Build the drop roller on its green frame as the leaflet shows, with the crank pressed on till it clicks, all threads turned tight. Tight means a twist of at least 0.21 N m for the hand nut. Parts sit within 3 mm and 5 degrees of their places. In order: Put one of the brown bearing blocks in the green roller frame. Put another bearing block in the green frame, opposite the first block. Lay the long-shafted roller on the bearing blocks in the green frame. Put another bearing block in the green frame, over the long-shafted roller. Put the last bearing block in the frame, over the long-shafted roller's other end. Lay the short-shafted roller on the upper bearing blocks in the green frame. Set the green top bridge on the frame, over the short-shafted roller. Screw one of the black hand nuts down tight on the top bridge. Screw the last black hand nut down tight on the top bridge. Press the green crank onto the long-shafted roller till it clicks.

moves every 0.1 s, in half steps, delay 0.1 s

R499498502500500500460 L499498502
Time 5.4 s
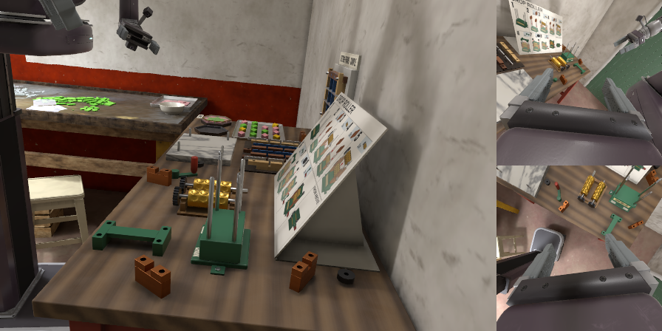C519 R419500429536591521558496419094e377399461 L420509552543517412419465453094e386432601

R503506497500504500460
R513516486499510498465
R527534471501518498500 L500500500
R540554457503528497500
R551568446503536495500
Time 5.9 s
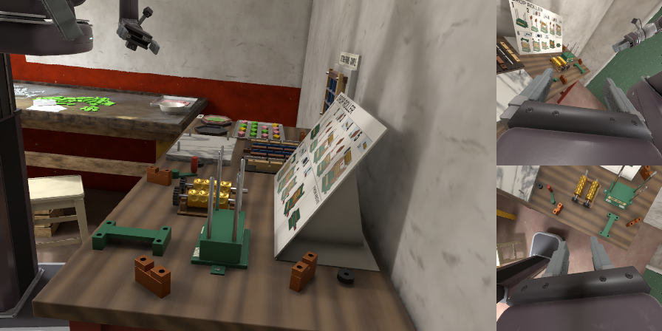C519 R424506425539590519549496413042e379402457 L419509552543517412419465453094e386432601

R556574440501538496500
R555574438501540496500
R554574441500540494500
R554572441500540494500
R553574439500542494500
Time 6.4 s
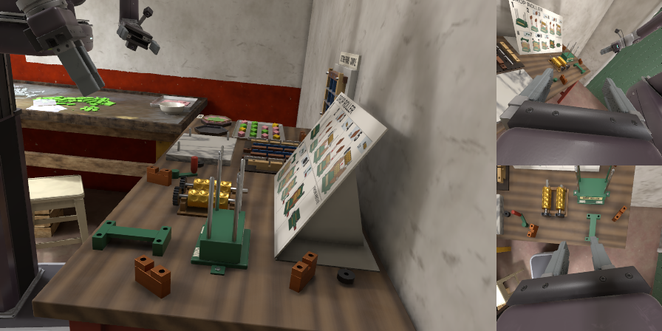C519 R439527408547588506516498401042e391417440 L420509552543517412419465453094e386432601

R554574436498540494500
R554574436496540495500
R552572437496542493500
R552572437498542492500
R552570437498540492500
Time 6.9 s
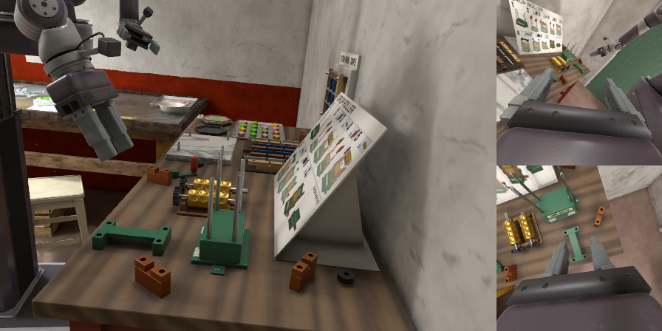C519 R454548391550586487478499403042e403438429 L420509552543517412419465453094e386432601

R552572437496540495500
R551568439496538495500
R549566440496538493500
R542554450496532495500
R527534465497522497500
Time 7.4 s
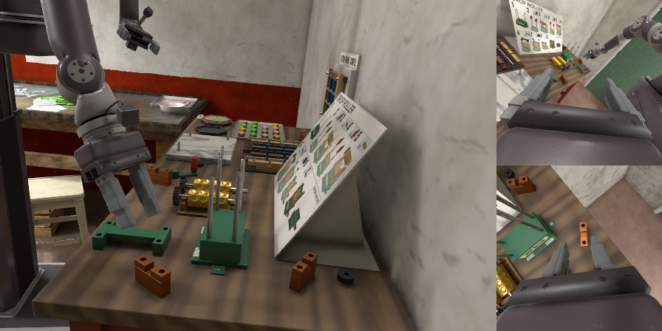C519 R469570374546583468443500418042e414468426 L420509552543517412419465453094e386432601

R517516479497512497500
R507502490
hold
hold
hold
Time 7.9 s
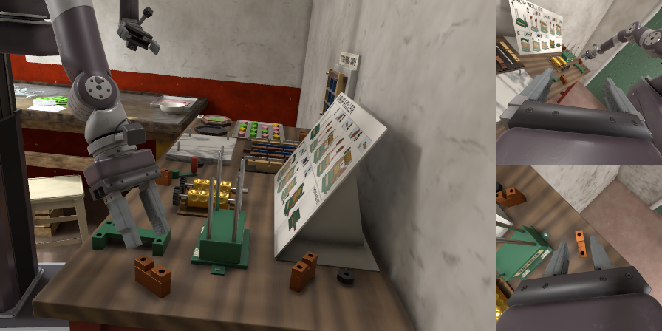C519 R471572371545582465439500421042e415473427 L420509552543517412419465453094e386432601

hold
hold
R497494503
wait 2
R497500503
R497508503
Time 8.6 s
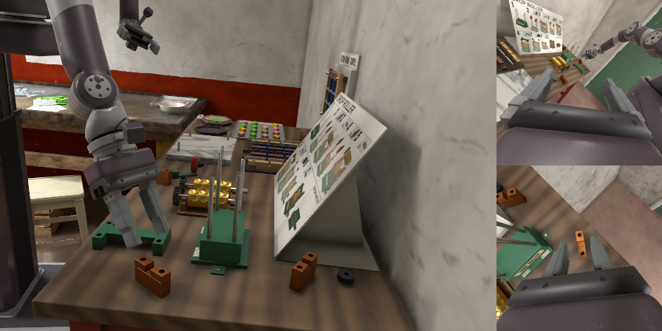C519 R471572371545582465439500421042e415472427 L420509552543517412419465453094e386432601

R497518503
R495534506
R495546506500498500500
R497546503
R498538501
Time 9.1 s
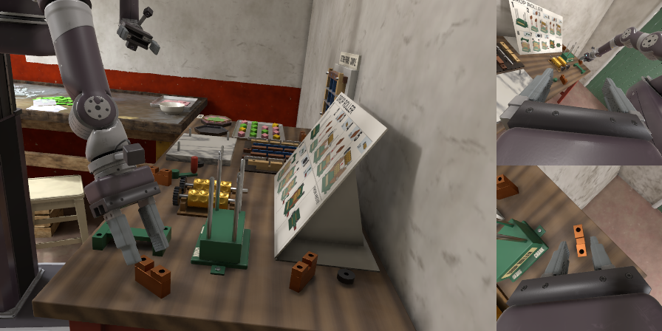C519 R470582372545582466440500420042e415482427 L420509552543517412419465453094e386432601

R498526501
R498510501
R498502501
hold
hold
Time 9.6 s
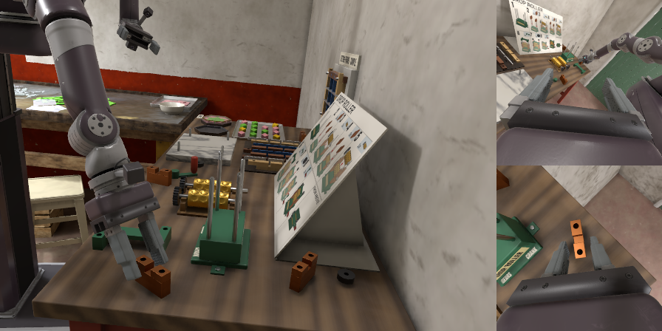C519 R470586372546582466440500420042e414487427 L420509552543517412419465453094e386432601

R499496502500500500460
R499496502500500500460
R499498502500500500475
hold
hold
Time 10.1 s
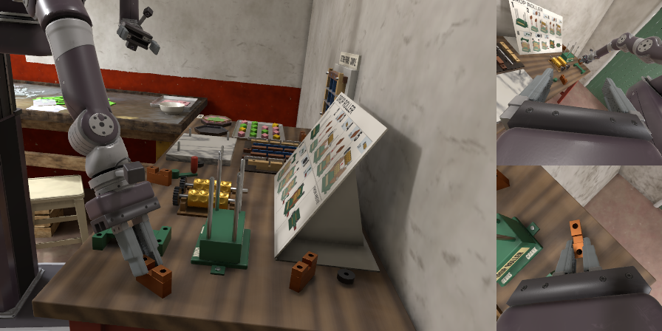C519 R470586372545582465440500420018e414487427 L420509552543517412419465453094e386432601

R497498503
hold
hold
R499486502
R499472502
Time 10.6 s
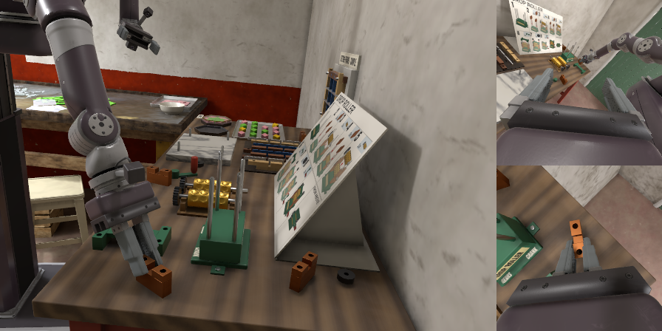C519 R470586372545582466440500420018e415486427 L420509552543517412419465453094e386432601

R501446502
R500426506
R502410514
R504406522499498498500
R510400526499492498500
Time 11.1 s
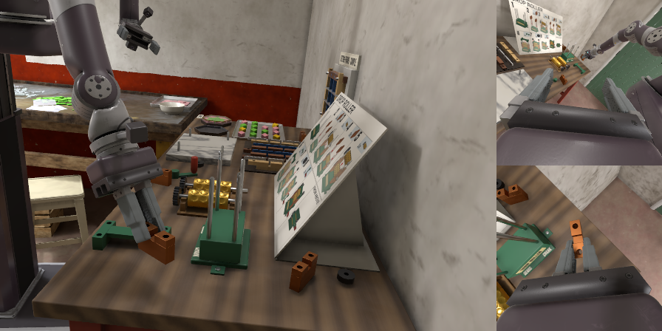C519 R471567374546582466440500420018e416466428 L420509552543517412419465453094e386432601

R513398530500482500500
R513398532500470500500
R514402533500462500500
R516408539500460500500
R518420547502458499500
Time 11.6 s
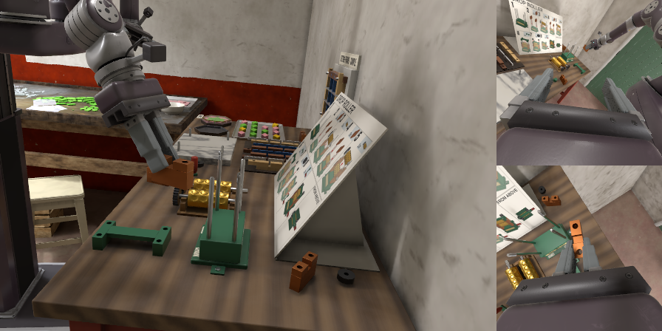C519 R475543381552582477461499408018e414448431 L420509552543517412419465453094e386432601

R523440558501458498500
R527462563499462498500
R522482556500472500500
R515490537500482500500
R506494519499490498500
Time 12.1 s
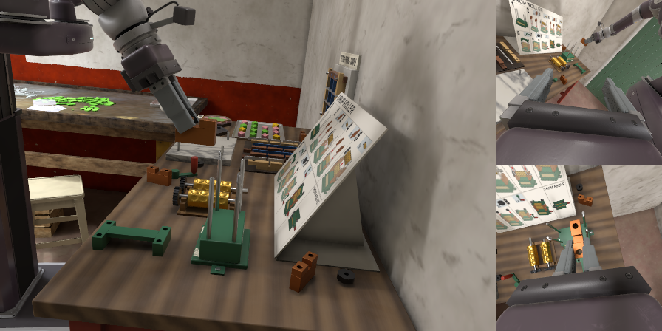C519 R482533396556583495492500400018e413439435 L420509552543517412419465453094e386432601

hold
hold
hold
R506498498
R513502494
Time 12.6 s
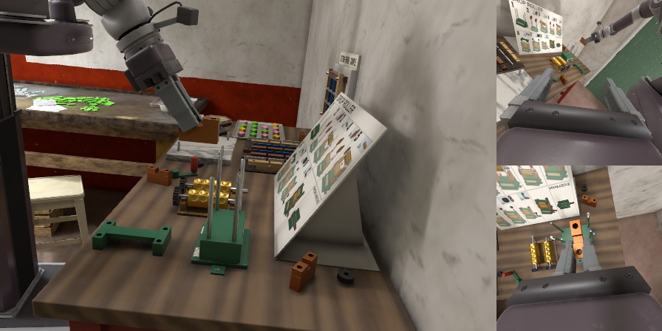C519 R482533397557582497495500400018e414439436 L420509552543517412419465453094e386432601

R523510485
R533514478
R538516474
R538516474
R530516481498500499500
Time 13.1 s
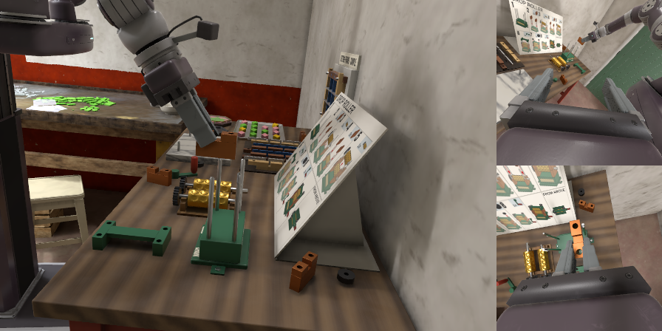C519 R492539391556583497495500400018e418452433 L420509552543517412419465453094e386432601

R518512489
R507510496
R500508500
R497508503
R497506503
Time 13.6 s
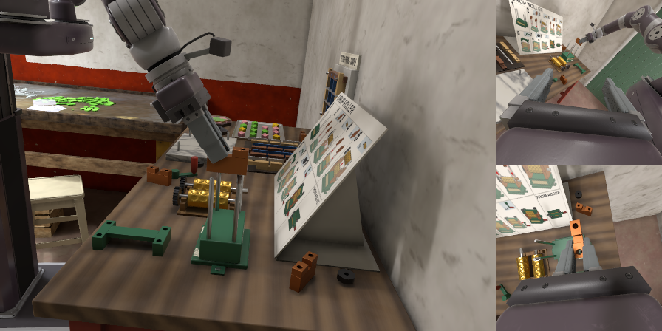C519 R495542389557582496495499400018e420459433 L420509552543517412419465453094e386432601

R499504502
R498500501
hold
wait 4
R497494503
hold
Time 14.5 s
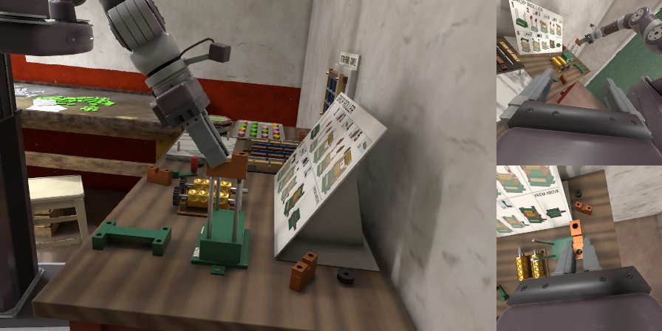C519 R495544389557582496495499400018e420460432 L420509552543517412419465453094e386432601

R497494503
hold
hold
R497498503
R497502503
R496508501
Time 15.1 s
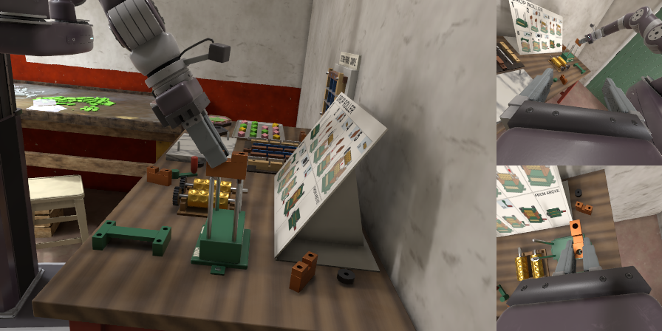C519 R495545389557582496495499400018e420460432 L420509552543517412419465453094e386432601

R498516501
R498530501
R498540501
R496548501
R496552501
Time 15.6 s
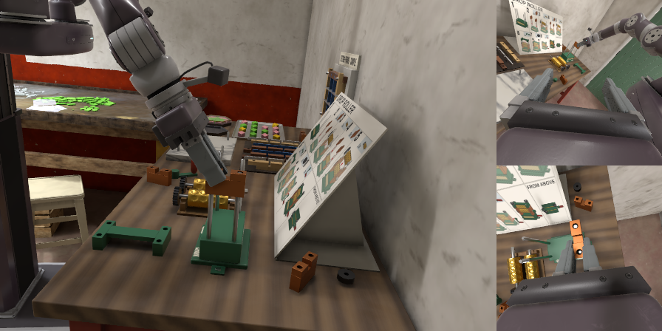C519 R495554389557582497495499400018e420467432 L420509552543517412419465453094e386432601

R498554501499500498500
R498552501
R496548501
R496542501
R498530501
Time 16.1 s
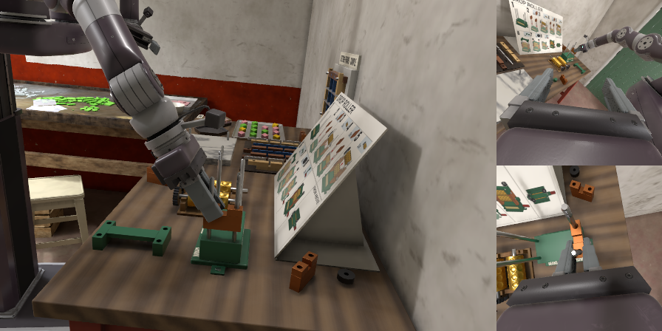C519 R495570389557582497495499400018e420486432 L420509552543517412419465453094e386432601

R498520501
R498510501
R498504501
hold
hold
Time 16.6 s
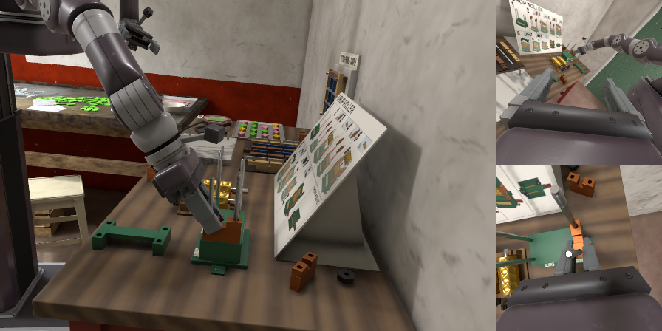C519 R495573389557582497495499400018e419492433 L420509552543517412419465453094e386432601

R498500501500500500516
R496496501
hold
R499494502
R499482502
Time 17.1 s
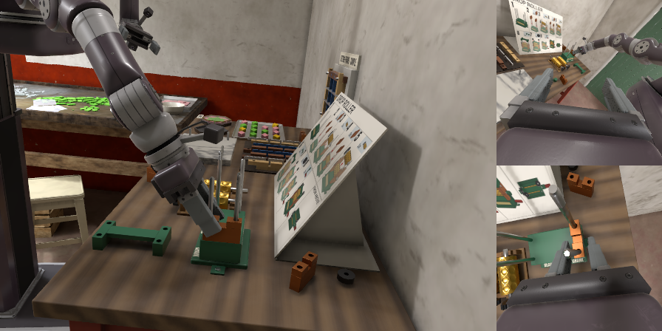C519 R495573388557582497495499400034e419491433 L420509552543517412419465453094e386432600

R497464503
R497440503
R499418502
R497404503
R495400504
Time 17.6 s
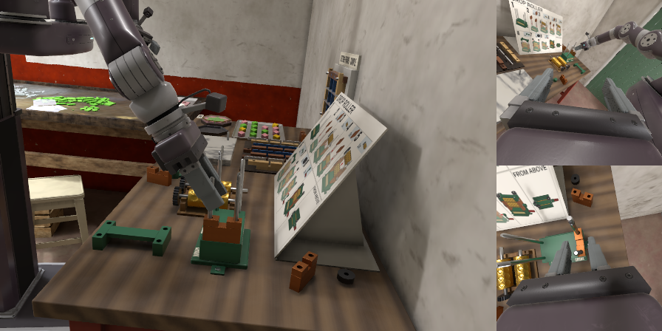C519 R495559388557582496495499400034e420476431 L420509552543517412419465453094e386432601

R485408513
R472420525
R449438540
R432454553
R422464562
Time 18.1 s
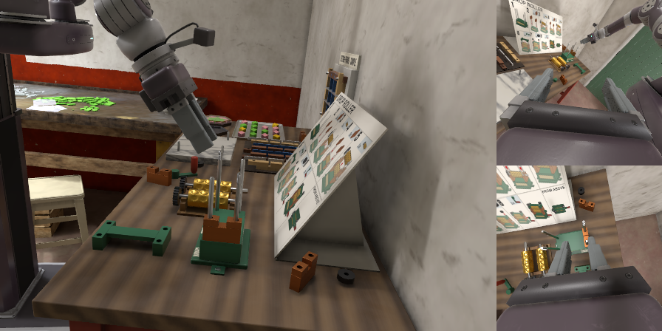C519 R485537396557582496495499400034e416443435 L420509552543517412419465453094e386432601

R426472561
R441480548
R461488530502500501500
R480494516
hold
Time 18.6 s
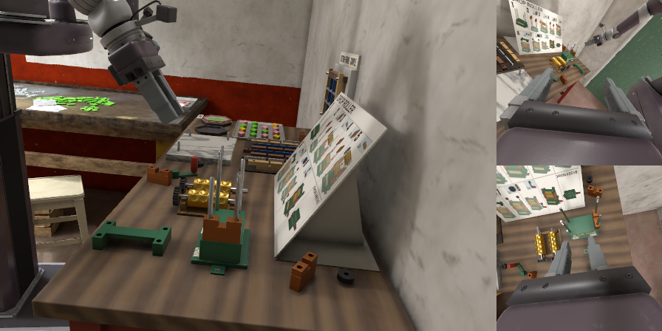C519 R472533406557582496495499400034e410431439 L420509552543517412419465453094e386432600

hold
hold
B501500500
B507498500
B518495500
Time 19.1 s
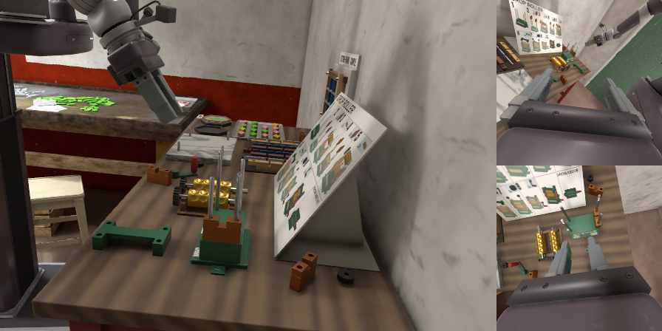C519 R473532406557582497495500400034e411431439 L420509552543517412419465453094e388432600

B530492500
R508506500500500500500 B541490499
B550488499
B556486499
B559485499
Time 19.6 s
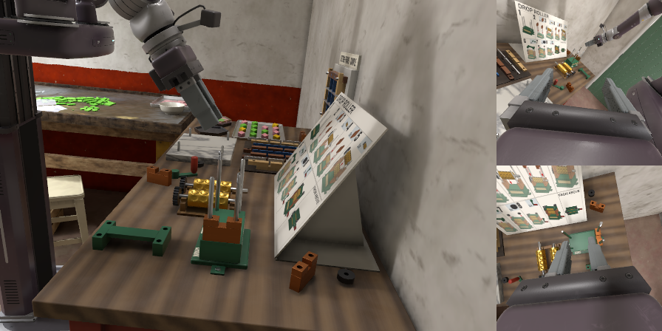C519 R497533403557582497495500400034e435431436 L445509549543517411419465454094e412432597

B558485499
L494498502 B555486500
B549487500
B540490499
B531492499
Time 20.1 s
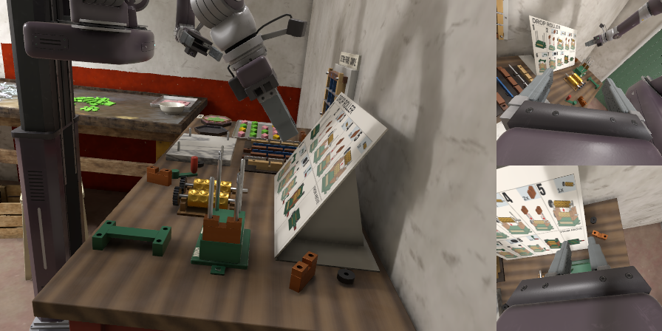C519 R524533399557582497494500400034e459431433 L473510545543518411419464454094e436432594

R493494504 B518495500
hold
hold
hold
hold
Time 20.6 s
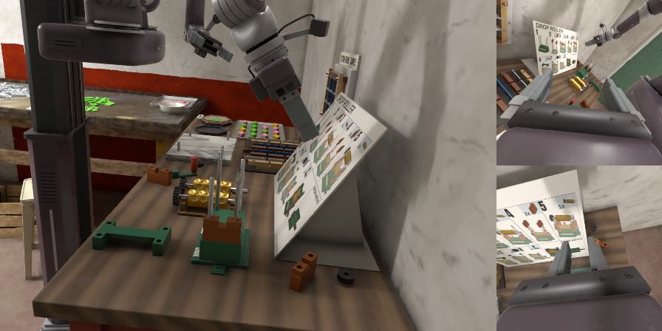C519 R529532398558582497494500400034e468431431 L478509544543517411419465454094e445432593

hold
hold
hold
hold
hold
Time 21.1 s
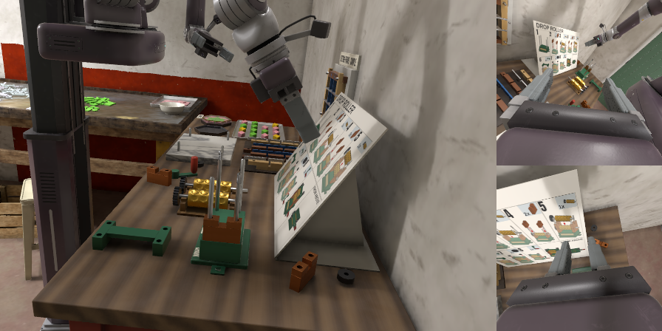C519 R531533398557582497494500400034e468431431 L479509544543517411419465454094e446432593

L509508510502496501492
L527520521506492505500
L550536535511488509500
L567550549518482511500
L577558556520478513500
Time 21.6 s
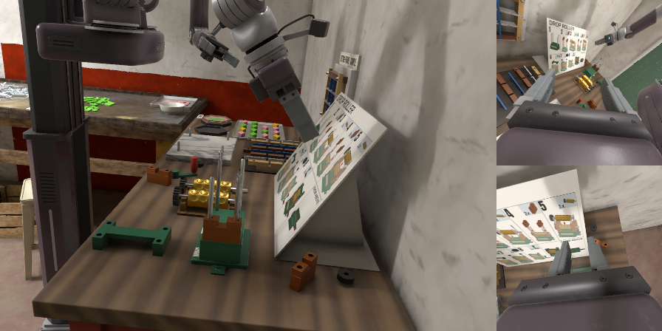C519 R530533398557582497494500400034e468431431 L487515549548525416424464446086e448433594

L580560560521476515500
L581560562521476515500
L581560562521476515500
L581562562522474517500
L579560562524474516500
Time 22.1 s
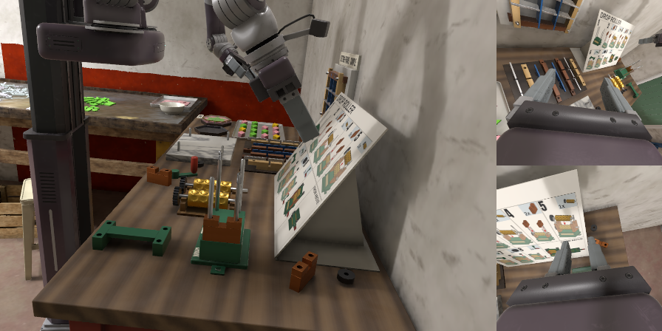C519 R530533398557582497494500400034e468431431 L510532565559546434442467426086e456440596

L579558562523476514500
L579560564521476515500
L579560564523476514500
L579558564523474514500
L578558565523474514500
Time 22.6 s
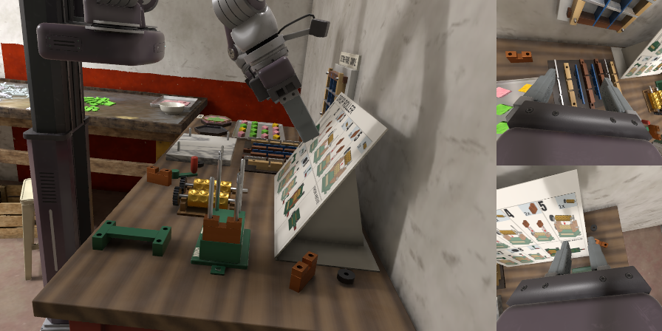C519 R531533398557582497494500400034e468431431 L535551583563567460467477409086e468451596

L578558565523476514500
L577556563523476514500
L578556565523476514500
L573552562520476513500
L567548557520478511500
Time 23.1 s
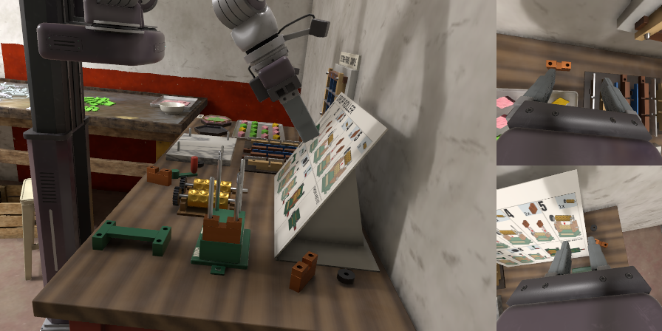C519 R531533398557582497494500400034e468431431 L557567599558580487489492401086e482466596

L553536545515482508500
L534522530510488505500
L515508516507494502500
L504500505
hold
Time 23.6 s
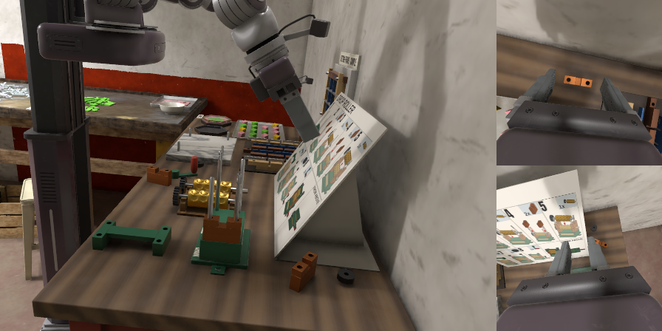C519 R530533398557582497494500400034e468431431 L565573605554584499498500400086e488473595

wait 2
R499498502
L494498502
hold
L495496504
hold
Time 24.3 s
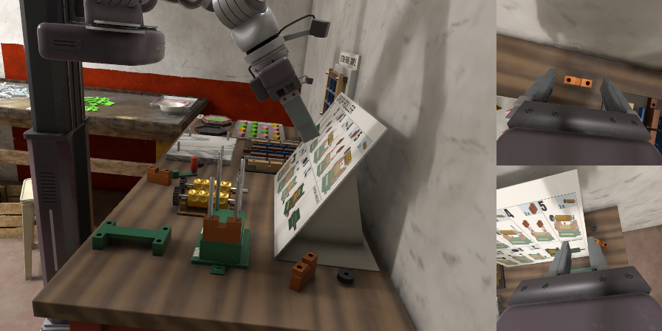C519 R531533398557582497494500400034e468431431 L565573605555584499498500400086e488473595

hold
hold
L498508499
L499520498
L500532500500502500500
L500542500
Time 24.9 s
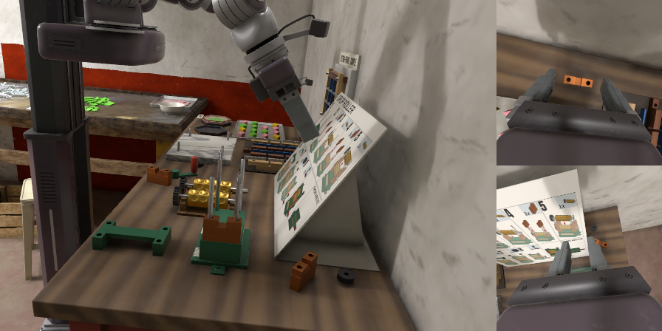C519 R530533398557582497494500400034e468431431 L565575605555584499498500400086e488475595

L500542500
L500536500
L500522500
L498510501
hold
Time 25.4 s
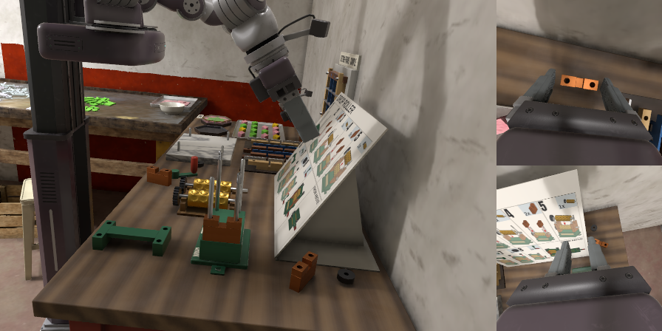C519 R531533398557582497494500400034e468431431 L566585605554584499498500400086e488486595

L496500501
hold
L496498501500500500460
L496498501500500500460
L496498501500500500460
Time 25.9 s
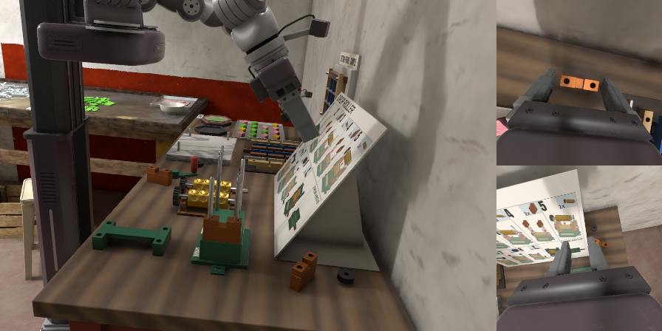C519 R531533398557582497494500400034e468431431 L566586605554584499498500400066e488487595

L496498501499500498490
L496498501499500498490
L496498501500500500490
hold
hold
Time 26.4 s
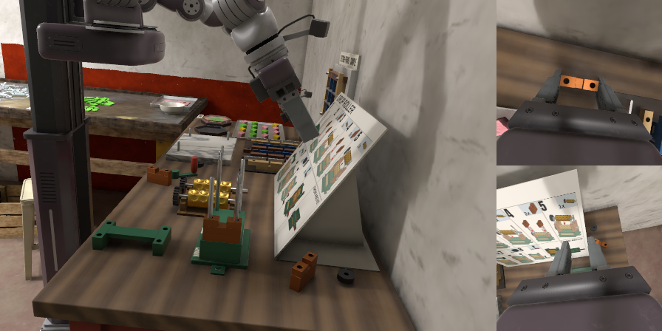C519 R531533398557582497494500400034e468431431 L566586605555584499498500400064e488487595

hold
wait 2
L496486501
L496470499500502500500
L495448491500506500500
L488438474500512500500
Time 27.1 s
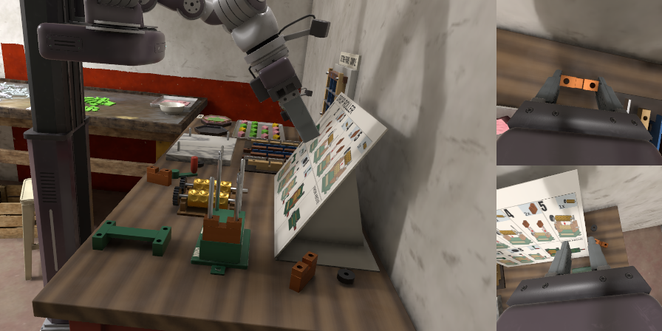C519 R531533398557582497494500400034e468431431 L566582605554584498496500400064e488481595

L482440447500524500500
L474450420498538501500
L465458404498546501500
L458464400501550502500
L452466400501552502500
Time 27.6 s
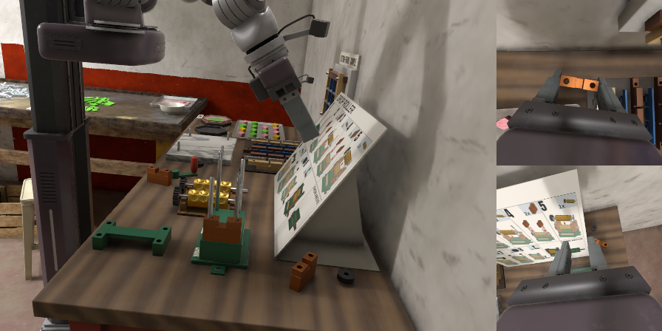C519 R531533398557582497494500400034e468431431 L561570589552584484471500404064e488467590

L449464398498556501500
L450462402498556501500
L450460402498558501500
L455460403498562501500
L463458404496564501500
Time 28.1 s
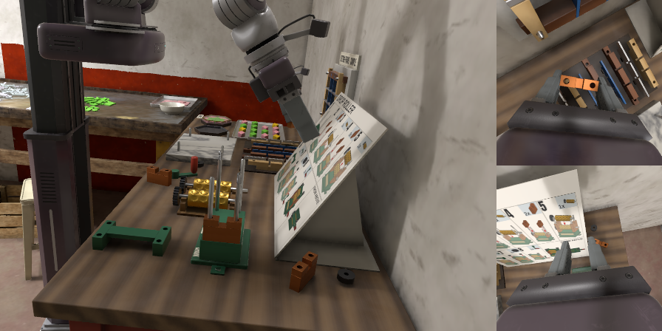C519 R531533398557582497494500400034e468431431 L548560559535585460424501435064e486454580

L469458411496562501500
L472458419496562499500
L472458425496560499500
L472460433496554499500
L477468450498542499500
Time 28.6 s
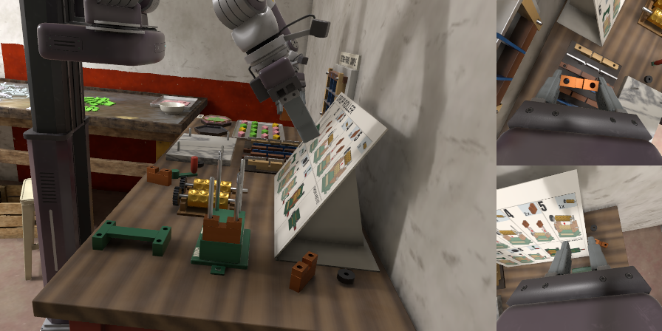C519 R531533398557582497494500400034e468431431 L540549535507583445401500488064e487451570

L483480472498528501500
L490488486
L496492499498504501500
hold
L499496502
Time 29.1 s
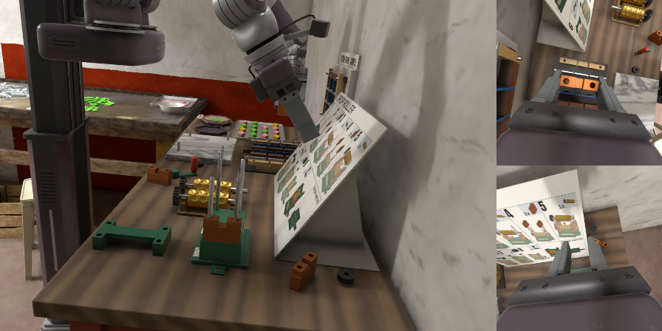C519 R531533398557582497494500400034e468431431 L537546529497583444400500505064e487452568

hold
B498495500
B493487500
B488478500
B484470500
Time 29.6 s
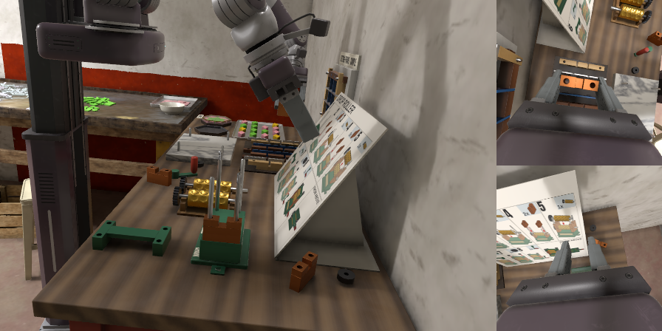C519 R530533395557582496494499400034e466431426 L536546526497583444400500505064e485452563

B480462500
B477455500
L498498499 B474450500
B472446500
B470444500
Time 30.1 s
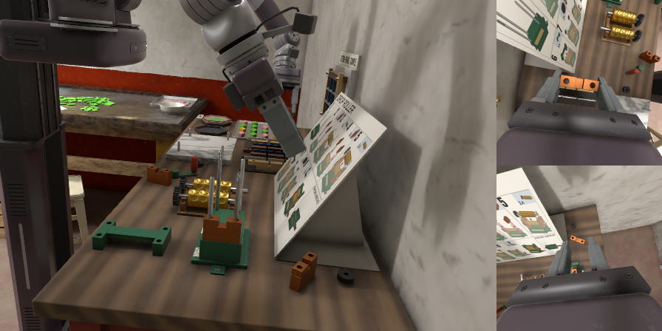C519 R520533369557582497494500400034e456431399 L526546500497583444400500505064e475452536

B469440500
B469440500
B470442500
B471445500
B474450500
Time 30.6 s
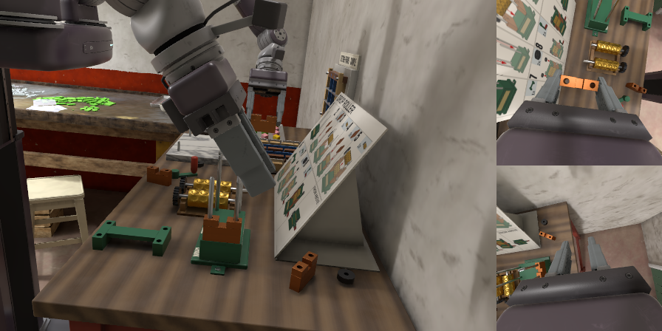C519 R507533335557582497494500400034e443431365 L513546466497583444400500505064e462452502

B476454500
B479461500
B483469500
B488477500
B493485500
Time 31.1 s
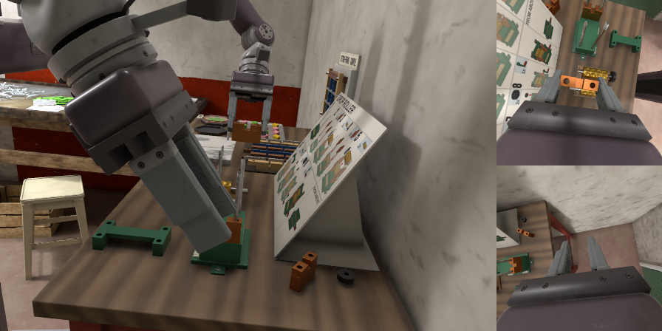C519 R498533313557582497494500400034e436431347 L505546444497583444400500505064e455452484

hold
hold
hold
hold
hold
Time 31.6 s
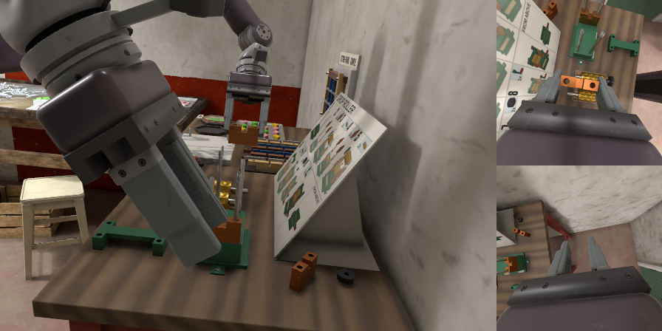C519 R497533310557582496494500400034e434431343 L504546442497583444400500505064e454452480

hold
hold
hold
hold
hold
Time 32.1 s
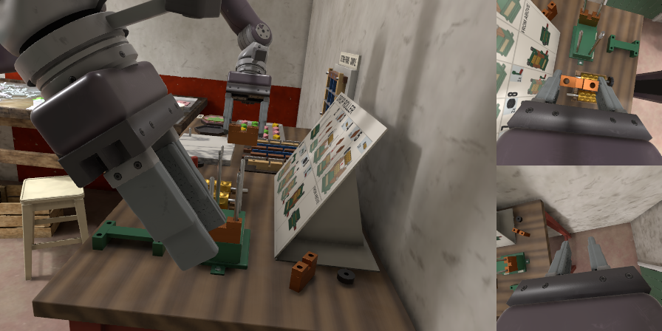C519 R497533309557582497494500400034e434431343 L504546441497583444400500505064e454452480

L497490490
L499480475
L500468458
L502460443
L504456436
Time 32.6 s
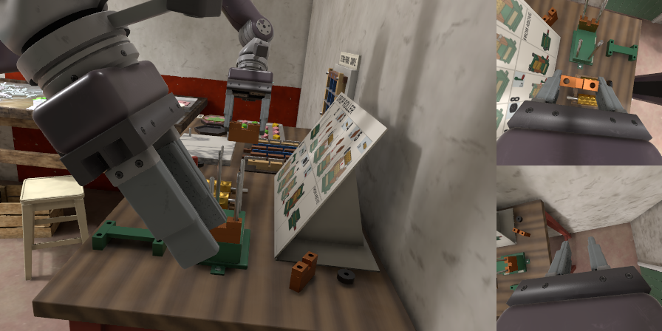C519 R497533309557582497494500400034e434431343 L504542435497583444400500505064e453450477

L503456439499498498500
L501466454
L498478473500500500500
L499488488
hold
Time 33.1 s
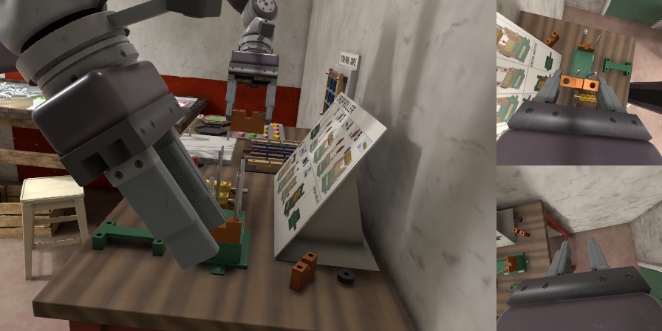C519 R497533309557582497494500400034e434431343 L505533421497583445400500505064e451447469

hold
hold
L491500497
L485506490
L477514480
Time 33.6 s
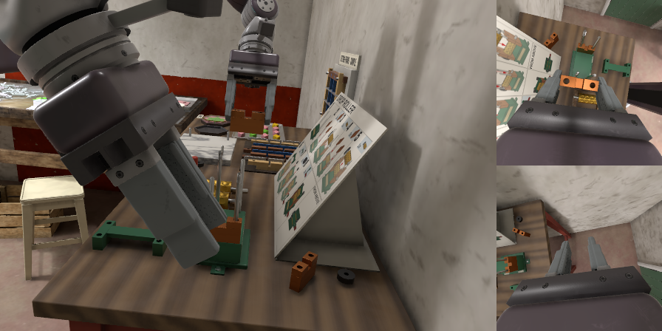C519 R497533310557582497494500400034e434431343 L504534419497583444400500505064e450447468

L471520473
L474522474
L480520481
L487518491
L494514500
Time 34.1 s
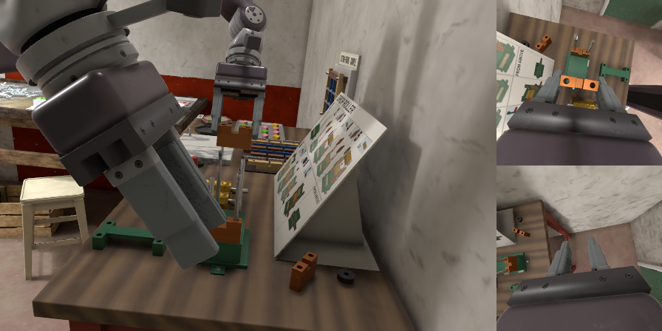C519 R497533309557582497494500400034e434431343 L498541413497583445400500505064e449449463

L496510501499500498500
L496506501
L497504503
hold
L497498503
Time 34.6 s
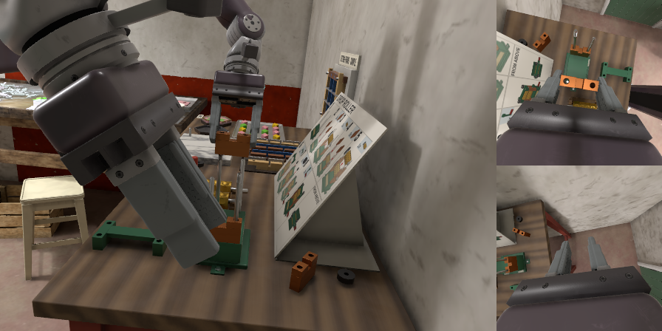C519 R497533310557582497494500400034e434431343 L498543413498583444400500505064e450450463

hold
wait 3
L496500501
L496504501
L497510503
L497518503
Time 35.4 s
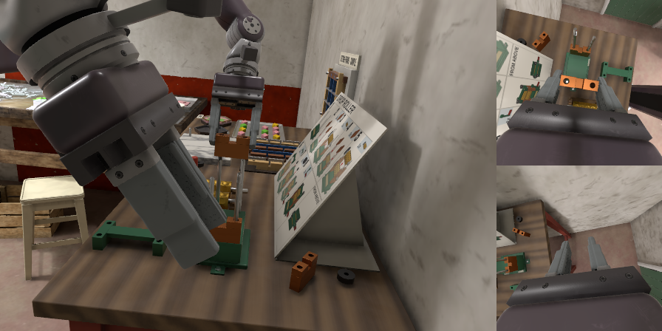C519 R497533309557582497494500400034e434431343 L498545413498583445400500505064e450452463

L497532503
L497542503
L497550503
L497554503
L497554503
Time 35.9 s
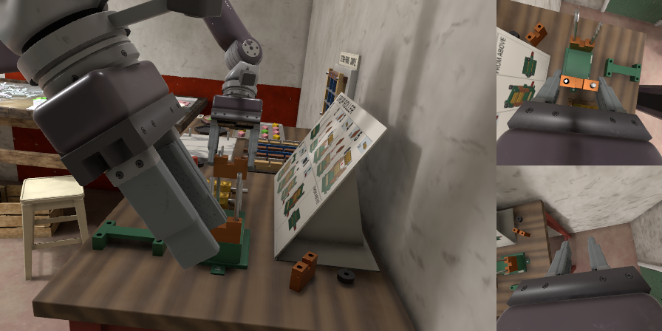C519 R497533309557582497494500400034e434431343 L498558413497583445400500505064e452462462

L497554503
L497550503
L497542503
L497532503
L497522503
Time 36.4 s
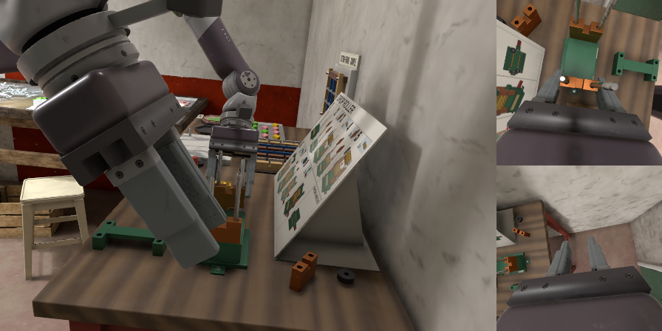C519 R497533309557582497494500400034e434431343 L498572413498583444400501505064e453475462

L497512503
L497506503
hold
hold
hold
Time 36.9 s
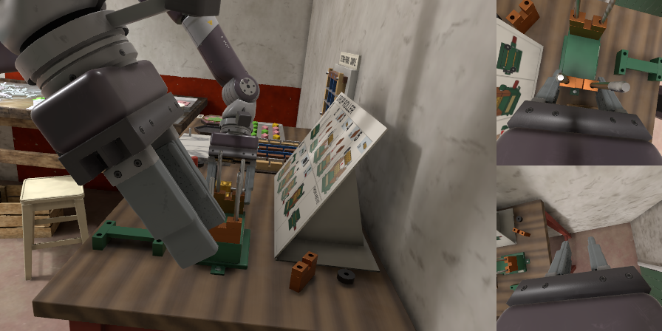C519 R497533309557582497494500400034e434431343 L498573413498583444400500505064e453477462

R491498519498492501523 L496500501500498500516
R482498539499480502500 L496498501
R472496567498464507500 L498496501
R460496591498450509500 L498492501
R451498604498444509500 L497482503
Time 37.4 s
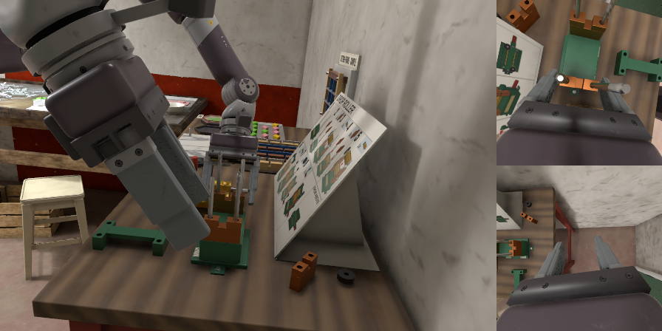C519 R493533320554584506515498401057e434428345 L498573413498583445400500504080e453477462

R447500610497440509500 L497466503
R447500611497438511500 L496440501
R447500611497438511500 L498418501
R447500610497438509500 L498406501
R446500608494438508500 L497404505
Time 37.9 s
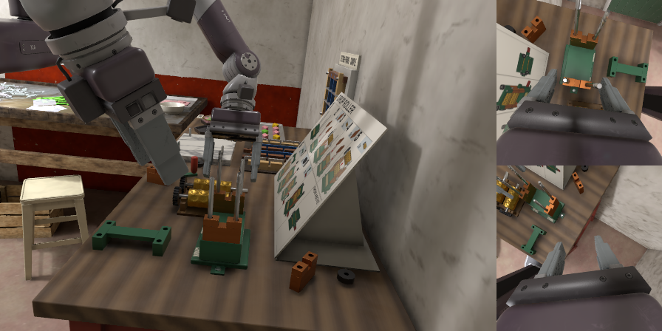C519 R478533352533590530570498429057e434420355 L498556413499583444400501504080e452460462

R446498608492438507500 L495416518
R446498606492438507500 L490434538
R448500605491438505500 L486460567
R455504603491438505500 L482484589
R472516602491438505500 L481498604501498502500
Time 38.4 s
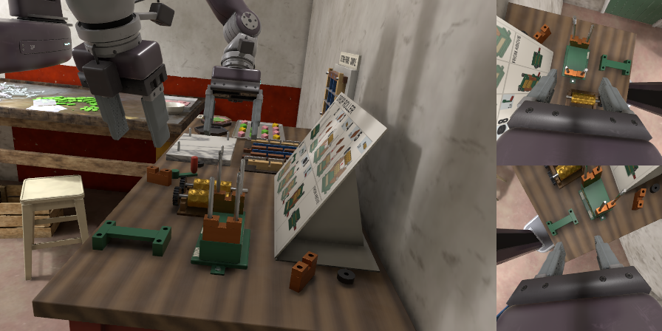C519 R465534381508594533598499479057e437415372 L496542426499583444400501504080e449445471

R489530597492440502500 L480502608501494502500
R507542594491438498500 L478504611500484500500
R518550590491438497500 L480506610500476500500
R524552589491440497500 L482506608500470500500
R526552588490438495500 L482504610501466502500
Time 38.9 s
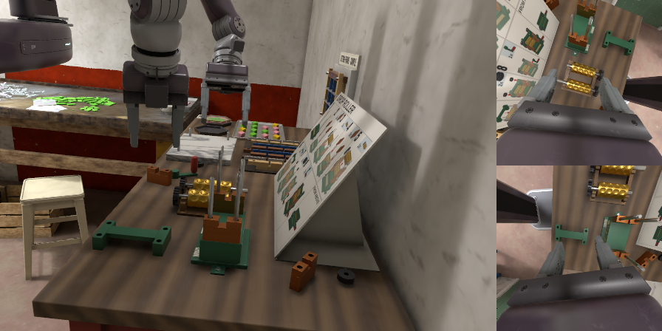C519 R467545404492597525595499531057e447422388 L492543453507583444401501489080e447440485

R526550588492438494500 L482504610501464502500
R528550588494440493500 L482506610500464500500
R530554589493440492500 L483506611500464500500
R530554589495440489500 L484506609502464501500
R533554590497438488500 L483506605502464501500
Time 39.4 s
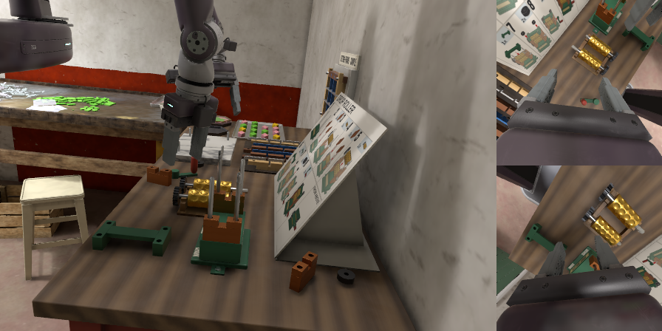C519 R476561430487599509558500582057e456441416 L488545487526583450411500454080e440437506

R533552590497438488500e500540544 L485504598502468499500e483498557
R532550587499442488500e497568568 L489504574500476500500
R528548581497446490500e495570560 L493502546500484500500
R522536560498460492500e494554542 L496502520
R515522537500474494500
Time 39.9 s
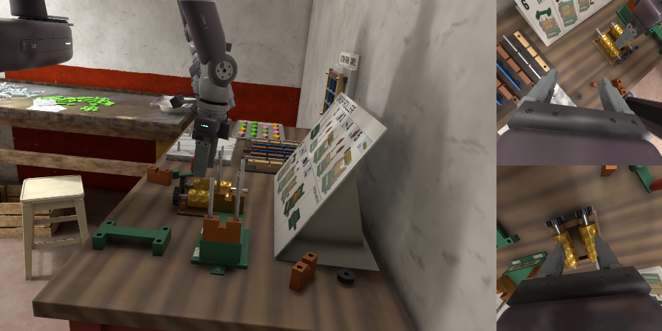C519 R484574452493600500510501599057e456458433 L486546504535582456422500437080e436437516

R507510517503486495500
R501504504501496498500
L498498499
hold
L498498499500498500500
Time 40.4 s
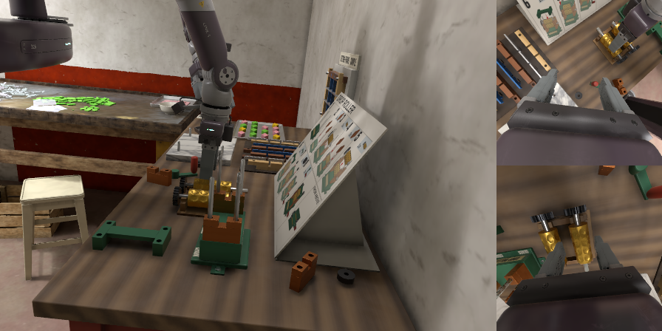C519 R485575455494600500504500600057e455460434 L486546504535583456422500437080e436437516

R498498499
R499498496
R498498494
hold
hold
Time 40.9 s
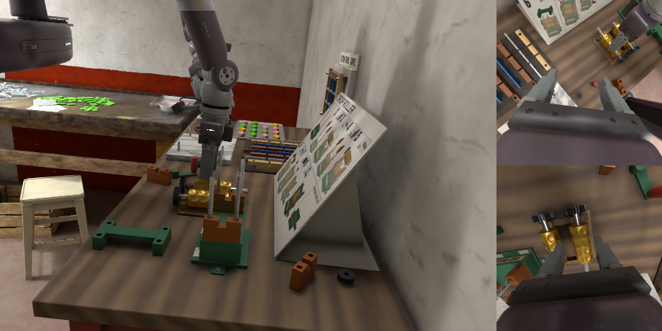C519 R485575454495600500505500600057e455460434 L486546504536583456423500437080e436437516

hold
R500508500
R502520501
R503536503500498500500
R503546503 L499498498
R501546502
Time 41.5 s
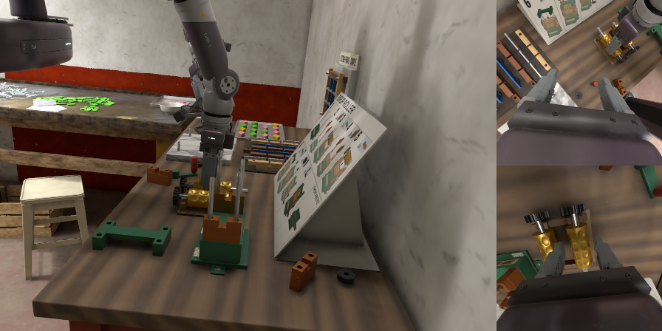C519 R486582455494600500504500600057e456465434 L486546504536583456423500437080e436437516

R500536500501500498500
R498524499
R498512499
R499504498
hold
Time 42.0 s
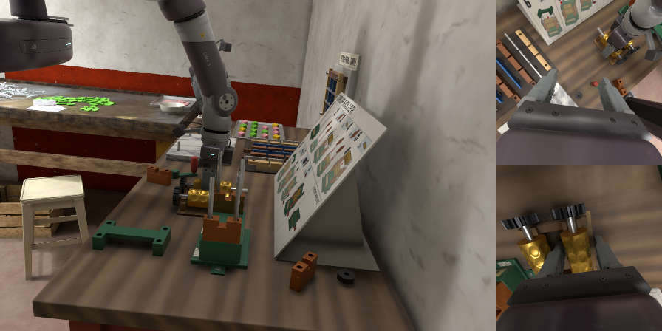C519 R486590456495600500504500600057e456474435 L486546504536583456423500437080e436437516

R499498498
R498498499500500500460
R498498499500500500460
R499498498500500500460
R500498500500500500490
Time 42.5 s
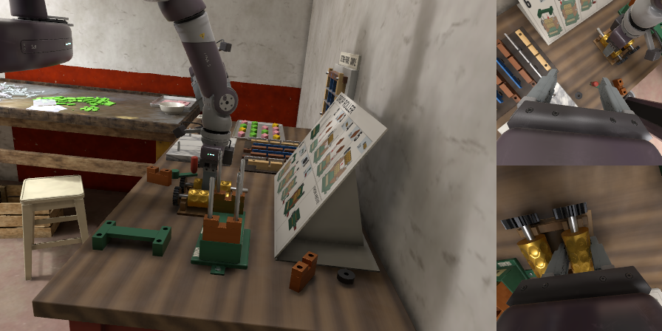C519 R486590456495600500504500600041e456474435 L486546504536583456423500437080e436437516

R500498500502500499490
R499498498502500499490
hold
hold
hold
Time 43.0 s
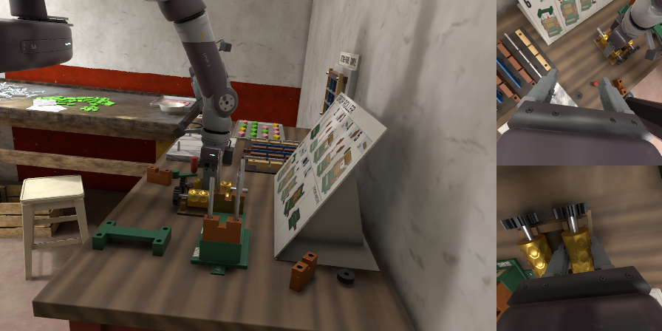C519 R486590456495600500504500600042e456474435 L486546505536583456423500437080e436437516

hold
R499484498
R499466498
R500438494499508498500
R497412484500518500500
R495402470500532500500
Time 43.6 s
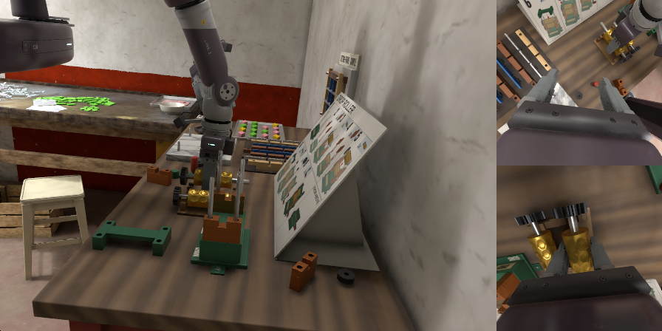C519 R486581455495600501508500600042e456468434 L486546505535583456423500437080e436437516

R496402457500548500500
R495402447498560501500
R494404443498562501490
R496404445498564501490
R496404443498566501490
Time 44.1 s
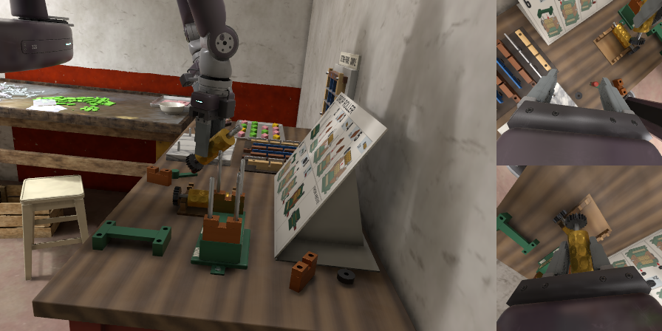C519 R485556442496600503555499583039e454442425 L486546504536583456422500437080e436437516

R493416440498564501500
R493430435500564500500
R494460423500564500500
R494488410498564501500
R491510407498562501500
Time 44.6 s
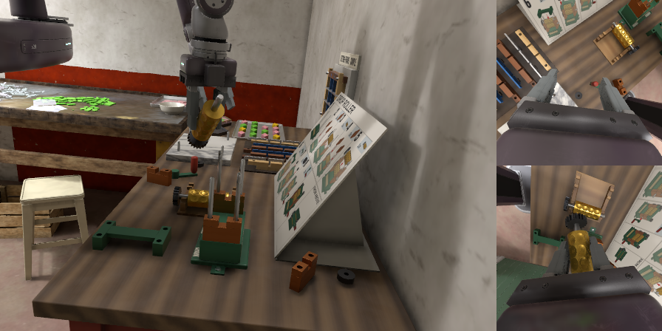C519 R484541421498600505595500531039e449425408 L486546504536583456423500437080e436437516

R493516412498558499500
R492512431498544501500
R493504456498528501500
R494498479498514501500
hold
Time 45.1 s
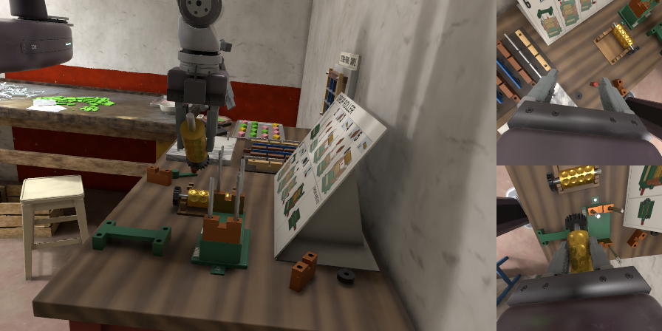C519 R483545405500600505600500496039e451426399 L486546504536583457423500437080e436437516

hold
hold
hold
hold
R492498509504500499500
R483506520510500499500
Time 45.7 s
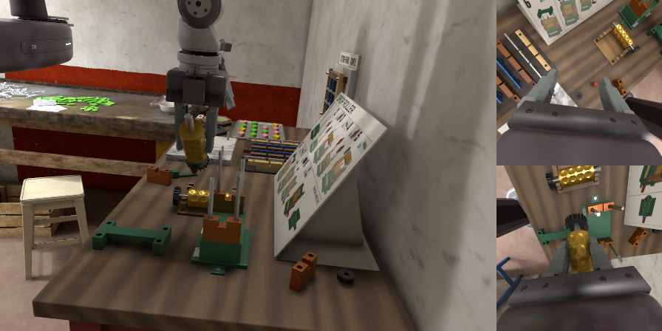C519 R483546406500600505600500496039e451426399 L486546504536583456423500437080e436437516

R470516534520502498500
R462524547529502498500
R455530553531500499500e506534498
R452530556533500499500
R450530556534502496500
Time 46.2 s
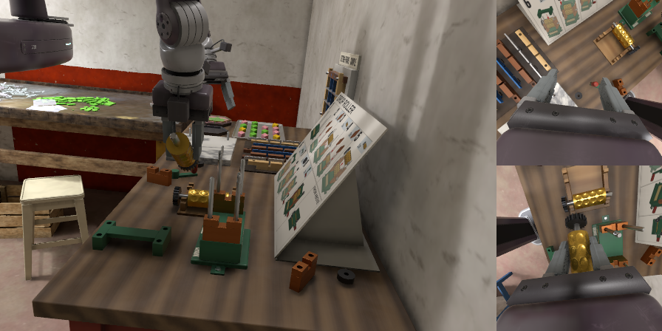C519 R474554418501596528600501495039e452434399 L486546504536583457423500437080e436437516

R452530556534502496500
R450530556535500498500
R452528556535500498500
R453528553535502498500
R455528551535502498500
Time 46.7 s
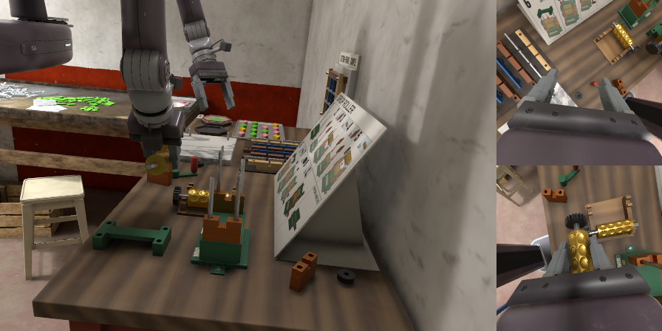C519 R462564434503581558600500494039e450451399 L486546504536583456423500437080e436437516

R459530544529500498500
R466532533522500498500
R478536519515500500500
R489540505506500500500
R496542499
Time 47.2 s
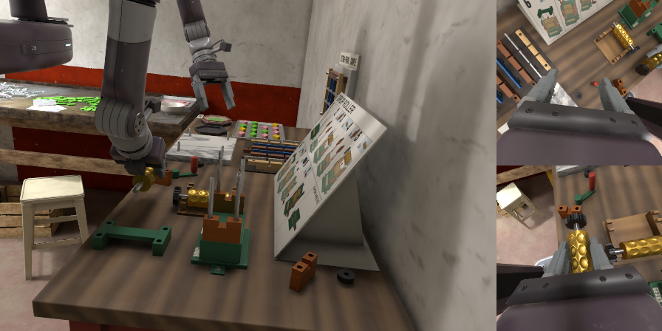C519 R454575444504568574600500494039e451467401 L486546504536583456423500437080e436437516

R495540497
R497532497
R497524497
R497518497
R497510497
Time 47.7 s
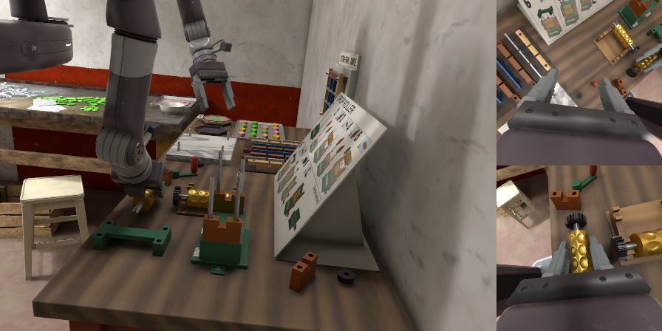C519 R454586444504567574600500494039e452478401 L486546504536583456423500437080e436437516

R498504499
R498502499
hold
hold
R498502499502500499516
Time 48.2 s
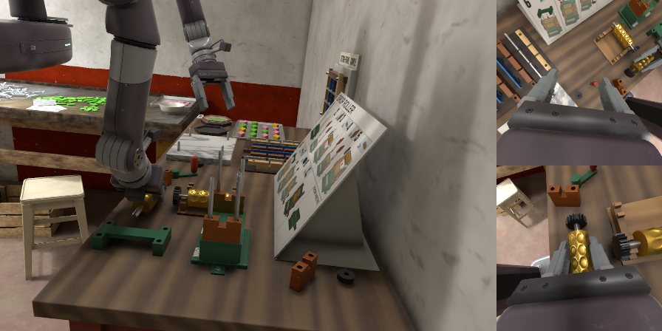C519 R454588444505567574600500494039e452480401 L486546504536583456423500437080e436437516

R498500499
R498498499
hold
R498498499496500501500
R498500499488500501500
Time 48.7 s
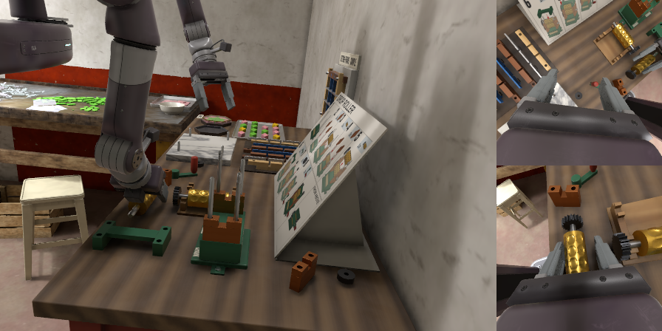C519 R454588444505567574600500494056e452480401 L486546504536583456423500437080e436437516

R499502498479500500500
R499502496471500500500
R498502494465500502500
R498504492463500503500
R498504492461498503500
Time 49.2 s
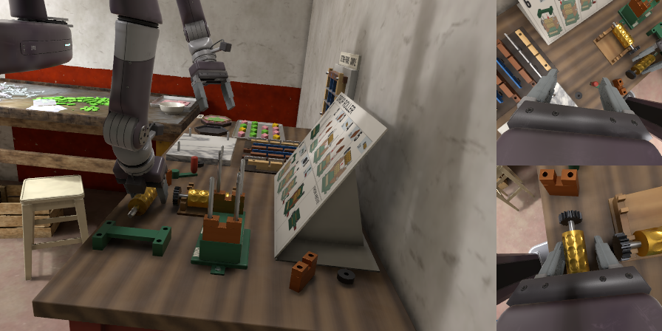C519 R454589443503586552600500494055e449471412 L486546504536583456423500437080e436437516

R498504492461498503500
R498504492463500501500
R500504494463500501500
R498506492463498503500
R500504494467500501500
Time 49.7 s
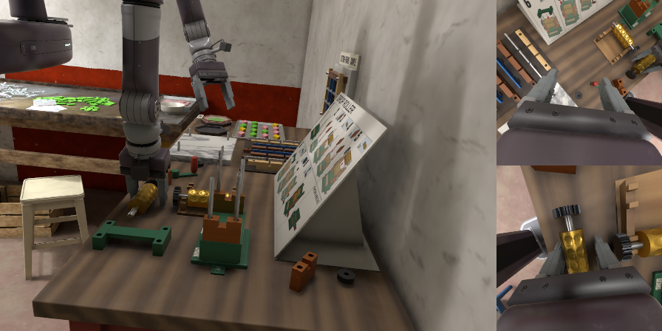C519 R454590442501598522600500495056e445466423 L486546504536583456423500437080e436437516

R500504494477500500500
R499502496485500500500
R499500496492500500500
hold
hold
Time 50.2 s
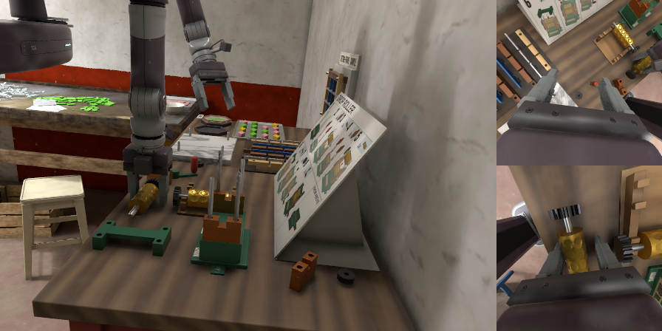C519 R454591441500600505600500495056e446465433 L486546504536583456423500437080e436437516

hold
hold
R499500498499500498460
R499500498499500498460
R499498498502500499460
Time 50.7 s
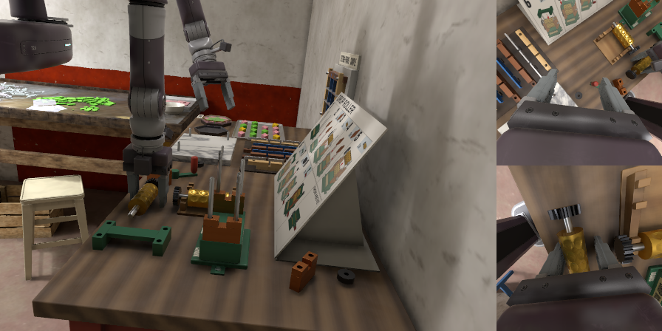C519 R453592441500600505600500495041e445465433 L486546504536583456423500437080e436437516

R499496498502500501490
R499498498500500500490
R499498498500500500490
hold
hold
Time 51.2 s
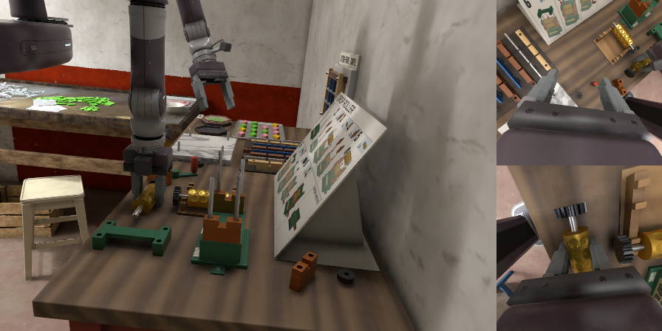C519 R454592441500600505600500495039e446465433 L486546504536583456423500437080e436437516

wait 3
R498484499
R498470499
R499446498
R504422493
R515416479
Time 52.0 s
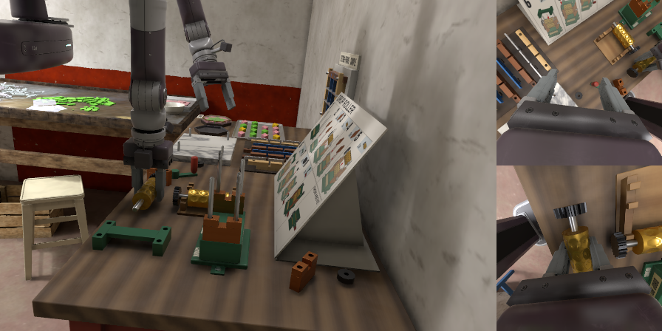C519 R454584441500600505600500495039e446455432 L486546504536583456423500437080e436437516

R525424464
R538432451
R544438443500500500500
R535452450
R523468464
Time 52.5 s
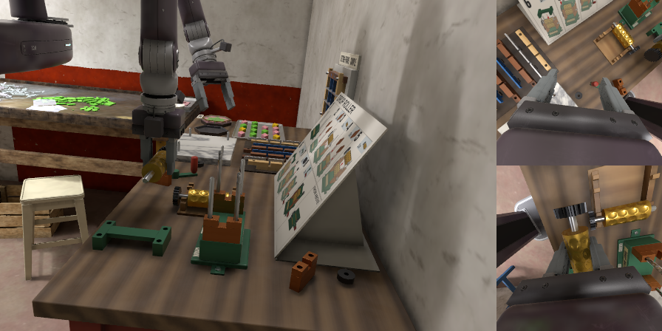C519 R462567432500600505600500495039e453440424 L486546504536583456423500437080e436437516

R514474475
R514474477e503486476
R516474477
R517466466
R532450453
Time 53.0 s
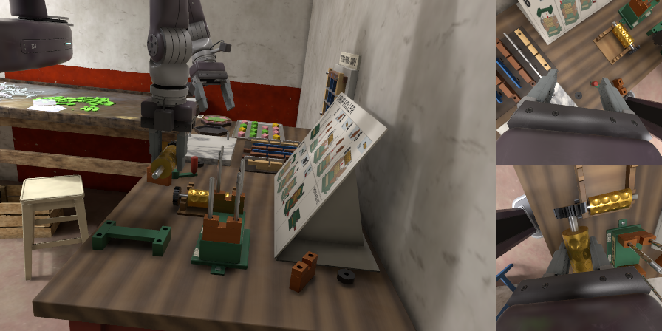C519 R469560424501600506600500495039e455433415 L486546505536583456423500437080e436437516

R541444440
R550438435499498498500
R546442438
R534454454
R523466470
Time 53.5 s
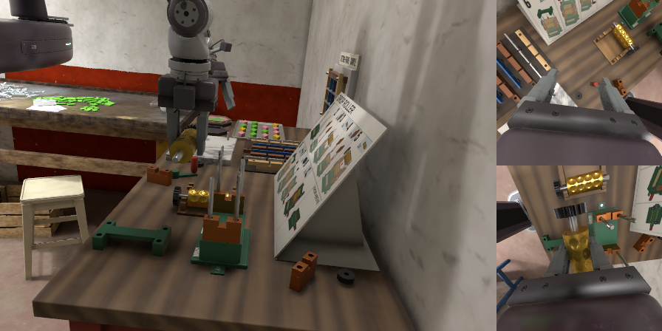C519 R480548410501600506600500496039e453426402 L486546504536583456423500437080e436437516

R511480486
R503488497
hold
hold
hold
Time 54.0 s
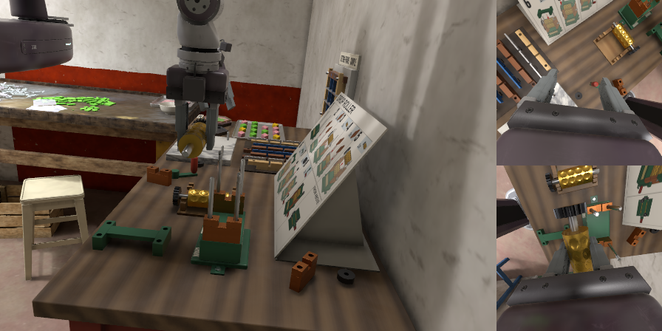C519 R483544406501600505600499496039e452424399 L486546504536583456423500437080e436437516

hold
hold
R496492501
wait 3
R506492500
R518492499
R532492497
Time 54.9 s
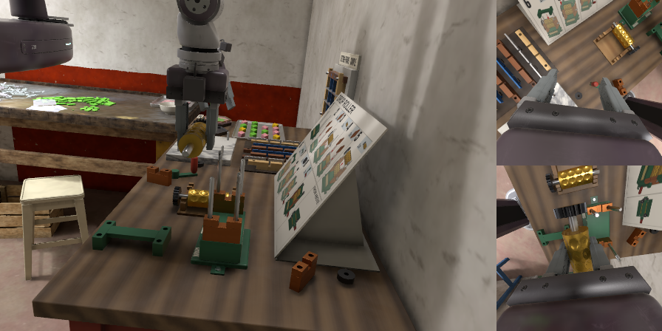C519 R484544406501600505600499496039e452424399 L486546504536583456423500437080e436437516

R545494497498502499500
R551496497
R547500497
R532510497
R516520499
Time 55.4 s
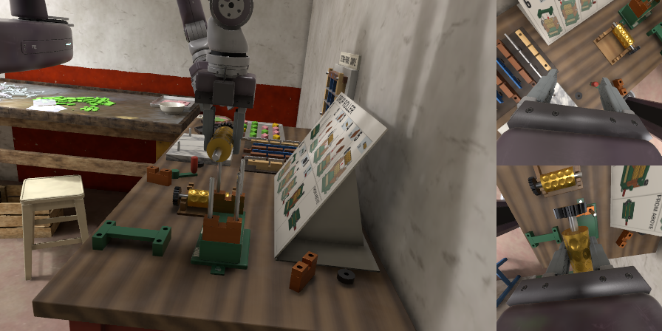C519 R497546405501600504600499495039e457432399 L486546504536583456423500437080e436437516

R504530499
R499538498
R498544499
R498542499
R496540499
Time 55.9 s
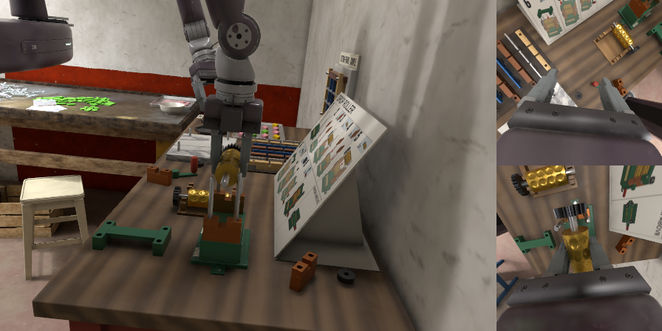C519 R499557405501600504600499495039e462440399 L486546504536583457423500437080e436437516

R496536499
R496526499
R498512499
hold
R498492501
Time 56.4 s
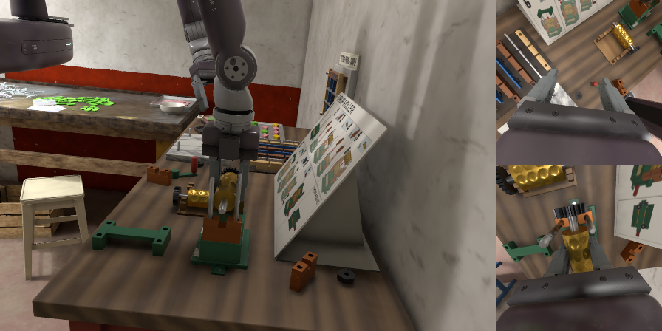C519 R499568405501600504600499495039e465449400 L486546504536583457423500437080e436437516

hold
hold
R498494499
R498496499
R498498499
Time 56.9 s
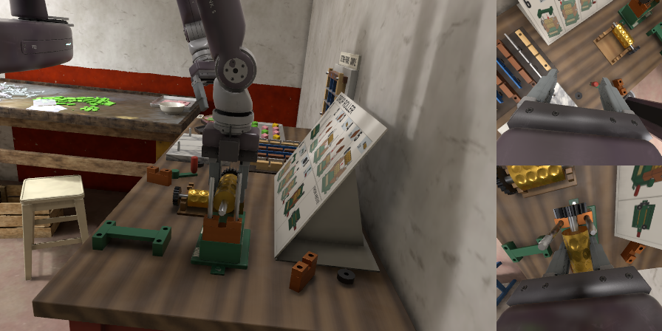C519 R499568405501600504600499495039e465449400 L486546504536583456423500437080e436437516

R498502499500498500500
R496506499
R496508499
R498510499
R498510499
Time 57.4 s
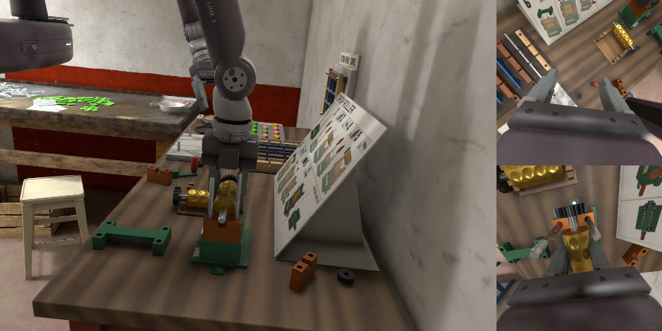C519 R499571405501600504600499496039e466451400 L486546504536583456423500437080e436437516

R496510499
R496508499
R498502499500500500500
R498498499
hold
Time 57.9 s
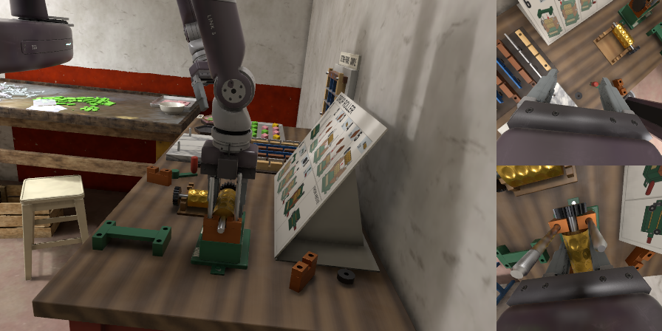C519 R499575405501600504600499496039e467455400 L486546504536583456423500437080e436437516

hold
hold
R498500501500500500515
R498498501
hold
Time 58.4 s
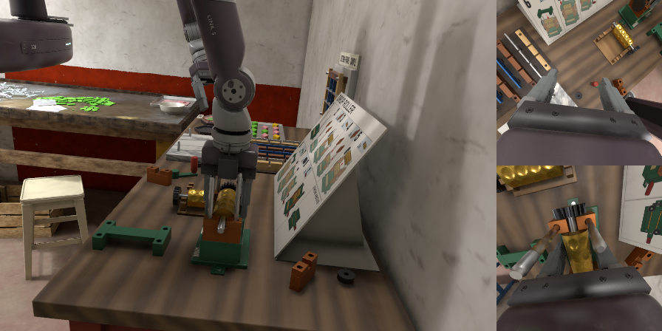C519 R499575405501600504600499496054e467456400 L486546504536583456423500437080e436437516

R498496499
R498484499
R498468499
R498442499
R498422499
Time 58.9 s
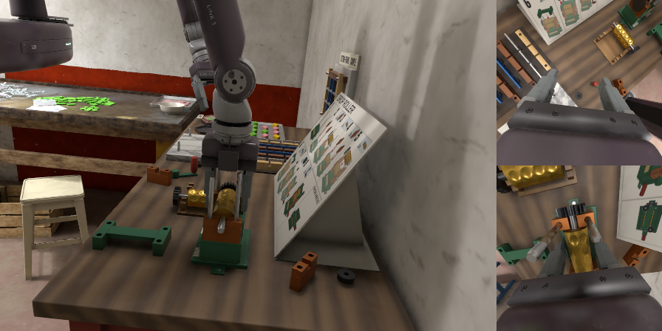C519 R499568405501600504600499496054e465449399 L486546504536583456423500437080e436437516

R500408500
R504408501501502502500
R523426501504508501500
R544450502508514500488
R563484494512520499500
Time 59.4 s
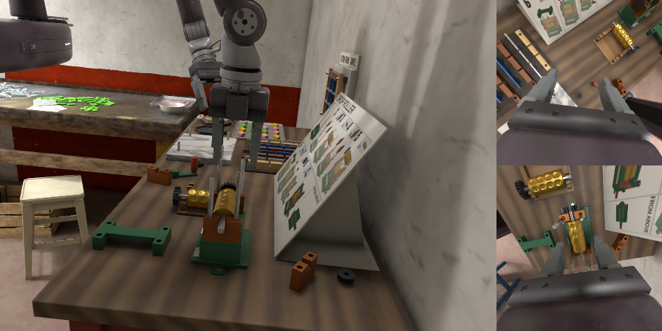C519 R502549405502600506600499492054e460436398 L486546504536583456423500437080e436437516

R572518481516526497500
R568544461519528494500
R557558446519530492500
R550564437519530492500
R550566435518530490500
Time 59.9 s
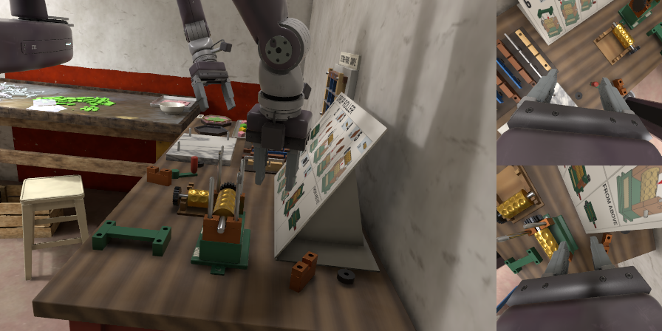C519 R522560394509597522593500464042e467455385 L486546504536583456423500437080e436437516

R549564440516528491500
R546560445514526492500
R533544457510520493500
R521528471507514494500
R509512487503508497500
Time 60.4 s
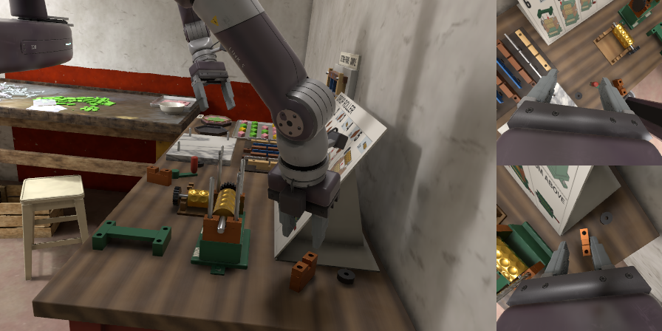C519 R532573382520593531584500446042e468476375 L486546504536583457423500437080e436437516

R501504496
hold
hold
R498508499
R498520499
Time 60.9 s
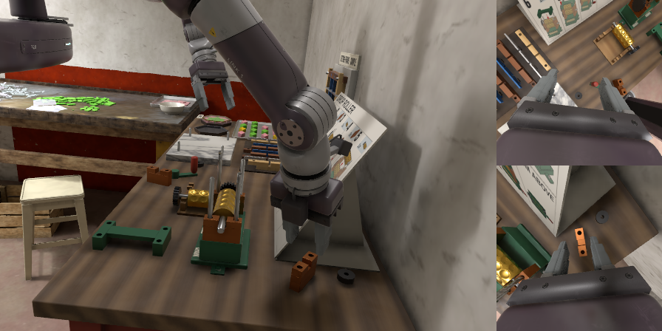C519 R533574381520593531583500445042e467478375 L486546504536583456423500437080e436437516

R497534497
R497544497
R498544499
R498538501
R498524501
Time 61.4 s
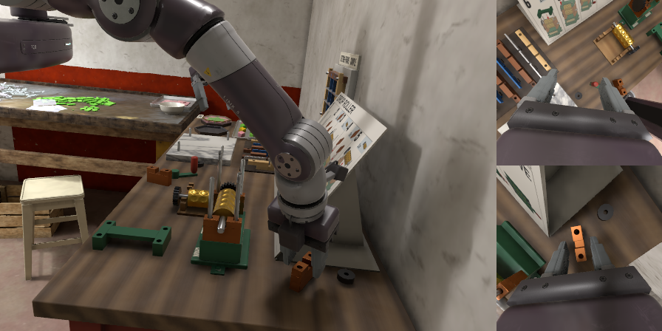C519 R533586380520593531583501445042e465493375 L486546504536583457423500437080e436437516

R496510501
R496502501
hold
hold
R498496499499500498460
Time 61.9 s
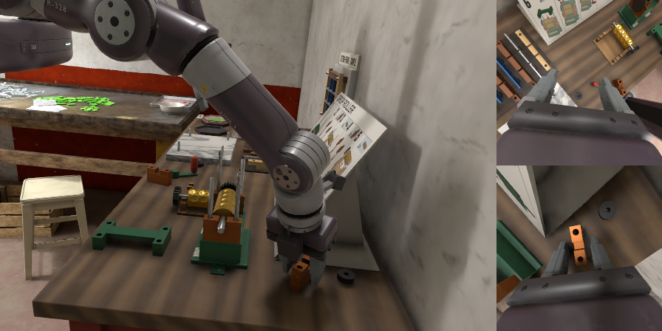C519 R533588380520593531583500445042e464496375 L486546504536583456423500437080e436437516

R498498499499500498460
R496498501500500500466
R496498501
hold
hold
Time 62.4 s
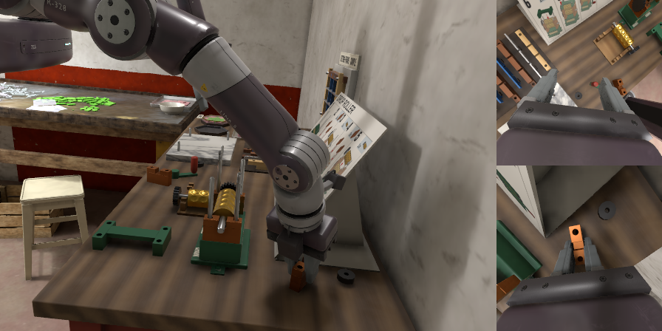C519 R533587380521593531583500445022e464496375 L486546504536583456423500437080e436437516

R496498501500500500510
R496498501500500500508
hold
hold
R496496499
R496494499
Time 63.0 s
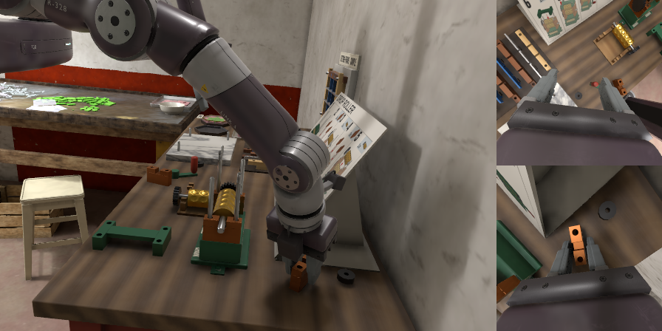C519 R533588380521593531583500445030e464496375 L486546504536583457423500437080e436437516

R496492499
R496492499
R496494499
hold
hold
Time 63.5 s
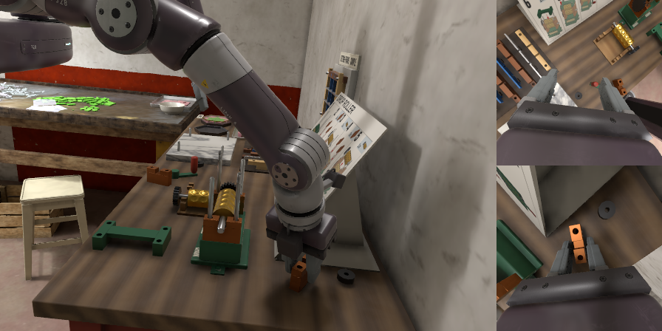C519 R533587380521593531583500445030e465494375 L486546504536583456423500437080e436437516

R498496501500500500470
hold
hold
hold
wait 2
R496486499
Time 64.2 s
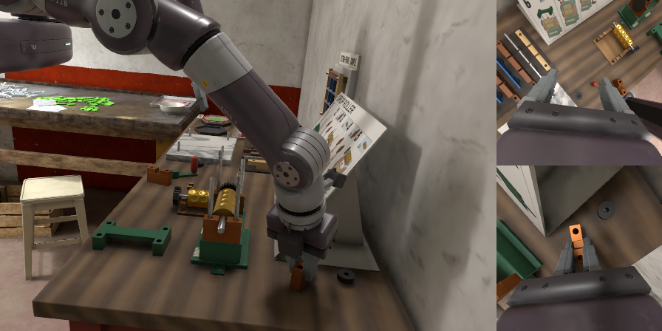C519 R533587380521593531583500445018e465494375 L486546504536583456423500437080e436437516

R496472499
R496448501501502498500
R492426500502508499500
R484410501500520500500
R478402502500530500500
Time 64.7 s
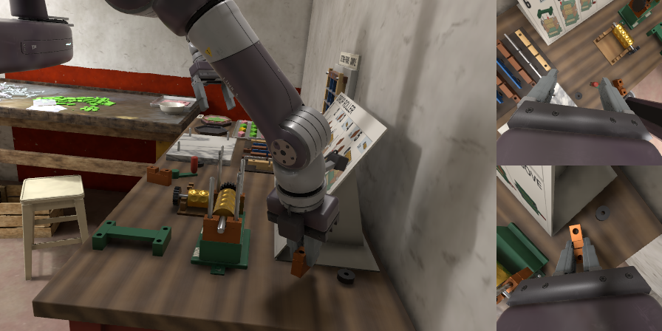C519 R532575380523593530580500441018e467472374 L486546504536583457423500437080e436437516

R471400502502536499500
R469400501502540499500
R469400501502542499500
R468402505502544499500
R463418517502544499500
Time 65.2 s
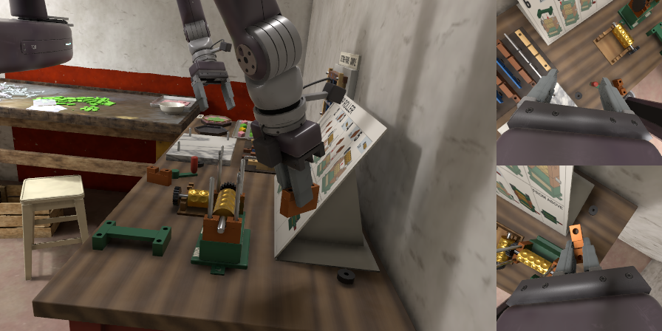C519 R526551380533592522557499418018e463445377 L486546504536583456423500437080e436437516

R457438531502544499500
R451462546502542499500
R448482557502540499500
R445494562501538502500
R441498561499536504500
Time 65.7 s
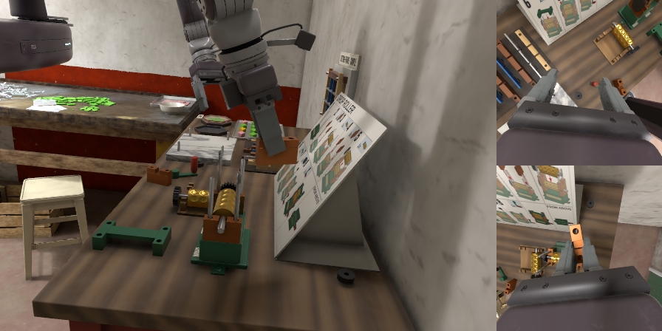C519 R513537391540591507516500401018e452425391 L486546504536583456423500437080e436437516

R446500551499530504500
R462500534499520504500
R478500517499510502500
R493500504500504500500
hold
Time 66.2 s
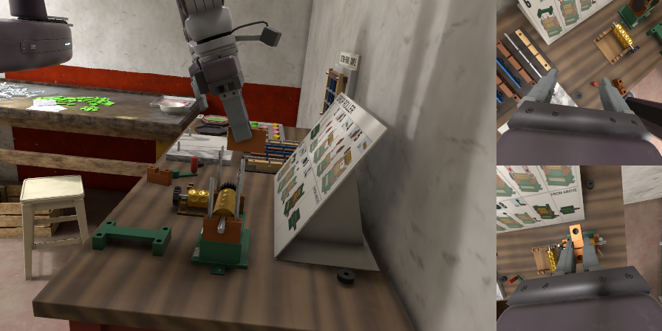C519 R504537401537593497496499400018e449423399 L486546504536583456423500437080e436437516

hold
R491498490
R486500479
R477504465
R469508453502500499500
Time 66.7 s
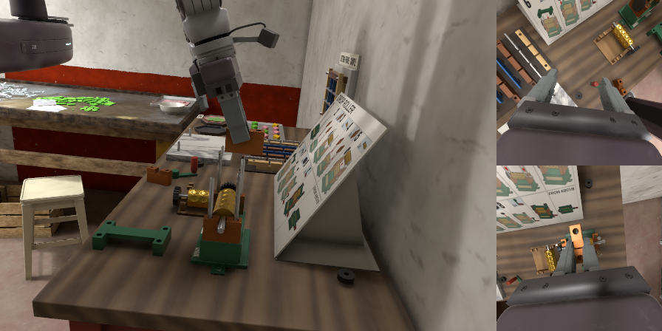C519 R502538399537593498496499400018e446424396 L486546504536583456423500437080e436437516

R469510453
R475512464
R484514480
R491514492
R497512497
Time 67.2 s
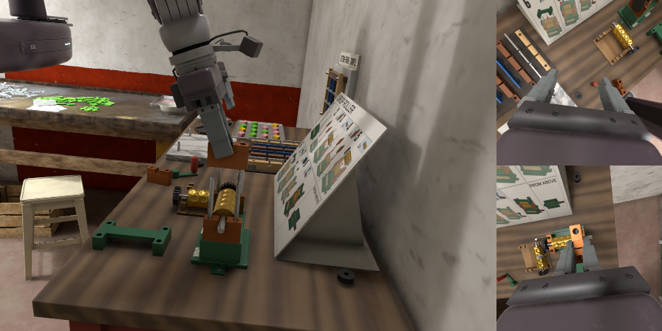C519 R497542389538593499496500400018e441428391 L486546504536583456423500437080e436437516

R498508499
R498506499
hold
R498498501
hold
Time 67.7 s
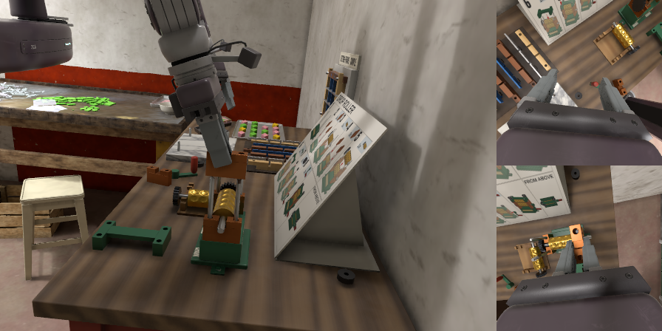C519 R497544389537593499496500400018e441431391 L486546504536583456423500437080e436437516

hold
hold
R496500499
R496504499
R498514499
R498524499
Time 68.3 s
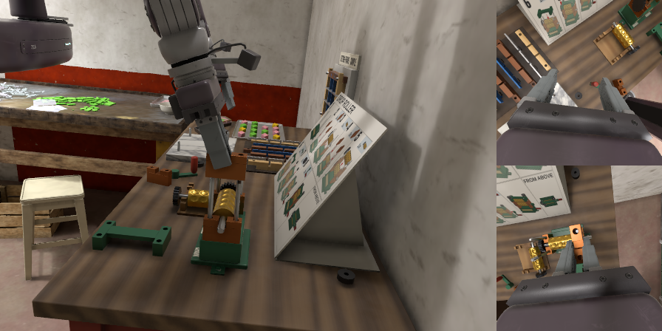C519 R497545389537593498496500400018e441431391 L486546504536583456423500437080e436437516

R498536499
R498546499
R496550499
R495548497
R497538497
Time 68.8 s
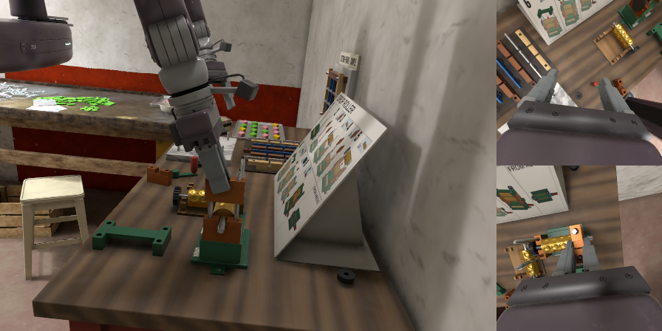C519 R497559389537593499496500400018e441446391 L486546504536583456423500437080e436437516

R497528497
R497516497
R498508499
hold
hold
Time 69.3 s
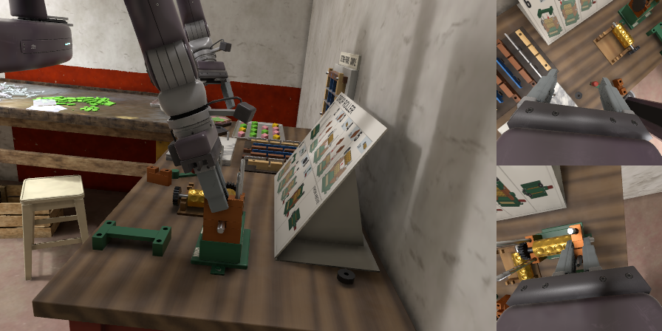C519 R497564389538593498496500400018e441450391 L486546504536583456423500437080e436437516

hold
R498502499500498500516
R498500499
R499496498
R498494499
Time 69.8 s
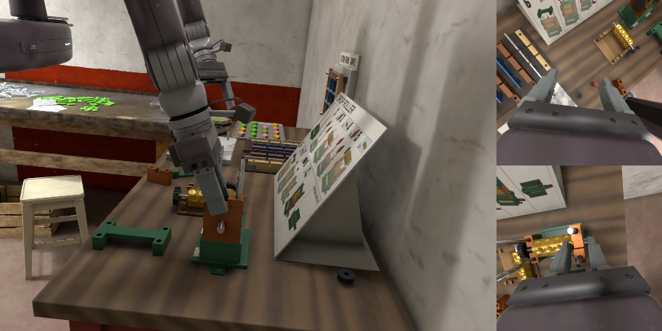C519 R497564389537593499496500400034e441450391 L486546504536583456423500437080e436437516

R496484499
R498468501
R498446501
R496428501
R493422506500494500500
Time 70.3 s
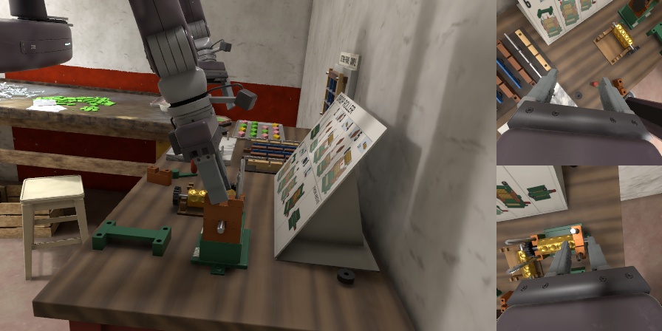C519 R497557389538593499496500400034e440444391 L486546504536583456423500437080e436437516

R491430517500486500508
R484452536500470500500
R474474554501456502500
R467488566501446502500
R465496573502440499500
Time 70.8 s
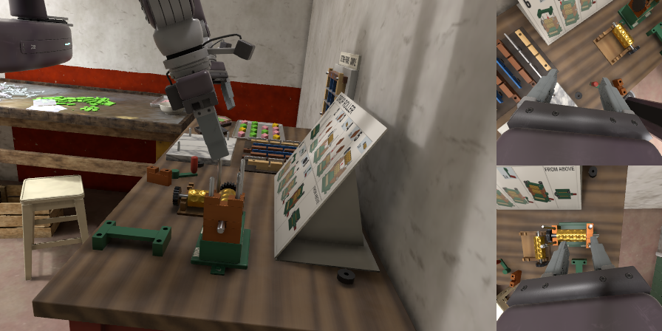C519 R493542398537593508523500403042e435428393 L486546504536583456423500437080e436437516

R463500573502440499500
R461498574501438502500
R463498571501438502500
R463500571502440501500
R461500572502438499500
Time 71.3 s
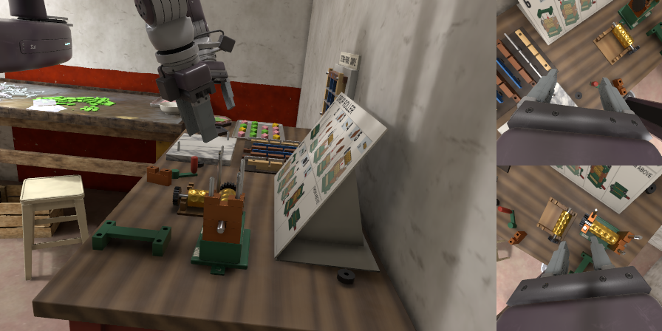C519 R484541417528593525568499426042e432429397 L486546504536583456423500437080e436437516

R460502570502438499500
R462510568502438501500
R463518565502438501500
R464528561502440501500
R463538559502438501500
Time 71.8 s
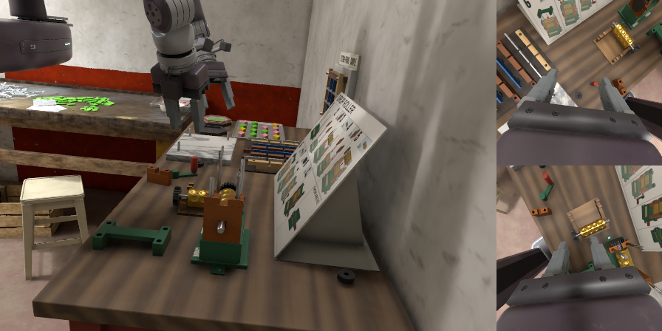C519 R475544436509593536597500476042e433432404 L486546504536583457423500437080e436437516

R465540556502438499500e517548535 Le502500499
R464542554502438499500
R463542553502438499500
R465540552502440499500
R465542552500438500500
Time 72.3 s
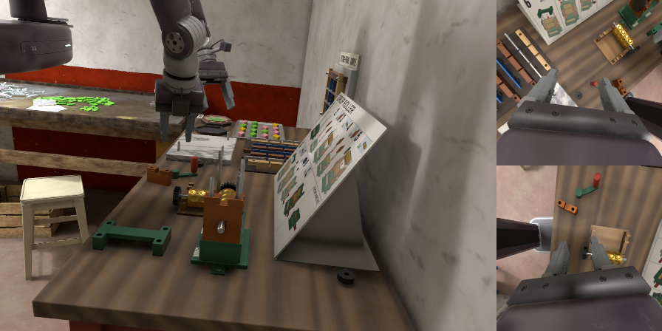C519 R465556453486593534592500538042e439446417 L486546504536583457423500437080e436437516

R467542551500438500500
R467542551502438499500
R467542551502440501500
R470540546502444501500
R473536541502448499500
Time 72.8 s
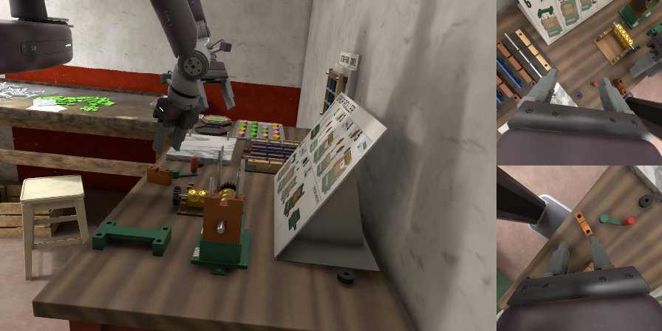C519 R456568468468593521556501583042e441461432 L486546504536583457423500437080e436437516

R478526532502460499500
R485516519502476499500
R494508508502488499500
R498502501
hold
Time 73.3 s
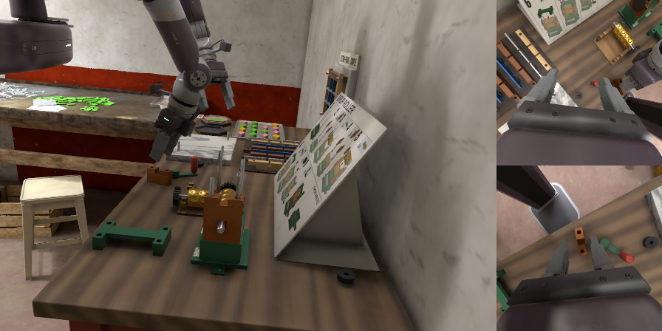C519 R452574474464593512532500595042e440467437 L486546504536583456423500437080e436437516

hold
hold
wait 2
R499496496
hold
hold
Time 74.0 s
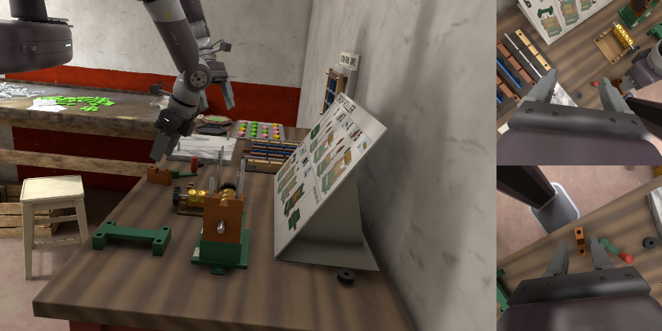C519 R453573474464593512532500595042e440467437 L486546504536583456423500437080e436437516

R499500498
hold
R499504498
R498512499
R498526501
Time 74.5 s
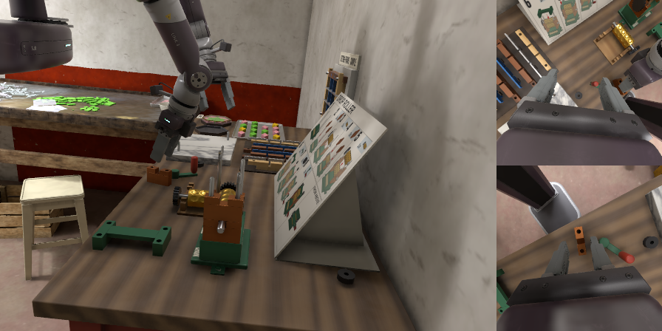C519 R453575474464593512532500595042e440468437 L486546504536583456423500437080e436437516

R498540501
R498546501
R498542499
R499532498
R499518498
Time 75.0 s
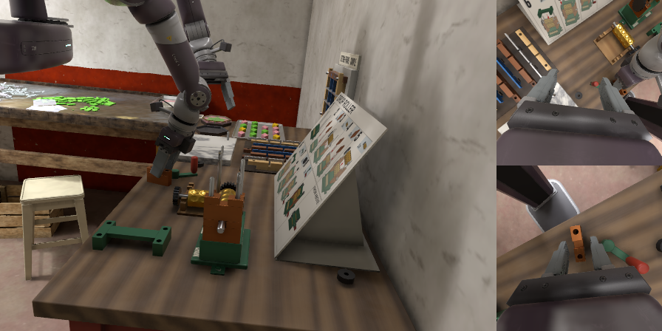C519 R453586475464592512532500595042e441477438 L486546505536583456423500437080e436437516

R498506499
R498500499
hold
R499498498
R499498498500500500460
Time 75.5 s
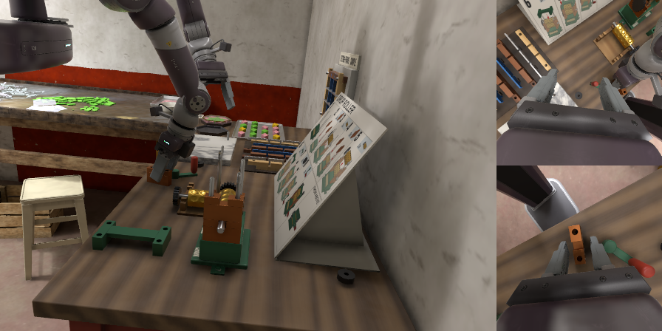C519 R453587475464593512532500595042e441480438 L486546504536583456423500437080e436437516

R499498498500500500460
R499498498500500500472
hold
R497502497
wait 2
R497488497
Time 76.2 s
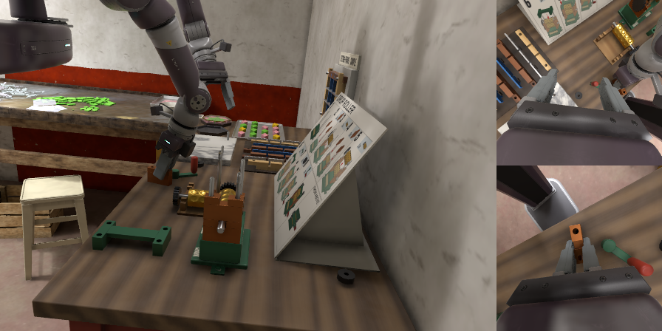C519 R453587475464593512532500595018e441479438 L486546504536583456423500437080e436437516

R497472497
R501452496501494498500
R505440488500484494500
R511444480501468489500
R517460472502454485500e490464495
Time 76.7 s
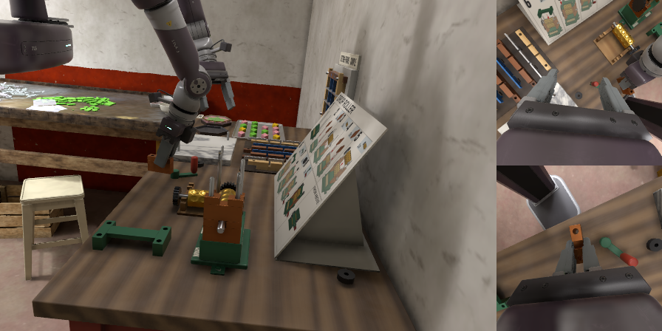C519 R454576472468594509520498598018e440468438 L486546504536583456423500437080e436437516

R524468468503446480500e487470491
R526474467502442479500
R526476467501440477500
R526474467502440479500
R524472468504440480500
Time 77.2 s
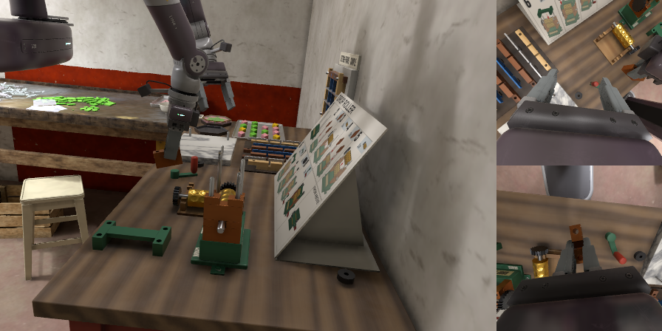C519 R461570465484599498472497596018e437461436 L486546504536583456423500437080e437437516

R526474467506438479500
R524474468504438486500
R522472468502438493500
R522472468498436499500
R521474467492438502500
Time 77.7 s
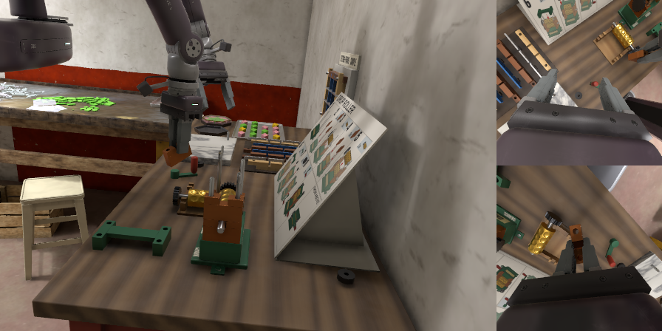C519 R468562456498600497419500559018e435451430 L486546504536583456423500437080e437437516

R521472465491436505500
R521472467491436505500
R523472464490436503500
R523472464489436499500
R523472466489438499500
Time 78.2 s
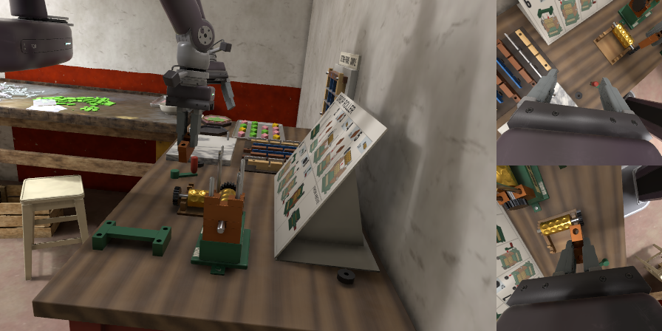C519 R475556446501599487400501502018e437447427 L486546504536583456423500437080e437436516

R523470466489438499500
R525470465491436497500
R525472465491438497500
R526472467490438495500e491484484
R526472467490436495500e489482478
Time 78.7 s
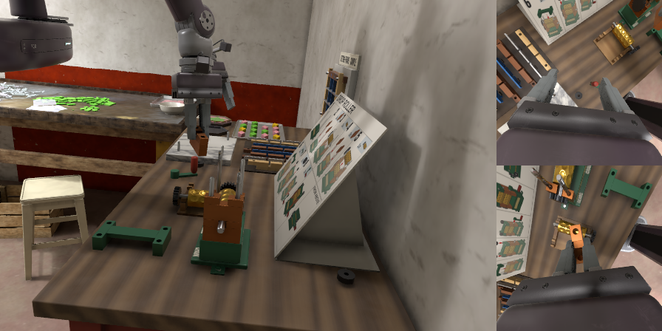C519 R481549438512598481413501451018e436442424 L486546504536583456423500437080e437436516

R524472470491436492500e487480477
R525470472493438492500
R524472470495438491500
R525472472495438491500
R523472472495440491500
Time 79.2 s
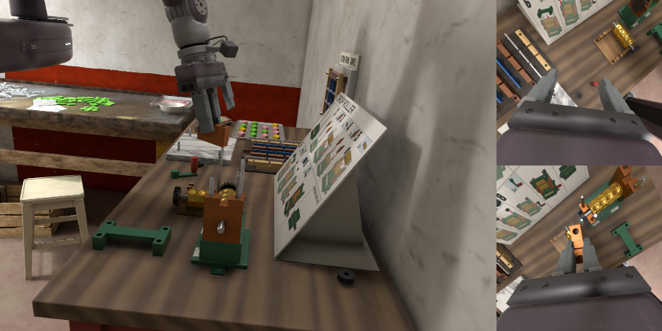C519 R489542430531595489462501407018e432434415 L486546504536583456423500437080e437437516

R522474475497446490500
R515480481498460492500
R509486487496474495500
R502492493498488499500
hold
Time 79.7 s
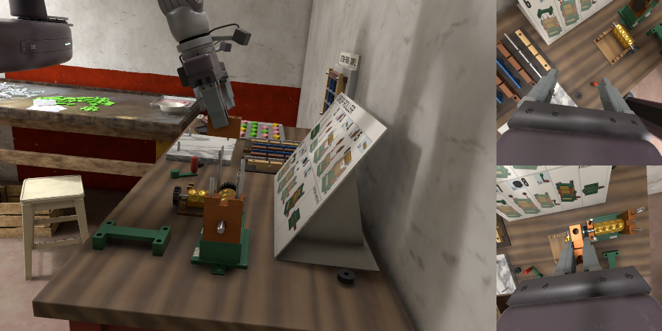C519 R493538425538592498495500400018e431430410 L486546504536583456423500437080e437437516

hold
hold
R502498491501500498500
R508500483
R512502471
R516506462502498499500
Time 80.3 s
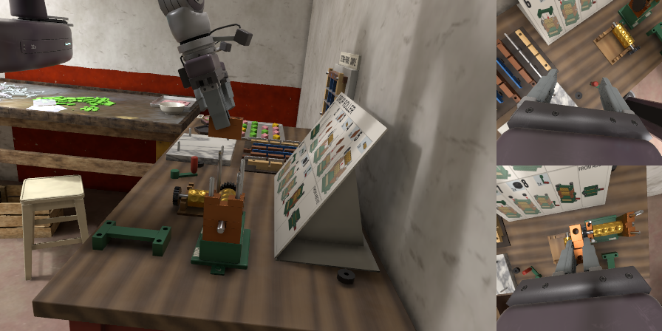C519 R495538423539592498496500400018e433430408 L486546504536583456423500437080e437437516

R515508466
R512510476
R504510486
R499508496
R498508499
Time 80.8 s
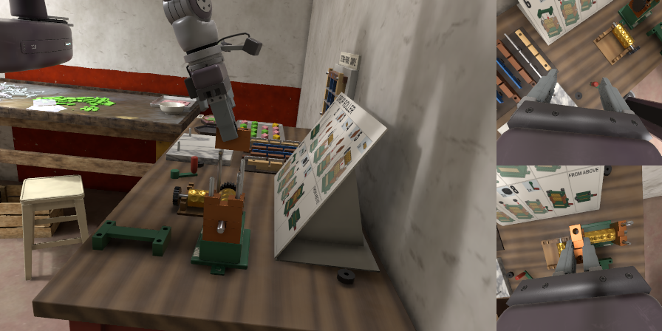C519 R498542417538592499497501400018e437432406 L486546504536583456423500437080e437437516

R498508499
R498504499
R498502499
hold
hold
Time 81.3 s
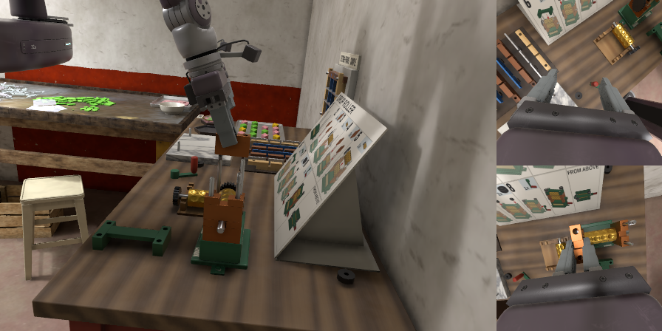C519 R498544417539592499496501400018e437435406 L486546504536583456423500437080e437437516

hold
R498500499
R498504499
R498514499
R498524499
R498536501
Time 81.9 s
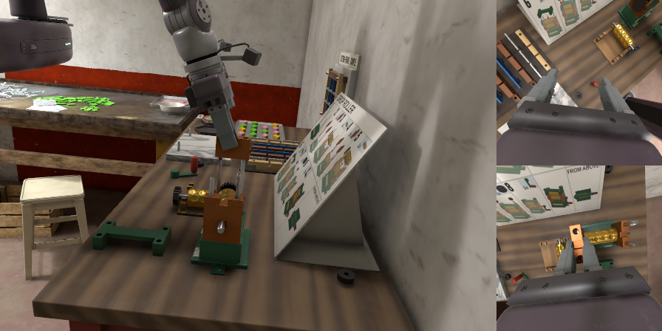C519 R498547417538592499497501400018e438438406 L486546504536583456423500437080e437437516

R496546501
R496552501
R498548501
R498538501
R496526501
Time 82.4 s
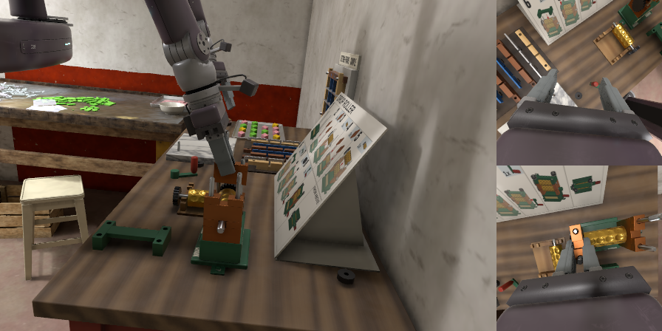C519 R499561417538592499496500400018e439451407 L486546504536583457423500437080e437437516

R496516501
R496508501
hold
hold
hold
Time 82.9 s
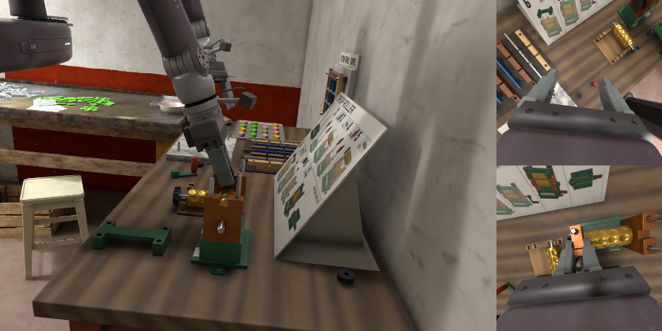C519 R498564417539592499496500400018e439453407 L486546504536583456423500437080e437437516

R498500501502500499516
R498498501
hold
R498494499
R497482497
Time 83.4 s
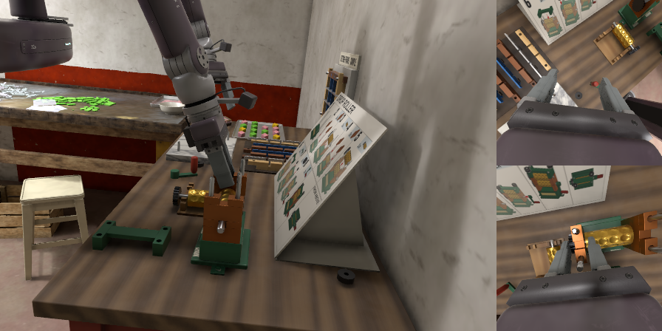C519 R498564417539592499496501400034e438453407 L486546504536583456423500437080e437437516

R498466499
R498442499
R496422499
R483422505499500504500
R467434514497500509515
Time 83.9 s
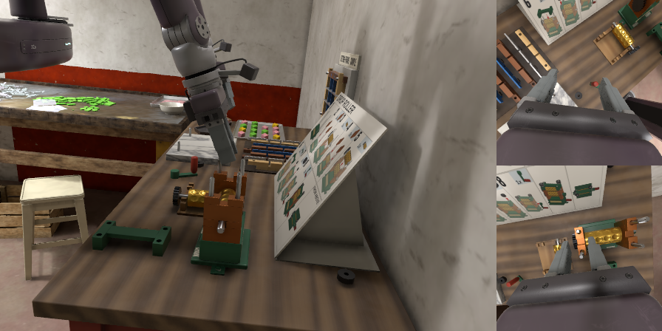C519 R498550417539592500496501400034e437442406 L486546504536583456423500437080e437437516

R448464528494500514500e488454522
R435494540493502519500
R445528546492502523500
R468558547493502525500
R493582546493502525500
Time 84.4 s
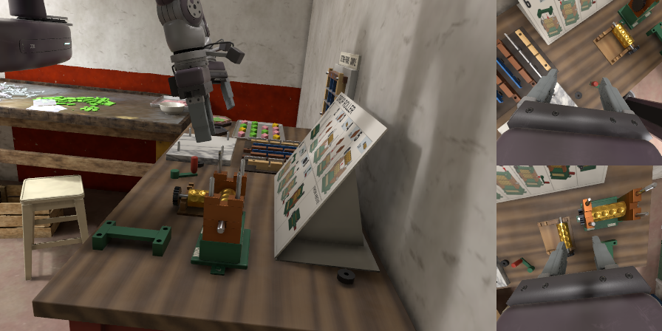C519 R485549428522597493495494400049e439435416 L486546504536583457423500437080e437437516

R509592545493500525500
R513592544494500523500
R512582540496502520500
R509562529496502514500
R505540517498500509500
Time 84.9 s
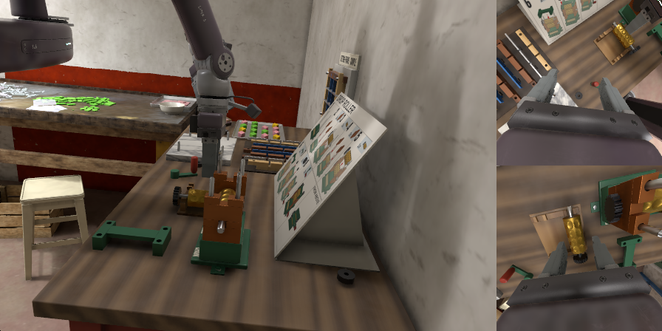C519 R488572440501599486496486401049e452459428 L486546505536583457423500437080e437436516

R502518508
hold
hold
R498498499
R498500499
R499508496
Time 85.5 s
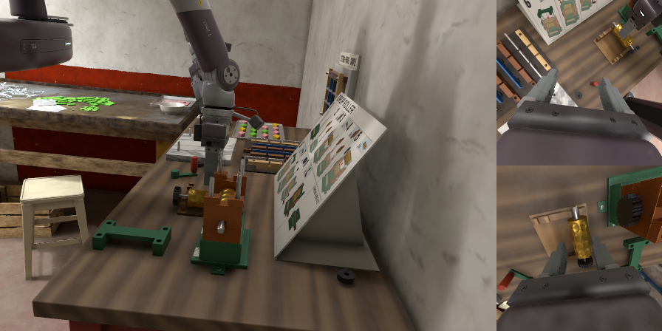C519 R489575441500599486496486401049e452462428 L486546504536583456423500437080e437436516

R500518494
R499534490499500498500
R499546488
R499546490
R500536492
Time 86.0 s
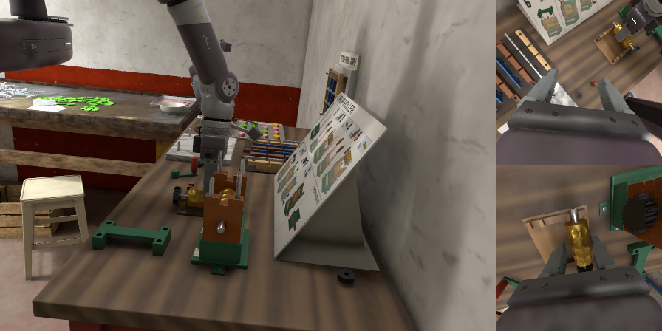C519 R489584439500599486496486401049e454471428 L486546504536583456423500437080e437436516

R498522494
R497512497
hold
hold
hold
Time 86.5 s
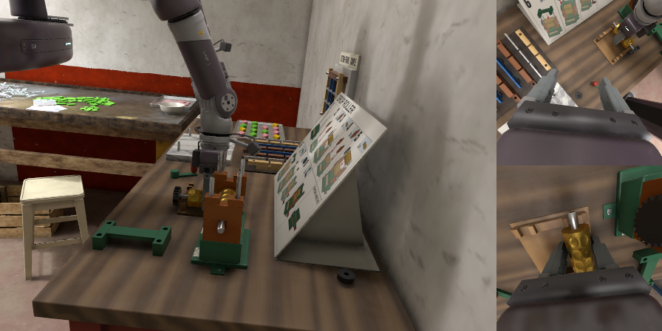C519 R489589438500599486496486401049e454474428 L486546504536583456423500437080e437436516

R499498498500500500460
R499498498500500500460
R499498498502500499460
hold
hold
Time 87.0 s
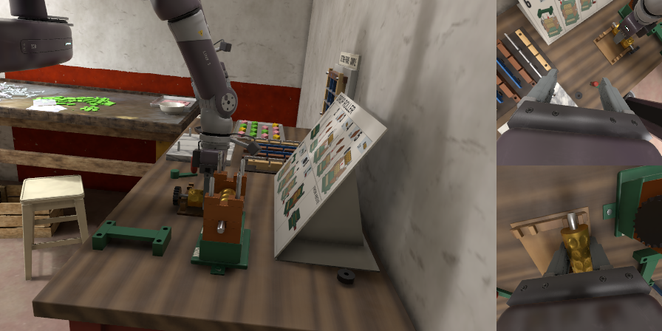C519 R489589438500599486496486401039e454474428 L486546504536583456423500437080e437436516

hold
R498486501
R498468501
R497438503499506498500
R490416503500518500500
R481398499502534499500
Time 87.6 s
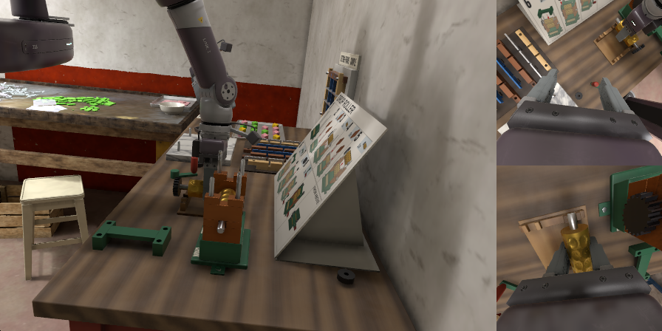C519 R488578439501599486490487401039e453464428 L486546504536583456423500437080e436436516

R473396493504548499500
R469402486506558500500
R468406484506564500500
R472408481504564501500
R474414474504564501500
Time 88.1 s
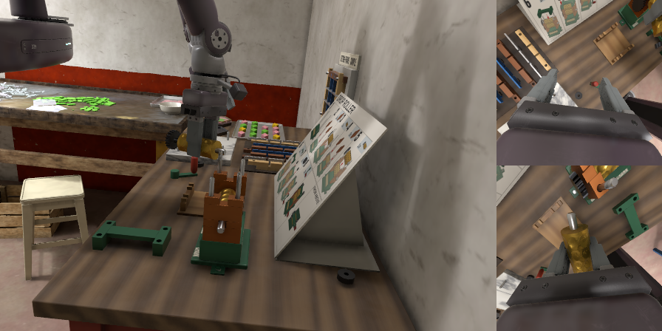C519 R481553436497600493440492420039e446440421 L486546504536583456422500437080e437436516

R483434457504566499500
R496458437503564497500
R507478419503564495500
R513488409503564495500
R515492410503562495500
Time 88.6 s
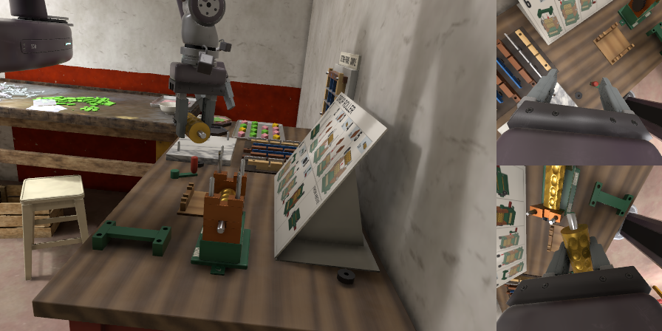C519 R480545418498600499405497470039e443430408 L486546504536583456423500437080e437436516

R513492417503556495500
R508492437501542498500
R505490461501528498500
R503492480499514498500
hold
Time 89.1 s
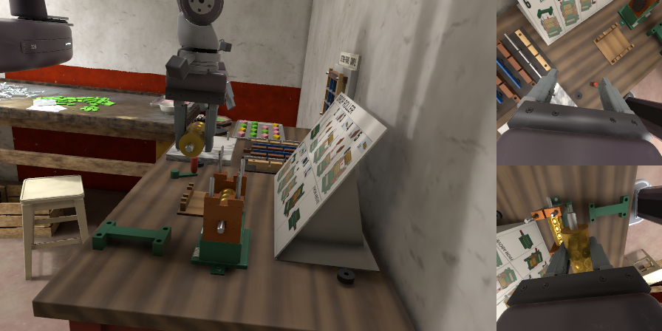C519 R483545403500600501400500504039e444429399 L486546504536583456423500437080e437436516

hold
R498490501502500499500
hold
hold
R506494500
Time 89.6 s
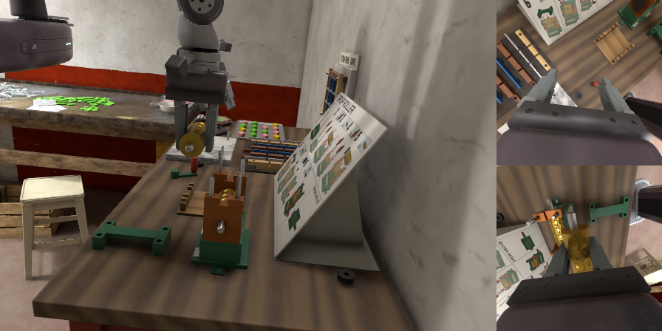C519 R483544403500600500400500504039e444429398 L486546504536583456423500437080e437436516

R518494499
R537492497
R549494496
R553498495501500498500
R544504495
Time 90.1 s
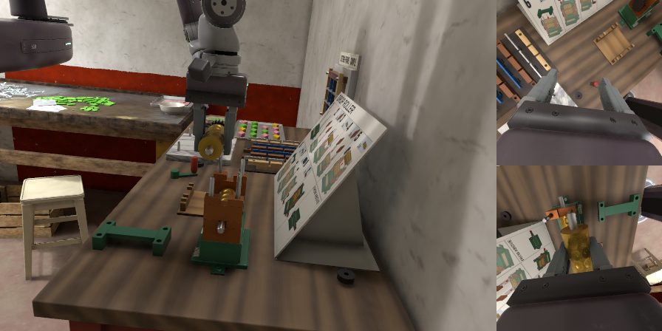C519 R492545402500600500400500504039e448433398 L486546504536583457423500437080e437436516

R528514496
R512524499
R502534499
R498536501
R496526499
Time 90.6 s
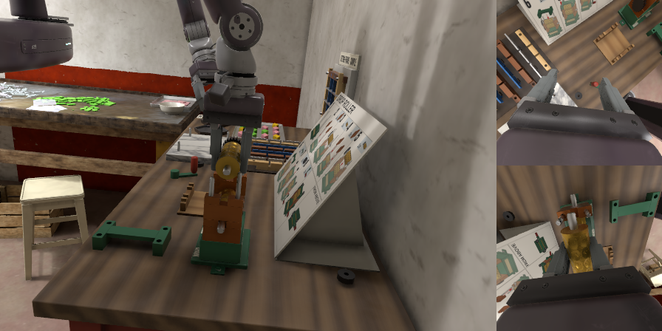C519 R499555402501600500400500504039e455443398 L486546504536583457423500437080e436436516

R496514499
R498502501
hold
hold
hold
hold
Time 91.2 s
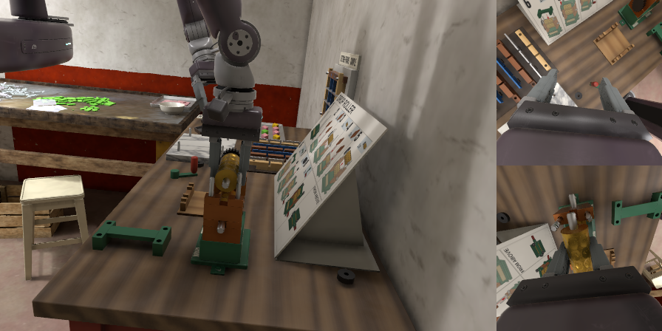C519 R499558402501600500400501504039e456445398 L486546504536583456423500437080e436436516

hold
hold
R496490501
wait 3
R498494499
R498496499
R498500499500502500500
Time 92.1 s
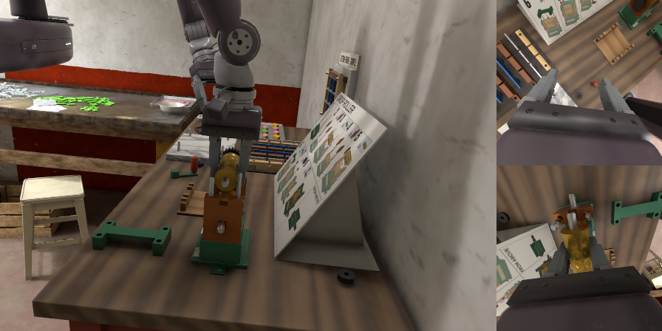C519 R498558402501600500400501504039e455445398 L486546504536583456423500437080e436436516

R498502499
R498504499
R498508499
R498512499
R498510501
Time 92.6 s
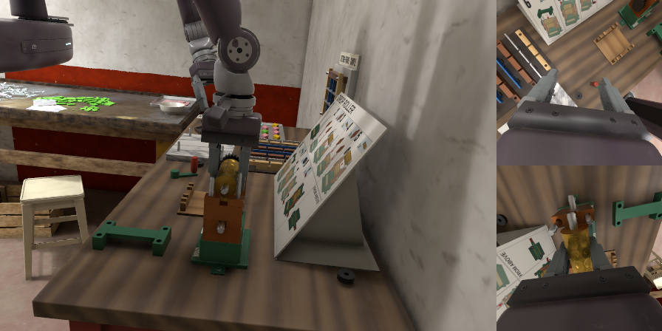C519 R498562401500600500400500505039e457448398 L486546504536583456423500437080e436436516

R498508501
R496508501
R498504501
R498500501
hold
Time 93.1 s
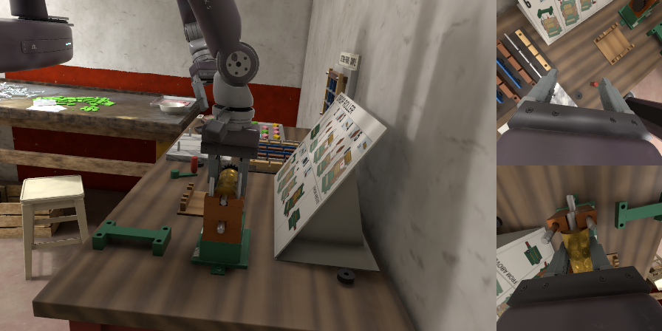C519 R499565401500600500400500505039e458451398 L486546504536583456423500437080e436436516

hold
R498498499
hold
R498504499498500501515
R498502499
R498496499
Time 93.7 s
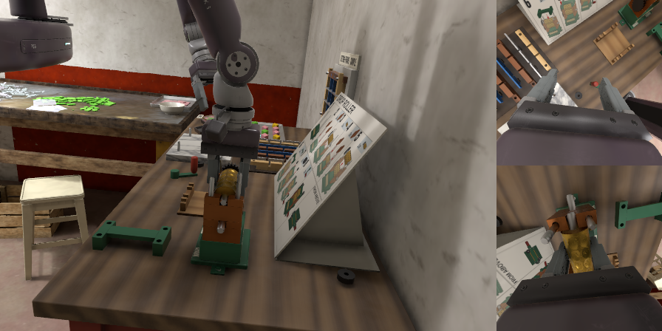C519 R499566401500600500400500505054e458452398 L486546504536583456423500437080e437436516

hold
R496494499
R496484499
R498468499
R498442499
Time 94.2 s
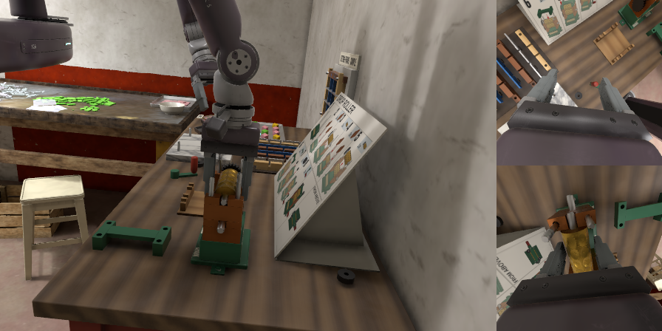C519 R498564401500600500400500505054e457450398 L486546504536583456423500437080e437436516

R498418499500498500500
R494412493498488501500
R489420483496478499500
R478452461494468500500
R465488437491460498500
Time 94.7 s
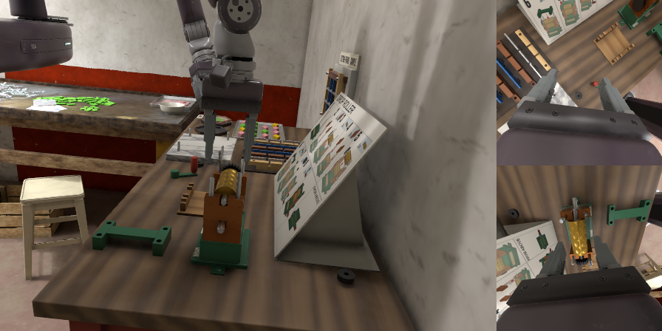C519 R497543399502600497400502493054e449433396 L486546504536583456423500437080e437437516

R455512419491454497500e477494465 Le504502499
R451526410491454497500
R448534407489454497500
R445536406489452497500
R448534407491454497500
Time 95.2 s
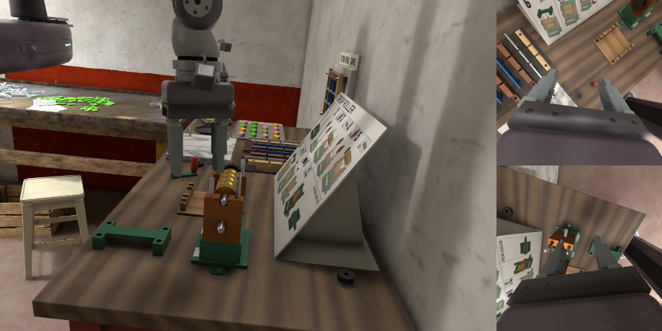C519 R486548378506599491410502456054e445432387 L486546504536583456423500437080e437436516

R448534407490454495500
R448534409492454494500
R449534411494454495500
R449534411494454495500
R449534411496454493500
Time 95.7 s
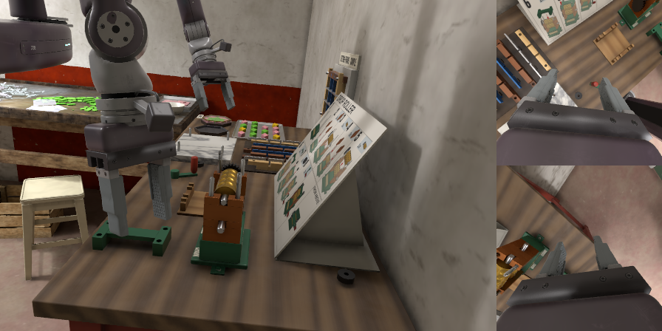C519 R472558353515598489438501421054e440437370 L486546504536583456423500437080e437436517

R451534410495454489500
R452534410493454483500
R454532414493456477500
R458526423493460475500
R468520441494470481500
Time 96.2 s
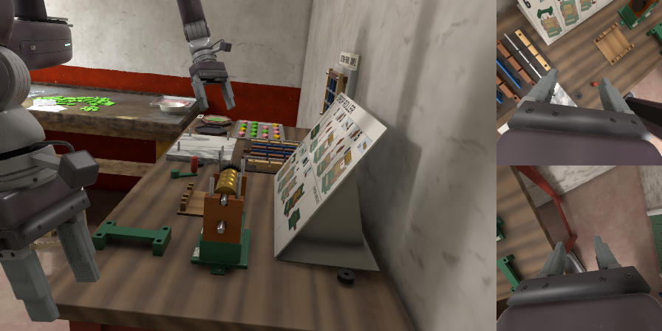C519 R457569327534594495482502402054e423449344 L486546504536583456423500437080e437437517

R479512463496480487500
R489506483
hold
hold
hold
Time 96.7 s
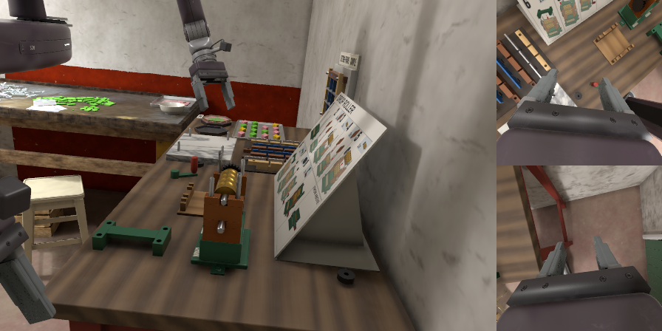C519 R454571320542591498495500400054e419453339 L486546504536583457423500437080e437437516

hold
B501506500
B503516500
B505528501
B506538501
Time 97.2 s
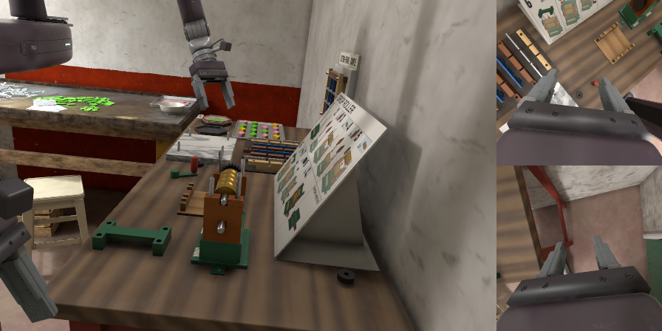C519 R454572322542591498494501400054e419453342 L486545506536583457423501437080e437437520

B508548501
B509555502
B510560502
B510562501
B511563501
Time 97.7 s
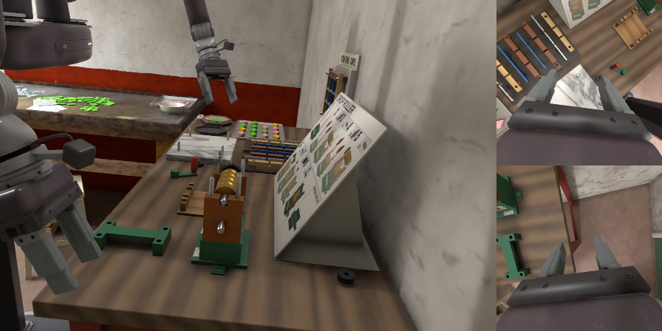C519 R456571354542591498495500400054e421453377 L487546539536583457423500436080e438437554

R498498499 B511563502
B510559502
B509555501
B507547501
B506538501
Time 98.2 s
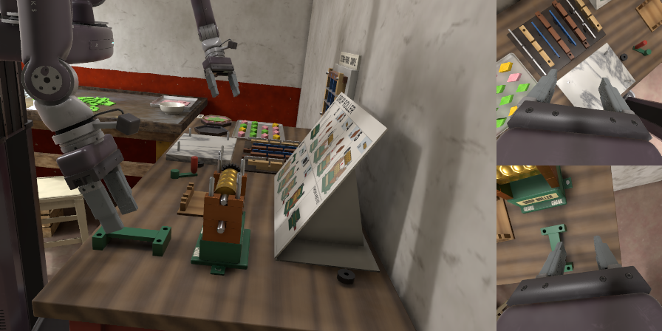C519 R458571388542591498495500400054e423453409 L488546573536583457423500436080e439437587

B505528501
B503517501
hold
hold
hold
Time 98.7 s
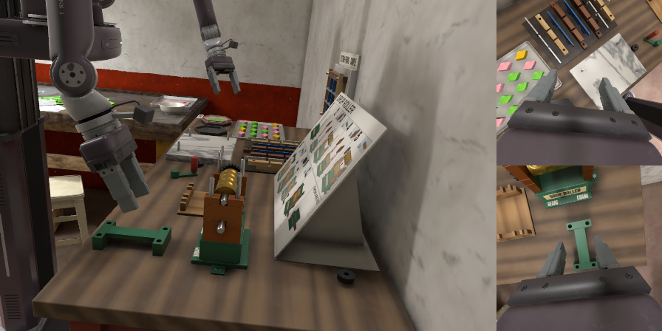C519 R458571399542591498496500400054e423453417 L488546584536583457423500436080e439436595

hold
hold
hold
hold
hold
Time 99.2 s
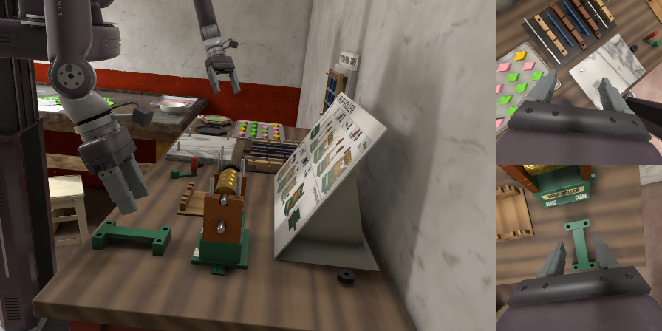C519 R458571399542591498496500400054e423453417 L488546583536583457423500436080e439437595

hold
R497506503
R496512507
R494514510
R494514508e495516512 Le502500499
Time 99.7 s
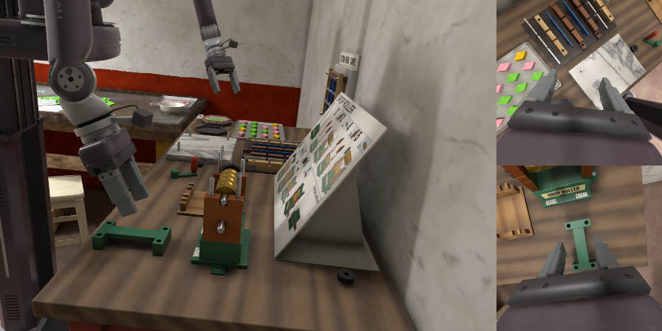C519 R458573399542591498496500400054e423454417 L488546583536583457423500436080e439437595

R495508505
hold
hold
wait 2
R499500502
hold
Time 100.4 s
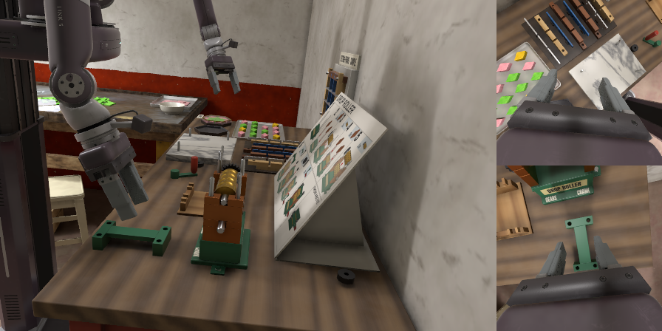C519 R458575400542591498496500400054e423457419 L488546583536583457423500436080e439436595

hold
hold
R498508499
R498520499
R497534497e497538503 Le502500499
R497544497
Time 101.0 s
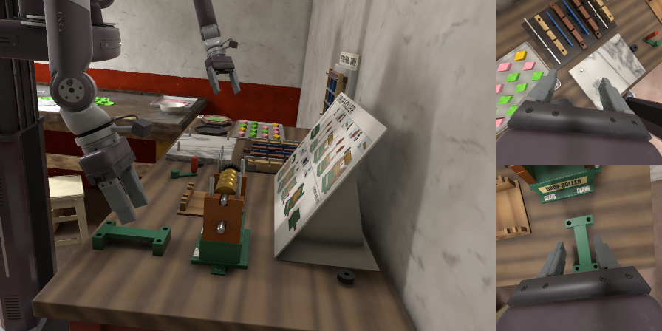C519 R458579400542591498496500400054e423462418 L488546583536583457423500436080e439436595

R497542497
R498536499
R498524499
R498512501
hold
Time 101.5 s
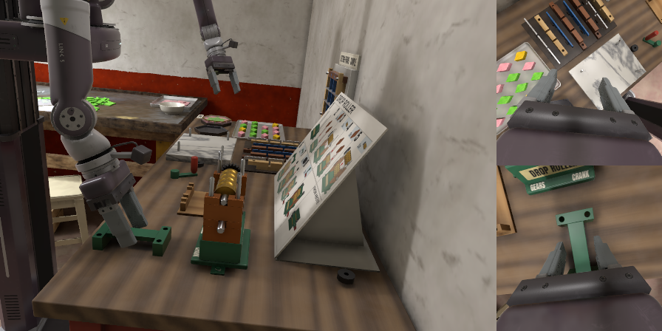C519 R457589399542591498496500400054e423470418 L488546583536583457423500436080e439436595

hold
hold
R498498501500500500460
R498498501500500500460
R498498501500500500460
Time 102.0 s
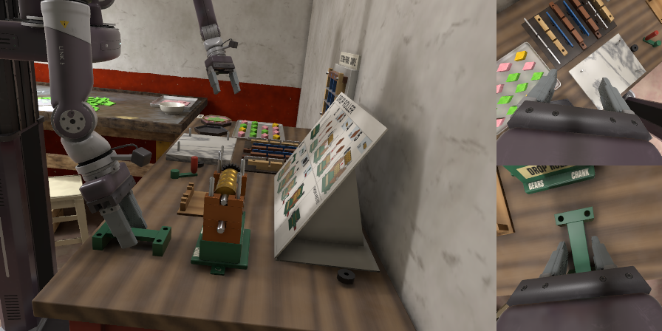C519 R457589399542591498496500400031e423470418 L488546583536583457423500436080e439436595

R498498501499500498490
R498498501499500498490
R498498501500500500490
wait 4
R498484501
R499468502
R502442501500508500500
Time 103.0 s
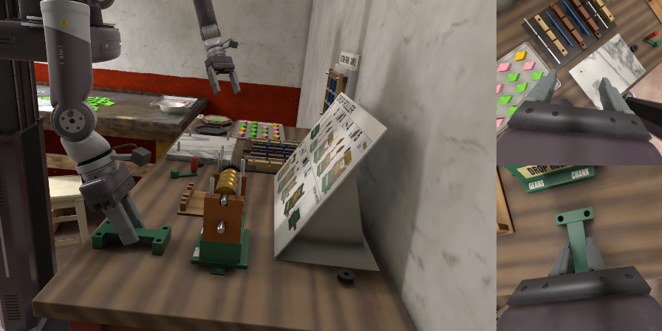C519 R457587399542591498495500400028e422467418 L488546583536583457423500436080e439436595

R504418505501518502500
R511404509502532506500
R517404516502546508500
R523404516502556508500
R524402518502562508500
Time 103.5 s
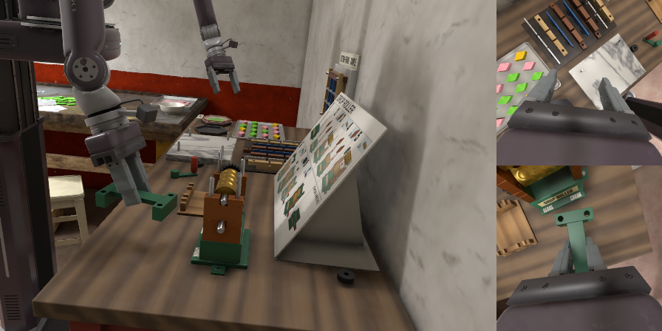C519 R460568401537592489472500404028e424449427 L488546583536583457423500436080e439436595

R526402518501564504500
R527406515501564502500
R538424508499564498500
R556446499497564497500
R573468488495564497500
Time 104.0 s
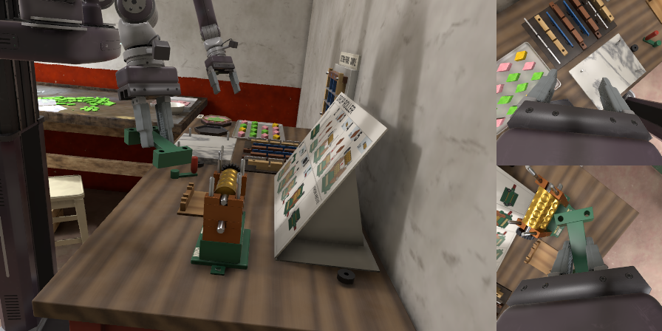C519 R469542405520594471418499443028e428431445 L488546583536583457423500436080e439436595

R587484478493562496500
R589492475491560496500
R583492477491556496500
R560492483493540496500
R537494492495524495500
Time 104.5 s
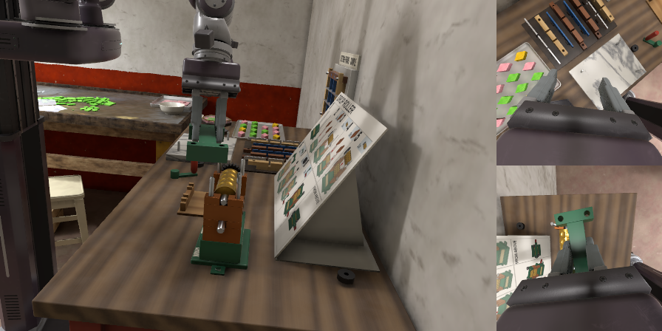C519 R490540400502592460400499493028e442441446 L489546583536583457423500436080e439436595

R516494498497512497500
hold
hold
R498494501
hold
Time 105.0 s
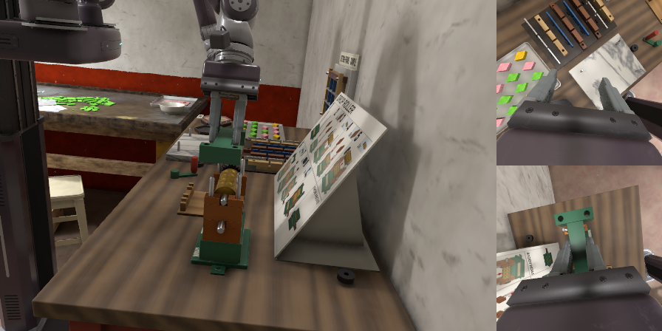C519 R496540398498591458400500505028e447445446 L488546583536583457423500436080e439436595

hold
hold
R496492501
hold
R498494501
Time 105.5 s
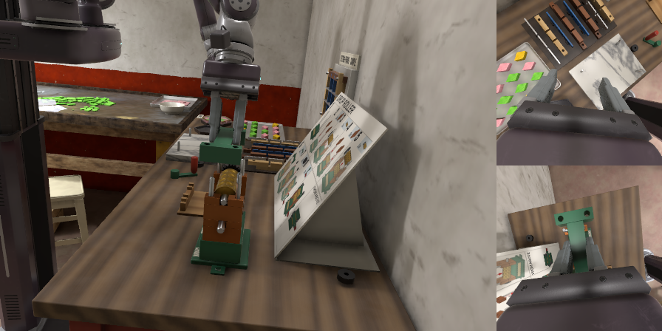C519 R496540398498591458400500504028e447445446 L488546583536583457423500436080e439436595

hold
hold
R502500508
R506506513498500501500
R509512516
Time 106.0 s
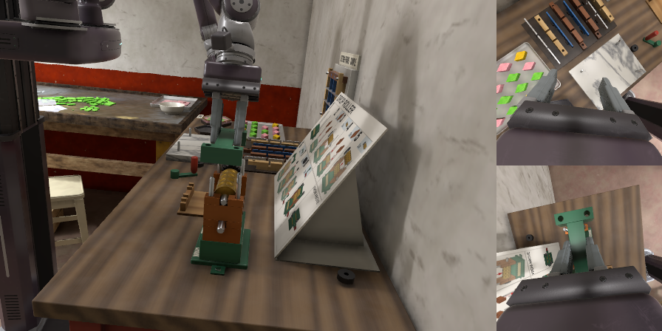C519 R497541399498590457400500505028e448446446 L488546583536583457423500436080e439436595

R511516516
R507516510
R501510504
R497508503
R496510501
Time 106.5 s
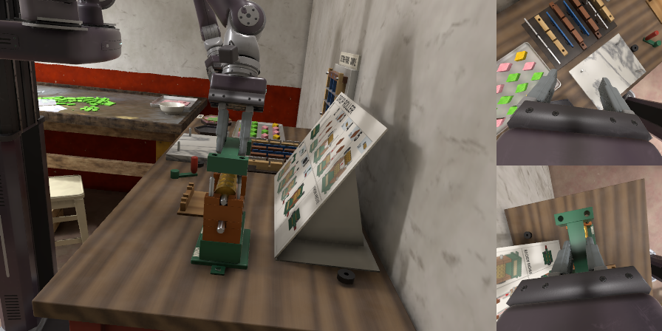C519 R499545401498590457400500505028e450450447 L488546583536583457423500436080e439436595

R496512501
hold
R502504499
R498494501
hold
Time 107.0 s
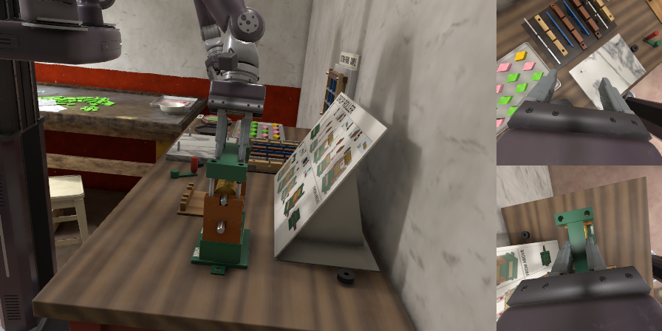C519 R499548401498590457400499504028e450451446 L489546583536583457423500436080e439436595

hold
hold
hold
R499498502
R499500502
R498508501
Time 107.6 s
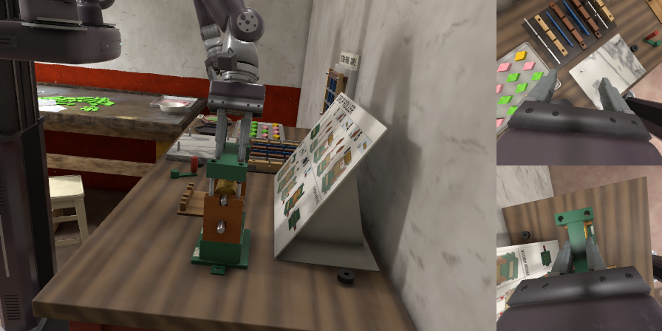C519 R499548401498590457400500504028e450451446 L488546583536583457423500436080e439436595

R498516501
R498522501
R498524501
R498524501
R498518501
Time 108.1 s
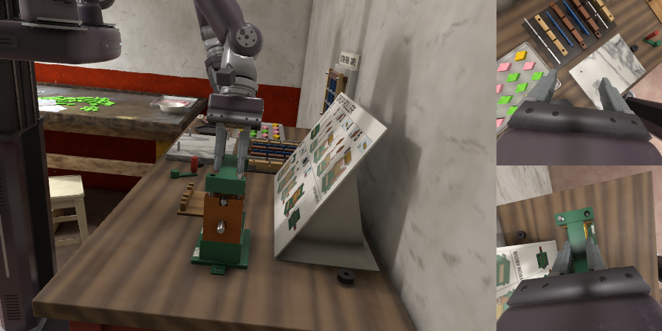C519 R498555401498590457400500504028e452457446 L488546583536583457423500436080e439436595

R498512501
R498506501
R498508501
hold
hold
R498504501500500500516
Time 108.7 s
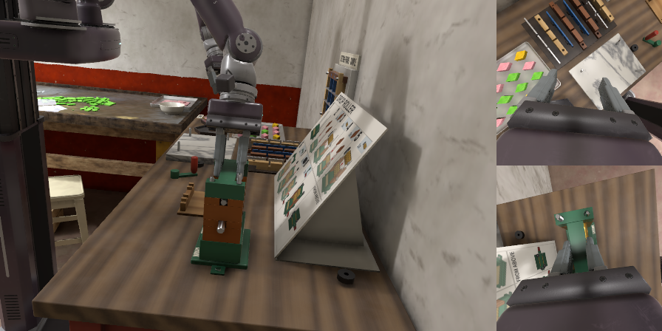C519 R498556401498590457400500504028e452458446 L488546583536583457423500436080e439436595

R498498501
hold
R496494499
R494482500
R495468504
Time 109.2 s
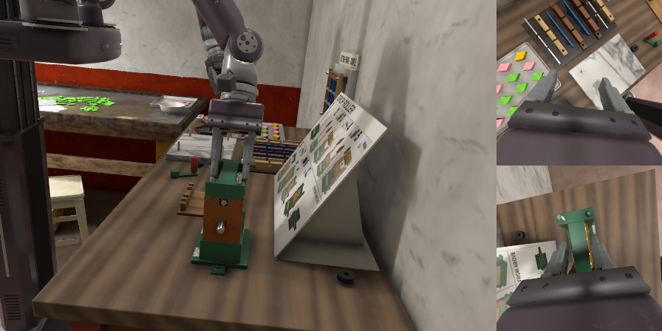C519 R499555401498590457400500504044e452456446 L488546583536583457423500436080e439436595

R496450509
R495440518502500499503
R489448543506498500500e478458525 Le504502499
R482466569508498500500
R475482590509496502500
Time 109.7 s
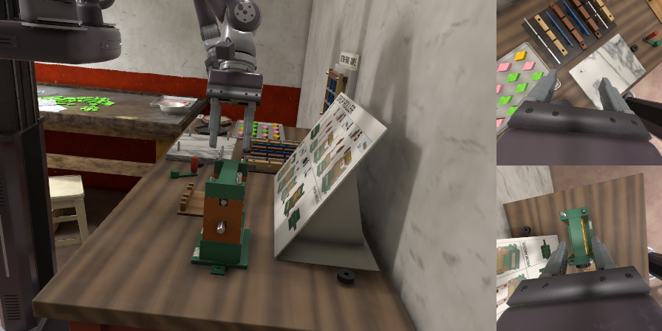C519 R497542410499592460400501503047e447445451 L488546583536583457423500436080e439436595

R473494603511496501500
R473500609513496501500
R473502609513496501500
R471502606513496503500
R471502606515496502500
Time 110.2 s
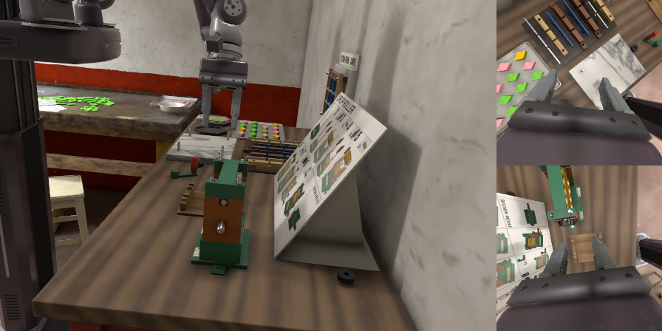C519 R490542439500595469400500499047e442438463 L488546583536583457423500436080e439436595

R472510608515496500500
R472520601513496501500
R474536599513496503500
R476548594515496502500
R476556592515496500500
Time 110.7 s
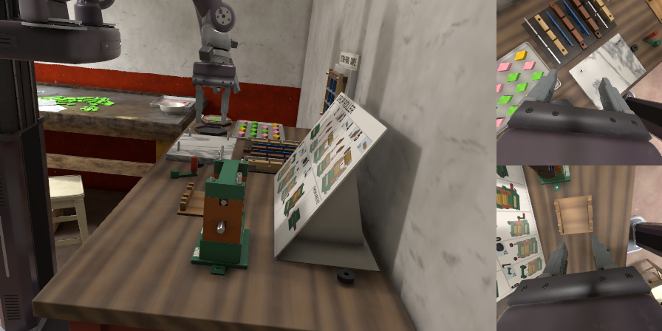C519 R483549466501598480400500495047e441438474 L488546584536583457423500436080e439436595

R473560591513496501500
R475560588513496501500
R475558588515496500500
R475560590515494502500
R477558589513494503500
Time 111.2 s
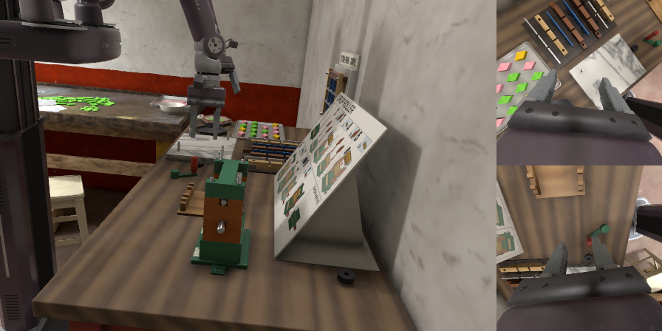C519 R478564489501599490400500492047e443446484 L488546584536583457423500436080e439436595

R476556586513496501500
R478552579512496499500
R481540559510498499500
R488524539508498500500
R493510519e490518503 Le504502499
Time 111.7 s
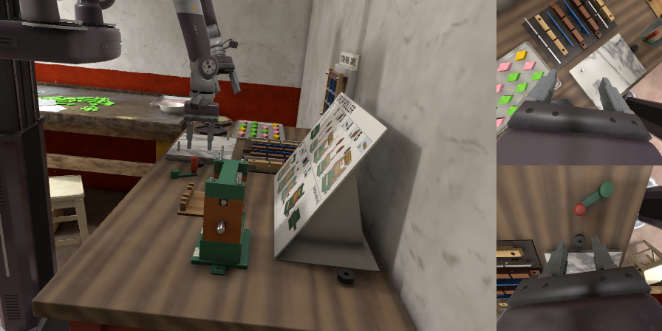C519 R473577509500600498401500488047e445457495 L488546584536583457423500436080e439436595

hold
hold
R499500498
R500502500
R501508502
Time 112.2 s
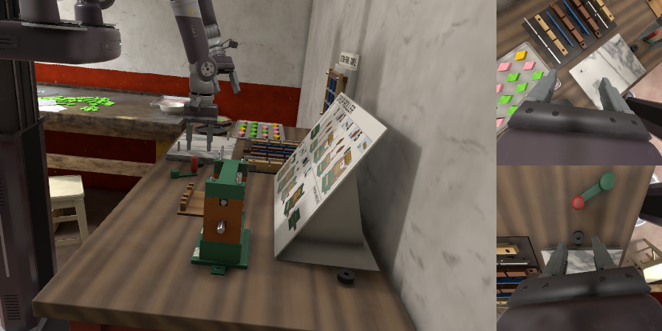C519 R473578510500600500401500488047e443459496 L488546584536583457423500436080e439436595

R499518502
R499532504
R501544504
R501544502
R500536500502500499500
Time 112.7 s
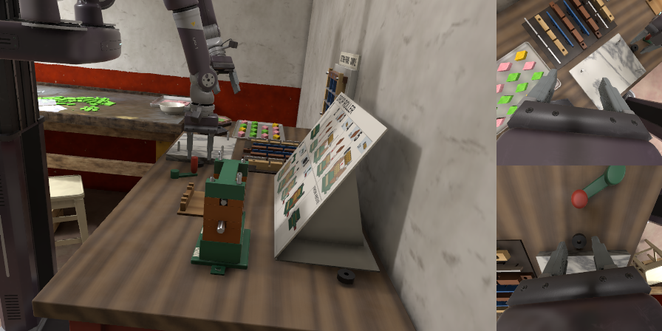C519 R473588511500600500401500488047e446468497 L488546584536583457423500436080e439436595

R498522499
R498512499
hold
hold
R499498498500500500460
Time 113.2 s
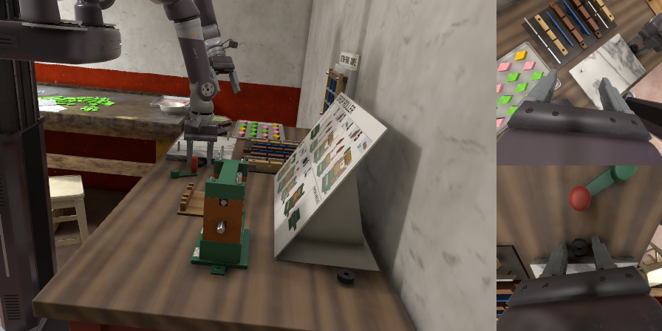C519 R473592512500600500401500488047e446472498 L488546584536583457423500436080e439436595

R499498498500500500460
R499498498500500500461
hold
R498498499
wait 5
R499500496
hold
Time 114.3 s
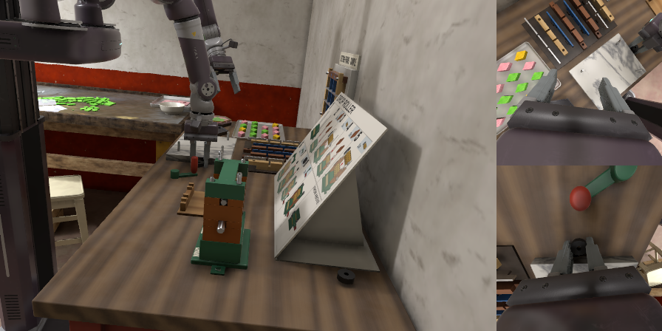C519 R473592511500600500401500488028e447472497 L488546584536583457423500436080e439436595

hold
hold
R498488499
R499472496
R500452492
R501436483500498500500
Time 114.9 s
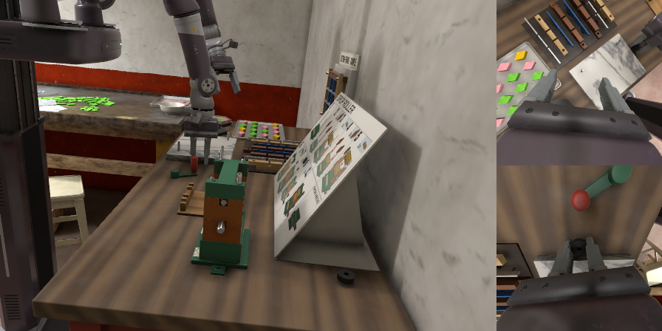C519 R474586511500600500401500487028e446466496 L488546584536583457423500436080e439436595

R506430463500496500500
R511430443501494502500
R514432430499490502500
R516434423498490501500
R517434418498490501500
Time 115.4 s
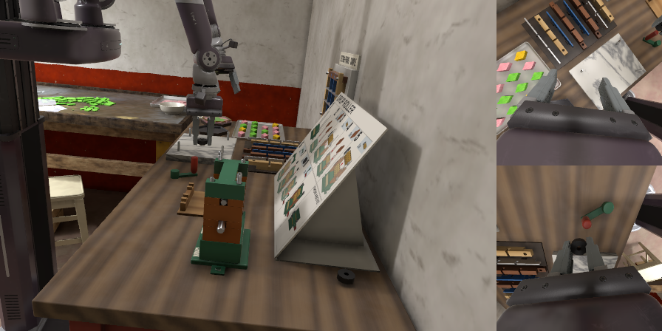C519 R477567496500600501402500481028e444450485 L488546584536583457423500436080e439436595

R516434417498490501500
R515434419498490501500
R517434420498490501500
R519436418498490501500
R520442415498490501500e486476456 Le504500499
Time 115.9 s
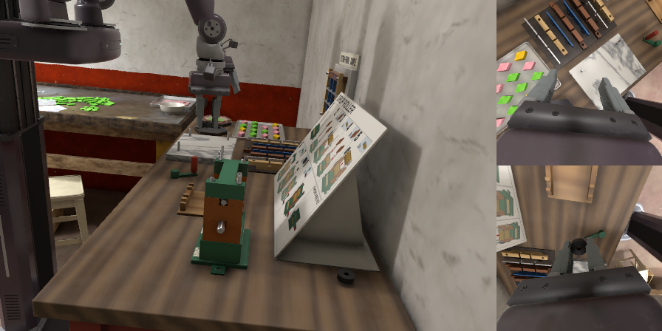C519 R482550474501600500404501471028e440437472 L488546584536583457423500436080e439436595

R518458410498490501500
R519474405498490501500
R520488401498490501500
R523494396498490501500
R523498396498490501500
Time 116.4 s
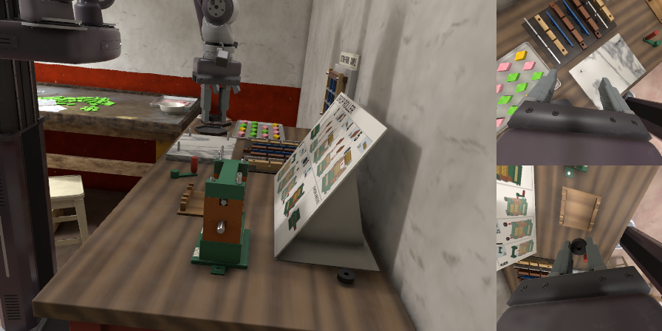C519 R488543447500600500407500462028e440436459 L488546583536583457423500436080e440436595

R521500398498490501500
R521500403498490499500
R518498410499490498500
R513498434
R507500459498496499500
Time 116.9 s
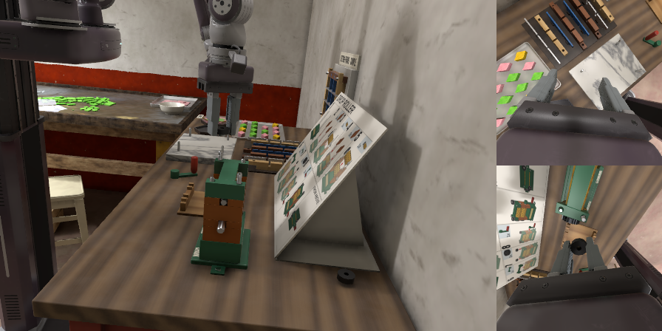C519 R493543423500600500411500455028e445442446 L488546583536583457423500436080e439436595

R502500479
hold
hold
hold
hold
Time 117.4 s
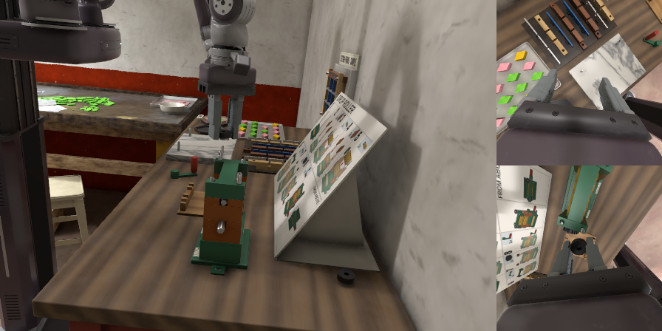C519 R494543421500600499411500454028e445442445 L488546583536583457423500436080e439436595

hold
R498502492
R496506487
R495512483
R495516483498498501500
R497516488
R498514494
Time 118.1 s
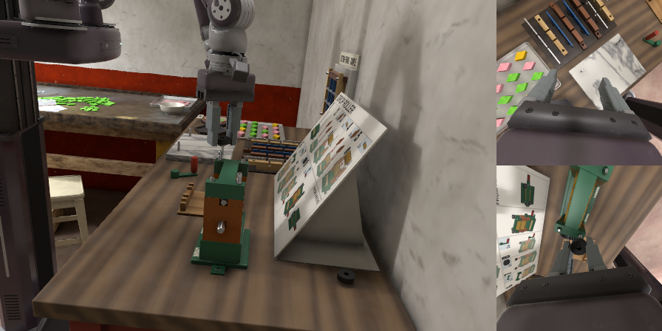C519 R493546417500600499412499453028e446445443 L488546583536583457423500436080e439436595

R498512499
R496512501
R496514501
R496516501
hold
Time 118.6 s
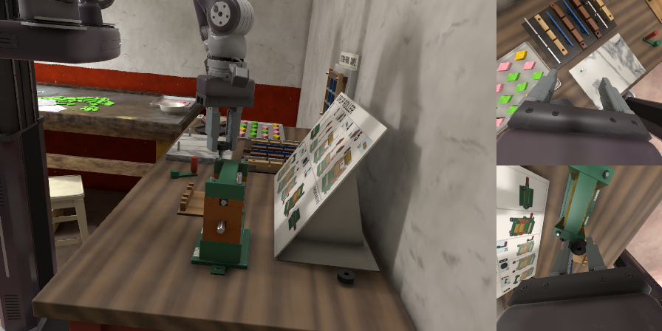C519 R494548416500600498412499453028e447447442 L488546584536583457423500436080e440436595

hold
R498516501
R499514502
hold
R497514505
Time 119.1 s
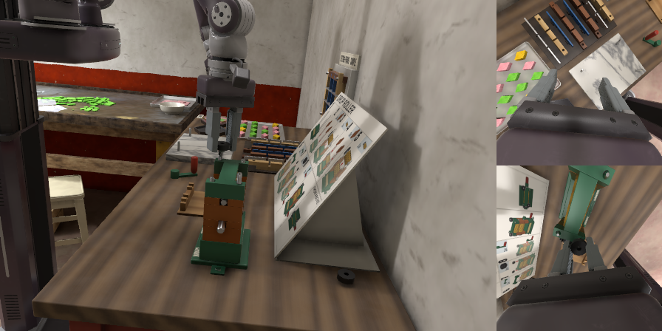C519 R494548416500600498412499453028e447447442 L488546584536583457423500436080e440436595

R495514505
R493514504
R492514502
R492514500
R491514498
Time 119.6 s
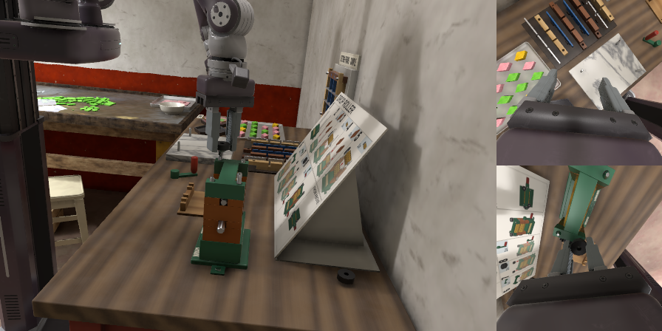C519 R494548416500600497412499453028e446446442 L488546584536583457423500436080e440436595

R493514498
R497514497
R498514499
R500514500
R501514502
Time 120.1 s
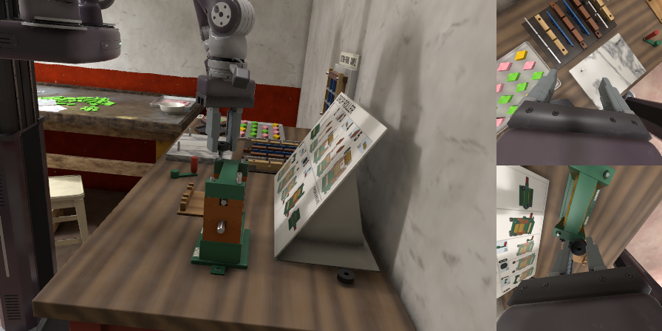C519 R494548416500600498412499453028e447447442 L488546584536583457423500436080e440436595

R499514502
R496514501
hold
R494514502
hold
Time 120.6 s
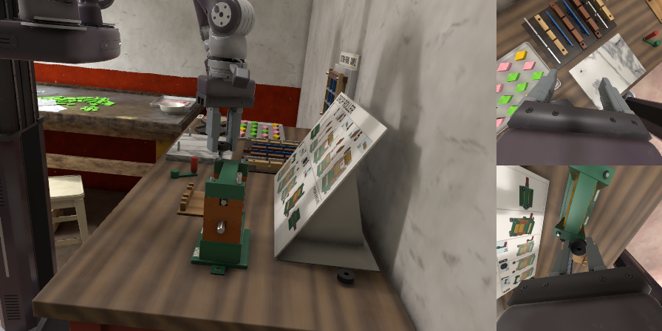C519 R494548416500600498412499453028e447447442 L488546584536583457423500436080e440436595

hold
R499514502
R501514504
hold
R500514506
R498514507
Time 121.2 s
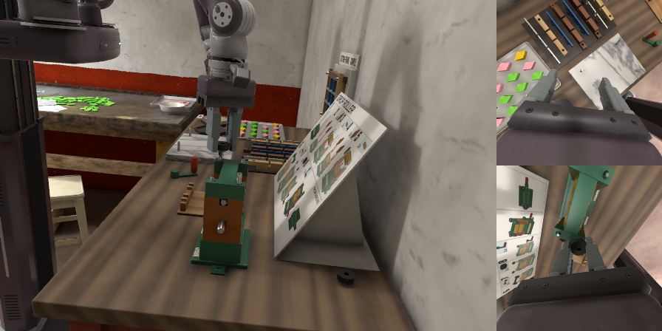C519 R494548416499600497412498453028e447447442 L488546583536583457423500436080e440436595

R494514508
R491514507
R489514505
R488514503
R488514501
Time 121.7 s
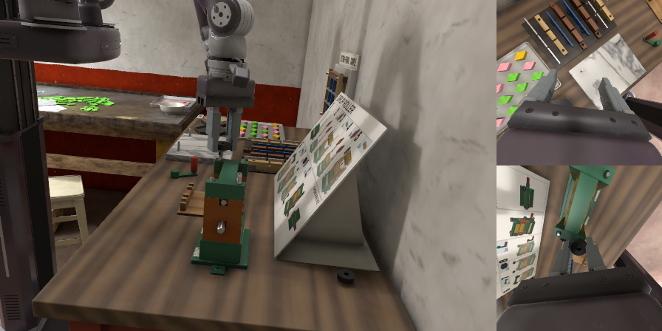C519 R494548416501600497412499453028e446446442 L488546583536583457423500436080e440436595

R487514499
R489514497
R491514496
R494514493
R500510494
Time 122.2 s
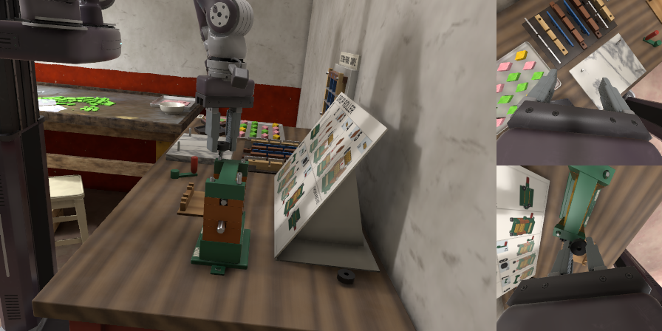C519 R493550416500600498412499453027e447447441 L488546584536583457423500436080e439436595

R501500498
R503498497
R504498499
R504498501
R505496503
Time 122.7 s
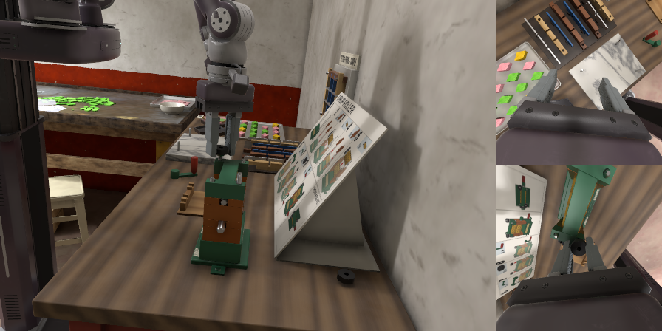C519 R493550416499600498412499453027e447448441 L488546583536583457423500436080e439436595

R503496503
R501496502
R499498502
R498498501
hold
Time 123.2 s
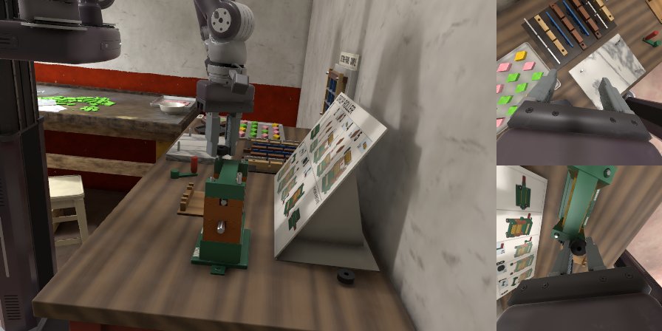C519 R493550416499600498412499453027e447448442 L488546583536583457423500436080e440436595

R498496501
hold
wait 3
R497498503
R497498505
hold
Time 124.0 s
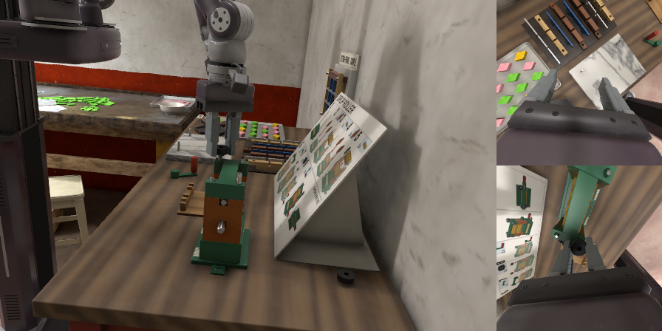C519 R493550416500600498412499453027e447447442 L488546583536583457423500436080e439436595

hold
hold
R497500503
R497502503
R499504502
R499504502
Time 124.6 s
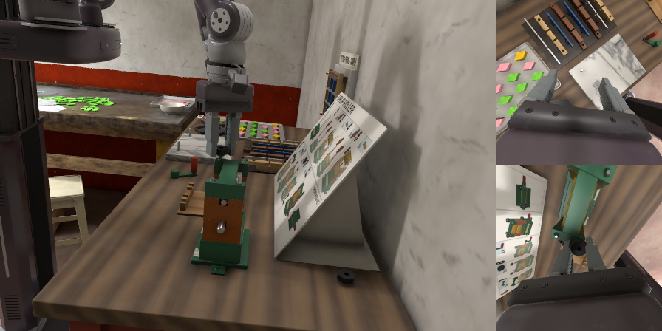C519 R493551416500600498412499453027e447448442 L488546583536583457423500436080e439436595

R499504502
R499502502500508500500
R499500502499546498500
R499500502499588498500
R499500502499606498500
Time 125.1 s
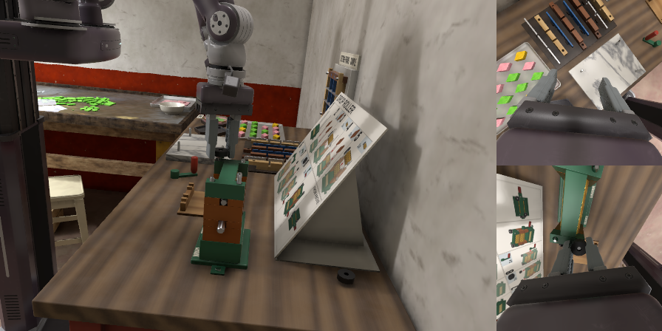C519 R493551416499600498401499485027e447448442 L488546583536583457423500436080e440436595

R499500502499610498500e495508504 Le502500499
R499500502497608497500
R497500503497610497500
R497500503497610497500
R497500503498610499500
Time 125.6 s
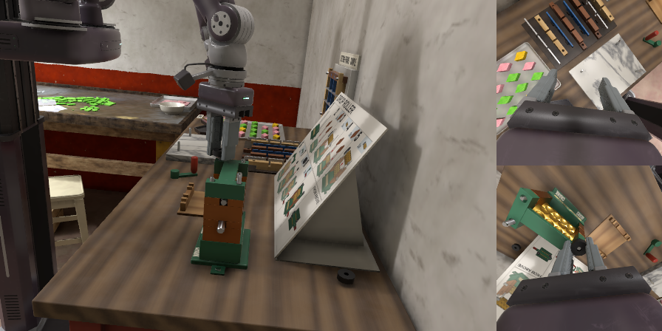C519 R494552416499600498429501571027e447449442 L488546583536583457423500436080e440436595

R497500503498612499500
R497500505498610499500
R497500505497610497500
R495500505497608497500
R495500505498610499500
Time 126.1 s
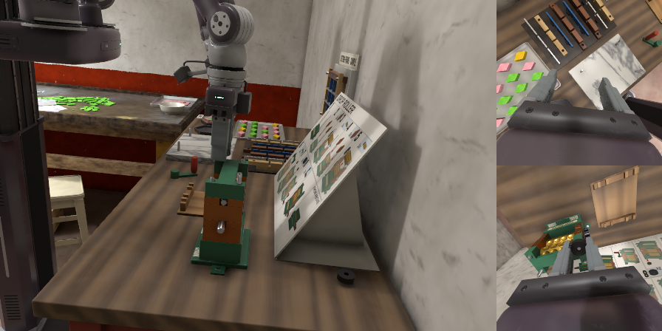C519 R494552416500600498536502593027e447449442 L488546583536583457423500436080e440436595

R495500505500610500500
R495500505499610498500
R496500507498610499500
R498500507499610498500
R498500507499612498500
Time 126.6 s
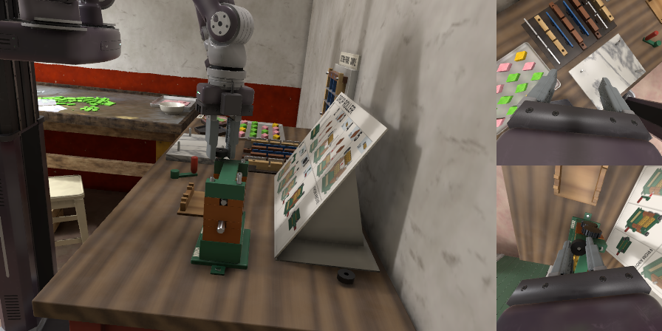C519 R493552416500600498596501527027e447448442 L488546583536583457423500436080e440436595

R498500507499612498500
R498500507499610496500
R498500507497610497500
R500500506497610497500
R500500506499610496500
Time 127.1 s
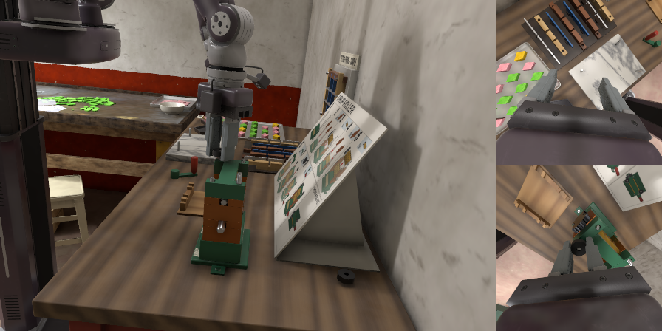C519 R493552416499600498564499423027e447448441 L488546583536583457423500436080e440436595

R500500506497610497500
R500500506497608497500
R500500506497602497500
R499500504498564499500
hold
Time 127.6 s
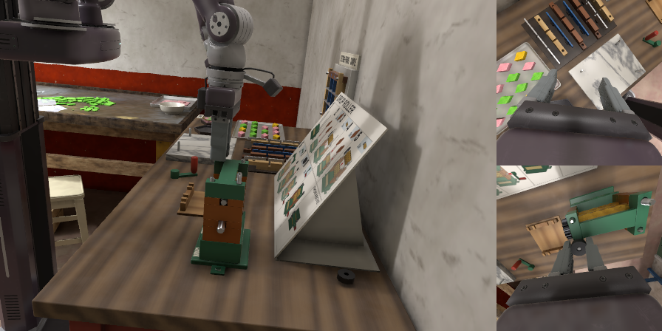C519 R493552416500600499480499402027e448448441 L488546583536583457423500436080e440436595

hold
hold
R501498504500500500511
R502498501
R502498501498500499500
R500498500498494499500
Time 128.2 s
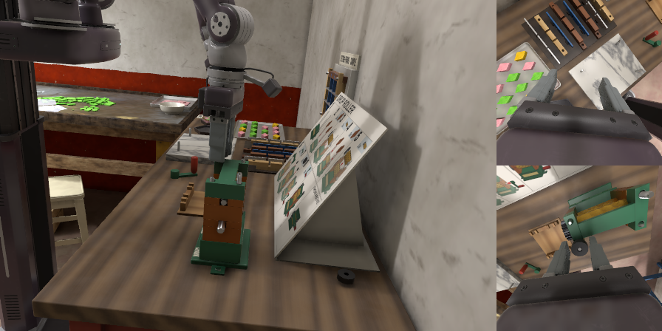C519 R494552416499600499479499402038e448448441 L488546583536583457423500436080e440436595

R498498501500454500500
R496498499501412502500
R496498499501396502500
R498498501502390501500
R499498502502390501500
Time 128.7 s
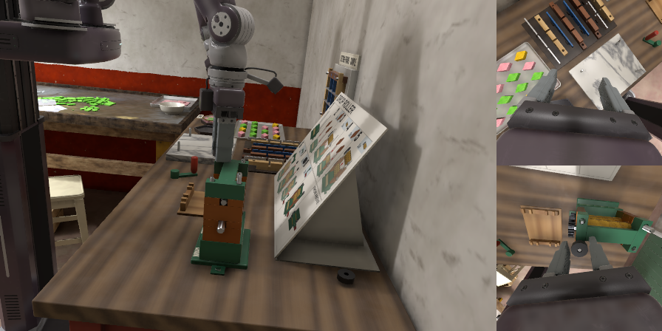C519 R494552416500600498543498410038e448448441 L488546583536583457423500436080e440436595

R498498501502392501500
R498498501501390502500
R496498501500392500500
R498498501502392499500
R498498501502392501500
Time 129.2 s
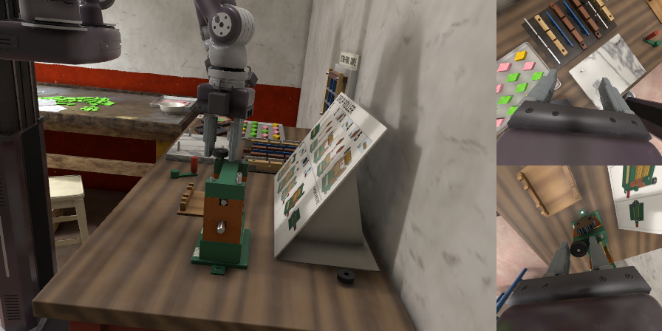C519 R494552416500600498600500491038e448447441 L488546583536583457423500436080e440436595

R498498501501390502500
R498498501501392502500e499506502 Le504502499
R498498501501392502500
R498498501500390500500
R496498501502392501500
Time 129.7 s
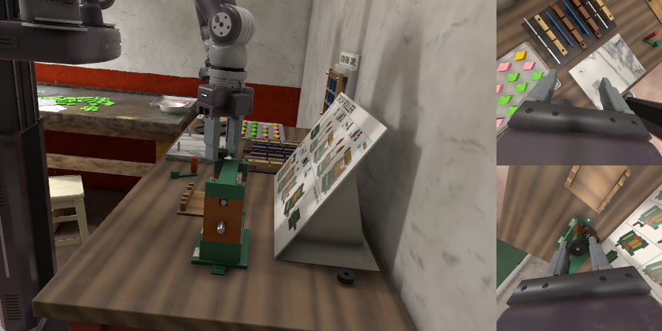C519 R494552416500600498566502575038e448448441 L488546583536583457423500436080e440436595

R498498499501392502500
R498498499501390502500
R498498501501392502500
R498498501501390502500
R498498501502392501500
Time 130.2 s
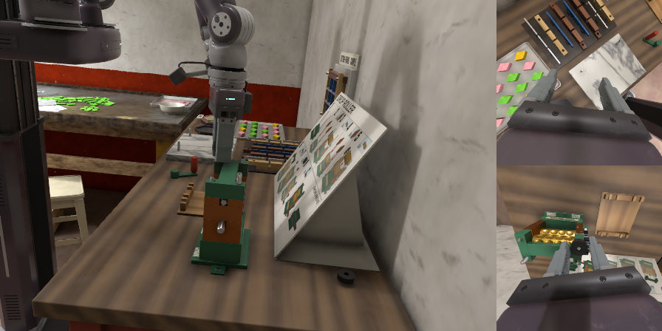C519 R494552416499600498468502595038e448448441 L488546583536583457423500436080e440436596

R498498501502390501500
R496498501500390500500
R496498501500392500500
R498498501500390500500e499506502 Le504502499
R500498500501392502500
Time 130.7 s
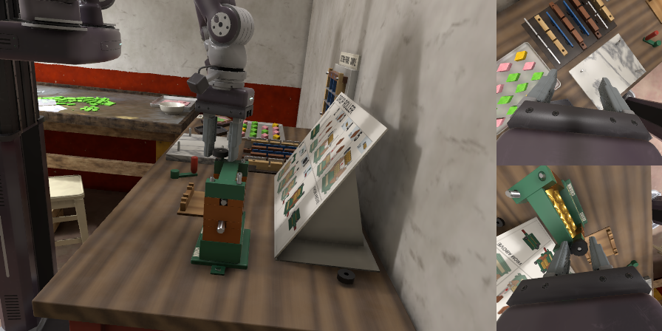C519 R494552416500600498402500520038e449447441 L488546583536583457423500436080e440436596

R498498501501400502500
R498498501502438499500
R498498501502480499500
hold
R498498501500500500493
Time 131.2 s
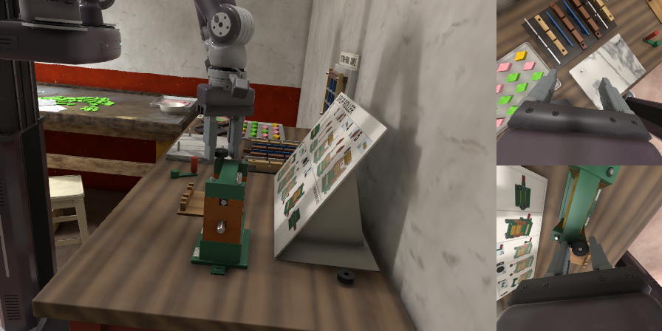C519 R494552416500600499412499453038e448448441 L488546583536583457423500436080e440436596

hold
hold
R498498501500500500493
hold
R502498501499500498493
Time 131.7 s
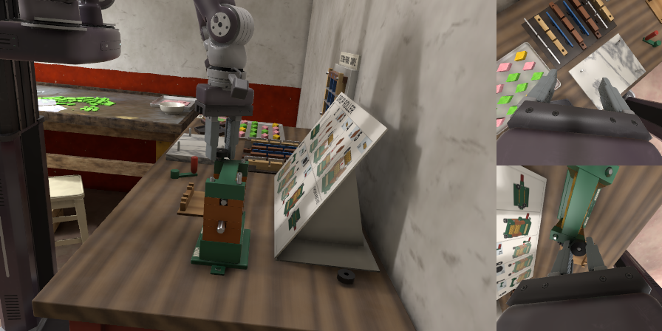C519 R493552416499600499412499452027e448448441 L488546583536583457423500436080e440436596

hold
R502498501499500498493
hold
hold
R502498501499548498500
R502498501498594499500
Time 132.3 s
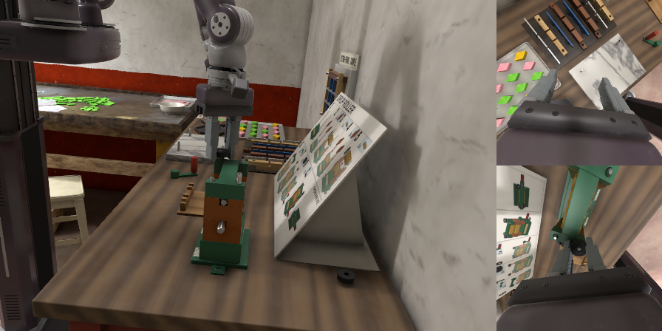C519 R493552416499600498410499457027e448448441 L488546583536583457423500436080e440436596

R502498501497608497500
R502498501497610497500
R501498502499610496500
R501498502499610496500
R501498502497610497500
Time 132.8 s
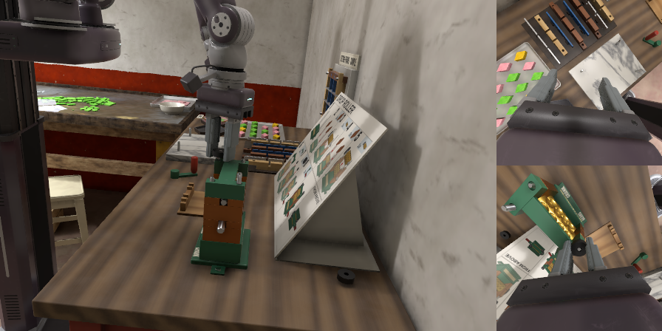C519 R493552416499600499416500554027e449448441 L488546583536583457423500436080e440436596

R501498502497610497500
R501498502497610497500e497506503 Le502500499
R501498502497612497500
R501498502497612497500
R501498502498610499500
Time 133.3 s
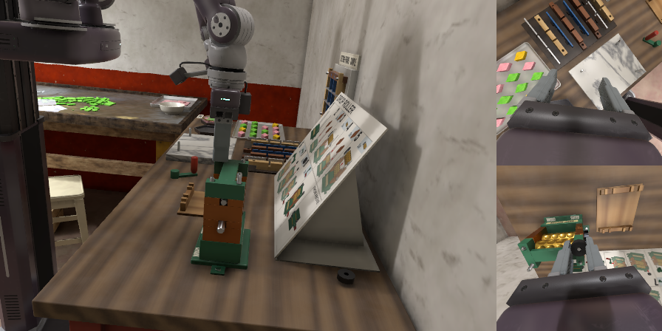C519 R493552416499600499505501600027e448448441 L488546583536583457423500436080e440436596

R501498502498610499500
R501498502498610499500
R501498502498610499500
R501498502498610499500
R501498502498612499500
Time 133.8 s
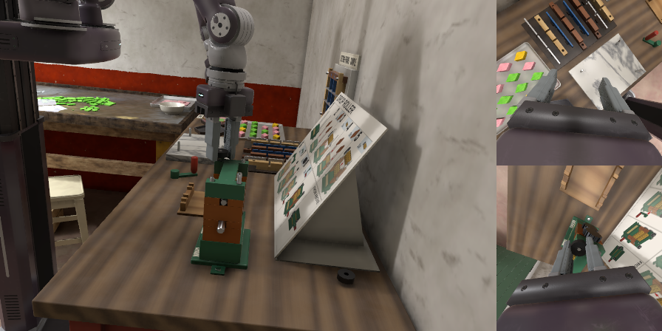C519 R493552416499600499593501537027e448448441 L488546583536583457423500436080e440436596

R501498502498610499500
R501498502498610499500
R501498504497610497500e495504505 Le502500499
R501498504497612497500
R501498504497612497500
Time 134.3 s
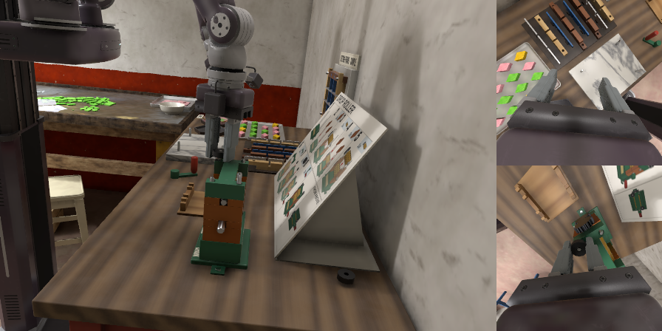C519 R493552416499600499579500439027e448448441 L488546583536583457423500436080e440436596

R502498501497612497500
R502498501497610497500
R502498501497610497500
R502498501497602497500
R502498501498562499500
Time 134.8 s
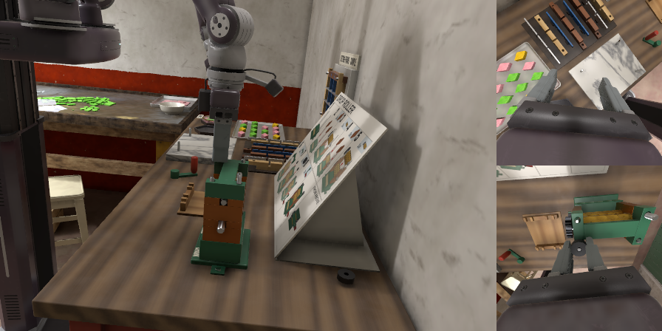C519 R493552416500600499488499401027e448448441 L488546583536583457423500436080e440436596

R502498501498522499500
hold
hold
R502498501498500499511
hold
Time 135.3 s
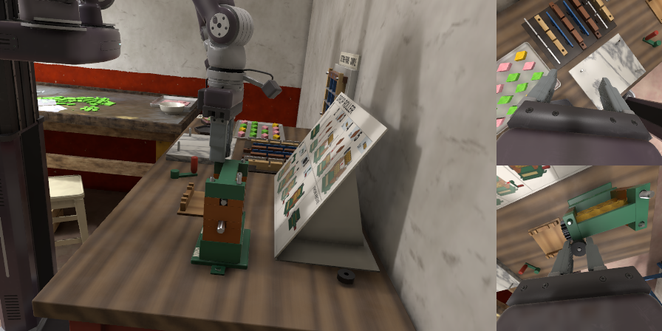C519 R493552416500600499479499402027e448448441 L488546583536583457423500436080e440436596

R500498500
hold
hold
hold
R498498501500494500500
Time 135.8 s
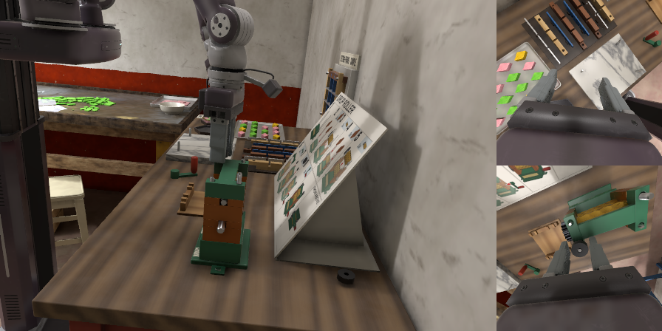C519 R494552416500600498479498402038e448448441 L488546583536583457423500436080e440436596

R498498501500454500500
R498498501501412502500
R498498501501394502500
R498498501501392502500
R498498501502392499500
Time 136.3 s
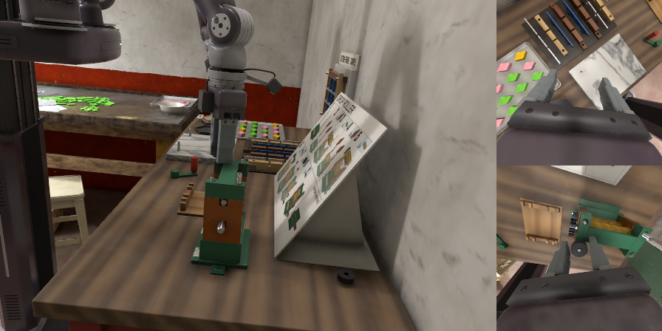C519 R494552416500600498543498410038e448448441 L488546583536583457423500436080e440436596

R498498501502390501500e496506501 Le504502499
R498498501501392502500
R498498501501392502500
R498498501502390501500
R498498501502392501500
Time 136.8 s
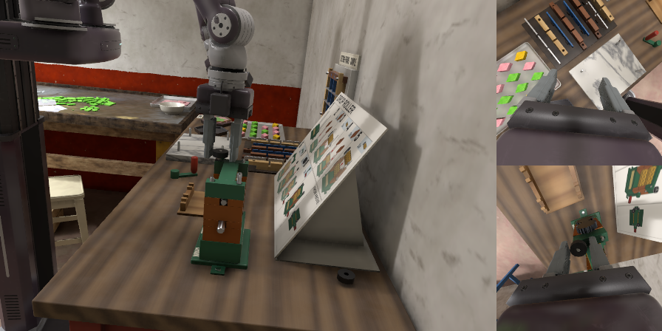C519 R494552416500600498600500492038e448448441 L488546583536583457423500436080e440436596

R496498501500394500500
R496498501500392500500
R498498501501390502500
R498498501501392502500
R498498501501390502500
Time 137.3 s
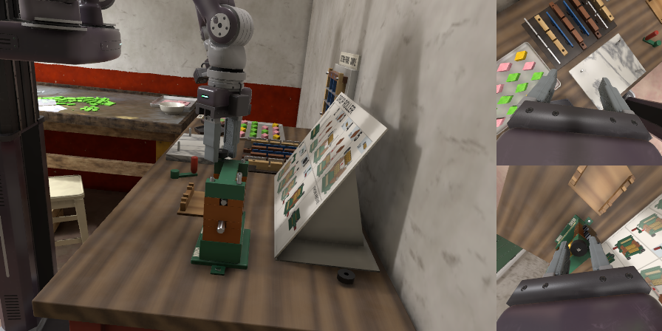C519 R494552416500600498549502587038e448448441 L488546583536583457423500436080e440436596

R498498501501392502500
R498498501502390501500
R498498501502390501500
R498498501501392502500e497506503 Le502502501
R498498501500392500500
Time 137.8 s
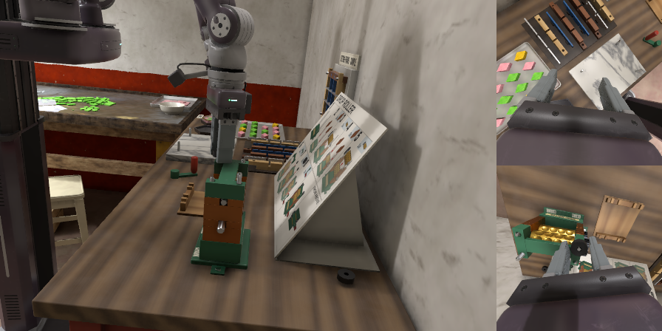C519 R494552416500600498449501586038e448448441 L488546583536583457423500436080e440436596

R498498501500392500500
R496498501501390502500
R498498501501390502500
R498498501501392502500
R498498501500392500500
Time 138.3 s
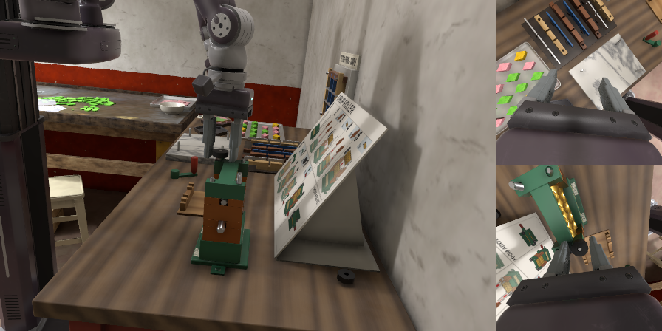C519 R494552416499600498400499500038e448448441 L488546583536583457423500436080e440436596

R498498501502398499500
R498496501502438501500
R498498501500478500500
hold
R496498501500500500493
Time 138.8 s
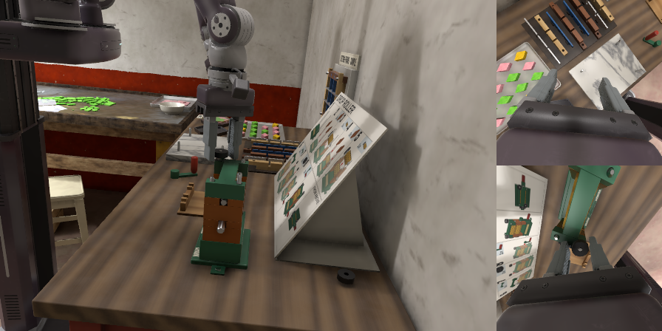C519 R494552416500600498412499453038e449448441 L488546583536583457423500436080e440436596

hold
R498498499500500500493
hold
R500498500499502498493
hold
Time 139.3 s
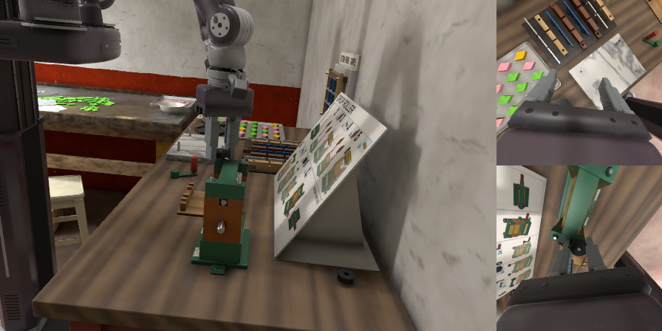C519 R493552416500600498412499452027e449448441 L488546583536583457423500436080e440436596

R500498500500500500493
hold
hold
R500498500499546498500
R500498500498592499500
R500498500498608499500
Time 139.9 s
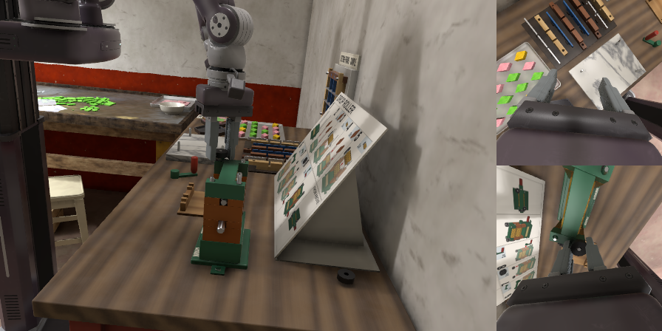C519 R493552416500600498406499466027e448447441 L488546583536583457423500436080e440436596

R500498500499608498500
R500498500499608498500
R500498500497608497500
R500498500497610497500
R500498500497610497500
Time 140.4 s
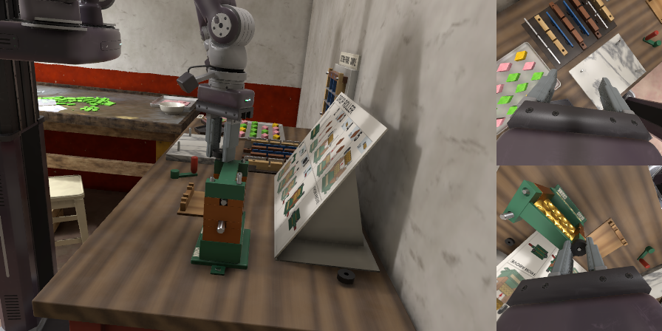C519 R493552416499600499422500563027e449447441 L488546583536583457423500436080e440436596

R498498501498610499500
R498498501498610499500
R498498501498610499500
R498498501498610499500
R498498501496610499500
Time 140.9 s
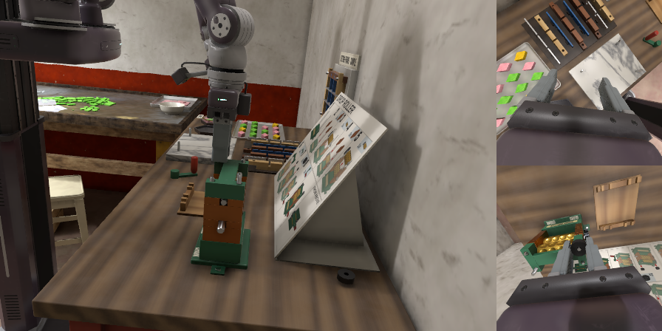C519 R494552416499600499515501599027e449447440 L488546583536583457423500436080e440436596

R498498501496608499500
R499498502498610499500
R499498502498608499500
R499498502498610499500
R499498502499608498500
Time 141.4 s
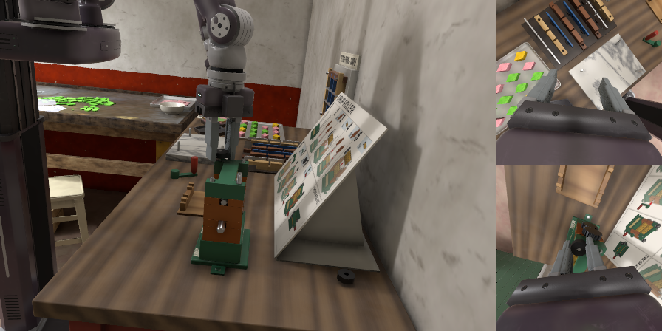C519 R493552416500600498593501536027e449447440 L488546583536583457423500436080e440436596

R499498502499608498500
R501498502498610499500
R501498502497610497500
R501498502497610497500
R501498502497610497500
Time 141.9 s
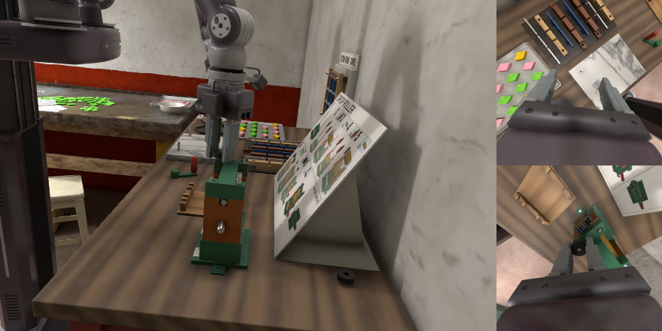C519 R493552416499600499579500438027e449447440 L488546583536583457423500436080e440436596

R501498502497608497500
R501498502497610497500
R502498501497600497500
R502498501498564499500
hold
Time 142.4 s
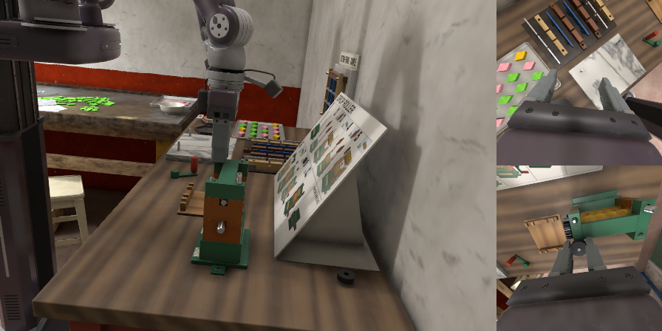C519 R493552416500600499483499401027e449447440 L488546583536583457423500436080e440436596

hold
hold
R502498499498500499511
hold
hold
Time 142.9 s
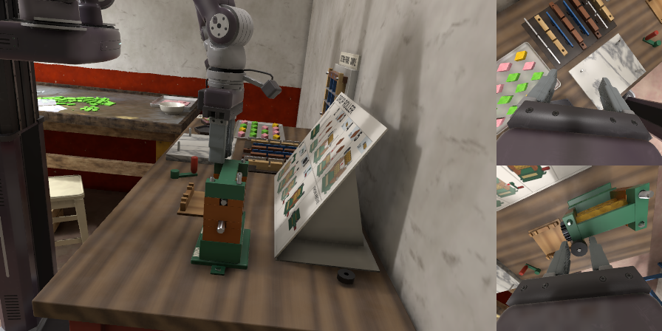C519 R494552416500600499478499402038e449447440 L488546583536583457423500436080e440436596

R496498501
R496498501500474500500
R496498501501430502500
R496498501501402502500
R498498501501392502500
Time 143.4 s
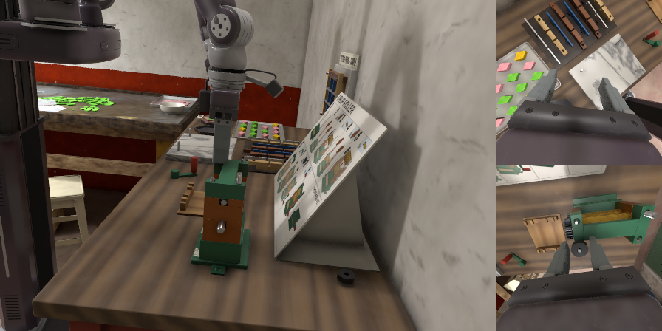C519 R494552416500600498513498401038e449447440 L488546583536583457423500436080e440435596

R498498501500390500500
R496498501502392501500
R498498501502390501500
R500498500502392499500
R498498501501392502500
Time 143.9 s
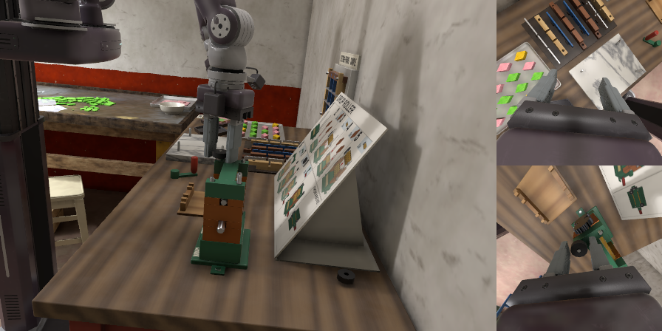C519 R494553416500600499596500471038e450446440 L488546583536583457423500436080e440436596

R498498501501392502500
R498498501501390502500
R496498501501390502500
R496498501502390501500
R498498501502390501500
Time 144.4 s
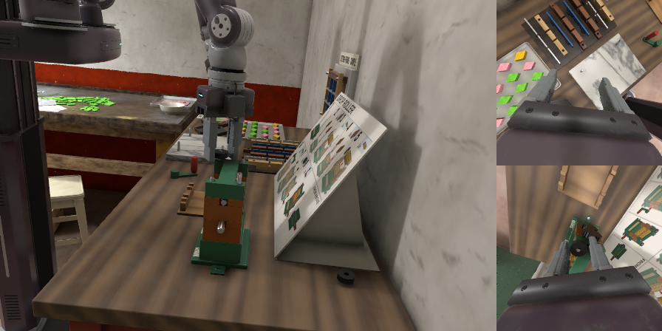C519 R494552416500600498573501568038e450446440 L488546583536583457423500436080e440436596

R498498501501392502500
R498498501500392500500
R498498501502392499500
R498498501501392502500
R498498499501392502500
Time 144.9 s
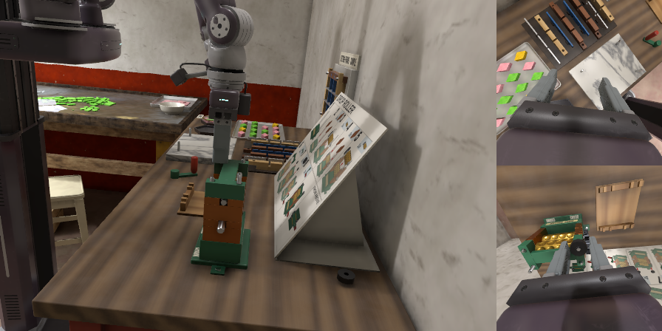C519 R494552416500600498488502599038e450446440 L488546583536583457423500436080e440436596

R498498501501392502500
R496498501501390502500
R496498501501392502500
R498498501502392499500
R498498501502392499500
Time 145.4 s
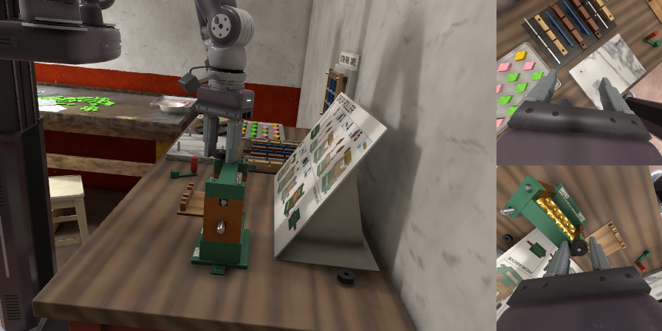C519 R494553416499600498408500540038e450446440 L488546583536583457423500436080e440436596

R498498501501390502500
R498496501501390502500
R498498501500414500500
R498498501500462500500
hold
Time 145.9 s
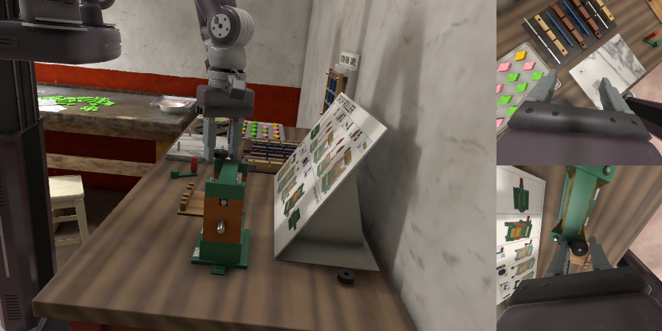C519 R494553416500600498411499454038e451445440 L488546583536583457423500436080e440436596

hold
R498498501500502500493
hold
R498498501499500498493
hold
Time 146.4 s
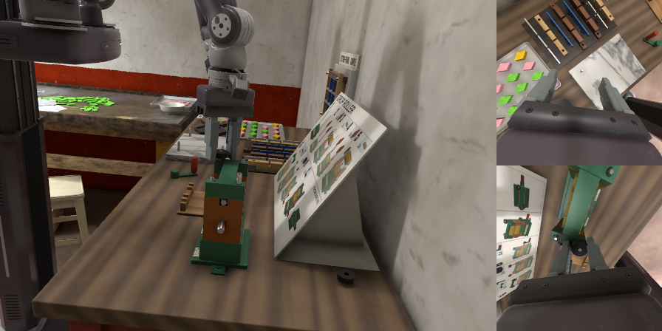C519 R493552416500600498412499453028e451445440 L488546583536583457423500436080e440436596

R500498500500500500493
hold
R500498500500500500493
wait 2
R500498500500546500500
R500498500499594498500
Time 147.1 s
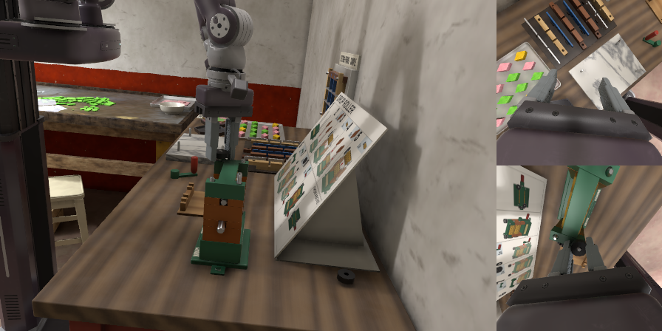C519 R493552416500600498406499466027e451445440 L488546583536583457423500436080e440436596

R500498500499608498500
R500498500498610499500
R500498500498610499500
R500498500497610497500
R500498500497610497500
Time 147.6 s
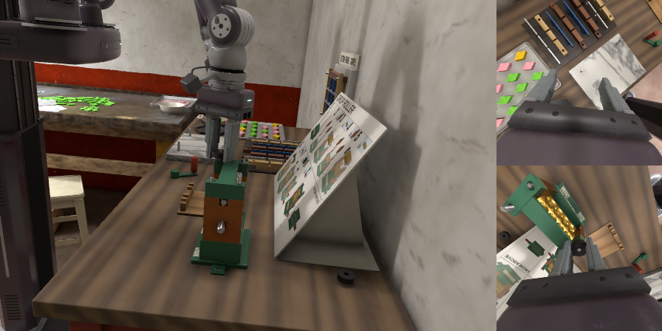C519 R493552416499600499416500555027e451445440 L488546583536583457423500436080e440436596

R500498500497608497500
R498498501497608497500
R498498501497610497500
R498498501498610499500
R498498501498608499500
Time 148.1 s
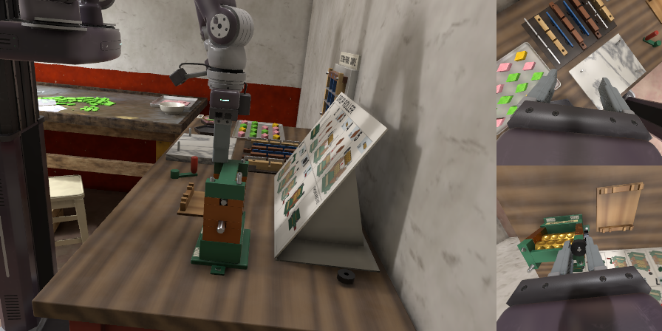C519 R494553416500600499506501600027e451445439 L488546583536583457423500436080e440436596

R499498502498608499500
R499498502498608499500
R499498502498608499500
R499498502498608499500
R499498502498608499500
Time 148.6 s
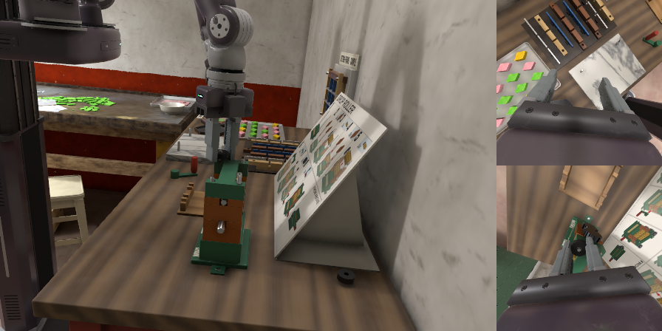C519 R493553416500600499589501546027e451445439 L488546583536583457423500436080e440436596

R499498502498610499500
R499498502499610498500
R501498502499608498500
R501498502497610497500
R501498502497610497500
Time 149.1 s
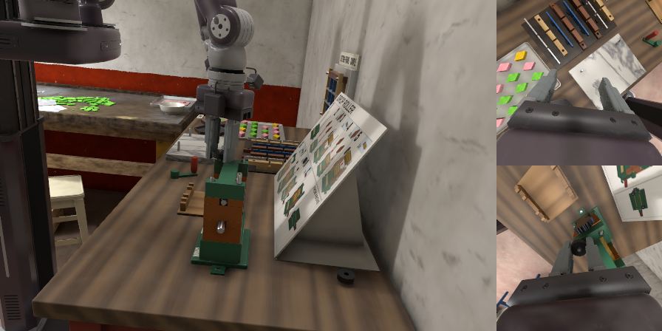C519 R493553416499600499584500446027e451445439 L488546583536583457423500436080e440436596

R501498502497608497500
R501498502497608497500e495506505 Le502500499
R501498502497610497500
R501498502497602497500
R501498502498562499500
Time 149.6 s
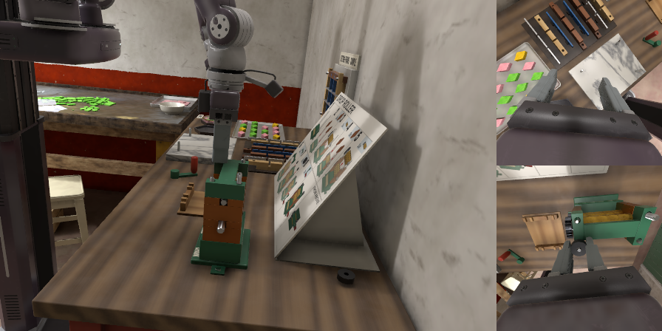C519 R493553416499600499496499400027e450446440 L488546583536583457423500436080e441436596

R501498502498520499500
hold
hold
R501498502498500501511
hold
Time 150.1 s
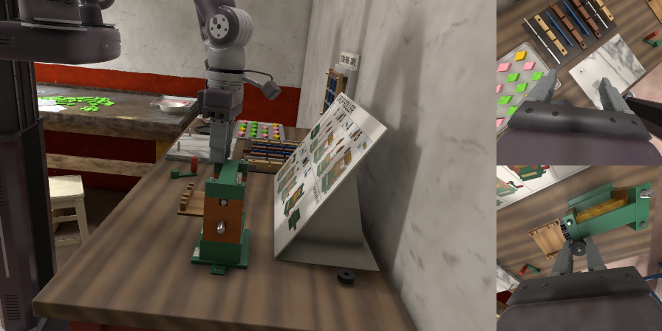C519 R493553416500600499478499402027e450446440 L488546583536583457423500436080e441436596

hold
hold
R496498499499492498500
R496498499500452500500
R498498501501412502500
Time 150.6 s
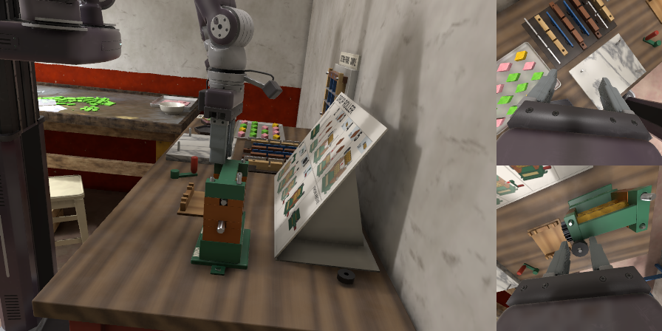C519 R494553416500600498485498401038e450446440 L488546583536583457423500436080e440435596

R498498501501394502500
R498498501502392501500
R498498501502390501500
R498498501502392499500
R498498501500390500500
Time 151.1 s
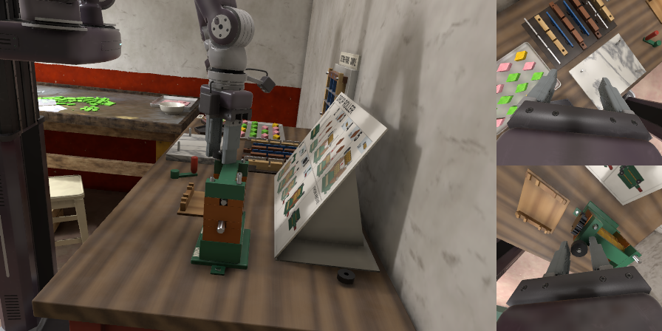C519 R494553416500600499582499443038e450446440 L488546583536583457423500436080e441435596

R498498501501392502500
R498498501501390502500
R498498501502390501500
R498498501502392501500
R496498501501392502500
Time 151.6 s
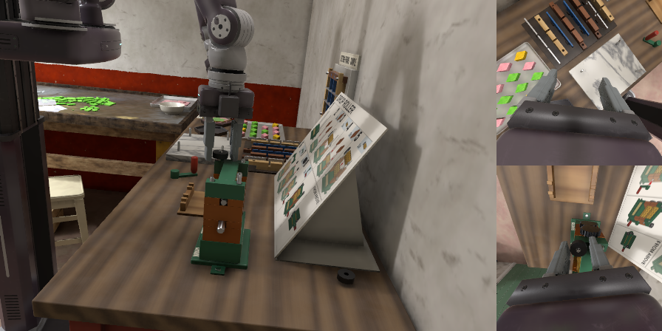C519 R494553416500600499595501532038e451446440 L488546583536583457423500436080e441435596

R496498501501390502500
R498498501501392502500
R498498501502390501500
R498498501502390501500
R498498499500392500500
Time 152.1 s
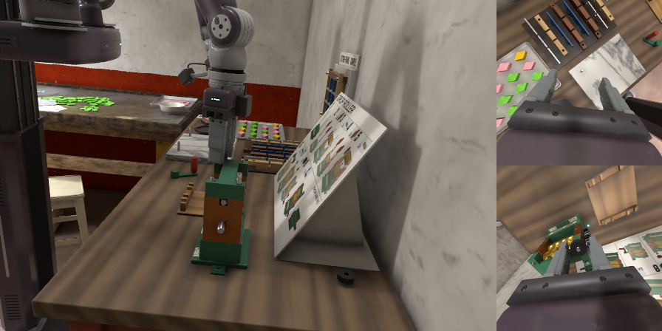C519 R494553416499600499519502598038e451445440 L488546583536583457423500436080e441435596

R498498501500392500500
R496498501501390502500
R498498501501392502500
R498498501502392501500
R498498501502392501500
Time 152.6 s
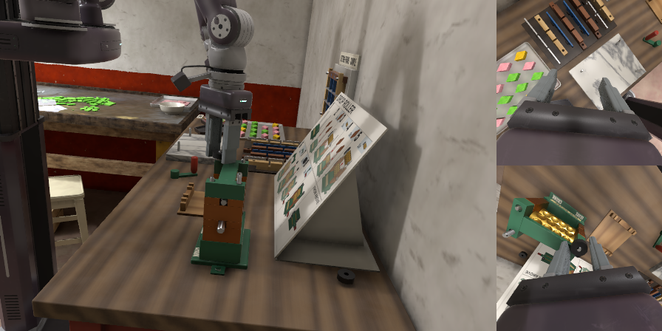C519 R494553416499600499418500558038e451445439 L488546583536583457423500436080e441435596

R498498501500394500500
R498498501500392500500
R498498501500392500500
R498498501501398502500
R498498501501438502500
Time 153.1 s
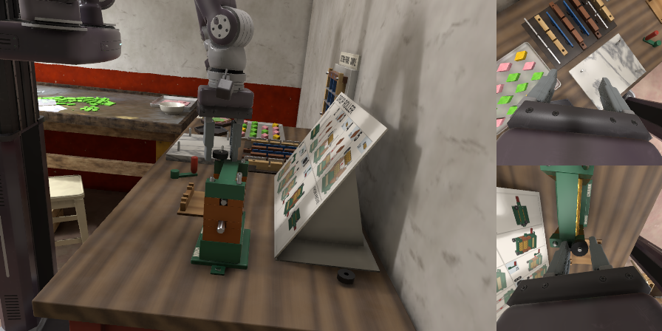C519 R494553416499600498408499461038e451445439 L488546583536583457423500436080e441435596

R498498501500480500500
hold
R498498501500500500493
hold
hold
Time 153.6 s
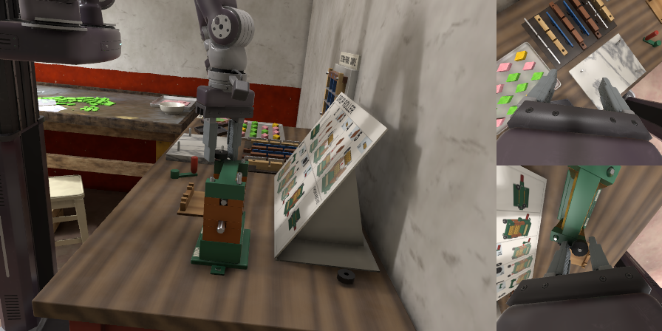C519 R494553416499600498412498452031e451445439 L488546583536583457423500436080e441435596

R498498501501500498493
hold
R500498500500502500493
hold
R500498500498500501493
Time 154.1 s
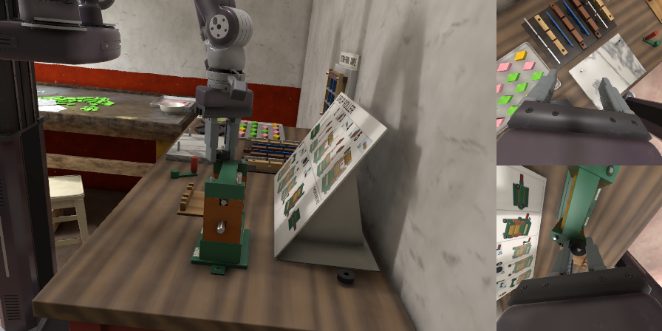C519 R493553416500600499412499453027e451445439 L488546583536583457423500436080e441436596

hold
hold
R500498500498544501500
R500498500498588499500e497508503 Le502500499
R500498500498600499500
R500498500498604499500
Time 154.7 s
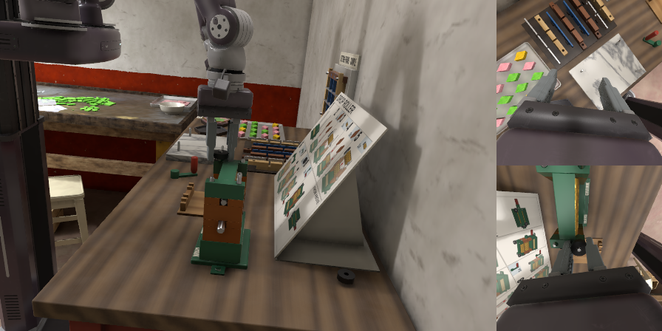C519 R493553416500600499400500503027e451446440 L488546583536583457423500436080e441435596

R500498500498604499500
R500498500498602499500
R498498501498602499500
R498498501498602499500
R498498501498604499500
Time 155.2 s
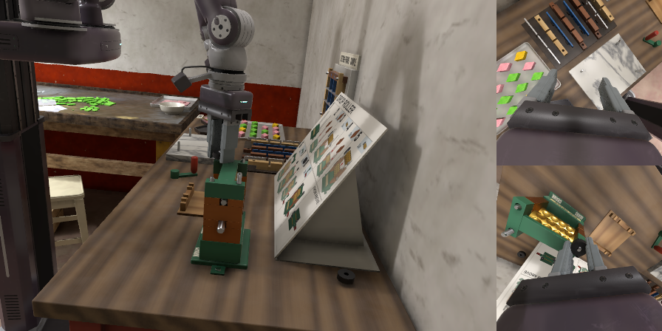C519 R494553416499600499439500579027e451446440 L488546583536583457423500436080e441435596

R498498501497602497500
R498498501497604497500
R498498501498602499500
R496498501498602499500
R496498501498604499500
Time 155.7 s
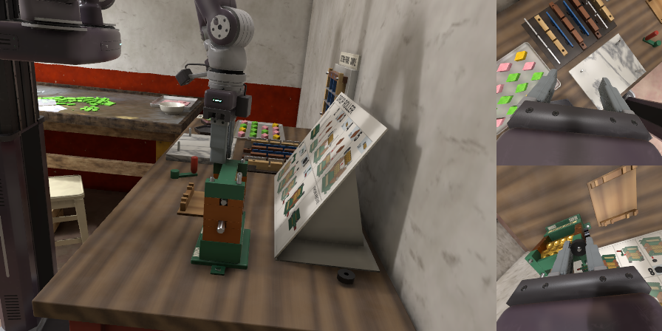C519 R494553416500600499532501595027e451446439 L488546583536583457423500436080e441435596

R497498503498604499500
R499498502498602499500
R499498502498602501500
R499498502498602501500
R499498502498604499500
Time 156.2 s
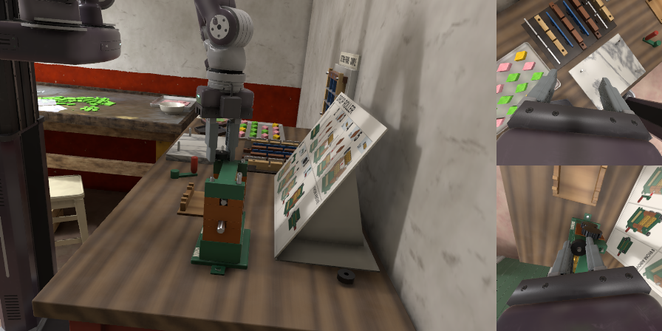C519 R493553416500600499598501517027e451446439 L488546583536583457423500436080e441435596

R499498502498598499500
R499498502499562498500
R501498502500524500500
hold
hold
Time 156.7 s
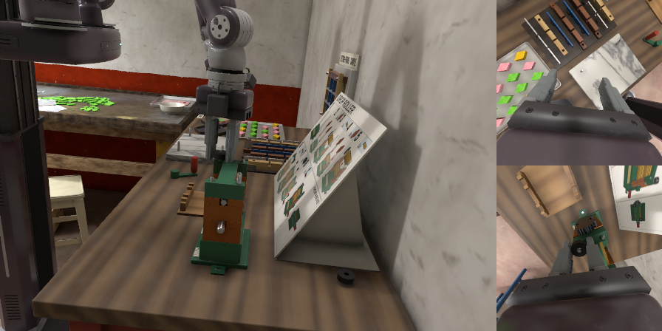C519 R493553416500600498596500471028e451446440 L488546583536583457423500436080e441435596

R498498501500502500516
hold
hold
hold
R498496501
R498486501
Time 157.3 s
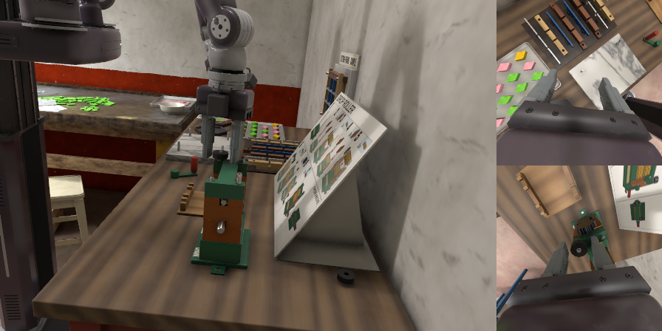C519 R494553416500600498596500471044e451445440 L488546583536583457423500436080e441435596

R498472501
R507460509503506497500
R520452519507512494503
R540466539514524490500
R559488556521534486500
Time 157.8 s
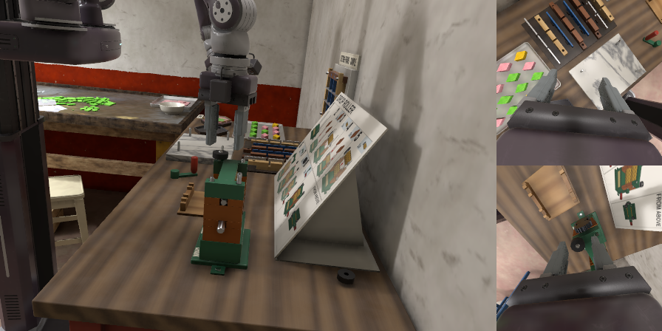C519 R497544419503600502593498464047e450440442 L488546583536583457423500436080e441435596

R575502566526542482500
R583508572530546479500
R583512572529546479500
R575510566528544480500
R555506549522534483500
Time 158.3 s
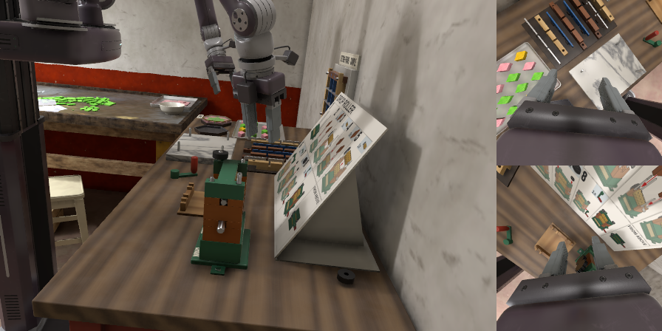C519 R518546437524595521571498430047e455447445 L488546583536583457423500436080e441435596

R536502531513522488500
R515502517507510494500
R504500505
hold
R498498499
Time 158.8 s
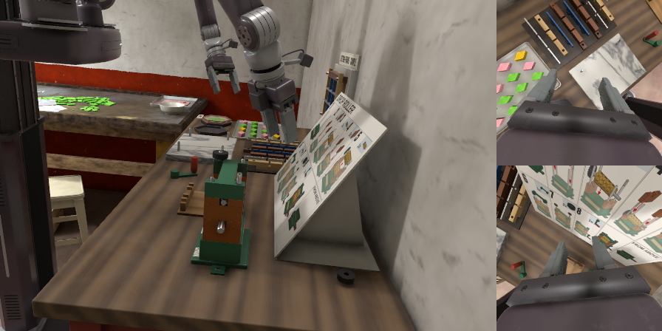C519 R525546443533591525560500420047e456449447 L488546583536583457423500436080e441435596

hold
hold
B500497500
B500489500
B500477500
B499465500
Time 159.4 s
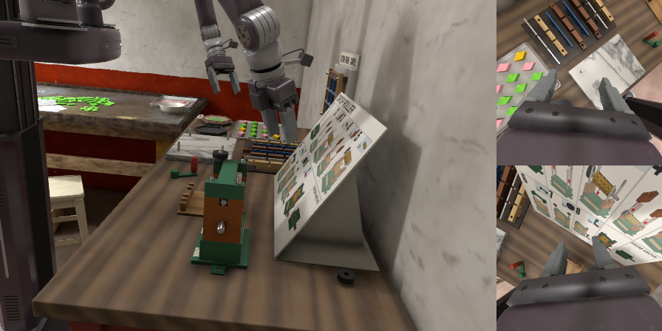C519 R525546442533591525560500420047e457449445 L488546582536583457423500436080e441435594

B499454499
B499446499
B499441499
B499438499
B499437499
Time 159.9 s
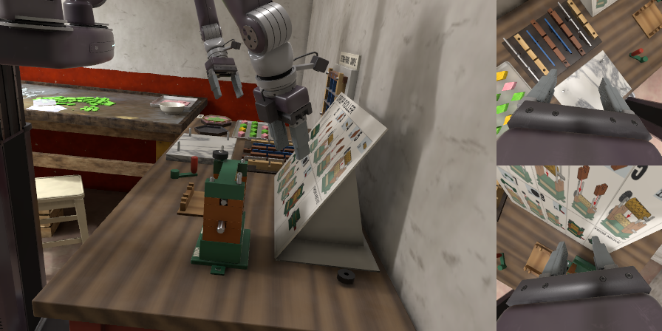C519 R528547415533591525560500420047e459449419 L492546555536583457423500436080e444435568

B499439499
B499443499
B499450499
B499458500
B499468500
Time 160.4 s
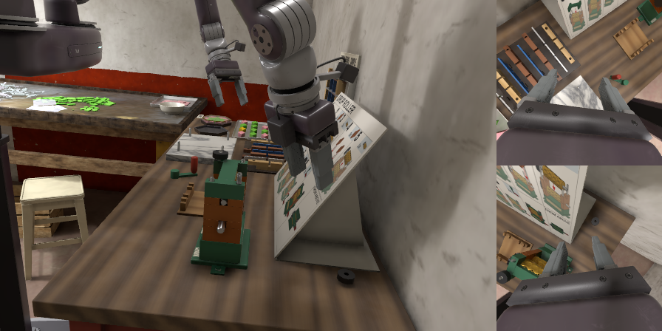C519 R532547379533591526560501420047e463449382 L496546520536583457423500436080e448435532

B500481500
B500492500
hold
hold
hold
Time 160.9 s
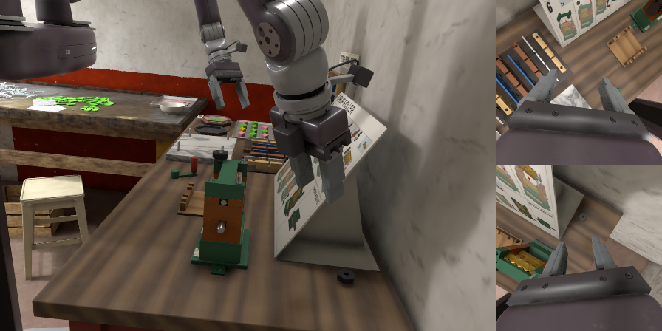C519 R533546374533591525560500420047e464449377 L496546514536583457423500436080e449435527

hold
hold
hold
hold
hold
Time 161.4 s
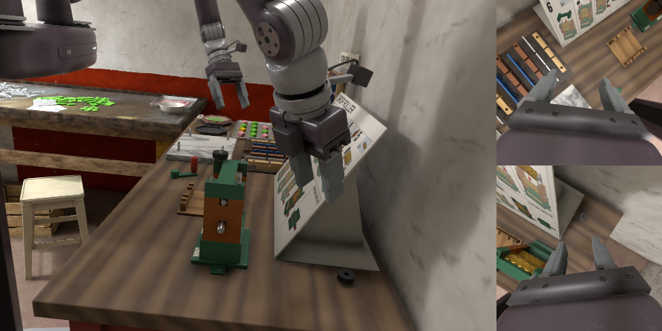C519 R532547373533591525560500420047e464449377 L496546513536583457423500436080e449435527

R503508503
R510524507
R522546510501500498500
R532564516503500495500
R537574521503500495500
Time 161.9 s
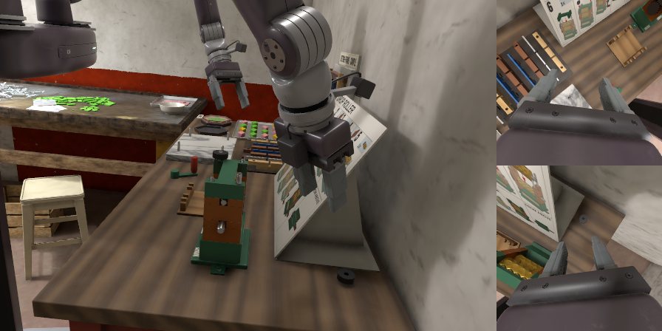C519 R536554375534590526560500420047e468459377 L496546514536583457423500436080e449435527

R537578521503500495500
R537578521
R535570519501500496500
R525550514501500496500
R515530508501500496500
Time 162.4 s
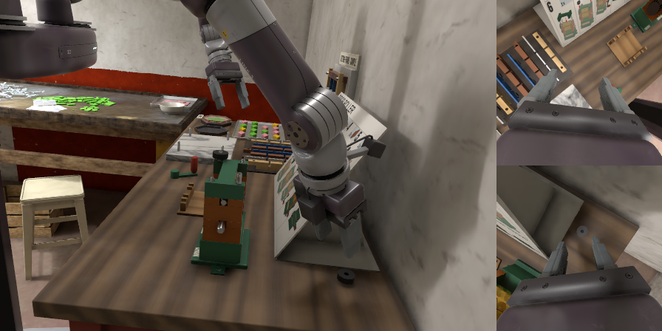C519 R546574380536589528560501420047e473479379 L496546514536583457423500436080e449435527

R505514505
hold
hold
hold
hold
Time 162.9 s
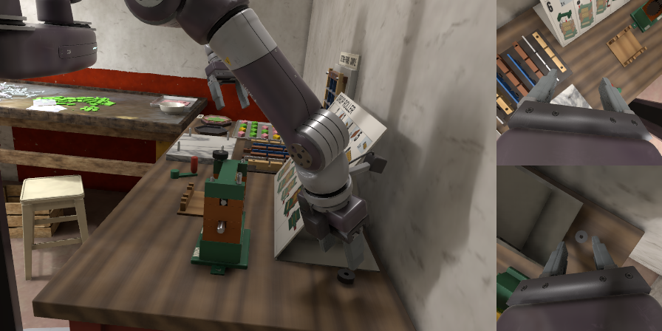C519 R548578381537588528561500420047e473485380 L496546514536583457423500436080e449435527

R502506501
R507516504
R513528509
R518536512
R517538510
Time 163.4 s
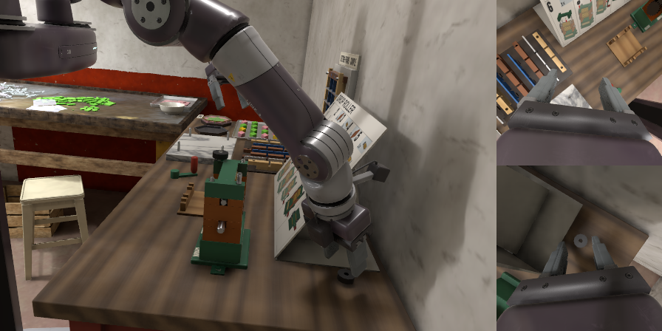C519 R551583382537588528561500420047e474491381 L496546514536583457423500436080e449435527

R513532509
R504520507e490552509
R497510505e497514505
Re501498502
hold
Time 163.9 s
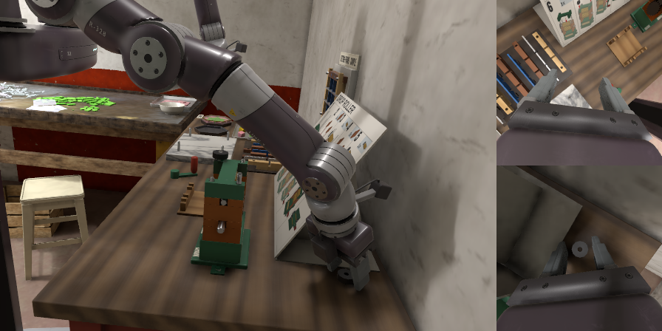C519 R554590384537588528561500420047e472506383 L496546514536583457423500436080e448435526

hold
R496498499500500500460
R496498501500500500460
R496496501500500500460
R496496501500500500490
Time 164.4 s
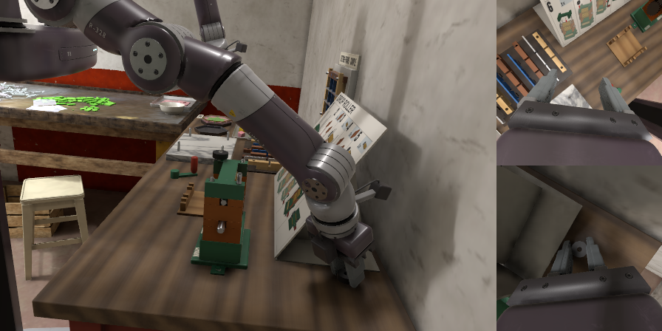C519 R554590384537588528560500420028e472506383 L496546514536583457423500436080e449435526

R496496499500500500490
R496496501500500500490
R496496501
hold
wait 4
R495486497e509468495
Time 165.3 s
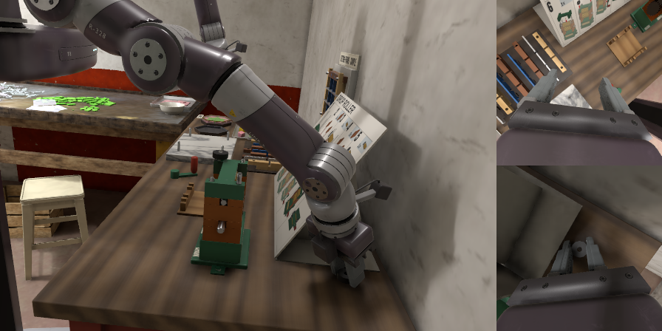C519 R554590384537588528560500420028e472507383 L496546514536583457423500436080e449435526

R490472495e520430490
R484448488e525398485
R484428486
R494410487500498500500
R505400490500496500500
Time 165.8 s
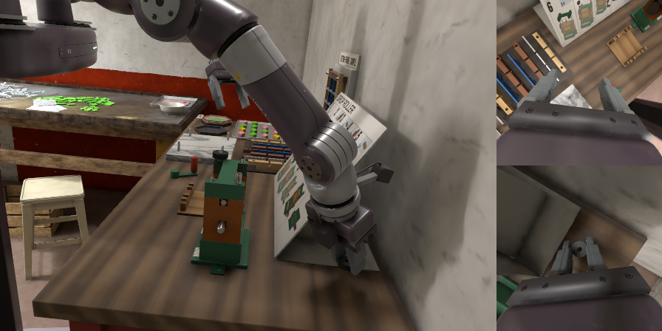C519 R552577381538588528560500420028e477481379 L497546514536583457423500436080e449435527

R514396492501494502500
R519392494501494502500
R517390495501494502500
R510394499501492502500
R495396504500488500500
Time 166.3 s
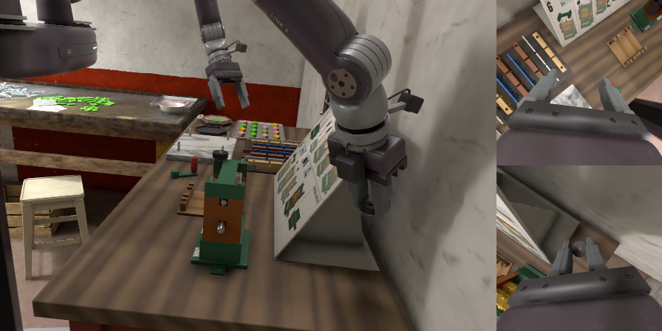C519 R556549380536588530564500423028e477463379 L497546514536583457423500436080e449435527

R474402510500484500500
R451406516500482500500
R434416523499480502500
R424426526499480502500
R418442526501480502500
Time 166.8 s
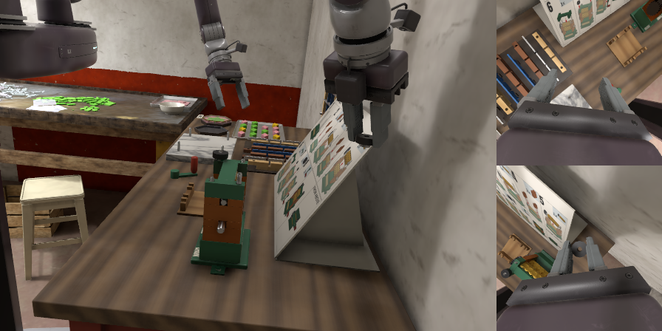C519 R545525383531589534575499434028e468437381 L496546514536583457423500436080e449435527

R414472527501484502500
R417508524501488502500
R421540523501490502500
R425564521499492502500
R433574519499494502500
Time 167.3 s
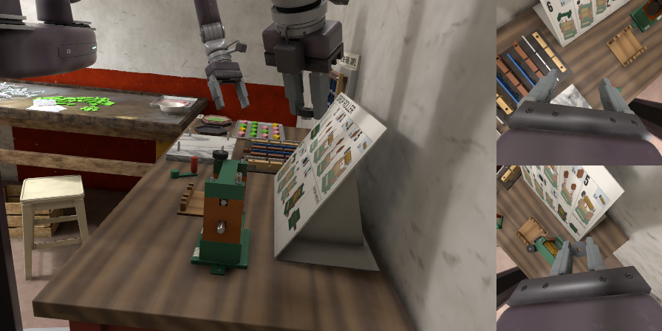C519 R523526390527589537583499444028e460426383 L496546514536583457423500436080e449435527

R440570517500494500500
R456552513
R469532509
R485514504
hold
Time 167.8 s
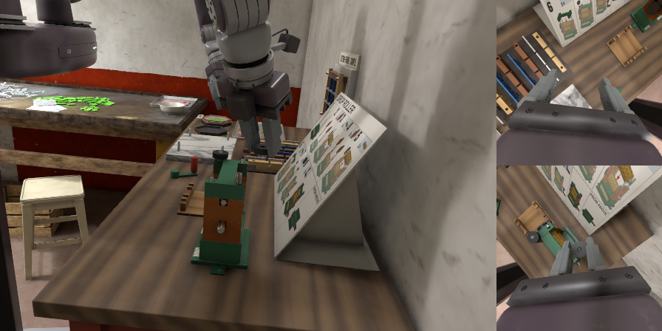C519 R512540394525589538584499447028e461430382 L496546514536583457423500436080e449435527

hold
hold
R491500496
R483504492
R473510487
R468516484
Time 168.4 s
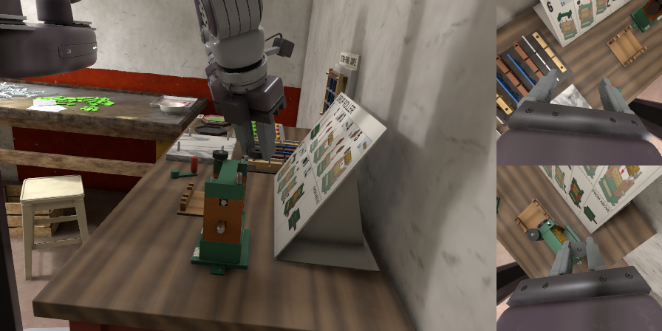C519 R510541393525589538585499447028e461430382 L496546514536583457423500436080e449435527

R473518485
R480516489
R488514495
R494512500
R498512501
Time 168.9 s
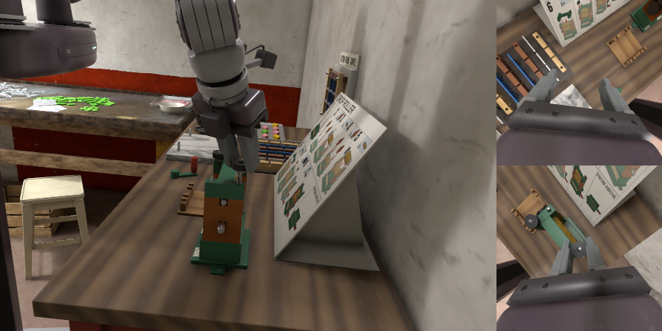C519 R504546390525589538585499447028e460433378 L496546514536583457423500436080e449435527

R498510501
R498506499
R498502499
hold
hold
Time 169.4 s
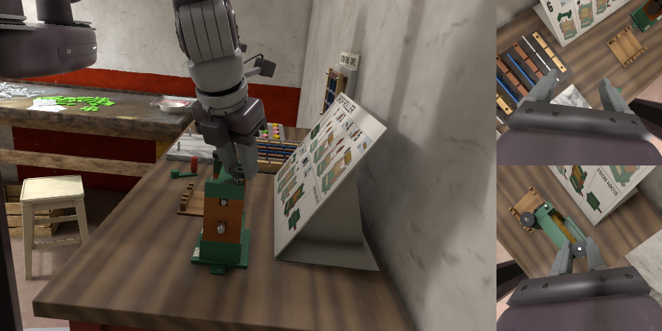C519 R504549390525589538585499447028e461435378 L496546514536583457423500436080e449435527

hold
hold
hold
R498500499
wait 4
R498500499
R498504499
R498504499
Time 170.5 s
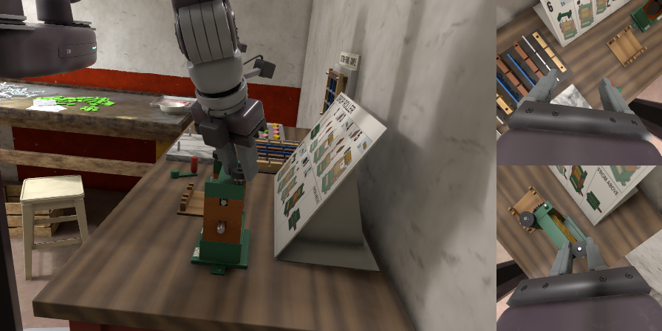C519 R504549390525589538585499447028e461435378 L496546514536583457423500436080e449435527

R498504499
R497504497502500499512
hold
hold
hold
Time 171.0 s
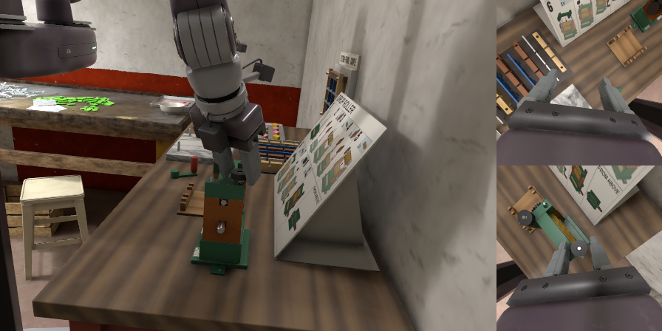C519 R504550389525589539585500447040e462436377 L496546514536583457423500436080e449435527

R498498501498500501500
R496498501495500504500
R496500501491500507500
R496502501482500511500
R496502499475500515500
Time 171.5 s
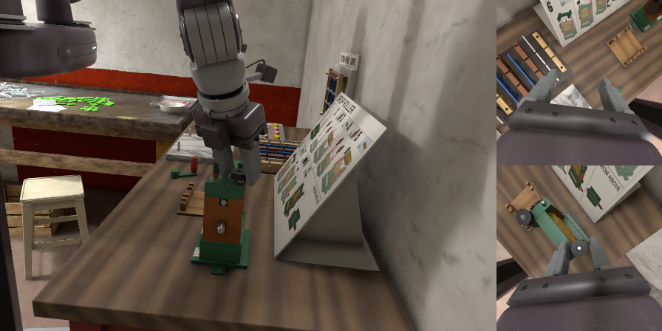C519 R504551389522592534585500447040e462436379 L496546514536583457423500436080e449435527

R497502497470500517500
R495502497468500520500
R495500497470500519500
R495500497471500517500
R497500497479500512500
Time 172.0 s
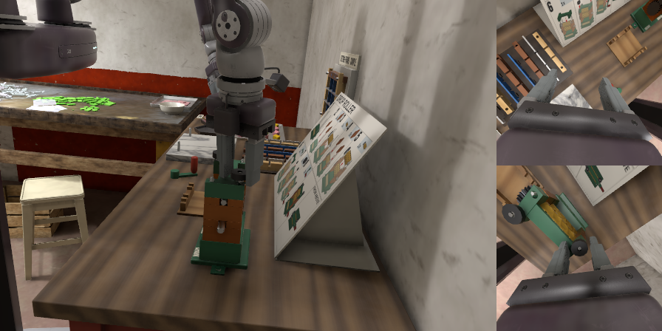C519 R503551389505600508585500447040e467433389 L496546514536583457423500436080e449435527

R497500497486500508500
R497498497
hold
hold
hold
R498500499500500500497
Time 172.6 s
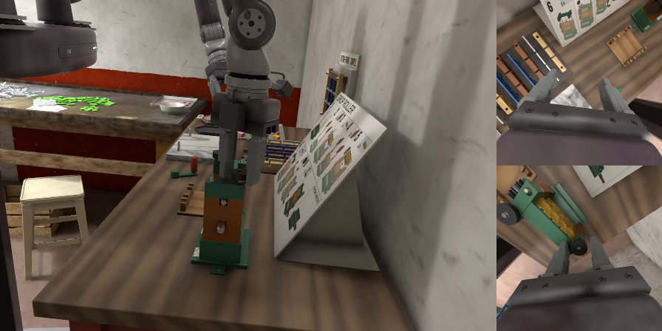C519 R503551389500600499585499447040e468434393 L496546514536583457423500436080e449435527

hold
R498498501500476500500
R498498501500436500500
R498498499501408502500
R498498499501400502500
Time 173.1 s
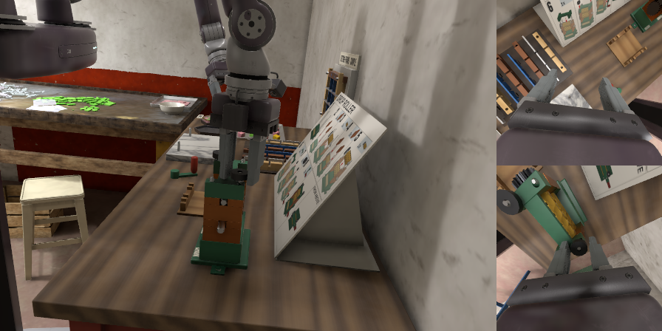C519 R503552389500600499595499468037e468434393 L496546514536583457423500436080e449435527

R498498501502398499500
R498498501502398499500
R498498499501398502500
R498498499501398502500
R498498501501398502500
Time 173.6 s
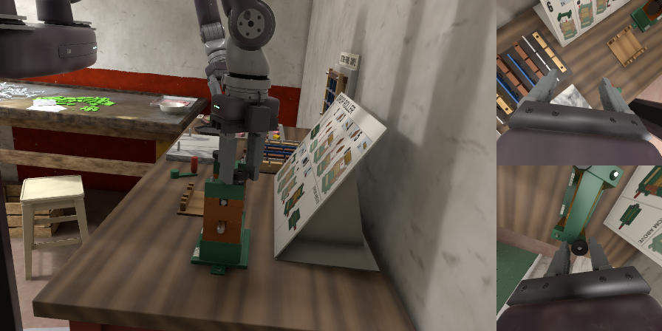C519 R503551389500600499579501561037e468434393 L496546514536583457423500436080e449435527

R498498501500400500500
R498500501502398501500
R498500499501398502500
R498498499500396500500
R498498501500398500500
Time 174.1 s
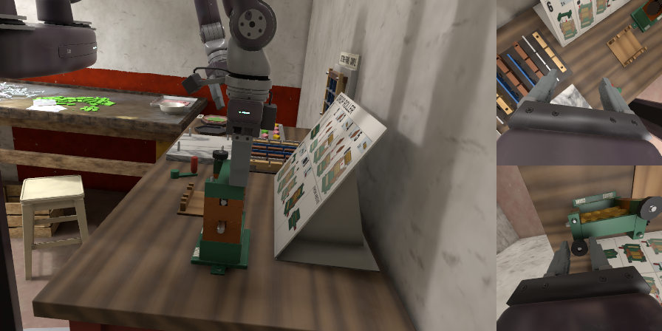C519 R503552389500600499484501599037e468434393 L496546514536583457423500436080e449435527

R498498499501398502500
R498498499501398502500
R498498501502398501500
R498498501502398499500
R498498499500396500500
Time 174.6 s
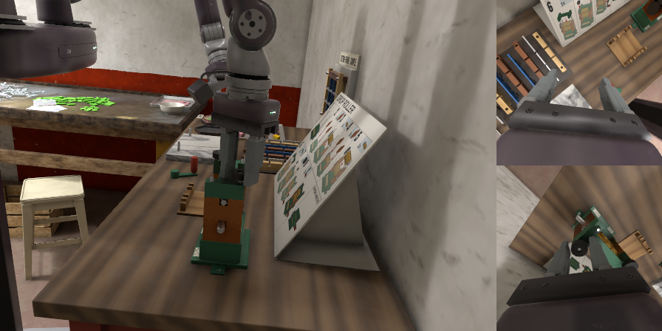C519 R503551389500600499409500542037e468434393 L496546514536583457423500436080e449435527

R498498499500398500500
R498498501501398502500
R498498501501398502500
R498498499502398499500
R499498498502398499500
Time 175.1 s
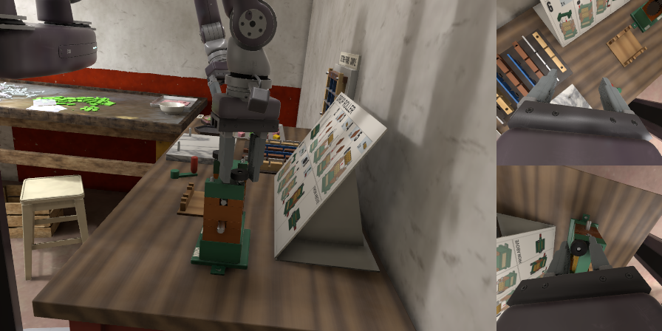C519 R503552389499600498410499456037e468434393 L496546514536583457423500436080e449435527

R498498499500422500500
R498498501500462500500
hold
R498500501500500500500
R498500499500500500493
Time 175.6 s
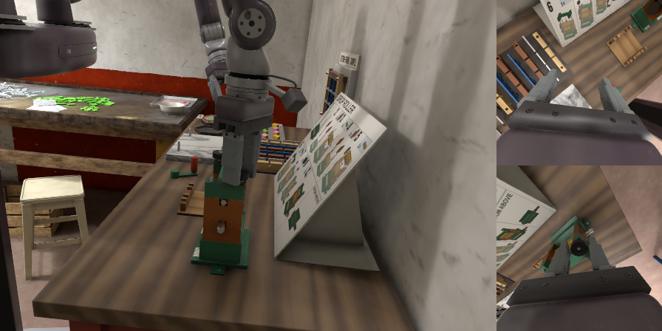C519 R503551389500600499447499415037e468434393 L496546514536583457423500436080e449435527

hold
R498498499500500500493
hold
hold
hold
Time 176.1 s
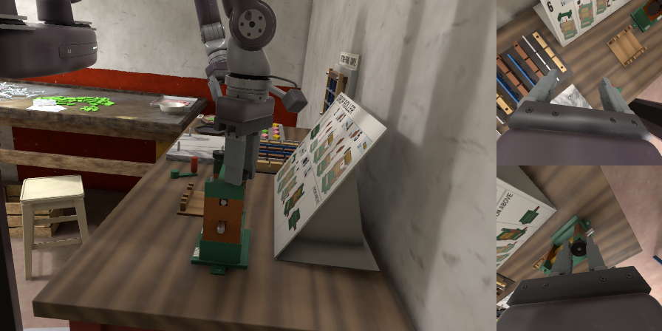C519 R503552389500600499447499415028e468434393 L496546514536583457423500436080e449435527

R496498499500500500493
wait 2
R496498499500548500500
R496498499500594500500
R496498499499608498500
R496498499498608499500
R496498499499610498500
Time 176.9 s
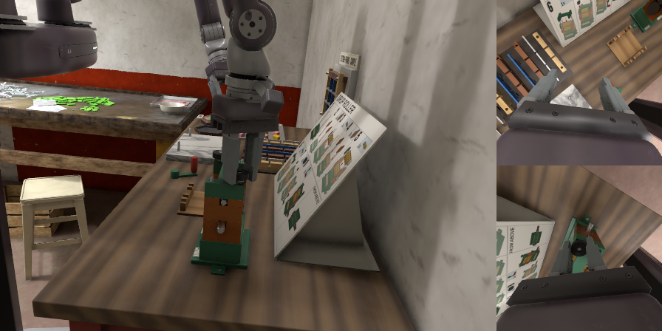C519 R503552389500600499410500456028e468434393 L497546514536583457423500436080e449435527

R498498499499610498500
R498498499500610500500
R498498499500610500500
R498498499498608499500
R498498499498610499500
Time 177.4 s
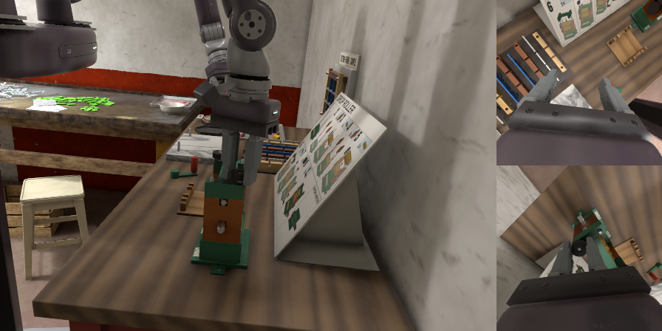C519 R503552389500600499417500555028e468434393 L496546514536583457423500436080e449435527

R498498499498610499500
R498498499498608499500
R498498499498606499500
R498498499498608499500
R498498499498608499500
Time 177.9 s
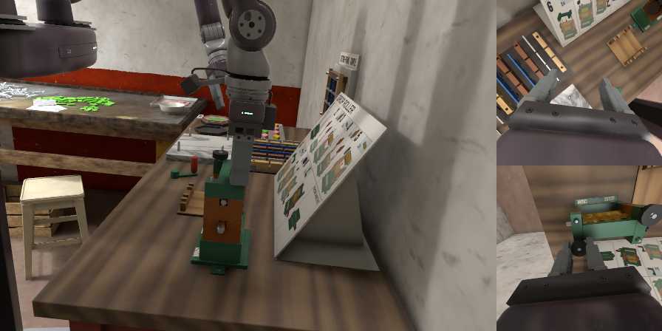C519 R503552389500600499516501599028e467435393 L496546514536583457423500436080e449435527

R499498498498608499500
R498498499499608498500
R497498497499610498500
R497498497498610499500
R497498497498608499500
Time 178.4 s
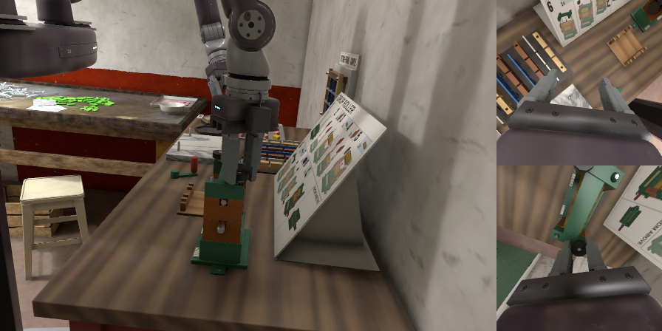C519 R503552389500600499593500536028e467435393 L497546514536583457423500436080e449435527

R497498497499610498500
R497498497499610498500
R497498497498610499500
R497498497498610499500
R497498497498608499500
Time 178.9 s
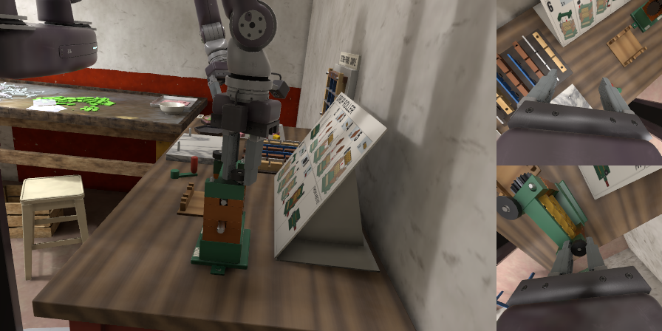C519 R503552389500600499584500446028e467435393 L496546514536583457423500436080e449435527

R497498497498602499500
R497498497498564499500
hold
hold
hold
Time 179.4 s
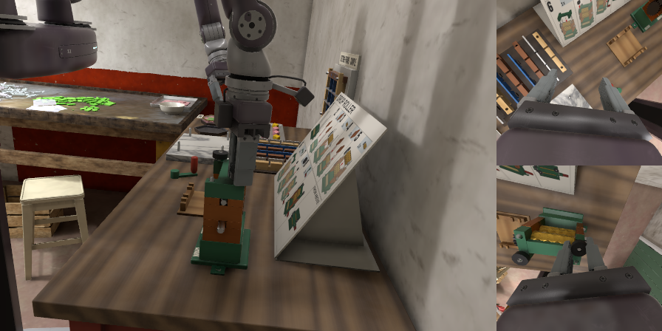C519 R503552389500600499530499405028e467435393 L496546514536583457423500436080e449435527

R495498497498500501510
hold
hold
hold
R500498500500474500500
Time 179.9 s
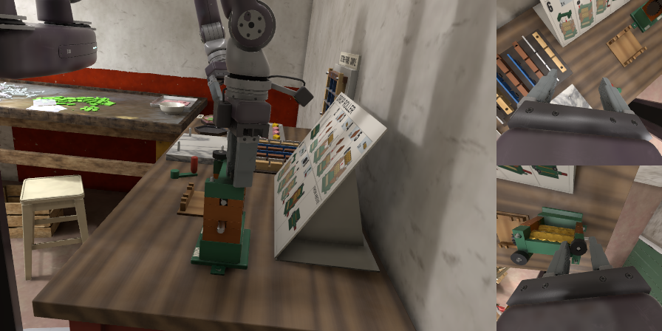C519 R503552388500600499529499404038e467435393 L496546514536583457423500436080e449435527

R500498500502430499500
R498498501502400499500
R498498499501392502500
R498498499501392502500
R498498501502390501500e508498500 Le500502500
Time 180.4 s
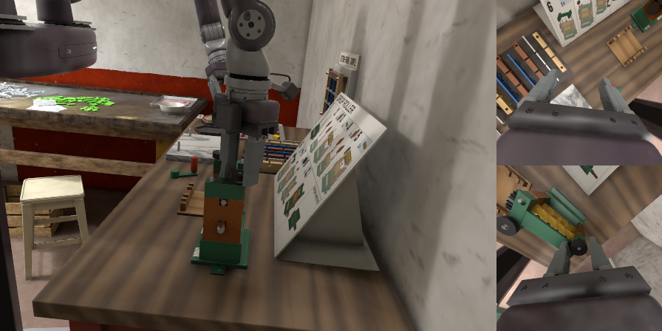C519 R503552388500600499588499452038e467435393 L496546514536583457423500436080e449435527

R498498501502392499500
R498500499500390500500
R498500499501392502500
R498498501501392502500
R498498501502390501500
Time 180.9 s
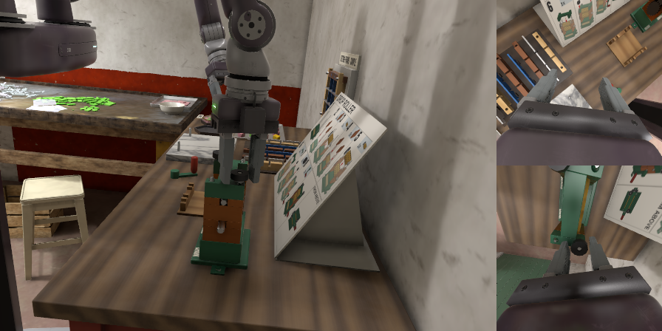C519 R503552389500600499591501542038e468435393 L496546514536583457423500436080e449435527

R498498499502392501500
R498498499500392500500
R498498499500392500500
R498498501501392502500
R498498501501392502500
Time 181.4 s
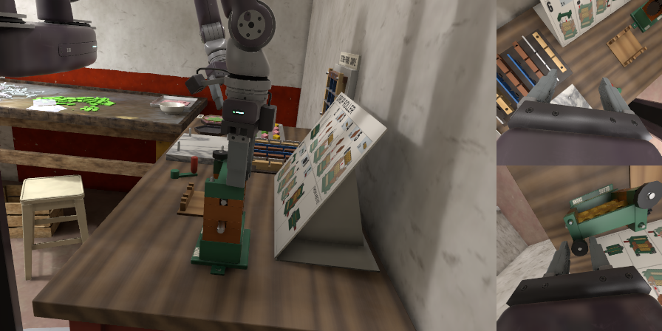C519 R503552389500600499510501600038e468434393 L496546514536583457423500436080e449435527

R498498501501392502500
R498498499502390499500
R498498499502390499500
R498498499501392502500
R498498501501390502500
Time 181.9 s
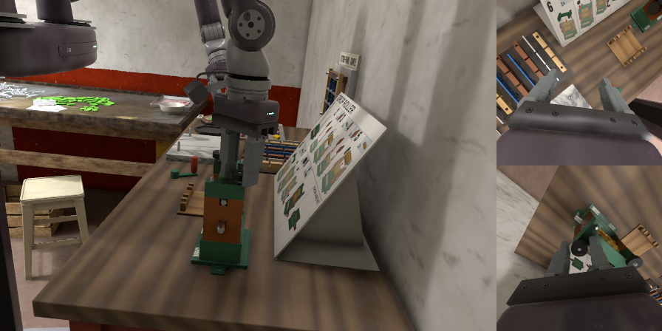C519 R503552389500600499414501550038e468435393 L496546514536583457423500436080e449435527

R498500501500390500500
R498498499500392500500
R498498499501392502500
R498498499502392501500
R498500501502390501500
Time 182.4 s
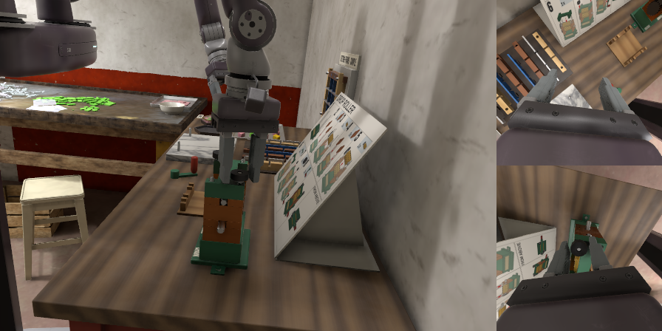C519 R503552388500600498409499460038e467435393 L496546514536583457423500436080e449435527

R498498501500416500500
R498498501500462500500
R498498499500492500500
hold
R498498499500500500493
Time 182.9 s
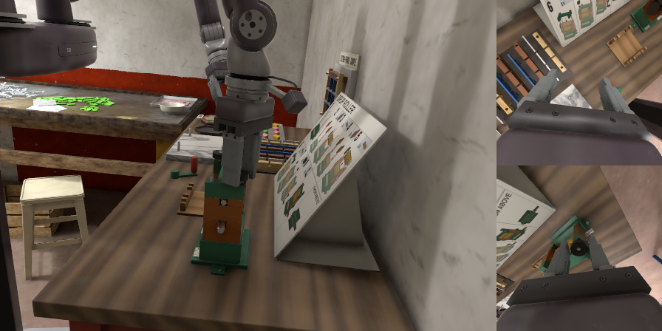C519 R503552388500600498447498415038e467435393 L496546514536583457423500436080e449435527

hold
R498498501500500500493
R498498501500500500493
R496498499
R496498499500500500493
hold
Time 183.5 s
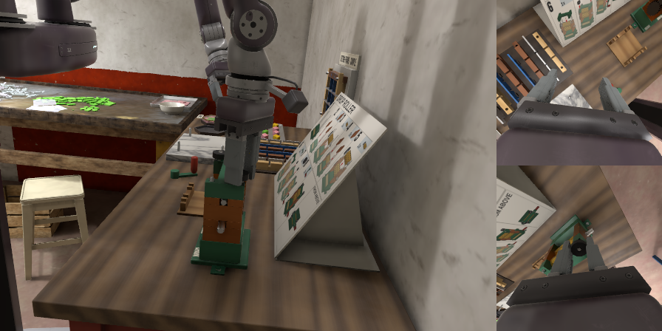C519 R503552389500600498447498415028e467435393 L497546514536583457423500436080e449435527

hold
R496498499499548498500
R496498499499594498500
R496498499499608498500
R496500499499608498500
R496498499499610498500
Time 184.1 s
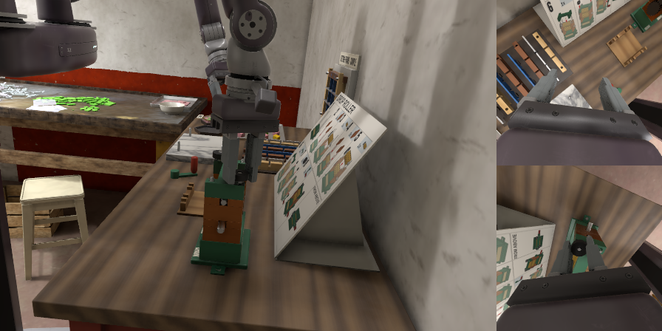C519 R503552389500600498406499465028e467435393 L497546514536583457423500436080e449435527

R496498499499610498500
R498498499499610498500
R498498499499608498500
R498498499499610498500
R498498499498610499500
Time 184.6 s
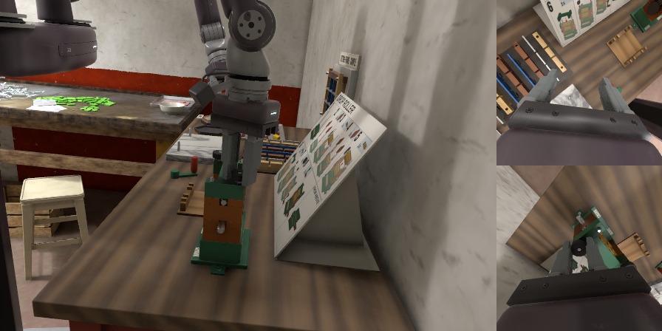C519 R503552389500600499422501563028e467435393 L496546514536583457423500436080e449435527

R498498499498610499500
R498498499499608498500
R498498499499610498500
R499498498498610499500
R499498498498610501500
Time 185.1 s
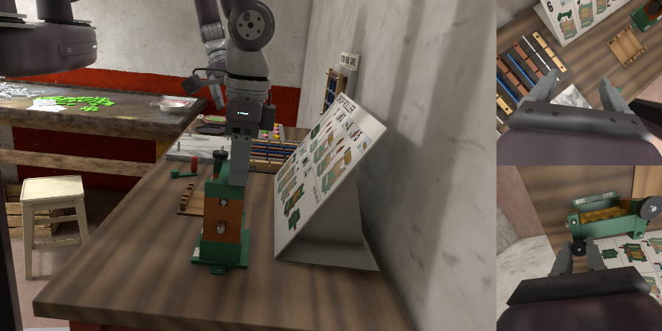C519 R503552389500600499516501599028e467435393 L496546514536583457423500436080e449435527

R499498498499608498500
R499498496498610499500
R499498496498610499500
R497498497499608498500
R497498497499608498500
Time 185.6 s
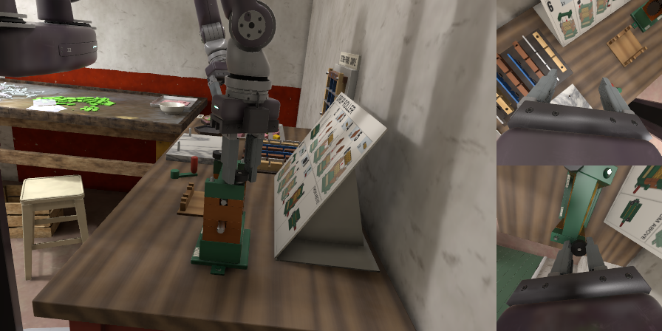C519 R503552389500600499593500536028e467435393 L496546514536583457423500436080e449435527

R497498497498608499500
R497498497498610499500
R497498497499608498500
R497498497499608498500
R497498497498610499500
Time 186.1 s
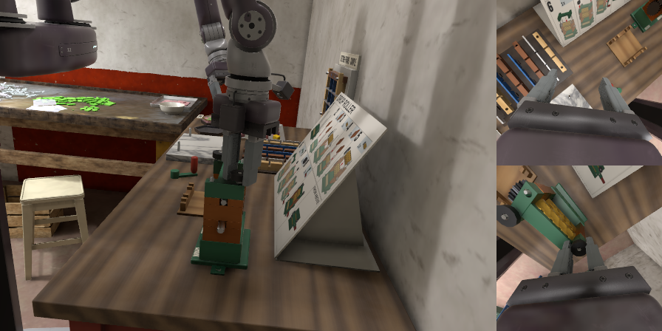C519 R503552389500600500571500430028e467435393 L496546514536583457423500436080e449435527

R497498497498602499500
R495498497498562499500
R495498497498520501500
hold
hold
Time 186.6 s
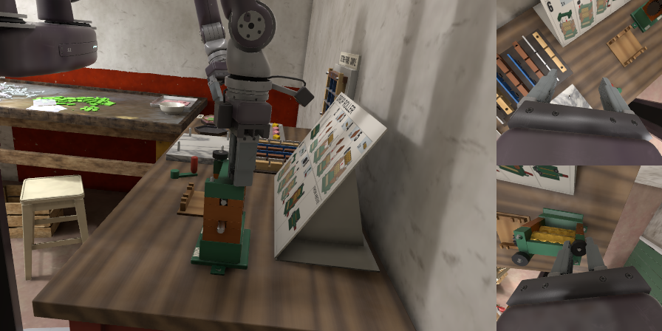C519 R503552389500600499529499404028e467435393 L497546514536583457423500436080e449435527

R495498497498498501510
hold
hold
R498498501500500500500
R500500500500492500500
R500500500500454500500
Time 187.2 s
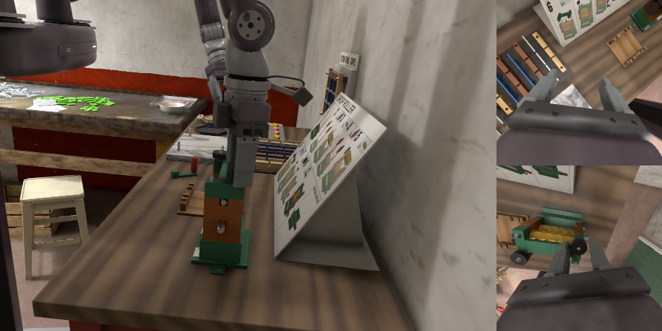C519 R503552389500600499530499405038e467435393 L496546514536583457423500436080e449435527

R498498501501412502500
R498496499501396502500
R498498499502392499500
R498498499502392501500
R498498501501392502500
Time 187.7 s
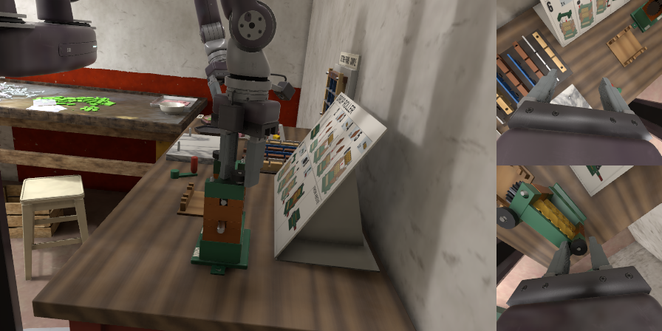C519 R503552389500600499588499452038e466435393 L496546514536583457423500436080e449435527

R498498501501392502500
R498498501502392501500
R498498499502390501500
R498498499502390499500
R498498499500392500500
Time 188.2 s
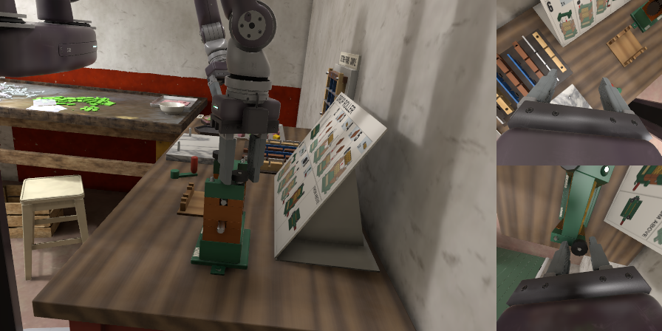C519 R503552389500600499586501551038e467435393 L496546514536583457423500436080e449435527

R498500499501392502500
R498500501501390502500
R498498501501392502500
R498498501501392502500
R498498499502390499500
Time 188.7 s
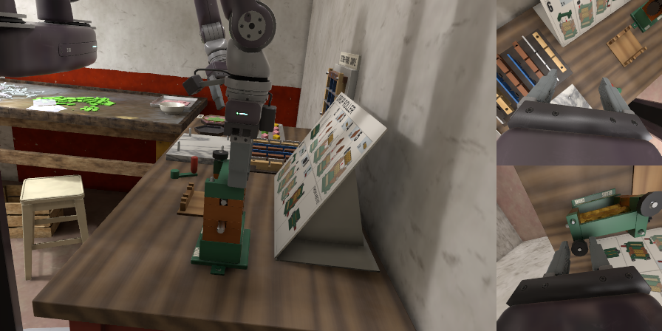C519 R503552389500600499489501599038e467436393 L496546514536583457423500436080e449435527

R498498499502390499500
R498498499501390502500
R498498501501392502500
R498498501500392500500
R498498499500390500500
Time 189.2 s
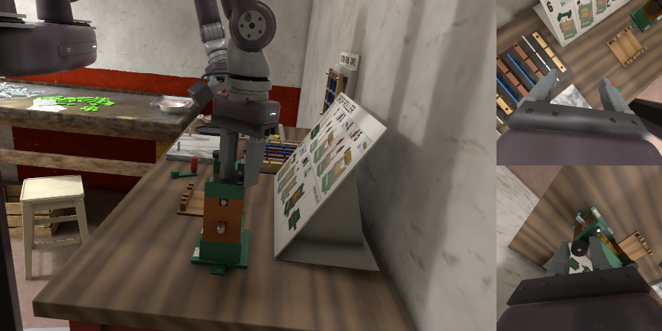C519 R503552389500600499409500541038e466435393 L496546514536583457423500436080e449435527

R498500499501392502500
R498500501502394501500
R498498501502392501500
R498498499500390500500
R498498499500398500500
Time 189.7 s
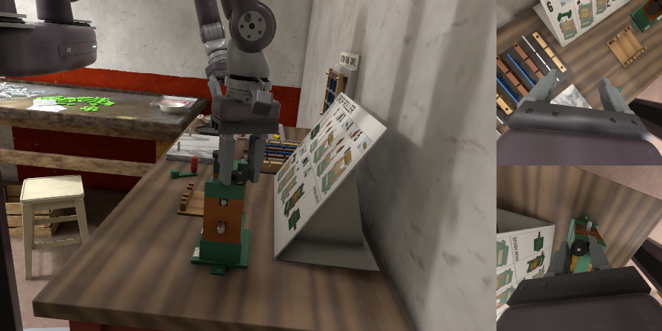C519 R503552389500600499419499441038e466436393 L496546514536583457423500436080e449435527

R498498501500438500500
hold
hold
R498498499500500500493
hold
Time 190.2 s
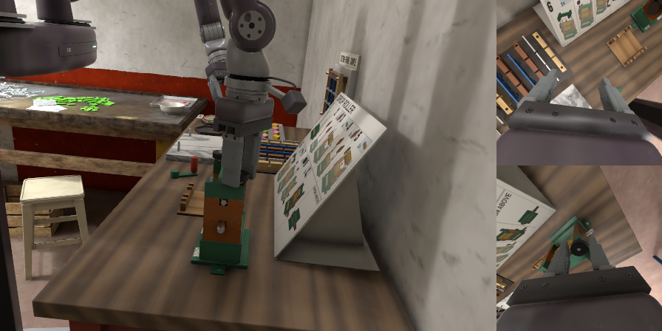C519 R503552389500600498447499415038e466435394 L496546514536583457423500436080e449435527

R498498499502500499493
hold
R496498499500502500493
hold
R496498499500500500493
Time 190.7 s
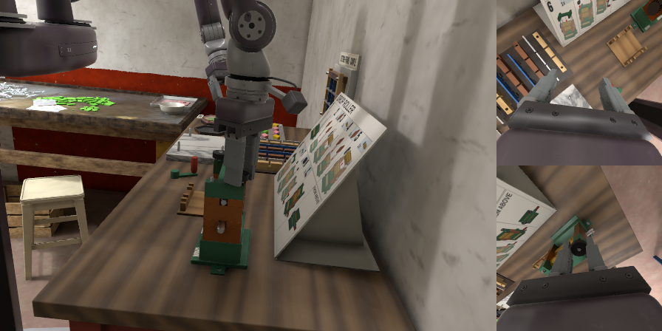C519 R503552389500600499447499415028e466435393 L497546514536583457423500436080e449435527

hold
hold
R496498499500546500500
R496498499500592500500
R496498499499608498500
R496498499498610499500
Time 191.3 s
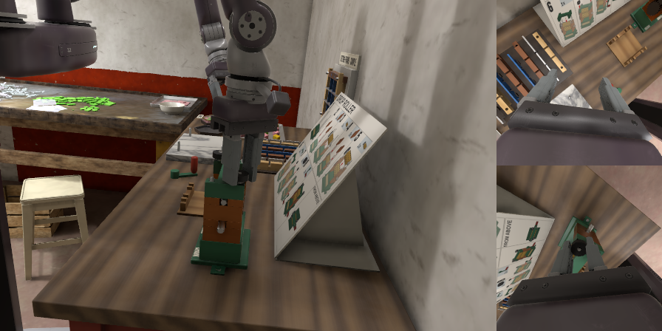C519 R503552389500600499416499446028e466436393 L497546514536583457423500436080e449435527

R498498499498610501500
R498498499499608498500
R498498499499608498500
R498498499499610498500
R498498499498610499500
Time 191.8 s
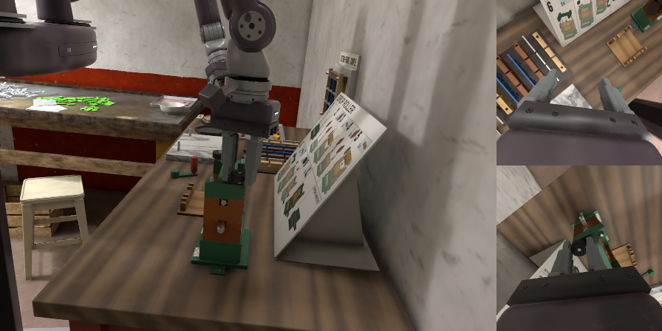C519 R503552389500600499417501555028e466436393 L496546514536583457423500436080e449435527

R498498499498608499500
R498498499499610498500
R498498499499610498500
R498498499498608499500
R498498499498608499500
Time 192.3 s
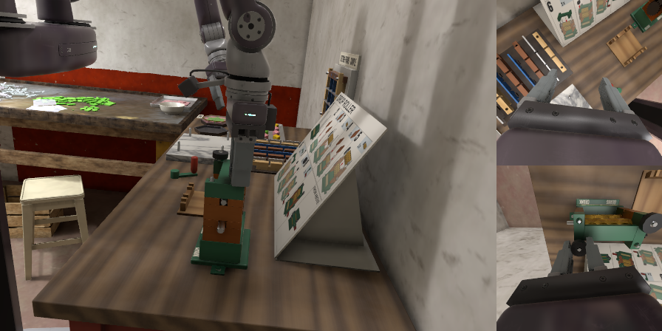C519 R503552389500600499506501600028e466436393 L496546514536583457423500436080e449435527

R498498499498608499500
R498498499500610500500
R498498499500608500500
R497498497498608499500e508498500 Le500502500
R497498497498610499500
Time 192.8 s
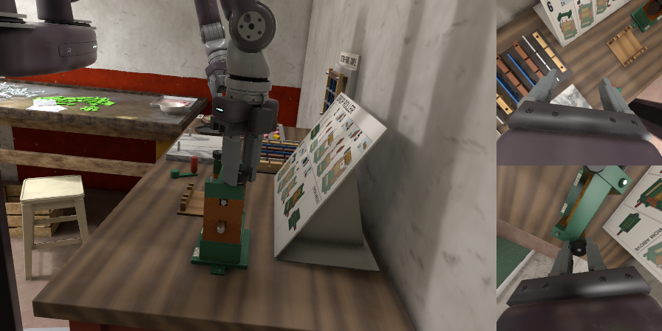C519 R503552389500600499584501555028e466436393 L496546514536583457423500436080e449435527

R497498497499610498500
R497498497499608498500
R498498499499608498500
R498498499498610499500
R498498499498610499500
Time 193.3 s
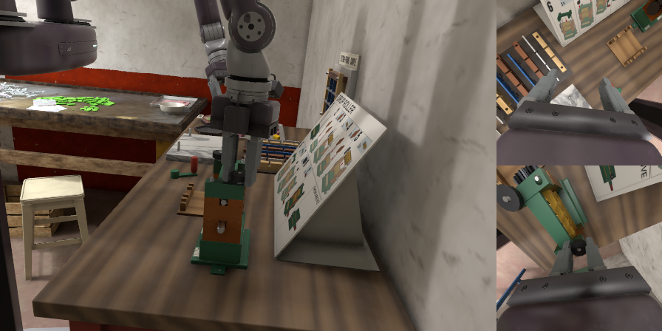C519 R503552389500600499584500446027e467436393 L496546514536583457423500436080e449435526

R498498499498608499500
R498498499498602499500
R498498499498562499500
R497498497498522499500
hold
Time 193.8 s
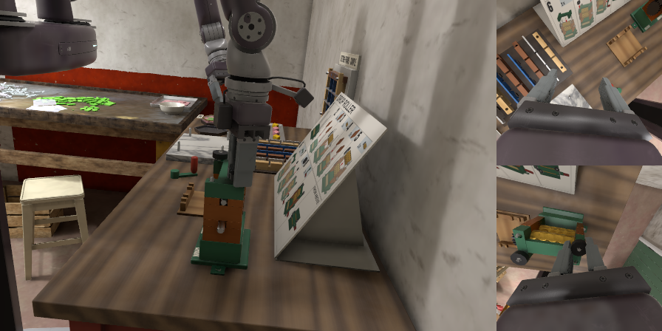C519 R503552389500600499530499405027e467436393 L496546514536583457423500436080e449435526

hold
R498498499498500501511
hold
hold
hold
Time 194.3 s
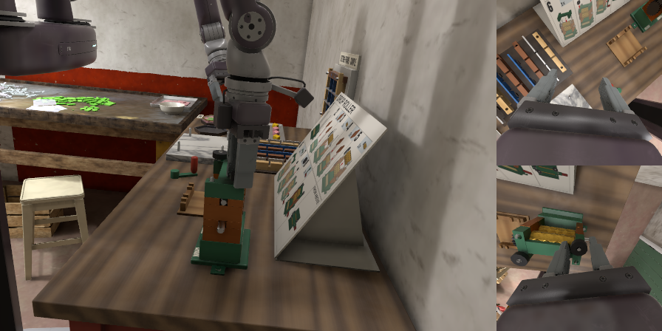C519 R503552389500600499529499404038e467436393 L496546514536583457423500436080e449435526

R498498499500492500500
R498498499500452500500
R498498501500412500500
R498498501502394499500
R498498499502392501500
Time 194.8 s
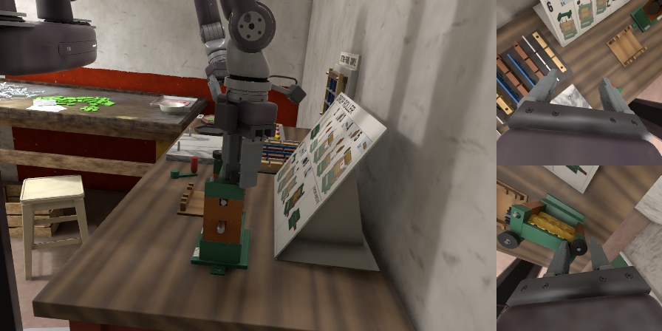C519 R503552389500600499575499434038e466436393 L496546514536583457423500436080e449435526

R498500499501390502500
R498500501501390502500
R498498501501392502500
R498498499502394499500
R498498499502390499500
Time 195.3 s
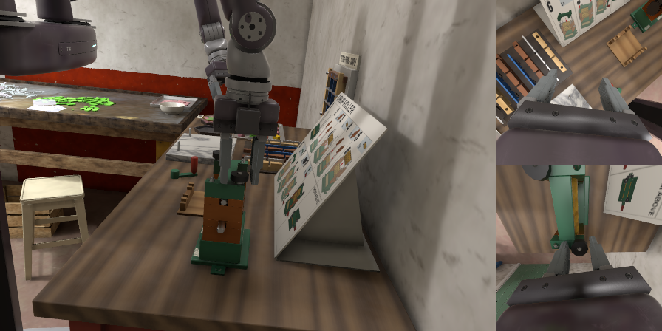C519 R503552389500600499598500522038e467436393 L496546514536583457423500436080e449435526

R498498499501390502500
R498498501501392502500
R498498501501390502500
R498498501501390502500
R498498501502392501500
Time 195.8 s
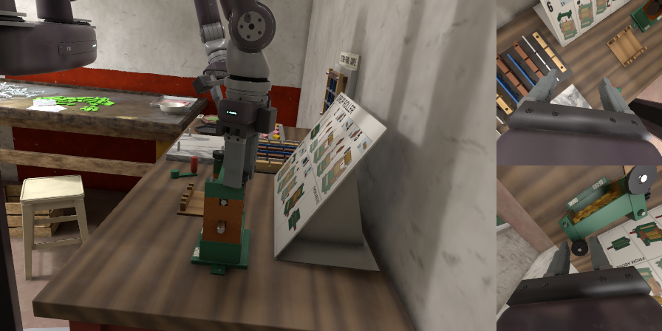C519 R503552389500600499520501598038e467436393 L496546514536583457423500436080e449435526

R498498499502392501500
R498498499500390500500
R499498498500392500500
R498498501501390502500
R498500501501392502500
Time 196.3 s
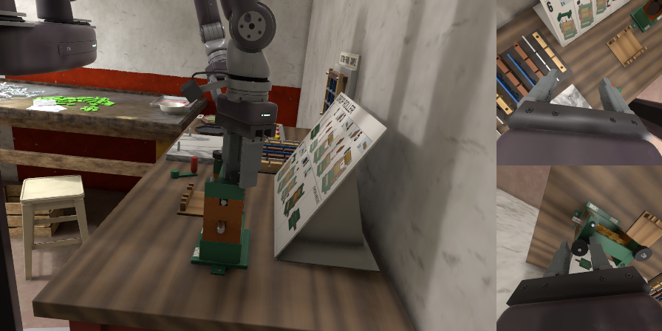C519 R503552389500600499425501566038e467436393 L496546514536583457423500436080e449435526

R498500499502392499500
R498498499502392499500
R498498499501392502500
R498498501501392502500
R498498501502390499500
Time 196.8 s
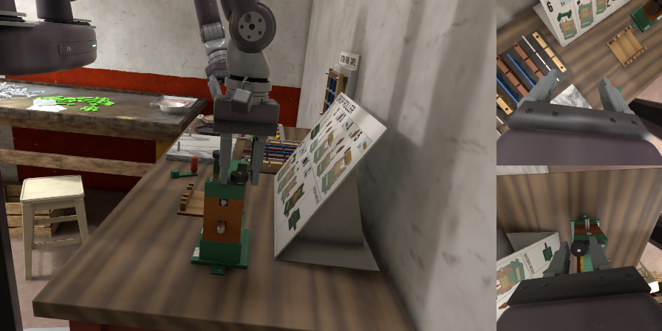C519 R503552389499600499402499479038e467436393 L496546514536583457423500436080e449435526

R498498501502392499500
R498498499500398500500
R498498499500436500500
hold
R498498501500498500500
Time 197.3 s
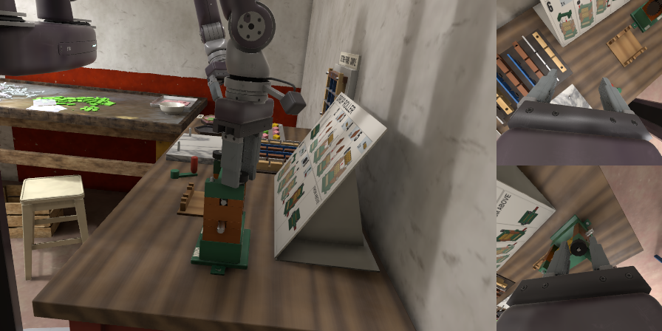C519 R503552389500600499447499415038e466436393 L496546514536583457423500436080e449435526

R498498501500500500493
hold
R498498499500500500493
hold
R498498499500502500493
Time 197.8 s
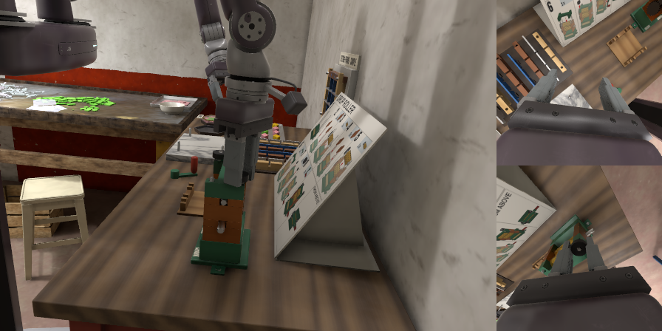C519 R503552389500600499447499415028e466436393 L497546514536583457423500436080e449435526

hold
R498498499500500500493
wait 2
R498500499500546500500
R498500499499592498500
R498500499498606499500
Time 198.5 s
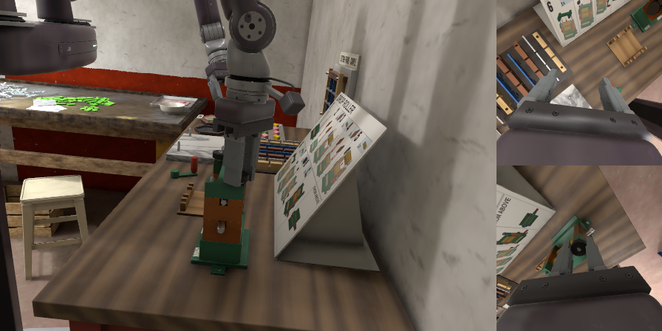C519 R503552389500600499428499431028e466436393 L496546514536583457423500436080e449435526

R498500499498608501500
R498498499500608500500
R498498499499610498500
R498498499499610498500
R498498499499610498500
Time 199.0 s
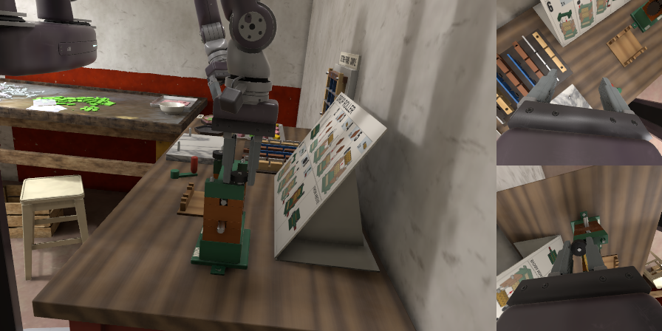C519 R503552389500600499404500527027e466436393 L497546514536583457423500436080e449435526

R498498499498608499500
R498498499498606499500
R498498499499608498500
R498498499499610498500
R498498499499610498500
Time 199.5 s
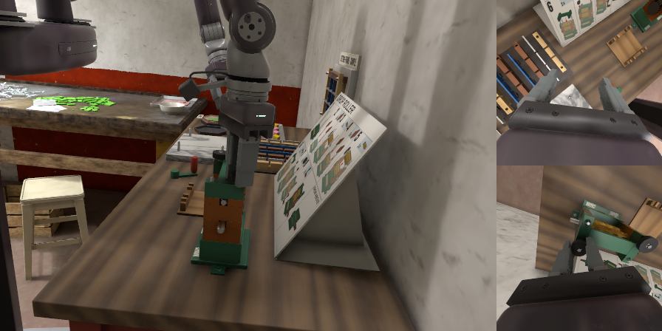C519 R503552389500600499475501597027e466436393 L496546514536583457423500436080e449435526

R498498499498608499500
R498498499498608499500
R498498499498608499500
R498498499498608499500
R498498499499608498500
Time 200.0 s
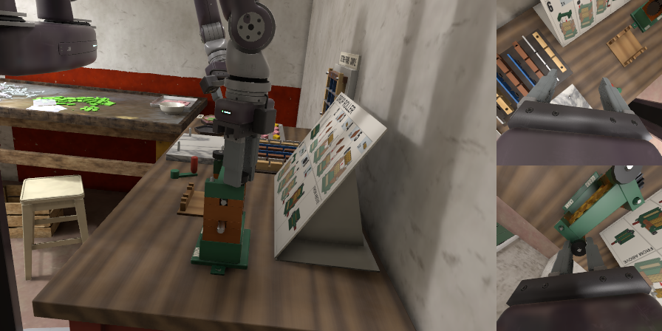C519 R503552389500600499571501571027e466436394 L496546514536583457423500436080e449435526

R497498497499610498500
R497498497499610498500
R497498497498608499500
R497498497498610499500
R497498497498608499500
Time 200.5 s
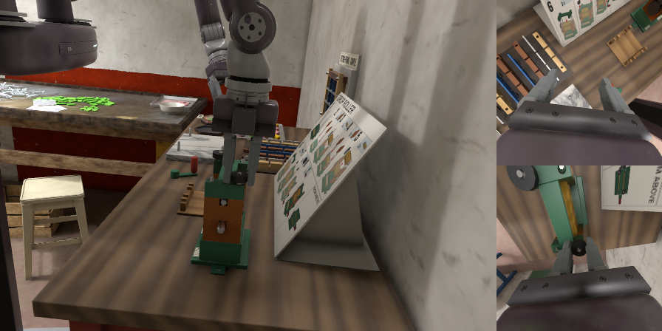C519 R503553389500600499597500475027e466436393 L496546514536583457423500436080e449435526

R497498497498610499500
R497498497497610497500
R497498497497600497500
R497498497498562499500
R497498497498522501500
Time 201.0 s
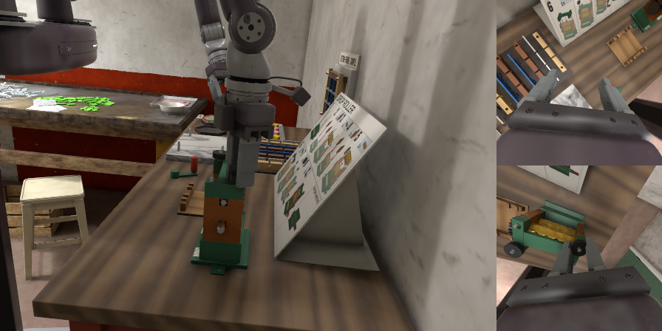C519 R503553389500600500539500408027e466436393 L496546514536583457423500436080e449435526

hold
hold
R497498497498500501511
hold
hold
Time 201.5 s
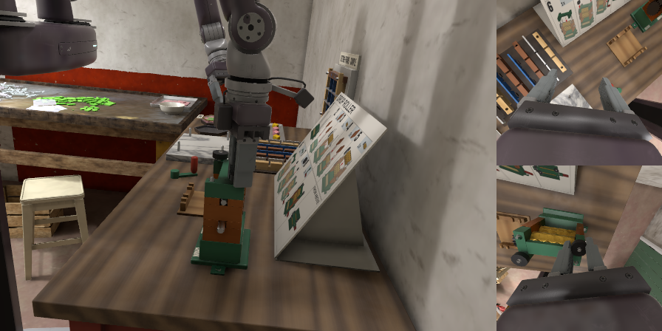C519 R503553389500600500529500404027e466436393 L496546514536583457423500436080e449435526

hold
R498500501498474501500
R498500501500430500500
R498498501500400500500
R498498499501392502500
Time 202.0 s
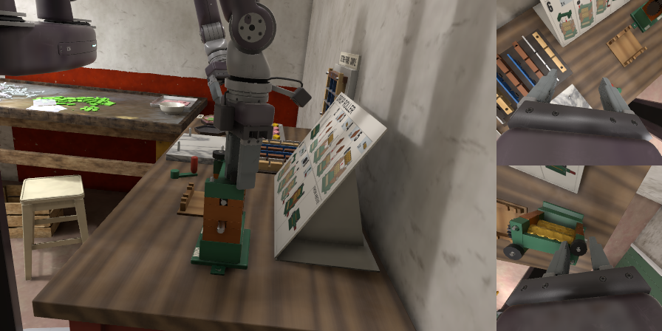C519 R503553389500600499560499420038e466436394 L496546514536583457423500436080e449435526

R496498499502392501500
R498498501502390501500
R498498501500392500500
R498498499500392500500
R498498499501392502500
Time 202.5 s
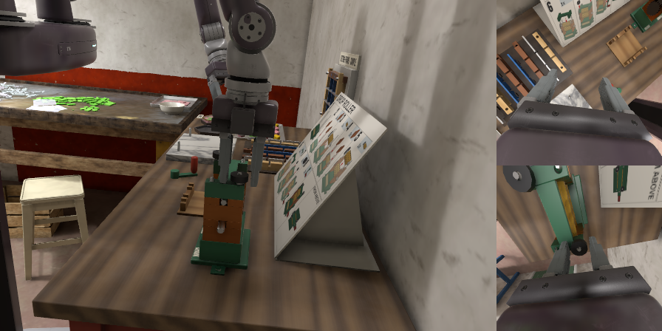C519 R503553389500600499600500502038e466436394 L496546514536583457423500436080e449435526

R498498501501392502500
R498498501502392501500
R498498499502392501500
R498500499501392502500
R498500499501392502500
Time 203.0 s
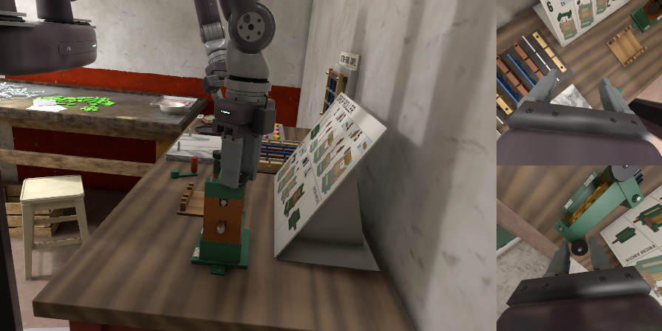C519 R503552389500600499540501592038e466436393 L496546514536583457423500436080e449435526

R498498501500392500500
R498498501500390500500
R498498499501390502500
R498498499502392501500
R498498501502390501500
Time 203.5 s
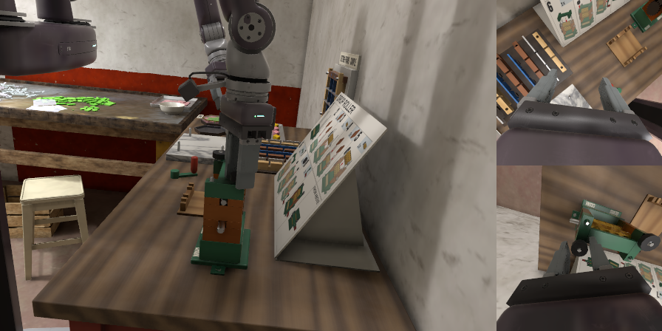C519 R503553389500600499441501581038e466436393 L496546514536583457423500436080e449435526

R498498501500390500500
R498498499500392500500
R498498499501392502500
R498498499501392502500
R498500501502392499500
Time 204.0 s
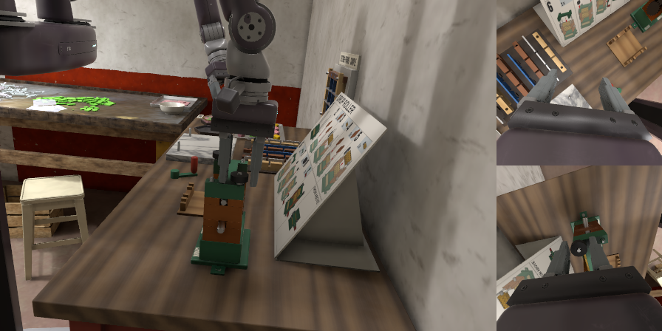C519 R503552389499600499401499489038e466436393 L496546514536583457423500436080e449435526

R498500501502394499500
R498498499500394500500
R498498499500416500500
R498498501500460500500
hold
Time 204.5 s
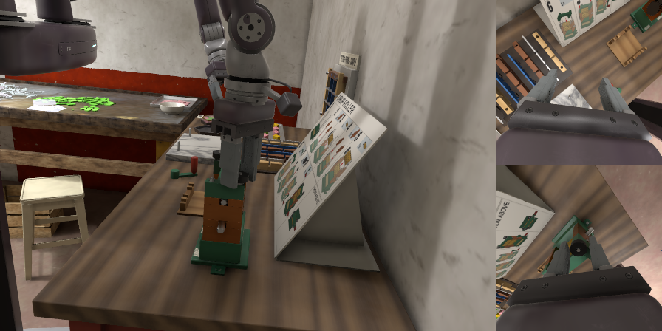C519 R503553389500600499446499416038e466436394 L496546514536583457423500436080e449435526

hold
R498498499500502500493
hold
R498498501500500500493
Re513498496
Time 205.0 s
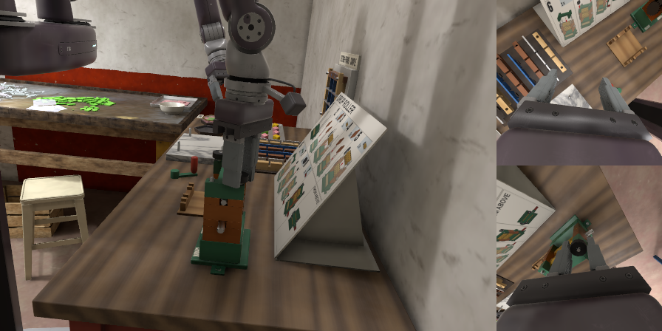C519 R503553389500600498447499415028e466436394 L496546514536583457423500436080e449435526

R496498499500500500493
hold
R496498499500500500493
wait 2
R496498499500544500500
R496498499500588500500
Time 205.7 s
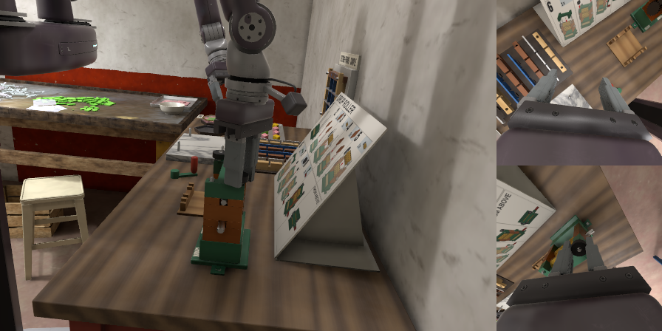C519 R503553389500600498447499415027e467436394 L497546514536583457423500436080e449435526

R498498499499602498500
R498498499499604498500
R498498499499604498500
R498498499498600499500
R498498499498602499500
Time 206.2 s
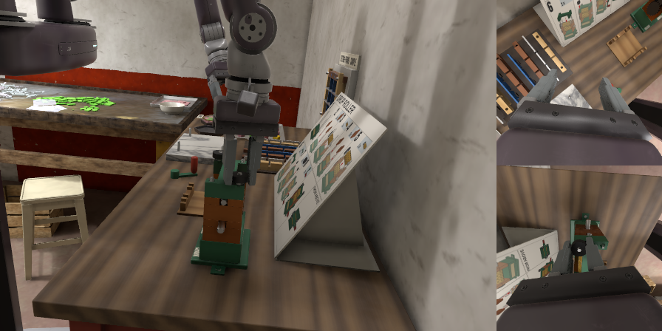C519 R503553389499600499400499491027e467436393 L496546514536583457423500436080e449435526

R498498499498602499500
R498498499498604499500
R498498499497602497500
R498498499497602497500
R498498499498604499500
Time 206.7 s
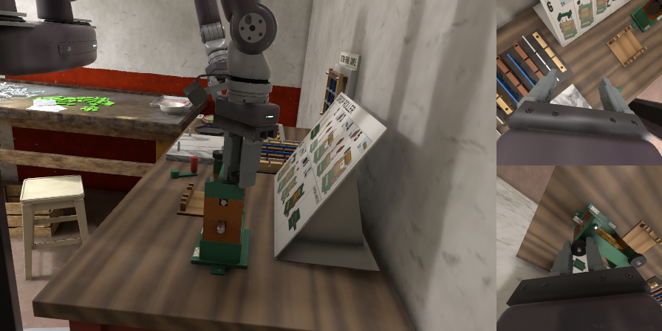C519 R503553389500600499444500583027e466436393 L496546514536583457423500436080e449435526

R498498499498604499500
R498498499498602499500e506498500 Le500502500
R498498499498602499500
R498498499498600499500
R498498499498602499500
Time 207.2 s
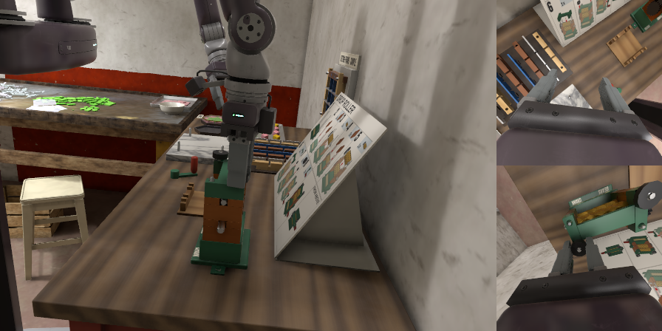C519 R503553389500600500538500592027e467436393 L497546514536583457423500436080e449436526

R497498497498604501500
R497498497498604501500
R497498497498600499500
R497498497498562499500
R498498499500522500493
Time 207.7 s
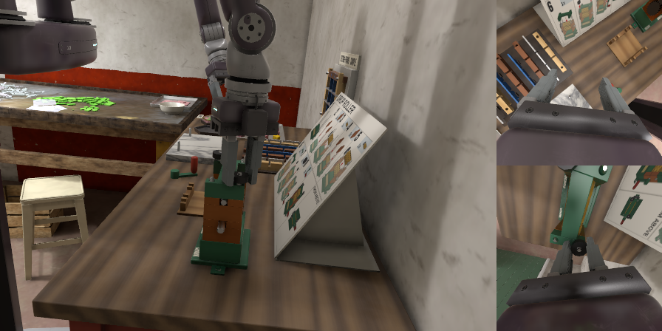C519 R503553389500600499595500532030e467436393 L497546514536583457423500436080e449435526

hold
R498498499500502500493
hold
hold
R498498499500502500515
hold
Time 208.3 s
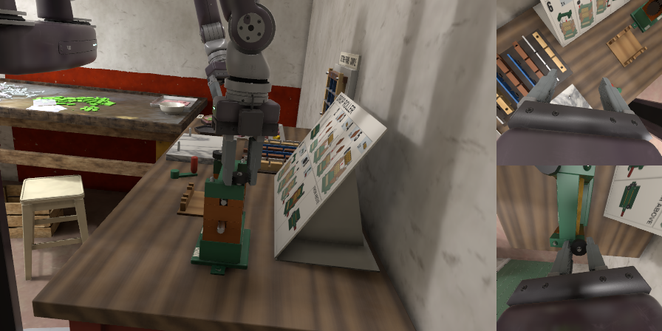C519 R503553389500600499597500523031e467436393 L496546514536583457423500436080e449436526

hold
hold
R498492501
R498480501
R495466504500498500500
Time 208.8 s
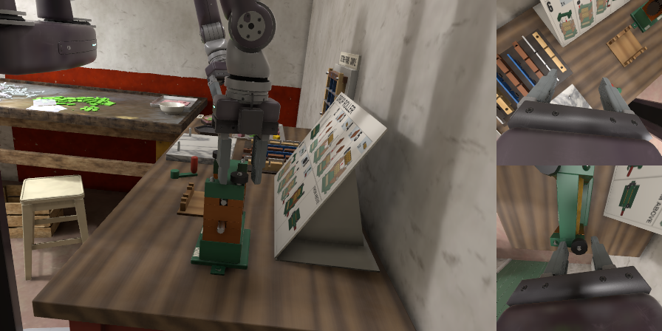C519 R503551389500600499597500522044e466435393 L497546514536583457423500436080e449436526

R491452513498494501500
R484454530496484499503
R474468553495472497500
R465482574495462495500
R460492586493456496500
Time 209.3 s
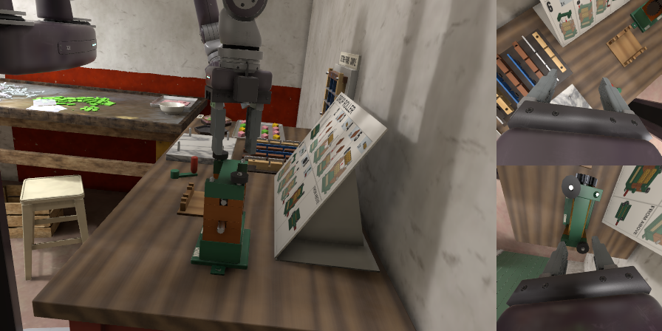C519 R499542397502600496593499538047e461427399 L496546514536583457423500436080e449436526

R457496591490454495500
R457498591492454494500
R456500592493454496500
R456500592494454493500
R457506591496452493500
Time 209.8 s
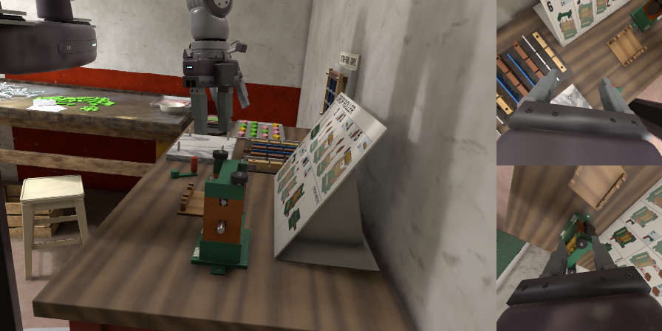C519 R487541426512599490565500576047e450422420 L496546514536583457423500436080e449436526

R461516588496452493500
R464530583495454491500
R464544583497454490500
R465552581500452492500
R464556579500452492500
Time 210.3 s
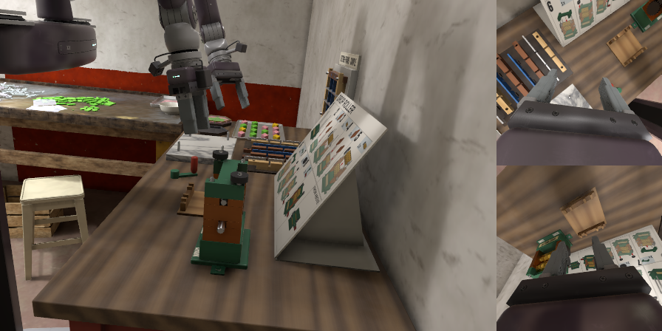C519 R477550450524597493525501597047e441432435 L496546514536583457423500436080e449436526

R464558579501452489500
R465558581503454489500
R465558581504454491500e468564532
R465556581505452490500
R466554578505454490500
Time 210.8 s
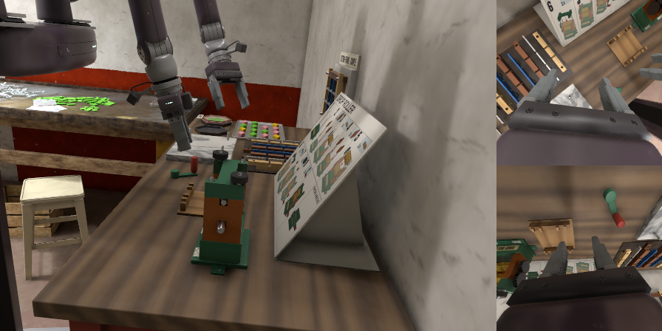C519 R468567472534594507481500598047e431450444 L496546514536583457423500436080e448436526

R468550576504456491500
R472542562504462493500
R481528541503474495500
R488516522503486497500
hold
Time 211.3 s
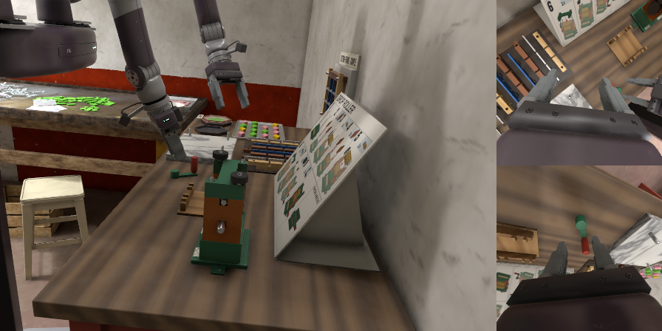C519 R461577487536592518453501588047e425463448 L496546514536583457423500436080e448436526

R498500501
hold
hold
R500508500
R499518502
R499534504
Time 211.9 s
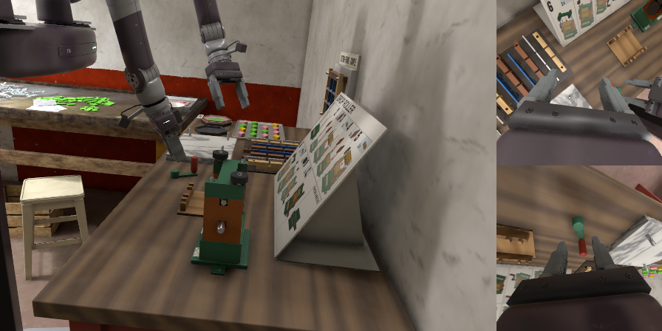C519 R461579488536591519453500588047e425465448 L496546514536583457423500436080e448436526

R499544504500502500500
R499544502
R498536501
R498524499
R498512499
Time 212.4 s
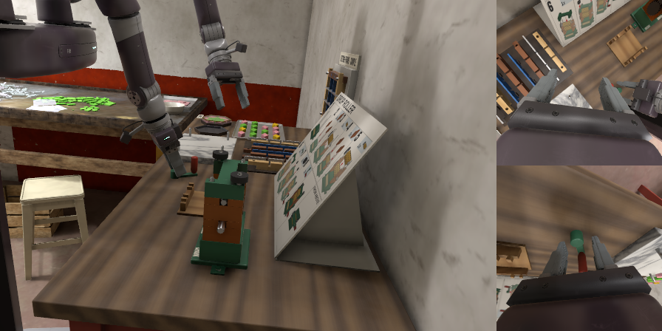C519 R462589489536592518454500589047e426474450 L496546514536583457423500436080e448436526

R498504499
hold
hold
R499498498500500500460
R499498498500500500460
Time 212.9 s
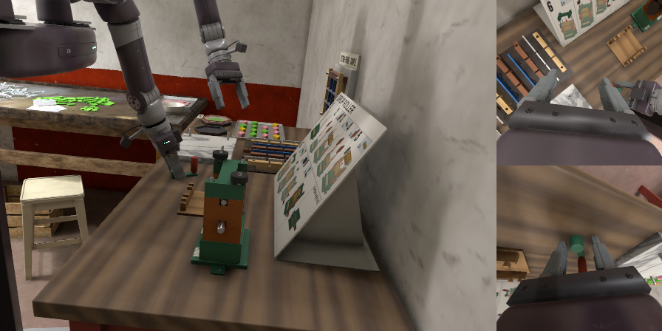C519 R462591489536591519454500589043e426476450 L496546514536583457423500436080e448436526

R499498498500500500460
R498498499500500500490
R498498499500500500490
R498498499502500499490
hold
hold
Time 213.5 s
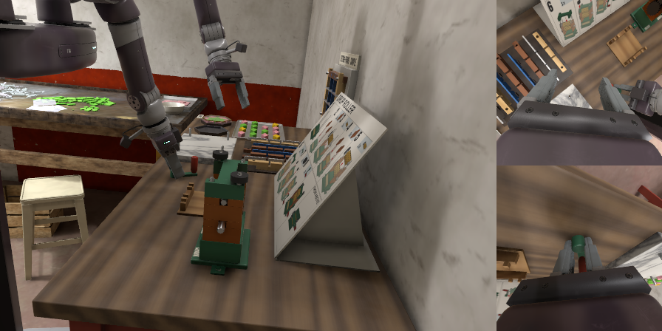C519 R461591489536591519454500589023e426476450 L496546514536583457423500436080e448436526

R499498496
hold
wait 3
Re492510488 Le502502499
Re487516477 Le502502499
hold
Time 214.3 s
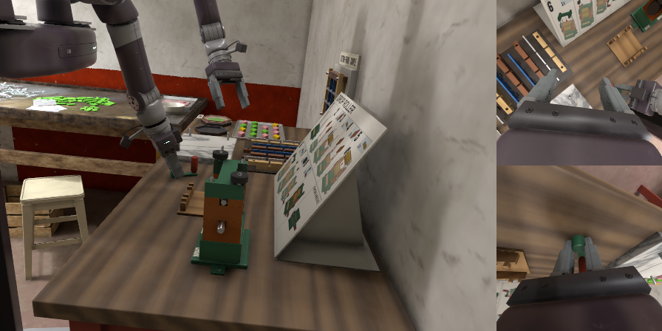C519 R461591489536591519454500589023e424478447 L496546514536583457423500436080e448436526

hold
R499486498
R499470496498498501500
R498454492495494504500e499460490
R496448487492490509500e513442501 Le501500502
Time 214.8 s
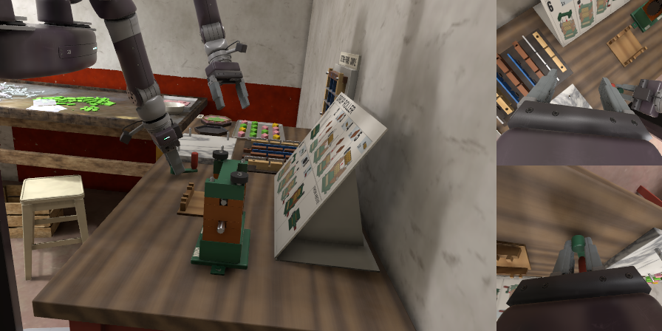C519 R462587489535592519453500588023e424475446 L496546514536583457423500436080e448436526

R495458474486482516500
R495472462480474524500
R496482466483478521500
R498490478489486513500
R497494482494490508500
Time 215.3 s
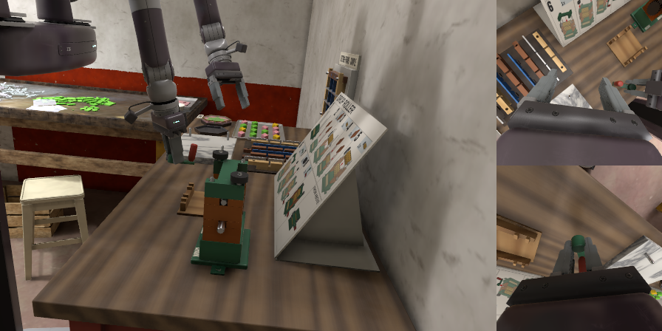C519 R461578482517598511438502578023e435458453 L497546514536583457423500436080e448436526

R496496485496492507500
R498496486496492507500
R498496486493492506500
R498496486493492506500
R501494489495490505500
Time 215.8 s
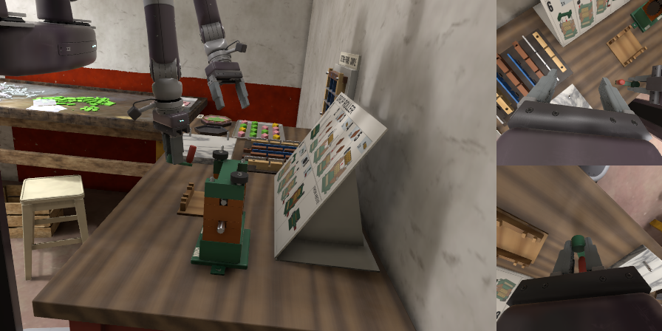C519 R461578478509599506431502572023e444454460 L496546514536583457423500436080e448436526

R502494491495490505500
R498494486496490507500
R497490468494478508500
R500486450491462511500
R505482436491450511500
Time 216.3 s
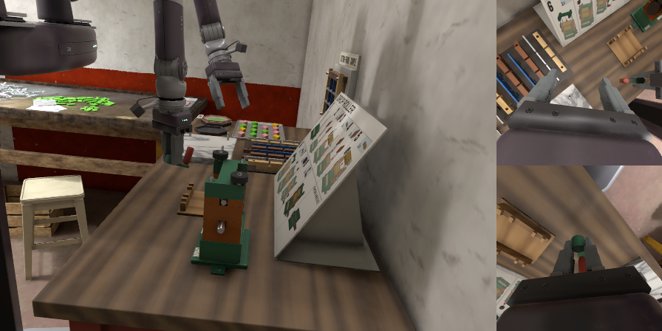C519 R461576470502600500418502557023e450450459 L496546514536583457423500436080e448436526

R506480427494442508500
R507480429497442503500
R507482436496448501500
R508482441496452499500
R507482438495450497500
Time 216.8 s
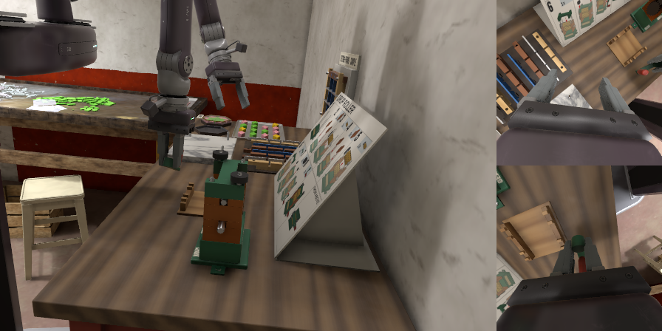C519 R462572454498600496401499514023e456446451 L496546514536583457423500436080e448436526

R507482429496442495500
R505480417497434497500
R505478417496436499500
R508480421496438499500
R509480423495438497500
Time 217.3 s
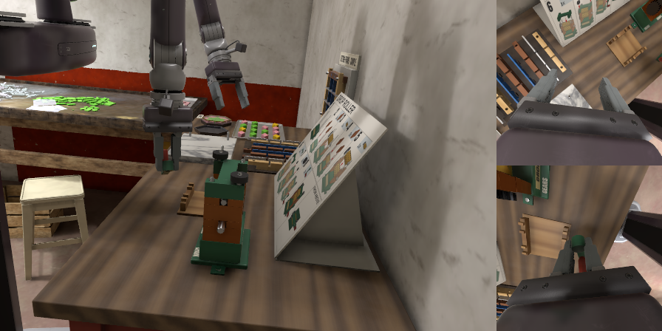C519 R465567434503600494409500459023e454441434 L496546514536583457423500436080e448436526

R509480423495438497500
R509478423497436497500
R509478423497436497500
R508480425496438495500
R508480425497438497500
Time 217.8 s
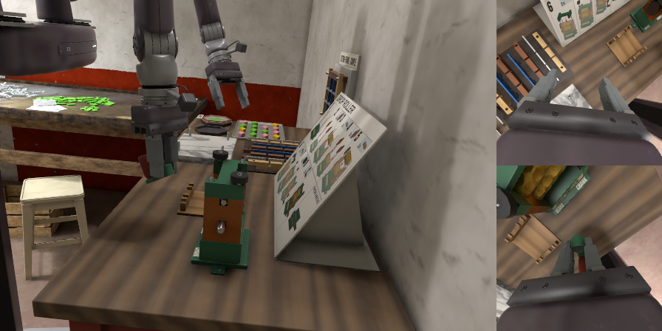C519 R468562413510599495448500414023e449437414 L496546514536583457423500436080e448436526

R510480426499438496500
R510480426498438494500
R509480429500440492500
R510482439501448489500
R508486454502460485500
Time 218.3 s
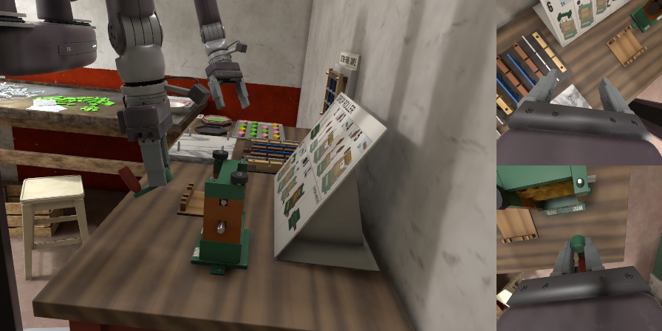C519 R470557393517598502504501400023e439435396 L496546514536583457423500436080e448436526

R507486460503466482500
R508486462507466479500
R514488461509460474500
R518492460509456473500
R526504466512452469500e520526438
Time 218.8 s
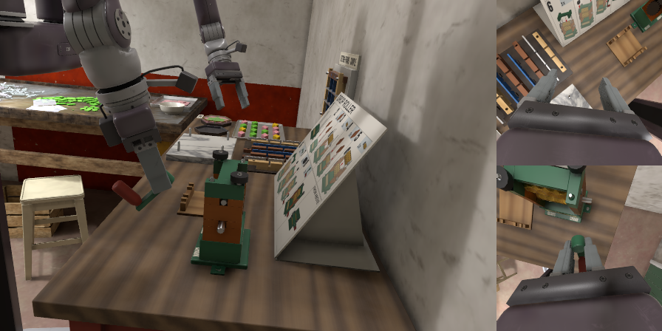C519 R474554380535592519543502410023e428439385 L497546514536583457423500436080e448436526

R533516476518448470500e537546425 Le504498501
R541526484523448473500e552564419
R543534492529448477500e555582422 Le502502499
R543538496532448480500
R538536495532448480500
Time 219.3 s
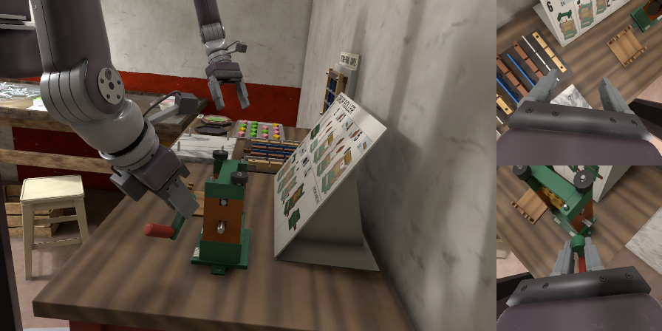C519 R485561376538575554578505438023e438452367 L497546514536583457423500436080e449436526

R536536494532448482500
R534536494530452483500
R530532496527456486500
R526528497523460487500
R520524496518468489500
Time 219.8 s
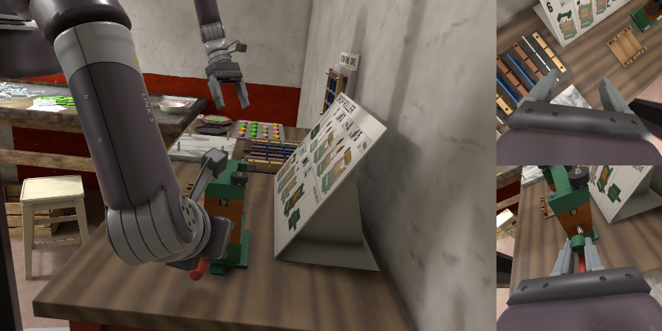C519 R494570374515550585598504481023e450486355 L497546513536583457423500436080e448436526

R514518498514478492500
R507510502509486495500
hold
hold
hold
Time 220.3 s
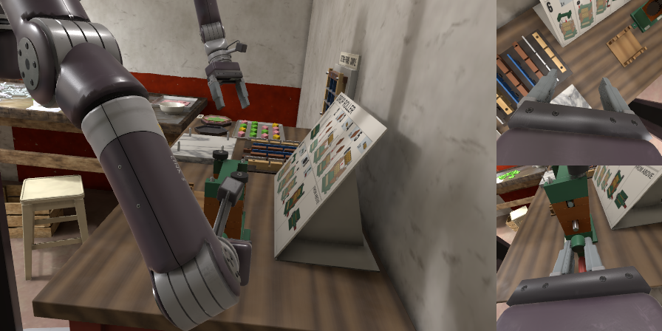C519 R497574373504541591600499496023e453508355 L496546513536583457423500436080e448436526

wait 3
R499496502
hold
hold
R497498503
R496498507
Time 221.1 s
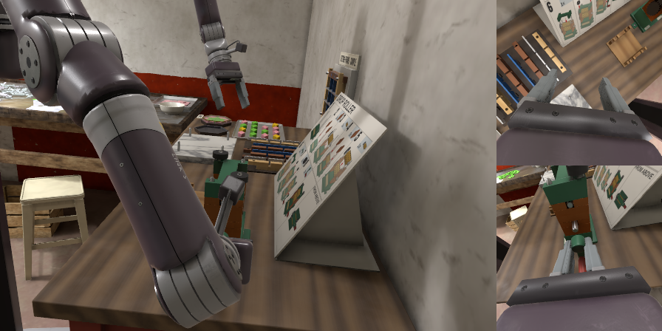C519 R497574373504541591600500496023e453508356 L496546514536583457423500436080e448436526

R496500514499498498500
R495500520501498496500
R496500524500498494500
R496498524
R497498520
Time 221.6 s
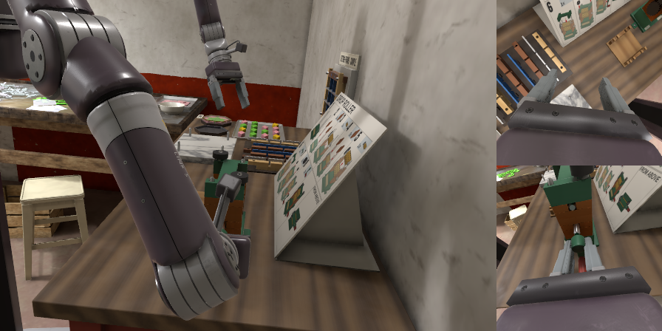C519 R497574378504541591600496497023e454505358 L496546513536583457423500436080e448436526

R498498515
R498498513
R496496509
R498498507
hold
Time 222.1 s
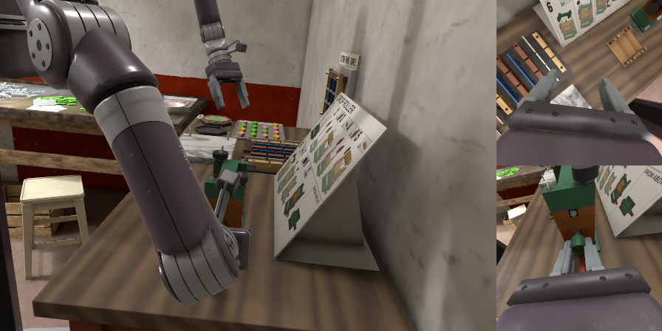C519 R497574381504541591600496497023e454503359 L496546513536583457423500436080e448436526

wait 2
R499498502
R497498505
R498498507
R496498509
R496498509499500498500
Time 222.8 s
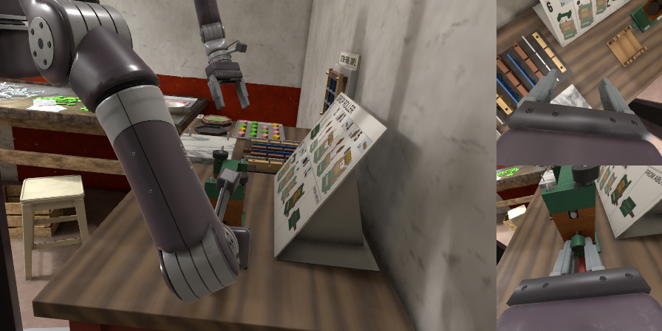C519 R497574382504541591600496497023e455503359 L496546513536583457423500436080e448436526

hold
R497498503
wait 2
R497498503
R497498505
R496498509
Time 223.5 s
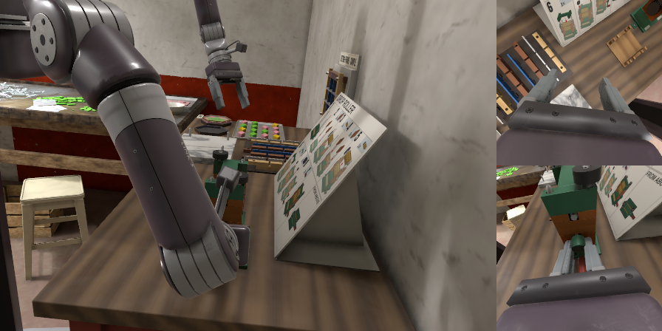C519 R497574384505541591600496497023e455502360 L496546514536583457423500436080e448436526

R497500511
R498500513
R497500518
R498502521
R496502524
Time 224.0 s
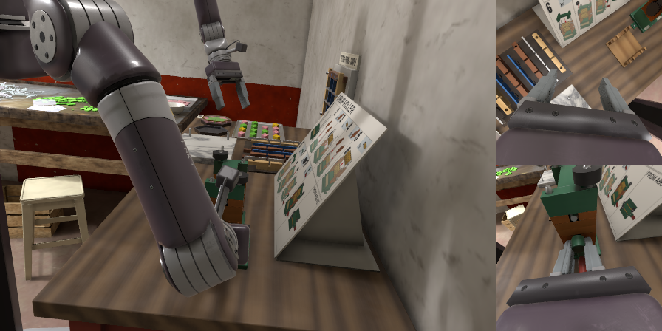C519 R497574384505541591600495497023e455501360 L496546513536583457423500436080e449436526

R496502524
R497504526
hold
hold
R496504522
R495504520
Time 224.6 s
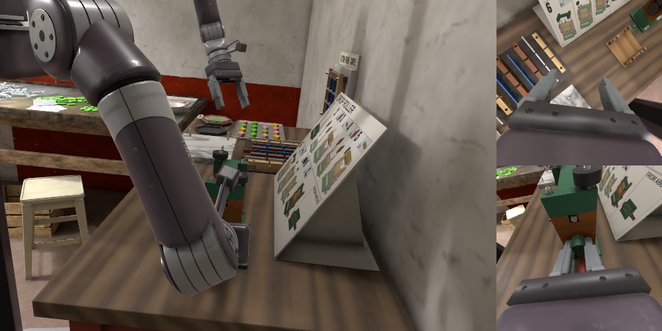C519 R497574384505541591600495497023e455501360 L496546513536583457423500436080e449436526

R496502516
R496502509
R497500503
R496500499
R497500497
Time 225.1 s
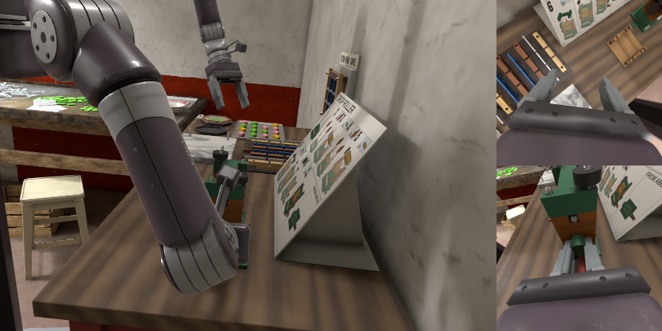C519 R497574384505541591600495497023e455502360 L496546514536583457423500436080e448436527

R496498495
hold
hold
hold
hold
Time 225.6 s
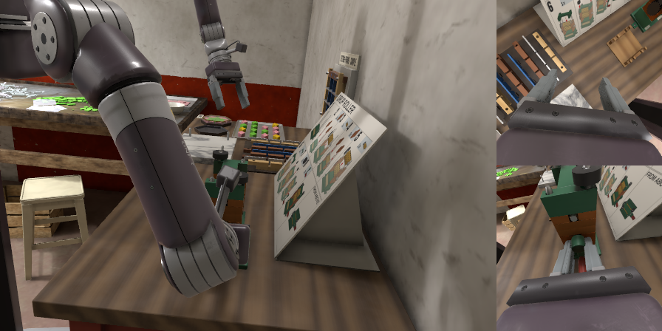C519 R497574384505541591600496497023e455502360 L496546514536583457423500436080e448436526

R496500499500498500521
R496500501
R497498503
R498496501
R498492492
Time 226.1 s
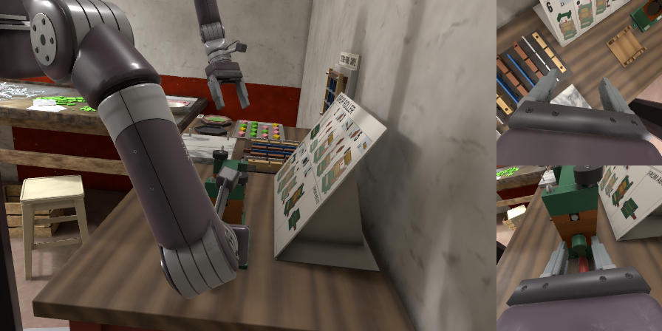C519 R497574384504541591600496497044e455502360 L496546513536583457423500436080e448436526

R498488480
R497480461
R495474447
R494470437
R495468433
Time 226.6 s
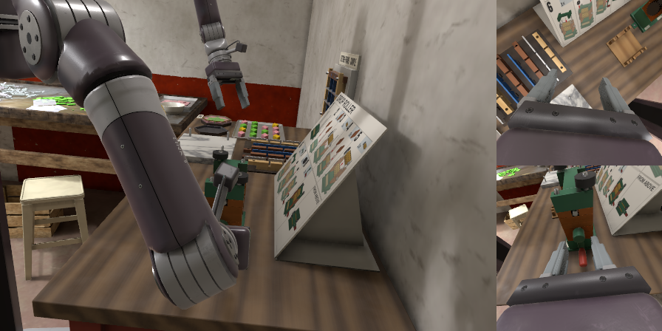C519 R496569372504541591600496497044e453502354 L496546514536583457423500436080e448436526

R496468435
R496472443
R496480457502500499500
R495486476e495510491
R496492493
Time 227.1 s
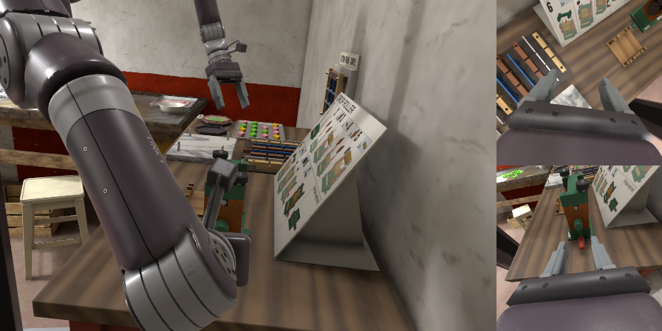C519 R496563358504541591600496497044e451507348 L496546513536583457423500436080e448436526

hold
R499498502
hold
hold
hold
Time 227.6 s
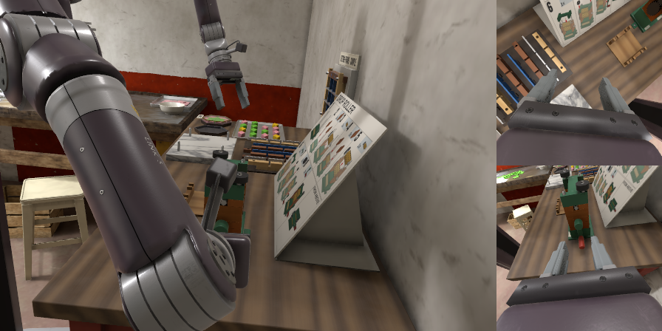C519 R496563358504541591600496497044e451508348 L496546513536583457423500436080e448436526

hold
hold
hold
hold
hold
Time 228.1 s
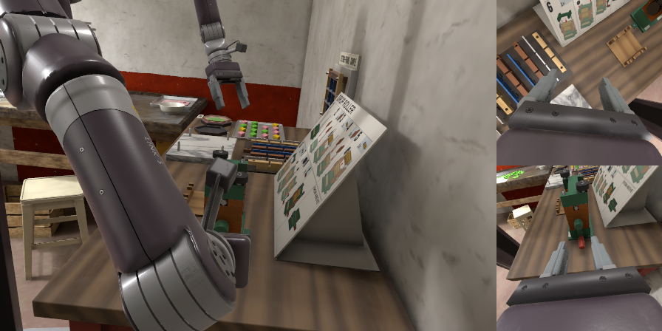C519 R496563358504541591600496497044e451508348 L496546513536583457423500436080e448436526

hold
hold
hold
hold
hold
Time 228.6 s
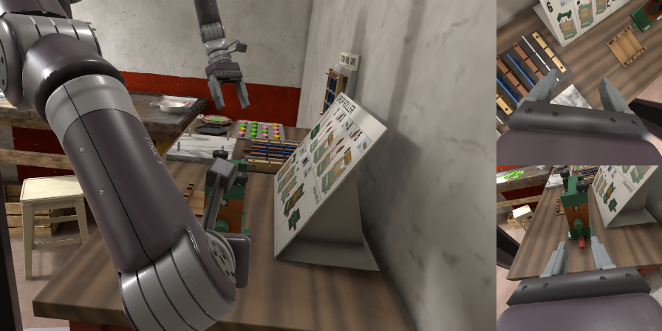C519 R496563358504541591600496497044e451508348 L496546513536583457423500436080e448436526

done
